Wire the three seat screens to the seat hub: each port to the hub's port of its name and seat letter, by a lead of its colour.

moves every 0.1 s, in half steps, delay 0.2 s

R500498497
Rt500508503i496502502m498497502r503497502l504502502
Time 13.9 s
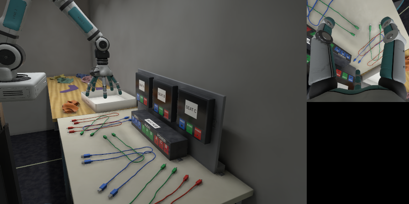C517 R432574532500600500470500595158t500410647i585472647m553573647r447573647l415472647e364442502

R497498497t500537510i482508507m488484507r512485507l518508507
Rt500569507i461516510m475466510r526467510l538517510
Rt500591489i450520507m468456507r533458508l549522507
Rt500578476i455517502m470460502r531461502l544519502
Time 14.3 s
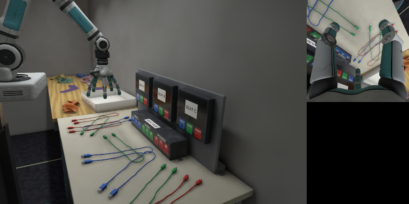C517 R432574532500600500470500595119t500444656i570479653m543559653r457560653l430479653e364442502

Rt500546478i471511499m481475499r520475499l529512499
Ri494503500m496495500r507492499l506503500
Rt500506496i497501499m499498499r501499499l503501499
Rt500496503i494501492m497496492r504492491l507500492
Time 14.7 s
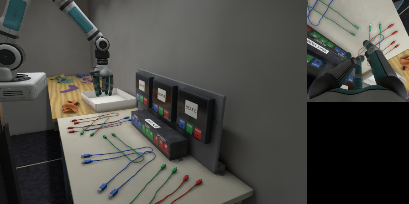C517 R432574532500600500470500595035t500520634i529495656m516523656r486524656l470497656e364442502

Rt500487509i492499473m496493475r502494474l509498473
Rt500482511i496497459m499498458r498499458l504496459
Ri504496464m503504464r497503464l496494464
Rt500489506i508496478m503507475r498505475l492495478
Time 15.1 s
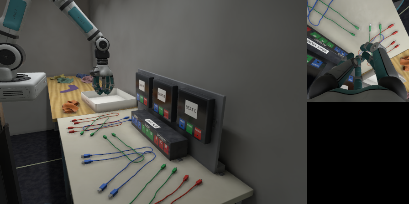C517 R432574532500600500470500595020t500515638i518496632m513515634r487516634l482497632e364442502

Rt500493504m503505493l497498491
Ri503499496m502503497r497503496l497499497
Rt500497501m500499499r500500499l500500499
Rt500484503m494491503r506491503l510503503
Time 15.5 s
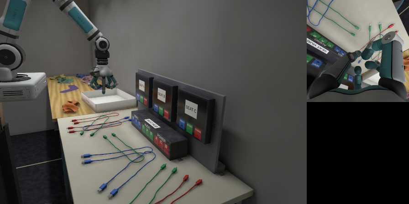C517 R432574532500600500470500595019t500501646i525492609m516521611r485520609l476492609e364442502

Rt500479505m498497506r507491503l503501507
Rt500478504m499500507r507491503l501500507
Rt500477502m502504509r507491502l495498509
Rt500477500m502504508r507491501l495499509
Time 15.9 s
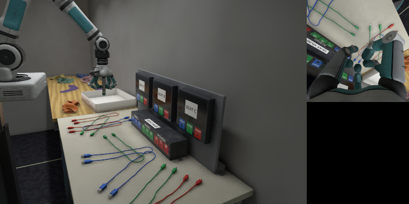C517 R432574532500600500470500595021t500481651i525492608m513517615r491513612l480493615e364442502

Rt500477499m503503508r507491501l496499508
Rt500480497m503503508r507490500l496499508
Rt500490496m503504508r507490497l496498508
Rt500499496m503504507r507490493l495498507
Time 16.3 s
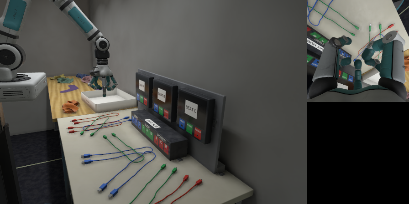C517 R432574532500600500470500595035t500452649i525492608m516522627r500501615l474492627e364442502

Rt500503497m503505507r507490490l495498507
Rm503505507r506491488l494498507
Rm504505506r506491488l494498506
Rt500499500m504505506r506492487l494498506
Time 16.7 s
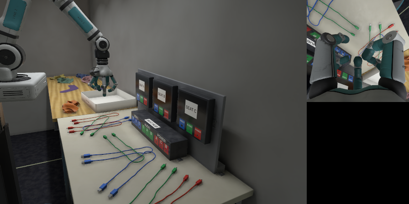C517 R432574532500600500470500595045t500453646i525492608m520527635r507491606l468489635e364442502

Rt500498501m504505506r504495491l494498506
Rt500498501m504506505l493498505
R498498496m504506505l493498505
R497498495m504506504l493498504
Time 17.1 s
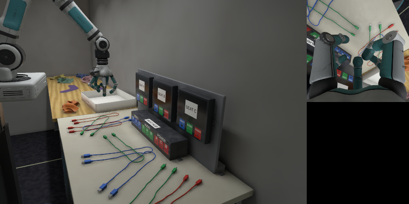C517 R432574532500600500470500595057t500452646i525492608m525534642r512483594l460487642e364442502

hold
hold
R501498496
R510504488504500498500
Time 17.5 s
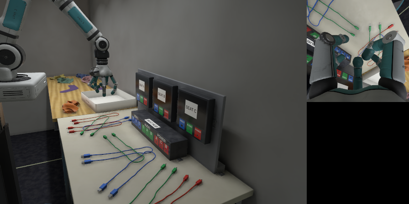C517 R432574531500600500470500595062t500451647i525492608m528539646r512483593l454485646e363442502

R522512476508500496500
R538526456518500494500
R552536442527498491500
R556538437532498489500
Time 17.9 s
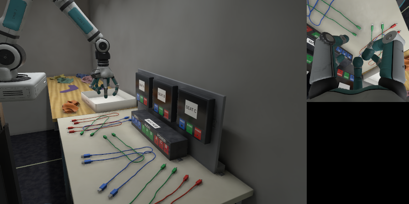C517 R437577527502600507469494595062t500451647i525492608m529540646r512483593l454485646e367442500

R555534441532498489500
R553534443530498488500
R552534444527500488500
R539526457519500492500
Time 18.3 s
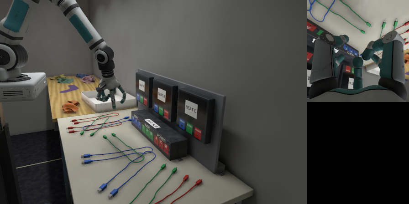C517 R449585515509595530467474591062t500451647i525492608m529540646r512483593l454485646e379447493

R524516473509500495500
R509506489
R500500497
hold
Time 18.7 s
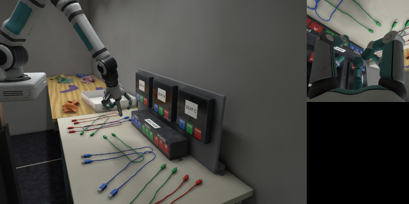C517 R456590509512591539466467588062t500451647i525492608m529540646r512483593l454485646e386452488

hold
R498498499
hold
Rt500522500m492488502l514504502
Rt500518505
Rt500530496m491487501l515505501
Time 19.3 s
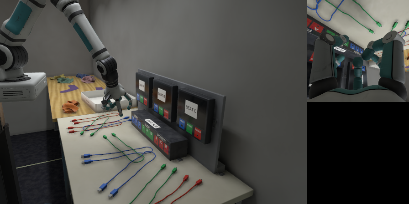C517 R456590509512591538466467588059t500456647i525492608m528538647r512483593l455486647e386452488

Rt500539480m490487498l515505499
Rt500541472
Rt500533472
Rt500525473l503501499
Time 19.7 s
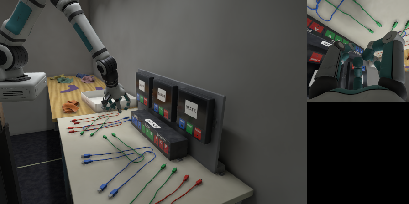C517 R456590509512592538466467588021t500494638i525492608m517524648r512483593l472491648e386452488

Rt500519475
Rt500514479
hold
hold
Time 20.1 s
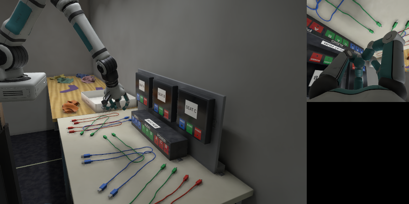C517 R456590509512592538466467588025t500517619i525492608m514520646r513485592l477492647e386452488

hold
hold
R497498500
hold
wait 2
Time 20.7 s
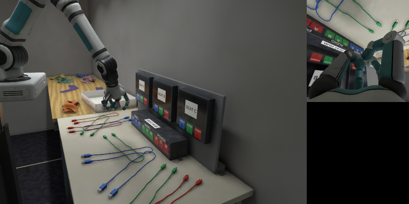C517 R456590509512592538466467588025t500518618i525492608m514520646r514486591l477492647e386451488

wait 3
Re493506499
hold
Re487510500
R498496499e487512500
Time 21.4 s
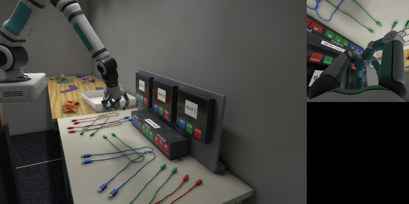C517 R456590509512591538466467588025t500518618i525492608m514520646r514486590l477492647e385452488

Re484514500
Re484514500
Re484516500
Re482518501
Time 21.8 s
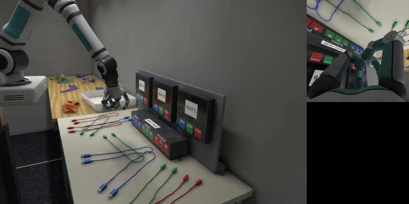C517 R456590509512592538466467588025t500518618i525492608m514520646r514486590l477492647e382455488

Re479520501
Re479522501
Re479524501
Re476526501
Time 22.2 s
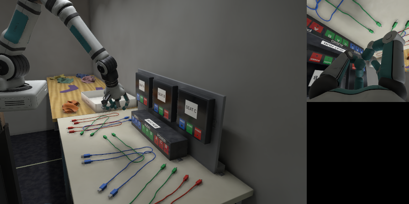C517 R456589509512592538466467588026t500518617i525492608m514520646r514486590l477492647e377459489

Re476528501
Re476528501
R498496499e476528501
Re476530501
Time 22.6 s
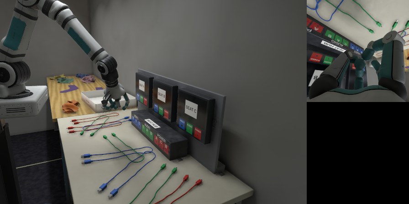C517 R456590509512592538466467588026t500518616i525492608m514520646r514486590l477492647e372465489

Re476532501
Re476534501
Re476534501
Re479534501
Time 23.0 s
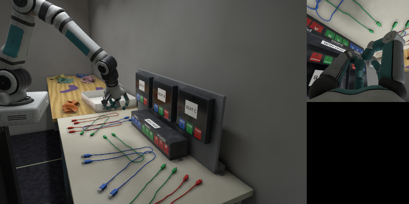C517 R456589509512592538466468588026t500518616i525492608m514520646r514486590l477492647e366471489

Re479534501
Re480536502
Re482536501
Re482536501
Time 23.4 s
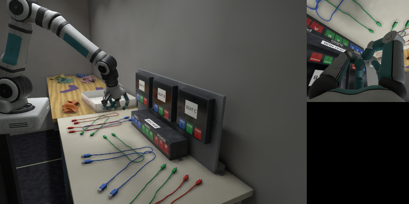C517 R456589509512592538466468588026t500518617i525492608m514520646r514485589l477492647e361479490

Re482536501
Re484536500
Re484536500
Re484538500
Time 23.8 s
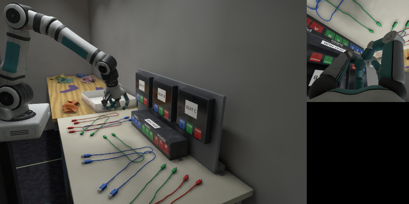C517 R456589509512592538466468588026t500519617i525492608m514520646r514485589l477492647e357487490

R498500499e486540502
Re486540502
Re487540500
Re487540500
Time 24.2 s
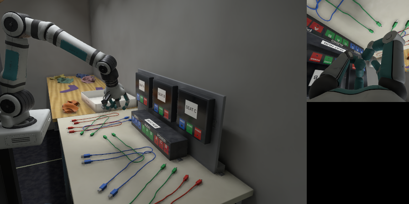C517 R456589509512592538466468588026t500519616i525492608m514520646r514485589l477492647e353495490

Re489540501
Re490540500
Re492540501
Re492540501
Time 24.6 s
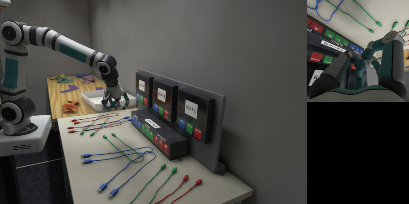C517 R456589509512592538466468588026t500519616i525492608m514520646r514485589l477492647e350504490

Re493534499
R498500499e496528499
Re497524500
Re497522500
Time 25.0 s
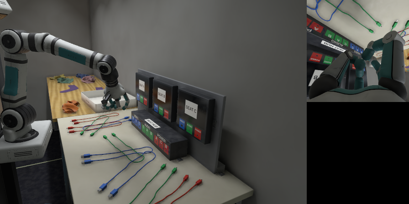C517 R456589509512592538466468588026t500519616i525492608m514520646r514485589l477492647e349511490

Re497520500
Re498518499
hold
Re500512500
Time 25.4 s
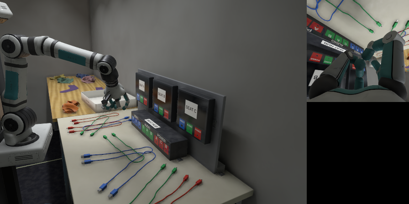C517 R456589509512592538466467588026t500519616i525492608m514520646r515485589l477492647e348515490

hold
hold
hold
hold
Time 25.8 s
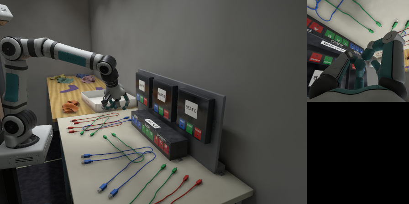C517 R456589509512592538466467588027t500519616i525492608m514520646r515485588l477492647e348517490

B500498500
B502488500
B505473500
B507458500
R503502493 B508450500
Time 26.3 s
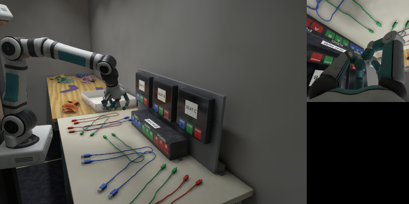C517 R457589507512592538466468588027t500519616i525492608m514520646r515485589l477492647e350517486

B509450500
B508458500
B505471500
B502487500
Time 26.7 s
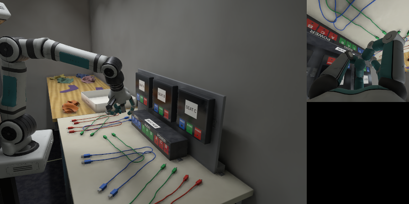C517 R467590487512591539466467588027t500519615i525492608m514520646r515485589l477492647e360517467

hold
hold
hold
hold
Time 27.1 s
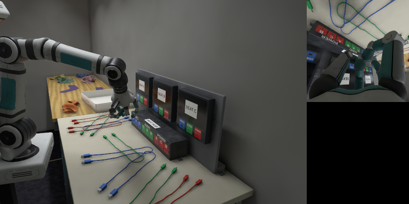C517 R469590483512592538466467588027t500519615i525492608m514520646r515485589l477492647e361517464

hold
hold
hold
hold
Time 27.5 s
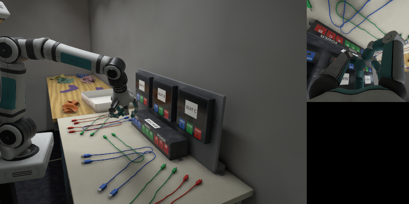C517 R469590483512592538466467588027t500519615i525492608m514520646r515485588l477492647e361517464

R512506492
R527516483500502500500
R547532471500506500500
R564544462500510500500
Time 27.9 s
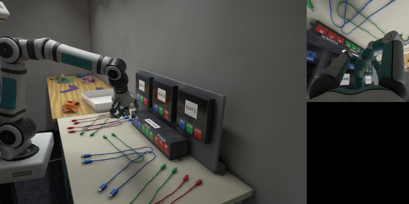C517 R472591481512592538467467589027t500519616i525492608m514520646r515485588l477492647e364517464

R573548456500512500500
R575548455501512498500
R572548455501512498500
R572550455501512498500
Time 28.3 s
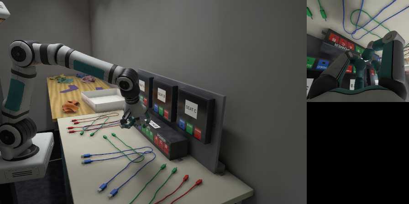C517 R488602473515591538474467591027t500520615i525492608m514520646r515485588l477492647e380521461

R571550457498512499500
R569552458498512499500
R564554462500510497500
R556556465501508498500
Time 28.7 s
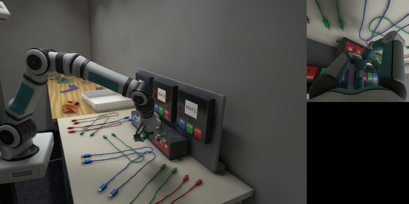C517 R506615462518591536483467593027t500520615i525492608m514520646r515485588l477492647e396529457

R535546479
R511532493
R497514500
hold
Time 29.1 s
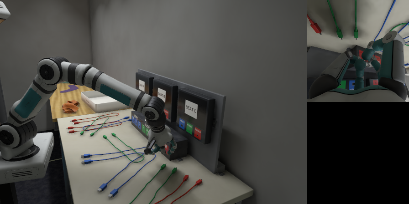C517 R512623459519591536485466593027t500519616i525492608m514520646r515485587l477492647e405535454

hold
hold
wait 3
R498504493
R496514486
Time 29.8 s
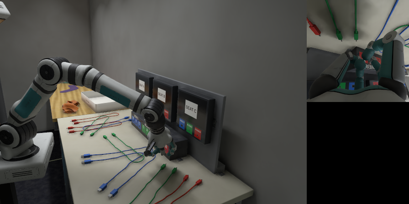C517 R512624459520591536485467593027t500520614i525492608m514520646r515485588l477492647e405535454

R494528482500502500500
R492540481
R494546485
R495546491500502500500
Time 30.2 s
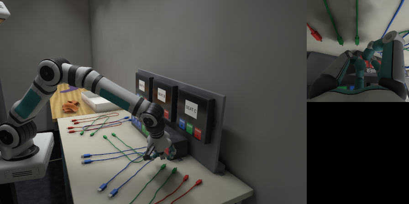C517 R511631455520591536486467593027t500520615i525492608m514520646r515485587l477492647e406536453

R498534496
R497520500
R497508500
hold
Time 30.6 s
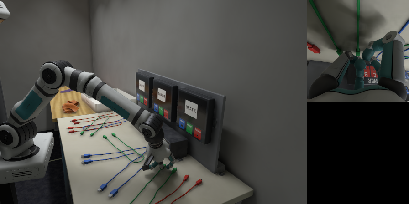C517 R511638454520591536487467593028t500520615i525492608m514520646r515485587l477492647e408538452

hold
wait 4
Rm492489499l512504500
Rm490486495l517506495
Rm489485493l518506493
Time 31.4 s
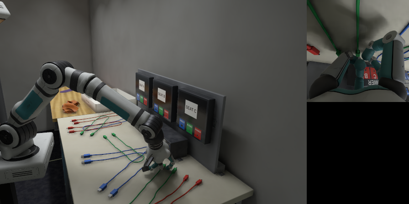C517 R511638454520591535487467593026t500520614i525492608m513518647r515485588l478493647e408538452

Rm488484490l520507488
Rm487484488l521508486
Rl520509485
Rm486487488l519511486
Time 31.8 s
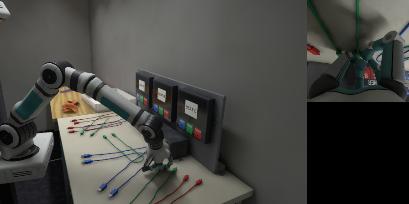C517 R511638454520591535487467593019t500520614i525492608m508508644r515485588l489494645e408538452

Rl518511486
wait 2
R498480499
R497460500
R496428505498502499500
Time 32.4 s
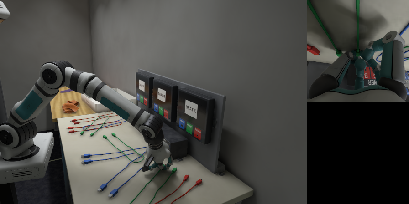C517 R511638454520591536487467593019t500520614i525492608m509507644r515485588l490493644e408538452

R491406511
R485396522500506500500
R479400532500510500500
R473406543500512500500
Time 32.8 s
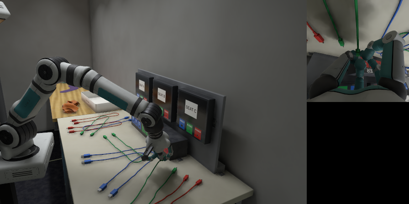C517 R509619456522591534489467594019t500520613i525492608m509507644r515485588l490493644e400532454

R469412552502512501500
R460426563502514501500
R454442573500516500500
R449458582501516498500
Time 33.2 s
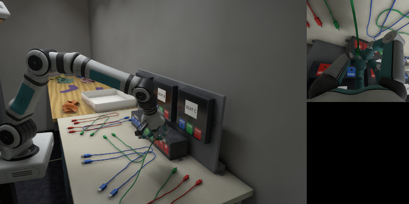C517 R503601467525591532498467594019t500520614i525492608m509507644r515485588l490493644e388524460

R447470586500516500500
R444480589502516501500
R446488590502518501500
R446494590500518500500
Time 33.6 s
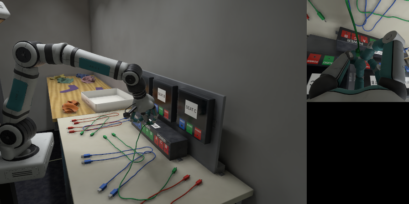C517 R493594483529591529509467594019t500520614i525492608m509507644r515485588l490493644e373519465

R444498589500518500500
R444504589503516500500
R444510589503516500500
R446518587502516501500
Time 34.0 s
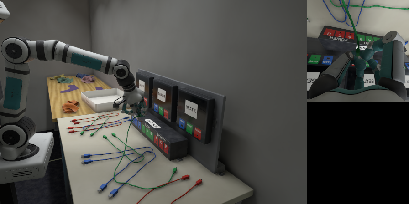C517 R480594506533591525523467592019t500520614i525492608m509507644r515485588l490493644e362517467

R448528584500516500500
R454546576500514500500
R462564564502512501500
R473584543502510501500
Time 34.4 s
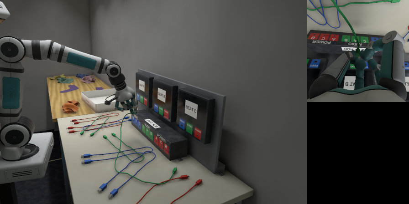C517 R470599522536591521532467589019t500520614i525492608m509507644r515485587l490493644e358517468

R485596522503510500500
R498596499
R505590484
R508566481500500500500
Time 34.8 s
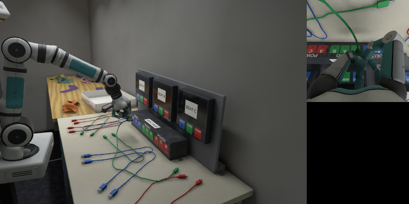C517 R465618531537591519539466586019t500520614i525492608m509507644r515485588l490493644e364518472

R506538487
R502516491
hold
hold
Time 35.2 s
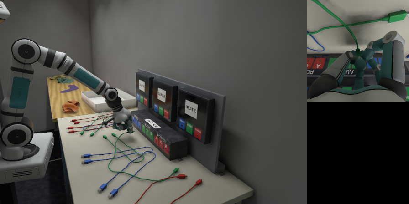C517 R467631528537591519539466586019t500520614i525492608m509507644r515485588l490493644e369519474

hold
hold
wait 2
R507496503
R519496508
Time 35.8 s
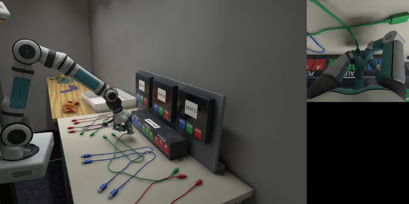C517 R467631528537591519539466586019t500521614i525492608m509507644r515485588l490493644e369519474

R533496513501498498500
R542494518503498497500
R536494516
R526496513
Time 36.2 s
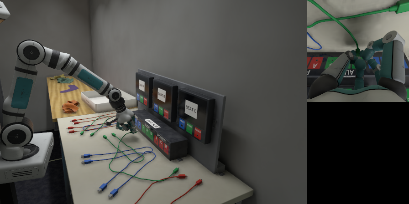C517 R473630531538590520538465586019t500520614i525492608m509507644r515485587l490493644e373520477

R517496508
R513498506
R512498504
R512500504
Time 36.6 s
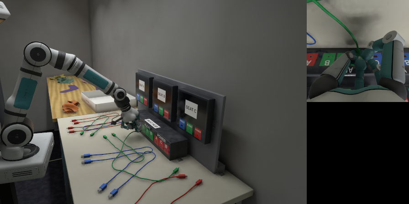C517 R478630534538590520538465586019t500521614i525492608m509507644r515485588l490493644e377521479

R512500507
R514500508
R515498504
R512498497
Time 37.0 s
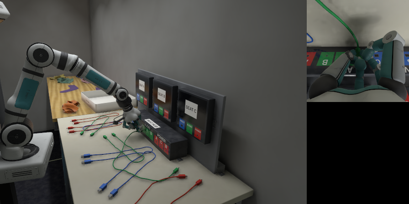C517 R481630535538590520538465586020t500520614i525492608m511505644r515485587l493490643e380522480

R508498499
R506500502
R505500504
hold
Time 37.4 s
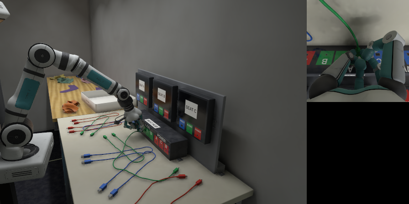C517 R481630535538590520538465586020t500521613i525492608m512503643r515485588l494490643e380523480

hold
Rt500505494m497501497l500503497
Rt500507486m507510500l489496500
Rl488497500
Rm507510499l488497499
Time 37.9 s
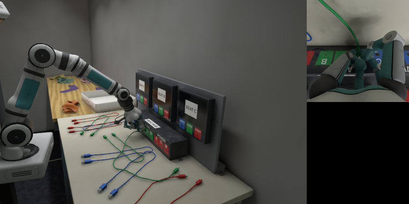C517 R482630535538590520538465586021t500520615i525492608m513505642r515485587l492489642e380523480

Rm505511501l487499501
Rm499508503l492502503
Rm497505504l496504504
Rm495501503l500504503
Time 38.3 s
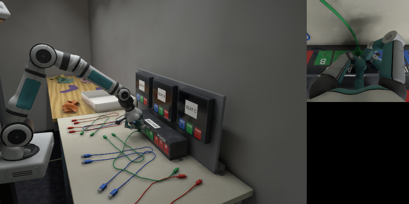C517 R482630536538590520538465586030t500521613i525492608m520518643r515485588l477487643e381523481

Rl501503502
Rl501502501
Rm499500500
hold
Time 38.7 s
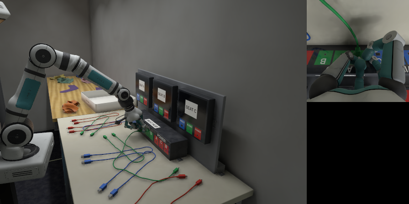C517 R482630536538590520538465586028t500520614i525492608m515519646r515484586l476491646e381523481

Rt500508486
R494498495500500497500
R486500492502500494500
R474504487506500489500
R471504485508500486500
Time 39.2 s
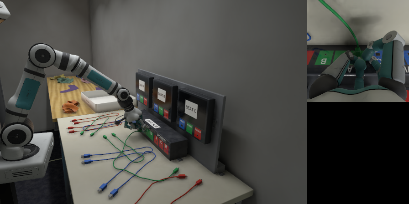C517 R481630535540589521537464586028t500521614i525492608m515520646r515484586l477492646e379522480

R477502487506500489500
R485502490502500494500
hold
R497498497501500498500
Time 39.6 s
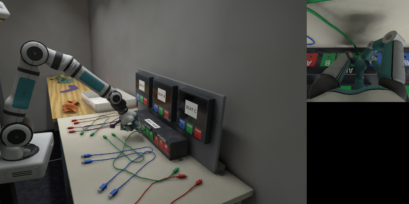C517 R476631533547585524534458584028t500521613i525492608m515520646r515484586l477492646e374520477

hold
hold
hold
hold
R500498497
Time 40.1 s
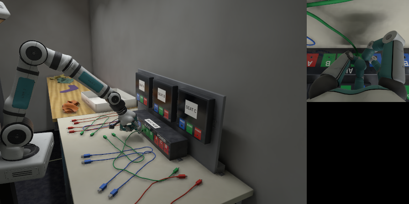C517 R476631533547585524534457584029t500521614i525492608m515520646r515484586l477492646e373520477

R501498496
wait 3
Rm492490500l512504500
hold
Rm493490500l512504500
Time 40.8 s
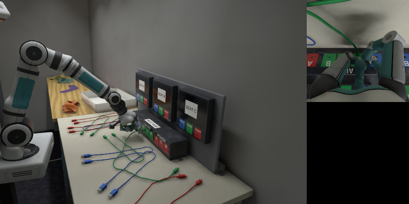C517 R477632532547585524534457584028t500521614i525492608m514518647r516484586l478492647e374520477

Rm493491498l511504498
hold
hold
Rm494493496l508504497
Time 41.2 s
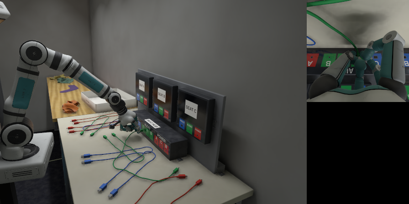C517 R477632533547585524534457584019t500521613i525492608m506508647r515484587l490496647e374520477

Rm492491494l511505494
Rm490488492l514507492
Rm488487489l515508489
Rm486485487l517510487
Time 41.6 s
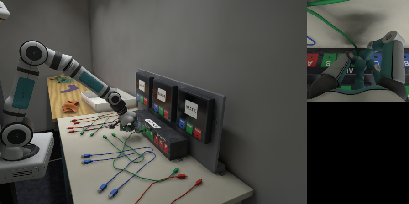C517 R477631533547585524534457584019t500521613i525492608m506507647r516484587l492496647e374520477

Rm485485485l517511486
hold
R504496501
R512496504
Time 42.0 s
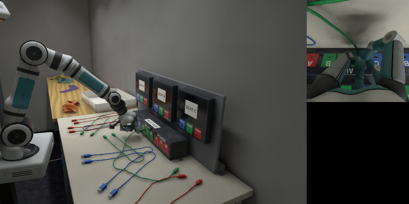C517 R477632533547585524534457584018t500521613i525492608m506506647r516484587l492496647e374520477

R518496507m496499498l503504498
R519496508m492501498l503509497
R522494510m486504497l503515496
R526492513m482507497l503521495
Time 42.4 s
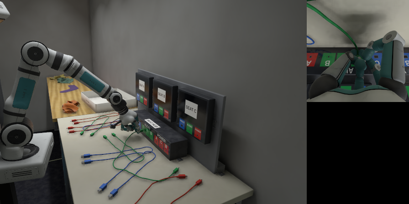C517 R479631533546585524534458584019t500521613i525492608m510502645r516484587l494491646e376521478

R527494511m481506496l504521494
R533492513m480505496l505521493
hold
R528494513
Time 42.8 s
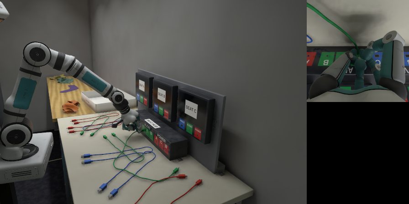C517 R480631534546586524535458584020t500521613i525492608m510502645r516484586l496491645e378522479

hold
hold
R515496507
R504498501
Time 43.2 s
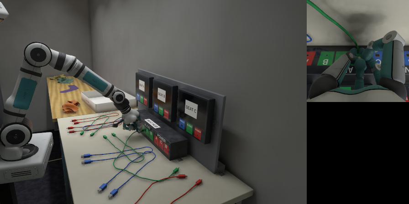C517 R480631534545586523535459584021t500521613i525492608m512500645r516484587l497489645e378522479

R495500496
R488500493
R489498491
R492496494
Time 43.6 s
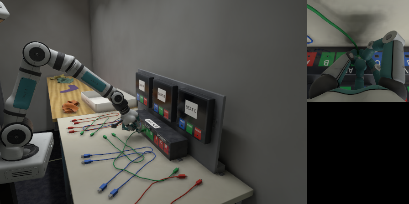C517 R478632533546585524534458584019t500521612i525492608m505508647r516485587l491497647e375521478

Rm499491495l508497496
Rm500484491l514493493
Rl519491489
Rm498488492l519495487
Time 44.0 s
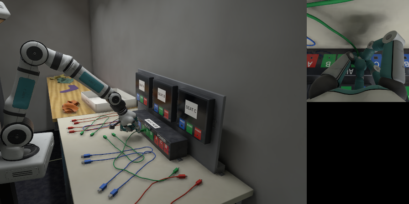C517 R477631533547585525534457584019t500521613i525492608m506508647r516485587l491497647e374520477

Rm497490493l517502488
Rt500506491m506504499l502497496
R492500494t500507487m508509501l489495501
Rm507510500l488496501
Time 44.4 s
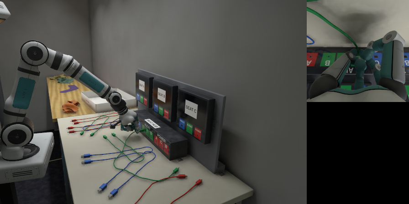C517 R478631533547584525534457584019t500521613i525492608m509503645r516484587l497491644e374520477

Rm504512500l486500501
Rm502511501l486502502
Rm500507502l490503503
Rl494503503
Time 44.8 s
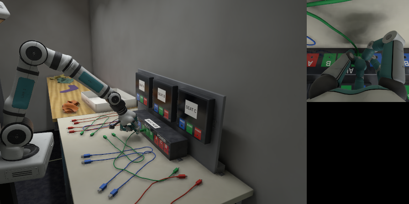C517 R477632532547585525534457584026t500521613i525492608m515514644r516485587l485489643e374520477

Rm499501501
hold
Rl500501500
hold
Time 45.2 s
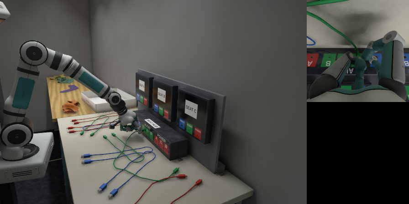C517 R477632533547585524534457584029t500521613i525492608m515520646r516484586l477492647e374520477

hold
R492484494
R484466487
R482446475500498500500
R487438459499494502500
R510454433497492503500
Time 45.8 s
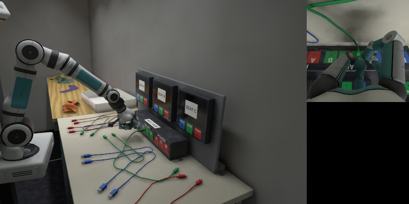C517 R474625530547585525533457584029t500521613i525492608m515520646r516484586l477492647e368518474

R533480414499490504500
R545494408499488504500
R548494408497486503500
R547496407496486502500
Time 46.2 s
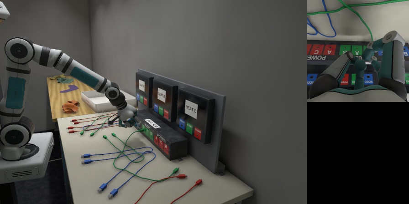C517 R480619514543586527528459587029t500521613i525492608m515520646r516484586l477492647e367518469

R545496405497486503500
R544496407497484503500
R547496407496484502500
R547496407496484502500
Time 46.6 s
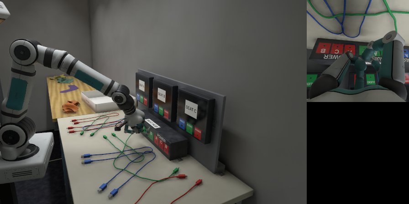C517 R490618494537588530519461590029t500521613i525492608m515520646r516484586l477492647e375520467

R545496408497484503500
R545498408496484502500
R547498409496484502500
R547496409496486502500
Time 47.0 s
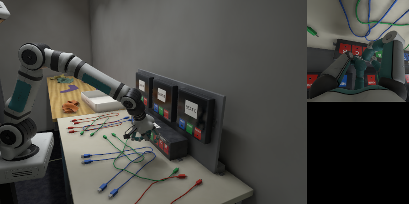C517 R501618474531589533508463593029t500521613i525492608m515520646r516484585l477492647e387524461

R550496412496486502500
R556496417496488502500
R562498429496490502500
R564508464497492500500
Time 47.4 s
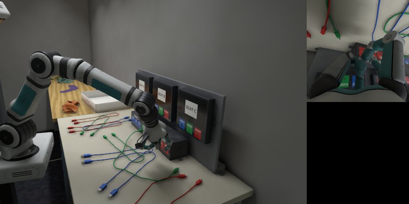C517 R512618455526591533499466594029t500522613i525492608m515520646r516484585l477492647e400532454

R562520499499494502500
R541526513
R515526507
R500514500500500497500
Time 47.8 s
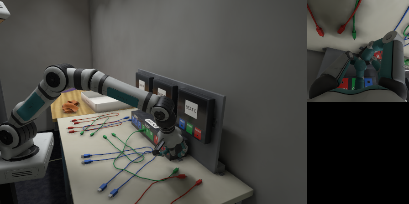C517 R525623452523592533495467594029t500521612i525492608m515520646r516484585l477492647e413543451

hold
R497498500
hold
hold
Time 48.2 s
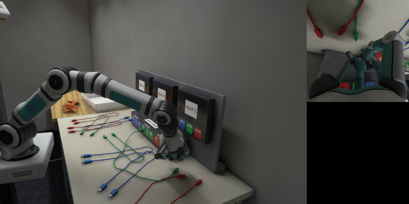C517 R525624452523591533495467594030t500522613i525492608m515520646r516484585l477492647e413543451

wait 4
R496498502
hold
R499496502
hold
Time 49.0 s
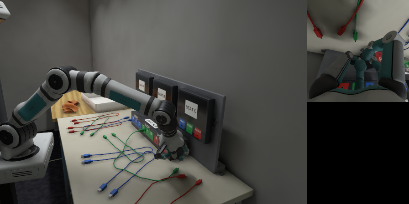C517 R525624452523591533495467594030t500522612i525492608m515520646r516484585l477492647e413543451

hold
R497506495
R496516489
R497530485500502500500
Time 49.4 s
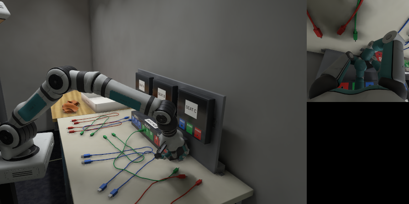C517 R525624452523591533495467594030t500522612i525492608m515520646r516484585l477492647e413543451

R497540482500504500500
R496548486
R497548495500502500500
R498534499
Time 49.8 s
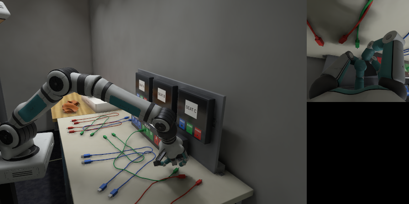C517 R524633448524591533496467594030t500522612i525492608m515520646r516484585l477492647e415545450

R497520500500502500500
hold
hold
hold
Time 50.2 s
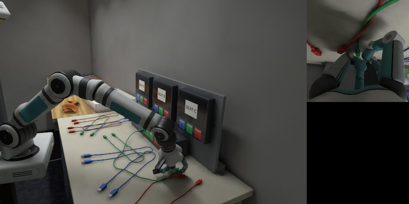C517 R524639448524591533498467594030t500522613i525492608m515520646r516484585l477492647e416546449

Rm492490500l513504499
Rm490486496l517506494
Rm489485494l518506493
Rm488483489l519506489
Rm486483487l519507488
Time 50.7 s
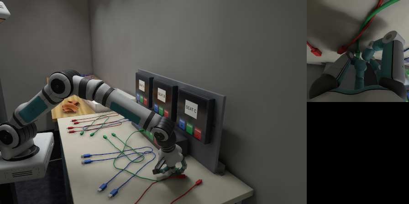C517 R524638448524591533498467594023t500522612i525492608m509511645r516484585l488496645e416546449

Rm485485486l518509487
Rm485487487
Rl517511488
hold
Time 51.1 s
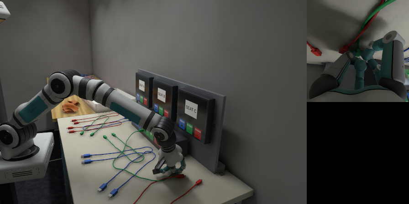C517 R524638448524591533498467594022t500522612i525492608m509507645r516484585l491493644e416546449

hold
R498484499
R499464502
R497436510498506499500
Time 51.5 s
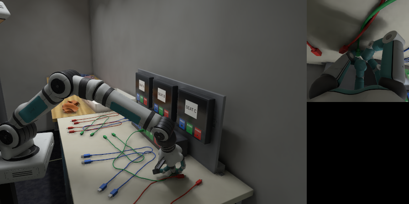C517 R525636448524591533498467594022t500522612i525492608m510507645r516484585l491493644e416546449

R495418522500514500500
R492410535500526500500
R492412542500536500500
R490414548501540498500
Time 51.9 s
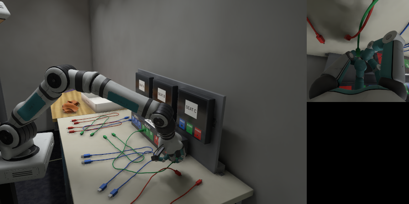C517 R524622452528591530508467594022t500522612i525492608m510507645r516483585l491493645e410539453

R491418549501540498500
R492424552500532500500
R492434548500524500500
R494470526500514500500
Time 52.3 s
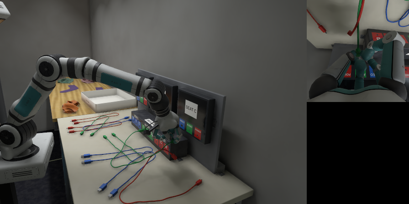C517 R522604463536591521533467588022t500522612i525492608m510507645r516484585l491493645e400531460

R496506505
R501516496
hold
hold
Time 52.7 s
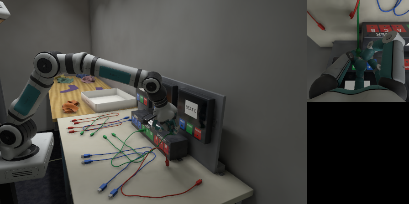C517 R522602466537591519539467586022t500522612i525492608m510507645r516483585l491493645e398530461

R496498499
hold
hold
hold
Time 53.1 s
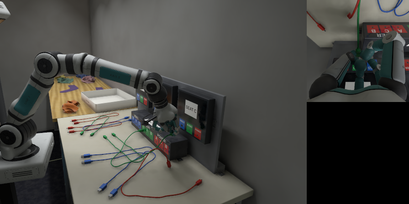C517 R522602466537591519539467586022t500522612i525492608m510507645r516484585l491493645e398530461

R505496504
R512496507
R522496510
R530492514
R532492515
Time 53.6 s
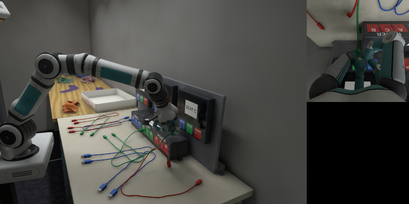C517 R524602467537591519539467586022t500522612i525492608m510507645r516483585l491493645e401532462

R529494515500500500500
R524496512
R518496509
R514496508
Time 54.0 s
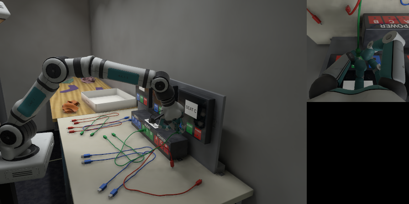C517 R531601471536591519539467586022t500522612i525492608m510507645r516484585l491493645e407536463

R512498507
R512498504
R512498504
R512502510
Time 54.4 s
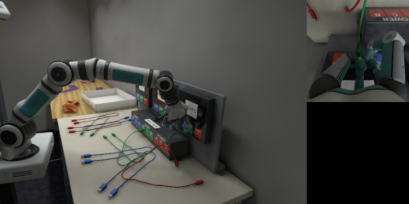C517 R535601473537591519539467586022t500522612i525492608m510507645r516483585l491493644e410539463

R516500513
R517500508
R514500501
R509500502
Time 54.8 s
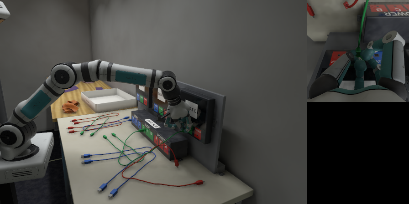C517 R538601474536591519539467586023t500522611i525492608m512504644r516483585l494490643e413542464

R503502505
hold
hold
hold
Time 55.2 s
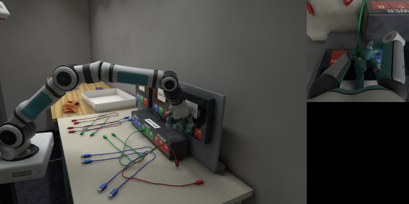C517 R538601474536591519539467586023t500522612i525492608m513503643r516483585l494490643e414542464

hold
Rm507510500l489496500
hold
R502502504m507510500l488496500
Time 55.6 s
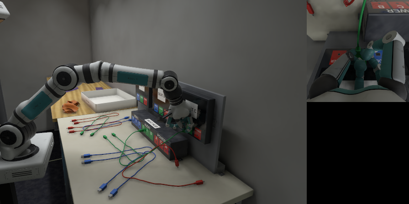C517 R538601474536591518539467586023t500522612i525492608m513503643r516483584l494490643e414542464

Rm508509499r494500512l488496499
R499500502m505507499r489500519
Rm503504499r488501522l495499500
Rm501501500r487501522l499500501
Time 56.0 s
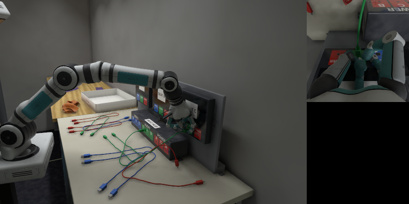C517 R539602474537591519539466586032t500522612i525492608m522515642r516483585l480485642e414542464

Rr487501522
Rl501500500
hold
Rr486501522
Rr486502522
R498500499
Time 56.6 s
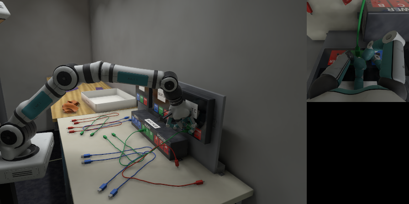C517 R539602475537591519538467586033t500521614i525492608m523516641r516481587l479485642e413542464

R493500497501500498500r486502522
R485500493504500495500
R474500487506500489500m497501502r490502516l500502501
R468500482508500483500m495502504r494502509l499505503
R471500485507500485500m494502504r495502507l499506503
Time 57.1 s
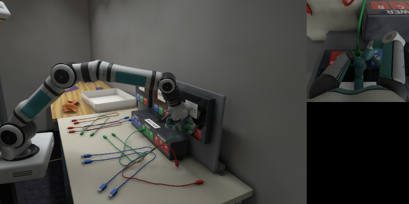C517 R535602473542588522536461585033t500521613i525492608m522517643r516482587l478486643e409538463

R479500491503500493500m495501503r496501508l499505503
R489500494m496501501
R495500496501500498500r497500510l500502501
hold
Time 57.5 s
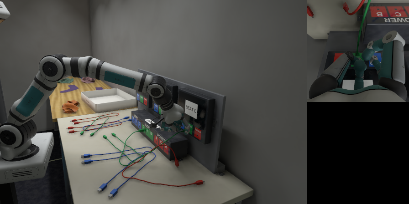C517 R532603471547585524534457584031t500522611i525492608m516519646r516483584l477491646e402533462

Rm499500500l500501500
Rm493492500l510504500
Rm492490500l512504500
Rm493490500l512504500
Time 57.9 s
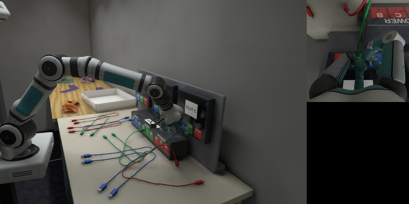C517 R532603471547585525534457584028t500522612i525492608m512517647r516483584l480494647e402532461

Rm493490498l511504498
hold
hold
Rm495494498l508503497
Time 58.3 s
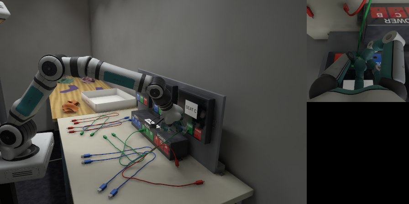C517 R532603471547585525534457584021t500522612i525492608m506508647r516482584l490497647e402532461

Rm493491496l511504495
Rm490489494l514505493
Rm488488491l516507490
Rm487487488l517509487
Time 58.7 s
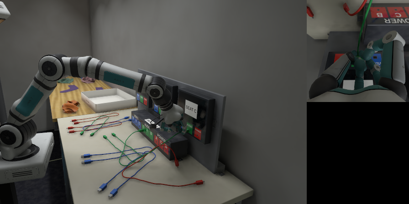C517 R532603471547585525534457584020t500522611i525492608m506506648r516483585l492496648e402532461

R498498499m487489489l516510488
hold
hold
R505496504
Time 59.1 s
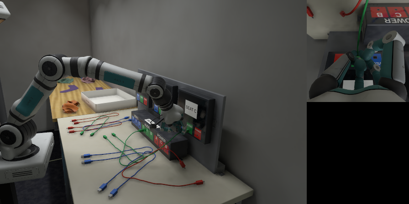C517 R532603471547585525534457584020t500522612i525492608m506506647r516482584l492496648e402533461

R512496507
R517496511
R521496512m493503498l501508497
R523496513m488507497l500514496
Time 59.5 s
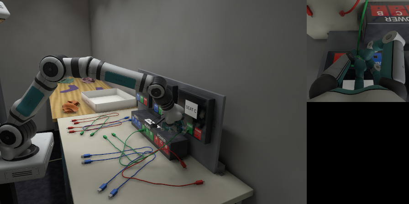C517 R534602472547585524534457584021t500522611i525492608m510500646r516483584l495491646e404534462

R524494514m484511497l499519495
R527494517m485511498l500520495
R527496517m484510499l501520495
R527496517m483508501l501520497
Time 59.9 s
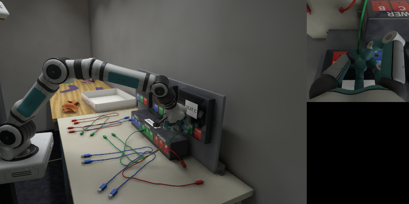C517 R536602473546586524535458584024t500522612i525492608m514499643r516482584l496491644e407536462

R523496516
hold
hold
R511502509
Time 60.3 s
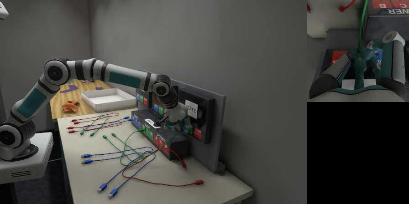C517 R537601473546586524535458584025t500522611i525492608m515497644r516483585l498489644e408537462

R499504504501500496500
R490504500
R485504496
R487504497
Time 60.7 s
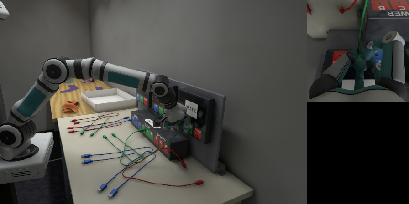C517 R534602472546585524535458584021t500522611i525492608m508505647r516483584l493496647e405535462

R488502498m493497497l504501497
Rm492493494l509498495
Rm492488491l514496492
Rm491485489l518497490
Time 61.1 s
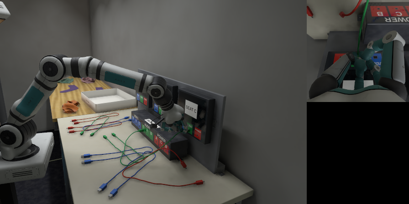C517 R533603472547585524534457584021t500522611i525492608m505509647r516483585l489499647e403533462

Rm491484487l521500488
Rm500498496l506498495
Rm507510501l488497501
Rm505511501l487500501
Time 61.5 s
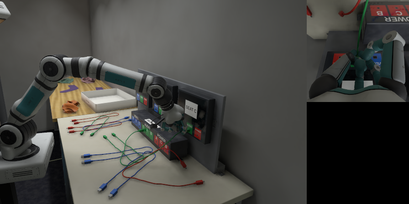C517 R533603472547585524534457584021t500523612i525492608m506507645r516483584l494492645e403533462

R495496496m504512500l487502500
Rm506511501l487500501
Rm505505501l493500501
Rm504502501
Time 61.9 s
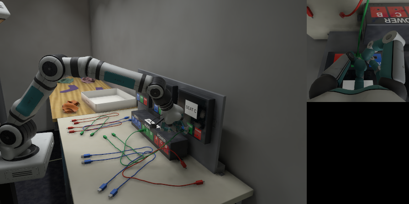C517 R532603471547585524534457584029t500522612i525492608m510518645r516482584l481493645e402533462

hold
hold
hold
R491482495
R478466490
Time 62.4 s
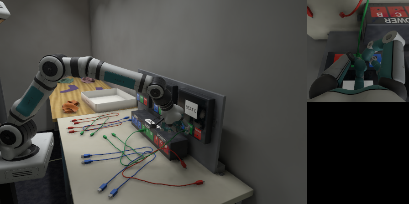C517 R532603471547585524534457584031t500523611i525492608m514520646r516482584l477492647e402533462

R449456474
R424460464
R406474473499502502500
R403496494
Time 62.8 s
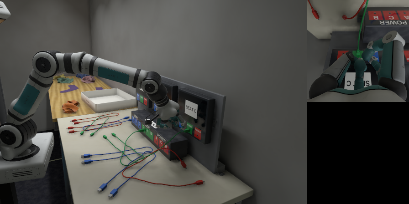C517 R523595467547585524534457584031t500522612i525492608m514520646r516482583l477492647e392527461

R411508531499502504500r496501510
R420514564499502504500
R432516584497504503500
R440516591
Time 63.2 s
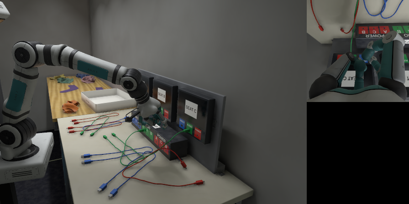C517 R503596472546586523536458583031t500522611i525492608m514520646r516482583l477492647e375520463

R446516593500502503500
R449516592499502504500
R451514594499502504500
R451514596500504503500
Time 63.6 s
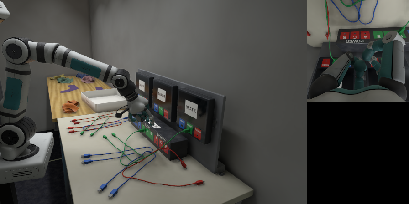C517 R491600492545587520539460583031t500523612i525492608m514520646r516482582l477492647e366518466

R451516596500504503500
R452516595500502503500
R451516594499502504500
R451516594499504504500
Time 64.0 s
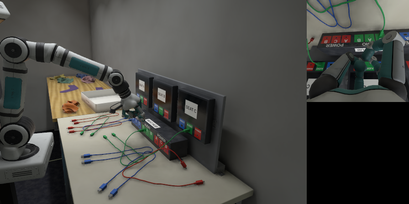C517 R480604513544588519542461582031t500523611i525492608m514520646r516483583l477492647e362517468

R451514594500504503500
R451514594500502503500
R451516594500502503500
R453516593502504504500
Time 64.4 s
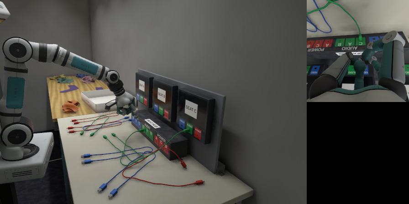C517 R468608537543589516545464581031t500523611i525492608m514520646r516483582l477492647e362517472

R453516593502504504500
R451516594500502503500
R452514595500502503500
R452514595500502503500
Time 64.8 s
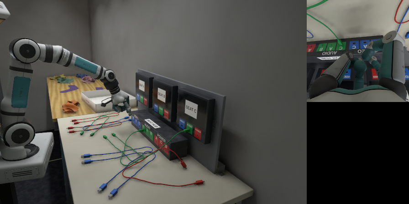C517 R457612558541590515548465580031t500523611i525492608m514520646r516482582l477492647e365519479

R455516595500502503500
R459516596500502503500
R470514599500502503500
R484514597500502503500
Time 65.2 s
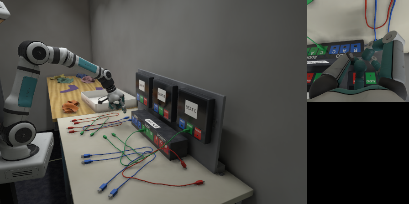C517 R448616579540591513551466579031t500523612i525492608m514520646r516482582l477492647e369522490

R520518580
R550522556
R543528527
R518528507
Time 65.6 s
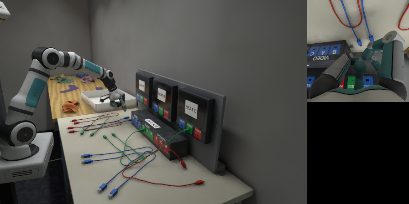C517 R452620594539591512552468579031t500523611i525492608m514520646r516482582l477492647e376530504

R501514498
hold
R498498499500500500500
hold
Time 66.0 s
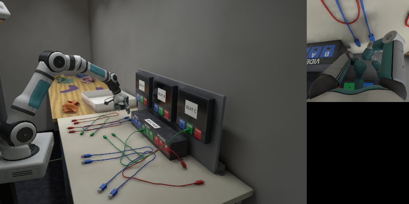C517 R454624596539591513552467579031t500523611i525492608m514520646r516482582l477492647e378532507

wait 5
R501496496
hold
R498498496
hold
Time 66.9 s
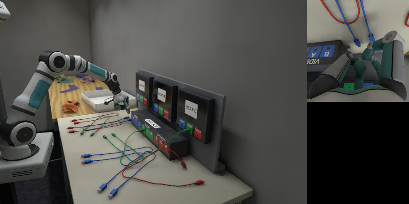C517 R455624595539591512552467579031t500523611i525492608m514520646r516482582l477492647e378532507

hold
R495494491500494500500
R489492481500484500500
R484488475500472500500
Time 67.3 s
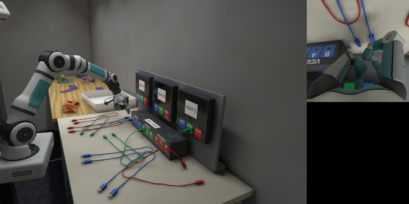C517 R454624595539591513551467579031t500523611i525492608m514520646r516482582l477492647e378531506

R483490471500462500500
R479504468502460501500
R481518469502466501500
R489526481500482500500
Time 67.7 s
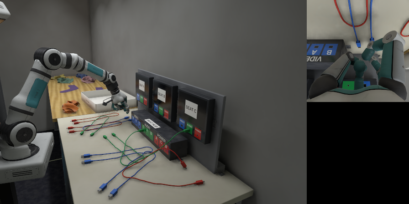C517 R450623589534591523529467590031t500523611i525492608m514520646r516482582l477492647e375526498

R495526493500494500500
R497516497
hold
hold
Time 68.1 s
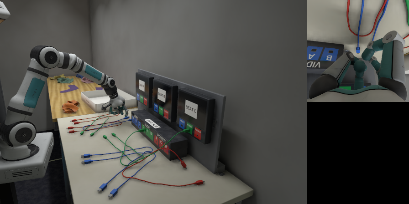C517 R449629587532591525521467592031t500523611i525492608m514520646r516482582l477492647e375526497

hold
Rm494491500l510504500
Rm493490500l512504500
Rm493490500l512504500
Rm493490498l512504498
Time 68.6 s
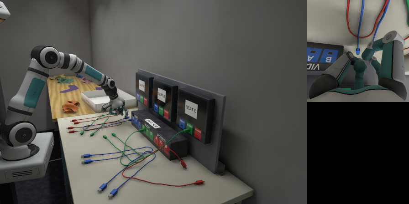C517 R449628587532591525521467592029t500523611i525492608m512517647r516482582l480494647e375526497

hold
hold
hold
hold
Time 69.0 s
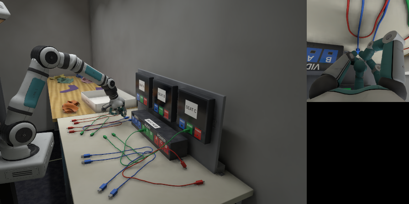C517 R449628587532591525521467592020t500523610i525492608m505506646r516482583l493498646e375526497

hold
R500504500
R500512500
R500522500
R501530498
R501536498
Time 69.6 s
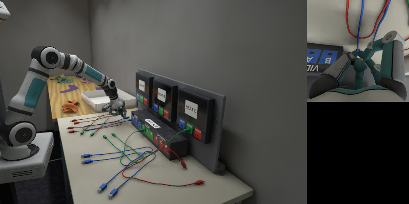C517 R449631588532591525521467592020t500523611i525492608m505506646r516482582l493498646e376527498

R498534499
R498524499
R498512499
R500506497
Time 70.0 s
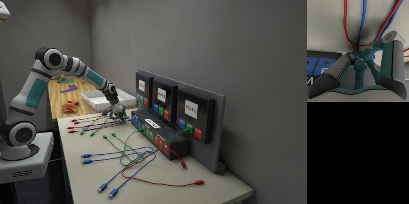C517 R449638588531591525521467592020t500523610i525492608m505506646r516482583l493498646e378529501

Rm498498499
R490504490m498497499l501500499
R478504482m497496499l502499499
R472504477m498494498
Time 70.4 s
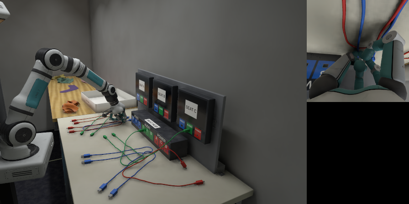C517 R449639587532591526521467592020t500523611i525492608m503507646r516482582l493499646e377528501

R473504476m500493498l505496498
R473504476m502492497l507495497
R475504477
R483500483
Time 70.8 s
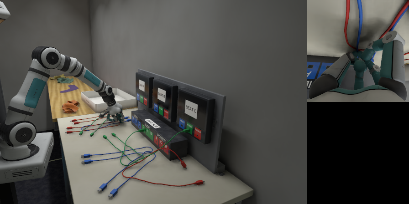C517 R444639584532591526521466592019t500523610i525492608m502505646r516482582l492498646e374526497

R492492491
R498472496m499504500l500504500
R500454497
R497464497m498504500l499505500
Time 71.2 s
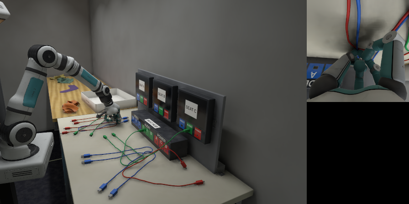C517 R442638582532591525521467592019t500523611i525492608m506501645r516482582l496493645e372524495

Rl500501500
R498498499
hold
R500496497
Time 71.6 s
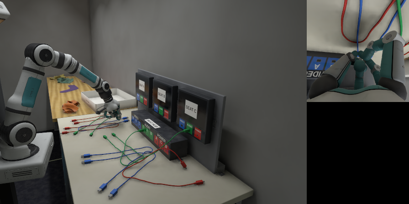C517 R441632582532591525521467592020t500523610i525492608m505506646r516482583l493498646e371524493

R500484497m499499500
R503468500
R515452510
R531444522
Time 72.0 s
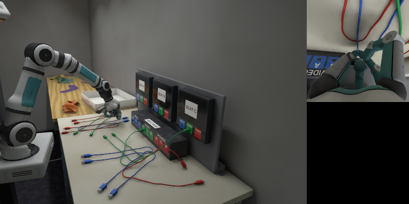C517 R442629582532591525521467592020t500523611i525492608m505506646r516482583l493497646e371523492

R543460532
R545484533
R529506521
R509516508
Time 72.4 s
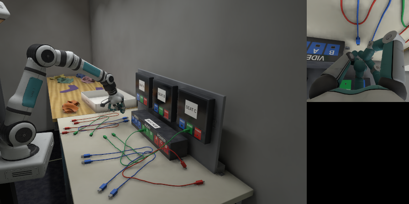C517 R450621588531592525521467592020t500523611i525492608m504506646r516482582l493497646e374525496

R498510499
hold
hold
hold
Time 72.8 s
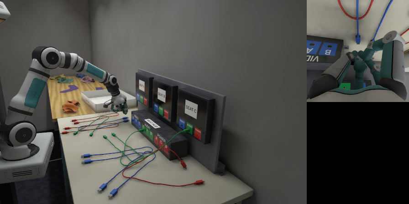C517 R451624589532591525521467592020t500523611i525492608m504506646r516482582l493497646e376527498

hold
R500498497
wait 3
Rm507510501l488496501
hold
Rm507510501l488496501
Rm506508500l490497500
Rl494498500
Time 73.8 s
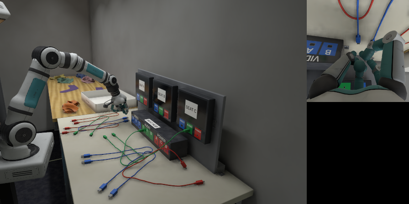C517 R451624589532591525521467592026t500523610i525492608m509513647r516482582l484495647e376527498

Rl496499500
hold
hold
hold
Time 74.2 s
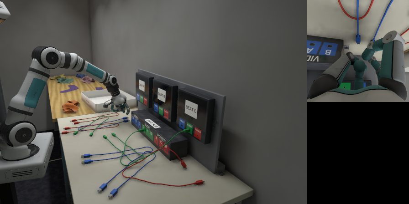C517 R451624589532591525521467592031t500523611i525492608m514519646r516482582l477492647e376527498

R498506499
R498518499
R498532499
R500542497500498500500
R500548497
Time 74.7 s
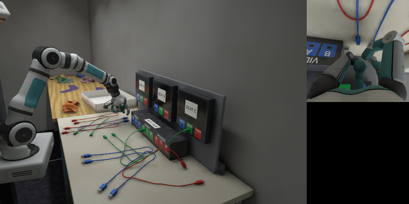C517 R451628590532591525521467592031t500523610i525492608m514519646r516482582l477492647e377527499

R500544497
R498532499
R498518499501498498500
R497506497
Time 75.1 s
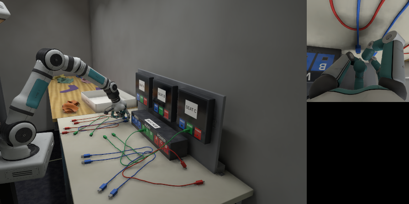C517 R452637589531592525520467592031t500523611i525492608m514519646r516482582l477492647e379530502

R498500496500500500500
hold
hold
Rm494491500l510503500
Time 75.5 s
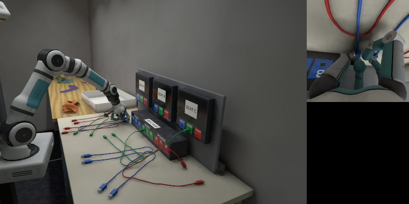C517 R451639589531591526520467592031t500523610i525492608m514519646r516482581l477492647e379530502

Rm489486495l517506494
Rm489485493l518506493
Rm488484490l520506490
Rm486483487l520508488
Rl519509487
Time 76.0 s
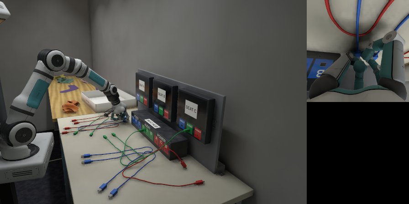C517 R451639589531591526520467592024t500523610i525492608m509510645r516482582l487494645e379530502

R498498499l518510487
Rm484487487
Rl517511487
hold
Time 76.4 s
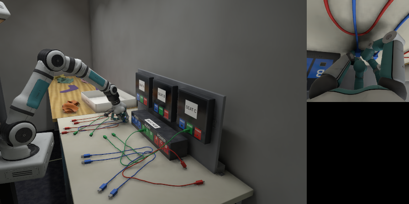C517 R451639590531591526520467592024t500523611i525492608m510508645r516482582l489493645e379530502

hold
R498480499
R498460493
R496440473500502500500
R490430448500506500500
R486438425500510500500
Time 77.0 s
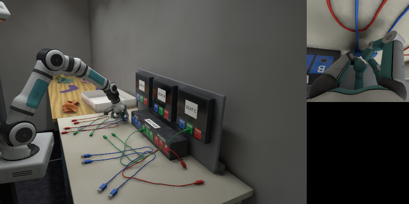C517 R451631588532591526520467592024t500523610i525492608m510508645r516482582l489493645e377527499

R483456407500514500500
R483472399500518500500
R483482397500520500500
R487492395498518499500
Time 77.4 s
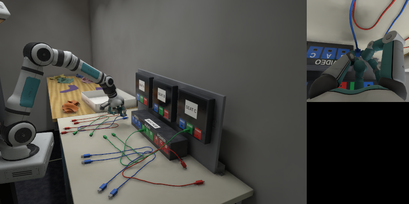C517 R449622572534591524527467590024t500523610i525492608m510508645r516482582l489493645e368520484

R496502402498514499500
R516530441500508500500
R534554483500504500500
R532550508
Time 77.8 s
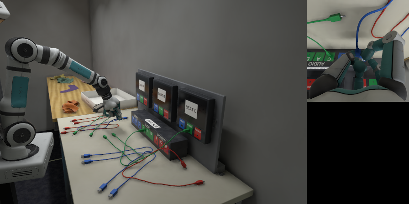C517 R448623550537591520538466586024t500523610i525492608m510508645r516482582l489493645e362518475

R521530512
R511510506
R503502500
hold
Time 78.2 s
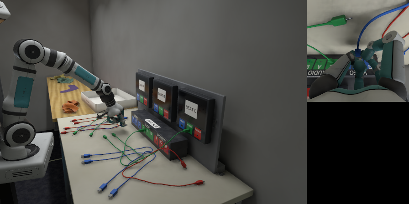C517 R454631552537591519539467586024t500523610i525492608m510508645r516482582l489493645e368519481

hold
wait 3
R507496503
R521494509
R534494515501500498500
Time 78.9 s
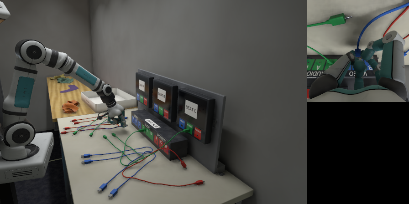C517 R454631553537591519539466586024t500523610i525492608m510508645r516482582l489493645e369520481

R542494518
R537494517503500500500
R526496513
R518496507
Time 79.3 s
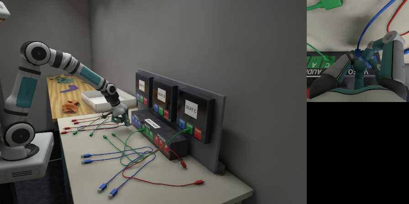C517 R462630557537591520539465586024t500523611i525492608m510508645r516482582l489493645e374522485

R516496505
R512498504
R511500506
R511500506
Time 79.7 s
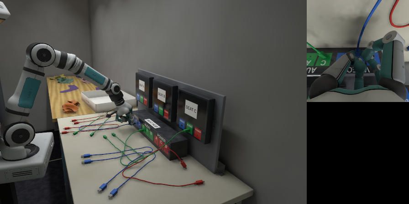C517 R466630559537591520539465586024t500523610i525492608m510508645r516482582l489493645e376523487

R511500506
R510498503
R511498499
R508498499
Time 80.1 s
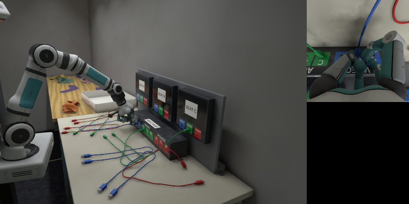C517 R468630560537591520539465586024t500523610i525492608m511507645r516482582l491490644e378524488

R504498501
hold
hold
Rm496500496l500503497
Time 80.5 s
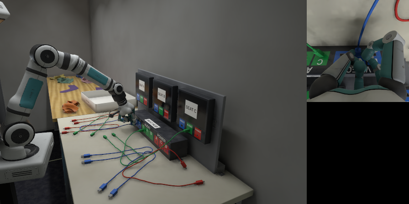C517 R468630560537591520539465585024t500523610i525492608m512506645r516482582l491490644e378524488

Rm507510500l489496500
Rm507510500l488497500
Rm507510499l488497499
Rm505510501l489499501
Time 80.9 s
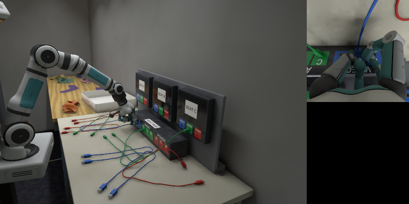C517 R469630560537591520539465585028t500523610i525492608m516512644r516482582l485488643e379524489

Rm499505502l495503503
Rm497503503l498504504
Rm496500502l501504503
Rm497499501l501503501
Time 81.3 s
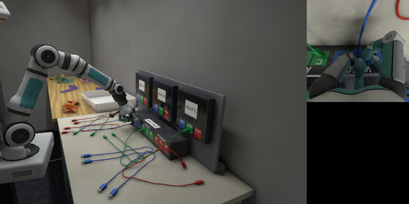C517 R469630560537591520539465585033t500523611i525492608m518521645r516482581l475489645e379524489

Rl501502500
hold
Rm499500500
R497498497
R493498497501500496500
R486500492502500494500
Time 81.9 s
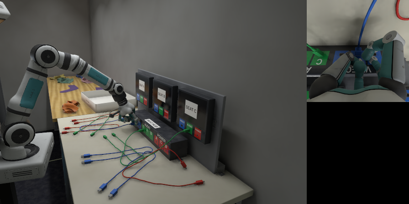C517 R469630560537591520539465585032t500523611i525492608m515520646r516482581l477492646e378524489

R480502487506500489500
R476504486507500485500
R478502490504500488500
R483502492503500493500
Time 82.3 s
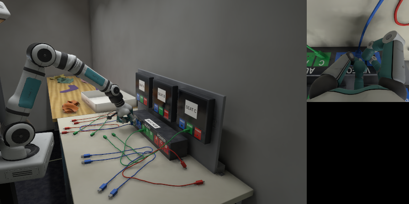C517 R465631558545586523535459584032t500523611i525492608m515520646r516482581l477492646e374522486

hold
R497498497
hold
hold
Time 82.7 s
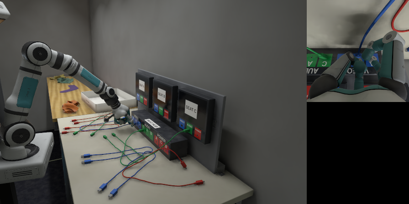C517 R463631558547585524534457584032t500523611i525492608m515520646r516482581l477492646e372521484

Rm494491500l510504500
Rm493490500l512504500
Rm493490500l512504500
Rm493490498l512504498
Rm493491498l510503498
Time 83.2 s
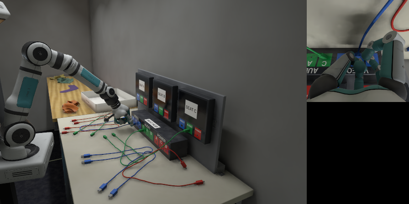C517 R463631558547585524534457584025t500523610i525492608m509512647r516482581l486495647e372521484

Rm490489496l515506495
Rm488490494l515507493
Rm485487490l518511489
Rm482487486l518513486
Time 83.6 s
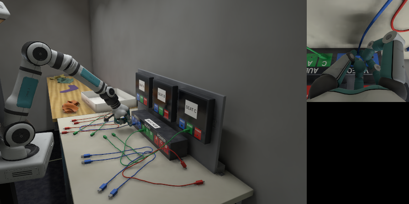C517 R463631558547585524534457584022t500523610i525492608m507507649r516482582l492495648e372521484

Rm482489487l514514488
Rm482492488l511516490
hold
hold
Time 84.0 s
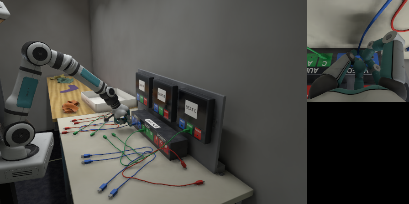C517 R463631558547585524534457584022t500523610i525492608m507507648r516482581l491495649e372521484

R509498502
R517498504
R521496506
R524496509
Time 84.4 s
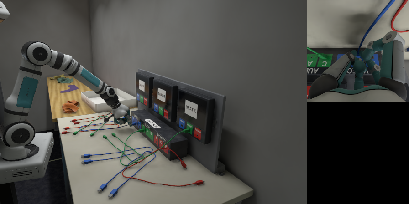C517 R464631558547585524535458584022t500523610i525492608m508506648r516482582l492495648e373521485

R527496511m492498495l502506496
R528494513m486499493l498511497
R530494514m480503492l494517497
R528498513m478502491l497519495
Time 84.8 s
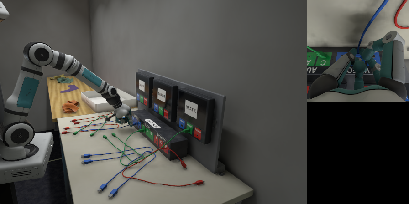C517 R467631559546585524535458584023t500523610i525492608m512502645r516482581l495489646e375522486

R533496513m478500492l499519495
R534494515m477499493l502520496
R533494513
hold
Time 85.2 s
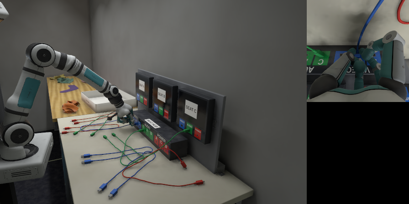C517 R468631560546586523535459584024t500523610i525492608m514497643r516482582l496484643e376523488

hold
hold
R519500505
R512500502
R504502498
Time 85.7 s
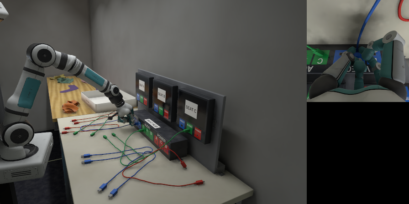C517 R468630560546586523535458584024t500523610i525492608m514497644r516482582l496485644e376523487

R499502494
R495502493
R492502491
R492502491
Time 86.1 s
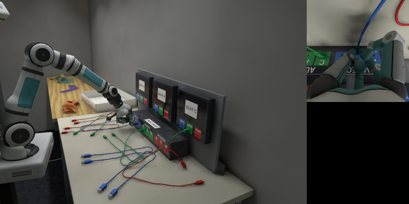C517 R466631559547585524534457584021t500523610i525492608m507505647r516482582l490493647e374522486

R492500491m496498497l506505498
R495498493m495494495l512505496
Rm494489492l516504494
Rm492486489l518504491
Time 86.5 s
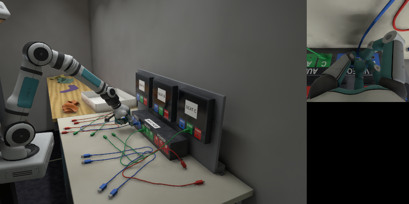C517 R464632558547585524534457584023t500523610i525492608m506509648r516482582l489498648e373521485

Rm488483486l521505487
Rm486483485l520504486
Rt500504492m496496494l502499497
Rt500505490m506510501l488496501
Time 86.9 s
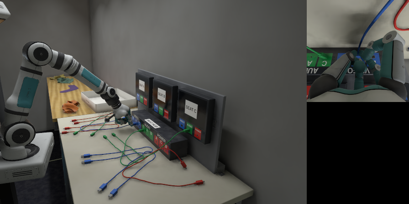C517 R465631558547585524534457583021t500523610i525492608m507506646r516482581l492496648e373521485

Rm506511501l488497501
Rm506510500l488498501
Rm507511500l490498500
Rm504506501l495499499
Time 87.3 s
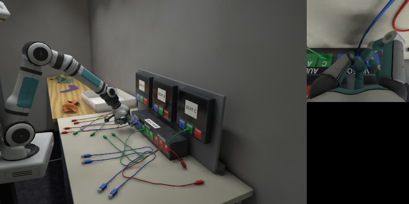C517 R464632558547585524534457584028t500523610i525492608m512515646r516482582l482493649e373521485

Rm502503501
hold
Rm499499500l500500499
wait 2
R485488490
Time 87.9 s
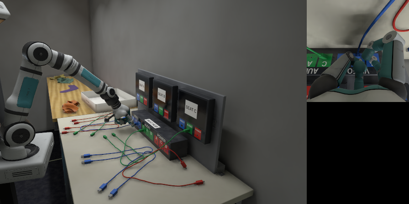C517 R464632558547585524534457584032t500523610i525492608m515520646r516482581l477492647e373521485

R469478488
R448462497
R435454517499498502500
R445460553496494505500
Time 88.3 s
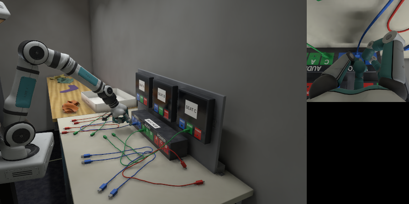C517 R456626557547585524534457584032t500523611i525492608m515519646r516482581l477492647e367519481

R467470586497492507500
R484482603495492509500
R490486605495490509500
R493488605495490509500
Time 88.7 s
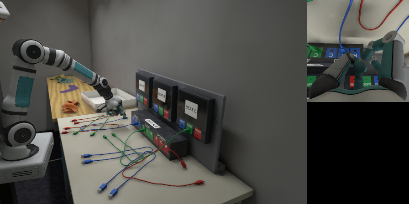C517 R449621573542587524532461586031t500523610i525492608m515519646r516482581l477492647e367520486

R493490605495490509500
R494498600497492507500
R494506590499494504500
R495516557500496503500
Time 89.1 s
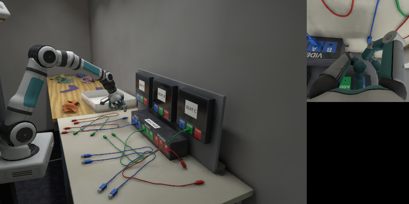C517 R447620596535591522528467590031t500523610i525492608m515519646r516482581l477492647e374527501

R497522520
R499514502
hold
hold
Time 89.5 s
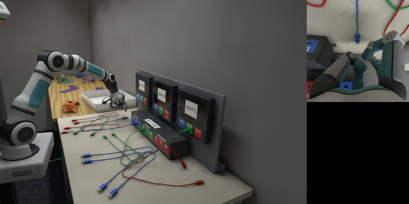C517 R447624604533592523527467591032t500523611i525492608m515519646r516482580l477492647e377531507

hold
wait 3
R500506497
R500516497
R498532496
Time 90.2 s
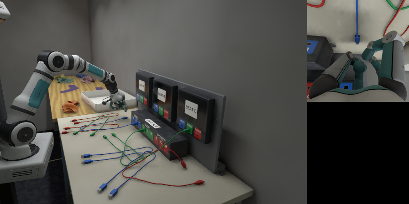C517 R447625604533591523527467590031t500523610i525492608m515519646r516482581l477492647e377532507

R498542496
R500546497
R500544497
R499532494
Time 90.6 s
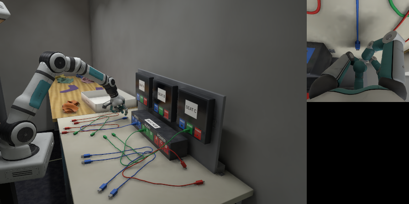C517 R447633604533591523527467590032t500523611i525492608m515519646r516482580l477492647e378534510

R500518497
R500506497
hold
hold
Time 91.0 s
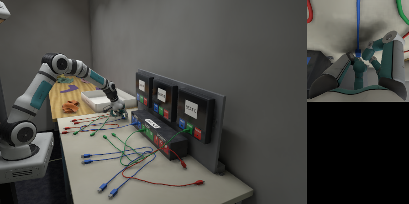C517 R447639604533591523527467590032t500523610i525492608m515519646r516482581l477492647e379535511

hold
Rm492490500l513504499
Rm489486495l517506494
Rm489485493l518506493
Rm487483489l520507489
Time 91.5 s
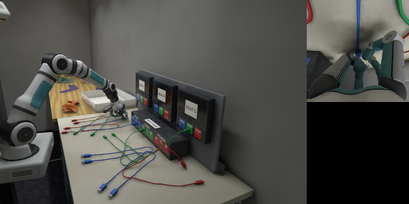C517 R447638604533591523527467590025t500523610i525492608m509512646r516482581l487495645e379535511

Rm486483486l520508487
Rm485484486l519510486
hold
Rm484486487l517511487
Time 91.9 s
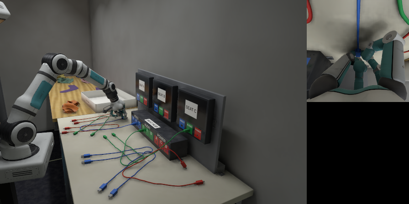C517 R447638604533591523527467590024t500523610i525492608m511509645r516482581l490493645e379535511

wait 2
R498480499
R500460497
R503428493500504500500
R510404488500508500500
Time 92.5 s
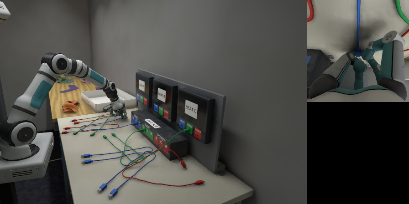C517 R447633603533591523528467590024t500523610i525492608m511509645r516482581l490493645e378534510

R516392487501512498500
R518394484501514498500
R521398483500512500500
R519408482500510500500
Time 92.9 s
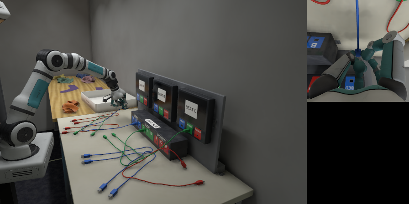C517 R450613601536591521534466588024t500523610i525492608m511509645r516482581l490493645e376530504

R513446487500508500500
R503486493
R501504498
R498502499
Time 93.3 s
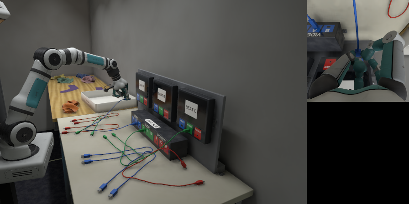C517 R453601599536591519539467586024t500523610i525492608m511509645r516482581l490493645e376529502

hold
hold
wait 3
R506496502
R513496506
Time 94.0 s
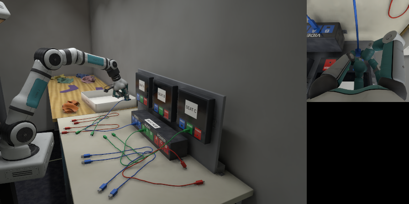C517 R453602599537591519539467586024t500523610i525492608m511509645r516482581l490493645e376529502

R522496510
R528492513
R530494514500498500500
R530494514
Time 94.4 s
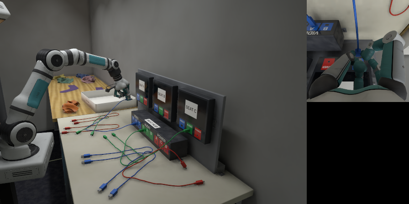C517 R457601601536591519539467586024t500523610i525492608m511509645r516482581l490493645e379531506

R525494510
R519496508
R513496506
R512498504
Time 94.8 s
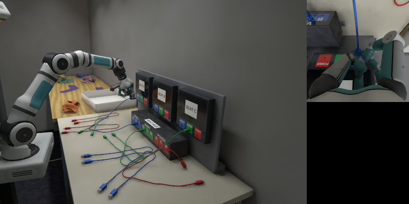C517 R464601605536591519538467586024t500523610i525492608m511509645r516482581l490493645e383535509

R512496504
R512500504
R512500507
R515500510501500498500
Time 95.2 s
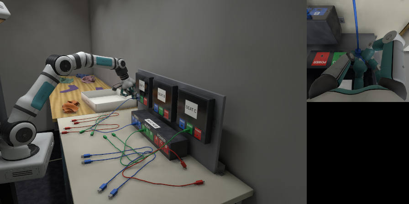C517 R466601606536591519538467586025t500523610i525492608m511508645r516482581l490493645e385537511

R516498505
R514498498
R510500498
hold
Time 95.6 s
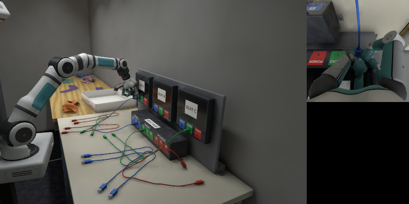C517 R468601608536591519538467586025t500523610i525492608m513505644r516482581l493489643e386539513

R506502499
hold
hold
hold
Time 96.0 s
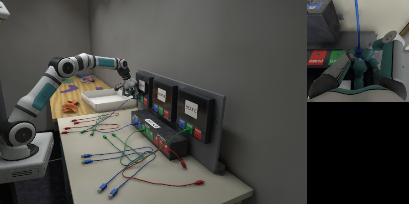C517 R469601608536591519538467586025t500523610i525492608m513505644r516482581l493489643e386540513

Rm507510500l489496500
hold
Rm507510500l488496500
Rm506511499l488498499
Rm502507501r493502519l491500501
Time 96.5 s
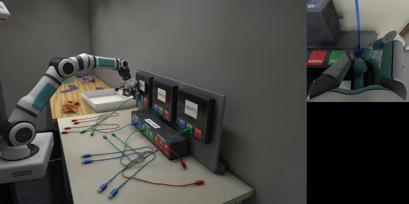C517 R470602608536591519538467586031t500523610i525492608m519513644r516482581l484486643e387540513

Rm499503501r492503522l495502501
Rm496501502r495502515l499504503
Rm495500502r496502513l500505503
Rm496500502r497502512l501505503
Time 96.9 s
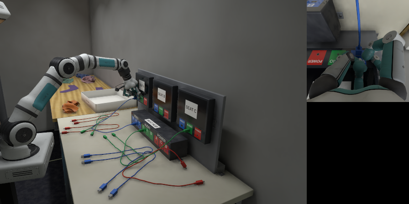C517 R470602608537591519538466586034t500523611i525492608m520519644r516481582l476486643e387540513

Rm497500501
hold
Rl500501500
R497498497
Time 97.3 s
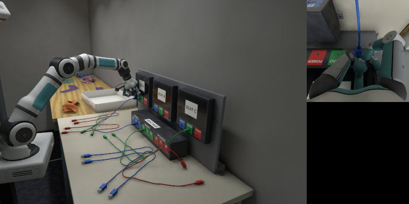C517 R470602608537591519538467586032t500523611i525492608m515519646r516481581l477492646e387540513

R493498497501500498500
R486500492502500494500
R477500487506500487500m499500500
R468502485508500483500
R472502487508500486500
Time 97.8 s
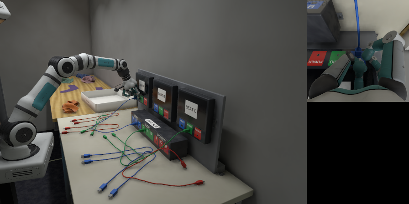C517 R467602607541589521537463585032t500523610i525492608m515519646r516482581l477492646e383536510

R480502489505500491500
hold
hold
hold
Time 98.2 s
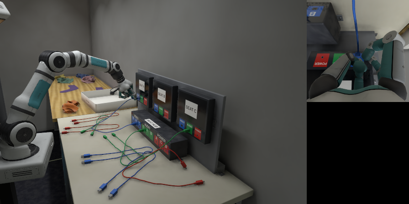C517 R463603605547585524534457584031t500523610i525492608m514520646r516482581l477492646e378531506

Rm493490500l512504500
hold
Rm493490500l512504500
Rm493491498l511504498
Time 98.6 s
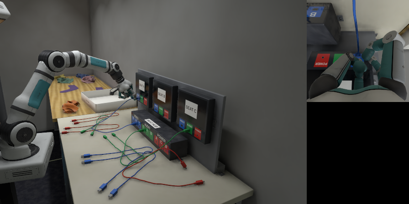C517 R463603605547585524534457584027t500523610i525492608m510514647r516482581l484494647e378531506

Rm494492498l509503498
Rm490489495l513505495
Rm488488493l515508493
Rm486486490l517510490
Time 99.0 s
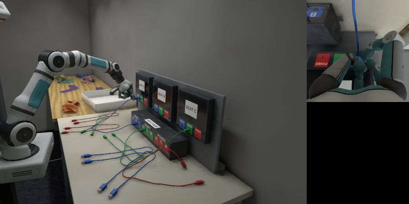C517 R463603605547585524534457584022t500523610i525492608m507508648r516482581l491495648e378531506

Rm484485486l519513486
Rm484488487l516514487
Rm484491489l514515488
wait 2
R507496501
R515496504
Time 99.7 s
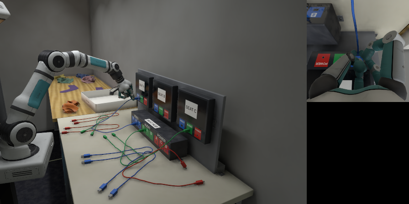C517 R463603605547585524534457584022t500523610i525492608m506508649r516482581l491496649e378531506

R521494506
R522496508
R525496507
R524496509
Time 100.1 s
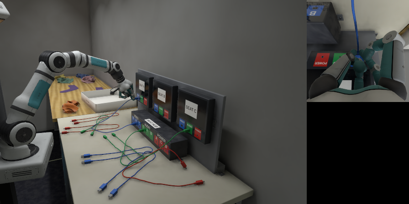C517 R465602606547585524534458584022t500523609i525492608m509504648r516482582l493492648e380533507

R527496511m490503496l501512496
R530498511m484509496l498519495
R533500513m484510496l497519495
R533498513m483509496l499520495
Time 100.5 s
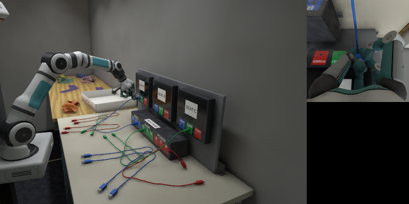C517 R467601607546585523534458584024t500523610i525492608m513499645r516482581l496487646e382535509

R531496512m482508498l501520496
Rm482507501l503521498
hold
hold
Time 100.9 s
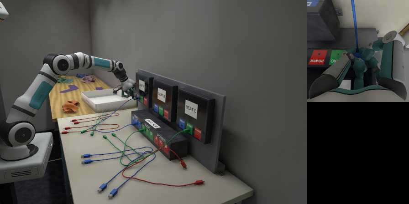C517 R468601607546586523534459584026t500523609i525492608m515496642r516482582l498483642e383536510

R516502505
R508504499
R501504496
R497504495
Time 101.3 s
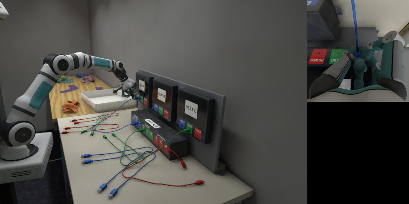C517 R468601607546586523534458584026t500523610i525492608m515497644r516482582l498484644e382535509

R493504492
R489504491m489505499l499513499
R489504491m485505497l500518497
R491502492m482503494l504520494
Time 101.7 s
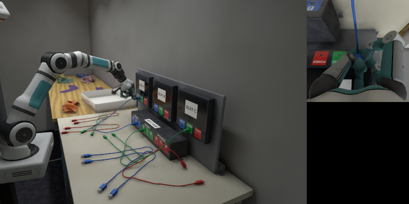C517 R465602606547585524534458584022t500523609i525492608m508506647r516482582l492494647e380532507

R495500493m481499491l508519491
Rm482492488l514516487
Rm483487486l518513485
hold
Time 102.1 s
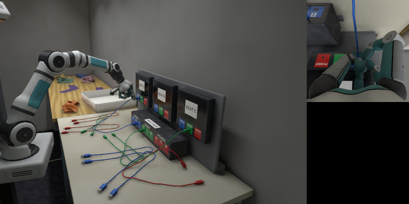C517 R463603604547585524534458584025t500524610i525492608m503513648r516482582l487501648e378531506

Rm498501498l500503497
R501494498m507510500l488497500
Rm506511500
Rm506511500l488498500
Rm505507501l490496501
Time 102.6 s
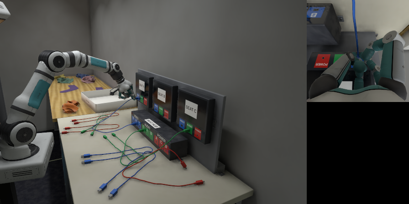C517 R463603605547585524534458584027t500523610i525492608m506516647r516482581l484500647e378531506

Rm504500500l497496500
Rm503497500l501496500
Rm502496499l503497499
hold
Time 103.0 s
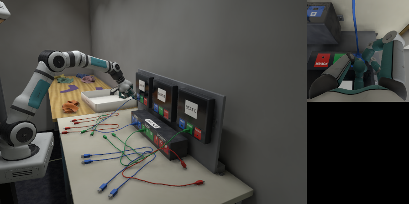C517 R464603605547585524534457584033t500523610i525492608m513523648r516482581l474495647e378531506

hold
R489482494m501499500l501499500
R479466488
R453456475
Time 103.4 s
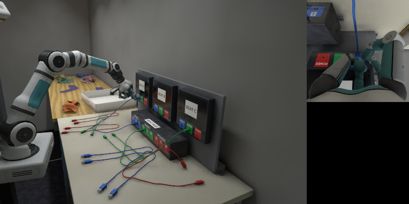C517 R463602604547585524534457584032t500523610i525492608m514520647r516482581l476493647e378531505

R430460459500498500500
R423472443499494502500
R432492428500494503500
R465506413500492503500
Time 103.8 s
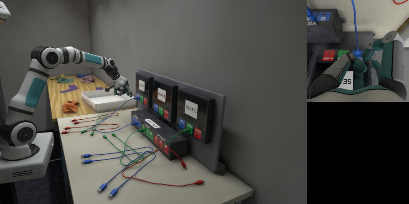C517 R452594598547585525532457584032t500523610i525492608m514520647r516482581l477492647e369523494

R500510400497492503500
R524512396497492503500
R534512399499492502500
R540512402499492502500
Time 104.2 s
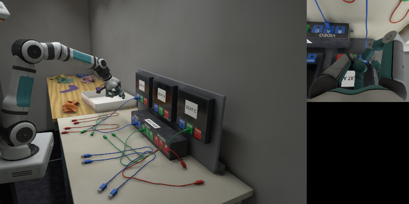C517 R448596576544586528527458587032t500523610i525492608m515520647r516482581l477492647e362518479

R544512404497490503500
R548512405497490503500
R548512405499490502500
R546512404497490500500
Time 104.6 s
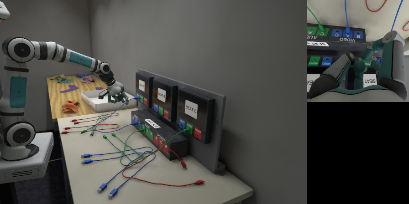C517 R457599558540586530522459588032t500523609i525492608m515520647r516482581l477492647e360517472

R546510404497490500500
R546512404497488503500
R548512405497488503500
R548512405497490500500
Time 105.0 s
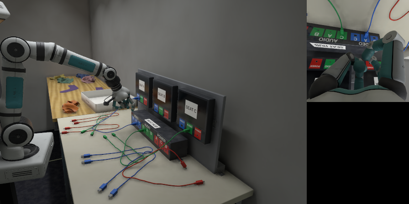C517 R468602535536587532515460591032t500523610i525492608m515520647r516482581l477492647e360517469

R546512404497490500500
R545512405497488500500
R548512405497488500500
R548512405496488502500
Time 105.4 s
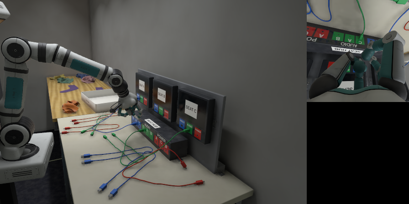C517 R478605518533588534509462592032t500523610i525492608m515520647r516482581l477492647e366518468

R546514404496490502500
R545512405499490502500
R545512405499490502500
R545512405497490500500
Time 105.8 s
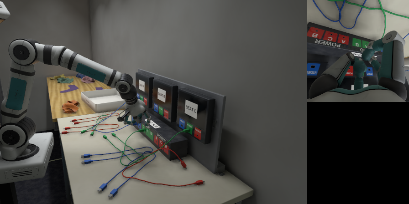C517 R490608495528589535500463593032t500524610i525492608m515520647r516482581l477492647e376520466

R545512405497490500500
R547512407497490500500
R547514407497490500500
R547512407497492500500
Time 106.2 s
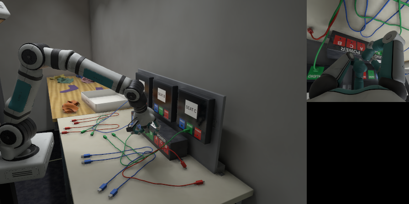C517 R499611477525590536494464593032t500523610i525492608m515520647r516481581l477492647e388525461

R547512407497492500500
R550512409497492500500
R556512414497494500500
R562512432500494500500
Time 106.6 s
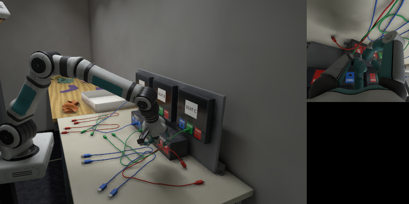C517 R511615455521591536487466593032t500523610i525492608m515520647r516482581l477492647e402533453

R568512457500494500500
R568518501498496499500
R560526540498498499500
R539526547
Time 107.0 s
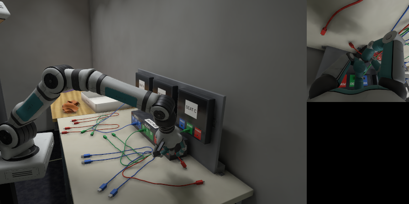C517 R526618446519591537483466593032t500523610i525492608m514520647r516482581l477492647e416547448

R519520531
R506508512
hold
hold
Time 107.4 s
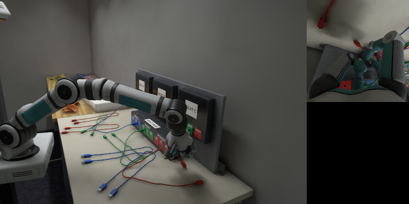C517 R532623453519591536483467593032t500523610i525492608m514520647r516482581l477492647e421552450

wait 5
R499498502
R497498503
hold
hold
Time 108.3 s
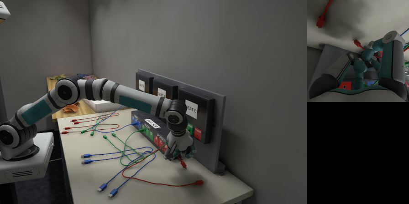C517 R532623453519591536483467593032t500523610i525492608m514520647r516482581l477492647e421552450

R497498500
hold
Rm494492500l510503500
Rm493490500l512504500
Rm493490500l512504500
Rm494492499l510503499
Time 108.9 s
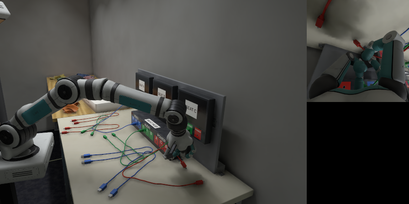C517 R532623453519591536483467593028t500523610i525492608m511515648r516482581l483494648e421552450

Rl506502499
hold
hold
hold
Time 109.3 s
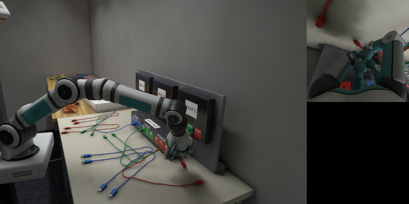C517 R532623453519591536483467593021t500524610i525492608m505507647r516482581l492497647e421552450

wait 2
R507508513504494498500
R516518528507488495500
R521526535508484496500
R520528536508482496500
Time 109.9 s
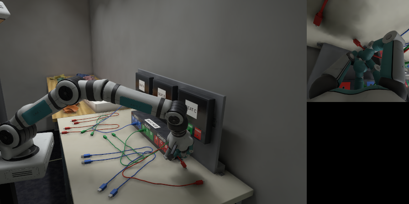C517 R534625456519590539478465591021t500523609i525492608m505507647r516482582l492497647e423555451

R516532538508484496500
R508530535508486496500
R502528522505492497500
R500528510
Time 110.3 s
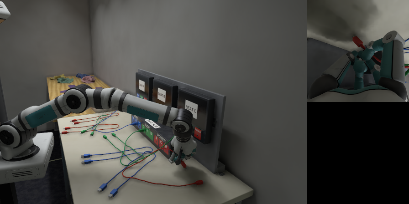C517 R537633465515587547466460585021t500524610i525492608m505507647r516482581l492497647e428563452

R497520503
R498512499
R497504488500508500500
R496500473500516500500
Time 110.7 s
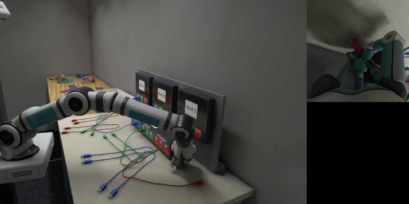C517 R538637465516587547466460585021t500523609i525492608m505507647r516482582l492497647e429564452

R493498467500518500500
R493500467500518500500
R492500468500520500500
R489498468500520500500
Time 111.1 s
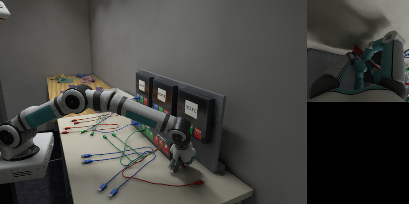C517 R537638459521587545476459588021t500524610i525492608m505507647r516482581l492497647e426560450

R485498470500520500500
R485498470500518500500
R484498472500518500500
R481498472500520500500
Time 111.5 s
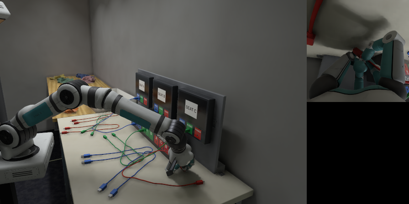C517 R535638451528586542491459591021t500523610i525492608m505507647r516482581l492498647e422555448

R480498474498520499500
R478498472498518499500
R476500476500518500500
R476498478500518500500
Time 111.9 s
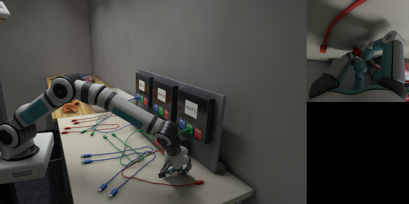C517 R531638446534586537503459591021t500524610i525492608m505507647r516482581l492498647e417549447

R475498480499520502500
R475498480499518502500
R486492492500510500500
R499482502
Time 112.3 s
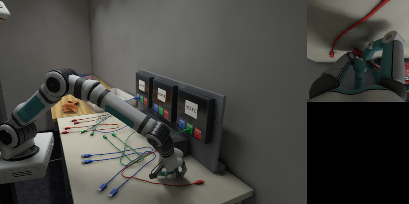C517 R527638441538587532516460590021t500523610i525492608m505507647r516482581l492498647e412543447

R502466504
R499452502
R498444499
R498444499
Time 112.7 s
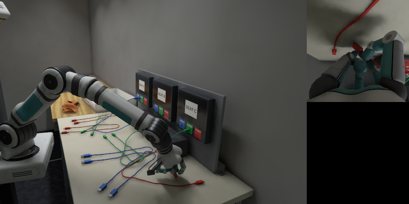C517 R527632441539587532517459590021t500523610i525492608m505507647r516482582l492498647e410541447

R499464502
hold
hold
R498498499
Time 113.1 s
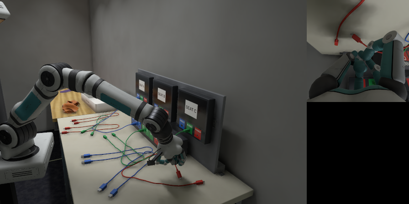C517 R527624441539587532517460590021t500524610i525492608m505507647r516482581l492498647e409540448

hold
hold
hold
Rm507510501l488496501
hold
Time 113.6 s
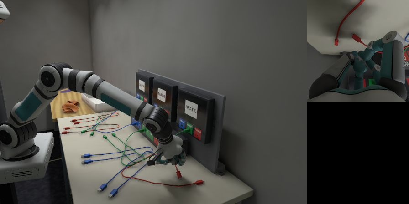C517 R527624441539587532517459590021t500523610i525492608m505507647r516482582l492497647e409540448

Rm507510500l488496501
Rm505507500l491497500
hold
Rm502503500
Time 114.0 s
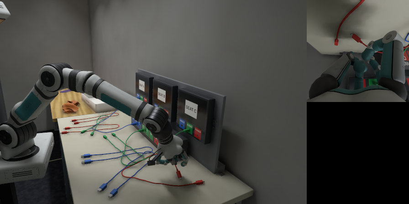C517 R527624441539587532517459590030t500524610i525492608m513518647r516482581l479493647e409540448

hold
hold
hold
R490494497500510500500
R479488494499520502500
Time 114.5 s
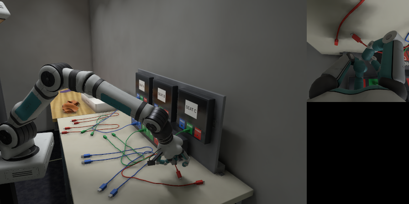C517 R527624441539587532517459590032t500523609i525492608m514520647r516482582l476492647e409540448

R471482492497534503500
R465480490496548505500
R465480490498554506500
R468482492498554506500
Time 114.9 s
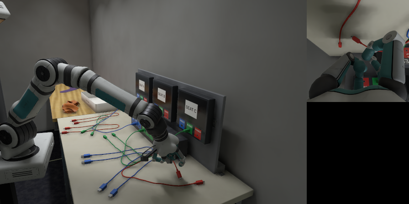C517 R521622439543588520539461583032t500524610i525492608m514520647r516482581l476492647e401533451

R472484493498554506500
R475482496499556507500
R480482497499556507500
R487482497499554507500
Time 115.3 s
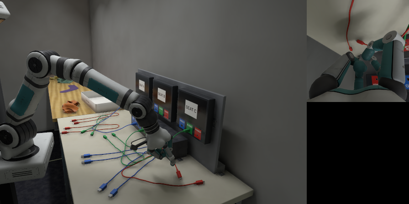C517 R515618437543590499574465557032t500523609i525492608m514520647r516482581l476492647e394528455

R502486507502554507500
R519494515503556505500
R527502517503556505500
R529502518503556505500
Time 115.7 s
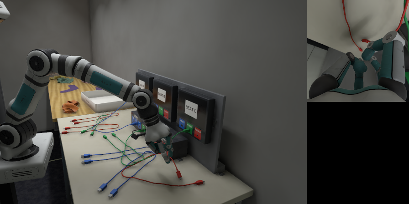C517 R516616438537592486591468527032t500524610i525492608m514520647r516482581l476492647e396529459

R532504518503556505500
R533508519503554505500
R538516520505552504500
R536522519503546503500
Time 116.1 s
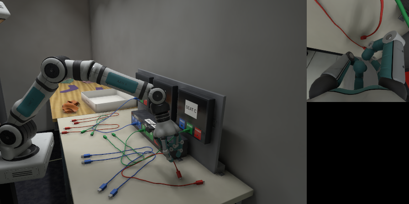C517 R523617441524594475595472487032t500523610i525492608m514520647r516482581l476492647e408537462

R523528513502528501500
R509528505
R500516500501502498500
hold
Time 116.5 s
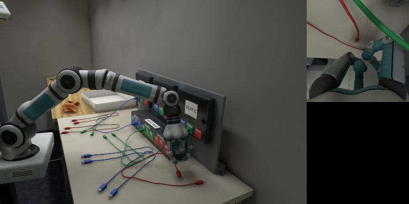C517 R528624444517595472590474466032t500524610i525492608m514520647r516482581l476492647e417546463

hold
hold
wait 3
R498504499503498503500
R497512497509496505500
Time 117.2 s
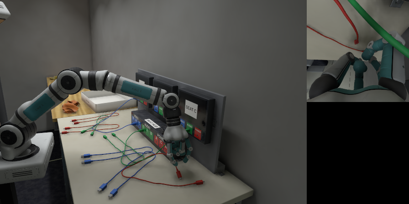C517 R528624444517595472590474465032t500523610i525492608m514520647r516482581l476492647e417546463

R497518495514492508500
R498522493518490512500
R499522494520490513500
R499522494522490515500
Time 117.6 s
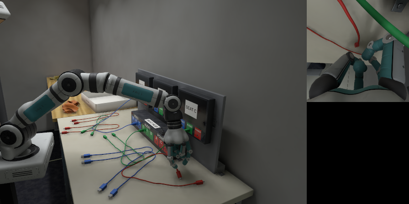C517 R528628444512598482593483468032t500523610i525492608m514520647r516482581l476492647e420549461

R499522494522490515500
R498524493518490512500
R498520496514492508500
R498512499508496506500
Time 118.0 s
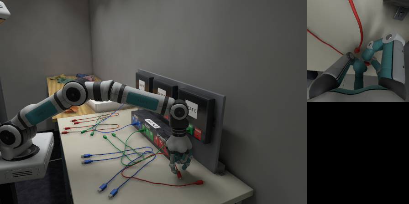C517 R528633443502600497596497474032t500523610i525492608m514520647r516482581l476492647e426558456

R497504500505498504500
hold
hold
R498498499
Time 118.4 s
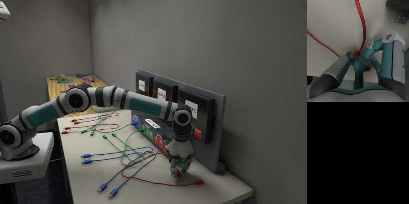C517 R528635443499600502597502476032t500523610i525492608m514520647r516482581l476492647e428561455

R498498499m494492500l510503500
Rm489485494l518506494
Rm489485493l518506493
R497498500m488484490l520506490
Rm487484488l520507487
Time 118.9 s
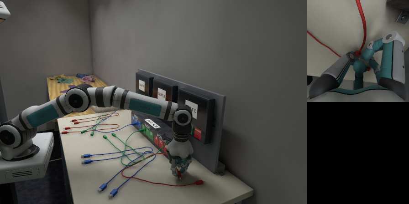C517 R528635443499600502597502476024t500523610i525492608m508510644r516482581l487495645e428561455

Rl519509487
Rm485487488
Rm485489489
hold
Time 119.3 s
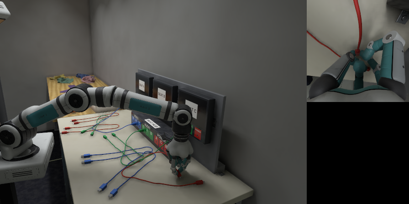C517 R528635443499600502597502476023t500523610i525492608m509506644r516482581l490493645e428561455

hold
R497482500495496496500
R493466499491490492500
R486450499484480485500
R481442495481474479500
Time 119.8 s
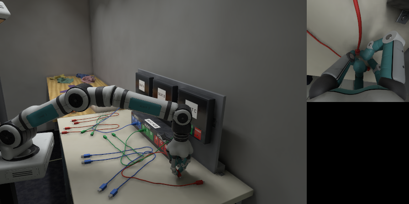C517 R527632443502600498598498479023t500524610i525492608m509506644r516482582l490493645e425557456

R474432494479472475500
R472430493479472475500
R478438495487478484500
R485448503495482493500
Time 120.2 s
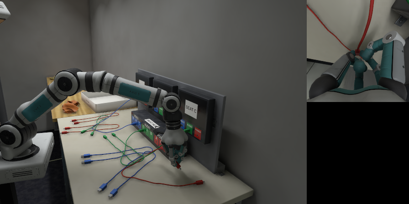C517 R524620441518598487598482498023t500524610i525492608m509506644r516482581l490493645e410539459

R476440517497474495500
R459426532496464492500
R438446545496456489500
R428484555496452489500
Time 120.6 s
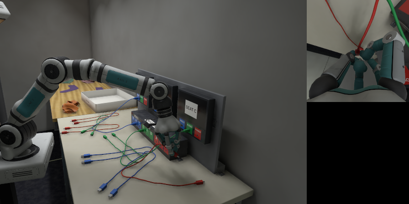C517 R519607443528595486595475518023t500523609i525492608m509506644r516482582l490493645e399530461

R425508558496450489500
R427518559497448488500
R427526556500446487500
R427530556503446487500
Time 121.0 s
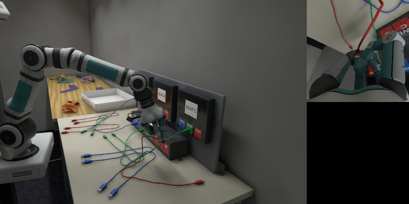C517 R502605457541591497577467555023t500524610i525492608m509506644r516482581l490493645e379521463

R425532558504448488500
R426536561504450488500
R444550563503456490500
R472566557503464493500
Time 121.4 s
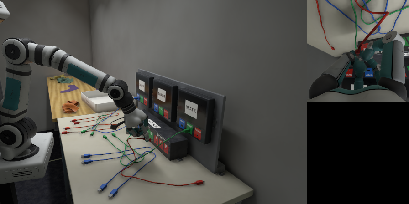C517 R487612471547587517547459579023t500523609i525492608m509506644r516482582l490493645e364517464

R513578538503478497500
R542576518
R542558508
R527534504
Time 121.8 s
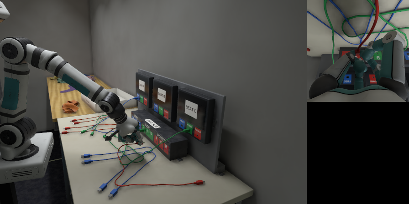C517 R487628480546585526531457585023t500524610i525492608m509506644r516482581l490493645e373519464

R513512500
hold
hold
hold
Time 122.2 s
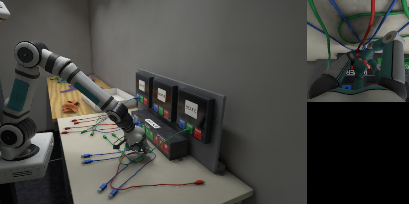C517 R491633481546585526531457585023t500523609i525492608m509506644r516482582l490493645e379521464

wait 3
R506496502501500498500
R513494506503500497500
R520490511503500493500
R526488513505502491500
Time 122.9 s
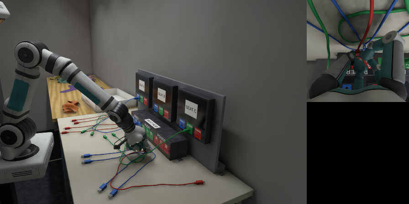C517 R493632481547584527531456584023t500524610i525492608m509506644r516482581l490493645e380521465

R530490514505502491500
R530492514505500491500
R524494512
R518496509
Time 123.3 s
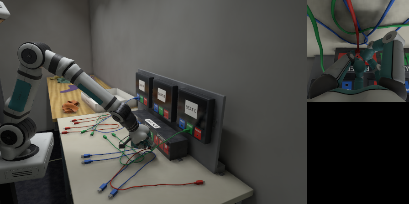C517 R500630485553580529528451582023t500524610i525492608m509506644r516482582l490493645e383522465

R514498508
R512498507
R512498504
R510498503
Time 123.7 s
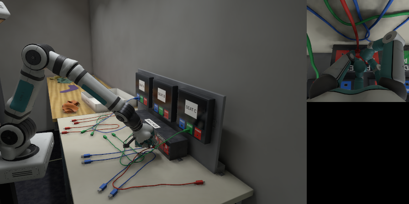C517 R503630487553580529528451582023t500524610i525492608m509506644r516482581l490493645e386523466

R508500506
R507502508
R509500502
R510498498
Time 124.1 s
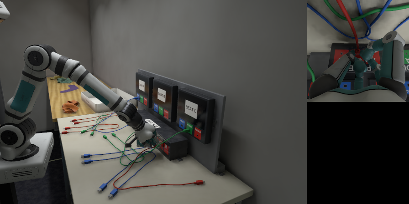C517 R505631488553580529528451582023t500523609i525492608m510505644r516482582l491491645e387524466

R508498499
R505498504
hold
hold
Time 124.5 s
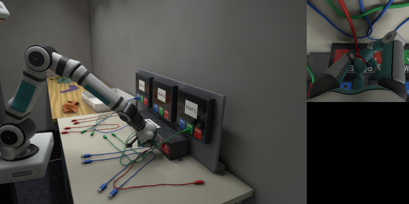C517 R506630488553580529528451582023t500524610i525492608m511503643r516482581l491491644e388524466

hold
Rm507510500l489496500
hold
Rm507510500l488497500
Rm507512500l487498500
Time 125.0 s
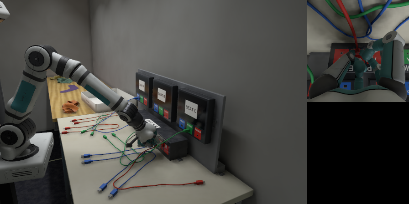C517 R506630488553579529528451582024t500523609i525492608m512505642r516482582l489490643e388524466

Rm502510503l493502501
Rm499507504l497503502
Rm497502504l500504503
Rm497500502
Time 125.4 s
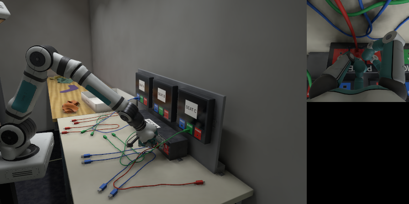C517 R506631489553579529528451582034t500524610i525492608m518520645r516482581l475489645e388524466

Rm497499501l501502501
hold
hold
hold
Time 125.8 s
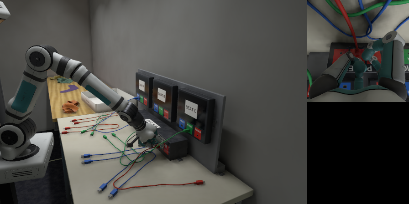C517 R506631489553579529528451582032t500523610i525492608m515520647r516482581l476492647e388524466

R493500497499502502500
R488500493497502503500
R480500489495502509500
R477500487496504512500
R482500488495502509500
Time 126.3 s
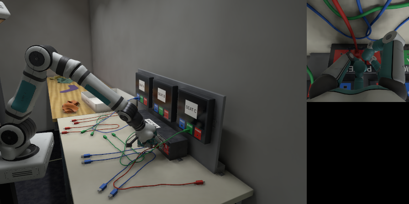C517 R505631488552581528530452583032t500523610i525492608m514520647r516482581l476492647e387524466

R488500493496502505500
R494500495
hold
hold
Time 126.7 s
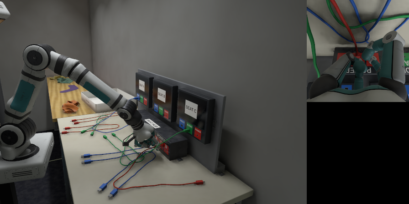C517 R501631486548584524534457584032t500524610i525492608m514520647r516482581l476492647e386523466

hold
Rm493490500l512504500
hold
Rm493490500l512504500
Rm493491498l511504498
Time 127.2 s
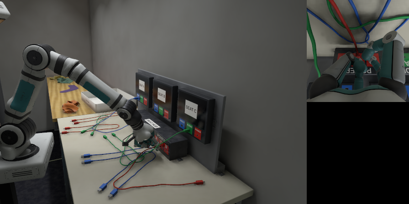C517 R501631485548585524534457584027t500523610i525492608m510514648r516482581l483494648e386523466

Rm495494498
Rl506502498
Rm495494496l508503496
Rm492492494l511505493
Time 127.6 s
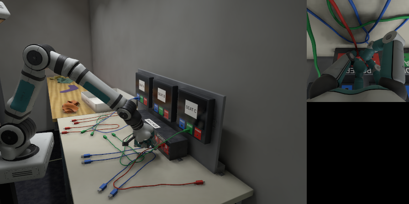C517 R501631485548585524534457584022t500523610i525492608m506508647r516482581l491496647e386523466

Rm490490492l514506491
Rm488488489l516507489
Rm486487487l518509487
Rm485485485l520510485
R498498499
R503498503
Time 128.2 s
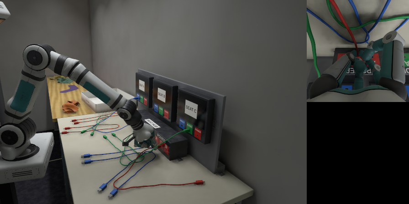C517 R501631486548585524534457584022t500524610i525492608m506507647r516482581l492497647e386523466

R509498505
R515498507m495498498l503504498
R517496508500500500500m491500498l502508498
R520494511m485503498l500513498
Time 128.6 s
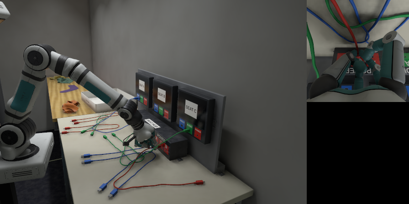C517 R502632486547585524534457584021t500523610i525492608m508503645r516482581l495494645e387524466

R521494509m480504496l500518496
R524494512501500498500m479503495l501520496
R528494513m479503494l502520495
R530494511
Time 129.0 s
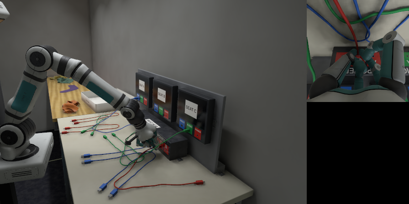C517 R504631487546585524534458584022t500524610i525492608m509502646r516482581l495491645e389525467

hold
hold
hold
R515496504m491508500l497512501
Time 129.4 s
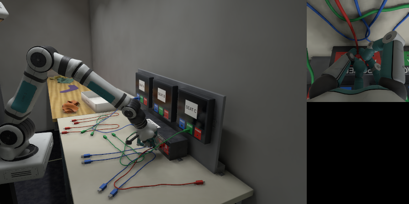C517 R505631487545586524535458584022t500523609i525492608m510499645r516482582l497489645e390525467

R506498499m485512499l495519500
R497500497m485512498
R489500494m484511498l496519499
R489498494m483508496l498519497
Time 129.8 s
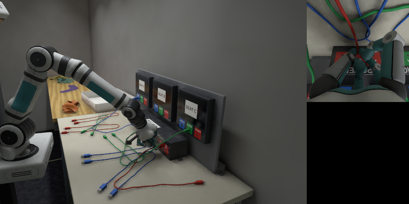C517 R503632487546585524534458584022t500524610i525492608m508505646r516482582l494494646e388524467

R493496497m481504494l501520495
R496494499
hold
hold
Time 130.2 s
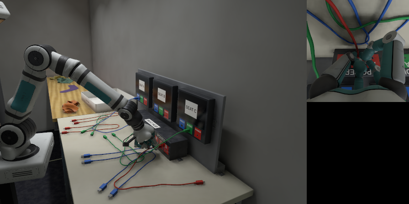C517 R501633485546585524534457584025t500524610i525492608m502514647r516482581l488502648e386524466

hold
Rm507510500l488496501
hold
Rm508510500l488496500
Rm509510500l488495500
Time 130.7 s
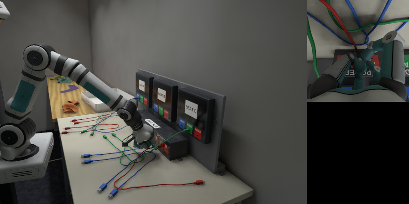C517 R501632485547585524534457584027t500524610i525492608m502517646r516482582l484502648e386524466

Rm506501500l497495499
Rm505496501l501495499
Rl504496499
Rm502495500
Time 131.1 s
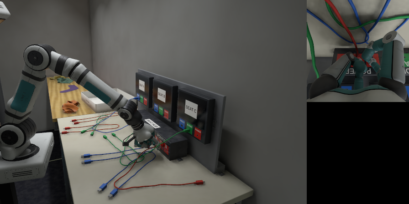C517 R501632486547585524534457584034t500524610i525492608m512525647r516482581l474496647e386524466

Rl502498500
Rl501499500
hold
hold
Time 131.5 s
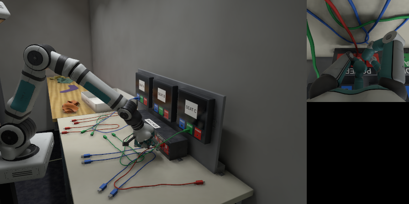C517 R501632486547585524534457584032t500524610i525492608m514520647r516482581l477493647e386524466

hold
hold
R500500497
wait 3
R486488492
R471478485
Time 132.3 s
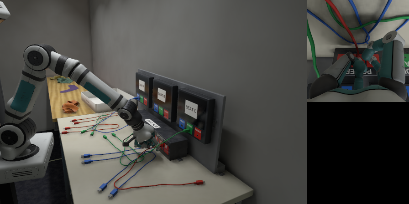C517 R501632486547585524534457584032t500523609i525492608m514520647r516482582l477493647e386524466

R449462474
R434448465500502500500
R443438457499504502500
R467438448499506504500
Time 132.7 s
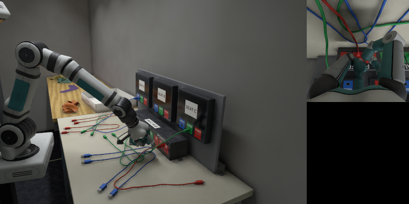C517 R492625480548585524534457583032t500524610i525492608m514520647r516482581l477493647e374519465

R501456432499506504500
R528474414499508504500
R541490407498508506500
R545494408496510505500
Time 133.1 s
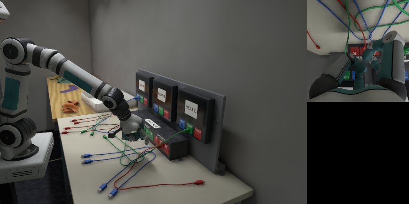C517 R492615463546586521540459582032t500523609i525492608m514520647r516482582l477493647e370518462

R545496408497510503500
R545496408497510503500
R549498411499510504500
R552500416499510504500
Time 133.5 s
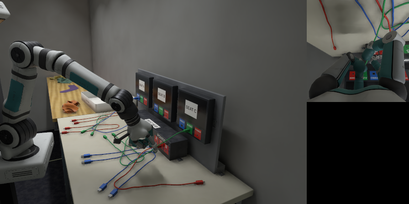C517 R502614443544588516547462579032t500524610i525492608m514520647r516482581l477493647e381522457

R558500421497510503500
R569500430497510503500
R582502453497510503500
R588506476497510503500
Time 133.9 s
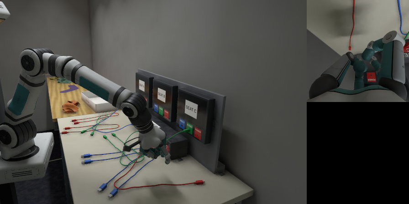C517 R517615427542590512554464576032t500523610i525492608m514520647r516482581l477493647e395529450

R591508509497510503500
R590510531499508502500
R584518542499506502500
R571526539
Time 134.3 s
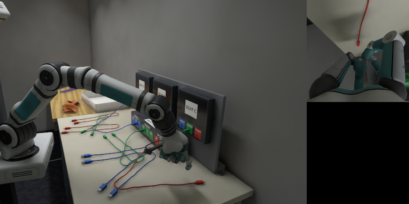C517 R534617429540591509560466573032t500524610i525492608m514520647r516482582l477493647e412542449

R544528525498502499500
R515526510500502497500
R500514500
hold
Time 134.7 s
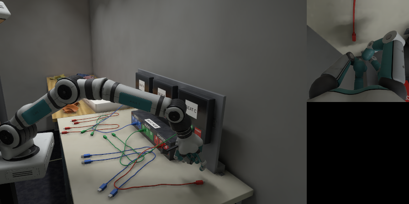C517 R545623434540591508561467572032t500524610i525492608m514520647r516482581l477493647e421552450

R497498500500500500500
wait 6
R499496502
hold
hold
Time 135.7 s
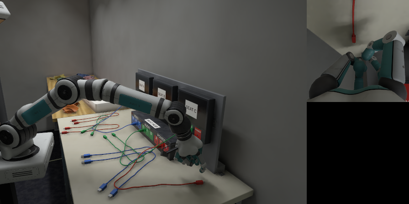C517 R545624434540591508561467572032t500523610i525492608m514520647r516482581l477493647e421552450

R497498500
hold
R497498500
R498504496
R498514490
R497530485500502500500
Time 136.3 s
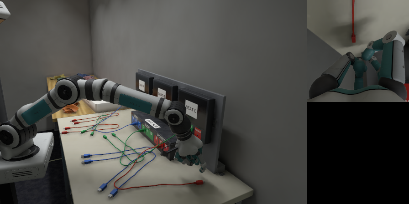C517 R545624434540591508561467572032t500524610i525492608m514520647r516482581l477493647e421552450

R495542483500504500500
R496546489
R497544495500502500500
R498532499
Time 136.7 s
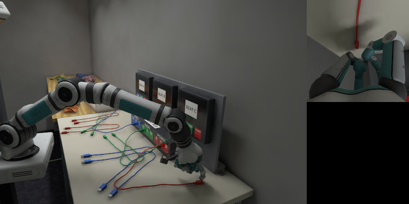C517 R544634431540591507563467570032t500523609i525492608m514520647r516482582l477493647e422554449

R498520499
R497508500
hold
hold
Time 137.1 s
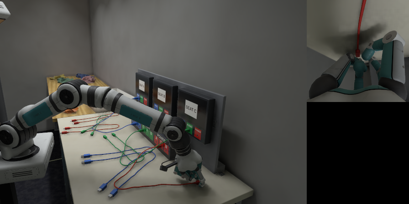C517 R545639431540592507563467570032t500524610i525492608m514520647r516482581l477493647e423556448

hold
Rm494491500l510503500
Rm489485494l518506494
Rm489484493l519506492
Rm488483490l520506489
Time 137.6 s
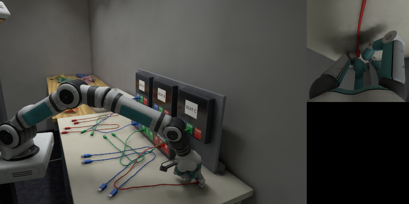C517 R544638431540591507563467570027t500523609i525492608m510514646r516482581l484495647e423556448

Rm487484488l520507486
Rm486485488l519509486
Rm485487488l518511486
hold
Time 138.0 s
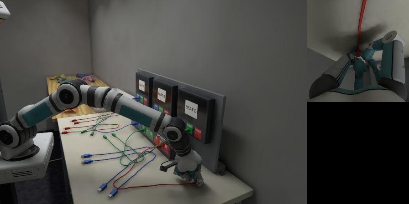C517 R544638431540591507563467570023t500524610i525492608m509507645r516482581l490493644e423556448

hold
R499480502
R497458503
R489428514498496499500
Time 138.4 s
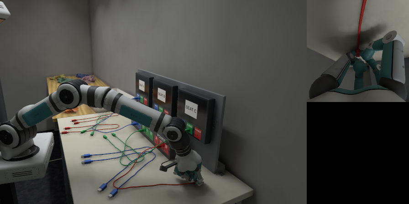C517 R544637431540592507563467570023t500523610i525492608m509507645r516482581l490493644e423555448

R479408527500490500500
R470402540501482498500
R464410551500474500500
R461414558500472500500
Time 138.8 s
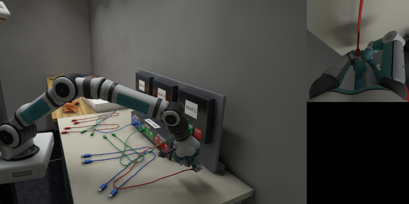C517 R541620436540591510558467575023t500524610i525492608m509507645r516482582l490493644e417547451

R458418561500472500500
R458428561500476500500
R462446557502482501500
R477482532
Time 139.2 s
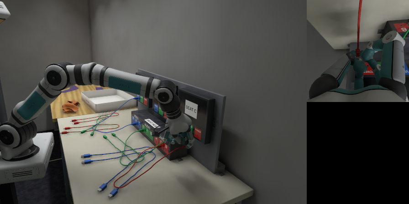C517 R532603449537591517542467585023t500524610i525492608m509507645r516482581l490493644e408538455

R495512503
R502518494
hold
hold
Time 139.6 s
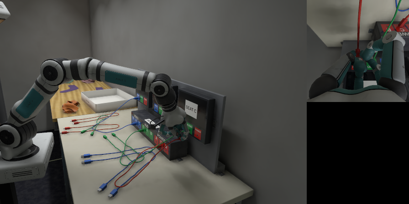C517 R530602453536591519538467586023t500523609i525492608m509507645r516482582l490493644e406536456

hold
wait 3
R505496504
R514494508
R523496513500500497500
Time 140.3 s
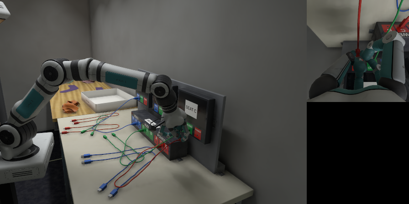C517 R530602453536591519539467586023t500523609i525492608m509507645r516482582l490493644e407537456

R529494515
R530492517
R529494515
R524496512501500498500
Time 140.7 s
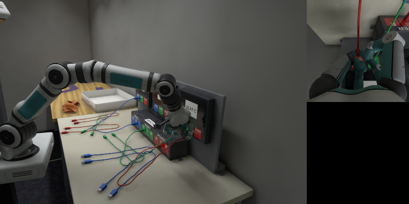C517 R537601457537591519538466586023t500524610i525492608m509507645r516482581l490493644e412541457

R518496509
R514496508
R512498507
R511500506
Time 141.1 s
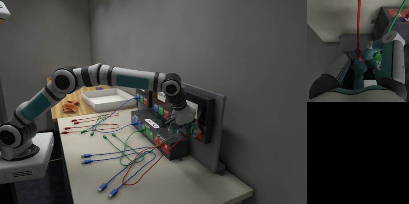C517 R541601459537591520538466586023t500523610i525492608m509507645r516482581l490493644e416545458

R511498506
R511500509
R511502512
R514500508
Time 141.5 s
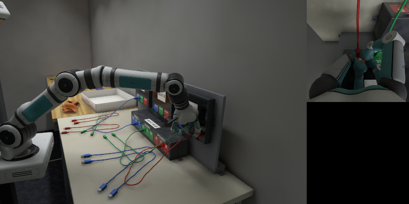C517 R543601460537591519538466586024t500524610i525492608m511505644r516482582l492491644e418548458

R513500503
R509504502
R505504507
hold
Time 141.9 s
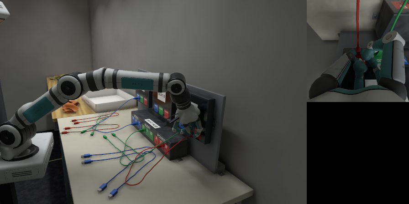C517 R545601460537591519538466586025t500524610i525492608m514502643r516482581l494490642e420550458

hold
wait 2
Rm507510500l489496500
hold
Rm507510500l488496500
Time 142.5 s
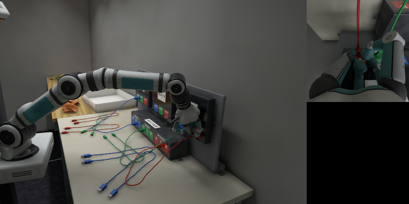C517 R545601461537591519538466586025t500524610i525492608m514502643r516482582l495489642e420550458

Rm506511499l487498500
Rm503508501r493503520l490500502
R497498497m500505501l494501503
Rm496503503r495502515l498504504
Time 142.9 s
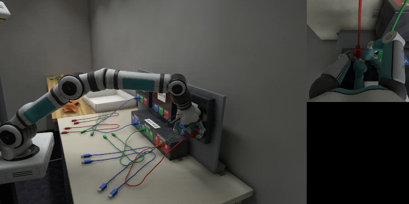C517 R546602462538591520538466586032t500524610i525492608m520515642r516482581l481486641e421550458

Rm495501503r496502513l500505503
Rm495501502r497502512
R497498500l500503501
hold
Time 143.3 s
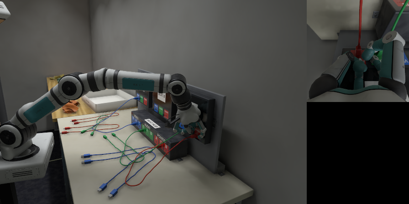C517 R546602461538591520538466586032t500523610i525492608m517519646r516481581l477490646e420550458

hold
R494498498l500502501
R490500497501500498500l500503501
R485500493503500493500l500501500
R479502491506500489500
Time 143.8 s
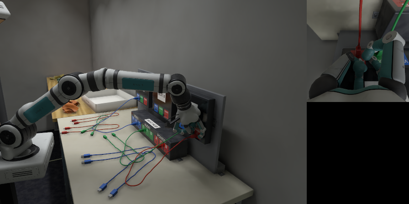C517 R545602461538591520538466586032t500523609i525492608m515519646r516482581l476492647e419549458

R476502491506500489500m499500501
R476502491504500488500l500499500
R482502491505500491500m499500500
R485502493
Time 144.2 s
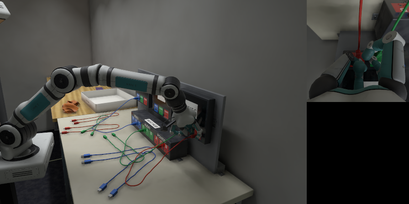C517 R541603459545586523535459584032t500523610i525492608m515520647r516482581l477493647e411540457

R493500497501500498500
hold
hold
hold
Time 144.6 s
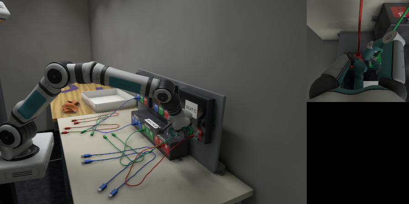C517 R539603458547585525534457584031t500523610i525492608m514519646r516482581l477492647e409538457

Rm493490500l512504500
hold
Rm493490500l512504500
Rm493491498l511503498
hold
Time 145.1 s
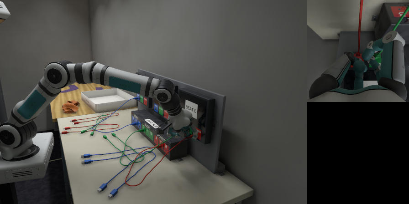C517 R539603458547585525534457584026t500524610i525492608m509512647r516482581l485495647e409539457

Rm493491496l511504496
Rm490490494l513506494
Rm488488492l515508491
Rm486487489l516510488
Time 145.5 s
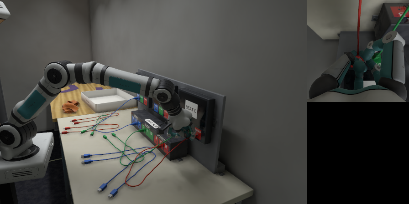C517 R539603458547585525534457584022t500523609i525492608m507507647r516482582l492496648e409539457

Rm484487486l515512488
Rm485489488l513513488
hold
hold
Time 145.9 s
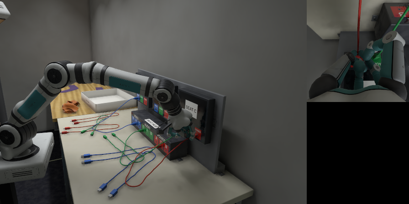C517 R539603458547585525534457584021t500524610i525492608m506506647r516482581l492495648e409539457

R506494502
R512492504
R517492508
R520494511
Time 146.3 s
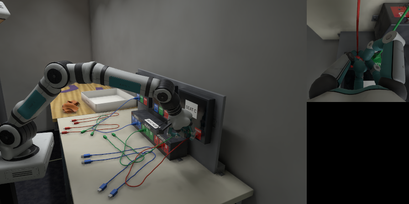C517 R540603458547585525534457584021t500523609i525492608m507504647r516482581l492494647e410539456

R521494512m494503499l502507498
R522496515m488508498l501513498
R525494517m485511498l500520497
R525496517m485512499l501520497
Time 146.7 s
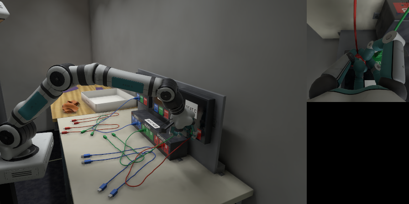C517 R542602459546585524534457584023t500524610i525492608m511499645r516482581l495489645e413542457

Rm483510499l500520497
R520498513m482508500l499520498
hold
hold
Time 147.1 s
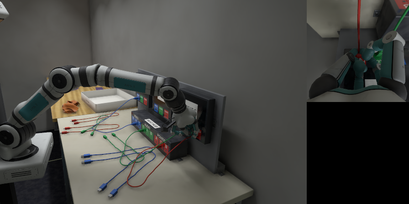C517 R543601459546586524534458584024t500524609i525492608m514501645r516482582l498490644e414543457

R510502510
R501504506
R494506501
R488506498
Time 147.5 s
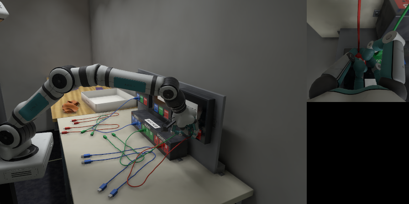C517 R542601459546585524534458584023t500524610i525492608m511502646r516482582l496492646e413542457

R488504498
R491502498m495497497l502502497
R494500501m495492494l506500495
Rm494487491l508497494
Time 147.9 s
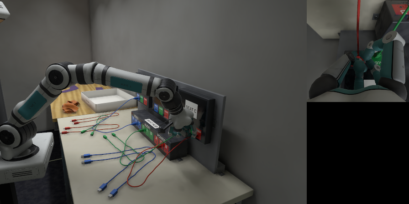C517 R540602458547585525534457584023t500524610i525492608m505510648r516482581l490500648e410539456

Rm493485489l512498492
Rm492484488l516500490
Rm500498496l501498496
Rm507510501l488498500
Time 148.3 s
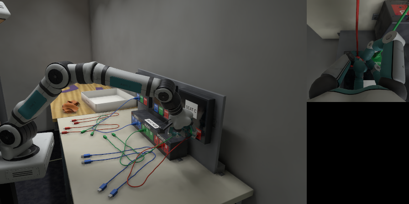C517 R540603459547585525534457584020t500523609i525492608m505505645r516482582l492494646e410539457

R495498496m505511501l487501500
Rm505512500l486501501
Rm507512501l490499502
Rm505507501l496498502
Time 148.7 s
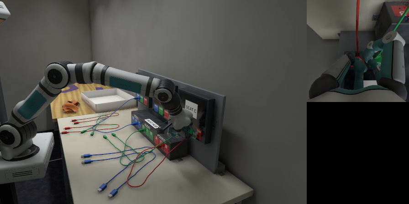C517 R540603458547585525534457584027t500524610i525492608m510514645r516482581l481494645e410539456

Rm503503502
hold
Rl501500500
hold
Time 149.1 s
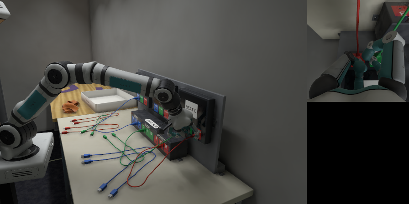C517 R540603458547585525534457584032t500523610i525492608m515520646r516482581l477492647e410539456

hold
R491482495
R478470490500502500500
R453470482500514500500
R429480476499528502500
R420492475499540502500
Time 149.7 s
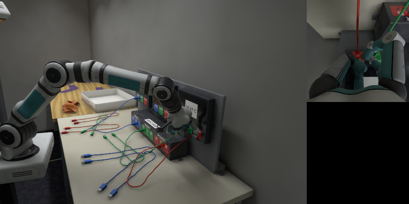C517 R537599457547585524535457583032t500523610i525492608m514520646r516481580l477492647e404535457

R423504477497548503500
R430512482499550504500
R436512484499552504500
R441514484499552504500
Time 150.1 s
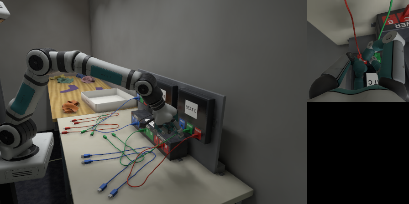C517 R519599451551586505563458565032t500524610i525492608m514520646r516482581l477492647e388524460

R446512485502552504500
R449512487502552504500
R450512486500554503500
R452512487500554503500
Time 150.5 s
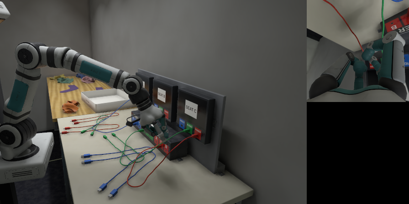C517 R508602447548587489582459540032t500523609i525492608m514520646r516482581l477492647e379521462

R453514485502554504500
R454512487502554504500
R454512487503552503500
R454512484503552503500
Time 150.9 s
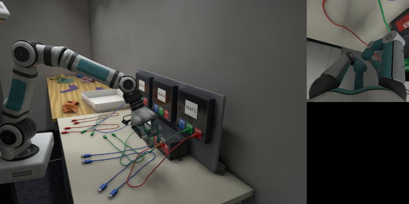C517 R497605443537588470592462500032t500523610i525492608m514520646r516481581l477492647e376520464

R454514484503554503500
R456514485503554503500
R454512484503552503500
R453512482502552501500
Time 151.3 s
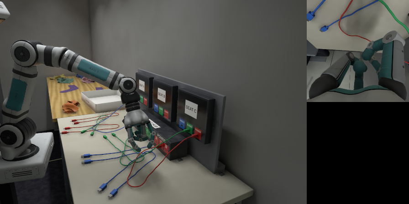C517 R487608440521589460585463463032t500524610i525492608m514520646r516482581l477492647e377520465

R452514480502552501500
R451516478504552501500
R446516477504552501500
R442518477503552500500
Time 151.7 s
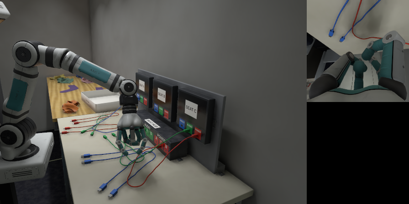C517 R476612435504590457565465433032t500523610i525492608m514520646r516482581l477492647e378520464

R439522474503552500500
R433530472503548500500
R433538472502542501500
R455536482502526501500
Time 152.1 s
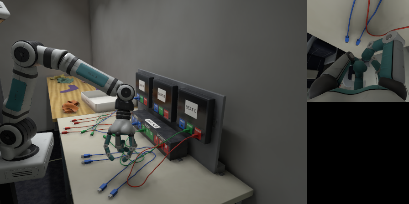C517 R465616431490591460538466414032t500523610i525492608m514520646r516481580l477492647e376520462

R482530493
R496518499
hold
hold
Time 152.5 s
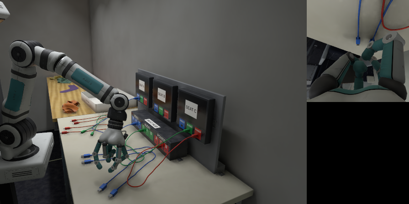C517 R457624428483591463525467409032t500524610i525492608m514520646r516482581l477492647e377520461

hold
hold
R498498499
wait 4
R498500499
hold
hold
hold
R497506495
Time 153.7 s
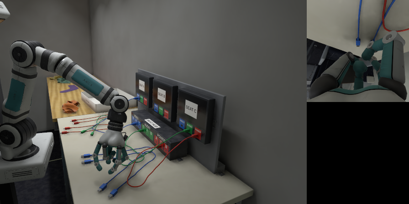C517 R457624428484591463525467409032t500523610i525492608m514520646r516481581l477492647e377520461

R496516489
R494530485500502500500
R495542483
R497548488500502500500
R498544493
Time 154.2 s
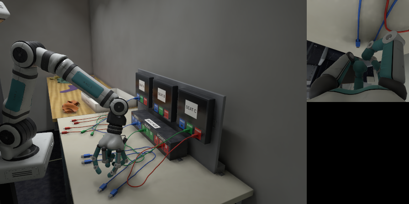C517 R456629425483591463524467409032t500523610i525492608m514520646r516482581l477492647e380521460

R497534497
R497520500500502497500
hold
R498500499500500500500
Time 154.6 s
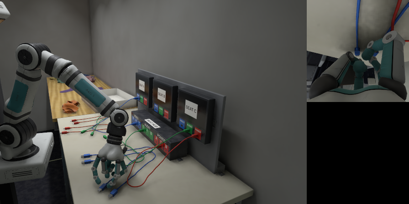C517 R456638424483591463523467408032t500523610i525492608m514520646r516482581l477492647e384523460

hold
hold
Rm494491500l510504500
Rm490486495l517506494
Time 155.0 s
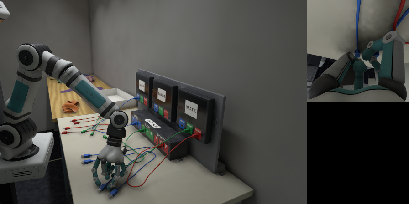C517 R456638424483591463523467408032t500523610i525492608m514520646r516481581l477492647e384523460

Rm489485494l518506493
Rm488484490l520506490
Rm487484488l520508488
Rl519509487
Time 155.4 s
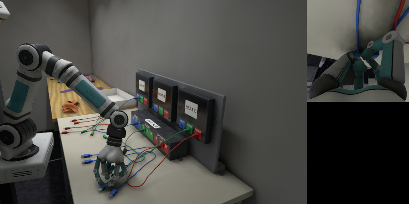C517 R456638424483591463523467408025t500524610i525492608m510510645r516482581l489494645e384523460

Rm486486488l517510487
Rl517511487
hold
hold
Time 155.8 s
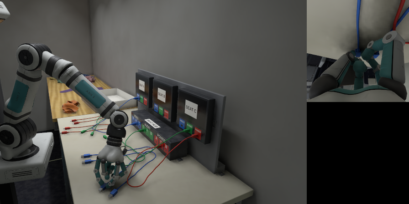C517 R456638424483591463523467408025t500523609i525492608m510509645r516482582l490493645e384523460

R500482500
R499460502
R498428506501496498500
R497402513500490500500
R497392526500482500500
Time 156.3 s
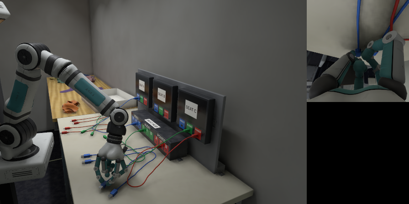C517 R456633425483591463523467408025t500524610i525492608m511509645r516482581l490493645e379521460

R498396537500474500500
R499400543500466500500
R498402547499462502500
R497404554499458502500
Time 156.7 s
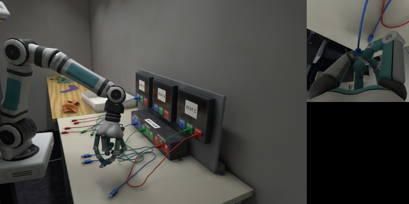C517 R456610431490591461537467413025t500523610i525492608m511509645r516482581l490493645e365517464

R500410561500456500500
R499420571502454501500
R499432581502450501500
R501446591500448500500
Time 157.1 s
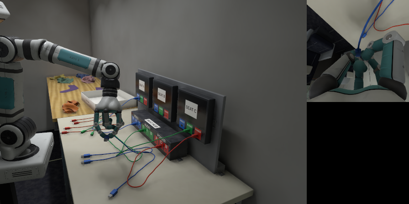C517 R456590444503591459563466430025t500524610i525492608m511509645r516482581l490493645e353516465

R501458595500446500500
R501472598500446500500
R501482598500446500500
R502492599502446501500
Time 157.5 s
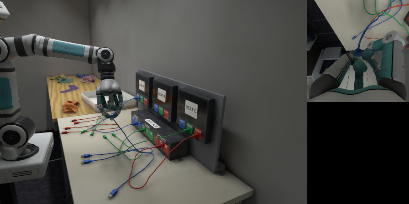C517 R456578467520591464587466465025t500523610i525492608m511509645r516482581l490493645e345516463

R504496598502444501500
R504498598503444500500
R504500598503446500500
R504502598501446498500
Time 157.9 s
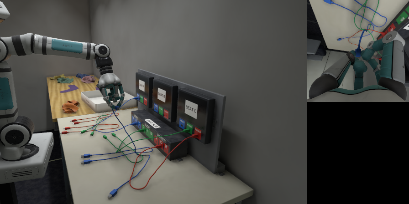C517 R457577486532591473594467499025t500524609i525492608m511509645r516482582l490493645e345517461

R502504599501444498500
R500510602502444501500
R497518600502446501500
R491534595503448500500
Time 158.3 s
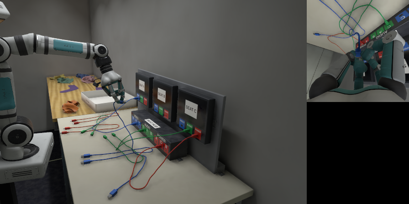C517 R457578512541591490585467542025t500524610i525492608m511509645r516482581l490493645e347516462

R482550586503450500500
R473568568503454500500
R467584548501456498500
R469594532500460500500
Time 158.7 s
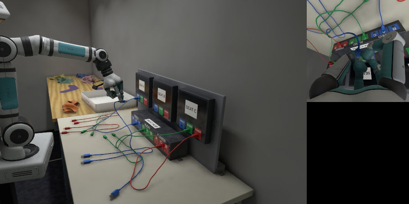C517 R454589532541591506564467570025t500524609i525492608m511509645r516482582l490493645e350516464

R478600524502466501500
R498604519502472501500
R517602514502478501500
R538594510502488501500
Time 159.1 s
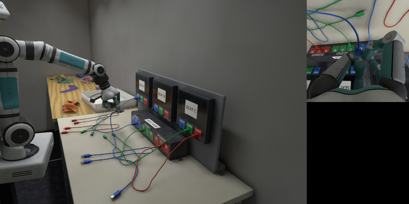C517 R449608538539591515545467583025t500524610i525492608m511509645r516482581l490493645e354516467

R549582506501496498500
R542558503
R527534501
R512512497
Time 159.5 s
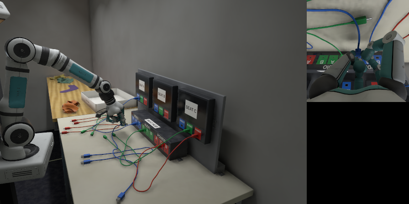C517 R458629541537591519538467586025t500523609i525492608m511509645r516482582l490493645e366518476

R503502497
hold
hold
hold
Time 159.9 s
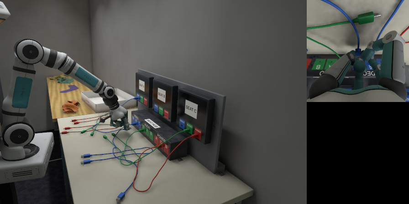C517 R460631541538591519538466586025t500523610i525492608m511509645r516482581l490493645e368519477

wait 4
R500496497
hold
hold
hold
R509498502502500501500
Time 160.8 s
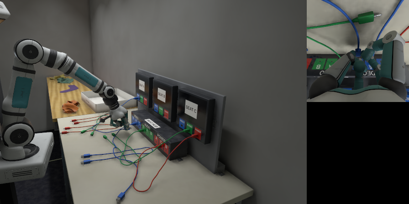C517 R460631541538591519538466586025t500524610i525492608m511509645r516482581l490493645e368519477

R521496509
R534494515503498500500
R542494518504498501500
R536496516
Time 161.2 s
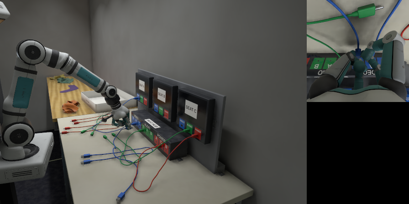C517 R464630543537591520538465586025t500523609i525492608m511509645r516482581l490493645e371520479

R527496511
R519496508501500498500
R515498507
R512500504
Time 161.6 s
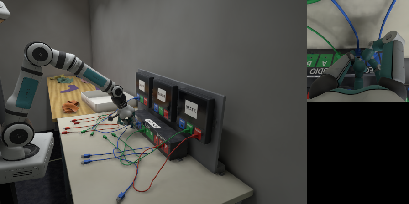C517 R471630547536591521538465585025t500524610i525492608m511509645r516482581l490493645e376522482

R512498504
R511498506
R511500509
R512500504
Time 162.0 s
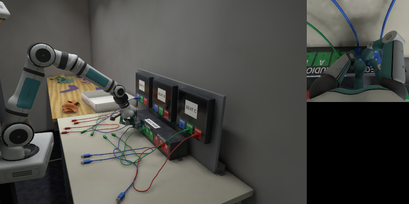C517 R473630548536591521538465585025t500524610i525492608m513507645r516482581l491491644e378523484

R514498498
R510498498
R506500502501500498500
R503500503
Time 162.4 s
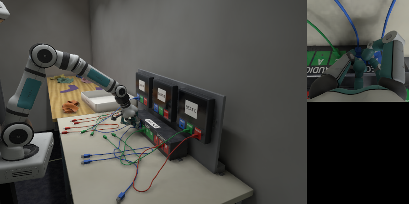C517 R475630548536591521538465585026t500524610i525492608m514505644r516482581l493490643e379523484

hold
hold
Rm507510500l489496500
hold
Rm507510499l488497500
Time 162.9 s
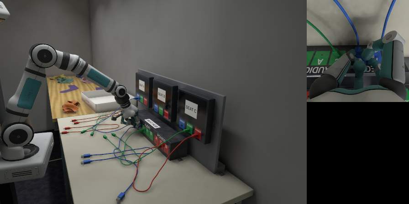C517 R475630549537590522538464585026t500524610i525492608m514505644r516482581l493490643e379523484

Rm506512500l488498499
Rm499507502l491502502
Rm496505503l495504503
Rm495501503l499504504
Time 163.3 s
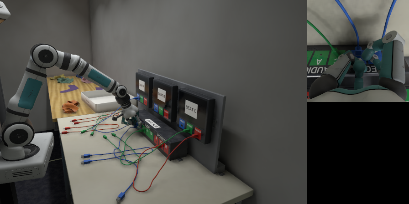C517 R476630549537590522538464585034t500524609i525492608m521517643r516482581l479487642e380523484

Rm496500502l501504502
Rm497499501
hold
hold
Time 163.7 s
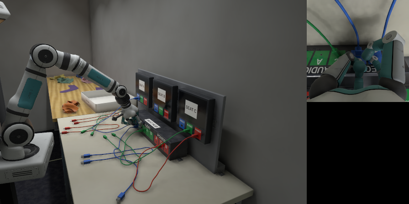C517 R475630549537590522538464585032t500523610i525492608m515520647r516482581l476492646e379523484

R493498497500500497500
R486500492502500494500
R477502487504500488500
R471504485505502484500
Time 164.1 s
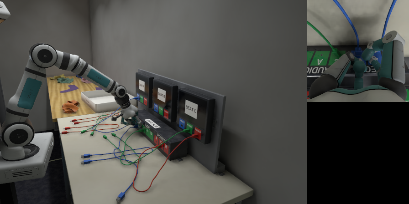C517 R474630549539589522537463585032t500523610i525492608m515519647r516481581l477492646e378523484

R476502488503502487500
R483500492502500494500
R493500497503500497500
hold
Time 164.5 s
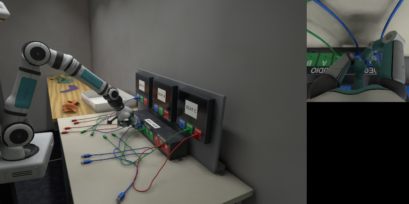C517 R469631546547585524534457584032t500524610i525492608m515519647r516482581l477492646e373521481

R500498497
hold
Rm494492500l510504500
Rm492490500l512504500
Rm492490500l512504500
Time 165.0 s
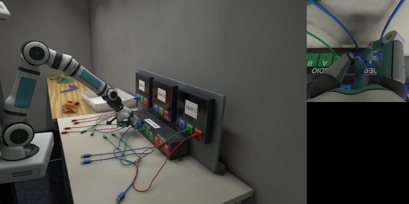C517 R470631546547585525534457583032t500523609i525492608m515519647r516482581l477492646e373520481

Rm492490498l512504498
Rm493491497l510503498
Rm490487494l514505495
Rm487487491l514507494
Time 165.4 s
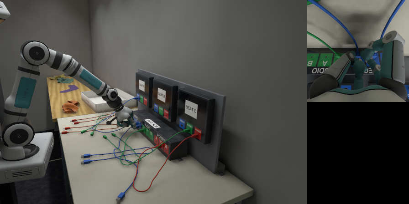C517 R469631546547585525534457583022t500523609i525492608m507507647r516482581l490496647e373520480

Rm484486488l516509491
Rm482487486l519512487
Rm482491487l518514486
Rm481493488l515516487
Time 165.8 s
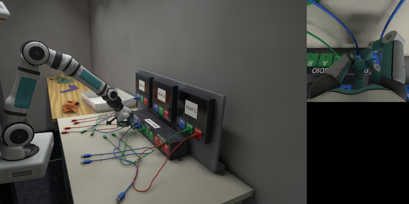C517 R469631546547585525534457584022t500524610i525492608m507506648r516482581l492495649e373520480

hold
hold
hold
R507498503
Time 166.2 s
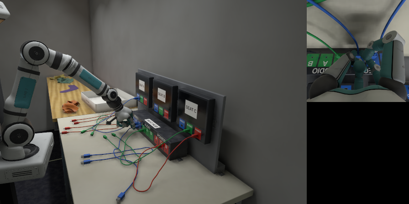C517 R469631546547585524534457584023t500524610i525492608m507509648r516482581l491497648e372520480

R515498507
R521496509
R524494509
R525494510m491498495l503507495
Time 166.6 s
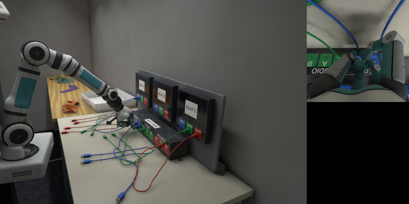C517 R470631547547585524534457584022t500524609i525492608m508507648r516482582l492495648e374521481

R525496510m487498493l501510495
R527496511m482500491l499515495
R528496513m478500490l501520494
R533494513m477499491l503521494
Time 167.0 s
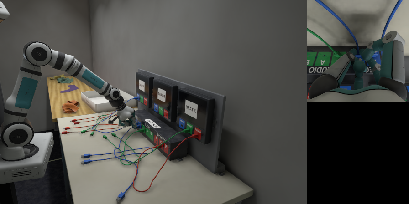C517 R473631548546585524535458584023t500524610i525492608m512502645r516482581l494489645e376522483

R537492514m476498492l506521495
hold
hold
hold
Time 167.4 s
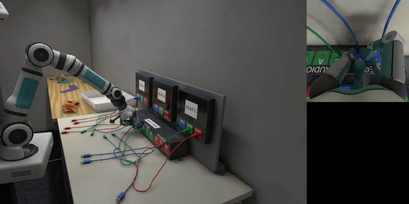C517 R474630549545586524535458584026t500524609i525492608m515497644r516482582l497485644e377522484

hold
R519500508
R510502503
R504502498
R500502497
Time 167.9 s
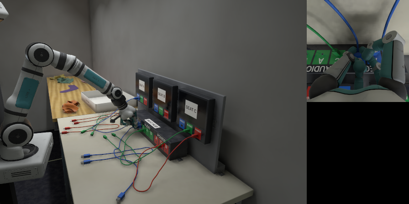C517 R474630549546586524535458584025t500524609i525492608m515497644r516482582l498485644e376522483

R495502493
R492502491
R491502492
R492500494m493497496l505506496
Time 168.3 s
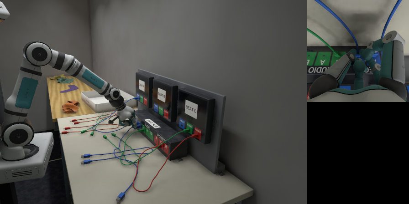C517 R471631547547585524534457584022t500524610i525492608m507507648r516482582l491495647e374521481

R495498493m492493493l510506493
Rm492489490l515505490
Rm490485488l519505487
Rm488481485l521505485
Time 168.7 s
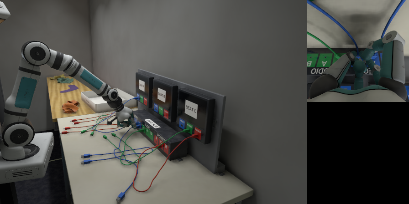C517 R470632547547585525534457583024t500524610i525492608m506510648r516482581l489498648e373521481

Rm496494494l505501495
Rm506511500l488497501
Rm504512500l487499501
Rm504512500l487500500
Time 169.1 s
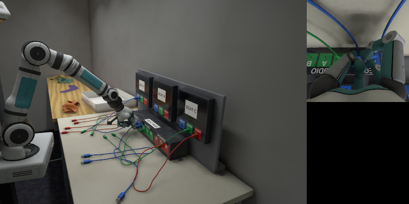C517 R470632547547585525534457583022t500524609i525492608m507508646r516482582l492497645e373521481

Rm505508501l489497501
Rm504503501l495497501
Rm503500501
hold
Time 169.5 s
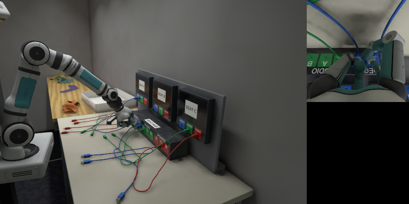C517 R470632546547585525534457583032t500524610i525492608m513521646r516482581l476494647e373521481

Rl501499500
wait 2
R486490492
R471480482
R454466461500504500500
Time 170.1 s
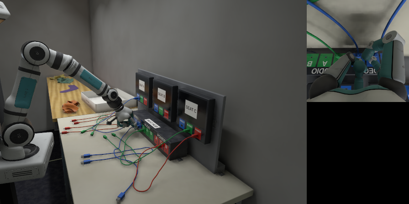C517 R468631545547585525534457583032t500524609i525492608m514520647r516482581l477492647e372520480

R449460439499510502500
R461466417499522502500
R478478406499536502500
R494486403497544503500
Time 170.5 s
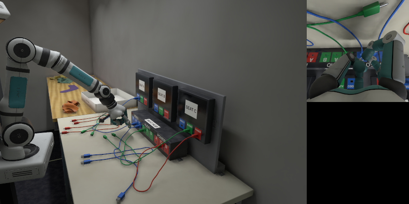C517 R460624534549585520541457580032t500524610i525492608m514520647r516482581l477492647e359517470

R502488402499550504500
R507492405500552503500
R510494411499554502500
R512496418499554504500
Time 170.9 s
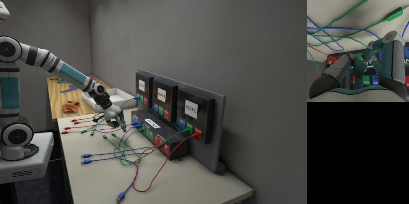C517 R460622513551586503567458561032t500524609i525492608m514520647r516482581l477492647e353516465

R513494423499554504500
R513494423500552503500
R512496425500552503500
R512496428500552503500
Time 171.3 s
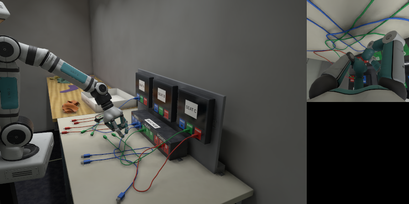C517 R462621495546587484587460530032t500524610i525492608m514520647r516482581l477492647e354516466

R512496428500552503500
R512496428500552503500
R512496428502552501500
R513496426502552501500
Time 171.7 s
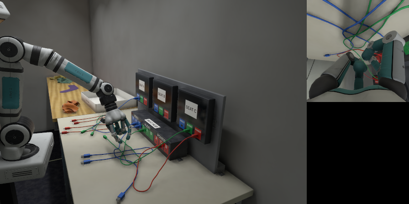C517 R465620479534589469592462494032t500524609i525492608m514520647r516482581l477492647e359517467

R513496426502552501500
R514496424502552501500
R514496422502552501500
R514494419502552501500
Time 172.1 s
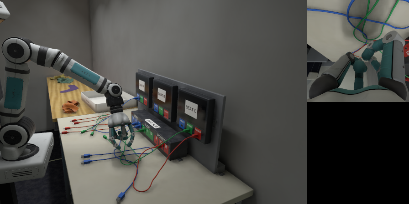C517 R468619461517590459581464454032t500524610i525492608m514520647r516482581l477492647e367518468

R514494416502550501500
R514496412503550500500
R515496407503550500500
R516496400500550500500
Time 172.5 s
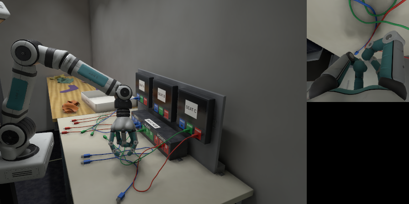C517 R471619442500591458558466426032t500523610i525492608m514520647r516482581l477492647e377520466

R514500399500546500500
R513508400501538498500
R511514409501530498500
R507520444500516500500
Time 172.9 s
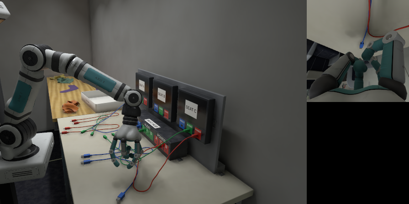C517 R474620421486591462531467411032t500524610i525492608m514520647r516482581l477492647e388525460

R502524478
R497514497498500499500
R497504500
hold
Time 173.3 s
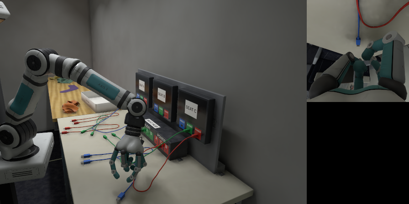C517 R475624416484591462527467409032t500524610i525492608m514520647r516482581l477492647e393527457

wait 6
R499498502
hold
R497500500
hold
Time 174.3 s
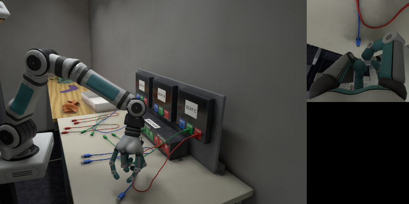C517 R475624416485591462527467410032t500524610i525492608m514520647r516482581l477492647e393527457

R497498500
R498498499
R498506496
R496514492
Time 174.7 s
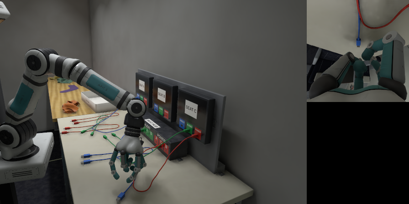C517 R475624416485591462527467410032t500524609i525492608m514520647r516482581l477492647e392527457

R496528486500502500500
R495542483
R496548489500502500500
R497544495
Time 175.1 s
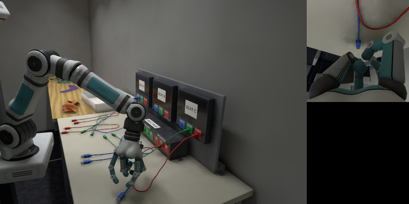C517 R475630413484591462526467409032t500524610i525492608m514520647r516482581l477492647e395528455

R497532497
R498520499
hold
hold
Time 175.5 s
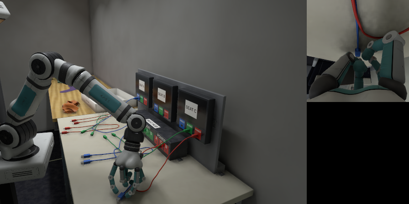C517 R475638413484591462526467409032t500524609i525492608m514520647r516482581l477492647e398530455

hold
Rm493490500l512504499
Rm489485494l518506494
Rm489484492l519506492
Rm487482488l520507489
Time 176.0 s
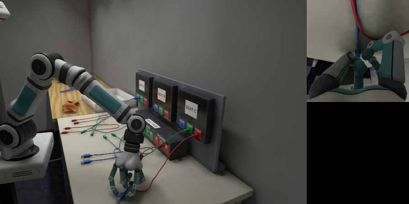C517 R475638413484591462526467409029t500524610i525492608m512516647r516482581l481494647e398530454

Rm486483486l521509486
Rm484484486
Rl518511486
Rm483486486
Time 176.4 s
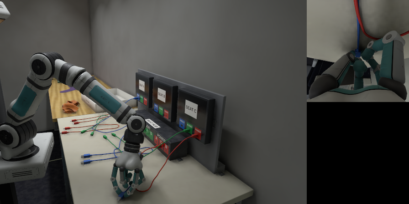C517 R475638413484591462526467409025t500524609i525492608m511508645r516482582l490493645e398530454

hold
hold
R491484498
R479470491500496500500
R453460478500488500500
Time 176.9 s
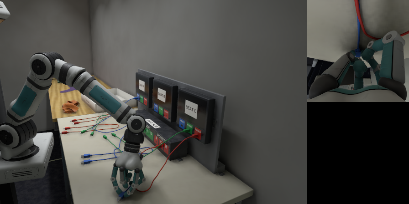C517 R474636412484591462526467409025t500524610i525492608m511509645r516482581l490493645e397530455

R427458467500482500500
R413462461500480500500
R410470459500478500500
R413474458500478500500
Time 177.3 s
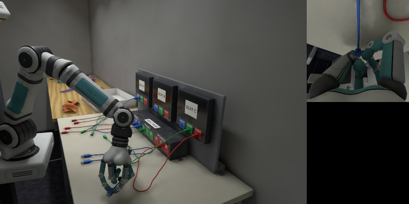C517 R458628405490591461538467414025t500524609i525492608m511509645r516482582l490493645e382522455

R419476461500482500500
R438482471500488500500
R461490482
R483496492
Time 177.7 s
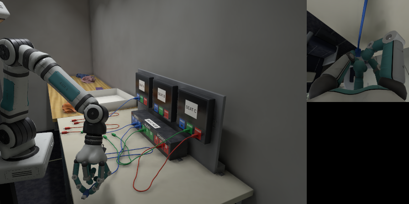C517 R444624398495592460548467418025t500524610i525492608m511509645r516482581l490493645e366518458

R494498498499500502500
R500498500
hold
hold
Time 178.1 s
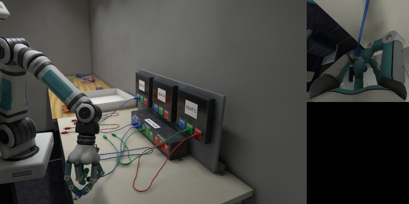C517 R442624397495591460548467419025t500524609i525492608m511509645r516482582l490493645e364517459

hold
R498482499
R500462500
R503434505500496500500
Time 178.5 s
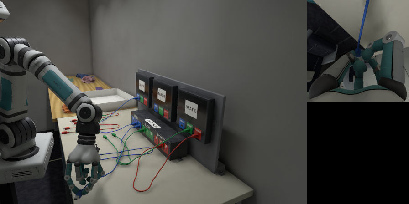C517 R442621397495591459548467419025t500524610i525492608m511509645r516482581l490493645e364517459

R508410512500492500500
R517402521500482500500
R526408531500472500500
R534414540500464500500
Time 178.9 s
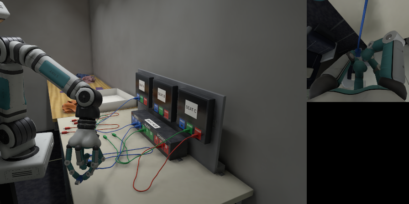C517 R445603400499591459556467424025t500524609i525492608m511509645r516482582l490493645e357516462

R539420547500460500500
R546432555502454501500
R551444561502452501500
R556458565500450500500
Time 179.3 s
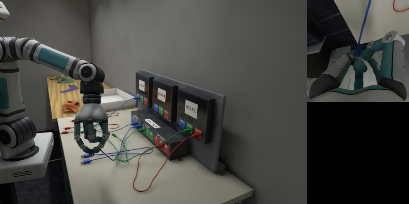C517 R455587412511591461577467446025t500524610i525492608m511509645r516482581l490493645e351516465

R557468566501448498500
R557478563501448498500
R555486562500448500500
R556492561500448500500
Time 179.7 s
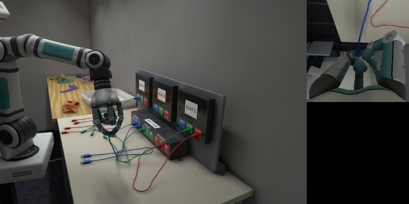C517 R466581425524591467591467475025t500524610i525492608m511509645r516482581l490493645e351516464

R556496561501448498500
R556498561501448498500
R556498561501448498500
R556498561501450498500
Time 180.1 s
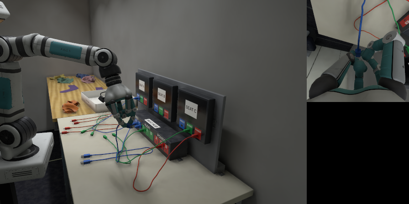C517 R478580439534591478594467512025t500524609i525492608m511509645r516482581l490493645e356516464

R558500562501448498500
R561500562501448498500
R563500566501448498500
R564502567501448498500
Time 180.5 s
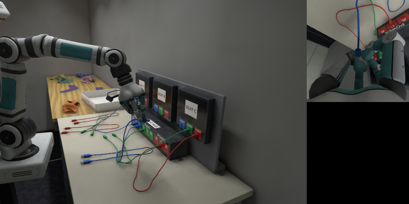C517 R492580453540591493582467546025t500524610i525492608m511509645r516482581l490493645e365517464

R566504568500450500500
R569510571501454498500
R567516569501456498500
R563530566501460498500
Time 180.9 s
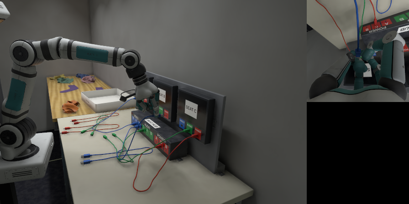C517 R506581469540591508560467573025t500524609i525492608m511509645r516482582l490493645e379521464

R553546555501466498500
R527568530501478498500
R502578501500488497500
R487560487
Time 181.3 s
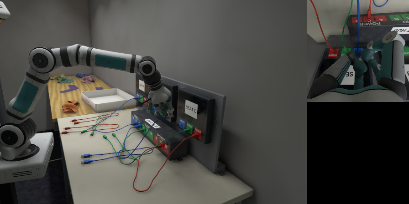C517 R517594481537591518539467586025t500524610i525492608m511509645r516482581l490493645e393527466

R487536487
R493516492
hold
hold
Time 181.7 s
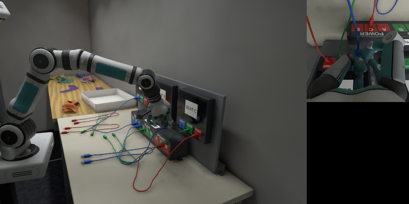C517 R516602479537591519538467586025t500524609i525492608m511509645r516482582l490493645e392526465

hold
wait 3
R509496505
R520496511500498503500
R532496518499496504500
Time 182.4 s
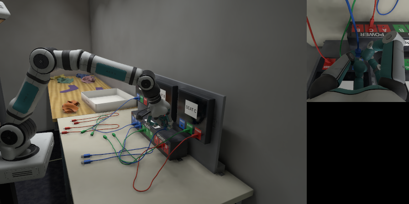C517 R516601480537591519538467586025t500524610i525492608m511509645r516482581l490493645e393527465

R539496521497496503500
R536496519
R526496513
R518496509500500500500
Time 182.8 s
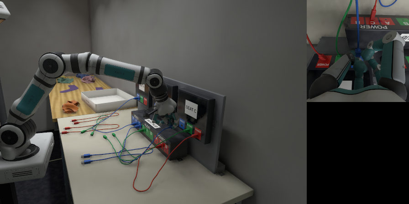C517 R525601484534592518537469588025t500524609i525492608m511509645r516482581l490493645e401532467

R515496507
R513500506
R511500506
R514500508
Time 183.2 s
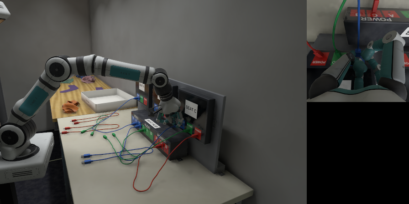C517 R528601486534592518537469588025t500524610i525492608m511508645r516482581l491492644e405535468

R517502511
R519500508
R513498500
R504498498
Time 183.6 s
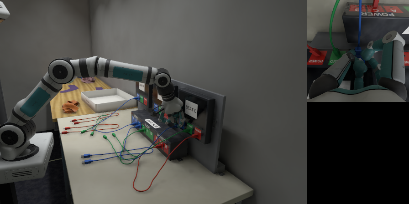C517 R531602488534592518537469588025t500524609i525492608m512506644r516482582l492490644e408537469

R502500501
R500500503
hold
hold
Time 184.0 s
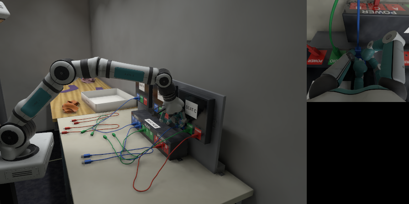C517 R531601487534592518537469588025t500524610i525492608m513505644r516482581l492490644e409538469

R502500501m496500496l501504496
Rm507510500l489496500
Rm507510500l488497500
Rm507510499r495502515l488497499
Rm507509499r491502523l489496498
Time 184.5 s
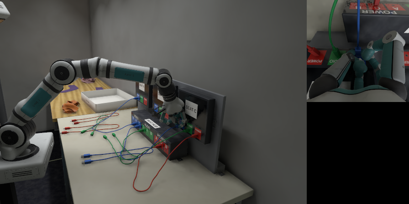C517 R532602488534592518537469588027t500524609i525492608m515509643r516482582l488488642e408538469

Rm503504500r488500522l493498499
Rm501501501r488500522l497499501
Rr487501522
Rr487500522
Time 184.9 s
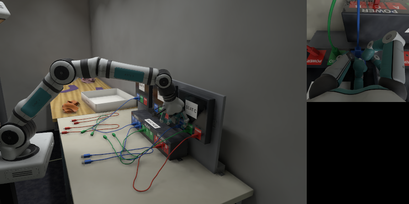C517 R532602488535592519537468587034t500523611i525492608m522518643r516481583l476485641e408537469

hold
hold
R493498497501500498500r487500522
R485500493504502495500
R477502487507502488500m498501501r490503520l500502501
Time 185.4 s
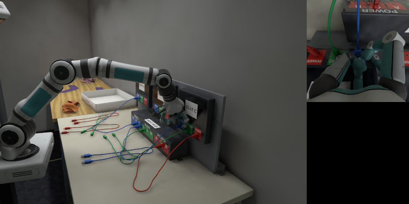C517 R531602488536591519537468587034t500522612i525492608m521517643r516480583l476485642e408537468

R471504485509504482500m496502502r495504514l500505503
R473504486508504483500m495502503r496504511l501506503
R480502489506502489500m495501502l501505503
R491502492r496502511
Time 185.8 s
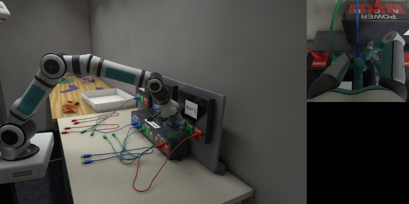C517 R527603485546586523535459584033t500523610i525492608m518519645r516481582l476489645e398530466

Rr497502512
hold
Rl500501500
Rm493491500l510504500
Rm492490500l511504500
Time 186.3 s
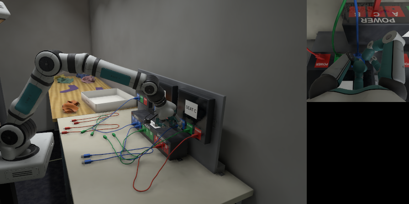C517 R526603485547585524534457584031t500523609i525492608m515519646r515482581l477492647e397529466

Rm492490500l512504500
Rm493491498l512504498
Rm493491498
Rm491489496l513505495
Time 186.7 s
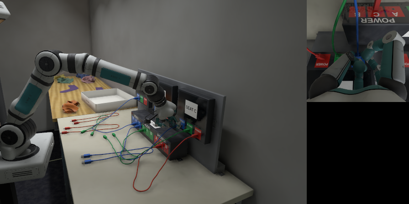C517 R526603485547585524534457584024t500523610i525492608m508510647r515482581l487495647e397529466

Rm489490495l515507493
Rm486488491l517509491
Rm484489488l519512487
Rm484494490l518513485
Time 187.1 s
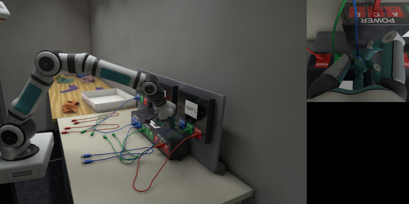C517 R526603485547585524534457584021t500524610i525492608m507505648r516482581l492495648e396529466

Rm485498492l515514487
hold
hold
R506494505
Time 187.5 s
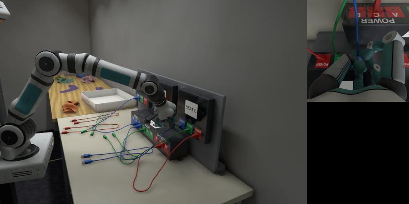C517 R526603484547585524534457584022t500523610i525492608m507507648r516481581l492497648e397529466

R512492510
R517490511
R521492512m494499497l501503498
R520494511m491499495l501506496
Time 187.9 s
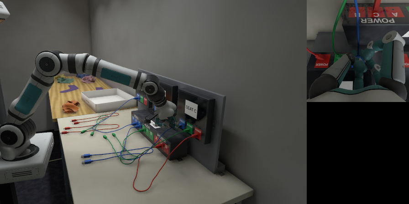C517 R526603485546585524534457584022t500523609i525492608m508506647r516482582l493496647e398530466

R521494512m486501494l500511495
R523494513m480504494l498518495
R526492513m480504496l499519497
R530492514m480505498l499520499
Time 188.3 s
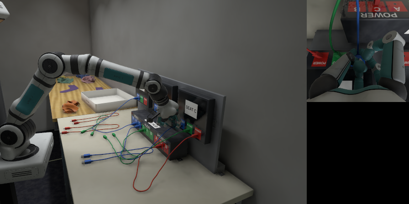C517 R529603486546586524535458584023t500524610i525492608m511500644r516482581l496489644e400531467

R534490515
R532492515
hold
hold
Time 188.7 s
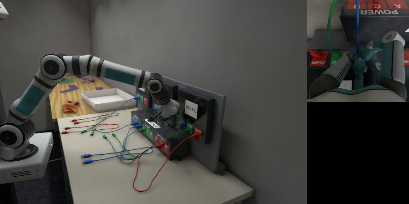C517 R530602487545586524535458584026t500523609i525492608m514495643r516482582l500485643e402533467

R530494514
R533490516
R535490518
R535490518
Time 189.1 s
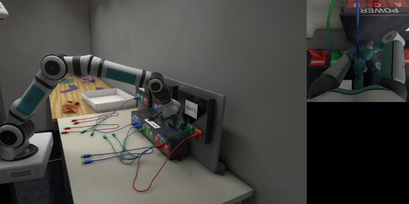C517 R530602487545586524535459584027t500524610i525492608m516493643r516482581l501483643e403533467

hold
R529492515
hold
hold
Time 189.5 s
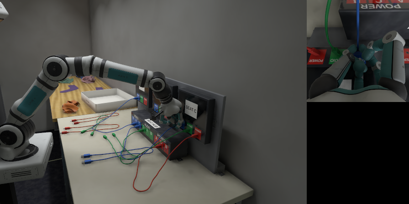C517 R532601488545586524535459584030t500524609i525492608m519488641r516482582l504479641e404534468

R517496508
R506498502
R498500499
R494500498
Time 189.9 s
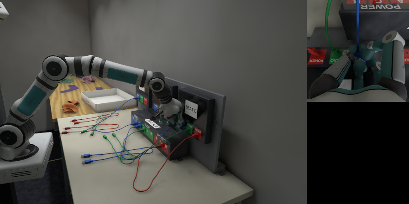C517 R531601487545586524535458584027t500523609i525492608m516492643r516482582l501482642e402533467

R491500495
R488500493
R488500493m493505499l500509499
R489496494m492504497l502510497
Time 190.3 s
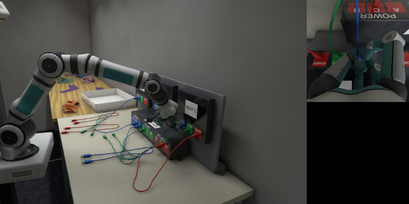C517 R527603486546585524535458584020t500524610i525492608m506504647r516482582l492495647e398530466

Rm493503496l506509495
Rm493500495l510508493
Rm492495493l513507491
Rm491490492l516505490
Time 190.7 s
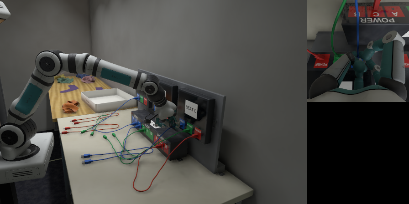C517 R526603485547585524534457584023t500524610i525492608m505510646r516481581l491500647e397529466

R496492499t500504492m498501497l500501496
Rt500505491m505511500l488499501
Rm504512500l487500501
Rm505512499l487501500
Rm506507501l488497500
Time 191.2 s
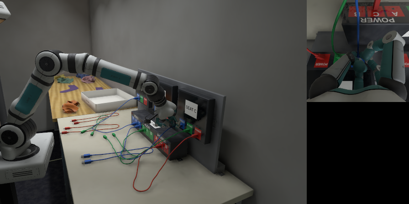C517 R526602485547585524534457584029t500524610i525492608m508518645r516482582l482498646e396529466

Rm505501501l494495500
Rt500504490l498495501
Rm502498501l501497501
hold
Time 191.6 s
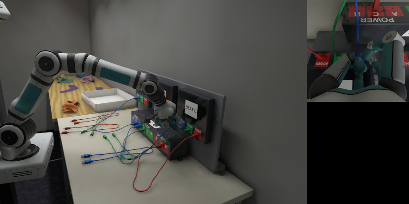C517 R526603485547585524534457584032t500523610i525492608m514521646r516481581l476493647e396529466

Rl501499500
Rm500499500
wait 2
R491484495
R477470494500498500500
R446470510500488500500
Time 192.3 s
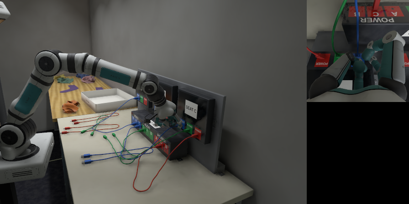C517 R525602485547585524534457584032t500523610i525492608m514520646r516481580l476493647e396528466

R418482532499476502500
R408498547497464503500
R410512551497454503500
R416520553497448503500
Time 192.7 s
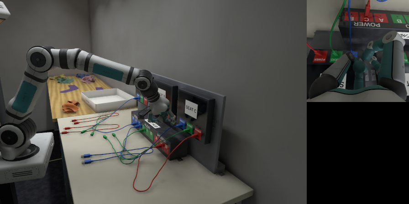C517 R510598490542585531520458589032t500523609i525492608m514520646r516481581l476493647e384523466

R420520551496444505500
R426520548496444505500
R430520546497444503500
R431520547497444503500
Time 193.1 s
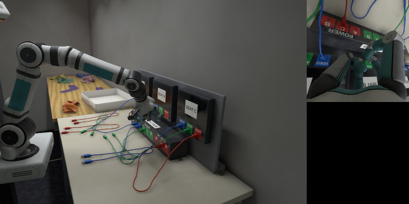C517 R494602500528587541489461591032t500523609i525492608m514520646r516481581l476493647e378521467

R432520546496446502500
R433520549496446502500
R431520547496446502500
R429520551496444502500
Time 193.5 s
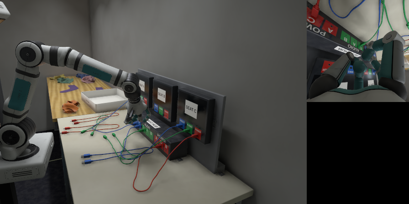C517 R479607511508589545454463581032t500523610i525492608m514520646r516481581l476493647e377520469

R426522554494444501500
R421526557496448499500
R418528557497452500500
R419534556497458500500
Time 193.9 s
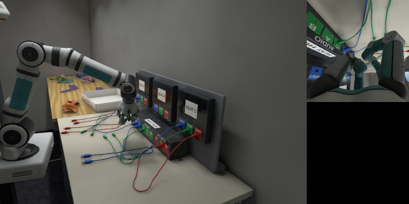C517 R460613524488591540422466553032t500523609i525492608m514520646r516481581l476493647e376520472

R429538551498466499500
R455536531500482500500
R482530509500494500500
R497518497
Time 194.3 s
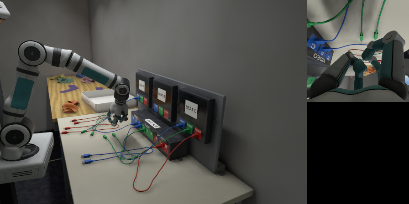C517 R446620534479591535412467533032t500523610i525492608m514520646r516481580l476493647e375520475

hold
hold
hold
hold
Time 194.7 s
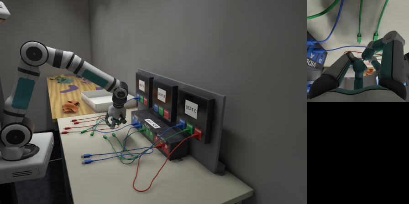C517 R445624534479591535411467533032t500523610i525492608m514520646r516481581l476493647e376520476

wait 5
R498498496
hold
hold
hold
R500506497
R498516496
R498530493
R496542492
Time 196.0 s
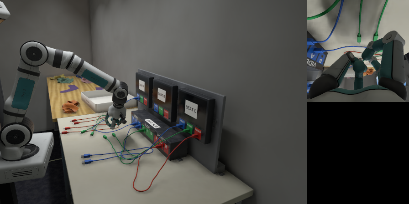C517 R445625534479591535411467533032t500523610i525492608m514520646r516481581l476493647e376521476

R496548492
R496544492
R496532492
R499518494
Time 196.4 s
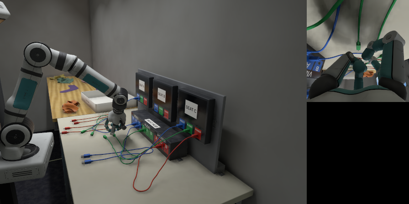C517 R445634533479591535411467533032t500523609i525492608m514520646r516481581l476493647e380522477

R498508496
hold
R498498499
hold
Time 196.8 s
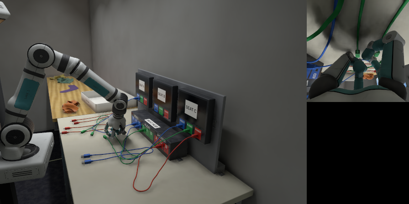C517 R445639532479591535411467533032t500523610i525492608m514520646r516481580l476493647e381523478

Rm494491500l510503500
Rm489486495l517505495
Rm489485493l518506493
Rm488484490l520506490
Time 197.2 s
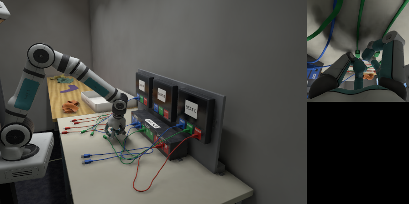C517 R445639532479591535411467533025t500523610i525492608m508511645r516481581l487495645e381523478

Rm488484488l519507488
Rm486485488l519509488
Rl517510488
hold
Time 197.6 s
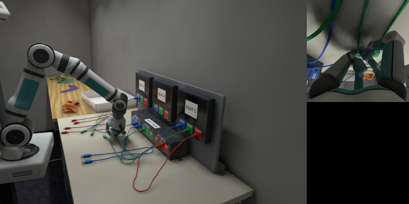C517 R445638533479591535411467533023t500523609i525492608m509507644r516482581l490494645e381523478

Rm485487488
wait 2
R500482497
R501464496
R504446488500510500500
R512438479500522500500
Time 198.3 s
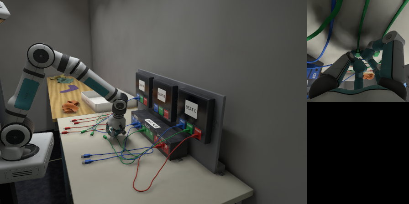C517 R445636532479591535411467533023t500523609i525492608m509507645r516482581l490494645e380522477

R516450474500534500500
R517468473500546500500
R516480474500550500500
R513484474501550498500
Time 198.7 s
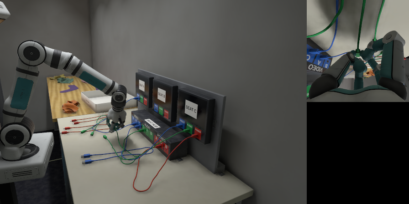C517 R448625528488591539422467554023t500523609i525492608m509507645r516482581l490494645e372519472

R513488474501550498500
R512490476500550500500
R513490477500550500500
R513490480500550500500
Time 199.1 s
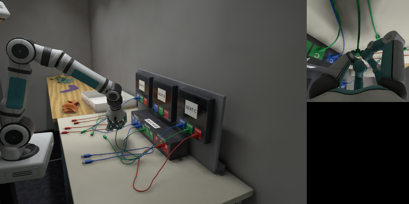C517 R452622523503591541448467579023t500523610i525492608m509507645r516481581l490494645e364517469

R512492479500550500500
R512494479500550500500
R513494480500550500500
R516494480500550500500
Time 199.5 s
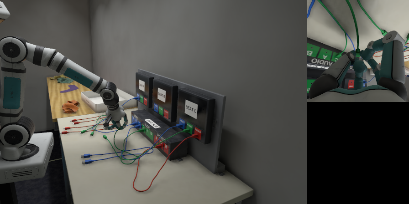C517 R455621519517591537476467591023t500523609i525492608m509507645r516482581l490494645e358517467

R519494479500550500500
R522498482500550500500
R527502483500550500500
R532510485500548500500
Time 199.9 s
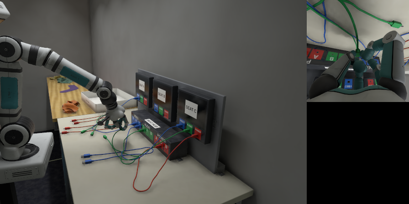C517 R460620514530591527516467593023t500523610i525492608m509507645r516481581l490494645e356516466

R542530498498534499500
R548546513498518499500
R537544517
R521528512
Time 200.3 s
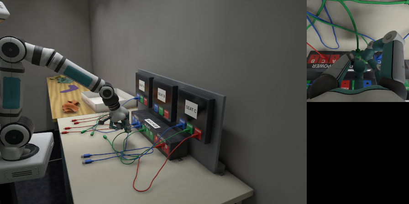C517 R469626514537591518539467586023t500523609i525492608m509507645r516482582l490494645e365518470

R506510505501500498500
R500502500
hold
hold
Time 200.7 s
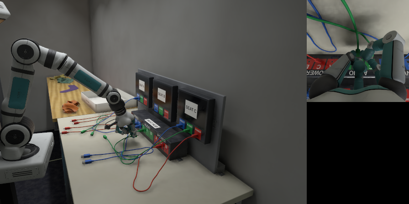C517 R472630516537591518539467586023t500523609i525492608m509507645r516482581l490494645e370519472

hold
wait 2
R509498502
R519496508501500498500
R533496516503500497500
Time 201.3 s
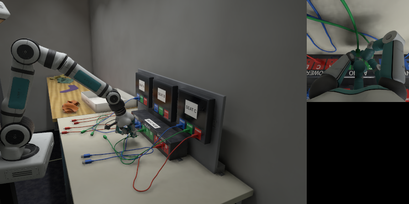C517 R473630516537591518539467586023t500523609i525492608m509507645r516482581l490494645e370519472

R541496520503498497500
R536498516
R527498511
R519498508
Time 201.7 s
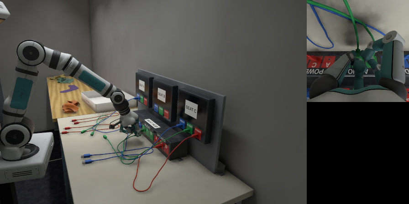C517 R480630520538590519538465586023t500523610i525492608m509507645r516481581l490494645e376521475

R513498506
R512498504
R512498504
R512500507
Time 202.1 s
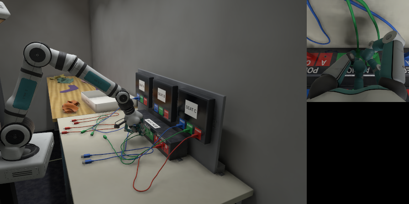C517 R485630523538590520538465586023t500523609i525492608m510507644r516482582l491493645e380522476

R512500510501500498500
R513500506
R514498498
hold
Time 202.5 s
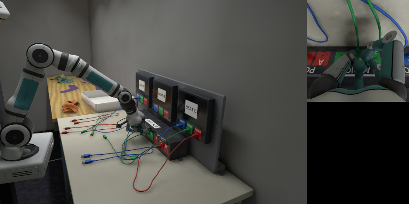C517 R487630524538590520538465586023t500523610i525492608m511504644r516481581l493490644e382523477

R506498502
hold
hold
hold
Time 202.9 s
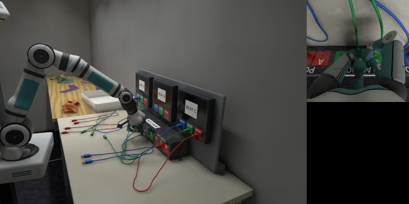C517 R487630524538590520538465586024t500523609i525492608m512503643r516482582l493490644e382523477

Rm507510500l489496500
hold
Rm507510500l488496500
Rm506511499l488498499
Rm501509502l491502502
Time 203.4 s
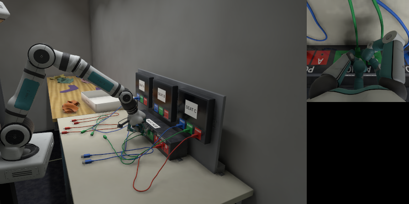C517 R488631524538590520538465586029t500523610i525492608m517511643r516481581l484487643e383523478

Rm498507503l495504503
Rm496503504l499505503
R498498499
Rm497500501l501502501
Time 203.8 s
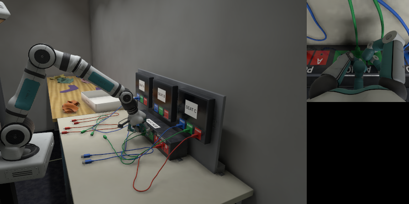C517 R488630524539590520538465586033t500523610i525492608m517520645r516481580l476490646e382523478

hold
hold
R494500495501500498500l500501500
R486502492502500494500
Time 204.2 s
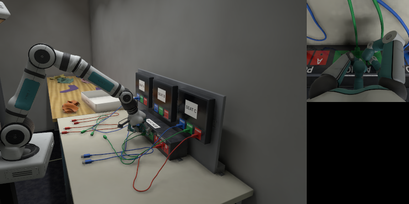C517 R488630524539590520538465586032t500523610i525492608m515520646r516481580l477492647e382523478

R478502485506500489500
R474504484508500486500
R478504485506500489500
R485502490502500494500
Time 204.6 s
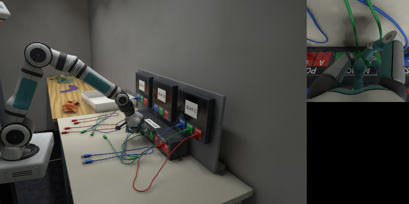C517 R484632522545586524535458584032t500523610i525492608m514520646r516481581l476492647e377521475

R492500494
hold
hold
hold
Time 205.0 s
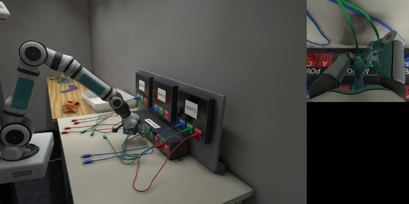C517 R482632521547585524534457584032t500523609i525492608m514520646r516481581l476492647e376520474

Rm493490500l512504500
hold
Rm493490500l512504500
Rm493491498l511503498
hold
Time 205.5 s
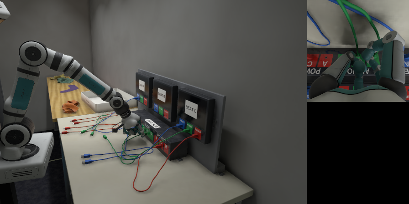C517 R483632521547585524534458584025t500523610i525492608m508512647r516481580l486496647e376520474

Rm496495498l506502498
Rm494493497l509504496
Rm492490495l512505493
Rm490488492l515506491
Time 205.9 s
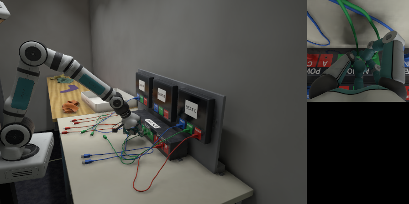C517 R483632521547585524534458584022t500523609i525492608m506508647r516482581l491496647e376520474

Rm488487490l517508488
Rm487488488l519510485
Rm487489488l519511485
R500498497
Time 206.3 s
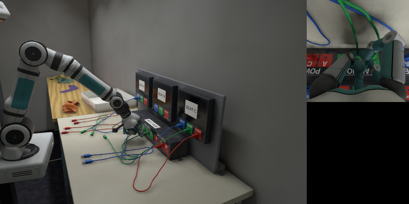C517 R483632521547585524534457584021t500523610i525492608m506506648r516481581l492496647e376520474

R506496502
R512496507
R517494508501500498500
R521494509m492500498l501507498
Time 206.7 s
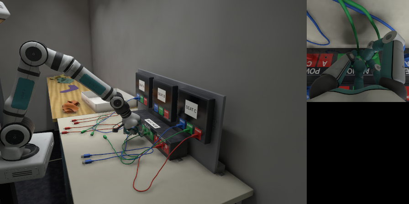C517 R484632522546585524534458584022t500523609i525492608m509504646r516482582l495493646e377521475

R522494510m486503497l499512498
R526492513m481506497l497519498
R527492511m480504496l498519498
R533492513m480504496l500520498
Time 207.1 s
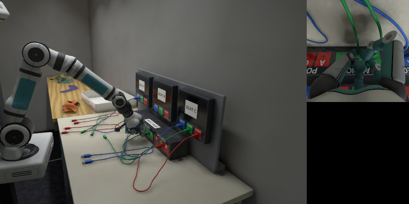C517 R485631523546586524535458584022t500523610i525492608m510502645r516481581l495491645e379521476

R533494513l501520497
hold
hold
hold
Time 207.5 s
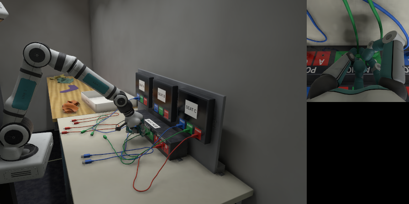C517 R486631523545586524535459584023t500523609i525492608m512499645r516482582l498488645e380522476

R515498507
R504500501
R495502496
R491502492
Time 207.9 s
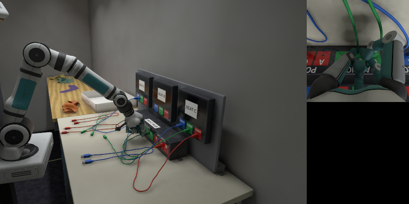C517 R485631523546586524535458584022t500523609i525492608m510501646r516482582l495491646e379521476

R491500492
R492498494
Rm499493495l508498495
R501496498m501488493l512495493
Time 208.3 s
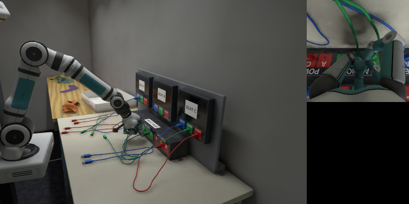C517 R482632522547585524534457584023t500523609i525492608m503511648r516482582l488501649e376520475

Rm503485492l513494492
Rm499484490l511497493
Rm506500498l493495499
Rm505511501l488498501
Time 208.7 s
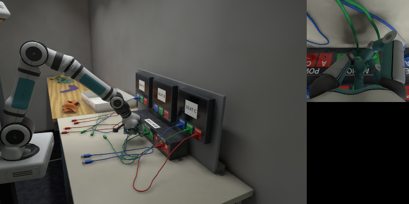C517 R483632522547585524534457584022t500523609i525492608m509502644r516482582l495493645e376520475

Rm503513501l487500501
Rm504516502l484499502
Rm503511502l491500502
Rm502507502
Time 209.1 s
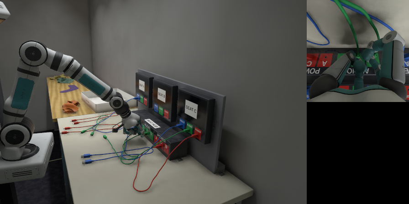C517 R483632522547585524534457584029t500523610i525492608m513515645r516481581l480492645e376520475

Rl499501501
Rm500501501
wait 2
R486490492
R470480483
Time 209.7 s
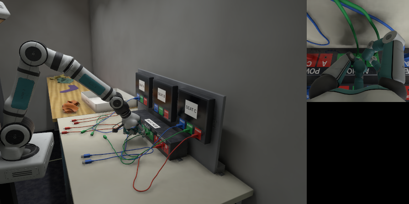C517 R483632522547585524534457584032t500523610i525492608m515520647r516482581l477492647e376520475

R448466469500496500500
R435460456499492502500
R439464451497480503500
R449474452498468506500
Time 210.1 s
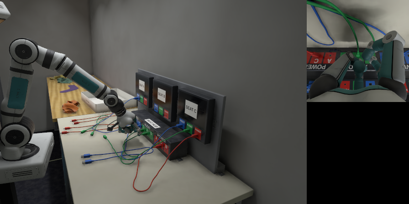C517 R473626516546585525531457585032t500523610i525492608m515520647r516481581l477492647e364517469

R456480449497458507500
R457480448494452508500
R460482447492450507500
R461484446493450505500
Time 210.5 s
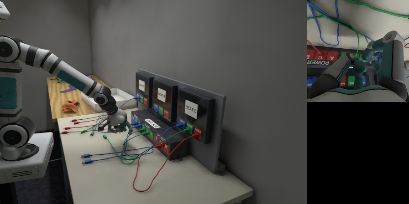C517 R461620504532588535503462592032t500523609i525492608m515520647r516481581l477492647e354516465

R459484442493450505500
R456484439492454504500
R463488450492466504500
R475492464495478503500
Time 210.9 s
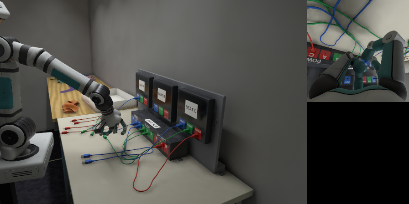C517 R452617492516590539472466590032t500523609i525492608m515520647r516481581l477492647e351516464

R487496482
hold
hold
hold
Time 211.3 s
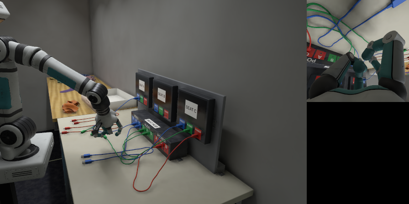C517 R449617488513591539467467588032t500523609i525492608m515520647r516481581l477492647e349516465

hold
R500498497
R500500497
Re506492499
Re511482499
Re516472500
Re518468499
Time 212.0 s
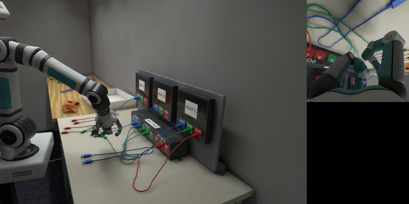C517 R449617488513591539467467588032t500523609i525492608m515520647r516482581l477492647e350514465

Re518468499
Re516472500
R498498499e513480500
Re507488501
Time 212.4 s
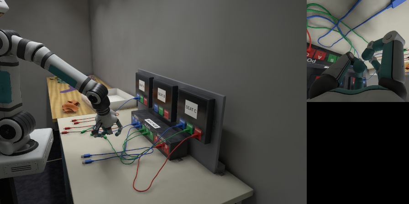C517 R449617488512591539467467588032t500523610i525492608m515520647r516481581l477492647e354508464

hold
hold
hold
R498498496500506503500
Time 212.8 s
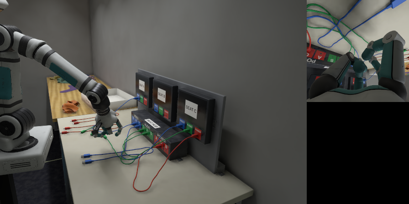C517 R449617488512591539467467588032t500523609i525492608m515520647r516482581l477492647e355506464

R493498492501516508500
R489498488502530517500
R486498486502542522500
R487498484501548524500
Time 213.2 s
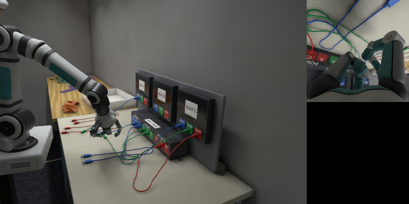C517 R448617487511592538480465591032t500523610i525492608m515520647r516481581l477492647e354506464

R487498487500548526500
R489500488500548526500
R490500490498548524500
R490498490497548523500
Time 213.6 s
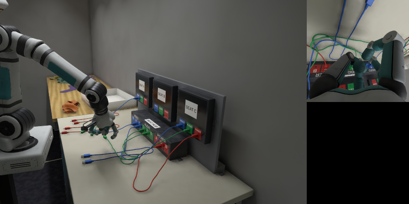C517 R445617484507593535521465591032t500523609i525492608m515520647r516482581l477492647e354506464

R490496490497548523500
R490498490497550523500
R492498491497550523500
R491498492495548522500
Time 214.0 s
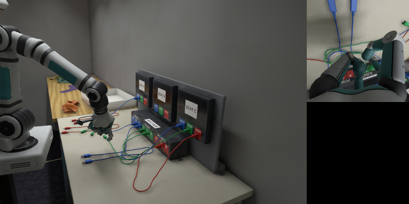C517 R443616482503595531558474577032t500523610i525492608m515520647r516481581l477492647e353506464

R491500492494548521500
R493500492494550521500
R493498492494550521500
R493498492492550519500
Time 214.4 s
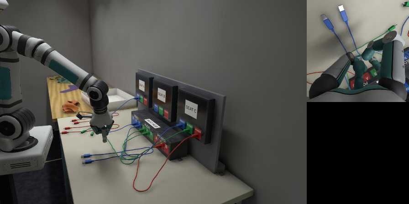C517 R441616480497597526588490547032t500523609i525492608m515520647r516482581l477492647e354506464

R493498492491550521500
R493498492489550520500
R495498493489550517500
R495498493489550517500
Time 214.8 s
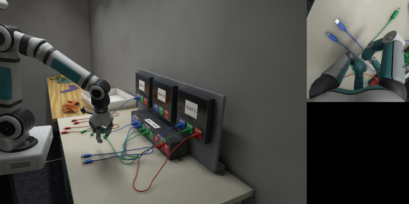C517 R440616479492597521599504516032t500523610i525492608m515520647r516481581l477492647e356506465

R493500492489550517500
R493500492487550516500
R493500492486550514500
R495500493484550513500
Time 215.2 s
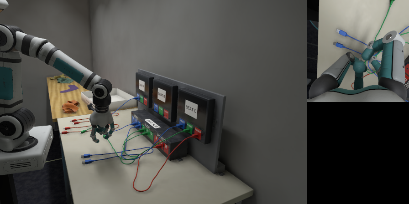C517 R439616477487598515595517473032t500523609i525492608m515520647r516482581l477492647e357506465

R496500492484550513500
R495500491484550513500
R495500491483550512500
R493500492481548511500
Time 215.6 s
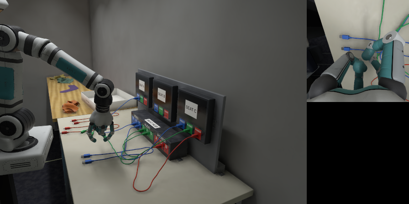C517 R438617476483598510579520442032t500523610i525492608m515520647r516481581l477492647e359506465

R493500492481548511500
R495502491481550511500
R495502491481550508500
R493502489479550507500
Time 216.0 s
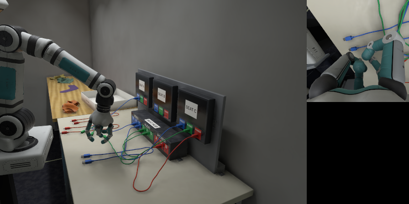C517 R437617474478597503551515415032t500523609i525492608m515520647r516482581l477492647e362507465

R493502489477548507500
R493502489477548507500
R494502488478548505500
R493502487476548504500
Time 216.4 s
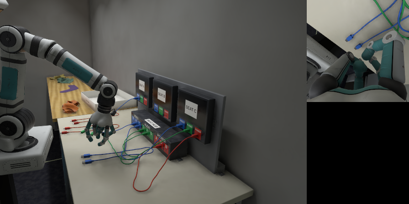C517 R435618471472596496511499401032t500523610i525492608m515520647r516481581l477492647e364507466

R490502487475548503500
R490504487475548503500
R490506484475548503500
R489508481475544503500
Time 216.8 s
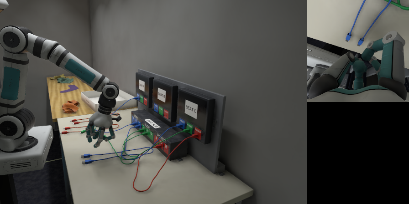C517 R433619468467594489475480405032t500523609i525492608m515520647r516482581l477492647e367507466

R488512483478540502500
R492520488486524502500
R493526492494508501500
R495518496
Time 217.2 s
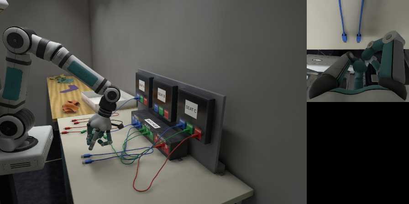C517 R431622465463591484455467417032t500523610i525492608m515520647r516481581l477492647e370508466

hold
hold
hold
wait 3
R500508497
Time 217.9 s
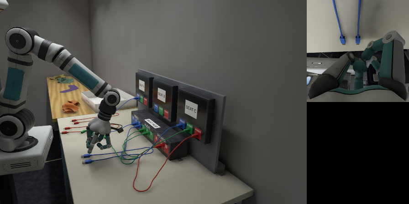C517 R431624465463591484455467417032t500523610i525492608m515520647r516481581l477492647e371508467

R500518497
R498532499500502500500
R497542497
R497548497500502500500
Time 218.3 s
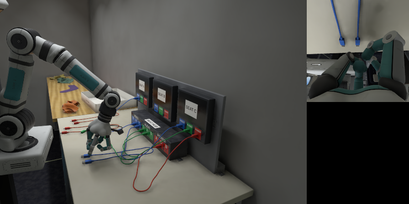C517 R431628465462591484454467417032t500523609i525492608m515520647r516482581l477492647e374509467

R497546497500504500500
R497532497
R497518497
R498508499
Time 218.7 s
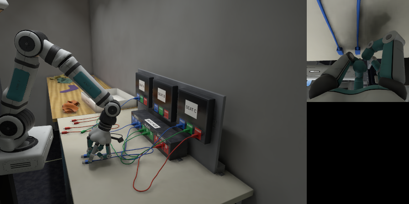C517 R431637465462591485453467418032t500523610i525492608m515520647r516481581l477492647e380511467

hold
hold
hold
Rm493490500l512504500
Rm489485495l517506494
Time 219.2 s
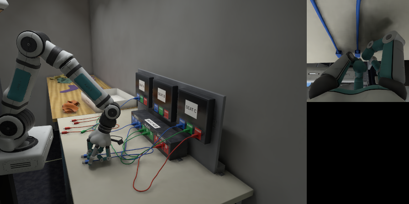C517 R431638465462591485453467418032t500523609i525492608m515520647r516482581l477492647e381511467

Rm488484493l519506492
Rm487483488l520507488
Rm485482485l520509486
Rm484483484l520510486
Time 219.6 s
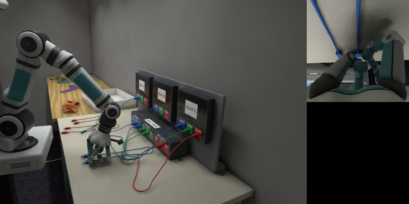C517 R431638465462591485453467418025t500523610i525492608m510510646r516481581l488494645e381511467

Rm483485485l518511486
hold
Rl518512486
hold
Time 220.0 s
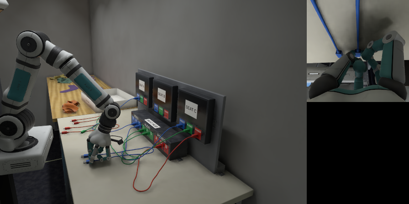C517 R431638465462591485453467418024t500523609i525492608m510508645r516482581l489493645e381511467

hold
R498486499501492498500
R500472500501480498500
R499458504501464496500
R502452507501452496500
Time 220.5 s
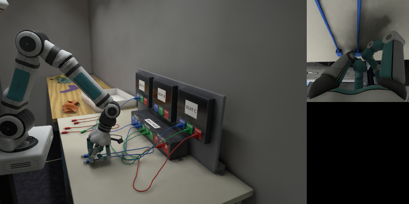C517 R431636465464592483458468415024t500523610i525492608m510508645r516481581l489493645e378510467

R505452509503448497500
R508456512504448498500
R510458513503446497500
R513458513503446497500
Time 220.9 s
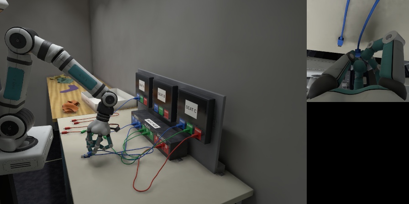C517 R432626467475593473492470405024t500523609i525492608m510508645r516482582l489493645e367508468

R516452515504448498500
R517446517503450500500
R511450509503464500500
R502452504500476500500
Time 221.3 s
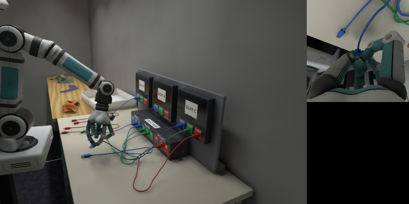C517 R436615470488594467529472409024t500523610i525492608m510508645r516482581l489493645e358506467

R496436515500472500500
R492418532500462500500
R486426556497454500500
R484448574497448500500
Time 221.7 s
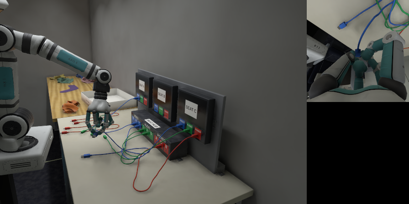C517 R436602475497594466550472418024t500523609i525492608m510508645r516482582l489493645e349506464

R483466582499446502500
R483476579499448502500
R484482577500448500500
R487484574500446500500
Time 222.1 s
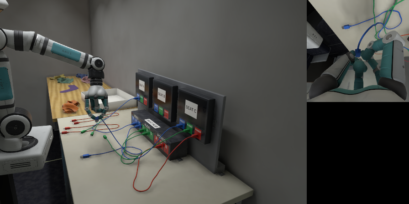C517 R433593492510593465578470444024t500523609i525492608m510508645r516482581l489493645e344506460

R486486571500446500500
R489488568500446500500
R493488569500446500500
R499488566501448498500
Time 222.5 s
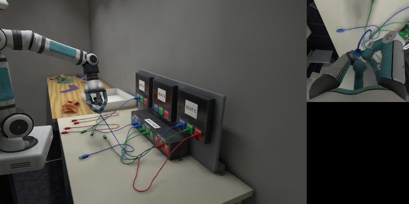C517 R430590508524593471593470481024t500523609i525492608m510508645r516482581l489493645e344507458

R510498562501448498500
R518510558500446497500
R516522559500446497500
R508530560501446498500
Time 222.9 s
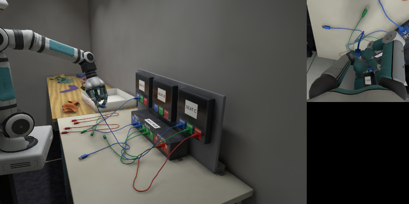C517 R432590523535592482593468519024t500523609i525492608m510508645r516482581l489493645e346506459

R504534562501446498500
R501538562501446498500
R500542567501446498500
R502546571501448498500
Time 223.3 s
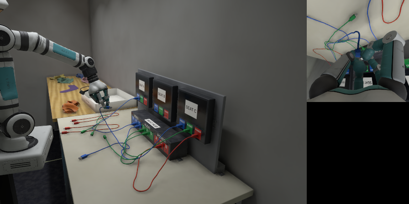C517 R433598539540591499574468558024t500523609i525492608m510508645r516482581l489493645e350506463

R508552573501448498500
R514560572501450498500
R526570564503458500500
R538578551503468500500
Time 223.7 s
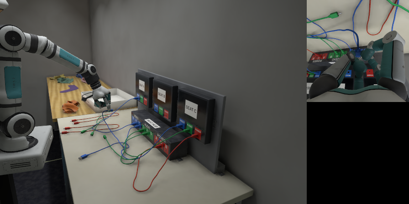C517 R434609554539591513550467580024t500523609i525492608m510508645r516482582l489493645e356507472

R551580533503484500500
R553576514
R543556504
R526532500
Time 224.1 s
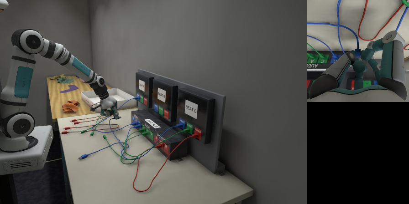C517 R445628563537591519538467586024t500523610i525492608m510508645r516481581l489493645e368511486

R511512499501500498500
R503502497
hold
hold
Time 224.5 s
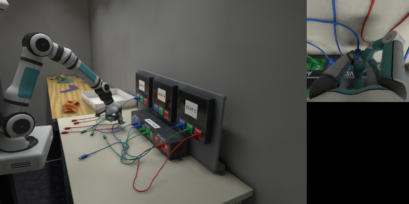C517 R448631563537591519538466586024t500523609i525492608m510508645r516482581l489493645e372512489

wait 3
R506496502
R515496504500498500500
R524496509502498501500
R530494511503496503500
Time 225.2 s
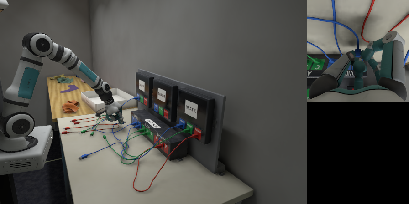C517 R449631564537591519537466586024t500523609i525492608m510508645r516482581l489493645e373513490

R533494513
R532494515502496501500
R524496512
R518496507
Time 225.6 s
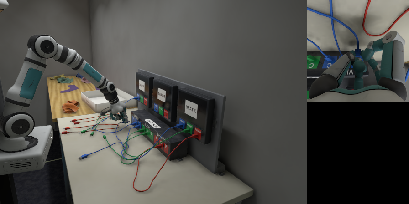C517 R457630568535591522535466587024t500523609i525492608m510508645r516482581l489493645e377515492

R515496504
R513498506
R512500504
R512498504
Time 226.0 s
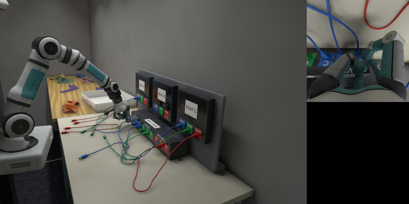C517 R460630569535591522535466587024t500523610i525492608m510508645r516481581l489493645e379516494

R511498506
R511500509
R512500504
R511498499
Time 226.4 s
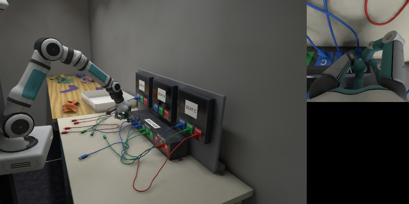C517 R462630571535591522536466587024t500523609i525492608m511507644r516482581l491491644e381517496

hold
R504498501
hold
R502498501
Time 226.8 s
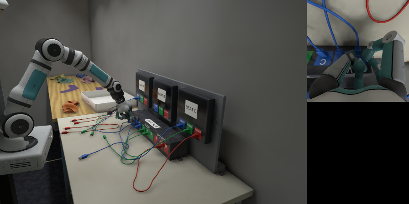C517 R463630571535591522536466587024t500523610i525492608m512506644r516481581l491490644e382518496

hold
hold
R500498503
R497498503
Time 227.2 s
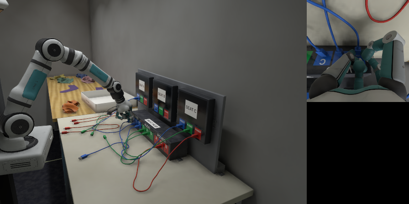C517 R463630571535591522536466587024t500523609i525492608m512506644r516482582l491490644e382518496

R500494500
R504492495
R507496495
R507502495
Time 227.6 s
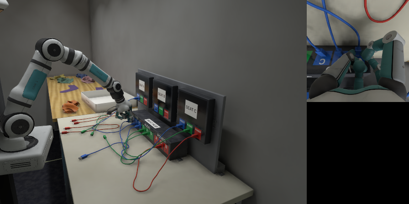C517 R463630571535591522536466587024t500523610i525492608m512506644r516481581l491490644e381517496

R506504499
R505504504
R503500505
R505496507
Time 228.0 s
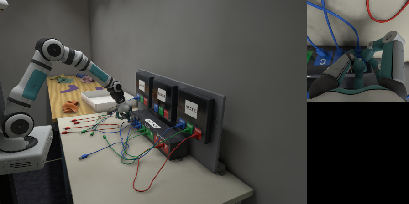C517 R463630571535591522536466587024t500523609i525492608m512505644r516482582l492490643e382518496

R507496503
R510498500
R510498500
hold
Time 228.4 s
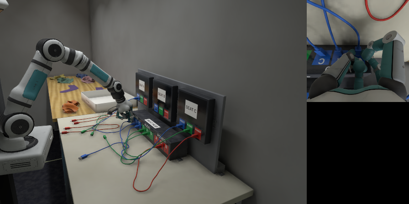C517 R464630572534591522536466587024t500523609i525492608m513505644r516482581l492489643e382518496

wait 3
Rm507510500l489496500
hold
Rm507510500l488497500
Rm507510499r496502515l488497499
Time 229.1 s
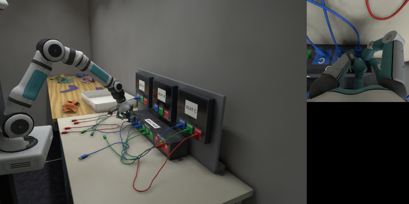C517 R464630572535591522535466587026t500523609i525492608m514507643r516482582l490488642e383518497

Rm503506500r491502522
Rm501502500r489501522l495499500
Rr488500522l499500501
Rr487500522
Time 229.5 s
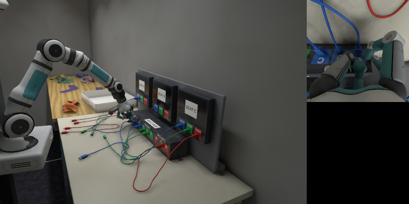C517 R465630572535591522535465587034t500523611i525492608m521518643r515480582l476484642e383518497

hold
Rt500507486r487500522
Rt500507488r487500522
Rt500506489
hold
R492500494501502498500t500509482
R483502489503502493500t500510478
R471502485504504485500t500508486m498501502r490504519l500502501
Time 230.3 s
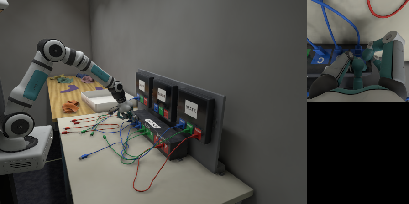C517 R464630572536591522536465587034t500522611i525492608m521517643r516479584l477485642e382518496

R465502482507506482500t500506489m496502503r494504513l500505503
R470502486506504487500m495502503r496504511l500506503
R482502491503502493500t500505489m496501502l500505503
R492500494r497502512
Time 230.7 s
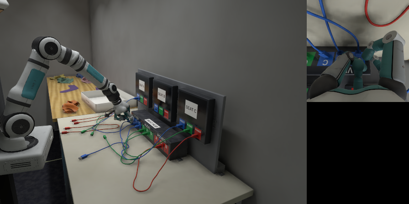C517 R459631569545586524534458584033t500523611i525492608m518519645r515480581l476488644e377515493

Rr497502512l501502501
Rm499500500
hold
Rt500505490m493492500l510504500
Rm492490500l512504500
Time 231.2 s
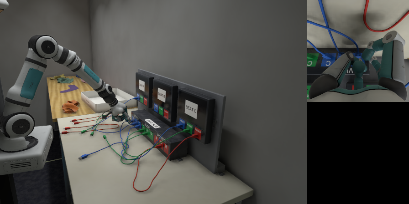C517 R458631569547585525534457584032t500523610i525492608m515520646r515481580l477492647e376515493

Rm492490500l512504500
Rm493490498l511504498
Rm493491497l509503497
Rm490488495l514506495
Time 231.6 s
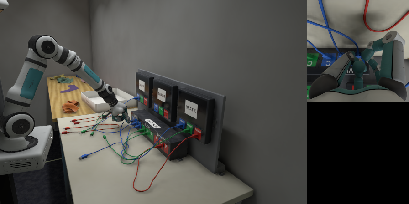C517 R458631568547585525534457584025t500523610i525492608m508511647r515481581l487495648e376515493

Rm488489494l515508493
Rm486487491l516509491
Rm483487486l519512486
Rm483491488l518514486
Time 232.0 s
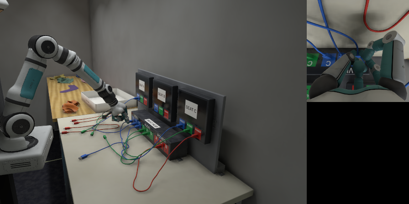C517 R458631568547585525534457584021t500523609i525492608m507506649r515482581l492495649e376515493

Rm483496491l515515487
hold
hold
hold
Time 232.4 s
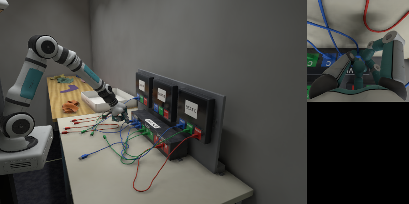C517 R458631568547585524534457584022t500523610i525492608m507508649r515482581l492496648e376515493

R507498503
R515498507
R521496509
R524494512
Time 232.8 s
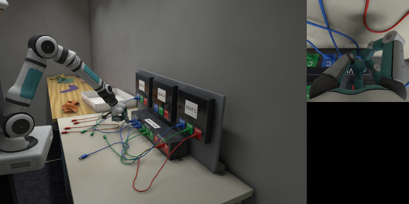C517 R458632569547585524534458584022t500523609i525492608m508507648r515482581l492495648e376515493

R526494513l501506497
R528494513l501512496
R530494514l500520494
R532494515l503521493
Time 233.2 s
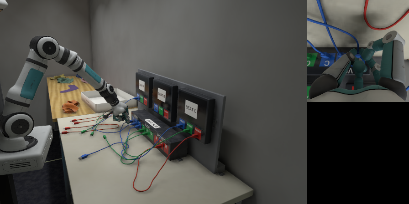C517 R460631570546585524534458584023t500523610i525492608m511500646r515482581l494488646e378516495

R535494518l506521492
R539494518l509522492
R533496513
hold
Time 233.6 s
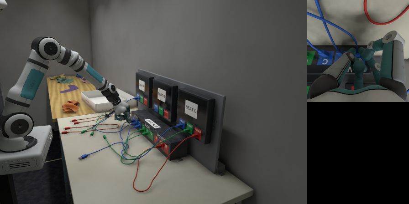C517 R462631571546586523535459584024t500523609i525492608m513496645r515482582l496485644e379517496

hold
R517500508
R509502505
R503502500
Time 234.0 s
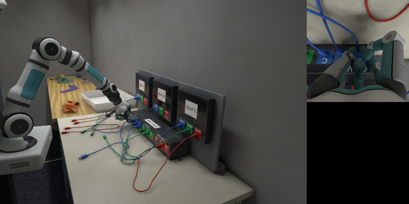C517 R463630571546586523535459584026t500523609i525492608m515495644r515482581l498485644e379517496

R497504497
R493502497
R488502496
R488500496l501508499
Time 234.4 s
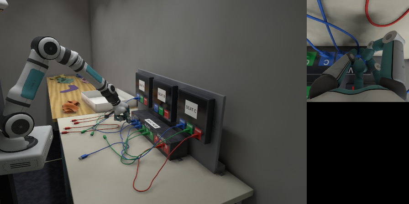C517 R460632569547585524534458584021t500523609i525492608m508504648r515482582l493495646e378516494

R491498495l504509498
R494496498l508507496
Rm488494493l511507493
Rm491494494l514506491
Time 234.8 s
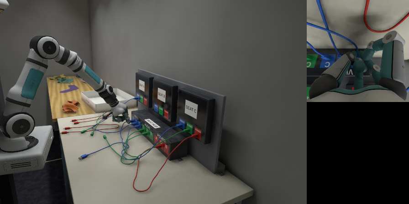C517 R458632569547585524534458584021t500523610i525492608m503509648r515482581l491499648e377515494

Rm492495494l517505488
Rt500504492m506508501l490497501
R497494497t500505490m506510501l488497501
Rm506511501l488498501
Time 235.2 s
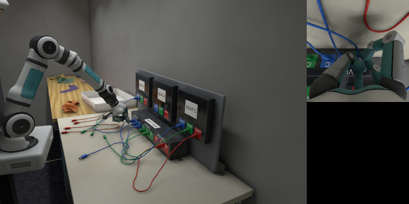C517 R459632569547585524534457584022t500523609i525492608m505510647r515482582l489497647e377515494

Rm505511500l487497501
Rm505507500l493497500
Rm504502499l497497500
Rm503499499l500498499
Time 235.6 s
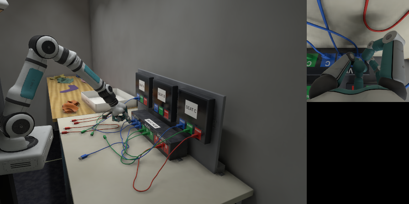C517 R458632569547585525534457584031t500523610i525492608m511521648r515482581l477495648e376515493

hold
hold
hold
R485488490
R468476482
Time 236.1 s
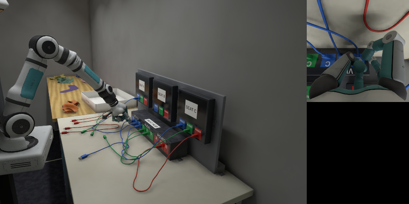C517 R458632569547585525534457584031t500523609i525492608m514520647r515482581l477493647e376515493

R444460471500508500500
R430448462500518500500
R439450451499534502500
R459464439497548503500
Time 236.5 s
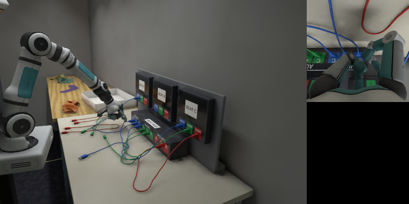C517 R448624563549585522539457581031t500524609i525492608m514520647r515482581l477493647e367510485

R472480436499554504500
R476490437500556503500
R479496440500556503500
R482496442499556504500
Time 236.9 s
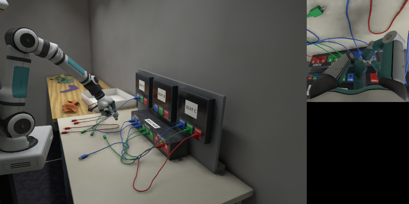C517 R440619548551586500570458557031t500523610i525492608m514520647r515481581l477493647e361508479

R484496446499556504500
R484498449500556503500
R486498450500556503500
R487498449500556503500
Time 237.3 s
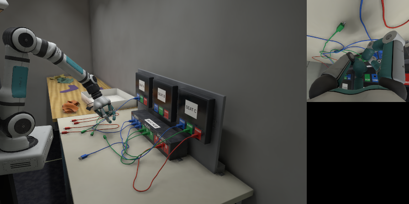C517 R437619537546587482587460528031t500523609i525492608m514520647r515482581l477493647e360508478

R488498452500554503500
R488496452500554503500
R489496450502556501500
R489498450502556501500
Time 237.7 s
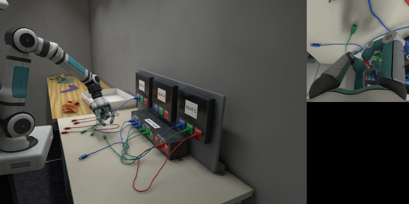C517 R434618525531588465591462485032t500523610i525492608m514520647r515481581l477493647e362508479

R489498450502554501500
R488498447502554501500
R488498447503554503500
R490498446504554501500
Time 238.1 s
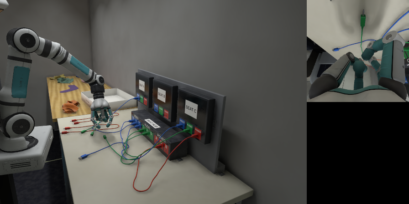C517 R431618515516589457580463453031t500523609i525492608m514520647r515482581l477493647e363508478

R489496443503556500500
R486496440502556501500
R485498439502554501500
R486500435503554500500
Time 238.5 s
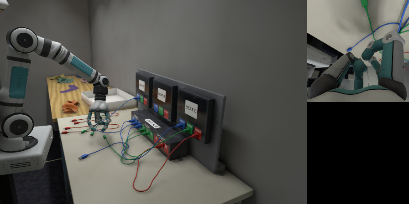C517 R428618503497590457553465423032t500524609i525492608m514520647r515482581l477493647e364508475

R485500429501554498500
R482500424501554498500
R478508416501552498500
R476514414501544498500
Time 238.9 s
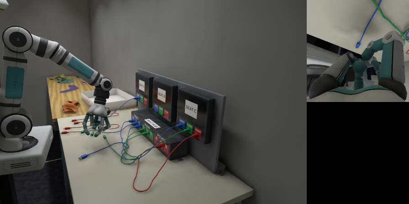C517 R425618489481591463518466408031t500523609i525492608m514520647r515482581l477493647e361507470

R485522442501526498500
R493526477
R498518496
hold
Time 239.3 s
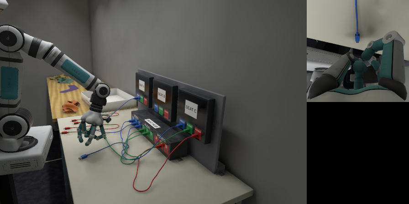C517 R421623476474592469497468405032t500524609i525492608m514520647r515482581l477493647e360507468

R500498497500500500500
R500498497
hold
hold
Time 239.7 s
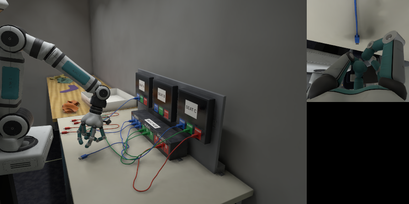C517 R422624476474591469497467406031t500523609i525492608m514520647r515482581l477493647e360507468

hold
R498508499
R498518499
R498532499
R500544500
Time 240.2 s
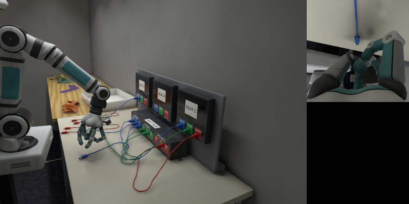C517 R421626477474591469497467406032t500524609i525492608m514520647r515482581l477493647e362507468

R500548500
R498546499
R498534499
R498520499
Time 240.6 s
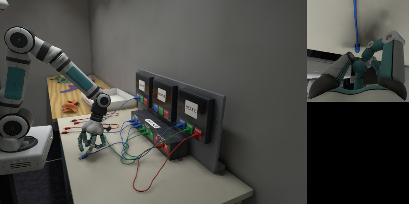C517 R421636477474591469497467406032t500523610i525492608m514520647r515481581l477493647e369508471

hold
hold
hold
Rm492488498l513504499
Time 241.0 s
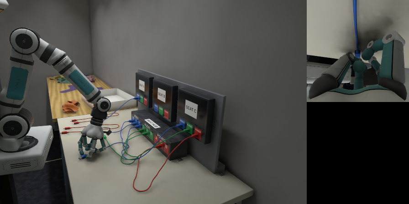C517 R421639477474591469497467406031t500524609i525492608m514520647r515482581l477493647e371509472

Rm489485494l517505494
Rm489484493l518506493
Rm488483489l520506489
Rm486483486l520508487
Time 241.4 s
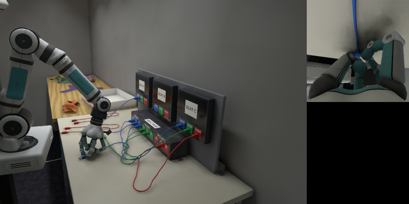C517 R421638477474591469497467406025t500524610i525492608m509510645r516481581l486494646e371509472

Rl519509487
Rm484486487
Rm484487487l518511487
hold
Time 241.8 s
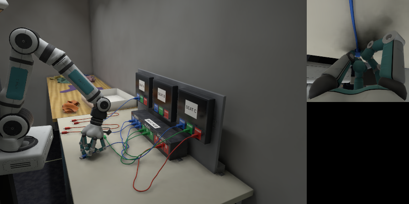C517 R421638477474591469497467406024t500524610i525492608m510508645r516481581l488493645e370509472

hold
hold
hold
R500502500
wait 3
R498484499
R500462500500498500500
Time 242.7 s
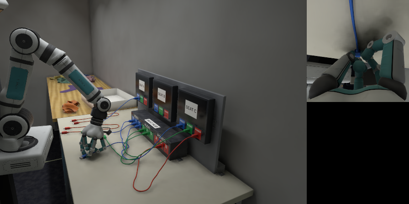C517 R421638477474591469497467406024t500524609i525492608m509508645r515482581l488493645e371509472

R511434509500492500500
R521418522500484500500
R534424538500470500500
R542442547499456502500
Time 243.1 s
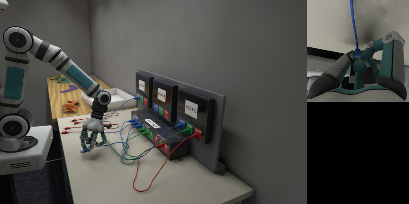C517 R425624481477592467506467406024t500524610i525492608m510508645r516481581l488493645e363507469

R545458549499448502500
R542466547500446500500
R537472543500446500500
R537476540500448500500
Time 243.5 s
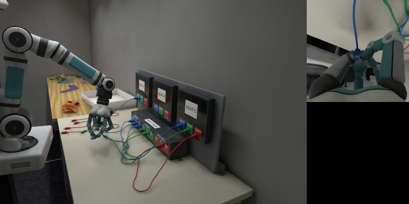C517 R435615491491591460541467415024t500523609i525492608m510508645r515482581l488493645e363507471

R537478537500448500500
R534480535501446498500
R531480535501446498500
R531480532500448500500
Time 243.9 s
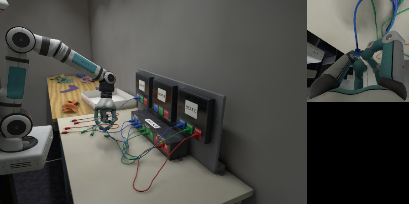C517 R443610500508591460571466438024t500524609i525492608m510508645r515482581l488493645e364507473

R532482531500448500500
R532482531500446500500
R530482529501446498500
R530482529503448500500
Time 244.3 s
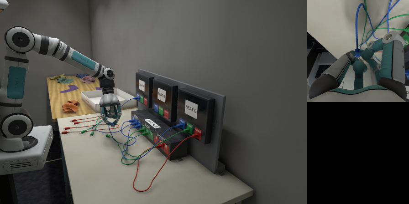C517 R449607507521591464588467467024t500523609i525492608m510508645r515482581l488493645e362507473

R530482529500448500500
R533482529500446500500
R533480529501446498500
R533480529501446498500
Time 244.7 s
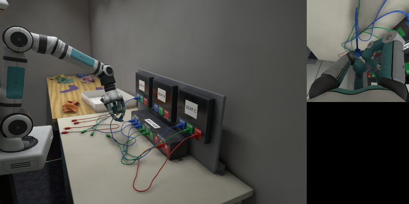C517 R456604514533591475594467504024t500524609i525492608m510508645r515482581l488493645e361507472

R535480530500446500500
R537480530500446500500
R539480531501448498500
R541480533501448498500
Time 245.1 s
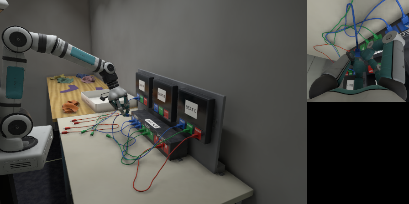C517 R466599523541591493583467545024t500523609i525492608m510508645r515482581l488493645e362507472

R544478535500446500500
R548478539500446500500
R553478545500446500500
R556484548501448498500
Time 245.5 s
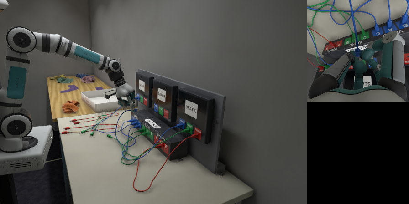C517 R474595531541591507562467571024t500524609i525492608m510508645r515482581l488493645e367508474

R547510540501460498500
R533536526501476498500
R512542507
R497530495
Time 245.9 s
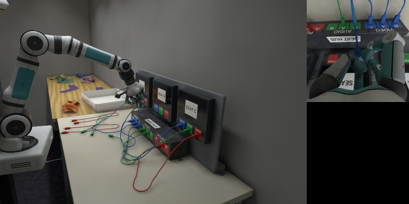C517 R485599541537591519539467586024t500524610i525492608m510508645r516481581l488493645e377511479

R491514492
hold
hold
hold
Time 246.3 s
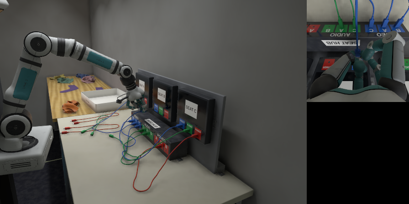C517 R484602540537591519538466586024t500524609i525492608m510508645r515482581l488493645e377511480

hold
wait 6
R509496502
R521494506
R534494512498504499500
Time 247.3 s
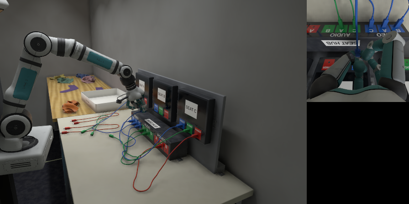C517 R485602540537591519538466586024t500524609i525492608m510508645r515482581l488493645e378512480

R540492517498506499500
R537494517
R527496511501502498500
R519496508
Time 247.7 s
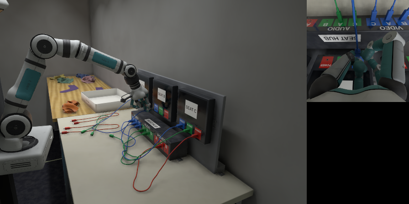C517 R493601544538591517541467585024t500524610i525492608m510508645r516481581l488493645e384515484

R513496506
R512498504
R512498504
R513500506
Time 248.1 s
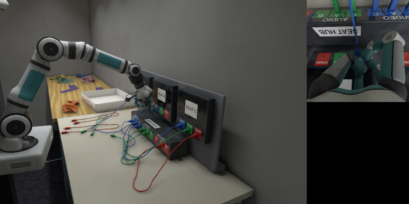C517 R496601546538591517541466585024t500523609i525492608m510508645r515482581l488493645e387517486

R514502508
R516500505
R513498500
R508500499
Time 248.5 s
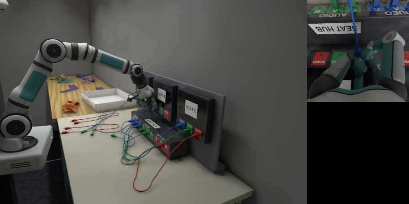C517 R499601547538591517541467585024t500524609i525492608m512504644r516482581l491489644e390518487

R506502502
hold
hold
R504500501
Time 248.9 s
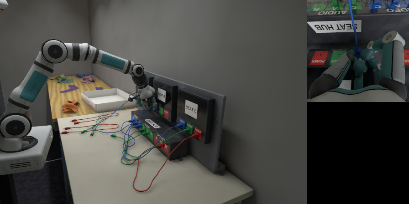C517 R499601547538591517541467585024t500523609i525492608m512503643r515482581l491489644e390519487

hold
Rm497501497l501504497
Rm507510500l489496500
Rl488497500
Rm507510499l488496499
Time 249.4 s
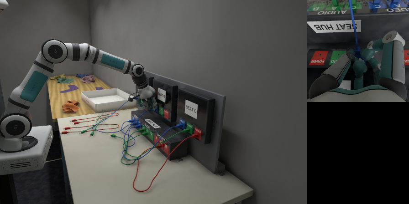C517 R500601548539591517541466585025t500524609i525492608m514505642r516482581l489488643e391519487

Rm505512501l489499500
Rm499508503l495504502
Rm496505504l498506503
Rl501505503
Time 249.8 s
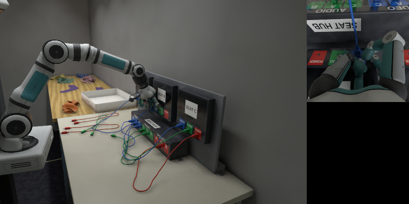C517 R500602548539591517541466585033t500524609i525492608m520518643r515482581l476486644e391519487

Rm497500501l502503501
Rm498500501l501502501
hold
hold
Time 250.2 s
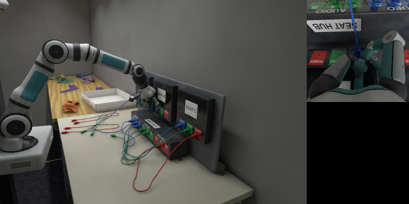C517 R500602548539591517541466585032t500523610i525492608m515520647r515481580l476492647e391519487

R492498494501498498500m498500500
R485500490502498494500
R477502484507496488500
R471502482510496485500
R475500483507496488500m501500500
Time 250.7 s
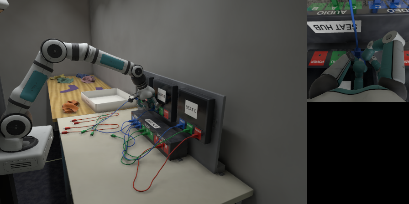C517 R498602547541589519539464585032t500524610i525492608m514520647r515481580l476492647e387516485

R483500489
R492500494501498498500
R498498496501500498500
hold
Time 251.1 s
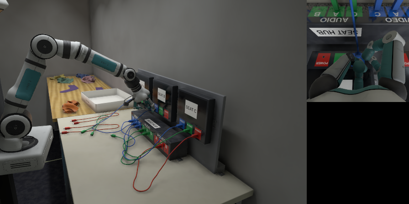C517 R494602544547585524534458584032t500524609i525492608m514520647r515481581l476492647e382513482

hold
R498498499m494491500l510504500
Rm493490500l512504500
Rm493490500l512504500
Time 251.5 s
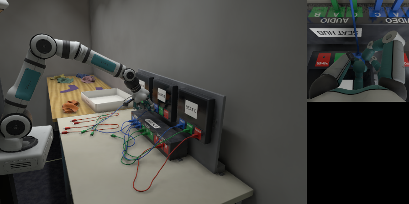C517 R494602544547585524534457584032t500523610i525492608m514520647r516481580l477492647e382513482

Rm493490498l512504498
hold
hold
Rm494493497l508503496
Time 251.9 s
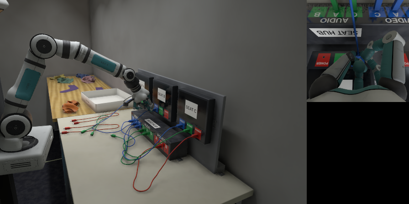C517 R494602544547585524534457584023t500524609i525492608m507509647r515481581l490496648e382513482

Rm491491494l511505493
Rm488488491l514506491
Rm486486488l517508488
Rm484485485l519509486
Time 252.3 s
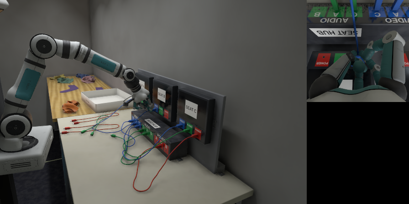C517 R494602545547585524534457584022t500524609i525492608m507507648r515482581l490496648e382513482

Rm483485485l521511484
hold
R504498501
R510498503
R516496505
R519496508m494499497l503506497
R521496509m488501496l504512496
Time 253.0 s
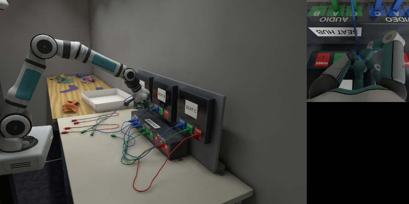C517 R495602545547585524534457584022t500524610i525492608m509505647r516481581l492493647e383514483

R522496510m482503494l504518494
R524498509m479503492l505521493
R528496513m478501491l507522492
R534496515m477499491l508522491
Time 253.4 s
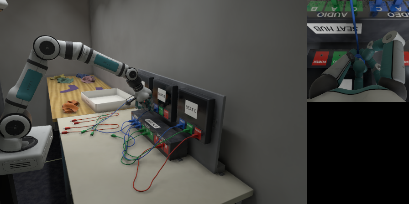C517 R497602546546585524534458584023t500524609i525492608m511503646r515482581l494491646e385515484

R536496516
R533498516
hold
hold
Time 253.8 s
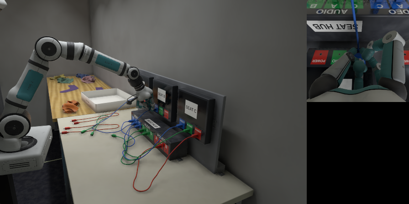C517 R499601547545586523535459584026t500524610i525492608m515498644r516481581l498486644e387516485

hold
R519502508
R510502503
R504504501
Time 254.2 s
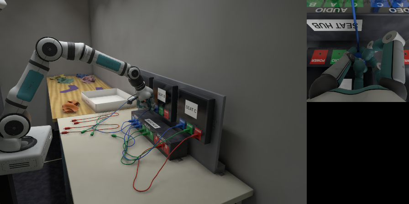C517 R499601547546586524534459584025t500524609i525492608m515499644r516482582l498487644e387516485

R498504499
R494504495
R492504494
R492502494
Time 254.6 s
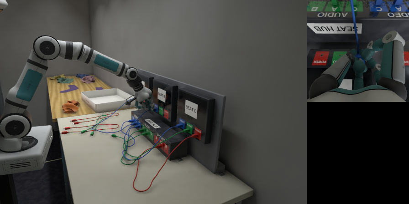C517 R496602545547585524534458584023t500524609i525492608m508508647r516482581l491496647e384515483

R492500494
R495498496
hold
Rl512495495
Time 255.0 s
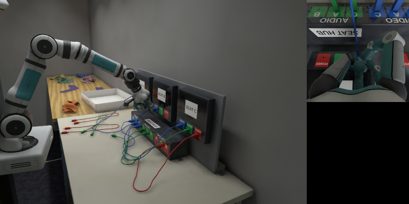C517 R494603544547585524534457584025t500524609i525492608m504513648r515482581l488501648e382514482

hold
Rm500503499l494496499
Rm507510500l486502501
Rl484509500
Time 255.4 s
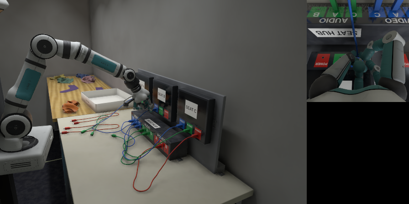C517 R494603545547585524534457584023t500524609i525492608m502511647r515482581l490495647e382514482

Rm508510500l486503501
Rm507506501l496498500
Rm504501501l501493500
Rm503498500l503494499
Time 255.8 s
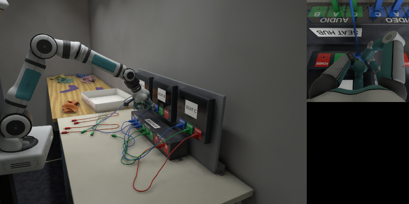C517 R495603545547585524534457584032t500524609i525492608m512522647r515482581l474499648e382513482

Rl502496499
Rl501497499
hold
hold
R489484494
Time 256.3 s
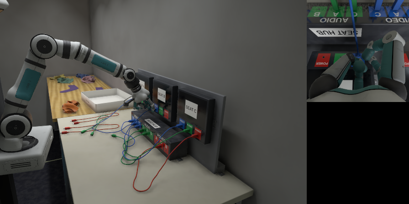C517 R495603545547585524534457584032t500524609i525492608m514520647r516482581l477493647e382513482

R478470492500496500500
R446472500499482502500
R419486512499468502500
R414498521499456502500
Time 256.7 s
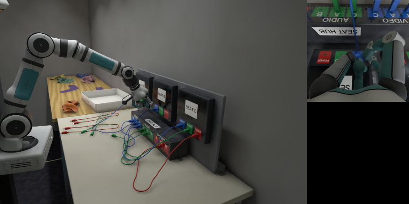C517 R486598545544585528526458587032t500524610i525492608m514520647r516481581l477493647e377511479

R423510523497448503500
R434516521498446506500
R441518519496446505500
R447518519497444503500
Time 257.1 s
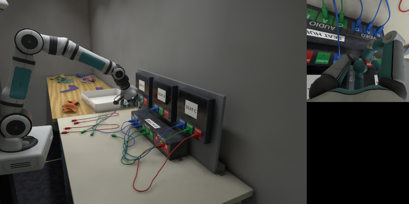C517 R471600550532586539498460591032t500524609i525492608m514520647r515482581l477493647e370509476

R448516520497444503500
R449516518496446502500
R449516518497446500500
R451516520497444500500
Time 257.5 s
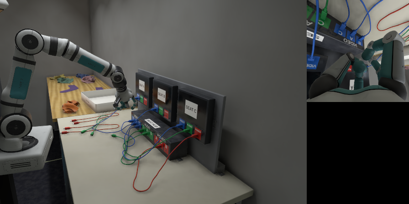C517 R458605555511588546457462582032t500524610i525492608m514520647r516481581l477493647e371509477

R450516521496444502500
R448516523496446502500
R446518523496446499500
R442518525496446499500
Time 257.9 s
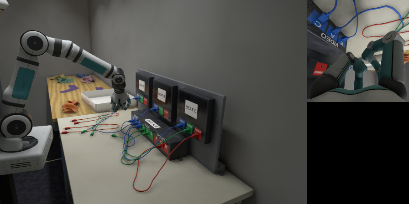C517 R448609559493590544431464563032t500524609i525492608m514520647r515482581l477493647e375511480

R438520527497446500500
R432522530498446499500
R431522532497450497500
R443518523498466499500
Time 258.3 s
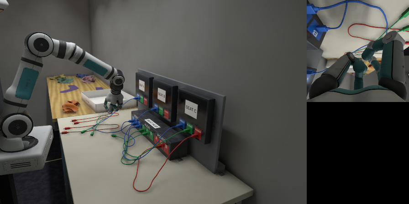C517 R434614566478591536411466531032t500524609i525492608m514520647r516482581l477493647e376512485

R463510514500482500500
R483502505500492500500
R494500501
hold
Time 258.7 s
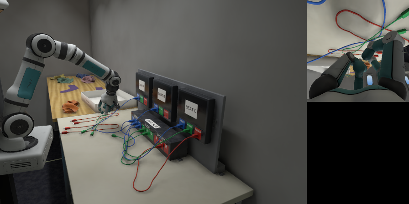C517 R425617569473591530407467515032t500524609i525492608m514520647r515482581l477493647e376513488

hold
hold
B501492500
B504479500
R501496493 B507463500
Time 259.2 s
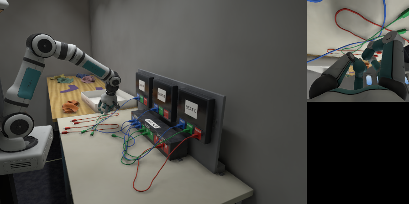C517 R425617569473591530407467515032t500524609i525492608m514520647r516482581l477493647e377513487

B509452500
B509445500
B510443501
B510445501
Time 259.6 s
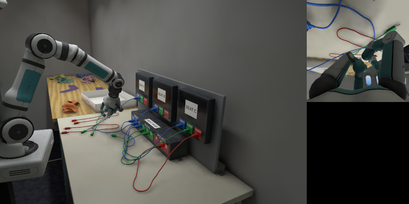C517 R436617548473591530407467515032t500524609i525492608m514520647r515482581l477493647e386513470

B508452500
B506463500
B504477500
hold
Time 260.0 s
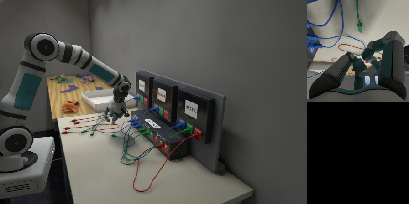C517 R445617532472591530407467515032t500524609i525492608m514520647r515482581l477493647e396513451

hold
hold
hold
hold
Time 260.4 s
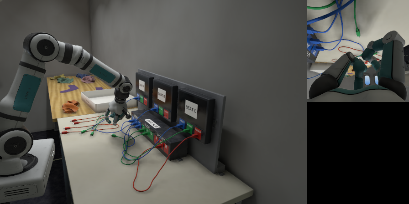C517 R445617531473591530407467515032t500524609i525492608m514520647r516481581l477493647e396513449

hold
hold
hold
R501504496500496500500
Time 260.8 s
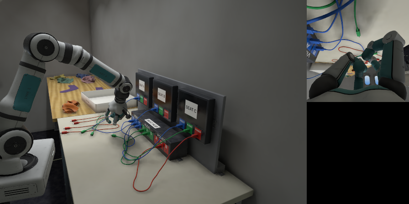C517 R445617531473591530407467515032t500524609i525492608m514520647r515482581l477493647e397513449

R502510494500490500500
R502522494500484500500
R501528496500482500500
R500524497500488500500
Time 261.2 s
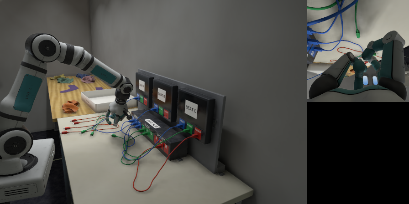C517 R446619530471591528406467508032t500524610i525492608m514520647r516481581l477493647e399514451

R498518499
hold
hold
R500498497
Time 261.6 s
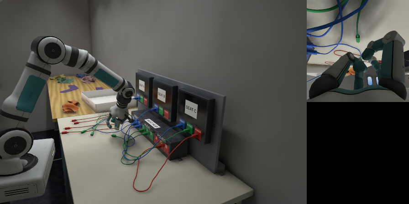C517 R446624530469591526406467503032t500524609i525492608m514520647r515482581l477493647e401516453

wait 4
R497506497
R497516497500498497500
R498530499495496493500
R500540500492494491500
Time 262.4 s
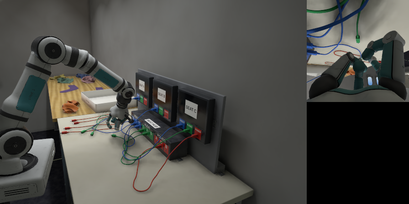C517 R446625530469591526406467503032t500524609i525492608m514520647r515482581l477493647e401516453

R500544500493492489500
R498542499493492489500
R497532497
R498518499498498496500
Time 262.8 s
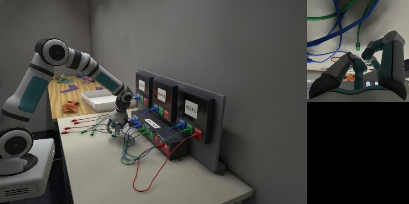C517 R446634530474595520404474500032t500524609i525492608m514520647r515482581l477493647e403518458

R500506497
hold
hold
R498498499
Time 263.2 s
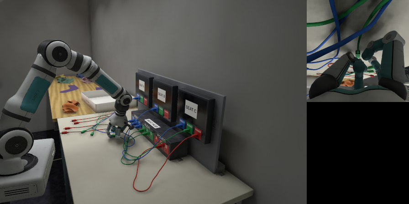C517 R446638530476596518403476499032t500524609i525492608m514520647r515482581l477493647e403519459

Rm494491500l510503500
Rm490485494l517506494
Rm489484493l518506493
Rm488483489l520506489
Rm487484488l519507488
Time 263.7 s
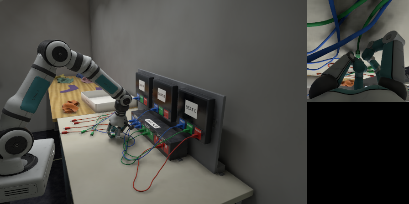C517 R446638530476596518403476499024t500524609i525492608m508510645r516482581l488496645e403519459

Rm486485487l519509487
Rm485487488l517511487
hold
hold
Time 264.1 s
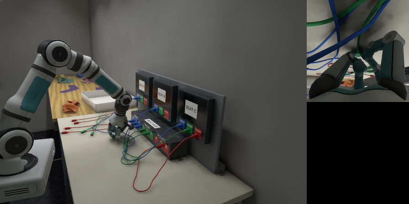C517 R446638530476595518403476499023t500524609i525492608m509507644r515482581l491493644e403519459

hold
R493486502500504500500
R487474510500508500500
R476460527502520501500
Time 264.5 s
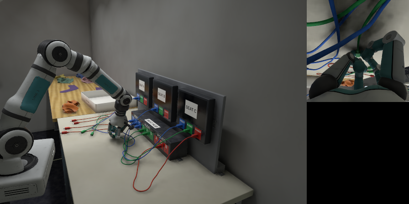C517 R446638530476595518403476499023t500524609i525492608m509507645r515482581l490494644e403519458

R467452541505530504500
R466452549505536504500
R467456553505540504500
R468460556506540505500
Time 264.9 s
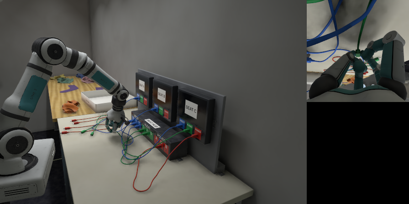C517 R441629537478595523404475515024t500524610i525492608m509507645r516481581l491494644e397516456

R469464555506540505500
R469464555507540503500
R467464558507540503500
R467462561506536502500
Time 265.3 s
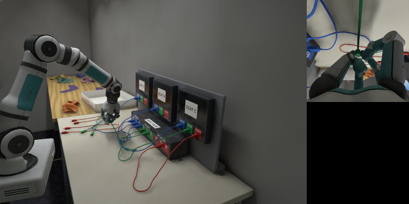C517 R433621552485593534416470545023t500524609i525492608m509507645r515482581l490494644e392514456

R469464557506532502500
R477474541504522501500
R486482524503510500500
R492492509
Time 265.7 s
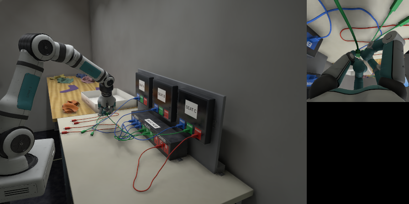C517 R427614563492591540428467561023t500524609i525492608m509507645r516481581l490494644e388513457

hold
hold
R500498497500502500500
hold
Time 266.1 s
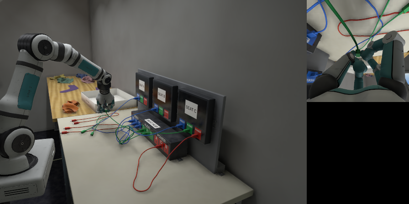C517 R426613565493591540429467563023t500524609i525492608m509507645r515482581l490494644e388514457

hold
hold
R498494506
R495490516
R489486532
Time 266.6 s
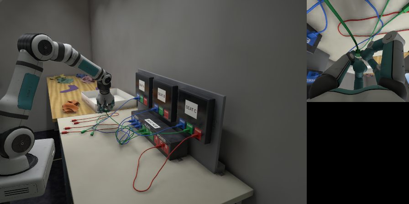C517 R426613565493591540430467564023t500524609i525492608m509507645r516481581l490494644e388514457

R488484544500502500500
R487482548
R486480550501502498500
R487480548
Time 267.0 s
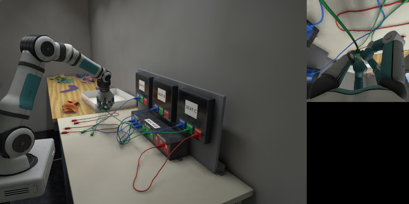C517 R424610575494591540431467564023t500524609i525492608m509507645r515482581l490494644e388516463

R486480550502502501500
R487480548502504501500
R488482544
R491486531
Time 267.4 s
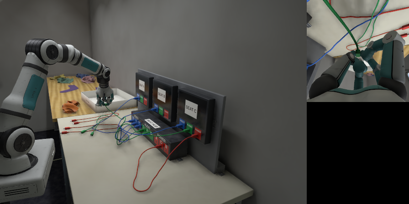C517 R421606585494591540432467565023t500524609i525492608m509507645r516482581l490494644e389520469

R493490518
R497492507
hold
hold
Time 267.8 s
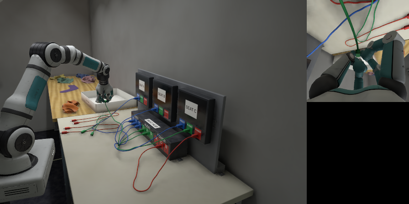C517 R420604591495591541432467566023t500524609i525492608m509507645r515482581l490494644e389522473

hold
hold
hold
hold
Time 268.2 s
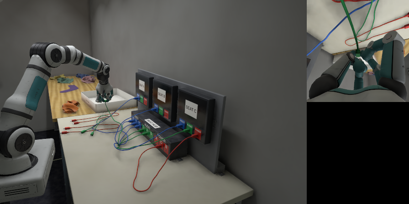C517 R420604591495591541432467566023t500524609i525492608m509507645r515482581l490494644e389522473

hold
R512494494500508500500
R530488491500520500500
R547482489500534500500
R556480488500548500500
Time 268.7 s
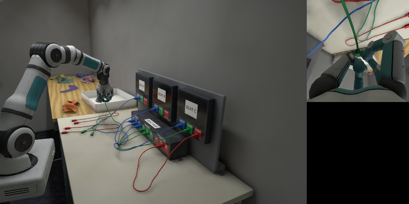C517 R422604591496591541435467568023t500524609i525492608m509507645r515482581l490494644e389521472

R556482488501554498500
R550482489501554498500
R546482491500554500500
R546484491500556500500
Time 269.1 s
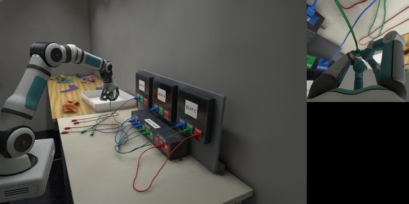C517 R434600589511591540463467587023t500524609i525492608m509507645r515482581l490494644e390521471

R547486492501556498500
R549484493501554498500
R552484493500554500500
R556490491500554500500
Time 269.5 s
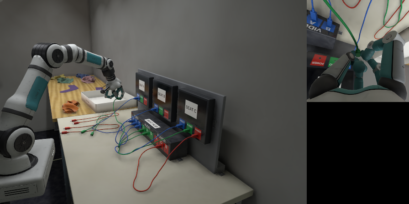C517 R445597588526591533501466594023t500524609i525492608m509507645r515482581l490494644e391523474

R560504489500546497500
R557520489500534497500
R531528494500518500500
R501526498
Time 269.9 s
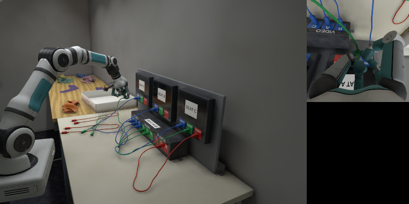C517 R458597586536591521534466588023t500524609i525492608m509507645r515482581l490494644e396529480

R491514498
R494504498501500498500
hold
hold
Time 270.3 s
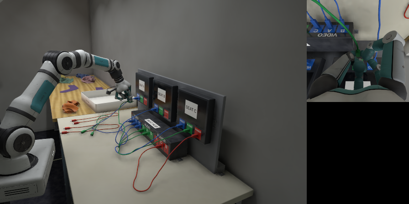C517 R460602586537591519538466586024t500524610i525492608m509507645r516481581l490494644e396530481

hold
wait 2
R509496502
R519494508501500498500
R533494513503502497500
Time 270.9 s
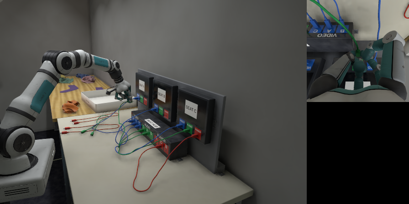C517 R461602587537591519538466586023t500524609i525492608m509507645r516482581l490494644e396531481

R540494517501502496500
R536496516501502496500
R527496511
R519494508
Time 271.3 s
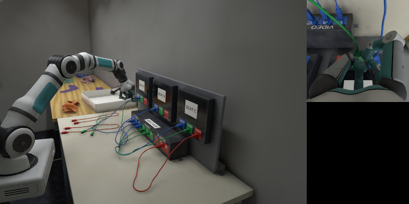C517 R469601591540590520539464585023t500524609i525492608m509507645r515482581l490494644e400536486

R513496506
R512498504
R512498504
R514498508
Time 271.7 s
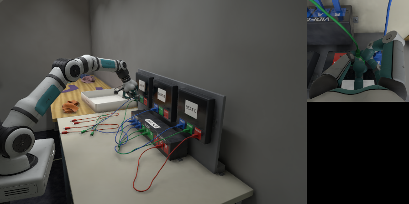C517 R473601592540590520539464585023t500524609i525492608m509507645r515482581l490494644e402540488

R515500510
R517500504
R517500498
hold
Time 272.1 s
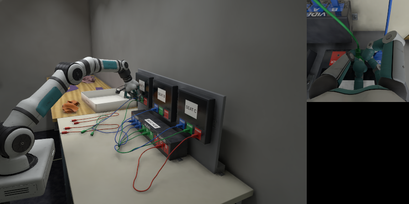C517 R475602594540590520539464585024t500524609i525492608m511504644r515482581l493490643e404544490

R506500499
R504502501
hold
hold
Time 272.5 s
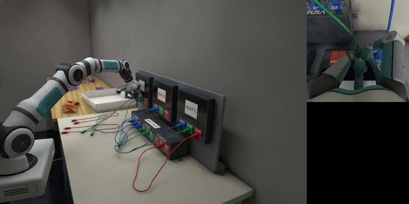C517 R475602594540590520539464585024t500524609i525492608m512504644r515482581l493490643e404544491

hold
Rm507510500l489496500
hold
Rm507510500l488497500
Rm506511499l488498499
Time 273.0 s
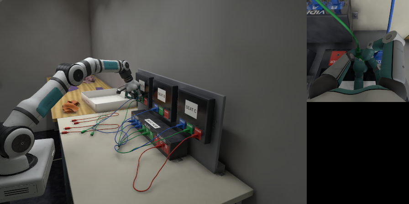C517 R476602594540590520539464585025t500524610i525492608m513506643r516481581l491489642e405545491

Rm501509502l491502502
Rm498506503l495504504
Rm496502503l498504504
Rm496500502l500503502
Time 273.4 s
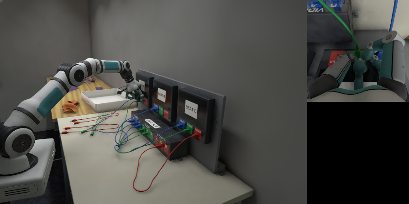C517 R476602594540589520539464585034t500524609i525492608m518520645r515482581l476489644e405545491

Rl501502501
hold
hold
R494498495501500498500
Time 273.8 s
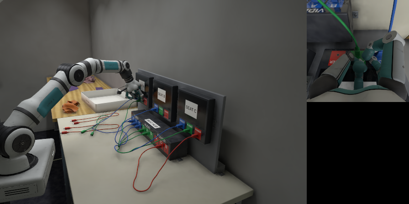C517 R476602594540589520539464585032t500523609i525492608m515520647r515481580l477492646e405545491

R488500490503498497500
R478500485505498491500
R473500483507498488500
R474500484506498489500
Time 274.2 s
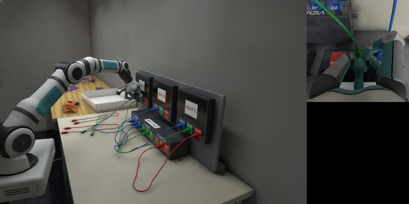C517 R474603593543588522537461585032t500524610i525492608m515520647r515481580l477492646e402539488

R482500488
R491500492501500498500
hold
hold
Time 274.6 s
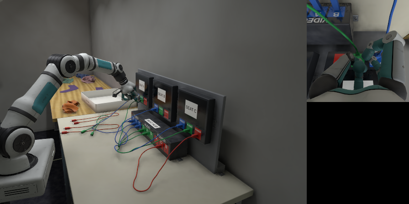C517 R470603591547585525534457584032t500524609i525492608m515520647r515481581l477492646e398534484

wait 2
Rm494492500l510504500
Rm493490500l511504500
Rm493490500l512504500
Rm492490498l511504498
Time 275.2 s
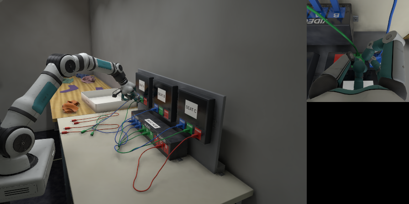C517 R470603591547585525534457584028t500524609i525492608m511515647r515481581l483494647e398534484

Rl508503498
Rm496495498l507503498
Rm494493497l510504496
Rm492491495l514506494
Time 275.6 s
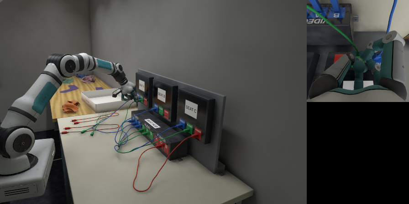C517 R470603591547585525534457584022t500524609i525492608m506508647r515482581l490496647e398534484

Rm489489492l516507491
Rm487488489l518509488
Rm485488488l516509488
Rm485489488l514510489
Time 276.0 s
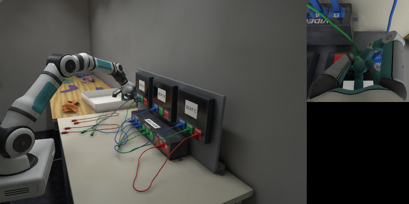C517 R470603591547585525534457584022t500524610i525492608m506507647r516481581l492496648e398534484

hold
R504496501
R513492506
R519492508
R521494509
R524494509m493503499l499508498
R528494510m487507499l498516497
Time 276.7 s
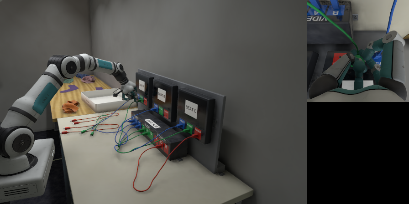C517 R472602593546585524534458584022t500524609i525492608m510501646r515482581l496490646e400536486

R530494511m483510498l497519497
R527496511
R528496510m484510500l500520497
Rm485511501l502520498
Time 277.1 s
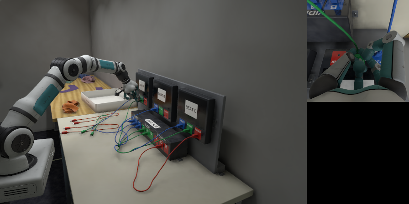C517 R474602594546586524534458584023t500524609i525492608m510499644r516481581l496487645e402539488

hold
hold
R513500503
R503502497
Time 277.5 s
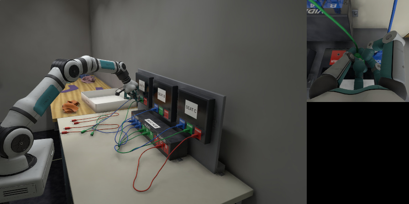C517 R474601594546586523534459584024t500524609i525492608m512497644r515482582l498486645e402540488

R493504492503500497500
R486504489
R488502490
R491500492m493497497l502505496
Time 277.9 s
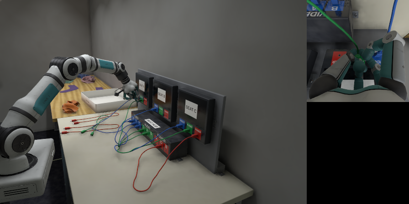C517 R472602592546585524534458584022t500524609i525492608m508505647r515482581l494494647e400535485

R495498496m493492494l506503494
Rm492486491l508501493
Rm491483488l513501491
Rm491480485l517502490
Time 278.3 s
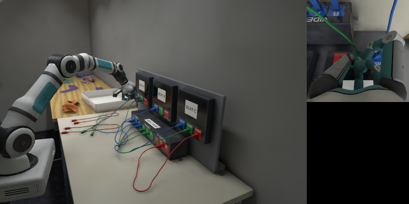C517 R471603592547585525534457584023t500524609i525492608m505510648r515482582l490498647e399534484

Rm490480484l520503489
Rm502504500l496499499
Rm504512501l488498501
Rm502514501l487500500
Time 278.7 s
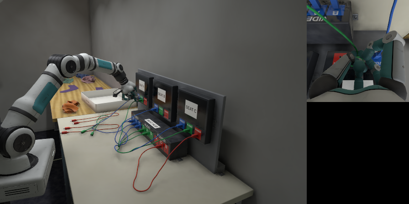C517 R471602592547585525534457584021t500524609i525492608m507504646r516482582l492495646e399534484

Rm504513500l488499500
Rm506509501l491497500
Rm506504501l496497501
Rm504501501
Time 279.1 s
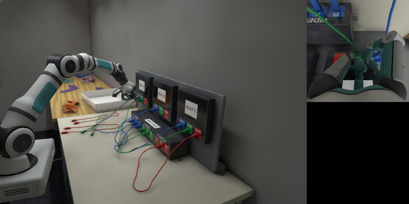C517 R470603591547585525534457584030t500524610i525492608m510519646r516481581l478494646e399534484

Rm502499500
Rl501500500
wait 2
R491484492
R478470485500502500500
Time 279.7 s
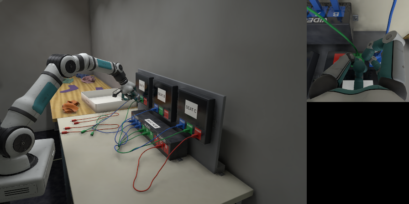C517 R470603591547585524534457584032t500524609i525492608m514520647r515482581l476492647e399534484

R455468467502512507500
R435480450506526515500
R431494445508538519500
R439508448508544522500
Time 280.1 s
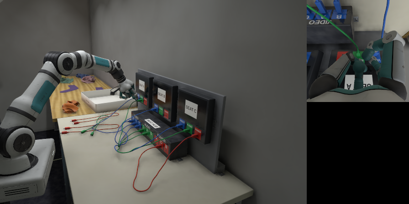C517 R462598585545587522544457579032t500524610i525492608m514520647r516481581l476492647e394527478

R447514455508546522500
R451514458507548521500
R454512461505550519500
R458512463505550517500
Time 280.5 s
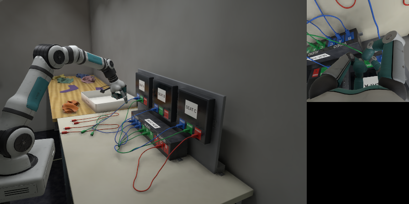C517 R450601575537592513574462556032t500524609i525492608m514520647r515482581l476492647e390522473

R459512465504550514500
R462514464503550515500
R462514464502550514500
R463514466501550511500
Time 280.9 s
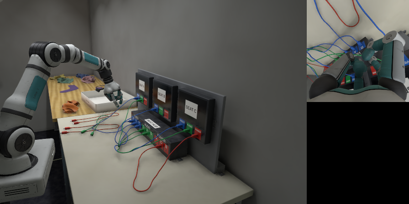C517 R442604568530595505591469527032t500524610i525492608m514520647r516481580l476492647e388521471

R462512467501552511500
R462514464500552510500
R462514464498552509500
R460516463494552508500
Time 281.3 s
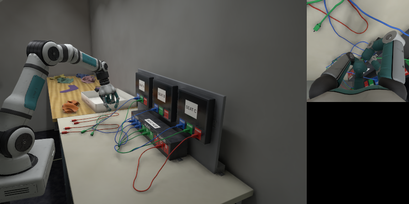C517 R434607561522598496597478490032t500524609i525492608m514520647r515481581l476492647e387519470

R459516462492550507500
R457518461492550507500
R454520458489550504500
R452526454486550502500
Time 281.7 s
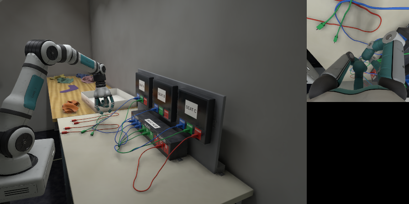C517 R424612551512598484585482451032t500523610i525492608m514520647r516481580l476492647e386519469

R446536452483546502500
R446540452483538502500
R465538467489522501500
R486530486
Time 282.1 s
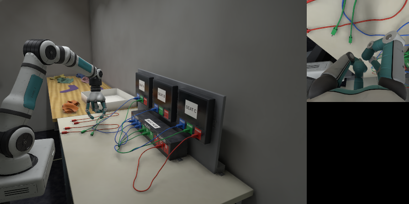C517 R412619541503595470564475428032t500524609i525492608m514520647r515481581l476492647e384519470

R498516496
R500504497
R500500497500500500500
hold
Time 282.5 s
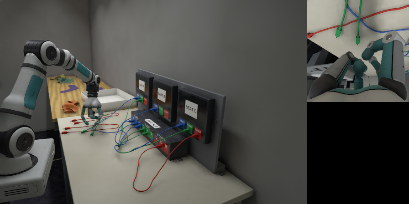C517 R411624539502595468562474426032t500524609i525492608m514520647r515481581l476492647e384520471

hold
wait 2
R500506497
R500516497
R501530498500502500500
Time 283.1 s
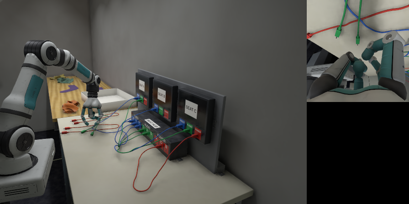C517 R411624539502595468562474426032t500523610i525492608m514520647r515481580l476492647e385520471

R500542500500504500500
R500546500500506500500
R501542498
R501530498
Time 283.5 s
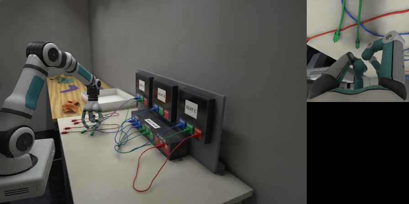C517 R411632539501595467561474425032t500524609i525492608m514520647r515481581l476492647e386523475

R498518499500502500500
R498508499
hold
hold
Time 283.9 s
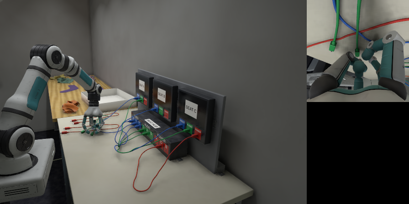C517 R411638540500594467559473424032t500524609i525492608m514520647r515481581l476492647e387524477

hold
Rm493490500l512504500
Rm489485495l517506495
Rm489485493l518506493
Rm487483489l520506489
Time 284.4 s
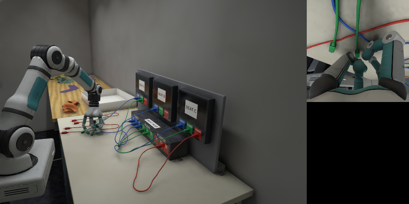C517 R411638540500594467559473424029t500524610i525492608m512516647r516481581l481494647e387524477

Rm486483486l520507486
Rm485484486l519509486
Rm485486486l518511486
hold
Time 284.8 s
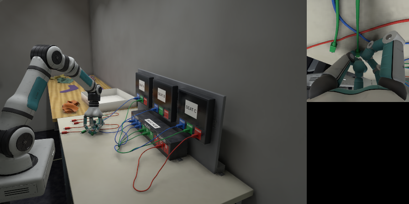C517 R411638540500594467559473424023t500524609i525492608m509507644r515482581l490493645e387524477

hold
R500480497
R500458497
R498426499500494500500
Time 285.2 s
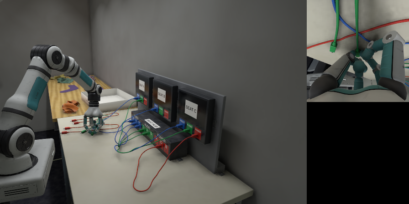C517 R411638540500594467559473424023t500524609i525492608m509506644r516482581l490493644e386524477

R501408496500484500500
R519422479500468500500
R540452463500454500500
R549474455500446500500
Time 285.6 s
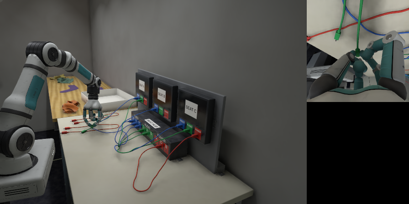C517 R412622539503595468565474429023t500524609i525492608m509506644r515482581l490493644e384519469

R550484453500446500500
R549490455498446499500
R547492458498446499500
R543492460498446499500
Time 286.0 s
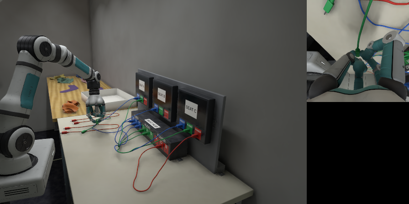C517 R423617530515595471588474460023t500524609i525492608m509506644r515482581l490493644e383514459

R541490459500446500500
R541490459501446498500
R543490460501446498500
R543492460498444499500
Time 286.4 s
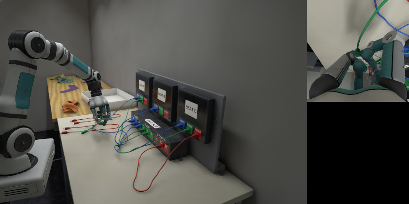C517 R434615521527594481596473503023t500524609i525492608m509506644r515482581l490493644e382510449

R544492458498446499500
R545492457500446500500
R547492458500446500500
R549494458501446498500
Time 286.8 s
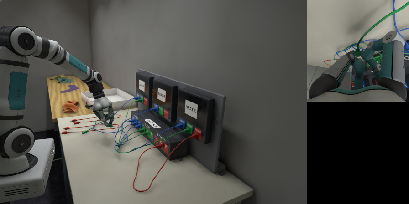C517 R444614513532594493587473541023t500524609i525492608m509506644r515482581l490493644e379507438

R555496457500446497500
R561498456498446499500
R567504459500448500500
R573520466500454500500
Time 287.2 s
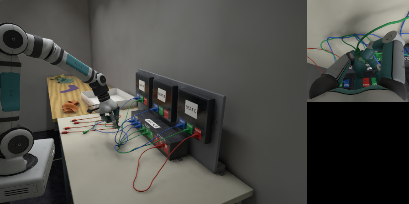C517 R455613505533594505567473569023t500524610i525492608m509506644r516481581l490493644e377507432

R580538477498460499500
R573556502500476497500
R555566524
R534556528
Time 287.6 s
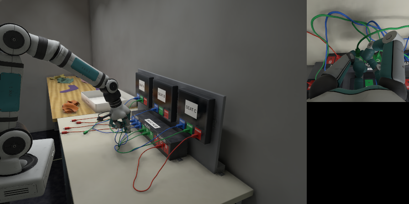C517 R473621501530594516541473587023t500524609i525492608m509506644r515482581l490493644e386508437

R519536518
R507514508
hold
R498498499500498500500
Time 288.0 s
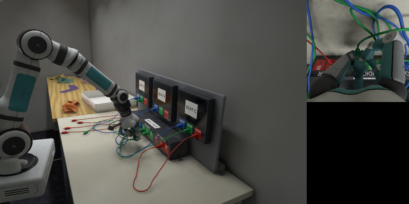C517 R478630505530594515541473587023t500524609i525492608m509506644r516481581l490493644e395511444

hold
hold
hold
hold
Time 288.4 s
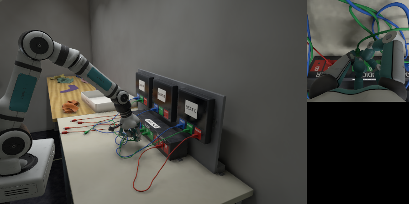C517 R478630505530594516540473587023t500524609i525492608m509506644r515482581l490493644e395511444

R506498502501500498500
R513498506503500497500
R521498509503500493500
R527498511506500489500
R530496514506500489500
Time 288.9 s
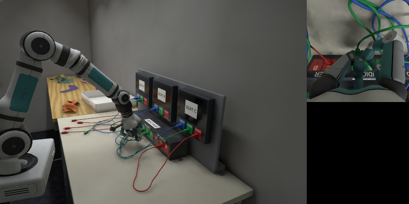C517 R482630508534593517539469587023t500524610i525492608m509506644r516481581l490493644e396512445

R531496512505500491500
R525498510
R518498507503500497500
R513498506
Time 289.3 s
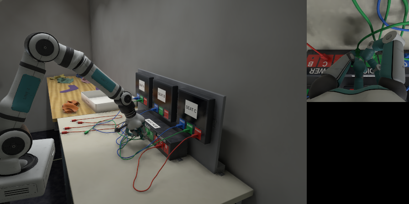C517 R488630511538590520537465586023t500524609i525492608m509506644r515482581l490493644e399513447

R513498506
R512498504
R512498504
R512500507
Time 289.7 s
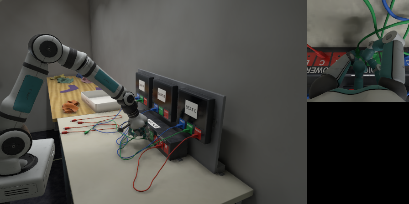C517 R491630512538590520537465586023t500524609i525492608m509506644r516482581l490493644e401514448

R512502510
R515498507
R516496500
R508498499
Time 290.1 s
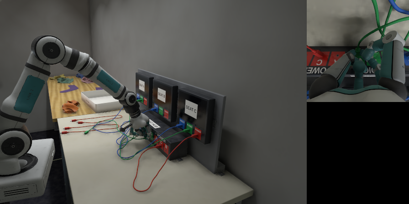C517 R493631513538590520537465586023t500524609i525492608m511504643r515482581l493490643e403516450

hold
R505500504
hold
hold
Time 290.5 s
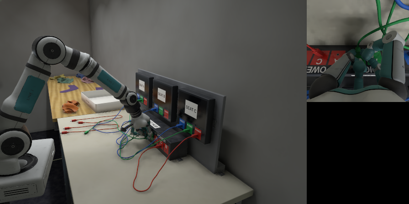C517 R493630513538590520537465586024t500524609i525492608m512502643r516482581l494489643e403516450

hold
Rm507510500l489496500
hold
Rm507510500l488497500
Rm506511499l488498499
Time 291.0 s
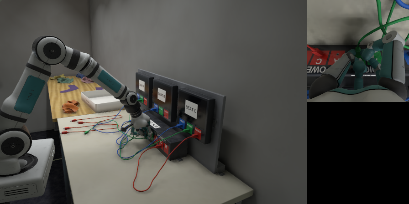C517 R494630514539590520537465586027t500524609i525492608m515507642r515482581l488488642e404516450

R497496497m501509502l491502502
Rm497507504l494504504
Rm496503504l498505505
Rm496501503
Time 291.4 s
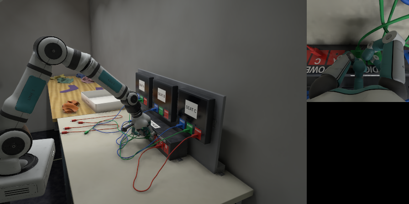C517 R494630514539590521537465586033t500524610i525492608m518520645r516481581l476489645e404516450

hold
hold
R492500494501500498500l500501500
R485500490502500494500l500501500
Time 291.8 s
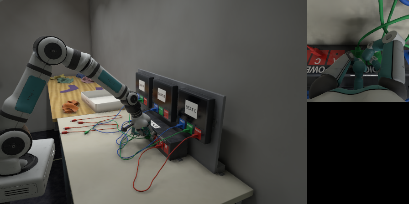C517 R494630514539590521537465586032t500523609i525492608m515520647r515481581l477492647e404516450

R477502484504500488500
R473502483507500485500
R476502486506500489500
R483500492504500495500
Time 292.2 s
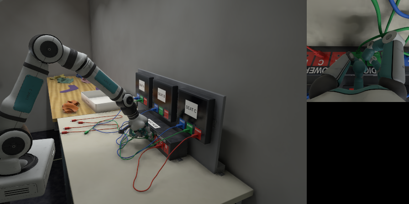C517 R489631511546586524534458584032t500523609i525492608m515520647r515481581l476492647e399513447

R491500495
hold
hold
hold
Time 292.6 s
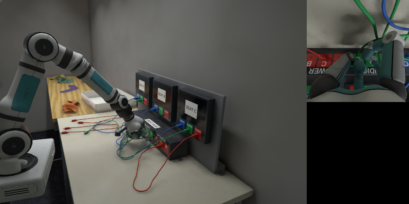C517 R488632511547585525533457584032t500524609i525492608m515520647r515481581l476492647e398513446

hold
Rm493492500l510503500
Rm492490500l512504500
Rm493490500l512504500
Rm493490498l512504498
hold
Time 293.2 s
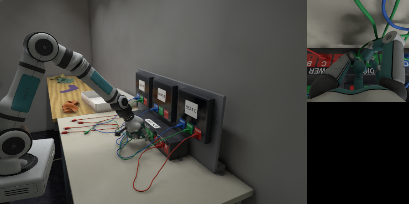C517 R488632511547585525534457584025t500524609i525492608m508511647r515481581l487496647e398513446

Rm495493497
Rm492491495l507503497
Rm490488492l510505495
Rm488487490l513506493
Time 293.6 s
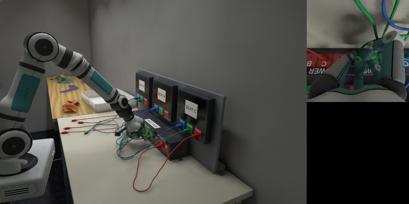C517 R488632511547585525534457584022t500524609i525492608m506507647r515482581l491496647e398513446

Rm486486488l515508490
Rm485485485l517510487
Rm484486485l518512486
R500498497
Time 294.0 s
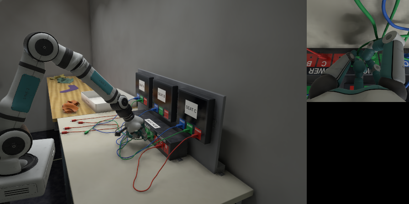C517 R488632511547585525534457584021t500524609i525492608m506506647r516482581l492496647e398513446

R507498501
R515496504
R519496508m496499498l503504498
R521494509501500498500m491501497l502509497
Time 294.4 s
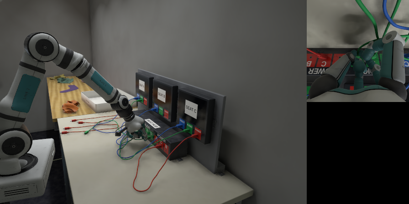C517 R489632511546585524534458584021t500524609i525492608m508504646r515482581l493494647e399513447

R524494512m486504497l501515496
R527492514m481506496l500520495
R530492514m480505495l501520495
R532492515m480504495l502520495
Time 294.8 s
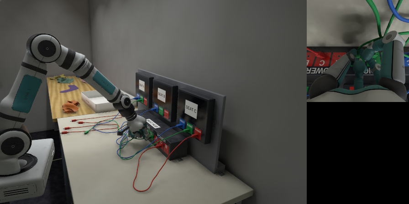C517 R491631512546586524534458584022t500524609i525492608m510502645r515482581l495492645e400514448

R532492515
hold
hold
hold
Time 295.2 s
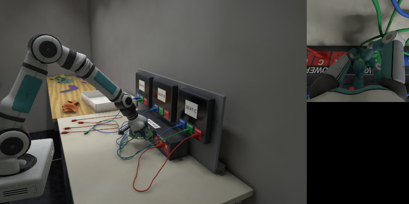C517 R492631512545586523535459584023t500524609i525492608m512499644r515482581l497489644e401515449

R517496508
R506498502
R495500496
R489500494
R491498492
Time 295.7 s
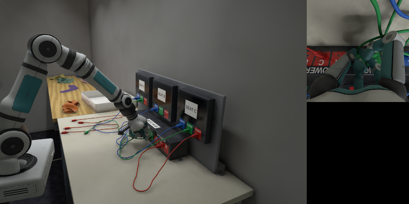C517 R491631512546586524534458584022t500524609i525492608m509503645r516482581l494492645e400514448

R492496494
hold
Rm500490496l510496497
Rm501484493l515493494
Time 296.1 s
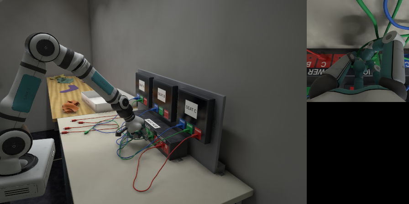C517 R488632511547585524534458584023t500524609i525492608m503512648r515482582l488501647e398513447

Rm501479490l520492491
Rm497480488l521497488
Rm506500498l498495498
R494500495m506511501l488498501
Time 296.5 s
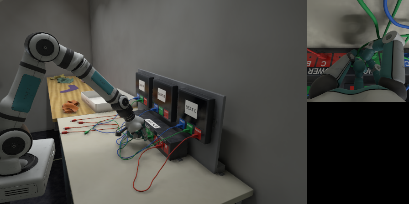C517 R489632511547585525534457584021t500524609i525492608m509501645r516482582l497491645e398513447

Rm501514501l487502502
Rm502515501l485503502
Rm503513502l487502502
Rm503508502
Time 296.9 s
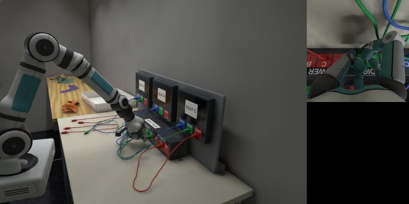C517 R488632511547585525534457584026t500524609i525492608m512510645r515482582l488491646e398513447

hold
Rl498500500
hold
hold
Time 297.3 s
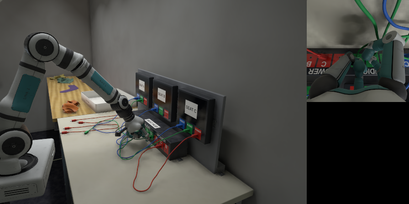C517 R488632511547585525534457584032t500524609i525492608m514519646r515482582l477492647e398513447

R486488492
R470478483
R450462473500496500500
R435454466500490500500
R431454481500480500500
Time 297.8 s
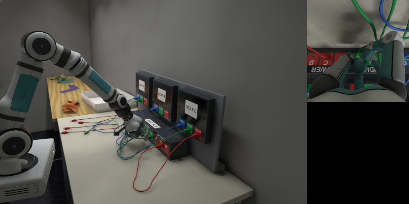C517 R484629508547585525533457584032t500524609i525492608m514519646r516482582l477492647e392510442

R435460501499468502500
R435474520497460503500
R432488530497454503500
R431494535497450503500
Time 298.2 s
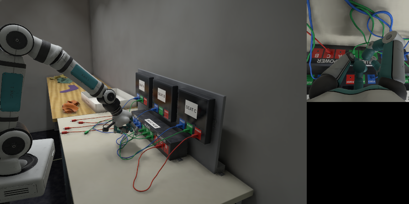C517 R470620506542585532517458589032t500524610i525492608m514519646r516481581l477492647e380507432

R432494533497448503500
R437496531497446503500
R441496529499446502500
R443494529499446502500
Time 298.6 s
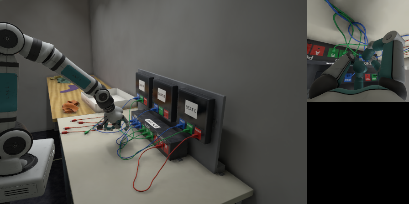C517 R453619515524587544480460590032t500524609i525492608m514519647r515482581l477492647e377506430

R443496529497446503500
R445496530497448503500
R446496529497448500500
R446498529497448500500
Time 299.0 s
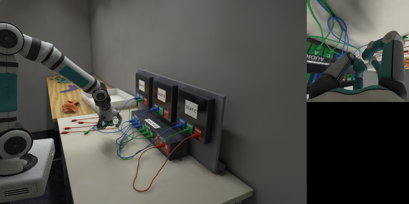C517 R440618521504588548447461576032t500524609i525492608m514519647r516481581l477492647e377507431

R448498530497448500500
R448496530497448500500
R445496530498446499500
R444496532498448499500
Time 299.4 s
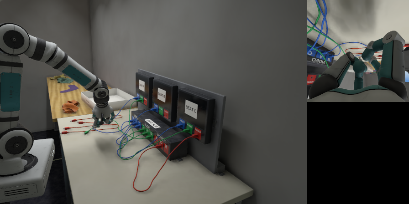C517 R429618527489589544425463555032t500524609i525492608m514519647r515482581l477492647e380507436

R442496533497448500500
R438496535497448500500
R437496537498448499500
R432496540500448497500
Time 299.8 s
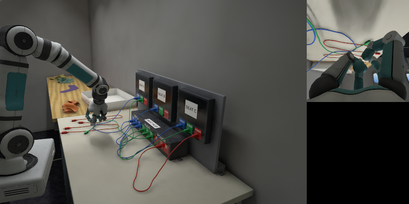C517 R416617534473590534409465522032t500524609i525492608m514519647r515481581l477492647e383508442

R425496542500448497500
R421496544498452499500
R421496544498456499500
R434496534500468500500
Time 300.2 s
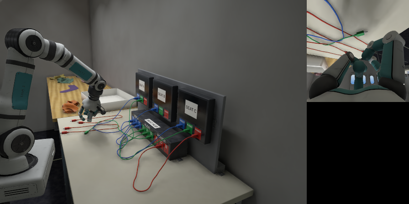C517 R398617544464591519407467482032t500524609i525492608m514519647r515482581l477492647e383511451

R457496522500482500500
R481496508502492501500
R494498501
hold
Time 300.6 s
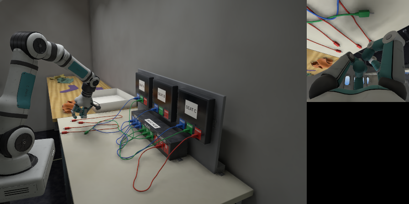C517 R388617550461591512412467466032t500524609i525492608m514519647r515482581l477492647e382512456

hold
hold
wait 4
B500498500
B502487500
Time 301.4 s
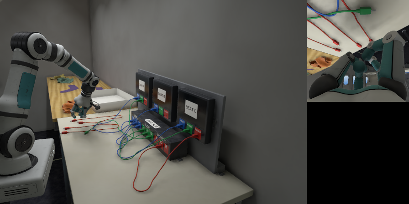C517 R388617550461591512412467466032t500524609i525492608m514519647r515482581l477492647e382512456

B505471500
B507457500
B508450499
B508449499
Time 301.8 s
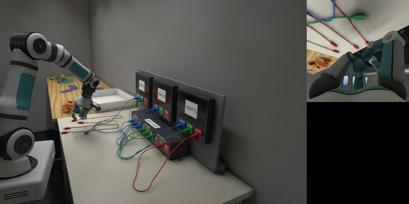C517 R393617540461591512412467466032t500524610i525492608m514519647r515481581l477492647e387512446

B508456500
B506469500
B502486500
hold
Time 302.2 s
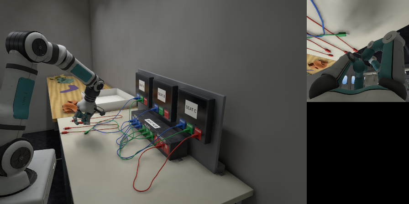C517 R403616522461591513412467466032t500524609i525492608m514519647r515482581l477492647e396512430

hold
hold
hold
R502496494
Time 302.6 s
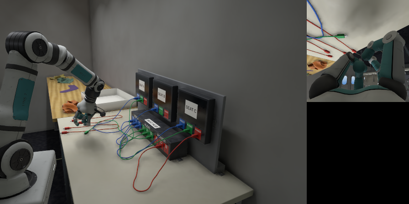C517 R402617523461591512412467466032t500524610i525492608m514519647r516481581l477492647e396513429

hold
hold
R488498506500494500500
R473498514500488500500
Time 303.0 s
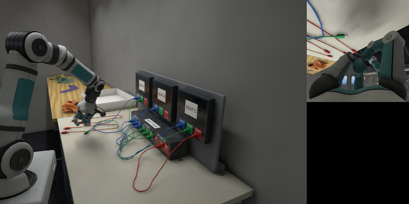C517 R402617523461591512412467466032t500524609i525492608m514519647r515482581l477492647e396512429

R453500526500474500500
R440500534500462500500
R438502535500458500500
R440502534500456500500
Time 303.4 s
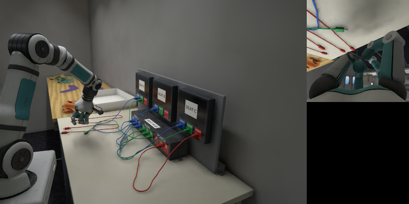C517 R391617529459591503421467448032t500524610i525492608m514519647r516481581l477492647e395515436

R441502532500456500500
R440504534502458501500
R438512535502462501500
R441522532500470500500
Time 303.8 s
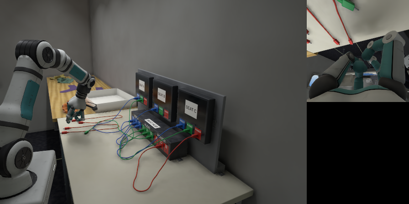C517 R380618535460591491439467428032t500524609i525492608m514519647r515482581l477492647e392521447

R461526520500482500500
R486524504
R500512497
hold
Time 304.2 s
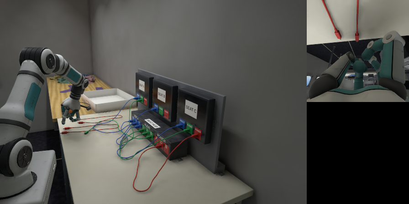C517 R371624540462591485451467419032t500524609i525492608m514519647r515481581l477492647e389526455

hold
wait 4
R501508498
R501518498
R500532500500502500500
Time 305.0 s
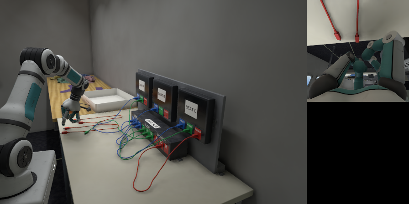C517 R372624540462591486451467419032t500524609i525492608m514519647r515482581l477492647e389527455

R502542501
R503546500502502501500
R501544498
R501530498501502498500
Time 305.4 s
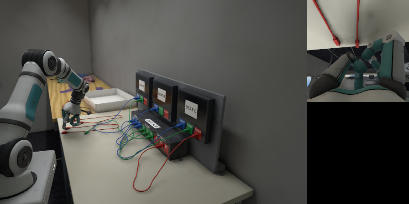C517 R372633540461591486450467420032t500524610i525492608m514519647r516481581l477492647e390529458

R500518497
R498508499
hold
hold
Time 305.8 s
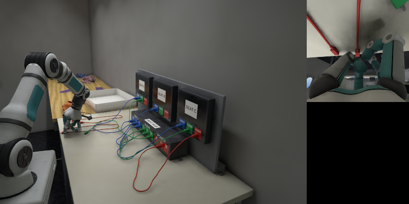C517 R372639540462591487449467420032t500524609i525492608m514519647r515482581l477492647e390531459

hold
Rm492489499l513505499
Rm489486495l517506494
Rm489485493l518507493
Rm488484489l519507489
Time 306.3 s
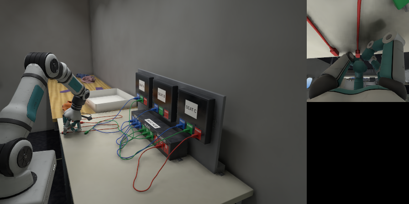C517 R372639540462592487449467420028t500524609i525492608m511515647r515481581l482494647e390531459

Rm487483487l520508487
Rm485484486l519509487
Rm485486487l517511487
hold
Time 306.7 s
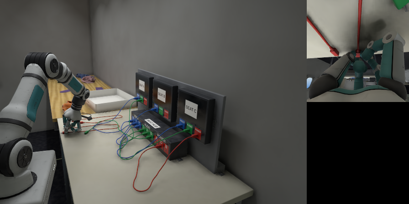C517 R372638540462592487449467420024t500524609i525492608m509508645r515482581l491494644e390531459

hold
R500480497
R503458497500502500500
R509430492500508500500
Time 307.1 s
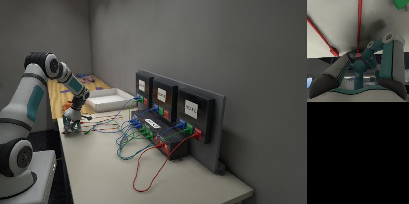C517 R372637540462591487449467420024t500524610i525492608m510507645r516481581l491494644e390530459

R517408483499514502500
R528400471500528500500
R538406462500540500500
R543412455500546500500
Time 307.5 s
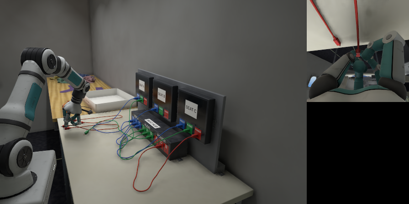C517 R376619537460591492440467427024t500524609i525492608m510507645r515482581l491494644e391522449

R548418454500550500500
R552430454499552502500
R558442454499554502500
R561456456498554499500
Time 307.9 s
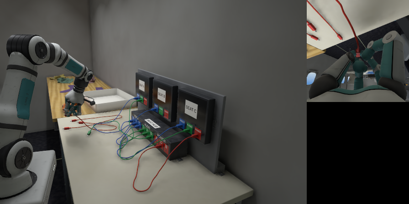C517 R386602528460591507418467454024t500524609i525492608m510507645r516481581l491494644e392512429

R562464458498554499500
R564472459500552500500
R564478459500552500500
R564484462498554499500
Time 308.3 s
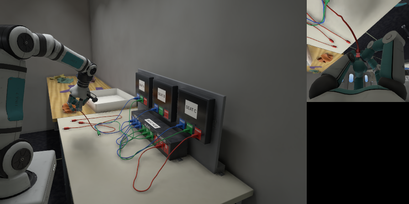C517 R400594520465591522406467491024t500524609i525492608m510507645r515482581l491494644e391508413

R563490463498554499500
R563494466500552500500
R563496466501552498500
R563496466500554497500
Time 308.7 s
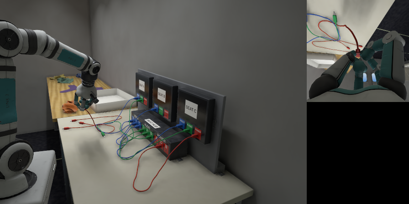C517 R413592513475591533409466524024t500524609i525492608m510507645r515482581l491494644e388506403

R562498468498554499500
R561498469500554500500
R562500468500554500500
R563500466498554499500
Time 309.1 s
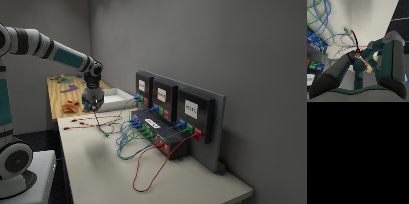C517 R427592507490591540426466558023t500524609i525492608m509507645r515482581l491494644e384506396

R565502467498554499500
R566506469500554497500
R566512469501554498500
R566516466500554500500
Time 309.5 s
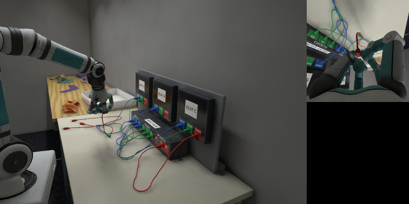C517 R442592501507591540455467583024t500524609i525492608m509507645r515482581l491494644e383506394

R567522464500554500500
R567536464498554499500
R566548466498554499500
R563564469500552500500
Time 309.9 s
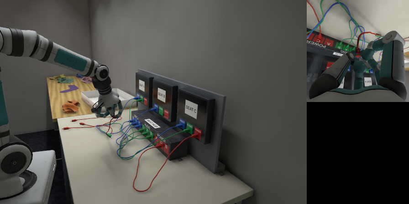C517 R459598493524591533497467594024t500524609i525492608m509507645r515482581l491494644e384506397

R560576474500550500500
R560582486500544497500
R562584499500534497500
R561582510500520500500
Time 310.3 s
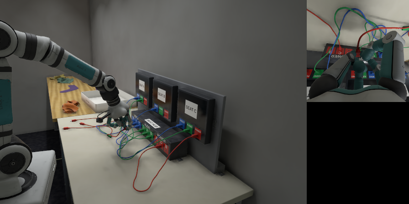C517 R473614488534591522530467589024t500524609i525492608m509507645r515482581l491494644e393507407

R556574519
R542552518
R525530510
R510512503
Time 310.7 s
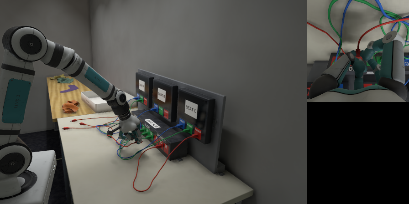C517 R484629491536591519539467586024t500524610i525492608m509507645r516481581l491494644e406511420

hold
hold
hold
hold
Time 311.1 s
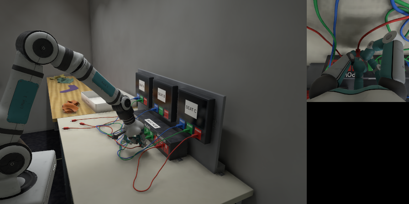C517 R486632492536591519538467586024t500524609i525492608m509507645r516481581l491494644e408512421

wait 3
R507496503501500498500
R519494508
R533492513501500498500
R541490520501500496500
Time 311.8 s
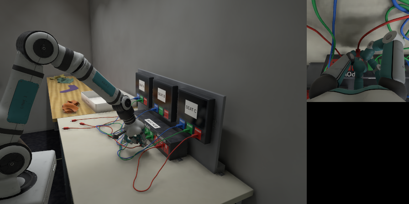C517 R488631493537591519538466586023t500524609i525492608m509507645r515482581l491494644e409513422

R537492517
R527494511
R518496507
R513496506
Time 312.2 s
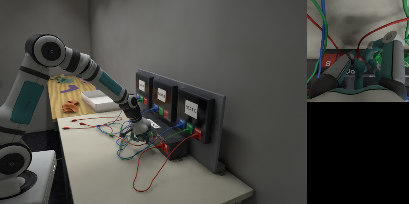C517 R496630497538590520538465586024t500524609i525492608m509507645r515482581l491494644e413515425

R512498504
R512500504
R511500506
R508500506
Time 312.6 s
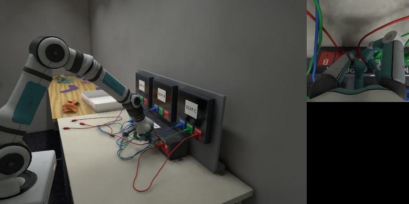C517 R499630499538590520537465586024t500524609i525492608m510506644r515482581l492493644e415516427

R509500502
R511498499
hold
R505498504
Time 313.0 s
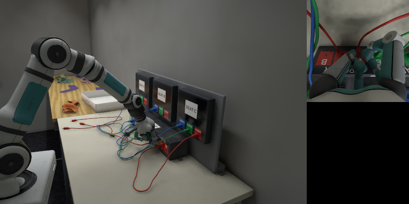C517 R500630499538590520537466586024t500524609i525492608m512504644r515482581l494491643e416517428

hold
hold
hold
Rm507510500l489496500
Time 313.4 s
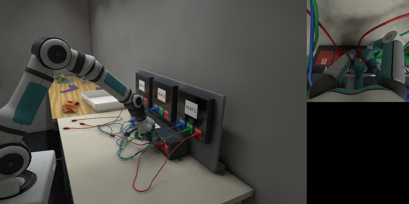C517 R500630499538590519537466586024t500524609i525492608m512504644r515482581l494490643e416517428

hold
Rm507510500l488497500
Rm506511499l488498499
Rm501508502l490501502
Rm497506503l494503504
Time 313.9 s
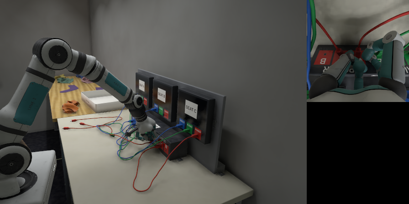C517 R501631500538590520537465586031t500524609i525492608m518513643r515482581l484487642e416517428

Rm496502504l498504504
Rm496500502
Rl501503501
hold
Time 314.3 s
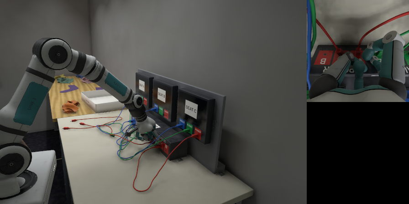C517 R501630500538590520537465586033t500523610i525492608m516520646r516481580l476491646e416517428

hold
hold
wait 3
R492498494501500498500
R485500490504500495500
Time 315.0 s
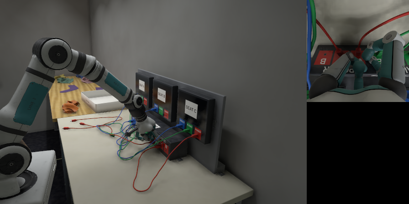C517 R501630500539590520537465586032t500524609i525492608m515520646r515481581l477493646e416517428

R479502488506500489500
R476504486507500485500
R477504487506500489500
R483502492505500494500
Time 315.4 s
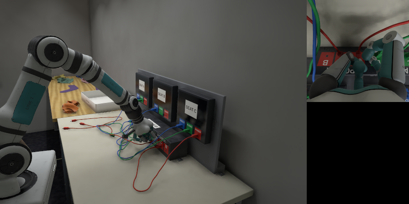C517 R497631498545587523535460585032t500524610i525492608m515520646r515481580l477493646e412515425

hold
hold
hold
hold
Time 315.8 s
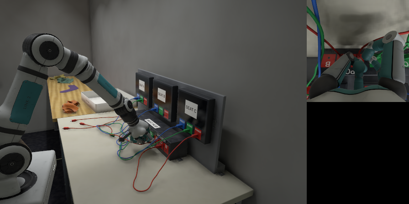C517 R495632497547585525534457584032t500524609i525492608m515520646r515481580l477493646e411514424

Rm492490500l512504500
hold
Rm492490500l512504500
Rm493491498l511503498
hold
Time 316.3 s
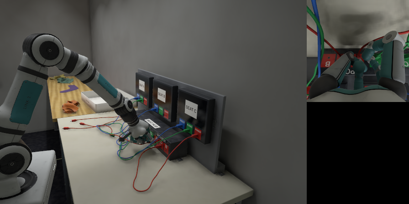C517 R495632497547585525534457584026t500524609i525492608m509512647r515481581l485495647e411514424

Rm495493497l507502498
Rm493491495l508504497
Rm491489493l509506495
Rm489487491l511508493
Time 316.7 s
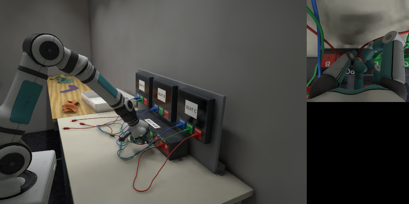C517 R495632497547585525534457584022t500524609i525492608m506507647r515482581l492496647e411514424

Rm487487489l511509491
Rm486486487l511510490
Rm486488487l510511490
hold
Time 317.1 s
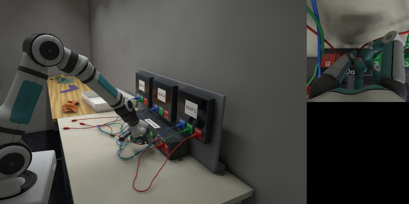C517 R495632497547585525534457584021t500524609i525492608m505505647r515482581l493496647e411514424

Rm501505502l500499500
R507496501
R513494503l501500500
R516494505
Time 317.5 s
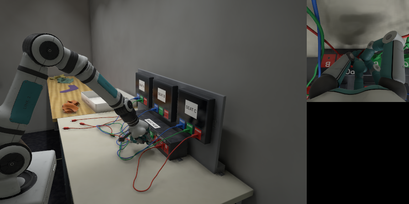C517 R495632497547585525534457584019t500524609i525492608m504502644r515482581l493498645e411514425

R519494508m496502500l498506502
R521496509m493505500l494511503
R524494512m488509500l489517504
R527494511m484511499l486516505
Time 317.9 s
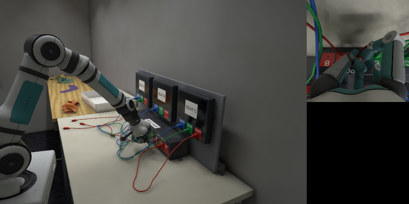C517 R497631498546585524534458584021t500524609i525492608m508502646r515482582l500492644e412515426

R526492513m483507496l480514506
R526492513m482505494l475513507
hold
hold
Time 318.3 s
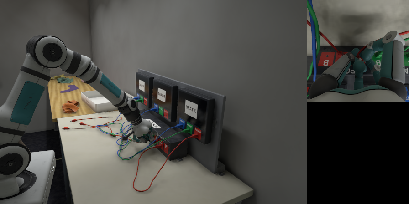C517 R499631499546585524534458584024t500524609i525492608m503513648r516482581l502489643e414516427

Rl504511497
Rl522507489
Rl523506488
R499500494l520507489
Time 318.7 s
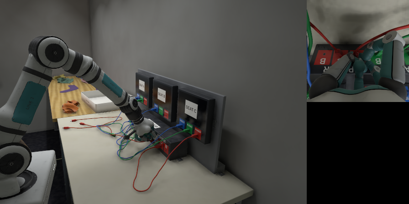C517 R501631500547585525534457584024t500524609i525492608m500512646r515482582l483496650e414516427

R490502490m485500494l517508490
R482504488m486498494l516508490
R477504484m488493493l514508491
R478502485m493487493l510508493
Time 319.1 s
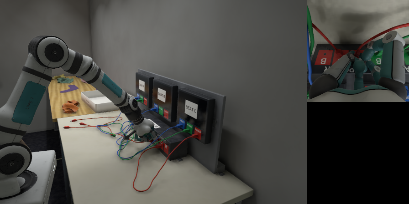C517 R500631499547585525533457584027t500524609i525492608m498518647r516482582l488496649e413515426

R481500485m498482492l505508496
hold
R495498496
R498498499
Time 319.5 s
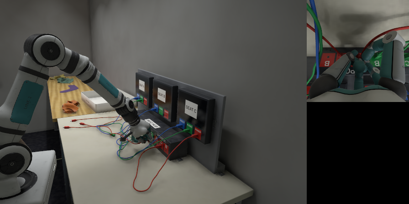C517 R496632497547585525534457584030t500524609i525492608m493520646r516481581l494495646e411514424

hold
Rt500503496m501498498l496501500
Rt500504491m507510500l488496501
Rm507510500l488497501
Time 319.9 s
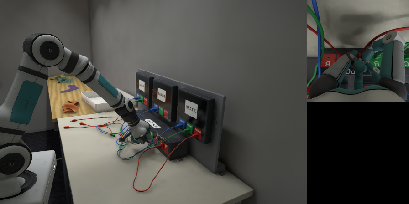C517 R495632497547585525534457584029t500523609i525492608m494519645r515482582l493494646e411514424

Rm507510499l488497500
Rm507505501l488497499
Rm509497502l494499499
Rm509493502l497501500
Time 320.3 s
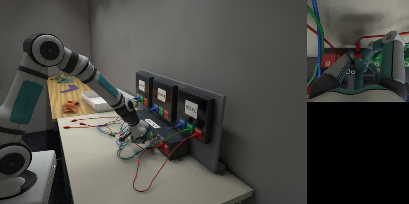C517 R495632497547585525534457584035t500523609i525492608m502529645r516481581l479491646e411514424

Rm508492501l500502501
Rt500505491
Rm503497500
Rm502498500
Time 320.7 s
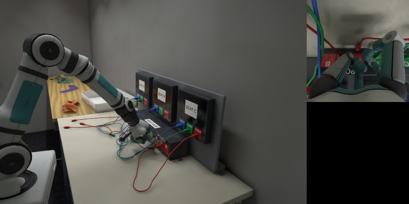C517 R495632497547585525534457584032t500523610i525492608m512522647r515481580l476492647e411514424

Rl500501500
hold
Rt500503496m498496500l504502500
Rt500504490
Rm498497500
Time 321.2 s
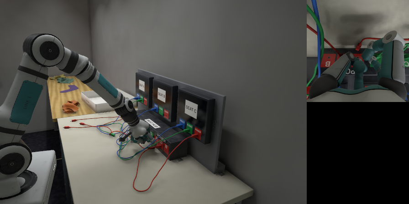C517 R495632497547585525534457584031t500523611i525492608m513518647r515481581l478493647e411514424

hold
hold
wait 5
R503494503500504500500
R508492509500510500500
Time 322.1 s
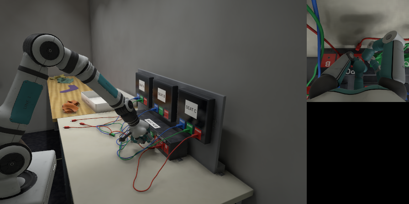C517 R495632497547585525534457584029t500523609i525492608m512516647r515482581l480494647e411514424

R510502510499518502500
R507516511499526502500
R504524508499528502500
R502526504499526502500
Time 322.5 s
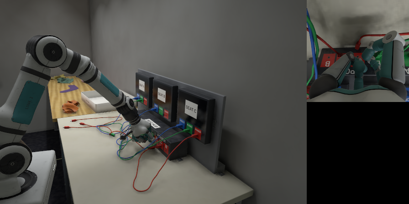C517 R497633499549585518545458579029t500523609i525492608m512516647r515481581l480494647e413516428

R500522500500518500500
R498514499502512501500
R497508497
Rm502500500
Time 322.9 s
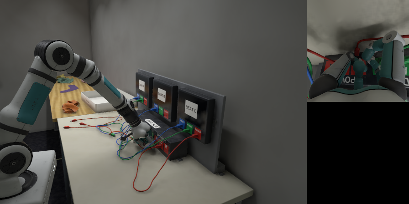C517 R498638500550586510557459571028t500523609i525492608m510516647r515481581l480494647e415519433

Rt500505491m504500500
Rm506500500
Rm508500501
R498500499m509501502
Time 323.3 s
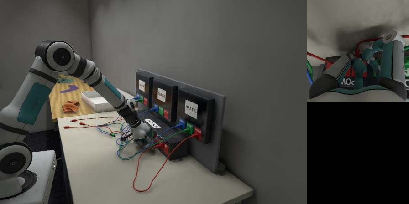C517 R498638500550586511557458571028t500523609i525492608m511516646r515482581l480494647e416519433

R498502499
Rm508502503
R497502500m507502502
Rm505501502
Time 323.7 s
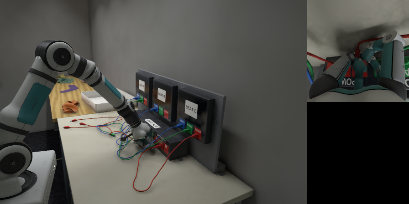C517 R498638499549586511557458571031t500524610i525492608m514518648r516481581l480494647e416519433

Rm503499500
Rm503502499l510503500
Rm499499499l519506492
Rm490486495l520506490
Rl517506489
Rl519507485
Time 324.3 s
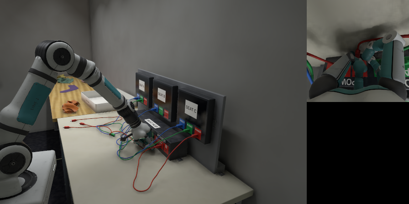C517 R498639500549586511557458571029t500524609i525492608m511517646r515482582l492497644e416519433

Rl519511483
hold
Rl514513485
Rm492486492l509512490
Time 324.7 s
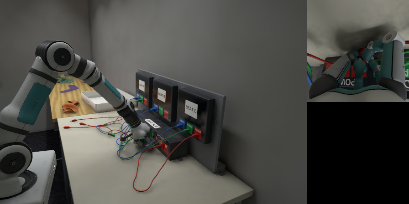C517 R498639500550586511557459571028t500524610i525492608m510516649r516482581l501495639e416519434

Rm494484492l501510497
hold
hold
hold
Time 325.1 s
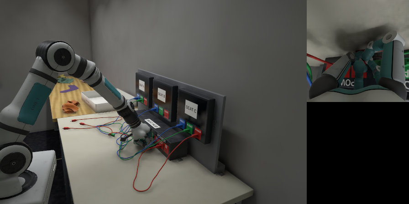C517 R498639500550586510557459571027t500524609i525492608m506517648r515482581l511498630e416519434

hold
R494496495
R488496493
R479496488
R473496486
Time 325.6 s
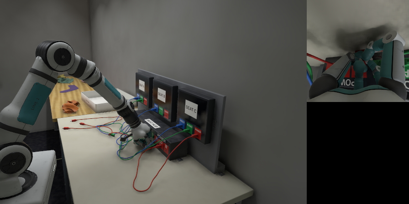C517 R497639499550586510557459571027t500524609i525492608m505517648r515482582l511498630e415519433

R465496482
R461496479
R458498476
R459498477
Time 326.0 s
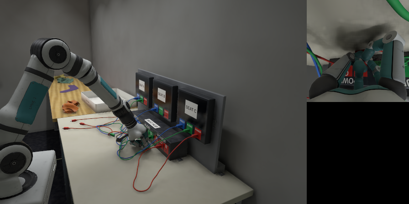C517 R491638496550586510557459571027t500524609i525492608m505517648r516482582l511498630e411516430

R461498479
R462498480
R468498482
R476498486
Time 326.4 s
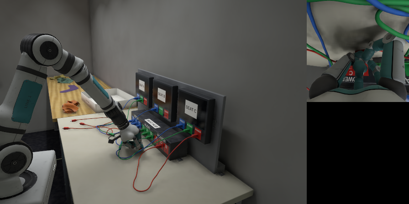C517 R482638492550586510557459571027t500524609i525492608m505517648r515482582l511498630e406513426

hold
hold
R500500497
hold
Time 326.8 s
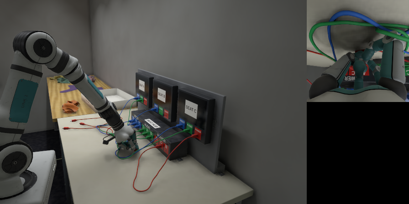C517 R478638490550586510557459571027t500524609i525492608m505517648r516482582l511498630e405512425

hold
Rm503504500l492497510
Rm505507500l483494511
Rm508509500l482494511
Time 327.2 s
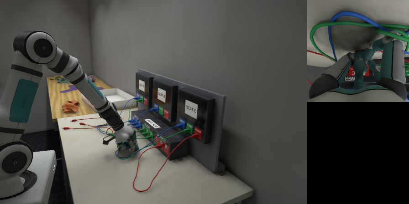C517 R478638490550586510557459571027t500524609i525492608m505517648r515482582l511498630e405512425

Rm508507500l485496506
Rm504501500l483496506
Rm502496499l482498505
Rl486500504
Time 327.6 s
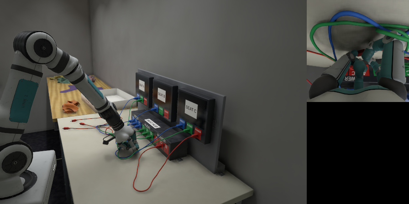C517 R478638490550586510557459571035t500524610i525492608m512526648r516482581l493492642e405512425

Rm500496499
Rm501498499l497501501
hold
hold
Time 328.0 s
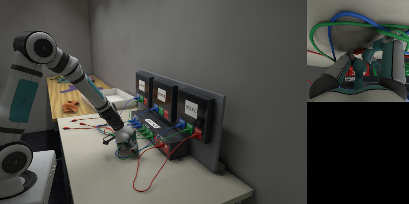C517 R478638490550586510557459571032t500524609i525492608m514521647r515482581l477492646e405512425

Rl500501500
R498496499
R498488499500506500500
R500476500499514502500
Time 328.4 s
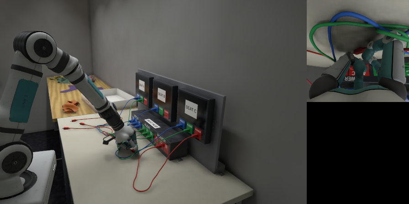C517 R478638490550586510557459571032t500524609i525492608m514520646r515482581l477492647e405512425

R500464500499524507500
R500456503500536510500
R500452503500540513500
R500454503501540511500
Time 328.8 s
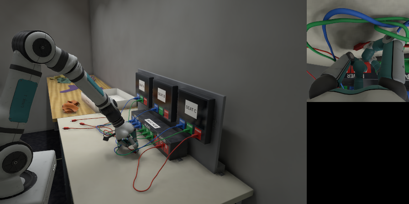C517 R478633490548588503567461563032t500524610i525492608m514520646r516481581l477492647e404512424

R499462502501530508500
R497472500501518506500
R498484499500510503500
hold
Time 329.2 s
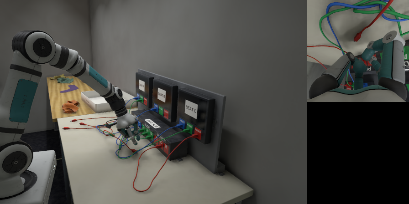C517 R478624490540591492584467544032t500524609i525492608m514520646r515482581l477492647e404512424

R500498497
hold
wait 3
R496504499500504500500
R493512502500508500500
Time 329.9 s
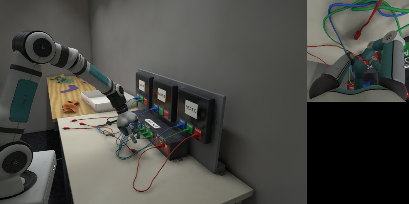C517 R478623490539591491585467541032t500524610i525492608m514520646r515482581l477492647e404512425

R490520502500516500500
R489524504500524500500
R490526502500526500500
R493524502501526498500
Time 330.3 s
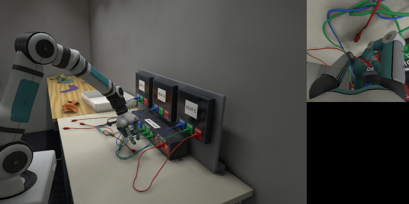C517 R477627491538591487589467533032t500524610i525492608m514520646r515481581l477492647e406514429

R494524501500528500500
R496524502500526500500
R499526502500526500500
R500526500500524500500
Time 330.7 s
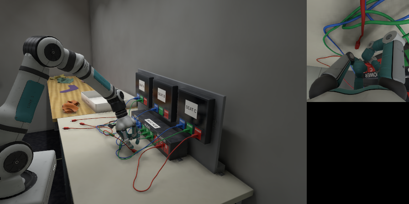C517 R475633492535591480593467514032t500524610i525492608m514520646r515481581l477492647e409517434

R501520498500518500500
R500514497501510498500
R498506499
hold
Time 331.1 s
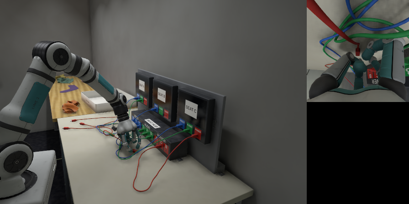C517 R475638492532591474594467500032t500524609i525492608m514520646r515482581l477492647e411520439

R498498499500500500500
R500498497
Rm494491500l510503500
Rm490486495l517506494
Rm489485494l518506493
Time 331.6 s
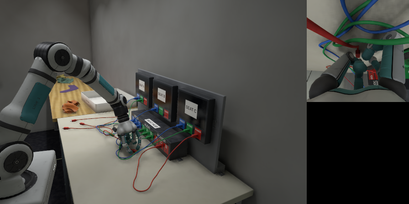C517 R475639492532591474594467499029t500524609i525492608m512517647r515482581l481494647e412521439

Rm488484490l520506489
Rm488484489l519507488
Rm487485488
Rm486486488l517510488
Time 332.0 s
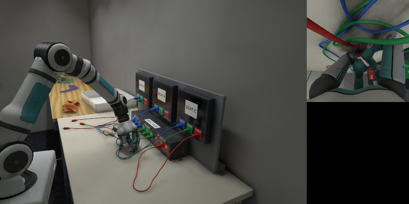C517 R475639492532591474594467499024t500524610i525492608m509508645r515481581l490494644e411521439

Rl516511488
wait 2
R498482499
R497462497500498500500
R488438490500486500500
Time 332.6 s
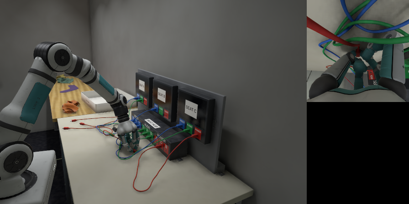C517 R475637492532591474594467499024t500524609i525492608m509508645r516482581l491494644e411520438

R477422484500472500500
R468424479500462500500
R465438477500454500500
R466448475500450500500
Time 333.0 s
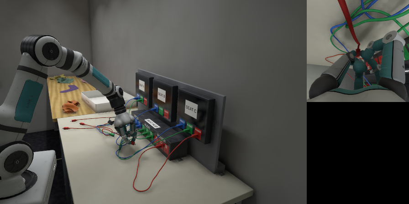C517 R470621489537591482592467520024t500524609i525492608m510508645r515482582l491494644e403513427

R472456475500450500500
R488474473500452500500
R510492475500452500500
R528514487500452500500
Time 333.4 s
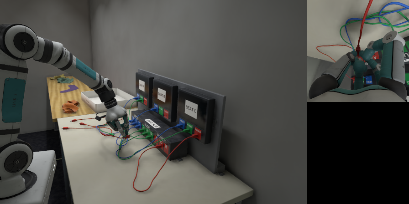C517 R466614485541591495580466549023t500524609i525492608m509507645r516482581l493495643e394508412

R537530502500450500500
R544540512498450499500
R549542516500452497500
R555548521501460498500
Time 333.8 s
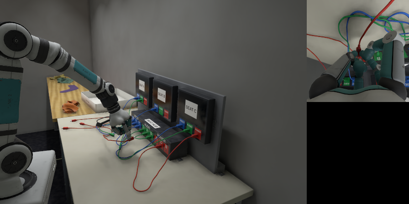C517 R475621486540591512553467578023t500524609i525492608m509508645r516482581l494495643e396508411

R555550524500470500500
R543540519500484500500
R526524513
R511508506
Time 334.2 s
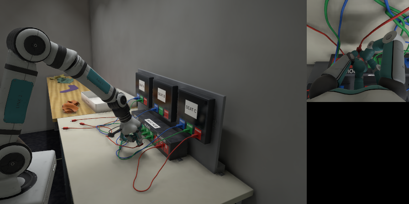C517 R485631491537591519538467586024t500524609i525492608m508509646r516482581l495495642e406511420

hold
hold
hold
hold
hold
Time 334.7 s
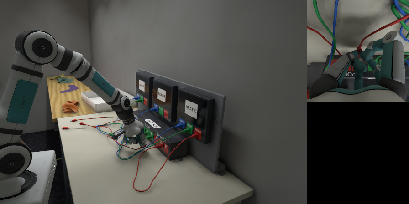C517 R486632492537591519538466586023t500524609i525492608m508509646r515482582l495495642e407512421

hold
R500496497500496500500
R501494496500490500500
R504492495500484500500
R503490497500480500500
R503492497502482501500
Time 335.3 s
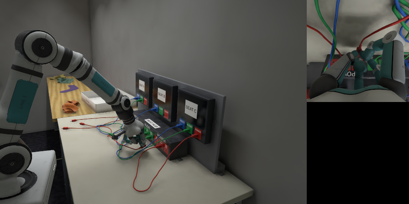C517 R486631492536591521534467588024t500524609i525492608m508509646r516482581l495495642e407512420

R501494496502488501500
hold
hold
hold
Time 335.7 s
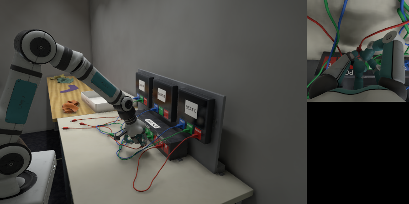C517 R487630491533591525524466591024t500524609i525492608m508509646r516482581l495495642e407512419

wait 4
R493482497
R485466493500504500500
R463452483500518500500
R440446472500534500500
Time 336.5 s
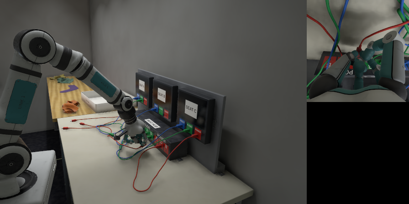C517 R486627491533591524525466591024t500524610i525492608m508509646r516482581l495495642e405511417

R431448471500544500500
R436456472500550500500
R442464477500550500500
R451472484499550502500
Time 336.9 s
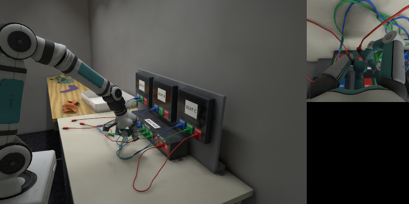C517 R474617486538591515547466581024t500524609i525492608m508509646r515482582l495495642e393507408

R486502504499550502500
R525534523499550502500
R546556529499550502500
R546562526500550500500
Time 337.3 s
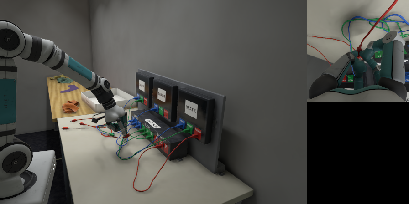C517 R468615484541591500574466559024t500524610i525492608m508509646r516482581l495495642e395508413

R532572518500542500500
R517578508503532500500
R506562499503518500500
R500536497
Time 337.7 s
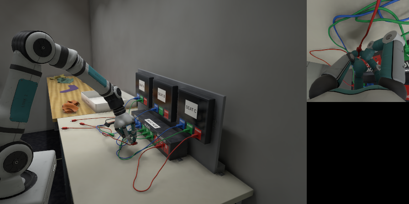C517 R476632489538591485590467528023t500524609i525492608m508509646r515482582l495495642e407515430

R498514499
hold
Rm492483488
Rl510512491
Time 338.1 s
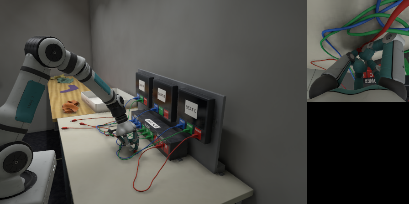C517 R476637489538591485591467526024t500524610i525492608m504511645r516482581l496494642e408516433

R498504496m493483488
Rt500503494m498496495l497501501
Rt500504491m507510500l488496500
R500504497
Rm508509500l489496500
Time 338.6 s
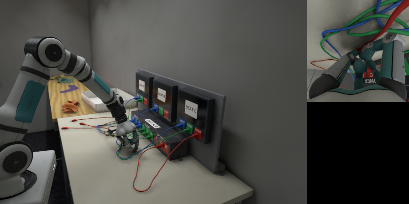C517 R476637489538591485591467526023t500523609i525492608m503511644r515482582l495493642e408516433

Rm510510500l485496502
Rm505503501l490500504
Rm503500503l494502504
Rl499503503
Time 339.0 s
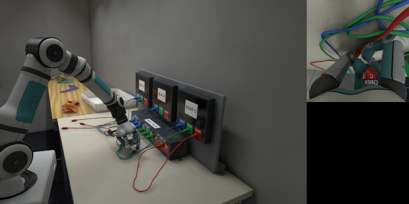C517 R476638489537591485591467526034t500523609i525492608m514523644r516481581l478489643e409517433

Rm499497501
hold
hold
R498484499t500505491l500501501
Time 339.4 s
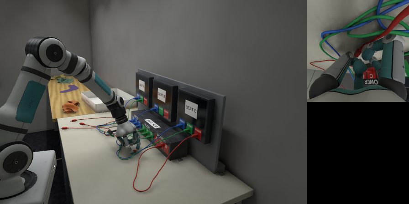C517 R476638489537591485591467526032t500523609i525492608m514520646r515481581l477492646e409517433

R498468499
R500444497
R498432496
R498442496
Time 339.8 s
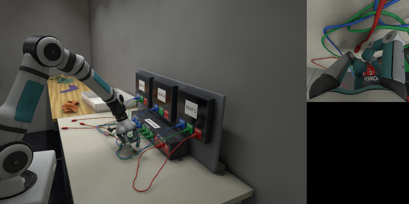C517 R477631490538591485591467526032t500523610i525492608m514520646r515481581l476492647e407515430

R498464499
R500484500
hold
R500498497
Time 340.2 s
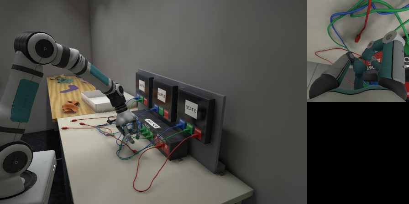C517 R476623489537591485591467526032t500524610i525492608m514520646r515481581l476492647e404513426

hold
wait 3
R498506499500504500500
R498516499500510500500
R500528500500518500500
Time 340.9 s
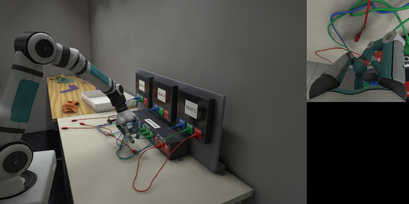C517 R476623489537591484591467525032t500524610i525492608m514520646r516481580l476492647e405513427

R502534501500524500500
R502534501500528500500
R501532498500528500500
R501532498500526500500
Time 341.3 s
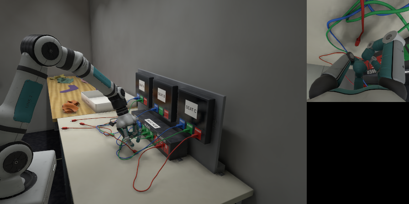C517 R477630490534591478594467509032t500524609i525492608m514520646r515481581l476492647e408516433

R500534500500524500500
R500528500501518498500
R500518500501512498500
R500506497
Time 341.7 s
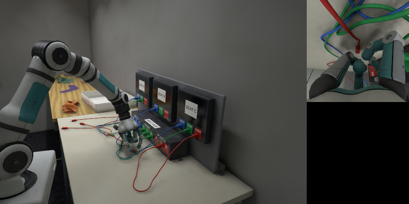C517 R477638490530591472594467493032t500524609i525492608m514520646r515482581l476492647e412521438

hold
hold
R498498499
Rm494491500l510503500
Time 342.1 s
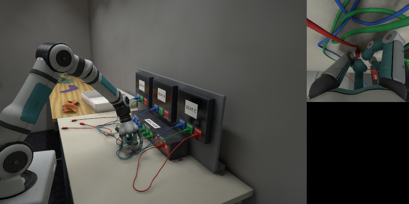C517 R477639490529591472594467491032t500524610i525492608m514520646r515481581l476492647e413521439

Rm490486495l518506494
Rm490485494l519506493
Rm489484491l521506488
Rm488484490l520507486
Rm487485489l519509486
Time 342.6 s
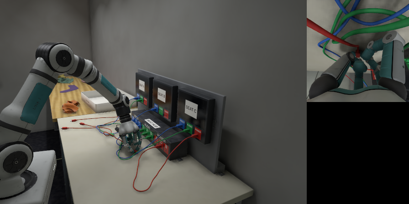C517 R477639490529591472594467491024t500524609i525492608m508510644r515482581l489495645e413521439

hold
Rm486487488l518511486
hold
hold
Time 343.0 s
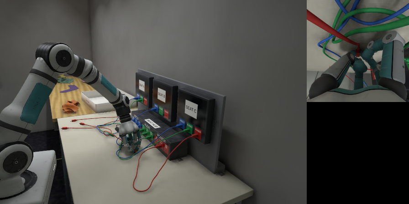C517 R477639490529591472594467491024t500524609i525492608m509508645r515482581l491493644e413521439

R500482497
R495462496500498500500
R486436492500484500500
R474422484500468500500
R466426478500458500500
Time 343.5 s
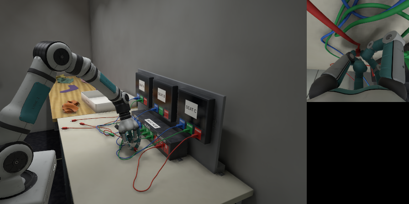C517 R476631490531591473594467495024t500524610i525492608m509508645r516482581l491493644e410518435

R463440476500452500500
R465450477500448500500
R469458478498448499500
R485474480498448499500
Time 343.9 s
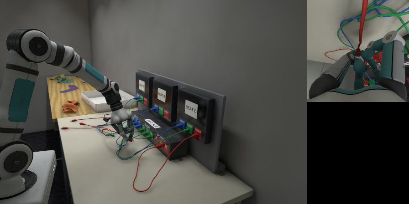C517 R469618485538591486590467528024t500524609i525492608m509508645r515482582l491493644e398510419

R503492487499448502500
R522512498499448502500
R535528508500448500500
R541536513501448498500
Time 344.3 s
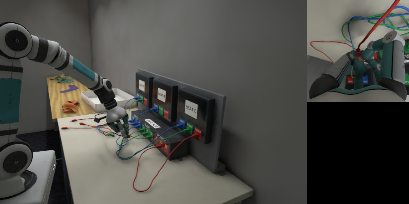C517 R469616484541591501572467561024t500524610i525492608m509508645r516482581l491493644e394507410

R546540516501450498500
R553548520500458500500
R558550523500466500500
R545540521500480500500
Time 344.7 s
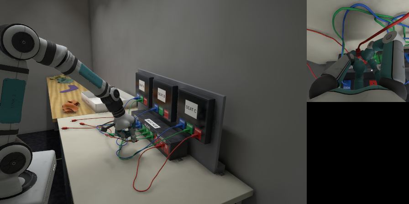C517 R481627489538591516543467584024t500524609i525492608m509508645r515482582l491493644e401509416

R528524513
R512508504
hold
R498496499501500498500
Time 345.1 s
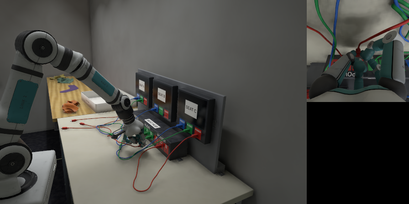C517 R486632492536591518538467586024t500524609i525492608m509508645r516482581l491493644e408512421

R498498499
hold
hold
hold
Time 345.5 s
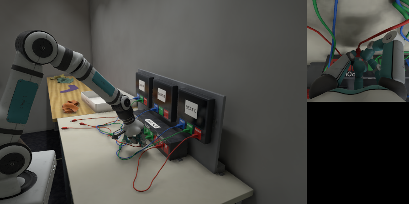C517 R486632492537591519538467586024t500524609i525492608m509508645r515482582l491493644e408512421

R506496499
R515494504502498501500
R522494510500496503500
R528494513499496502500
R532492515499496502500
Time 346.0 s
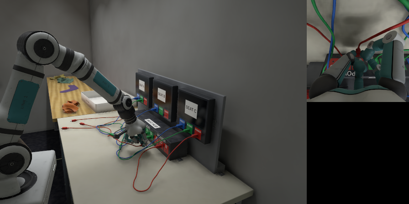C517 R490631494536591519537467587024t500524609i525492608m509508645r516482581l491493644e409513423

R532494515
R527496511500498500500
R519496508
R513496506
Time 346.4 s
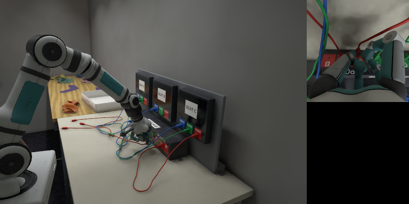C517 R496630497534592519536468588024t500524609i525492608m509508645r515482581l491493644e414515426

R512498504500500500500
R512500504
R512498504
R509498505
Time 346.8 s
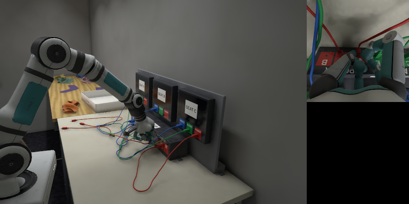C517 R499630499534592519536468588024t500524609i525492608m511507645r516482581l493492643e416517427

R508500506
R510500503
R512498497
hold
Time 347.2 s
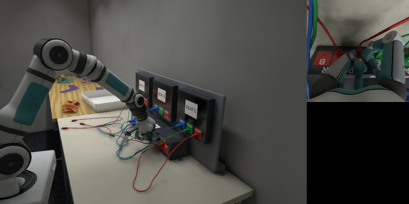C517 R500631500534592519536469588025t500524610i525492608m512506645r516482581l495490642e417518428

R504498501
hold
hold
R504498501
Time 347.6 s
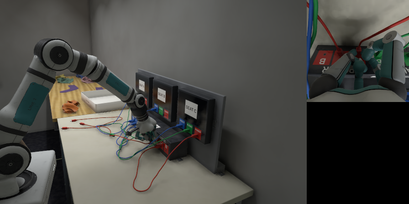C517 R501631499534592519536469588025t500524609i525492608m514505645r515482582l496490642e417518428

hold
Rm496501497l498502499
Rm507510500l488496500
Rl488497500
Rm508509499l488497500
Rm504510501l486499502
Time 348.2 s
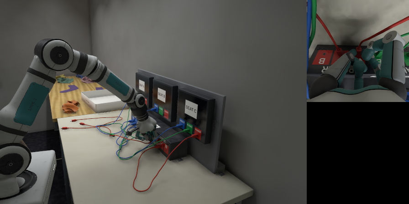C517 R502631500534592519536468588029t500524609i525492608m517511644r515482581l488488641e418518429

Rm498506502l491502504
Rm495504503l495504504
Rm495501502l499504503
Rm496500501l501503502
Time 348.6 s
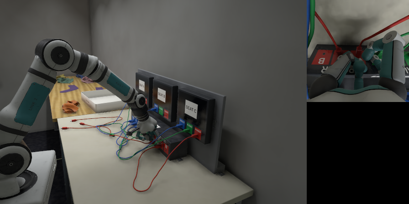C517 R501631500534592519536468588034t500524609i525492608m519519645r516482581l477488644e417518428

hold
Rl501503501
Rl501504501
hold
Rl500503500
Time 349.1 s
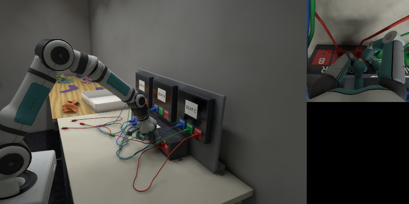C517 R501631500534592519536468588032t500524610i525492608m515520647r515481581l478493647e417518428

R495498496501500498500l499502499
R489500494504502495500l498501499
R482502491505502491500l498499499
R479502488506504487500l499498500
R478504490507504485500
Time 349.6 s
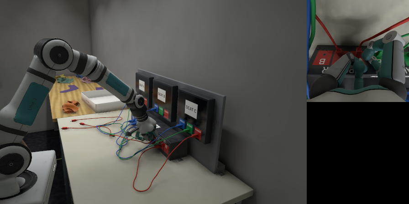C517 R500631499537591520536466587032t500524609i525492608m515520647r515482581l477495646e415517427

R478504492507502488500
R482502493506502492500
R488500493
R494500495501500498500
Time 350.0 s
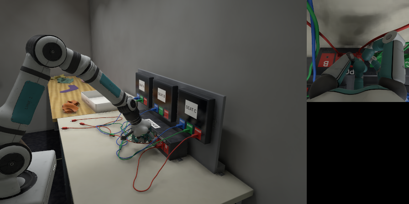C517 R496632498546586524534459584032t500524610i525492608m515520647r516482581l476493646e411514425

hold
hold
Rm494492500l510503500
Rm493490500l512503500
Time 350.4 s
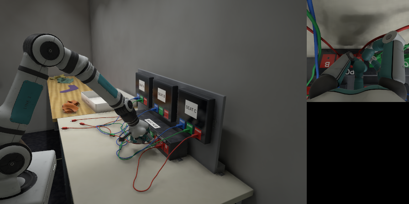C517 R495632497547585525534457584032t500524609i525492608m515520647r515482581l476493646e411514425

Rm493490500l512503500
Rm492490498l512504498
hold
Rm495494497l506502498
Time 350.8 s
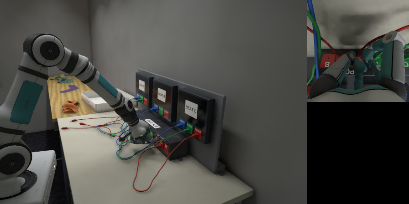C517 R495632497547585525534457584024t500524610i525492608m508510647r516481581l488496647e411514425

Rm493491495l508504497
Rm491489492l511505495
Rm488487490l514507493
Rm486486487l516509490
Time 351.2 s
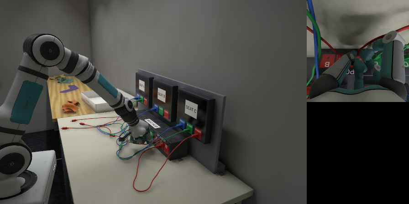C517 R495632497547585524534457584022t500524609i525492608m506507647r515482582l491496648e411514425

Rm485485485l517511487
Rm484485485l516512487
hold
R503496497
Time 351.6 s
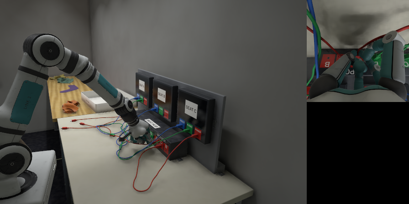C517 R495632497547585524534457584021t500524610i525492608m506506647r516482581l492496648e411514425

R505494497
R508494499
R512496502m496499498l503504497
R515496504m493499497l503508495
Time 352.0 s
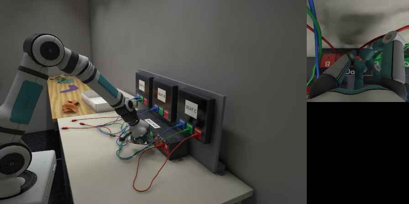C517 R496632497547585524534457584021t500524609i525492608m507505646r515482582l493494647e411514425

R518494507m489501496l503512494
R521494509m484502495l503517493
R524492512m480504495l504521492
R527492511m479503495l507521492
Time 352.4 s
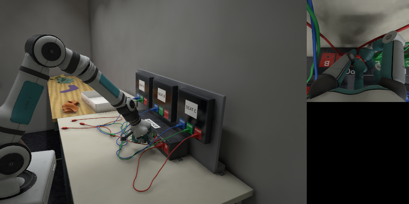C517 R498632498546585524534458584022t500524609i525492608m508503645r516482581l493493645e413515426

R528494513
R528494513503500497500
hold
hold
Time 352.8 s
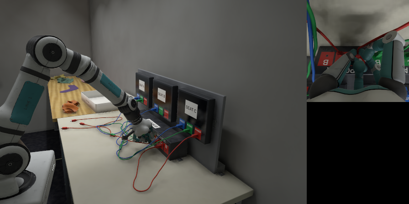C517 R499631498546586523535459584022t500524609i525492608m510501645r515482581l495491645e414516427

Rm491506500l499511501
R522498508m485510499l498518500
R515500504l498520500
R503502500m484511499l498520500
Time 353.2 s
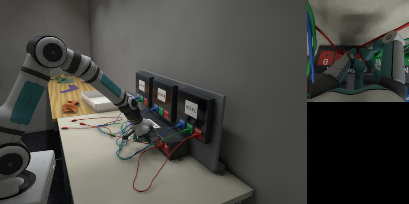C517 R499631499546586523535458584024t500524609i525492608m512499645r516482581l497489645e414516427

R495502496m483509499l498519499
R491502495m481507497l498520497
R491502495
R493500497
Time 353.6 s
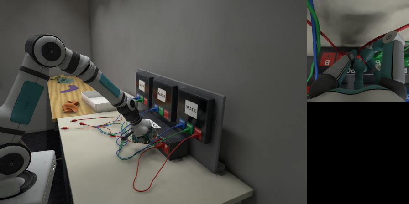C517 R497631497546585524534458584023t500524609i525492608m507509647r515482582l492498648e412515425

R497498497
hold
hold
Rm504507500l492498501
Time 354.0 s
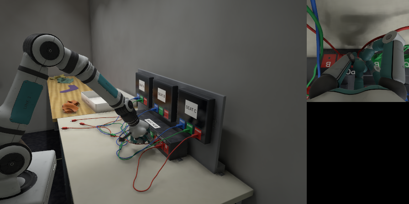C517 R495632497547585524534458584025t500524609i525492608m502513648r516482582l487503649e411514425

Rm507510500l488496501
Rm507510500
Rm508510500l488497500
Rm506503500l495496499
Rm504498500l500495498
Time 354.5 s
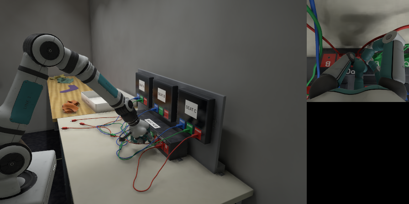C517 R496632497547585524534457584031t500524609i525492608m508522648r516482582l477499649e411514425

Rm503496500l502495498
Rm501496499l502497499
Rm501498499l501498499
hold
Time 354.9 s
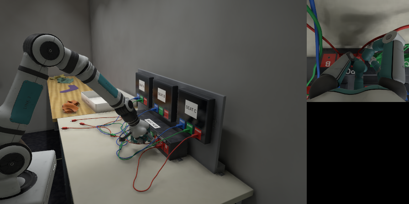C517 R496632497547585524534457584032t500524609i525492608m514521647r515482582l476494647e411514425

hold
R486490492
R470478483
R448462472500504500500
R431452471500508500500
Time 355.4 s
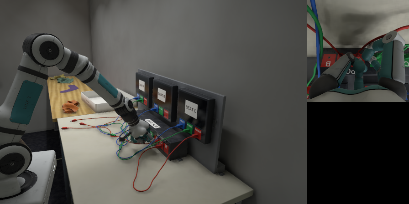C517 R494631496547585524534457584032t500524609i525492608m514520647r516482581l477493647e408513422

R428450496499520502500
R432460530498532506500
R432474559498540506500
R432488571498546506500
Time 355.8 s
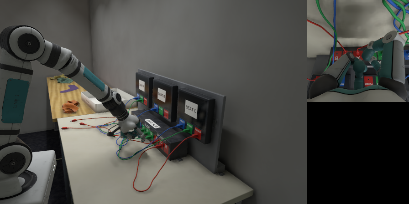C517 R478620495549586517546458578032t500524610i525492608m514520647r516481581l477493647e398509416

R433494574499550507500
R434494573501550508500
R434494573501550508500
R436496574501550508500
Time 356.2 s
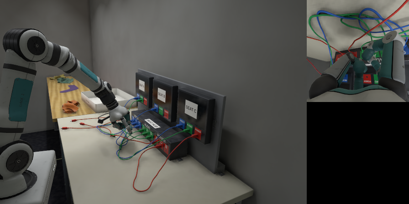C517 R465619508548588501570461560032t500524609i525492608m514520647r515482581l477493647e399513429

R436500574502548507500
R434502573503544505500
R435506571503536505500
R442514563502528504500
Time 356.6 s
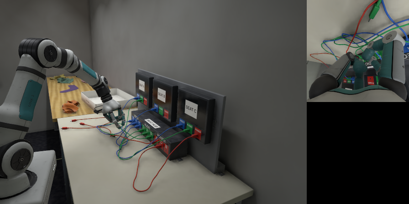C517 R451618524541590485589465530032t500524610i525492608m514520647r516481581l477493647e399521446

R462522538
R484524513502504501500
R498514499
hold
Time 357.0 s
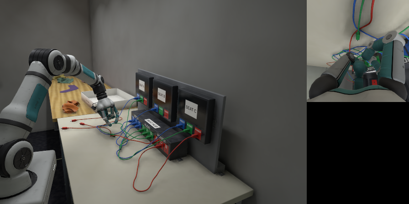C517 R440623535536591479593467514032t500524609i525492608m514520647r515482581l477493647e398528455

hold
hold
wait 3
R500506497
R500516497500502500500
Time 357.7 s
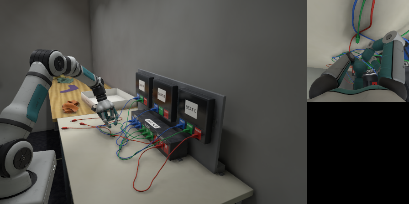C517 R440624535535591480593467514032t500524609i525492608m514520647r515482581l477493647e398528455

R501532498500504500500
R500542500500506500500
R498546499500506500500
R500544497500504500500
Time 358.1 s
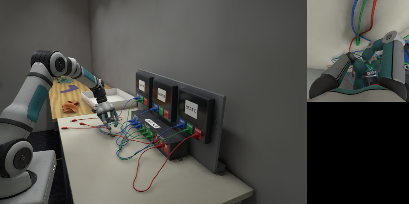C517 R440631535535591479594467512032t500524610i525492608m514520647r516481581l477493647e399531458

R500532497
R500518497500502500500
R500506497
hold
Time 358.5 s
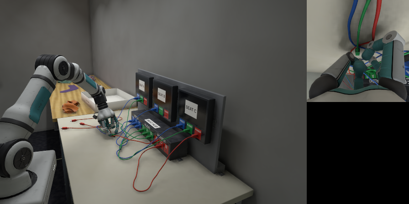C517 R440638535534591477594467509032t500524609i525492608m514520647r515482581l477493647e399533461

hold
Rm494491500l510503500
Rm490485495l517505495
Rm489484493l518505493
Rm488483489l520506490
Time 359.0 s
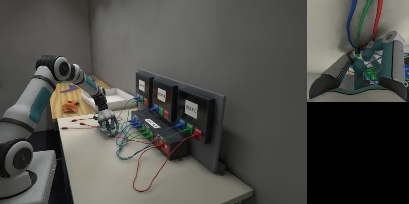C517 R440638535534591477594467509029t500524610i525492608m512517647r516481581l480494647e399534461

Rm487484487l520506488
Rm486485487l520508487
Rm485487487
Rm484488487l518509487
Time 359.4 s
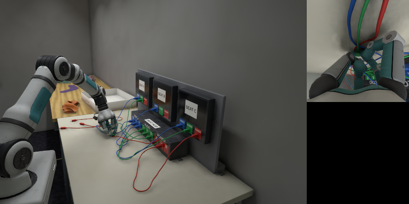C517 R440638535534591477594467509023t500524609i525492608m510507644r515482582l489495645e399534461

Rl518508487
hold
hold
hold
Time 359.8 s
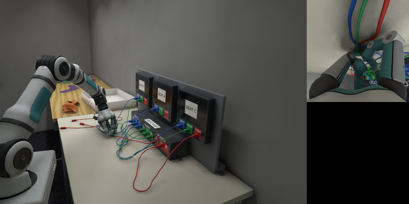C517 R440638535534591477594467509023t500524609i525492608m510506644r516482581l490495645e399534461

hold
R498486499
R498468499
R502444494501498498500
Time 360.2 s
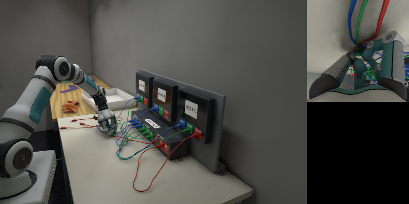C517 R440638535534591477594467509023t500524609i525492608m510506644r515482582l490494645e399533461

R507426488501496498500
R516424474500496500500
R527432463500496500500
R536442452500496500500
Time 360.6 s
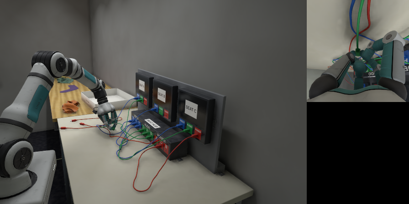C517 R443622532535591479594467512023t500524609i525492608m510506644r516482581l490494645e399527454

R541450446500496500500
R543458443500496500500
R545462441500496500500
R545464441500496500500
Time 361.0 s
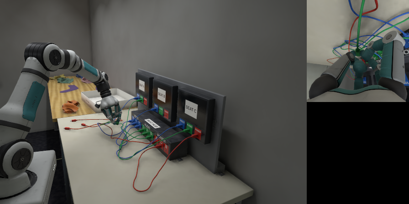C517 R452612520535591480593467515023t500524609i525492608m510506644r515482582l490494645e400520443

R546464439500496500500
R545466441
R542470444498498499500
R533478459498498499500
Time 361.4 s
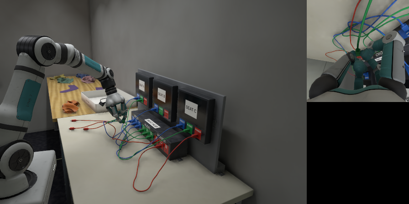C517 R461606509536592481593467517023t500524609i525492608m510506644r516482581l490494645e401515433

R520484475
R507492488
hold
hold
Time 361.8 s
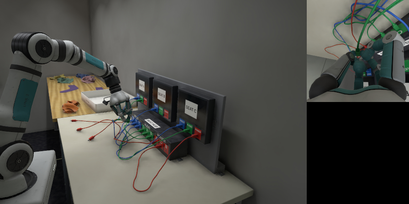C517 R466603504536591481593467518023t500524610i525492608m510506644r516482581l490494645e401513429

hold
hold
hold
hold
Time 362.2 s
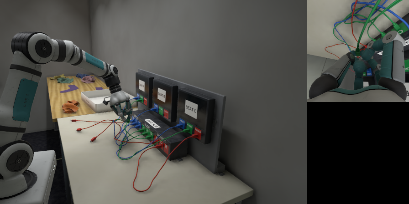C517 R466603504536591481593467518023t500524609i525492608m510506644r515482581l490494645e401513429

hold
hold
hold
hold
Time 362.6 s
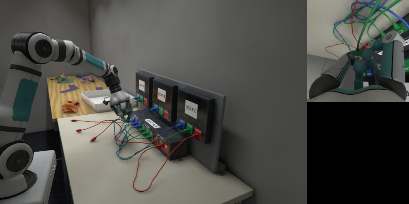C517 R466603504536591481593467518023t500524610i525492608m510506644r516481581l490494645e401513429

hold
hold
R511494506500492500500
R522490518500482500500
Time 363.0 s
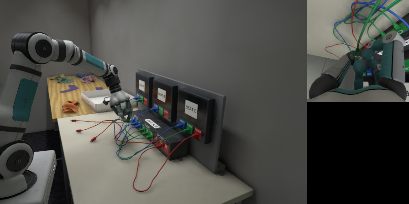C517 R466603504536591481593467518023t500524609i525492608m510506644r515482582l490494645e401513429

R533486526500468500500
R539482534500454500500
R541480533501448498500
R537482530501448498500
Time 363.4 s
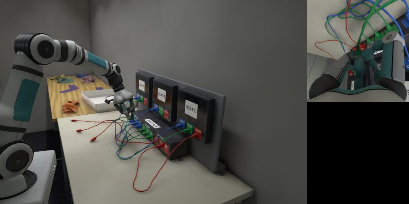C517 R474600511540591491584467543023t500524610i525492608m510506644r516482581l490494645e403514430

R536484529501450498500
R537484530501450498500
R540484530501448498500
R542488534500450500500
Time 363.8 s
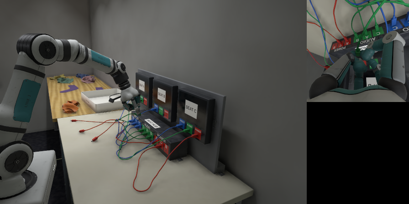C517 R482597518541591505565467568023t500524609i525492608m510506644r515482582l490494645e405514430

R545502536500458500500
R542518534501466498500
R522526518501480498500
R500524500
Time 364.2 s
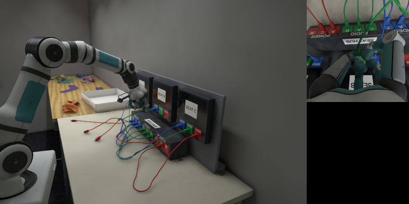C517 R491598526537591517541467585023t500524609i525492608m510506644r516482581l490494645e410518434

R493512492
hold
hold
hold
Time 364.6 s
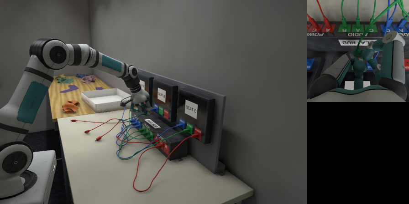C517 R491602526537591519538466586023t500524609i525492608m510506644r515482582l490494645e411518434

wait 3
R504498501501500498500
R513498506503502497500
R524496509505504494500
R531496512506504489500
R533498513504504488500
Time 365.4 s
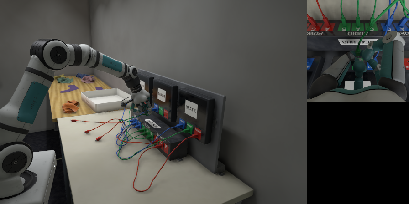C517 R495602528540590520539464585023t500524610i525492608m510506644r516482581l490494645e412519435

R530496514504504488500
R524498512
R519496508
R516496505
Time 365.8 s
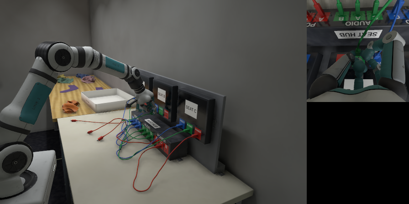C517 R501602531547586521538459583023t500524609i525492608m510506644r515482581l490494645e414521438

R512498504
R510498503
R512498504
R514500508
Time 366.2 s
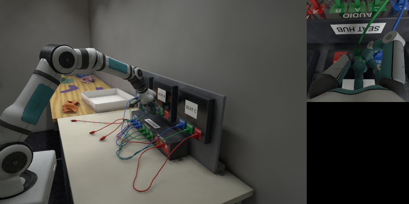C517 R504602533547586521538459583023t500524610i525492608m510506644r516482581l490494645e416523440

R517502511
R516498505
R514498498
hold
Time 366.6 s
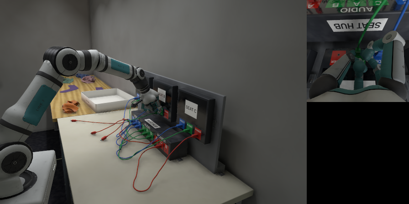C517 R507602535546586521538459583024t500524609i525492608m512503643r515482582l492490643e418525442

R507502501
hold
hold
hold
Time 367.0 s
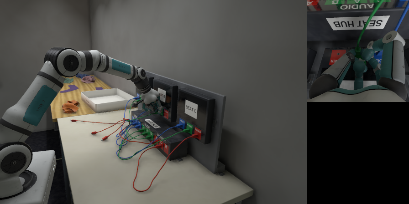C517 R508602535546586521538459583024t500524609i525492608m513502642r516482581l493490643e419525442

Rm507510500l489496500
hold
Rm507510500l488497500
Rm507512500l488498499
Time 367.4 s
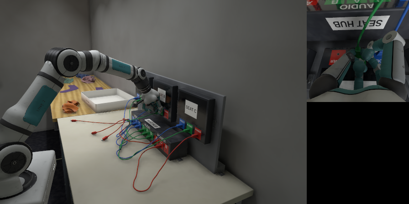C517 R509602535547586521538459583027t500524609i525492608m516507641r515482582l488488642e419526442

R497496497t500505489m502510502l491501502
Rt500505490m498507504l495504503
Rt500504491m494503504l498504504
Rm487502503
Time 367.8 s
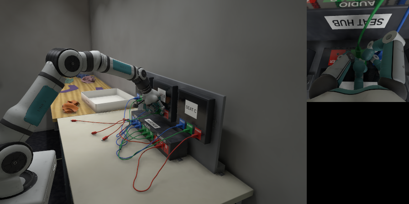C517 R509602535547586521538459583033t500524609i525492608m521517642r516482581l477487643e419526442

Rm483503502l501505502
Rm483506502l501507502
Rm486511502l501508502
Rm492516501l500507501
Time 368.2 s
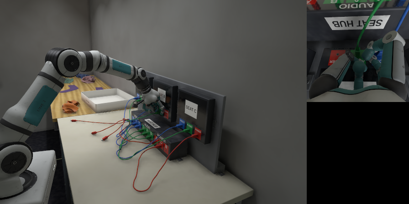C517 R508602535546586522538459583028t500523609i525492608m513514646r515481580l477490646e419525442

Rt500504493m497517501l498507500
Rt500505491m499518499l496506499
Rm500517499l493504498
Rm502519501l491502499
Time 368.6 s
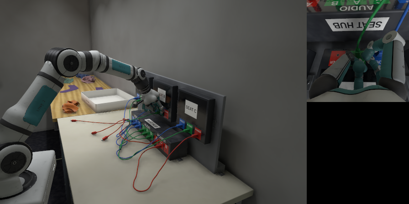C517 R507603535546586521538459583028t500523609i525492608m511516646r515481581l480494647e419525442

Rm505520505l488499500
Rm504518506l487497503
Rm501512506l488496505
hold
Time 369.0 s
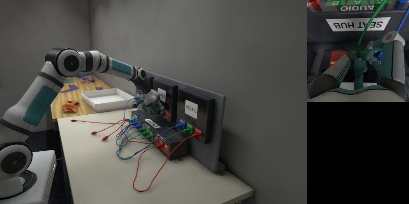C517 R508603534546586521538459583032t500524609i525492608m514519643r516482582l476494644e419525442

hold
hold
hold
R500500497
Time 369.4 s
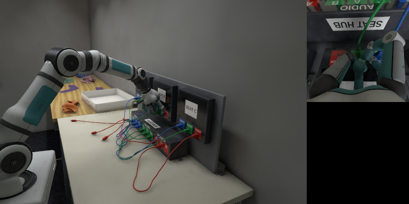C517 R508602535546586521538459583031t500524610i525492608m514518645r515481581l471488647e419525442

R492502494501500498500
R479504488503496497500
R470506483503494497500m501495501l516506496
R471502485t500504490m501489499l513503497
R479500488500498500500m500491499l509502498
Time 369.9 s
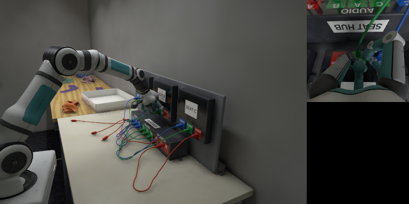C517 R504604533547585523535458584036t500524610i525492608m514528648r515481581l468491648e416522439

R489500494500498500500m499498499
hold
R500496497
Rm500501500
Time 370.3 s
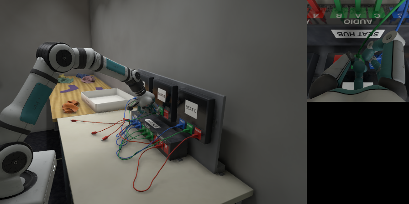C517 R501604531547585524534457584031t500524609i525492608m514519647r515481581l478493646e414521437

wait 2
Rm493490500l512503500
hold
Rm493490500l512504500
Rm493491498l510503498
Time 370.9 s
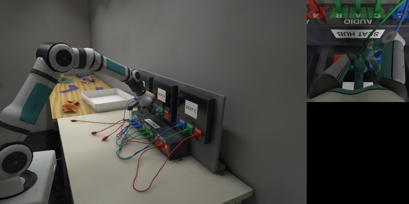C517 R501604531547585524534457584027t500524609i525492608m510514648r516481581l484495647e414521437

Rm495494498
Rm493492496
Rm492491494l505503498
Rm490490492l508504496
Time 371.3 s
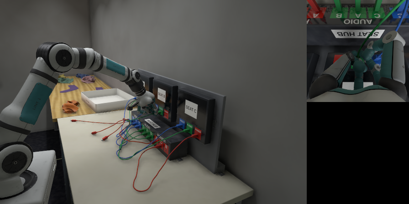C517 R501604531547585524534457584021t500523609i525492608m505506647r515482581l491496647e414521437

Rm490490491l510506495
Rm492494493l509506494
Rm494497494l508506494
Rm495501497l506506494
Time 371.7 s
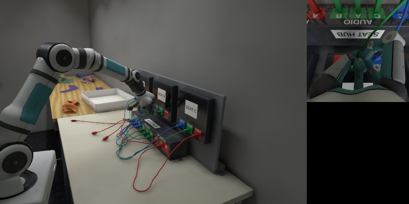C517 R502604531547585524534458584017t500524609i525492608m502501644r515482581l496498645e414521437

hold
hold
R497490497
R497488497
hold
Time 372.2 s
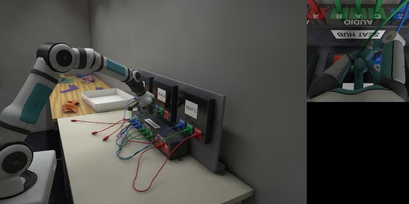C517 R501604531547585524534458584018t500524609i525492608m502503643r515482582l496499644e414521437

hold
Rt500504494m504506503l493498503
Rt500504491m507510501l488496501
Rm507510501l488497501
Rm506510500l488499500
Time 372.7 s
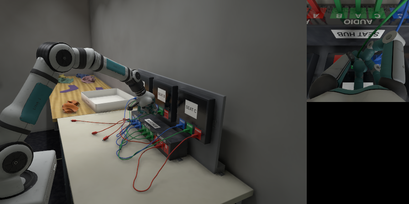C517 R501603531547585524534457584022t500523610i525492608m506507645r515482582l491496646e414520437

Rt500505491m508511501l487497500
Rm506508502l491497501
Rm503504502l495498501
Rl499499501
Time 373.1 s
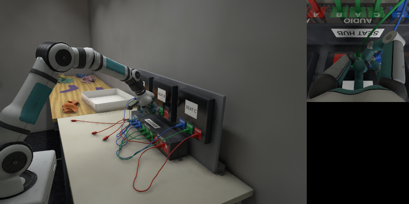C517 R501603531547585524534457584032t500524609i525492608m514520646r515482582l477493646e414520437

hold
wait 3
R500502497
hold
hold
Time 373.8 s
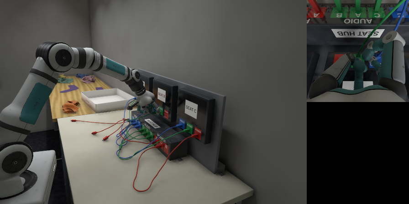C517 R501604531547585524534457584032t500524610i525492608m514520647r516482581l476492646e414521437

hold
hold
R498498499
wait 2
R498498496
hold
Rm494491500l510503500
Rm493490500l512504500
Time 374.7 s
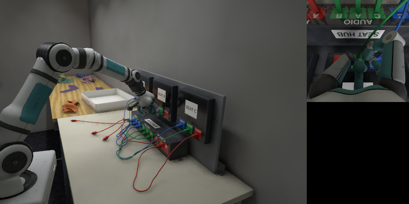C517 R501604531547585524534457584032t500524610i525492608m514520647r515481581l476493646e414521437

Rm493490500l512504500
Rm493490498l512504498
hold
Rm492490496
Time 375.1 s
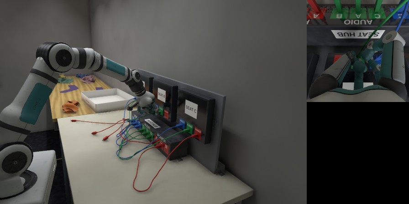C517 R501604531547585524534457584023t500524609i525492608m507508647r515482581l490497646e414521437

Rm490489494l504501499
Rm489489493l505502498
Rm491492493l506503498
Rm494497495l506503497
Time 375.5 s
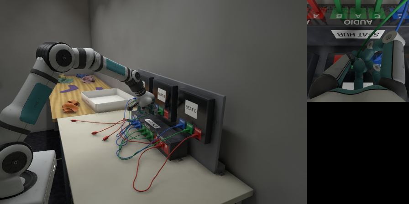C517 R501604531547585524534457584017t500524609i525492608m501501644r515482581l494497646e414521437

Rm497502497l506504496
Rm501508500l504504496
hold
Rm502503502l498500500
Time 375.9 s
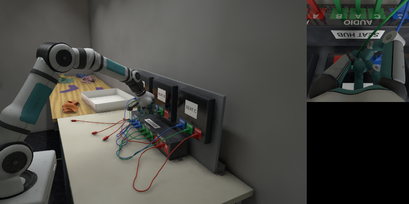C517 R501604531547585524534457584019t500524609i525492608m503505644r515482582l496498645e414521437

Rm500499502
Rm507510501l488496501
Rm506511501l488497501
R498498499m505511501l488497501
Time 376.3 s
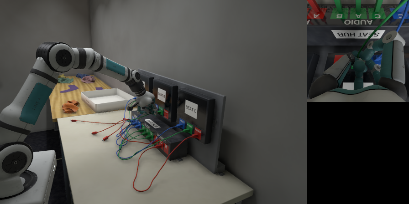C517 R501604531547585524534457584021t500524609i525492608m505506645r516482582l493497645e414521437

Rm506511499l487496501
Rm506508500l492497501
Rm505504500
Rm503501502
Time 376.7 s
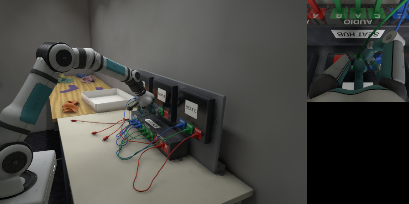C517 R501604531547585524534457584032t500524610i525492608m513520645r516482581l478493646e414521437

Rm501499501
Rm500499501
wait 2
R498492499
R497488500
hold
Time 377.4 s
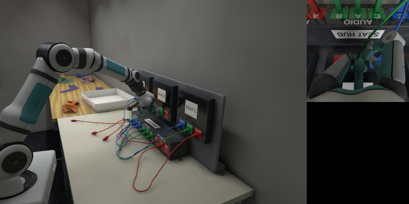C517 R501604531547585524534457584032t500524610i525492608m515520647r515481581l477492646e414521437

hold
R498498496
hold
Rm494491500l510503500
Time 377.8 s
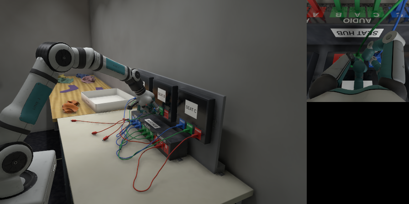C517 R501603532547585524534457584032t500524609i525492608m515520647r515482581l477492646e414521437

Rm493490500l512504500
Rm493490500l512504500
Rm493490498l511504498
hold
Rm496495498
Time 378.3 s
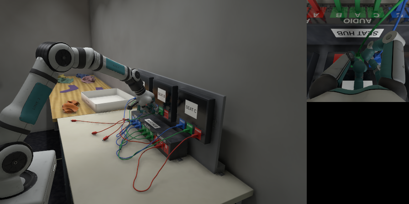C517 R501603532547585524534457584025t500524610i525492608m508511647r515482581l488496647e414520437

Rm494493496l507503497
Rm491490494l510504496
Rm489488492l513505494
Rm487486490l515507492
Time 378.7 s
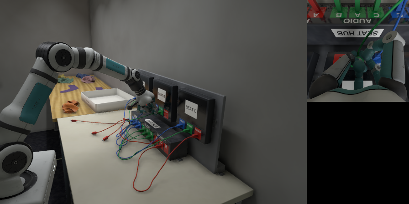C517 R501603532547585524534457584022t500524609i525492608m506507647r515482581l491496647e414520437

Rm485486487l517509489
Rm484486486l517510487
hold
R500496497
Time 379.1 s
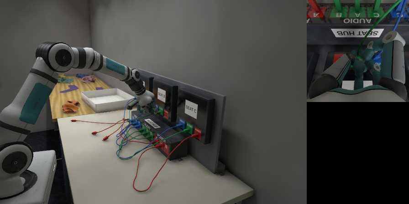C517 R501603532547585524534457584022t500524610i525492608m506506648r516482581l492496648e414520437

R506496499
R514494501
R519494505m495499496l503505496
R522494508m491502495l502510495
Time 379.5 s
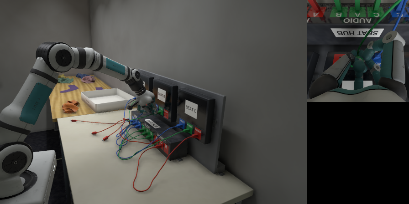C517 R502603532547585524534458584021t500524609i525492608m508504647r515482581l494494647e415521438

R522494510m486506495l501516494
R522494510m481506494l501520494
R527492511m481505496l502520495
R530490514m480504497l503521496
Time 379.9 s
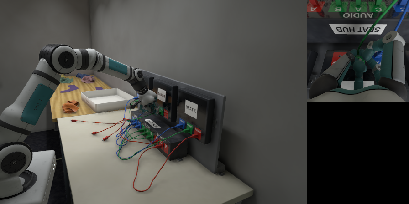C517 R504603533546586523534459584022t500524610i525492608m510502644r516482581l495491644e417523440

R530490514
hold
hold
hold
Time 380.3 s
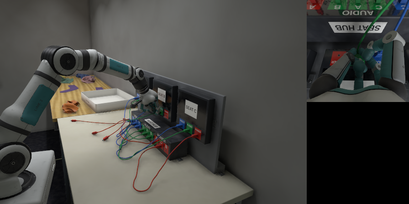C517 R505602534546586523535459584023t500524609i525492608m512498644r515482582l497488644e418524441

R515498504
R504500498
R495500493
R488502490
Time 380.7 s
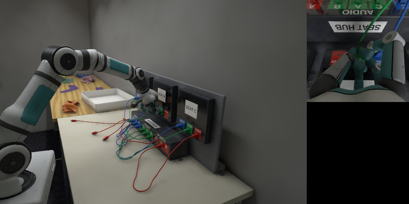C517 R505602533546586523535459584023t500524609i525492608m511500645r515482582l496489645e417523440

R489500491
R492498494
R495496496m498494497l506498498
Rm499488494l510494495
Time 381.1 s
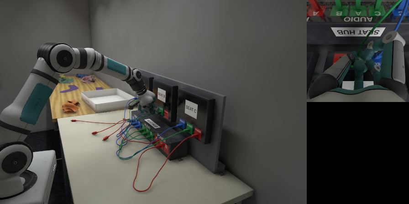C517 R502603531547585524534458584023t500524609i525492608m504511648r516482582l489501647e415521437

Rm499482491l515492492
Rm496480488l517495490
Rm503497496l499495497
Rm506511501l488497501
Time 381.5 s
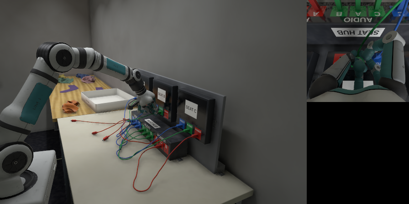C517 R502603532547585524534457584021t500524610i525492608m508502645r516482581l496492645e414521437

Rm501514501l487501501
Rm502514501l484501503
Rm504512502l489501502
Rm505507502l493500502
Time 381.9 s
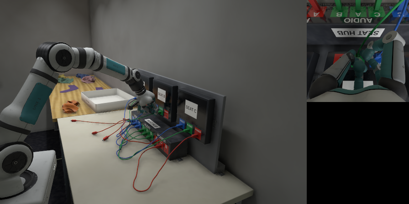C517 R501603531547585524534457584026t500524609i525492608m510511645r515482582l486491645e414520437

hold
Rm501501501l498501500
Rl499501500
hold
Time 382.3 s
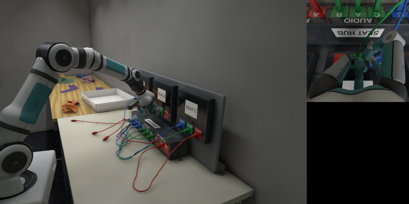C517 R501603531547585524534457584032t500524609i525492608m515520647r516482582l477492647e414521437

hold
R492482494
R478470490500498500500
R446470490500484500500
R421480493499470502500
R415494494499458502500
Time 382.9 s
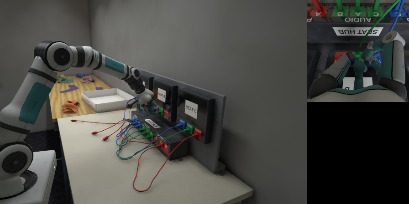C517 R496599530546585526530457586032t500524609i525492608m515520647r515482581l477493647e410517433

R422506499499450504500
R432512499499448504500
R439514500497448503500
R443514501497448503500
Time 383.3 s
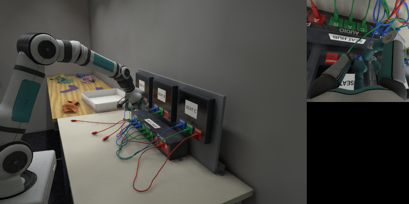C517 R480599530535586538504459591032t500524609i525492608m515520647r516482581l477493647e404513426

R446514503497448503500
R448512502497446500500
R450512501497446500500
R450512501496448502500
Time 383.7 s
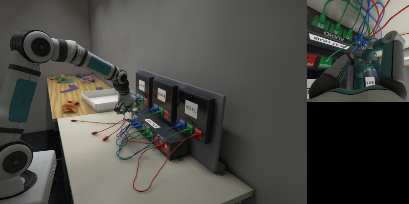C517 R468603531517587546469460587032t500524610i525492608m515520647r516481581l477493647e403512423

R452514502496448502500
R451512504497446500500
R451512504497446500500
R451512504497448500500
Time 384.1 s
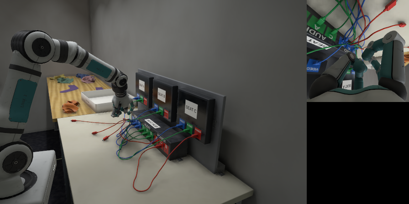C517 R457606532498589546438462569032t500524609i525492608m515520647r515482581l477493647e404512425

R452514505497448500500
R449514506498448499500
R447514506498448499500
R444514506498448499500
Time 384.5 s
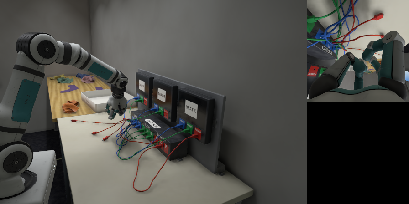C517 R445609533481590540416464541032t500524610i525492608m515520647r516482581l477493647e406514429

R443516508497448497500
R437520508497448497500
R431524509498448499500
R424530508498452499500
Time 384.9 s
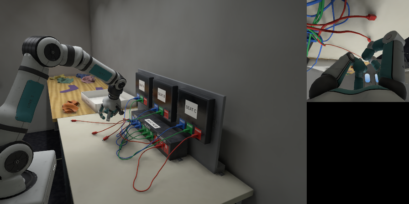C517 R433613535469591528406466506032t500524609i525492608m515520647r515482581l477493647e406517436

R426536510498460499500
R452536505500476500500
R480528499
R495516496
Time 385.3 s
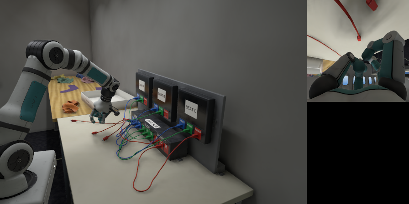C517 R417622537462591515409467475032t500524610i525492608m515520647r516482581l477493647e404520442

hold
hold
hold
hold
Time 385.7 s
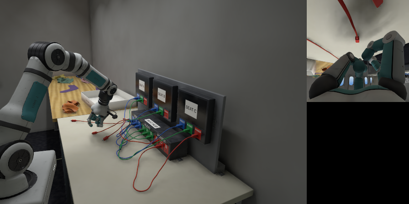C517 R416624537462591516409467474032t500524609i525492608m515520647r516482581l477493647e404521443

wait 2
R500504497499500494500
R500512497496498489500
R498520499493498484500
R497524500490500477500
R497524500488500473500
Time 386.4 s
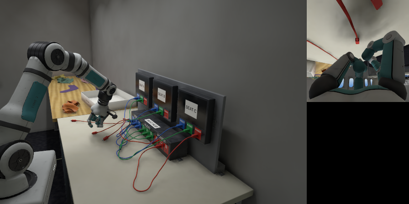C517 R417626537467593513408471474032t500524610i525492608m515520647r516481581l477493647e403521444

R496524499488498473500
R498524499490498474500
R498522499492498475500
R498518499494498482500
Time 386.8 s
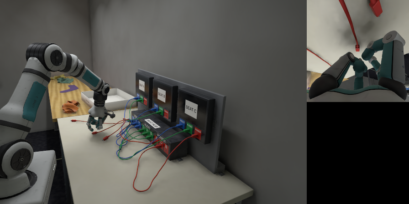C517 R417633537488599504404489475032t500524609i525492608m515520647r516482581l477493647e400522447

R498514499496500489500
R500508497
R500502497500500497500
hold
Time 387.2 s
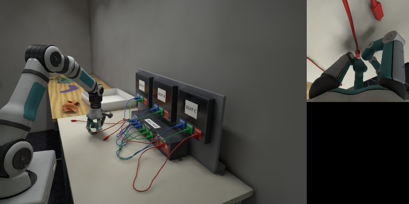C517 R417636537497600501403497475032t500524610i525492608m515520647r516482581l477493647e398524449

hold
Rm494492500l510503500
Rm489485494l517505495
Rm488484492l518506493
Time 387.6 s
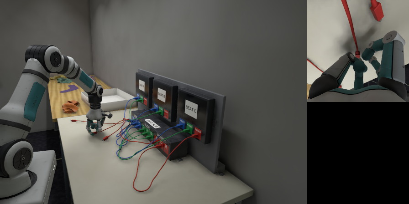C517 R417636537498600501403498475030t500524609i525492608m512517648r515482581l480494647e398524449

Rm488483489l520506490
Rm487484488l519508488
Rm486485487l519509487
Rm485486487l517511487
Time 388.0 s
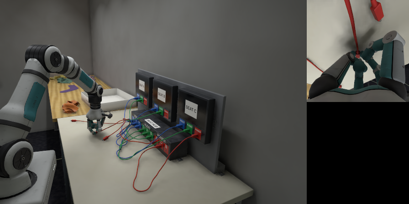C517 R417636537498600501403498475024t500524610i525492608m509507644r516482581l490494645e398524449

hold
hold
R497488500500502503500
R492478504502504504500
R483468512504510508500
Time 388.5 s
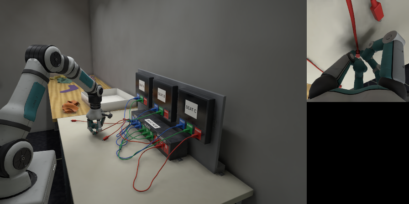C517 R417636537497600501403497476023t500524609i525492608m509507644r515482582l490493645e398523449

R472466522506514512500
R465468531507518516500
R462474534509520518500
R462478534509518515500
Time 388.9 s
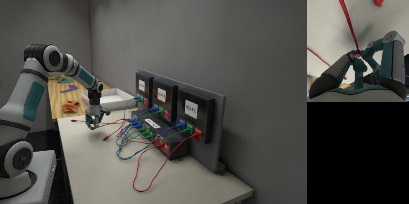C517 R411629542489599506402490485023t500524610i525492608m509507644r516482581l490493645e397523448

R465480534508514512500
R473486524507510508500
R484492513503506505500
R493494505
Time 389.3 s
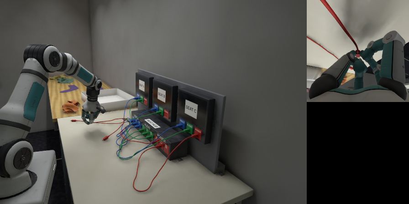C517 R403625550481597513402481496023t500524609i525492608m509507644r515482582l490493645e396523449

hold
R498498499
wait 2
R493494502502500501500
R486490512503500503500
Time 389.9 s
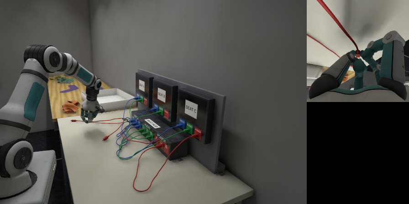C517 R403625550480597513402480496023t500524610i525492608m509507644r516482581l490493645e396524450

R474484523505498504500
R465480531507496508500
R461478533507496511500
R462480531505496509500
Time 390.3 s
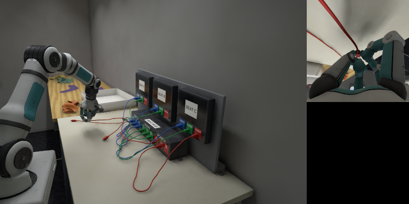C517 R399623554477596515403478495023t500524609i525492608m509507644r515482582l490493645e395525451

R473484524505498507500
R483488515
hold
hold
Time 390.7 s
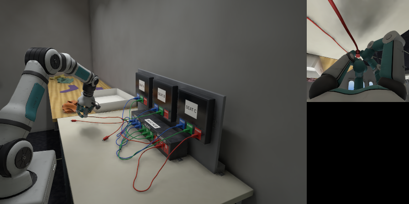C517 R392619561471594518404473492023t500524610i525492608m509507644r516482581l490493645e394526454

R500498497
hold
hold
R501498496 B500501500
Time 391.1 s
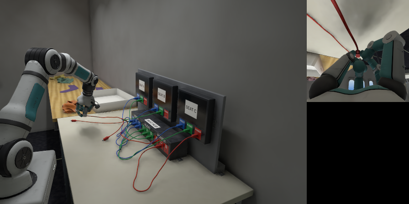C517 R391619561471594518404472492023t500524609i525492608m509507644r515482582l490493645e394526454

hold
R502498494 B499502500
R505498491 B498503500
R508498491 B497505500
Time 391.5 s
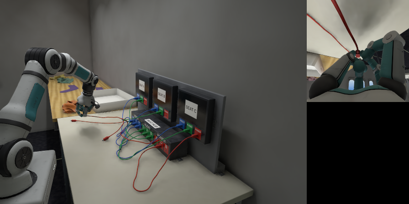C517 R391619561471594518404472492023t500524609i525492608m509507644r516482581l490493645e394526454

R508498491 B497506500
R509498489 B497506500
R510496488 B496507500
R511496483 B496508500
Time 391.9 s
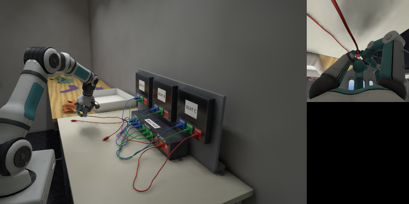C517 R391619561471594518404472492023t500524609i525492608m509507644r515482581l490493645e393525455

R511498483 B495508499
R515500484 B495509499
R517498483 B495510500
R515496481 B494511500
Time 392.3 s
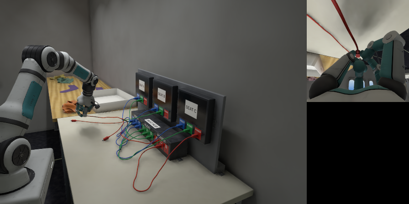C517 R392619561471594519404472492023t500524609i525492608m509507644r516482581l490493645e391524455

R516498480 B494512500
R519498477 B494512500
R520498478 B493512500
R519498477 B493513500
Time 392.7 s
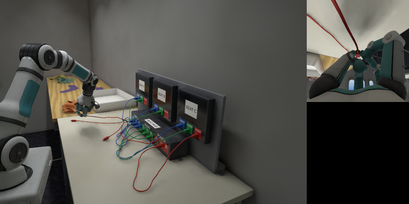C517 R391619561471594519404472492023t500524610i525492608m509507644r516482581l490493645e388522457

R519496477 B493514500
R522498476 B493514499
R523498475 B492514499
R521498473 B492515500
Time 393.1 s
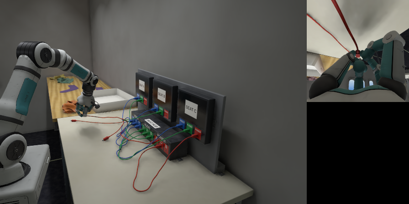C517 R392619561471594519404472492023t500524609i525492608m509507644r516482581l490493645e384520458

R521498473 B492515500
R523498475 B492515500
R524498473 B492515500
R523498472 B492515500
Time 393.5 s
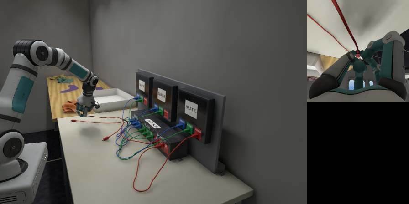C517 R392619561471594519404472492023t500524610i525492608m509507644r516481581l490493645e380519460

R521498473 B492515499
R523498475 B492515499
R523496475 B492515500
R521498473 B492515500
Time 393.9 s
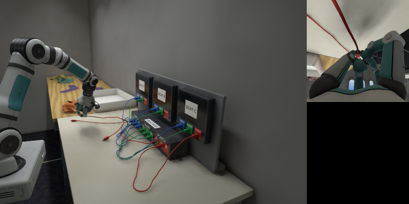C517 R392619561471594519404472492023t500524609i525492608m509507644r515482581l490493645e376517462

R521498473 B493515500
R522498476 B493514500
R522498476 B493514500
R519498477 B493513499
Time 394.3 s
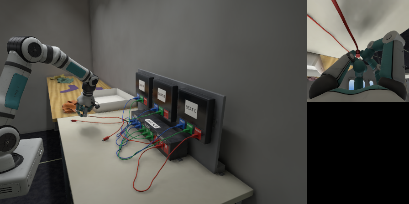C517 R392619561471594519404472492023t500524610i525492608m509507644r516482581l490493645e372516465

R518498478 B493513499
R518498478 B493512500
R516498480 B494512500
R516498480 B494511500
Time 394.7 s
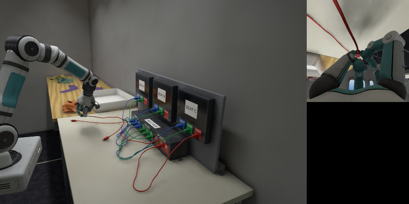C517 R391619561471594519404472492023t500524609i525492608m509507644r515482581l490493645e369515467

R518498481 B494510500
R514496483 B495509500
R511496483 B496509500
R513498484 B496508500
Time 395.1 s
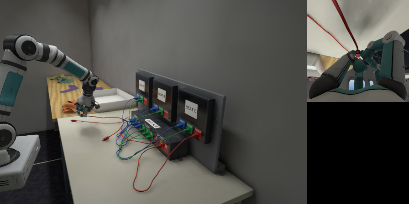C517 R392619561471594519404472492023t500524609i525492608m509507644r516482581l490493645e366515468

R510500488 B496507500
R507498488 B496507499
R507498488 B497506499
R508498491 B498505500
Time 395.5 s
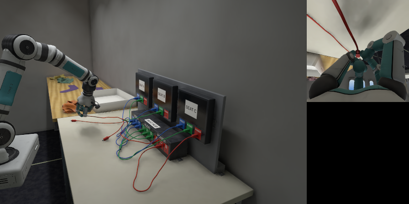C517 R392619561471594519404472492023t500524609i525492608m509507644r515482581l490493645e364514470

R506498492 B498503500
B498502500
R499498494 B499502500
hold
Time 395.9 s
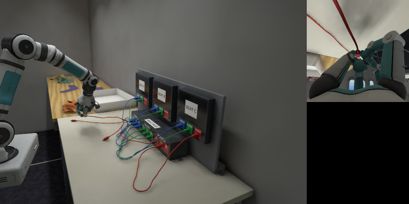C517 R392619561471594519404472493023t500524609i525492608m509507644r516482581l490493645e363514471

R501498498
hold
hold
hold
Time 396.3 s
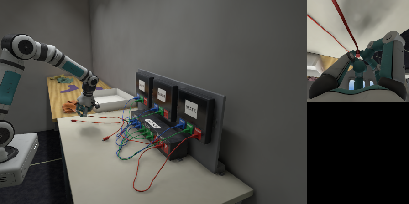C517 R392619561471594519404472493023t500524609i525492608m509507644r516482581l490493645e363514471

R494486508
R490470522
R492448539500506500500
R499432553500514500500
R518430551502530501500
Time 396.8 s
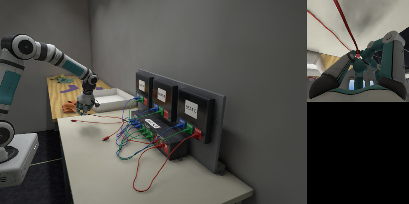C517 R391615564472594519404472493023t500524609i525492608m509507644r516482581l490493645e362514472

R541438541502544501500
R554450528502550501500
R555462521502552501500
R553470514503552500500
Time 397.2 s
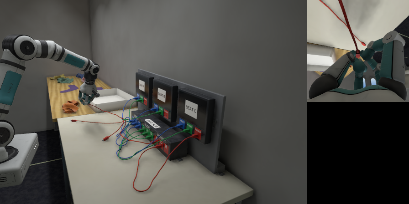C517 R398600576478594527407472522023t500524610i525492608m509507644r516482581l490493645e363515473

R554474510503552500500
R553478504503554500500
R553482501503554500500
R550486499503552500500
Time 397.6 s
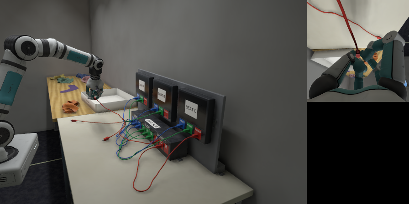C517 R409595579488593534420471552023t500524609i525492608m509507644r515482581l490493645e364515472

R551488497503552500500
R551490494501552498500
R552494493501552498500
R550496492503552500500
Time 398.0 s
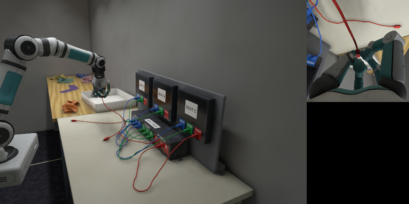C517 R421593579502593537446469579023t500524610i525492608m509507644r516482581l490493645e365515472

R552496490503552500500
R554498490501552498500
R557500489501552498500
R560502489501552498500
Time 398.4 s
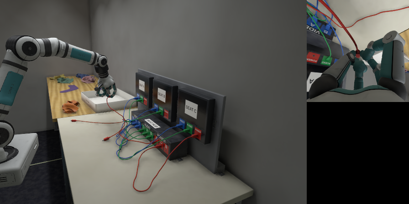C517 R433592578516592535480468593023t500524609i525492608m509507644r515482581l490493645e367516473

R564504487501554498500
R571510485501554498500
R578516486500550497500
R582528487500536497500
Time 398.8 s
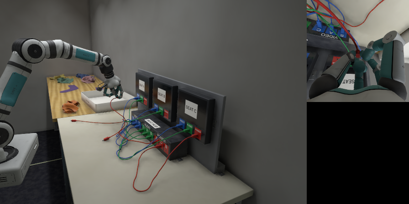C517 R447593576529592526518468593023t500524609i525492608m509507644r516482581l490493645e371520478

R578538486501522498500
R556534488
R530522491
R509510495
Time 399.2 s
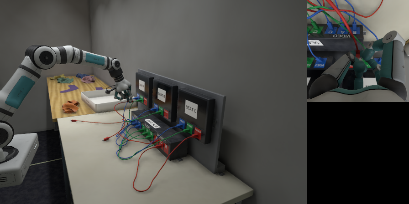C517 R466601573535592519539468586023t500524609i525492608m509507644r515482581l490493645e380527483

hold
hold
hold
R500496497
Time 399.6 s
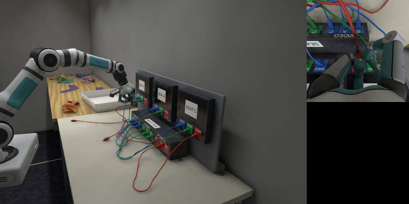C517 R467603573536592519538467586023t500524610i525492608m509507644r516482581l490493645e381528484

hold
hold
R498498499
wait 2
R509496502501502498500
R519494508
R532492515501502496500
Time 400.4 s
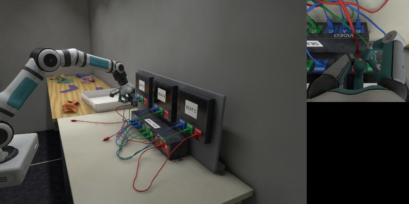C517 R468603573536591519538467586023t500524609i525492608m509507644r516482581l490493645e381528484

R538490520502502494500
R533494516
R527496511
R519496508501500498500
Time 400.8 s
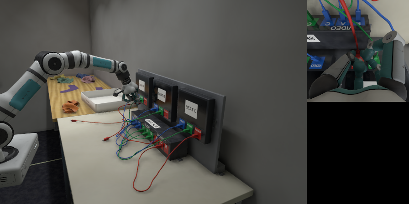C517 R476602578539590519539465585023t500524610i525492608m509507644r516482581l490493645e385534488

R513496506
R512496504
R510498503
R511500506
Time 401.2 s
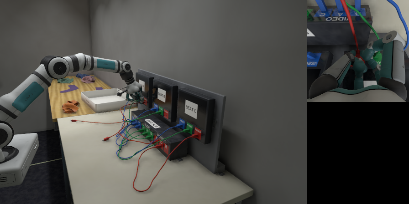C517 R479602579539590519539465585023t500524609i525492608m509507644r515482581l490493645e388538490

R514502508
R515502504
R515498497
R511500496
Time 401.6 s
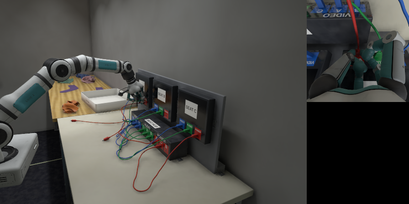C517 R481602581539590519539465585024t500524610i525492608m512503643r516482581l494489643e390541492

R507502501
hold
hold
hold
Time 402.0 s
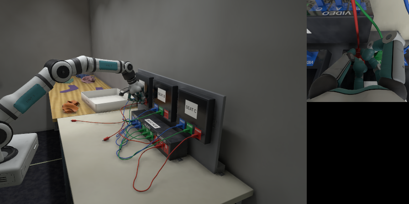C517 R482602581539590519539465585024t500524609i525492608m513502643r515482581l495488642e390541492

Rm507510500l489496500
hold
Rm508510500l489496500
Rm506511499l487498500
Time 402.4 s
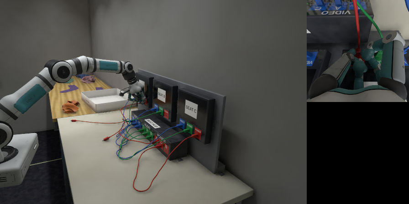C517 R483602581539590519539465585027t500524609i525492608m516508642r516482581l489487642e391542492

Rm501509502l489502503
Rm497506503l493505504
Rm495503504l497506504
hold
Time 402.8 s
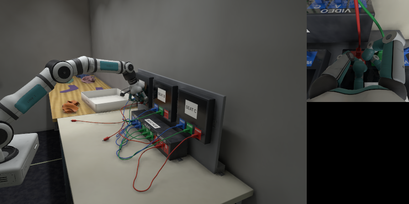C517 R483602581539590519539465585033t500524610i525492608m519519645r515481581l476488645e391541492

Rm497500501l501503501
hold
hold
R494498495501500498500
R486498492502500494500
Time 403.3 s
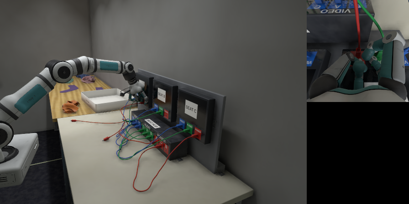C517 R483602581539590519539465585032t500524610i525492608m515520646r516481580l476492647e390541492

R479498488505498491500
R473500486507498488500
R474500487506498489500
R482500491503498493500
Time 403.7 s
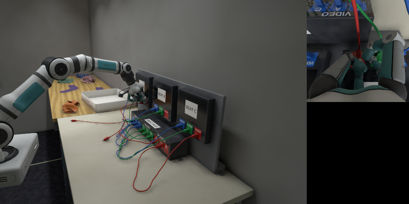C517 R480602580543587522536461584032t500524610i525492608m515520646r515481581l477492647e385534488

R491500495
hold
hold
R498496496
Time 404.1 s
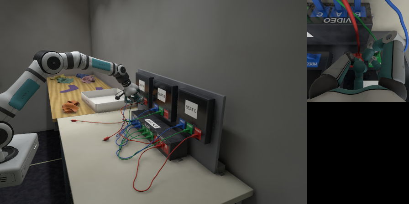C517 R477603579547585525534457584032t500524610i525492608m515520646r515481581l477492647e383531486

Rm493491500l510504500
Rm492490500l512504500
Rm492490500l512504500
Rm493491498l512504498
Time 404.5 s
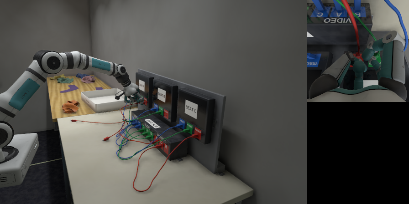C517 R477603579547585525534457584027t500524609i525492608m511514647r515481581l483494647e383530486

hold
Rm495493498l507503498
Rm493490496l509504496
Rm490488493l511506493
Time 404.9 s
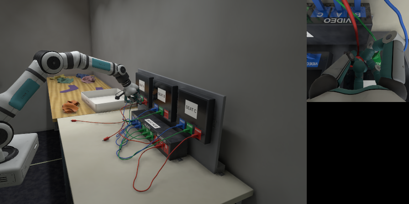C517 R477603579547585524534457584023t500524609i525492608m507508647r515481581l491496647e383530486

Rm488486490l514508491
Rm487486487l516511488
Rm487488488l516512487
Rm488490489l516514486
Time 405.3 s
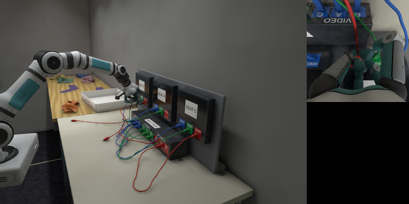C517 R477603579547585524534457584021t500524609i525492608m505506647r516482581l491495648e383530486

hold
hold
R506496499
R514494501
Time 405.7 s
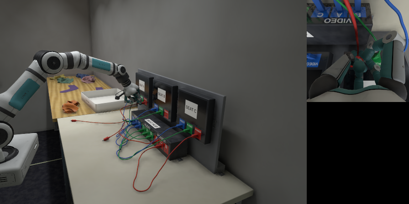C517 R477603578547585524534457584022t500524610i525492608m506507647r516482581l492496647e383530486

R517494504
R521494506
R522494508m493502499l500507500
R524494509m487505498l498514500
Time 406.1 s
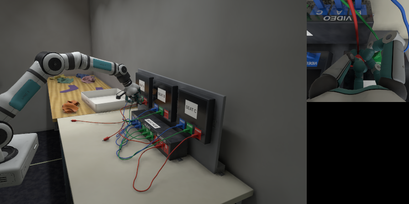C517 R479602579546585524534458584022t500524609i525492608m510502646r515482582l495491645e385533487

R525492510m482507498l496519500
R527494508m481506497l496519499
R524496509l497519499
Rl498519498
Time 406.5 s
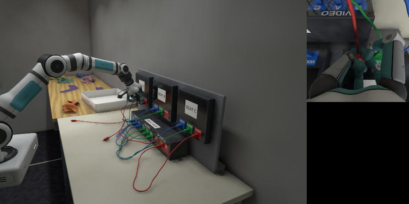C517 R481602580546586524534459584023t500524610i525492608m511500645r516482581l496489646e386535489

hold
R522500508
R521500506
R513500503
R504502498
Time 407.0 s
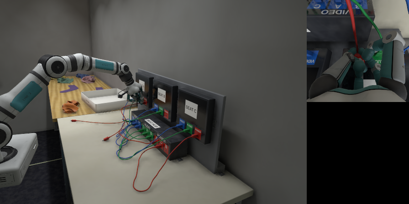C517 R481601580546586523534459584023t500524609i525492608m511499645r516482582l497487645e387535489

R495504493
R489504491
R491502492
R493500492m497498498l504503497
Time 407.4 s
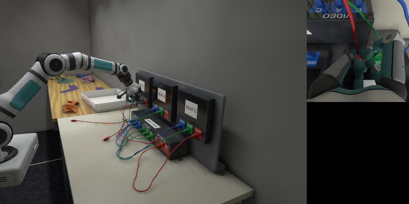C517 R478602579547585524534458584022t500524610i525492608m505508647r516481581l490497648e384532487

R497498495m498493496l509502495
Rm498488493l514501492
Rm496485490l517502489
Rm494484488l519503487
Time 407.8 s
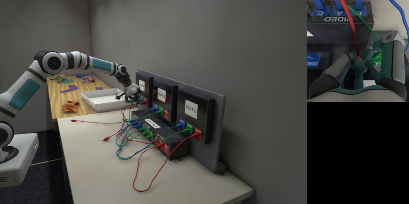C517 R478603578547585525534457584022t500524609i525492608m506508647r515482581l491497647e383531486

Rm502499497l502499496
Rm506511501l488497501
Rm504512501l488499501
Rm503513500l487500500
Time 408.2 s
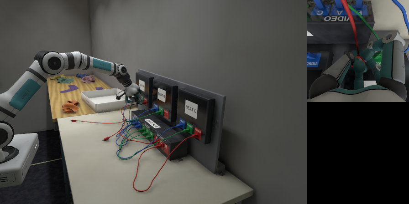C517 R478603578547585524534457584023t500524609i525492608m510506645r516482581l491495645e383531486

Rm504510501l488498501
Rm503505501l493498501
Rl497498501
Rl500499501
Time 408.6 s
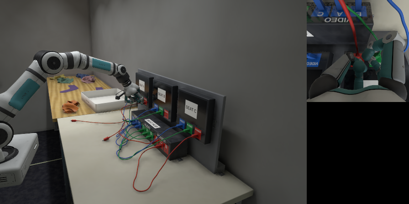C517 R477603578547585524534457584032t500524609i525492608m514520646r515482581l477493646e383531486

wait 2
R489482494t500504491
R476470491500498500500
R446468490500486500500
R417478492499470502500
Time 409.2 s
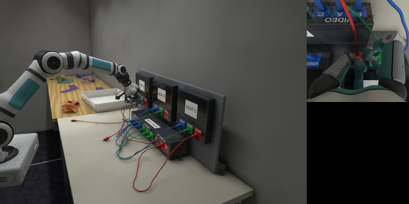C517 R476601578547585525534457584032t500524609i525492608m515520647r516482581l476492647e381528485

R406490496499458502500
R410502500499450502500
R420510500497448503500
R428512501497446503500
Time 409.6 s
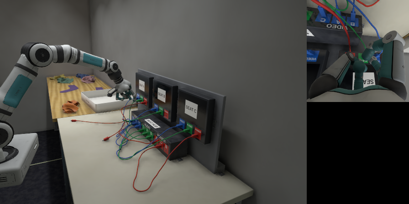C517 R459598577539585534512458590032t500523609i525492608m515520647r515481581l477492647e372519476

R433512503497446503500
R436512503499446502500
R439512502499446502500
R442510502497446503500
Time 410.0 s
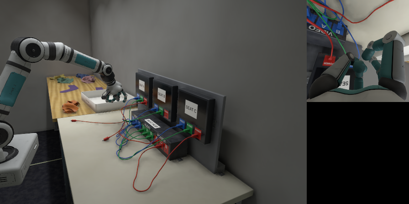C517 R443601578522587545477460589032t500524609i525492608m515520647r515481581l477492647e369516472

R445510502496446502500
R446512503497446500500
R445510505497446500500
R445510505497446500500
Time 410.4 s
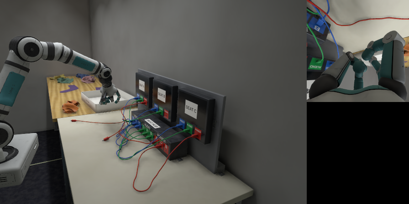C517 R428604579500588548441461571032t500523609i525492608m515520647r515481581l477492647e369517473

R445510505497446500500
R445510507498446499500
R445510507498446499500
R444512506497446500500
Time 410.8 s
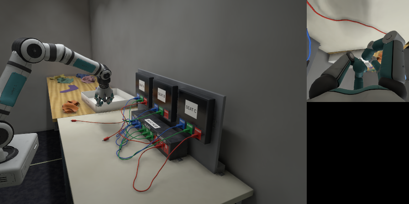C517 R418606581484589543420463546032t500524609i525492608m515520647r515481581l477492647e370519476

R443510508498446499500
R440510508498448499500
R438512510498448499500
R436512510498446499500
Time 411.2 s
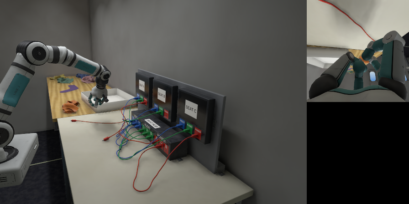C517 R405609582469590532407464511032t500523609i525492608m515520647r515481581l477492647e371522482

R433512510498446499500
R428514509500448497500
R422518511500448497500
R416522512500448497500
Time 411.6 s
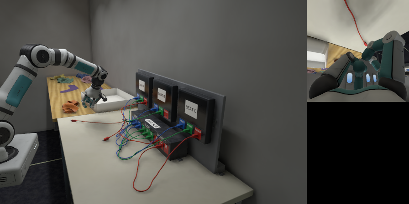C517 R390612584461590516410466474032t500523610i525492608m515520647r516481581l477492647e369525489

R413528512500452497500
R417534511500460500500
R445534505500476500500
R478528498
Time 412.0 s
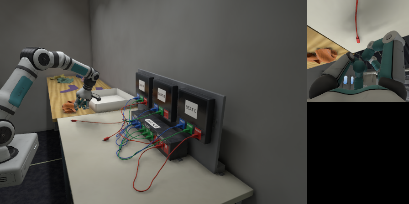C517 R372618587460591501425467443032t500523609i525492608m515520647r515481581l477492647e364529496

R495514496
hold
hold
hold
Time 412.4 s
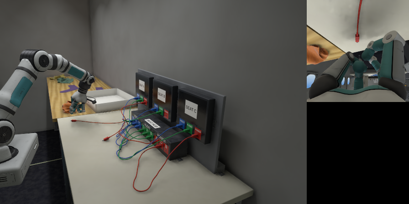C517 R367624587459591498429467438032t500523609i525492608m515520647r515481581l477492647e363530497

hold
R500498497
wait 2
R500506497
R500518497
R501532498500502500500
R501542498
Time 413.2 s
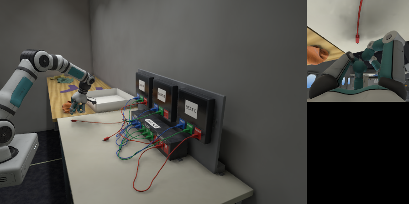C517 R368626587459591498429467438032t500523609i525492608m515520647r515481581l477492647e363531498

R503548497500502500500
R503546497500502500500
R501532498
R500518497
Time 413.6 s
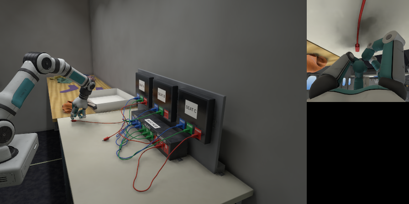C517 R368636587459591499428467439032t500523610i525492608m515520647r515481581l477492647e364534501

R500508497
hold
hold
hold
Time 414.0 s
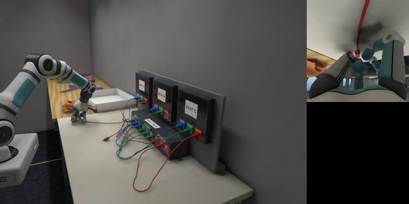C517 R369639587459591499428467439032t500524609i525492608m515520647r515481581l477492647e365535502

Rm493490500l512504500
Rm490486495l518506494
Rm489485493l519506492
Rm488483489l522506487
Rm487484488l521507486
Rm486485488l520509485
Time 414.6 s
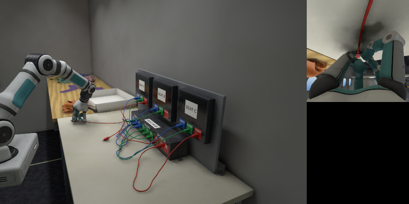C517 R369639587459591499428467439024t500523609i525492608m509509644r515482581l490495644e365535501

Rm485487488l518510486
Rl517511486
hold
hold
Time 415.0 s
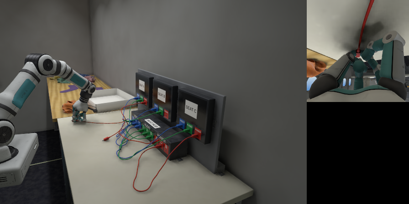C517 R369639587459591499428467439024t500524609i525492608m510508645r515482581l491494644e365535501

R497482497500502500500
R496464492
R498446468501502498500
R503438441501502498500
R506438425501502498500
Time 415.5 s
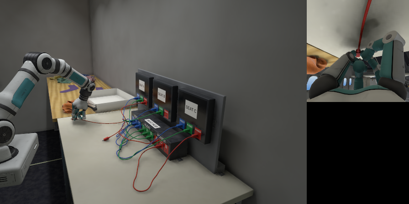C517 R368632584460591499427467440024t500523609i525492608m510508645r515482581l491494644e364531497

R507446418500504497500
R509450415
R508452414498504499500
R509454412498504499500
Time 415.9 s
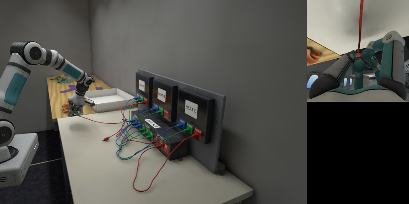C517 R371619565461592501425469442024t500524609i525492608m510508645r515482581l491494644e360518481

R510454413498502499500
R511456416498502499500
R507460421498502499500
R505470440
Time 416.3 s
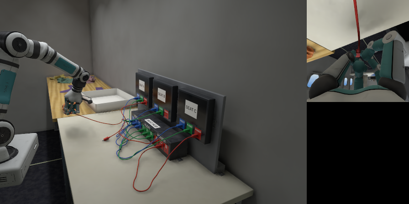C517 R373611549462592502423469444024t500523609i525492608m510508645r515481581l491494644e356511464

R504480463
R503490484
hold
hold
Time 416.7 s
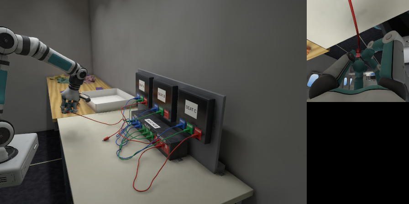C517 R374606540462593502423470445024t500524609i525492608m510508645r515482582l491494644e353508457

hold
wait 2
R514492498
R534482499
R560468499
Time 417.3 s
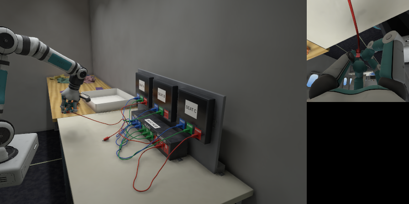C517 R374606540462593501423469445024t500523609i525492608m510508645r515482581l491494644e353508457

R581456498501502498500
R590452490501514496500
R589454482502528491500
R582458474502540488500
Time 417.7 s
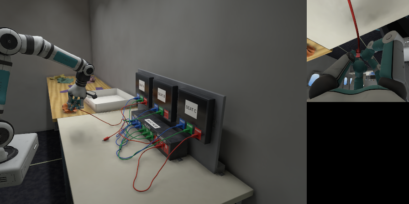C517 R389599541463593503421470446024t500524609i525492608m510508645r515482582l491494644e357509459

R576462469501548486500
R568464467500550487500
R562466465500552487500
R560470464499552489500
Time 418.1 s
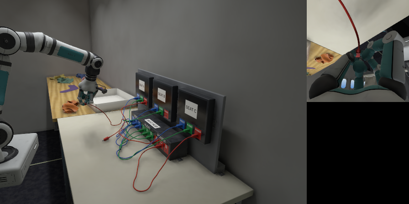C517 R407591536473595514406478473024t500523610i525492608m510508645r516481581l491494644e356508453

R557472464500552490500
R554476464502550491500
R553476463502550491500
R552478464502552494500
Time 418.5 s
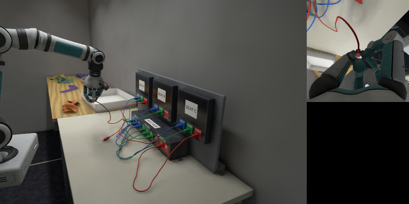C517 R422584528489597523402485516024t500524609i525492608m510508645r515482582l491494644e353507448

R552478464502552494500
R552480464505552494500
R553480466505552494500
R552484467505552497500
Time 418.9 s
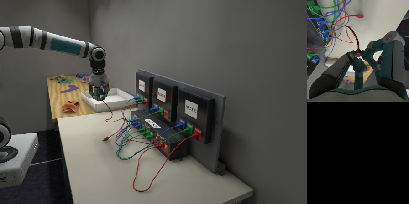C517 R433580522501597526413488548024t500524610i525492608m510508645r515481581l491494644e350507444

R552486467505550497500
R555486467508550496500
R556488465508552496500
R557492464510552498500
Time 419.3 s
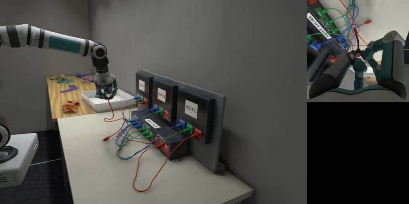C517 R445577515514595527437487577024t500523609i525492608m510508645r515482582l491494644e350506444

R559494468510550498500
R563496469510550498500
R565500470511552499500
R571510475513552500500
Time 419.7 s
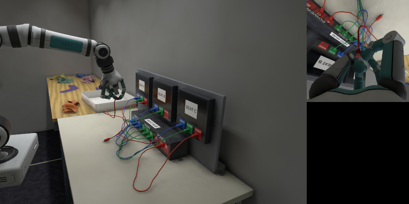C517 R458575508526593526470482594024t500524609i525492608m510508645r515482581l491494644e353507444

R577520480513550500500
R580536493512548502500
R579550504512546504500
R574562516512540504500
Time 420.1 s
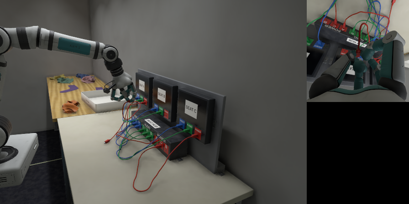C517 R477580504535591522512472595024t500523609i525492608m510508645r515482582l492494644e363509448

R569568522509532505500
R561570526506522502500
R553568527504512501500
R537550522
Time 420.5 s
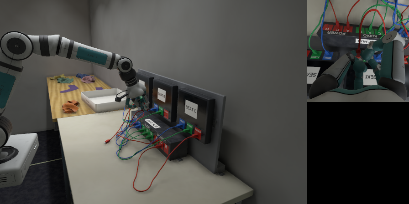C517 R493595509537591519536467587024t500524609i525492608m510508645r515482581l492494643e379515456

R521530512
R507510503
R500502500500500500500
R497498497
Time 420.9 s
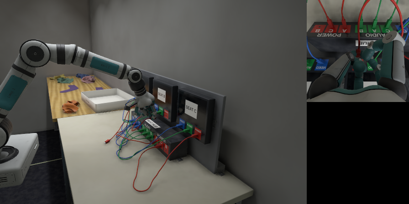C517 R499603513537591519538466586024t500523609i525492608m510508645r515482581l492494643e386520459

hold
hold
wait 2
R507496501
R513494506500498500500
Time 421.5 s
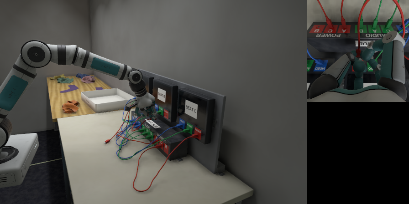C517 R499603513537591519538467586024t500524609i525492608m510508645r515482581l492494643e386520459

R522494510500496500500
R528492513500494500500
R533492513500494500500
R533492513500494500500
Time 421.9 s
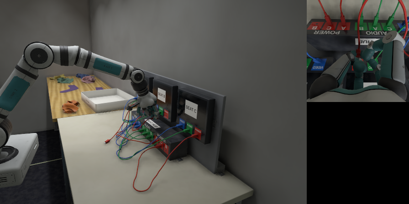C517 R503602515536591520536467587024t500523609i525492608m510508645r515482582l492494643e390523461

R525494510
R518496507
R513496506
R513496506
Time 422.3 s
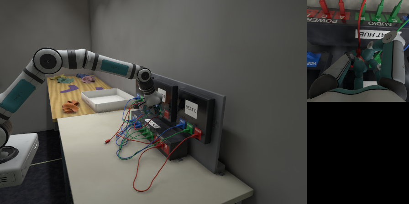C517 R509601518535591521533467588024t500524609i525492608m510508645r515482581l492494643e396527463

R512498504
R511500506
R512500507
R514502508
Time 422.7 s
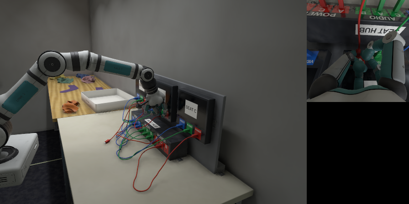C517 R512601519535591521533467588024t500523609i525492608m511507645r515482581l493493643e398530464

R515500504
R514498498
R505498497
R501500498
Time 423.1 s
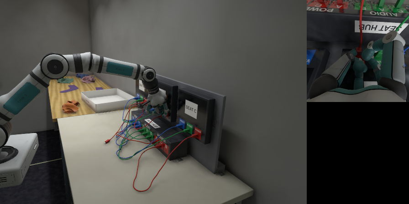C517 R514602521535591521533467588025t500524609i525492608m512507645r515482582l495491641e400532465

R500502500
hold
hold
R500498500
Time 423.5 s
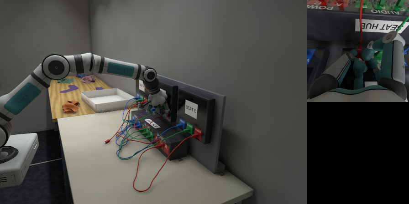C517 R514602521535591521533467588025t500523610i525492608m512507645r516481581l496491641e400532466

R499496502
R500494500
R503494497
R507498495
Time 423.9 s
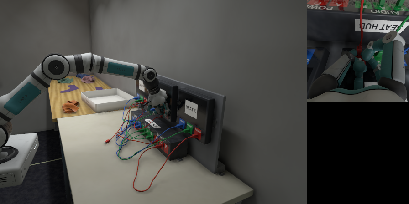C517 R514602521535591521533467588024t500523609i525492608m512507645r515482582l496491641e400532466

R508502493
R505504497
R503504503
R503502505
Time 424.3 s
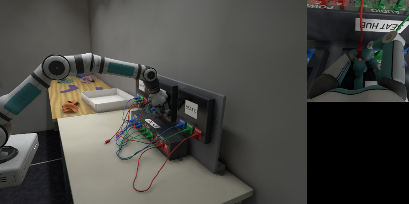C517 R515602521535591521533467588025t500524610i525492608m513506645r515481581l496491641e401533466

R503498505r495502516
R507498503r492502523
R510498503r489501522
R513498503r488500522
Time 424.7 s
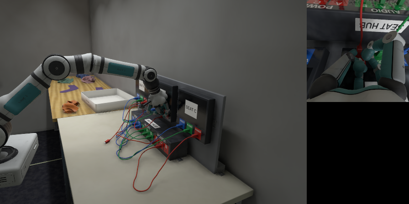C517 R515602521535591521533467588025t500523609i525492608m513506645r516481582l496490641e401533466

Rr487501522
Rr487500522
hold
hold
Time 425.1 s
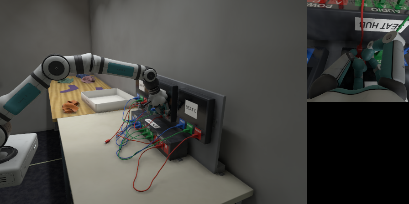C517 R515602521536591521533466588026t500522611i525492608m513506645r516479584l497489641e401533466

Rm507510500r493506514l488496500
hold
Rm507510499r492506512
Rm508510499r491504514l488496500
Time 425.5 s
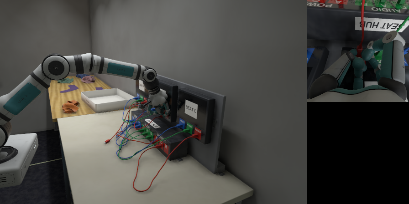C517 R515602521537590521533466588028t500523610i525492608m516511644r516480583l491488639e401532466

Rm503504500r490502517l489496502
Rm501500501r488500521l492497502
Rm499498501r488500522l496499502
Rt500506489r488500522
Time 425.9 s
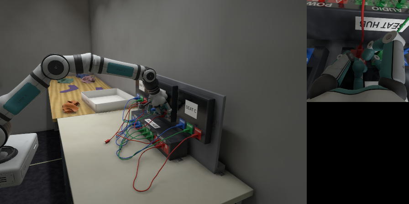C517 R515602522537590522532465588035t500523609i525492608m522518644r515480581l479483641e401532466

Rt500509479r487500522
Rt500512470m499499500r487500522l501500500
Rt500513462
Rt500511473l501500501
Rt500507487
R504500498t500508483
R498500496500502503500t500511476
R486502492503504500500t500513468l500500499
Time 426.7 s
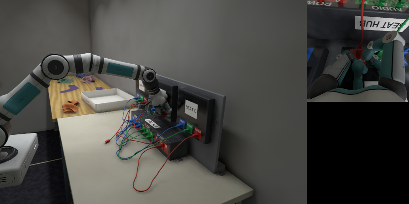C517 R515602522538590522532465588034t500524608i525492608m520516644r515479580l479483643e400532466

R474502487504506495500t500512471
R467500484506508489500t500507485m498502501r492504521l499504501
R467500484507506488500t500505490m496503502r495504516l498506503
R474500487503504493500t500504490m496503502r496503514l498507504
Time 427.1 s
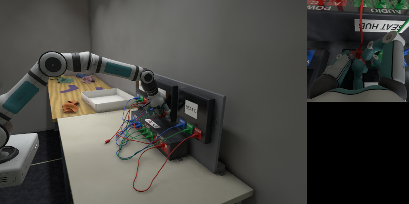C517 R512602520543587523534460585034t500525609i525492608m520516644r515480580l479484642e394526463

R483500492503502497500t500504490m496502501r497503514l499505503
Rt500504491l500504502
R497498495r497502513
hold
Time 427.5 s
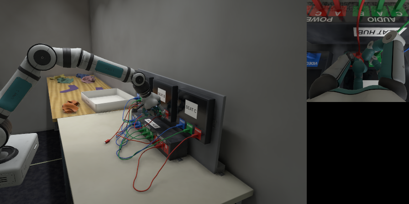C517 R508603519547585525534457584032t500524609i525492608m515519646r515481580l476490646e390522461

hold
Rm493491500l510504500
Rm492490500l512504500
Rm493490500l512504500
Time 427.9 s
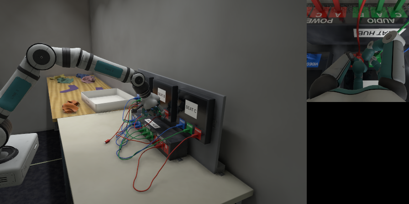C517 R508603518547585525534457584032t500523609i525492608m515519646r515481580l477492647e390522461

Rm493491498l512504498
hold
Rm495494498l507502497
Rm493491496l509504495
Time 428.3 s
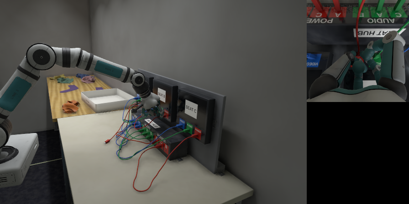C517 R508603518547585525534457584023t500523608i525492608m507509647r515481580l490496647e390522461

Rm490489494l511506493
Rm489487492l514508491
Rm487487489l516510488
Rm487487487l518512486
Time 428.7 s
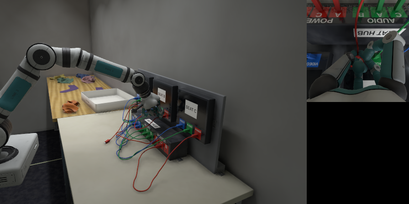C517 R508603518547585525534457584021t500524609i525492608m505506648r515481580l491495648e390522461

Rm488490489l519514484
R498498499
R506496499
R513496500
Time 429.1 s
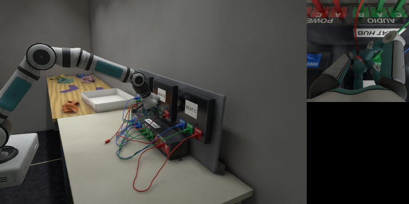C517 R508603518547585525534457584021t500523609i525492608m506506647r515481580l491496647e390522461

R517494504
R519494508m494501498l502505499
R521494509m489503497l501510498
R522494510m482508497l500517498
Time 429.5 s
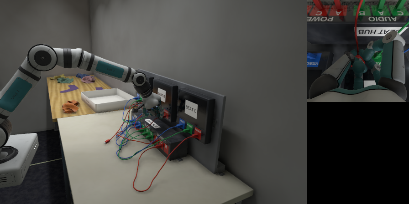C517 R510602519546585524534458584023t500524609i525492608m510501646r515481580l495491645e392524462

R524494512m482508497l499520497
R525498510m481506497l500520497
R525498510m481505497
hold
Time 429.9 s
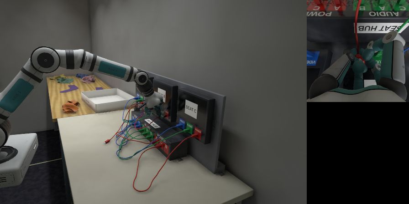C517 R512601520545586524534458584023t500523609i525492608m511501645r515481581l496490645e394526463

hold
hold
R513502506
R503504500
R495506496
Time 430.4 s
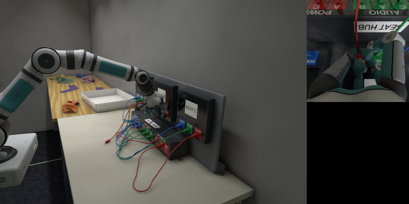C517 R512601520545586524534458584023t500524609i525492608m512500645r515481581l497489645e394526463

R491506492
R491504492
R492502494
Rm498493496l507499495
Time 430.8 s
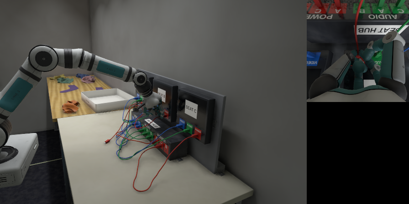C517 R509602518546585524534458584022t500524609i525492608m505509648r515481580l491498648e391523461

R500500497m499487493l512496492
Rm500483490l515493491
Rm498482489l517497489
Rm494484488l517501490
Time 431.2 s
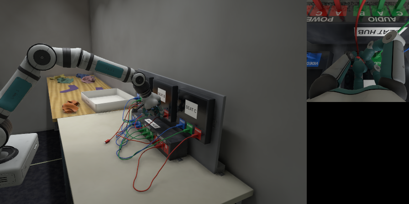C517 R509603518547585525534457584022t500523608i525492608m506507647r515481580l492496646e390523461

Rm503499497l503498496
Rm507510501l489496501
Rm505511501l488497501
Rm504513500r497502513l487499500
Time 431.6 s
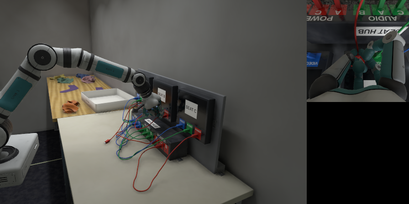C517 R509603518547585525534457584023t500524609i525492608m511503643r515481580l495491643e390522461

Rm503512501l486500502
Rm502508502l491502502
Rm501505502
Rm499502502
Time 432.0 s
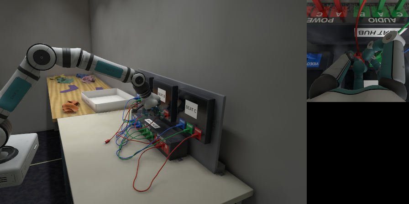C517 R509603518547585525534457584031t500523609i525492608m515518645r515481580l479490645e390522461

Rl500501501
hold
hold
R489482494
R478468490502504501500
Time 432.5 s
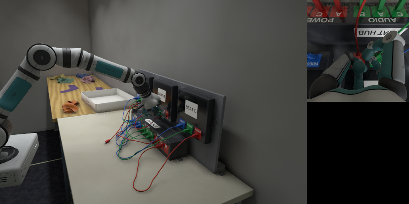C517 R509603518547585525534457584032t500524609i525492608m515520647r515481580l477492647e390522461

R452470490505516509500
R432484492511528519500
R430496495512538523500
R438506497514544524500
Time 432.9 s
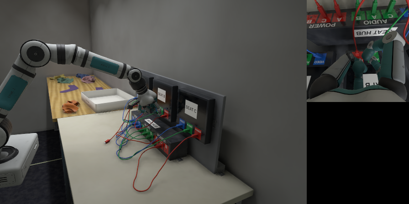C517 R497598516543588523550457575032t500524609i525492608m514520647r515481580l477492647e383518459

R447510499513548526500
R452510500513548526500
R456510501511548524500
R459510500510550523500
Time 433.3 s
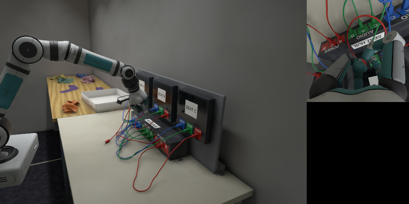C517 R486600516533593518579463548032t500523609i525492608m514520647r515481580l477492647e379516458

R459510500507550521500
R462510500505550519500
R463510501505552519500
R463510501503552518500
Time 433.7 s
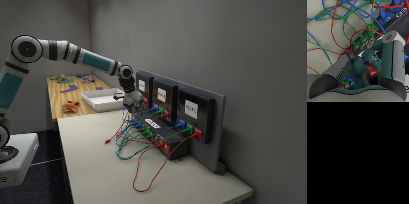C517 R478603516525596512595473517032t500524609i525492608m514520647r515481580l477492647e377515459

R463510501502552517500
R463510501499554517500
R464510500497554516500
R464512500497552513500
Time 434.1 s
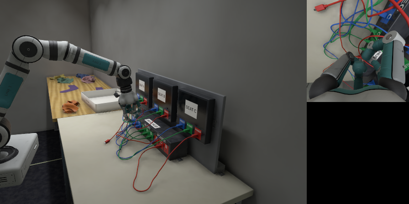C517 R469606517514599504595487473032t500523609i525492608m514520647r515481580l477492647e377516461

R464512500496552512500
R463512501493554512500
R462514500491554511500
R462514500490552510500
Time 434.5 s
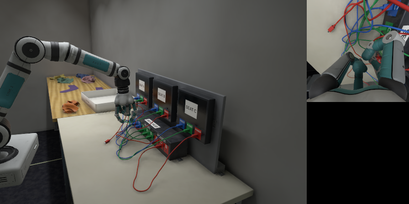C517 R462609517507600496581493442032t500524609i525492608m514520647r515481580l477492647e378517463

R460516499487552507500
R457518499484554507500
R454520499482552506500
R452522500481550505500
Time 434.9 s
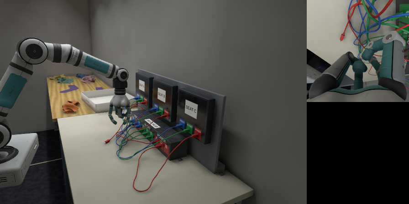C517 R452613517496599484549488413032t500523609i525492608m514520647r515481580l477492647e379518467

R444530499478546505500
R444536499476540504500
R463536498485524503500
R484530497
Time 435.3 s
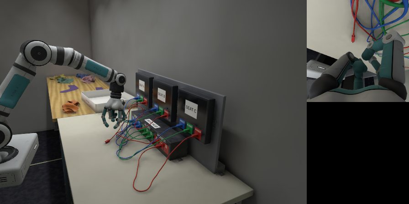C517 R441620517486595471520474405032t500524609i525492608m514520647r515481580l477492647e379520471

R495516496500502500500
R498504499
hold
hold
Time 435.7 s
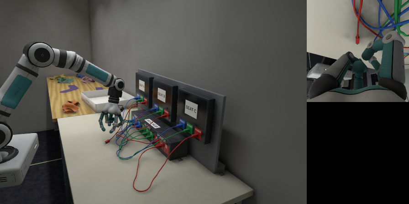C517 R440624517485594471518473405032t500523609i525492608m514520647r515481580l477492647e380521473

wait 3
R500508497
R498518496
R498532496500502500500
R498542499500504500500
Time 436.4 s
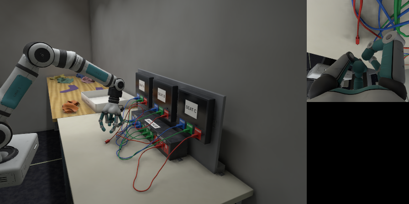C517 R440625517485594471518474405032t500523609i525492608m514520647r515481580l477492647e381522473

R498548499500504500500
R498546496501504498500
R498532496
R500518497
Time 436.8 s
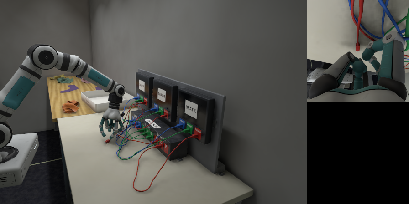C517 R440635517484594471516473405032t500524609i525492608m514520647r515481581l477492647e384525476

hold
R500500497
R498498499
hold
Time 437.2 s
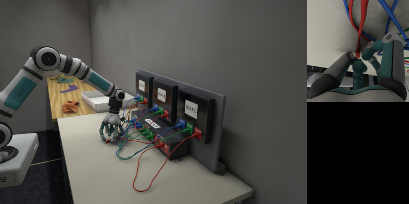C517 R440639517485595471515474405032t500523609i525492608m514520647r515481580l477492647e385525476

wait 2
Rm492490499l513505499
Rm489485494l517506494
Rm489484493l518506492
Rm488483489l520507488
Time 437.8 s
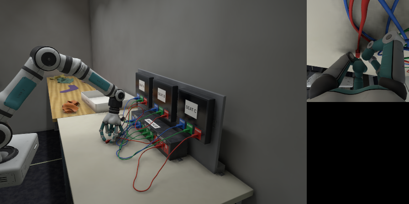C517 R440639517485595471515474405029t500524609i525492608m511516647r515481581l482494647e385526476

Rm486483487l520508487
Rm485485486l519509487
Rl517511487
hold
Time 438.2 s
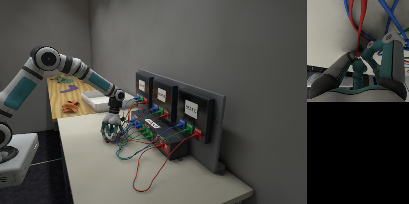C517 R440638517485595471515474405023t500523609i525492608m509507645r515481581l491493644e385525476

hold
R498488493
R498478490500496500500
R500466477500492500500
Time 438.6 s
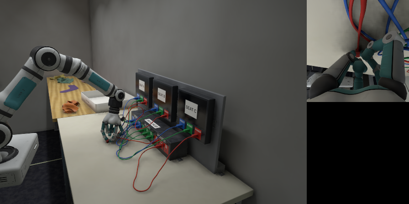C517 R440638517485595471515474405023t500524609i525492608m509507645r515481581l491493644e384525476

R504462463500488500500
R510464449500484500500
R515472443500480500500
R516480441499480502500
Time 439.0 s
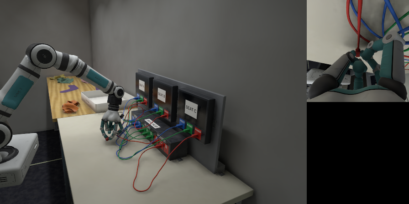C517 R441631511487595471522474406023t500523609i525492608m509507645r515481581l491493644e381521471

R516484441499480502500
R519486441500478500500
R519486441500476500500
R519486441500478500500
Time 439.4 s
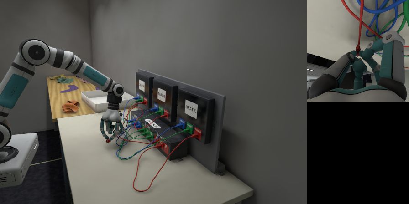C517 R445627497492595469538474411022t500524609i525492608m508506644r515481581l492494643e379517465

R519488441500478500500
R520488439500480500500
R519490438498482499500
R518488443500484497500
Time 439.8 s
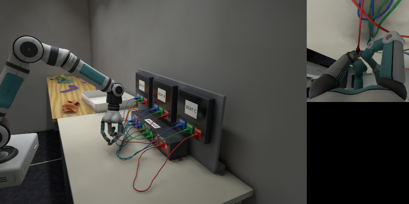C517 R450625484496595468552474419022t500523609i525492608m508506644r515481581l492494643e376515459

R517490447500486500500
R514492460500492500500
R508496473500496500500
R503496487
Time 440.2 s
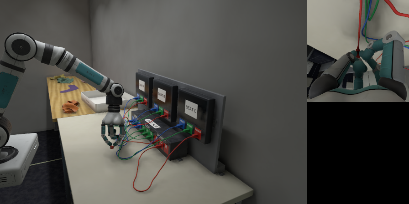C517 R454623474500595468560474424022t500523609i525492608m508506644r515481581l492494643e375513455

R499496494498498499500
hold
hold
hold
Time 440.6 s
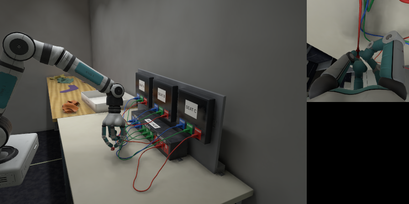C517 R455623472501594467561473425022t500524609i525492608m508506644r515481581l492494643e374513454

hold
hold
hold
hold
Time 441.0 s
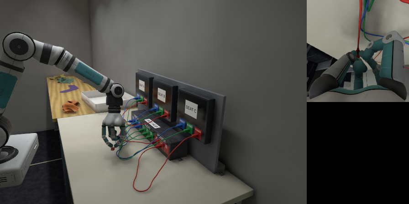C517 R455623472501594467561473425022t500523609i525492608m508506644r515481581l492494643e374513454

hold
hold
hold
hold
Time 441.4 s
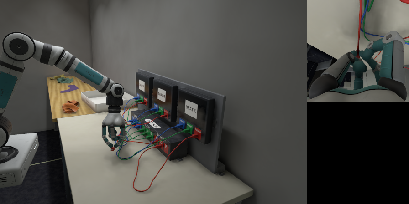C517 R455623472501594467561473425022t500524609i525492608m508506644r515481581l492494643e374513454

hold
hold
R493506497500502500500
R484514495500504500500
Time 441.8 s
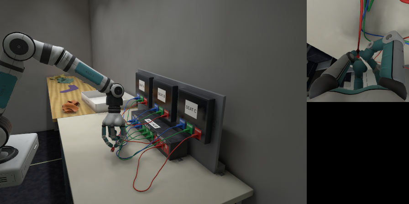C517 R455623472501594467561473425022t500523609i525492608m508506644r515481581l492494643e374513454

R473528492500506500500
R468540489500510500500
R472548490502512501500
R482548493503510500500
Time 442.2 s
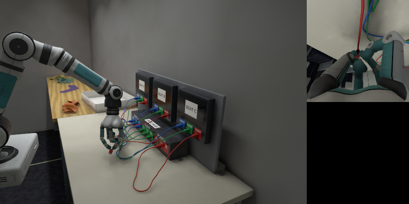C517 R451628471500594467558473423022t500524609i525492608m508506644r515481581l492494643e374513454

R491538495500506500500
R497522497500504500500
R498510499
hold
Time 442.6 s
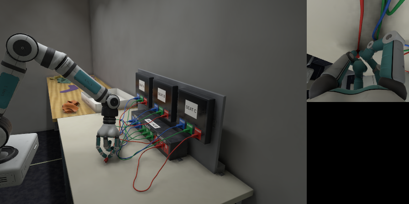C517 R448637470497594467553474419022t500523609i525492608m508506644r515481581l492494644e378515456

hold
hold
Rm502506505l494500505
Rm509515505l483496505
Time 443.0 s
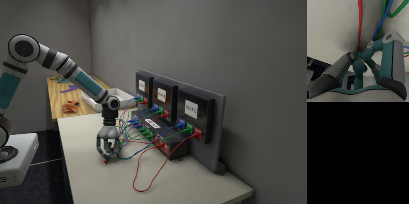C517 R448638470497595468552474419019t500524609i525492608m504503641r515481581l496497641e378515456

hold
Rm508512503l486496503
hold
Rl496499501
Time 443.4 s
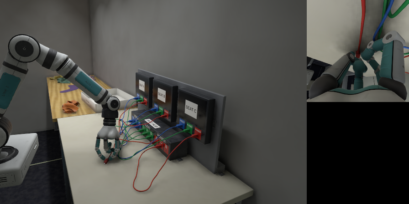C517 R448638470497595468552474419030t500524609i525492608m513518646r515481581l480493646e378515456

hold
hold
hold
hold
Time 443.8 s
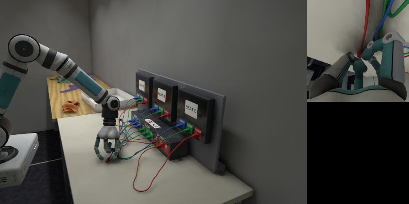C517 R448638470497595468552474419031t500524609i525492608m514519647r515481581l477492647e378515456

R498484499
R498468499
R500446497
R500432497
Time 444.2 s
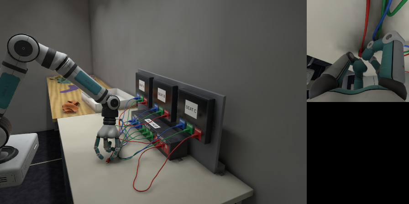C517 R448633470497595468552474419032t500523609i525492608m514519647r515481581l477492647e376514455

R500442497
R498464499
R498484499
hold
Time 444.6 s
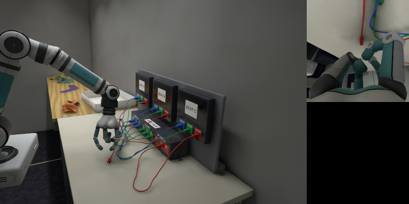C517 R448623470497595468552474419031t500523609i525492608m514519647r515481581l477492647e371511452

R500498497
hold
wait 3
R503508497
R507518498497498500500
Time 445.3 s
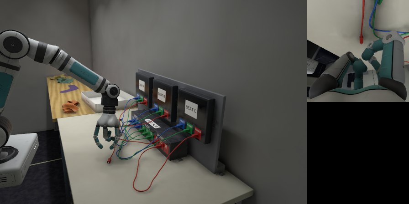C517 R448623470497595468552474419031t500523609i525492608m514519647r515481581l477492647e371511452

R511534496494496501500
R512546497493494499500
R510552498490494500500
R504550498490496500500
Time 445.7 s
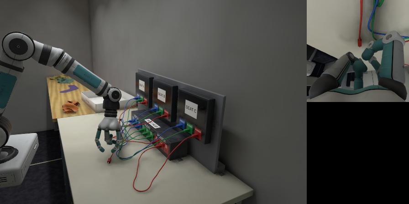C517 R450630470498593464555471421032t500524609i525492608m514519647r515481581l477492647e376514455

R500538500
R498522499498498499500
R498508496
hold
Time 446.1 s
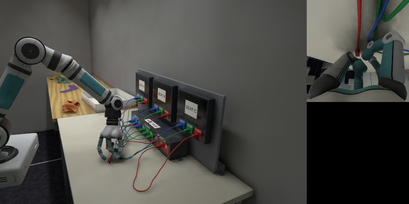C517 R451639470499591459556467424031t500523609i525492608m514519647r515481581l477492647e381517459

hold
R498498499
Rm494492500l510503500
Rm489485494l517506494
Rm489484493l518506493
Rm488483489l520506489
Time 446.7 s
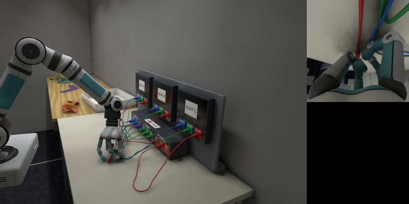C517 R451639470499591460556467424027t500524609i525492608m510514646r515481581l484495646e381517459

Rm487483487l519507488
Rm486484486l519508487
Rm485486487l517510488
hold
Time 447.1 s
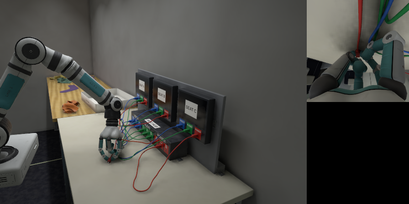C517 R451639470499591459556467424023t500523609i525492608m509507644r515481581l490493644e381517459

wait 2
R498494493
R498488486
R500484474500498500500
R502482463
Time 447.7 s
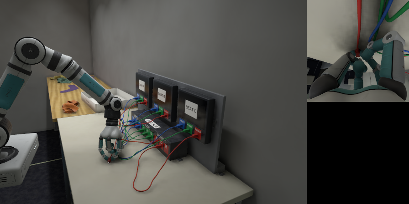C517 R451638469499591460556467424023t500524609i525492608m509507644r515481581l490493644e381516458

R504484457502498501500
R503488454502498501500
R505492455501498498500
R505492455501498498500
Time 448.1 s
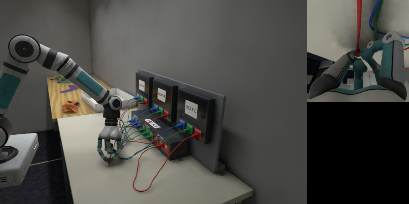C517 R452635460499592460558468425023t500523609i525492608m509507644r515481581l490493644e378515454

R504492457
R504492460500498500500
R504494470
R503496480
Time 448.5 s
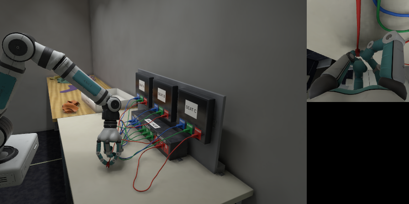C517 R453633452500592461559468426023t500524609i525492608m509507644r515481581l490493644e377513450

hold
R498498496
hold
hold
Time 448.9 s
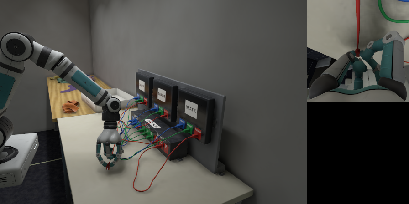C517 R454633449500592461559468426023t500523609i525492608m509507644r515481581l490493644e377513450

R503498493500498500500
R509496482
R518492471500496500500
R523490462500492500500
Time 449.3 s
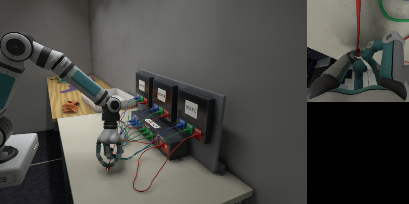C517 R455633448500592461560468426023t500524609i525492608m509507644r515481581l490493644e377513449

R525490459500490500500
R527490457498490499500
R527490457498488499500
R525490456498488499500
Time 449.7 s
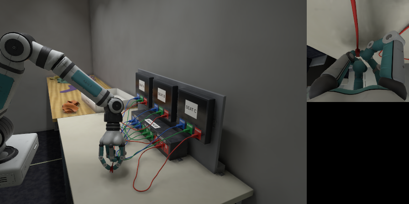C517 R461631438503592460565468431023t500523609i525492608m509507644r515481581l490493644e378513447

R524490458498490499500
R523490462498492499500
R518492471
R511494483500498500500
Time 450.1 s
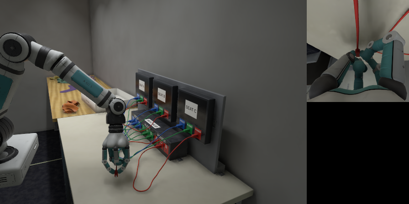C517 R467629430507591460570467436023t500524609i525492608m509507644r515481581l490493644e379514444

R502498491
R498498496
R498498499
hold
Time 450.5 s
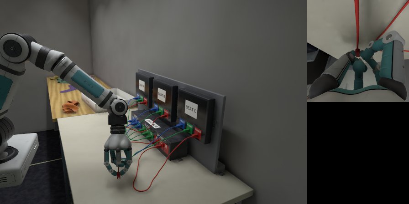C517 R468629428507591460570467436023t500523609i525492608m509507644r515481581l490493644e380514444

hold
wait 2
R498500499
hold
hold
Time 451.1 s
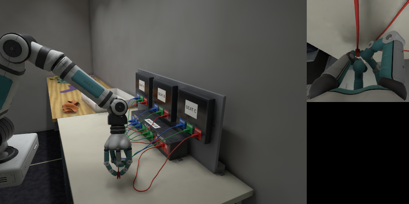C517 R468629429507591460570467436023t500524609i525492608m509507644r515481581l490493644e380514444

hold
R512484502
R523466503500498500500
R530438501500486500500
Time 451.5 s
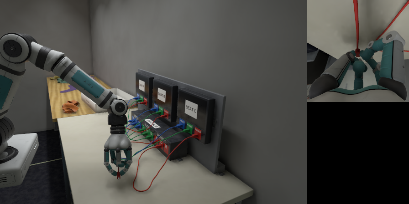C517 R469628429507591460570467437023t500523609i525492608m509507644r515481581l490493644e380514444

R530412501500470500500
R516400500500458500500
R500408500500450500500
R491424508500446500500
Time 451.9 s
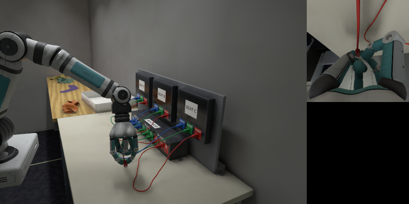C517 R475611430514591462581467452023t500523609i525492608m509507644r515481581l490493644e374511443

R492446519500444500500
R507486526498444499500
R526526528500444500500
R537544524500444500500
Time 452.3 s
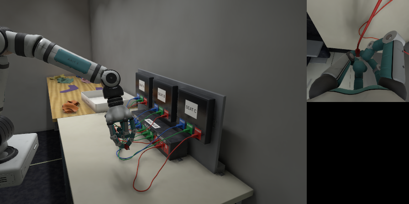C517 R475600434529591471594467489023t500523609i525492608m509507644r515481581l490493644e362508441

R541544520500446500500
R540542517501446498500
R542542515501444498500
R542542518501444498500
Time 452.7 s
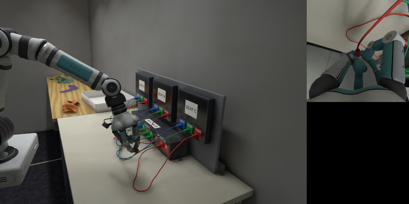C517 R484610439538591485590467527023t500523609i525492608m509507644r515481581l490493644e368510441

R542544521501444498500
R544546525500444500500
R543546532500444500500
R538548548501444498500
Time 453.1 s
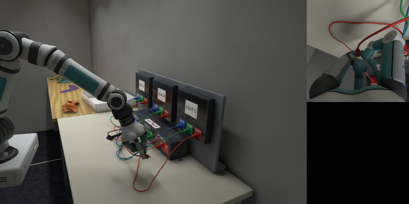C517 R494620445541591502572467562023t500523609i525492608m509507644r515481581l490493644e379514441

R528546564500446497500
R509538582500458497500
R493526589501472498500
R486514568500486500500
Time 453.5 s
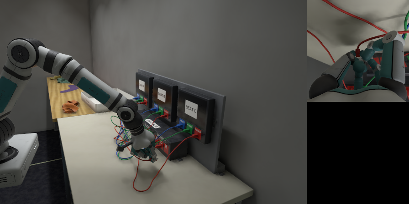C517 R500630459538591516544467583023t500523609i525492608m509507644r515481581l490493644e389519443

R487506541
R493502518
hold
R498498499
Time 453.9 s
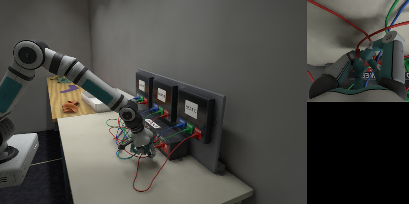C517 R497633470537591518539467586023t500524609i525492608m509507644r515481581l490493644e390520446

hold
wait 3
R506496502
R513494506501500498500
R522492510
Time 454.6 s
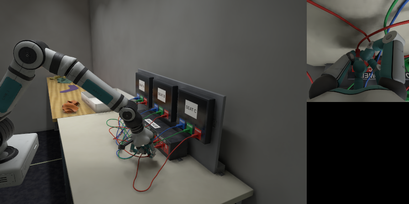C517 R498632470537591518539467586023t500523609i525492608m509507644r515481581l490493644e390520446

R528490513501502498500
R532490515
R529492515501502498500
R524494512
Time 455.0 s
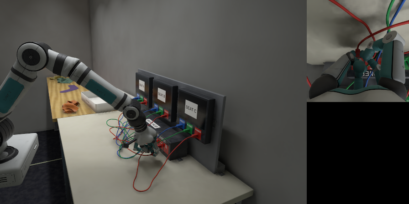C517 R503631473537591519539466585023t500523609i525492608m509507644r515481581l490493644e394522447

R519496508
R515498507
R512498507
R511498506
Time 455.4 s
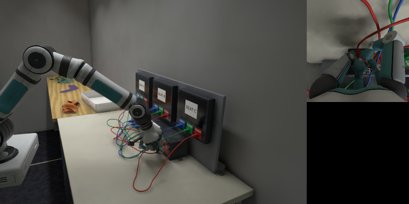C517 R508630475538591519540466585023t500523609i525492608m509507644r515481581l490493644e397524449

R512498504
R509500505
R508500506
R509500505
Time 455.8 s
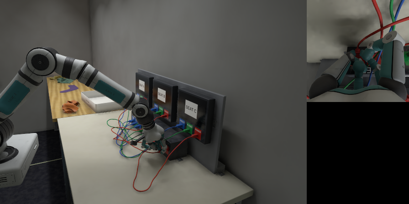C517 R511631477538591519540466585023t500523609i525492608m510505644r515481581l491492644e399526449

R511498499
R508498499
R506498502
hold
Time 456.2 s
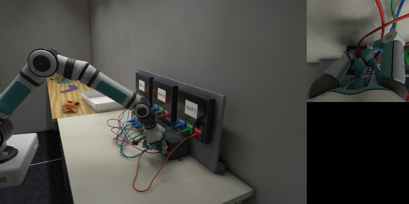C517 R512631477538591519540466585023t500523609i525492608m512503643r515481581l493490643e399527449

R503498503
hold
hold
Rm497501497l499503497
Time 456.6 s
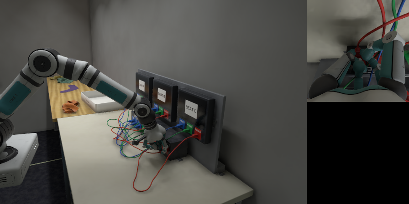C517 R512631477538591519540466585023t500523609i525492608m512503643r515481581l493489643e399527449

Rm507510500l489496500
Rl488497500
Rm507510499l488496499
Rm505512501l488499501
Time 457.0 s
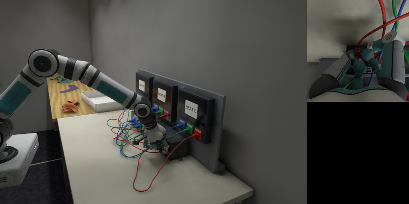C517 R513631478538591519540466585028t500523609i525492608m516510642r515481581l484487643e400527450

Rm500509503l493503503
Rm497506504l497505504
Rm496502503l500505503
Rm497500502
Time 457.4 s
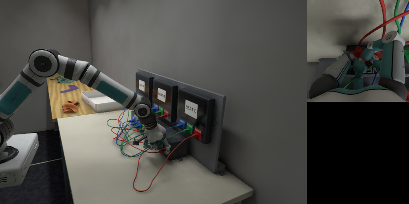C517 R513631478538590519540466585033t500523609i525492608m517519645r515481581l475489646e400527450

Rm498500501
Rl501501500
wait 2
R493500497501500498500m499501500
R485502493502498494500
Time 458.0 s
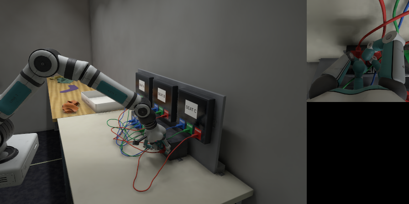C517 R512631478538590519540466585032t500523609i525492608m516519646r515481580l477492646e399527450

R476502488506498489500
R473502486507498485500
R477502487506498487500
R485502490503500493500
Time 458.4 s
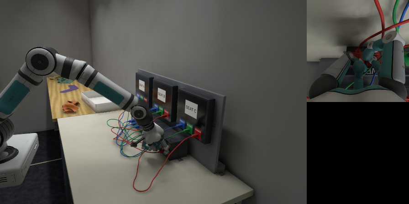C517 R509631476544587523536460584032t500523609i525492608m515520646r515481581l477492646e395523448

R491502495
hold
hold
hold
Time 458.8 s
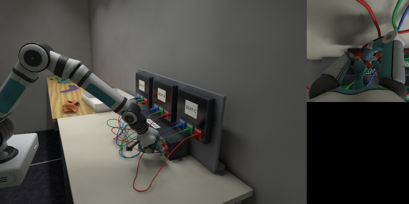C517 R507632475547585524534457584032t500523609i525492608m514520646r515481581l477492646e393522447

Rm493490500l512504500
hold
Rm493490500l512504500
Rm493491498l511504498
hold
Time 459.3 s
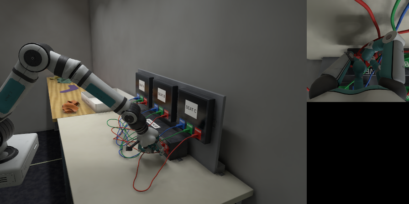C517 R507632475547585524534457584026t500523609i525492608m509513647r515481581l486495647e393522447

Rm495494498
Rm493491496l508504497
Rm490488493l510506495
Rm488486490l513508492
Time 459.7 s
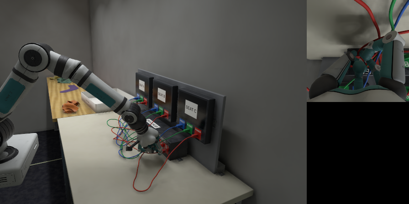C517 R507632475547585524534457584022t500523609i525492608m506508648r515481581l491496647e393522447

Rm487486487l515510489
Rm487487487l516511487
Rm487488488l515512487
R500498497
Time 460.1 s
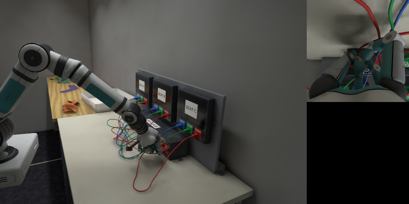C517 R507632475547585524534457584021t500523609i525492608m506506648r515481581l492496648e393522447

R506496499
R512494502
R516494505
R519494508
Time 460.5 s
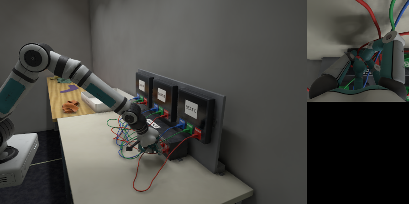C517 R507632475547585524535458584021t500523609i525492608m507505647r515481581l493495646e394522447

R521494509
R522492510m492504499l499508500
R522494510m486507498l498514499
R524494512m483509498l497519499
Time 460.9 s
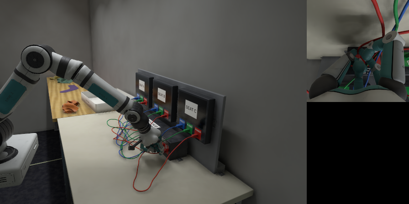C517 R510631476546585524535458584023t500523609i525492608m511501645r515482581l496490645e396524448

R522496510m482508498l497519500
Rl498519500
Rm481507498
hold
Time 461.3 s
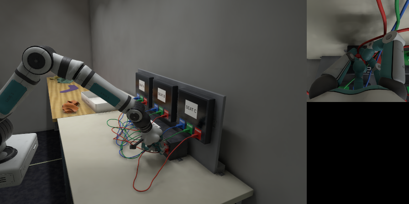C517 R511631476546586524535458584023t500523609i525492608m512500645r515481581l497490645e397524448

hold
R512500507
R503502503
R496504499
R491504495
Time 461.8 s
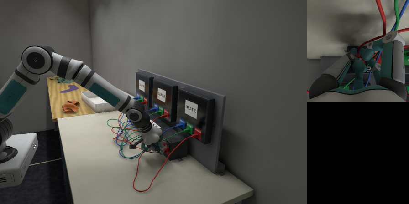C517 R510631476546586524535458584022t500523609i525492608m510502646r515482582l495492647e396524448

R491504495
R493502497m496497497l503502496
R496500499m496492494
Rm496487491l506497495
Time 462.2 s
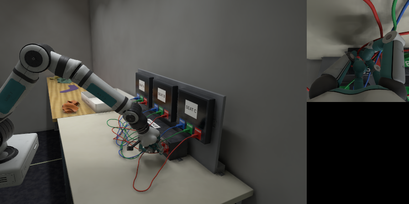C517 R507632475547585524534458584023t500523609i525492608m504510648r515481581l489499649e394522447

Rm495485489l511499492
Rm493484488l515501490
Rm491486489l518504489
Rm500499496l504501495
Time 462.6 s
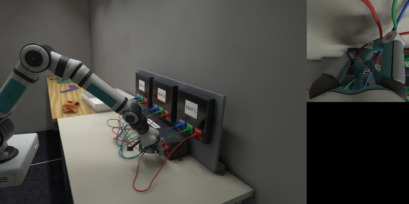C517 R508632475547585524534457584020t500523609i525492608m506503644r515481581l492494646e394522447

Rm506510501l489496500
Rm505511501l488496500
Rm505511500l488497500
Rm507513502l488498501
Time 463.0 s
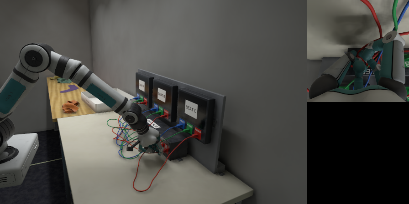C517 R507632475547585524534457584025t500523609i525492608m510510644r515481581l484491645e394522447

Rm505509503l493501502
Rm503505503l497501502
Rm500502502l500502501
hold
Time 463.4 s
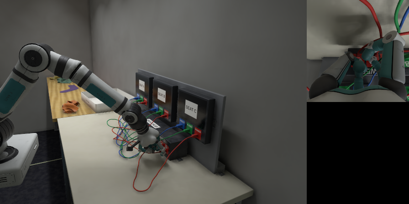C517 R507632475547585524534457584032t500523610i525492608m515520646r515481580l476492646e394522447

hold
R486490489
R473480476499498502500
R454464461499498504500
R442452451497500507500
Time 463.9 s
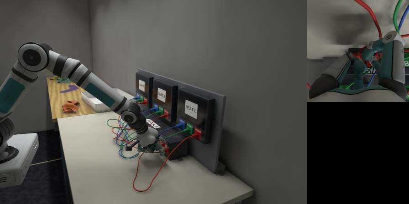C517 R504629471546585524534458584032t500523609i525492608m515520647r515481581l477492646e391520446

R436440446495500509500
R438434450495500509500
R441430452496500512500
R442430454494500513500
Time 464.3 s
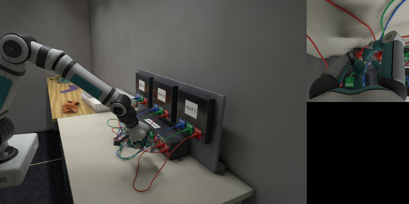C517 R492618462542588522536462585032t500523609i525492608m515520647r515481581l477492646e377513442

R442428454493500512500
R443426457494500511500
R444426458495500509500
R449432459495500509500
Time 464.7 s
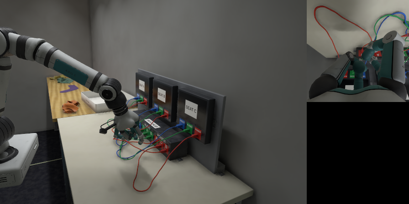C517 R478601451534592518539469587032t500523609i525492608m515520647r515481581l477492646e363508440

R461448469
R477468481499500504500
R489486491
hold
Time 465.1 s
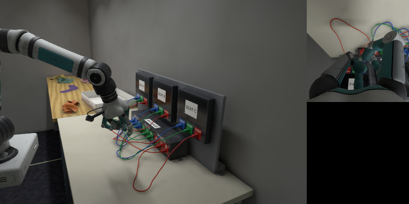C517 R471592445531594516540472587032t500523609i525492608m515520647r515481581l477492646e353507439

R498498499
hold
Rt500504492i500500501r497502513l500500501
Rt500494508i503499511m505507503r494507528l491497503
Rt500464534i519494531m518524506r477532560l471491506
Rt500418542i544485537m530542503r452566569l451484503
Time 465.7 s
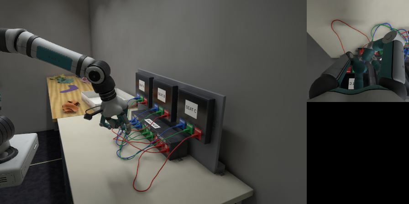C517 R470592445530594516540472587032t500522611i526492611m515521647r516481583l475492647e353507439

Rt500403525i554482526m532545497r440582551l448483497
Rt500427506i539487510m523532494r451564518l462488494
Rt500458494i523493500r468542496
Rt500484495i509497498
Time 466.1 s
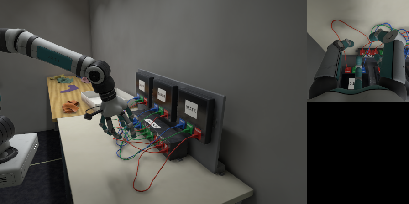C517 R470592445530594516540472587114t500436653i572477648m545562651r470545653l427476650e353507439

Rr492510496l498499499
hold
hold
hold
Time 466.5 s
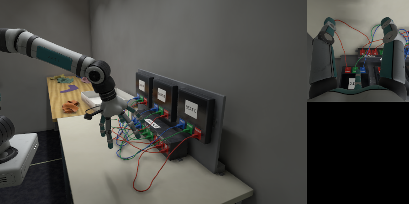C517 R470592445530594516540472587158t500410647i586472647m552572647r448573647l415472647e353507439

hold
hold
hold
hold
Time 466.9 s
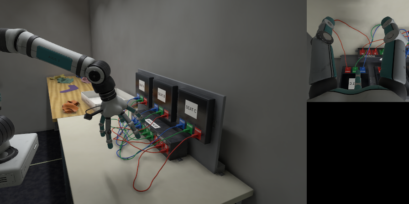C517 R470592445530594516540472587158t500410647i586472646m552572647r447573646l415472647e353507439

hold
hold
hold
hold
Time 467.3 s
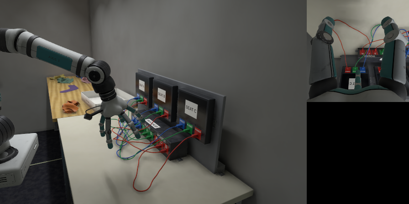C517 R470592445530594516540472587158t500410647i586472646m552572647r447573646l415472647e353507439

done
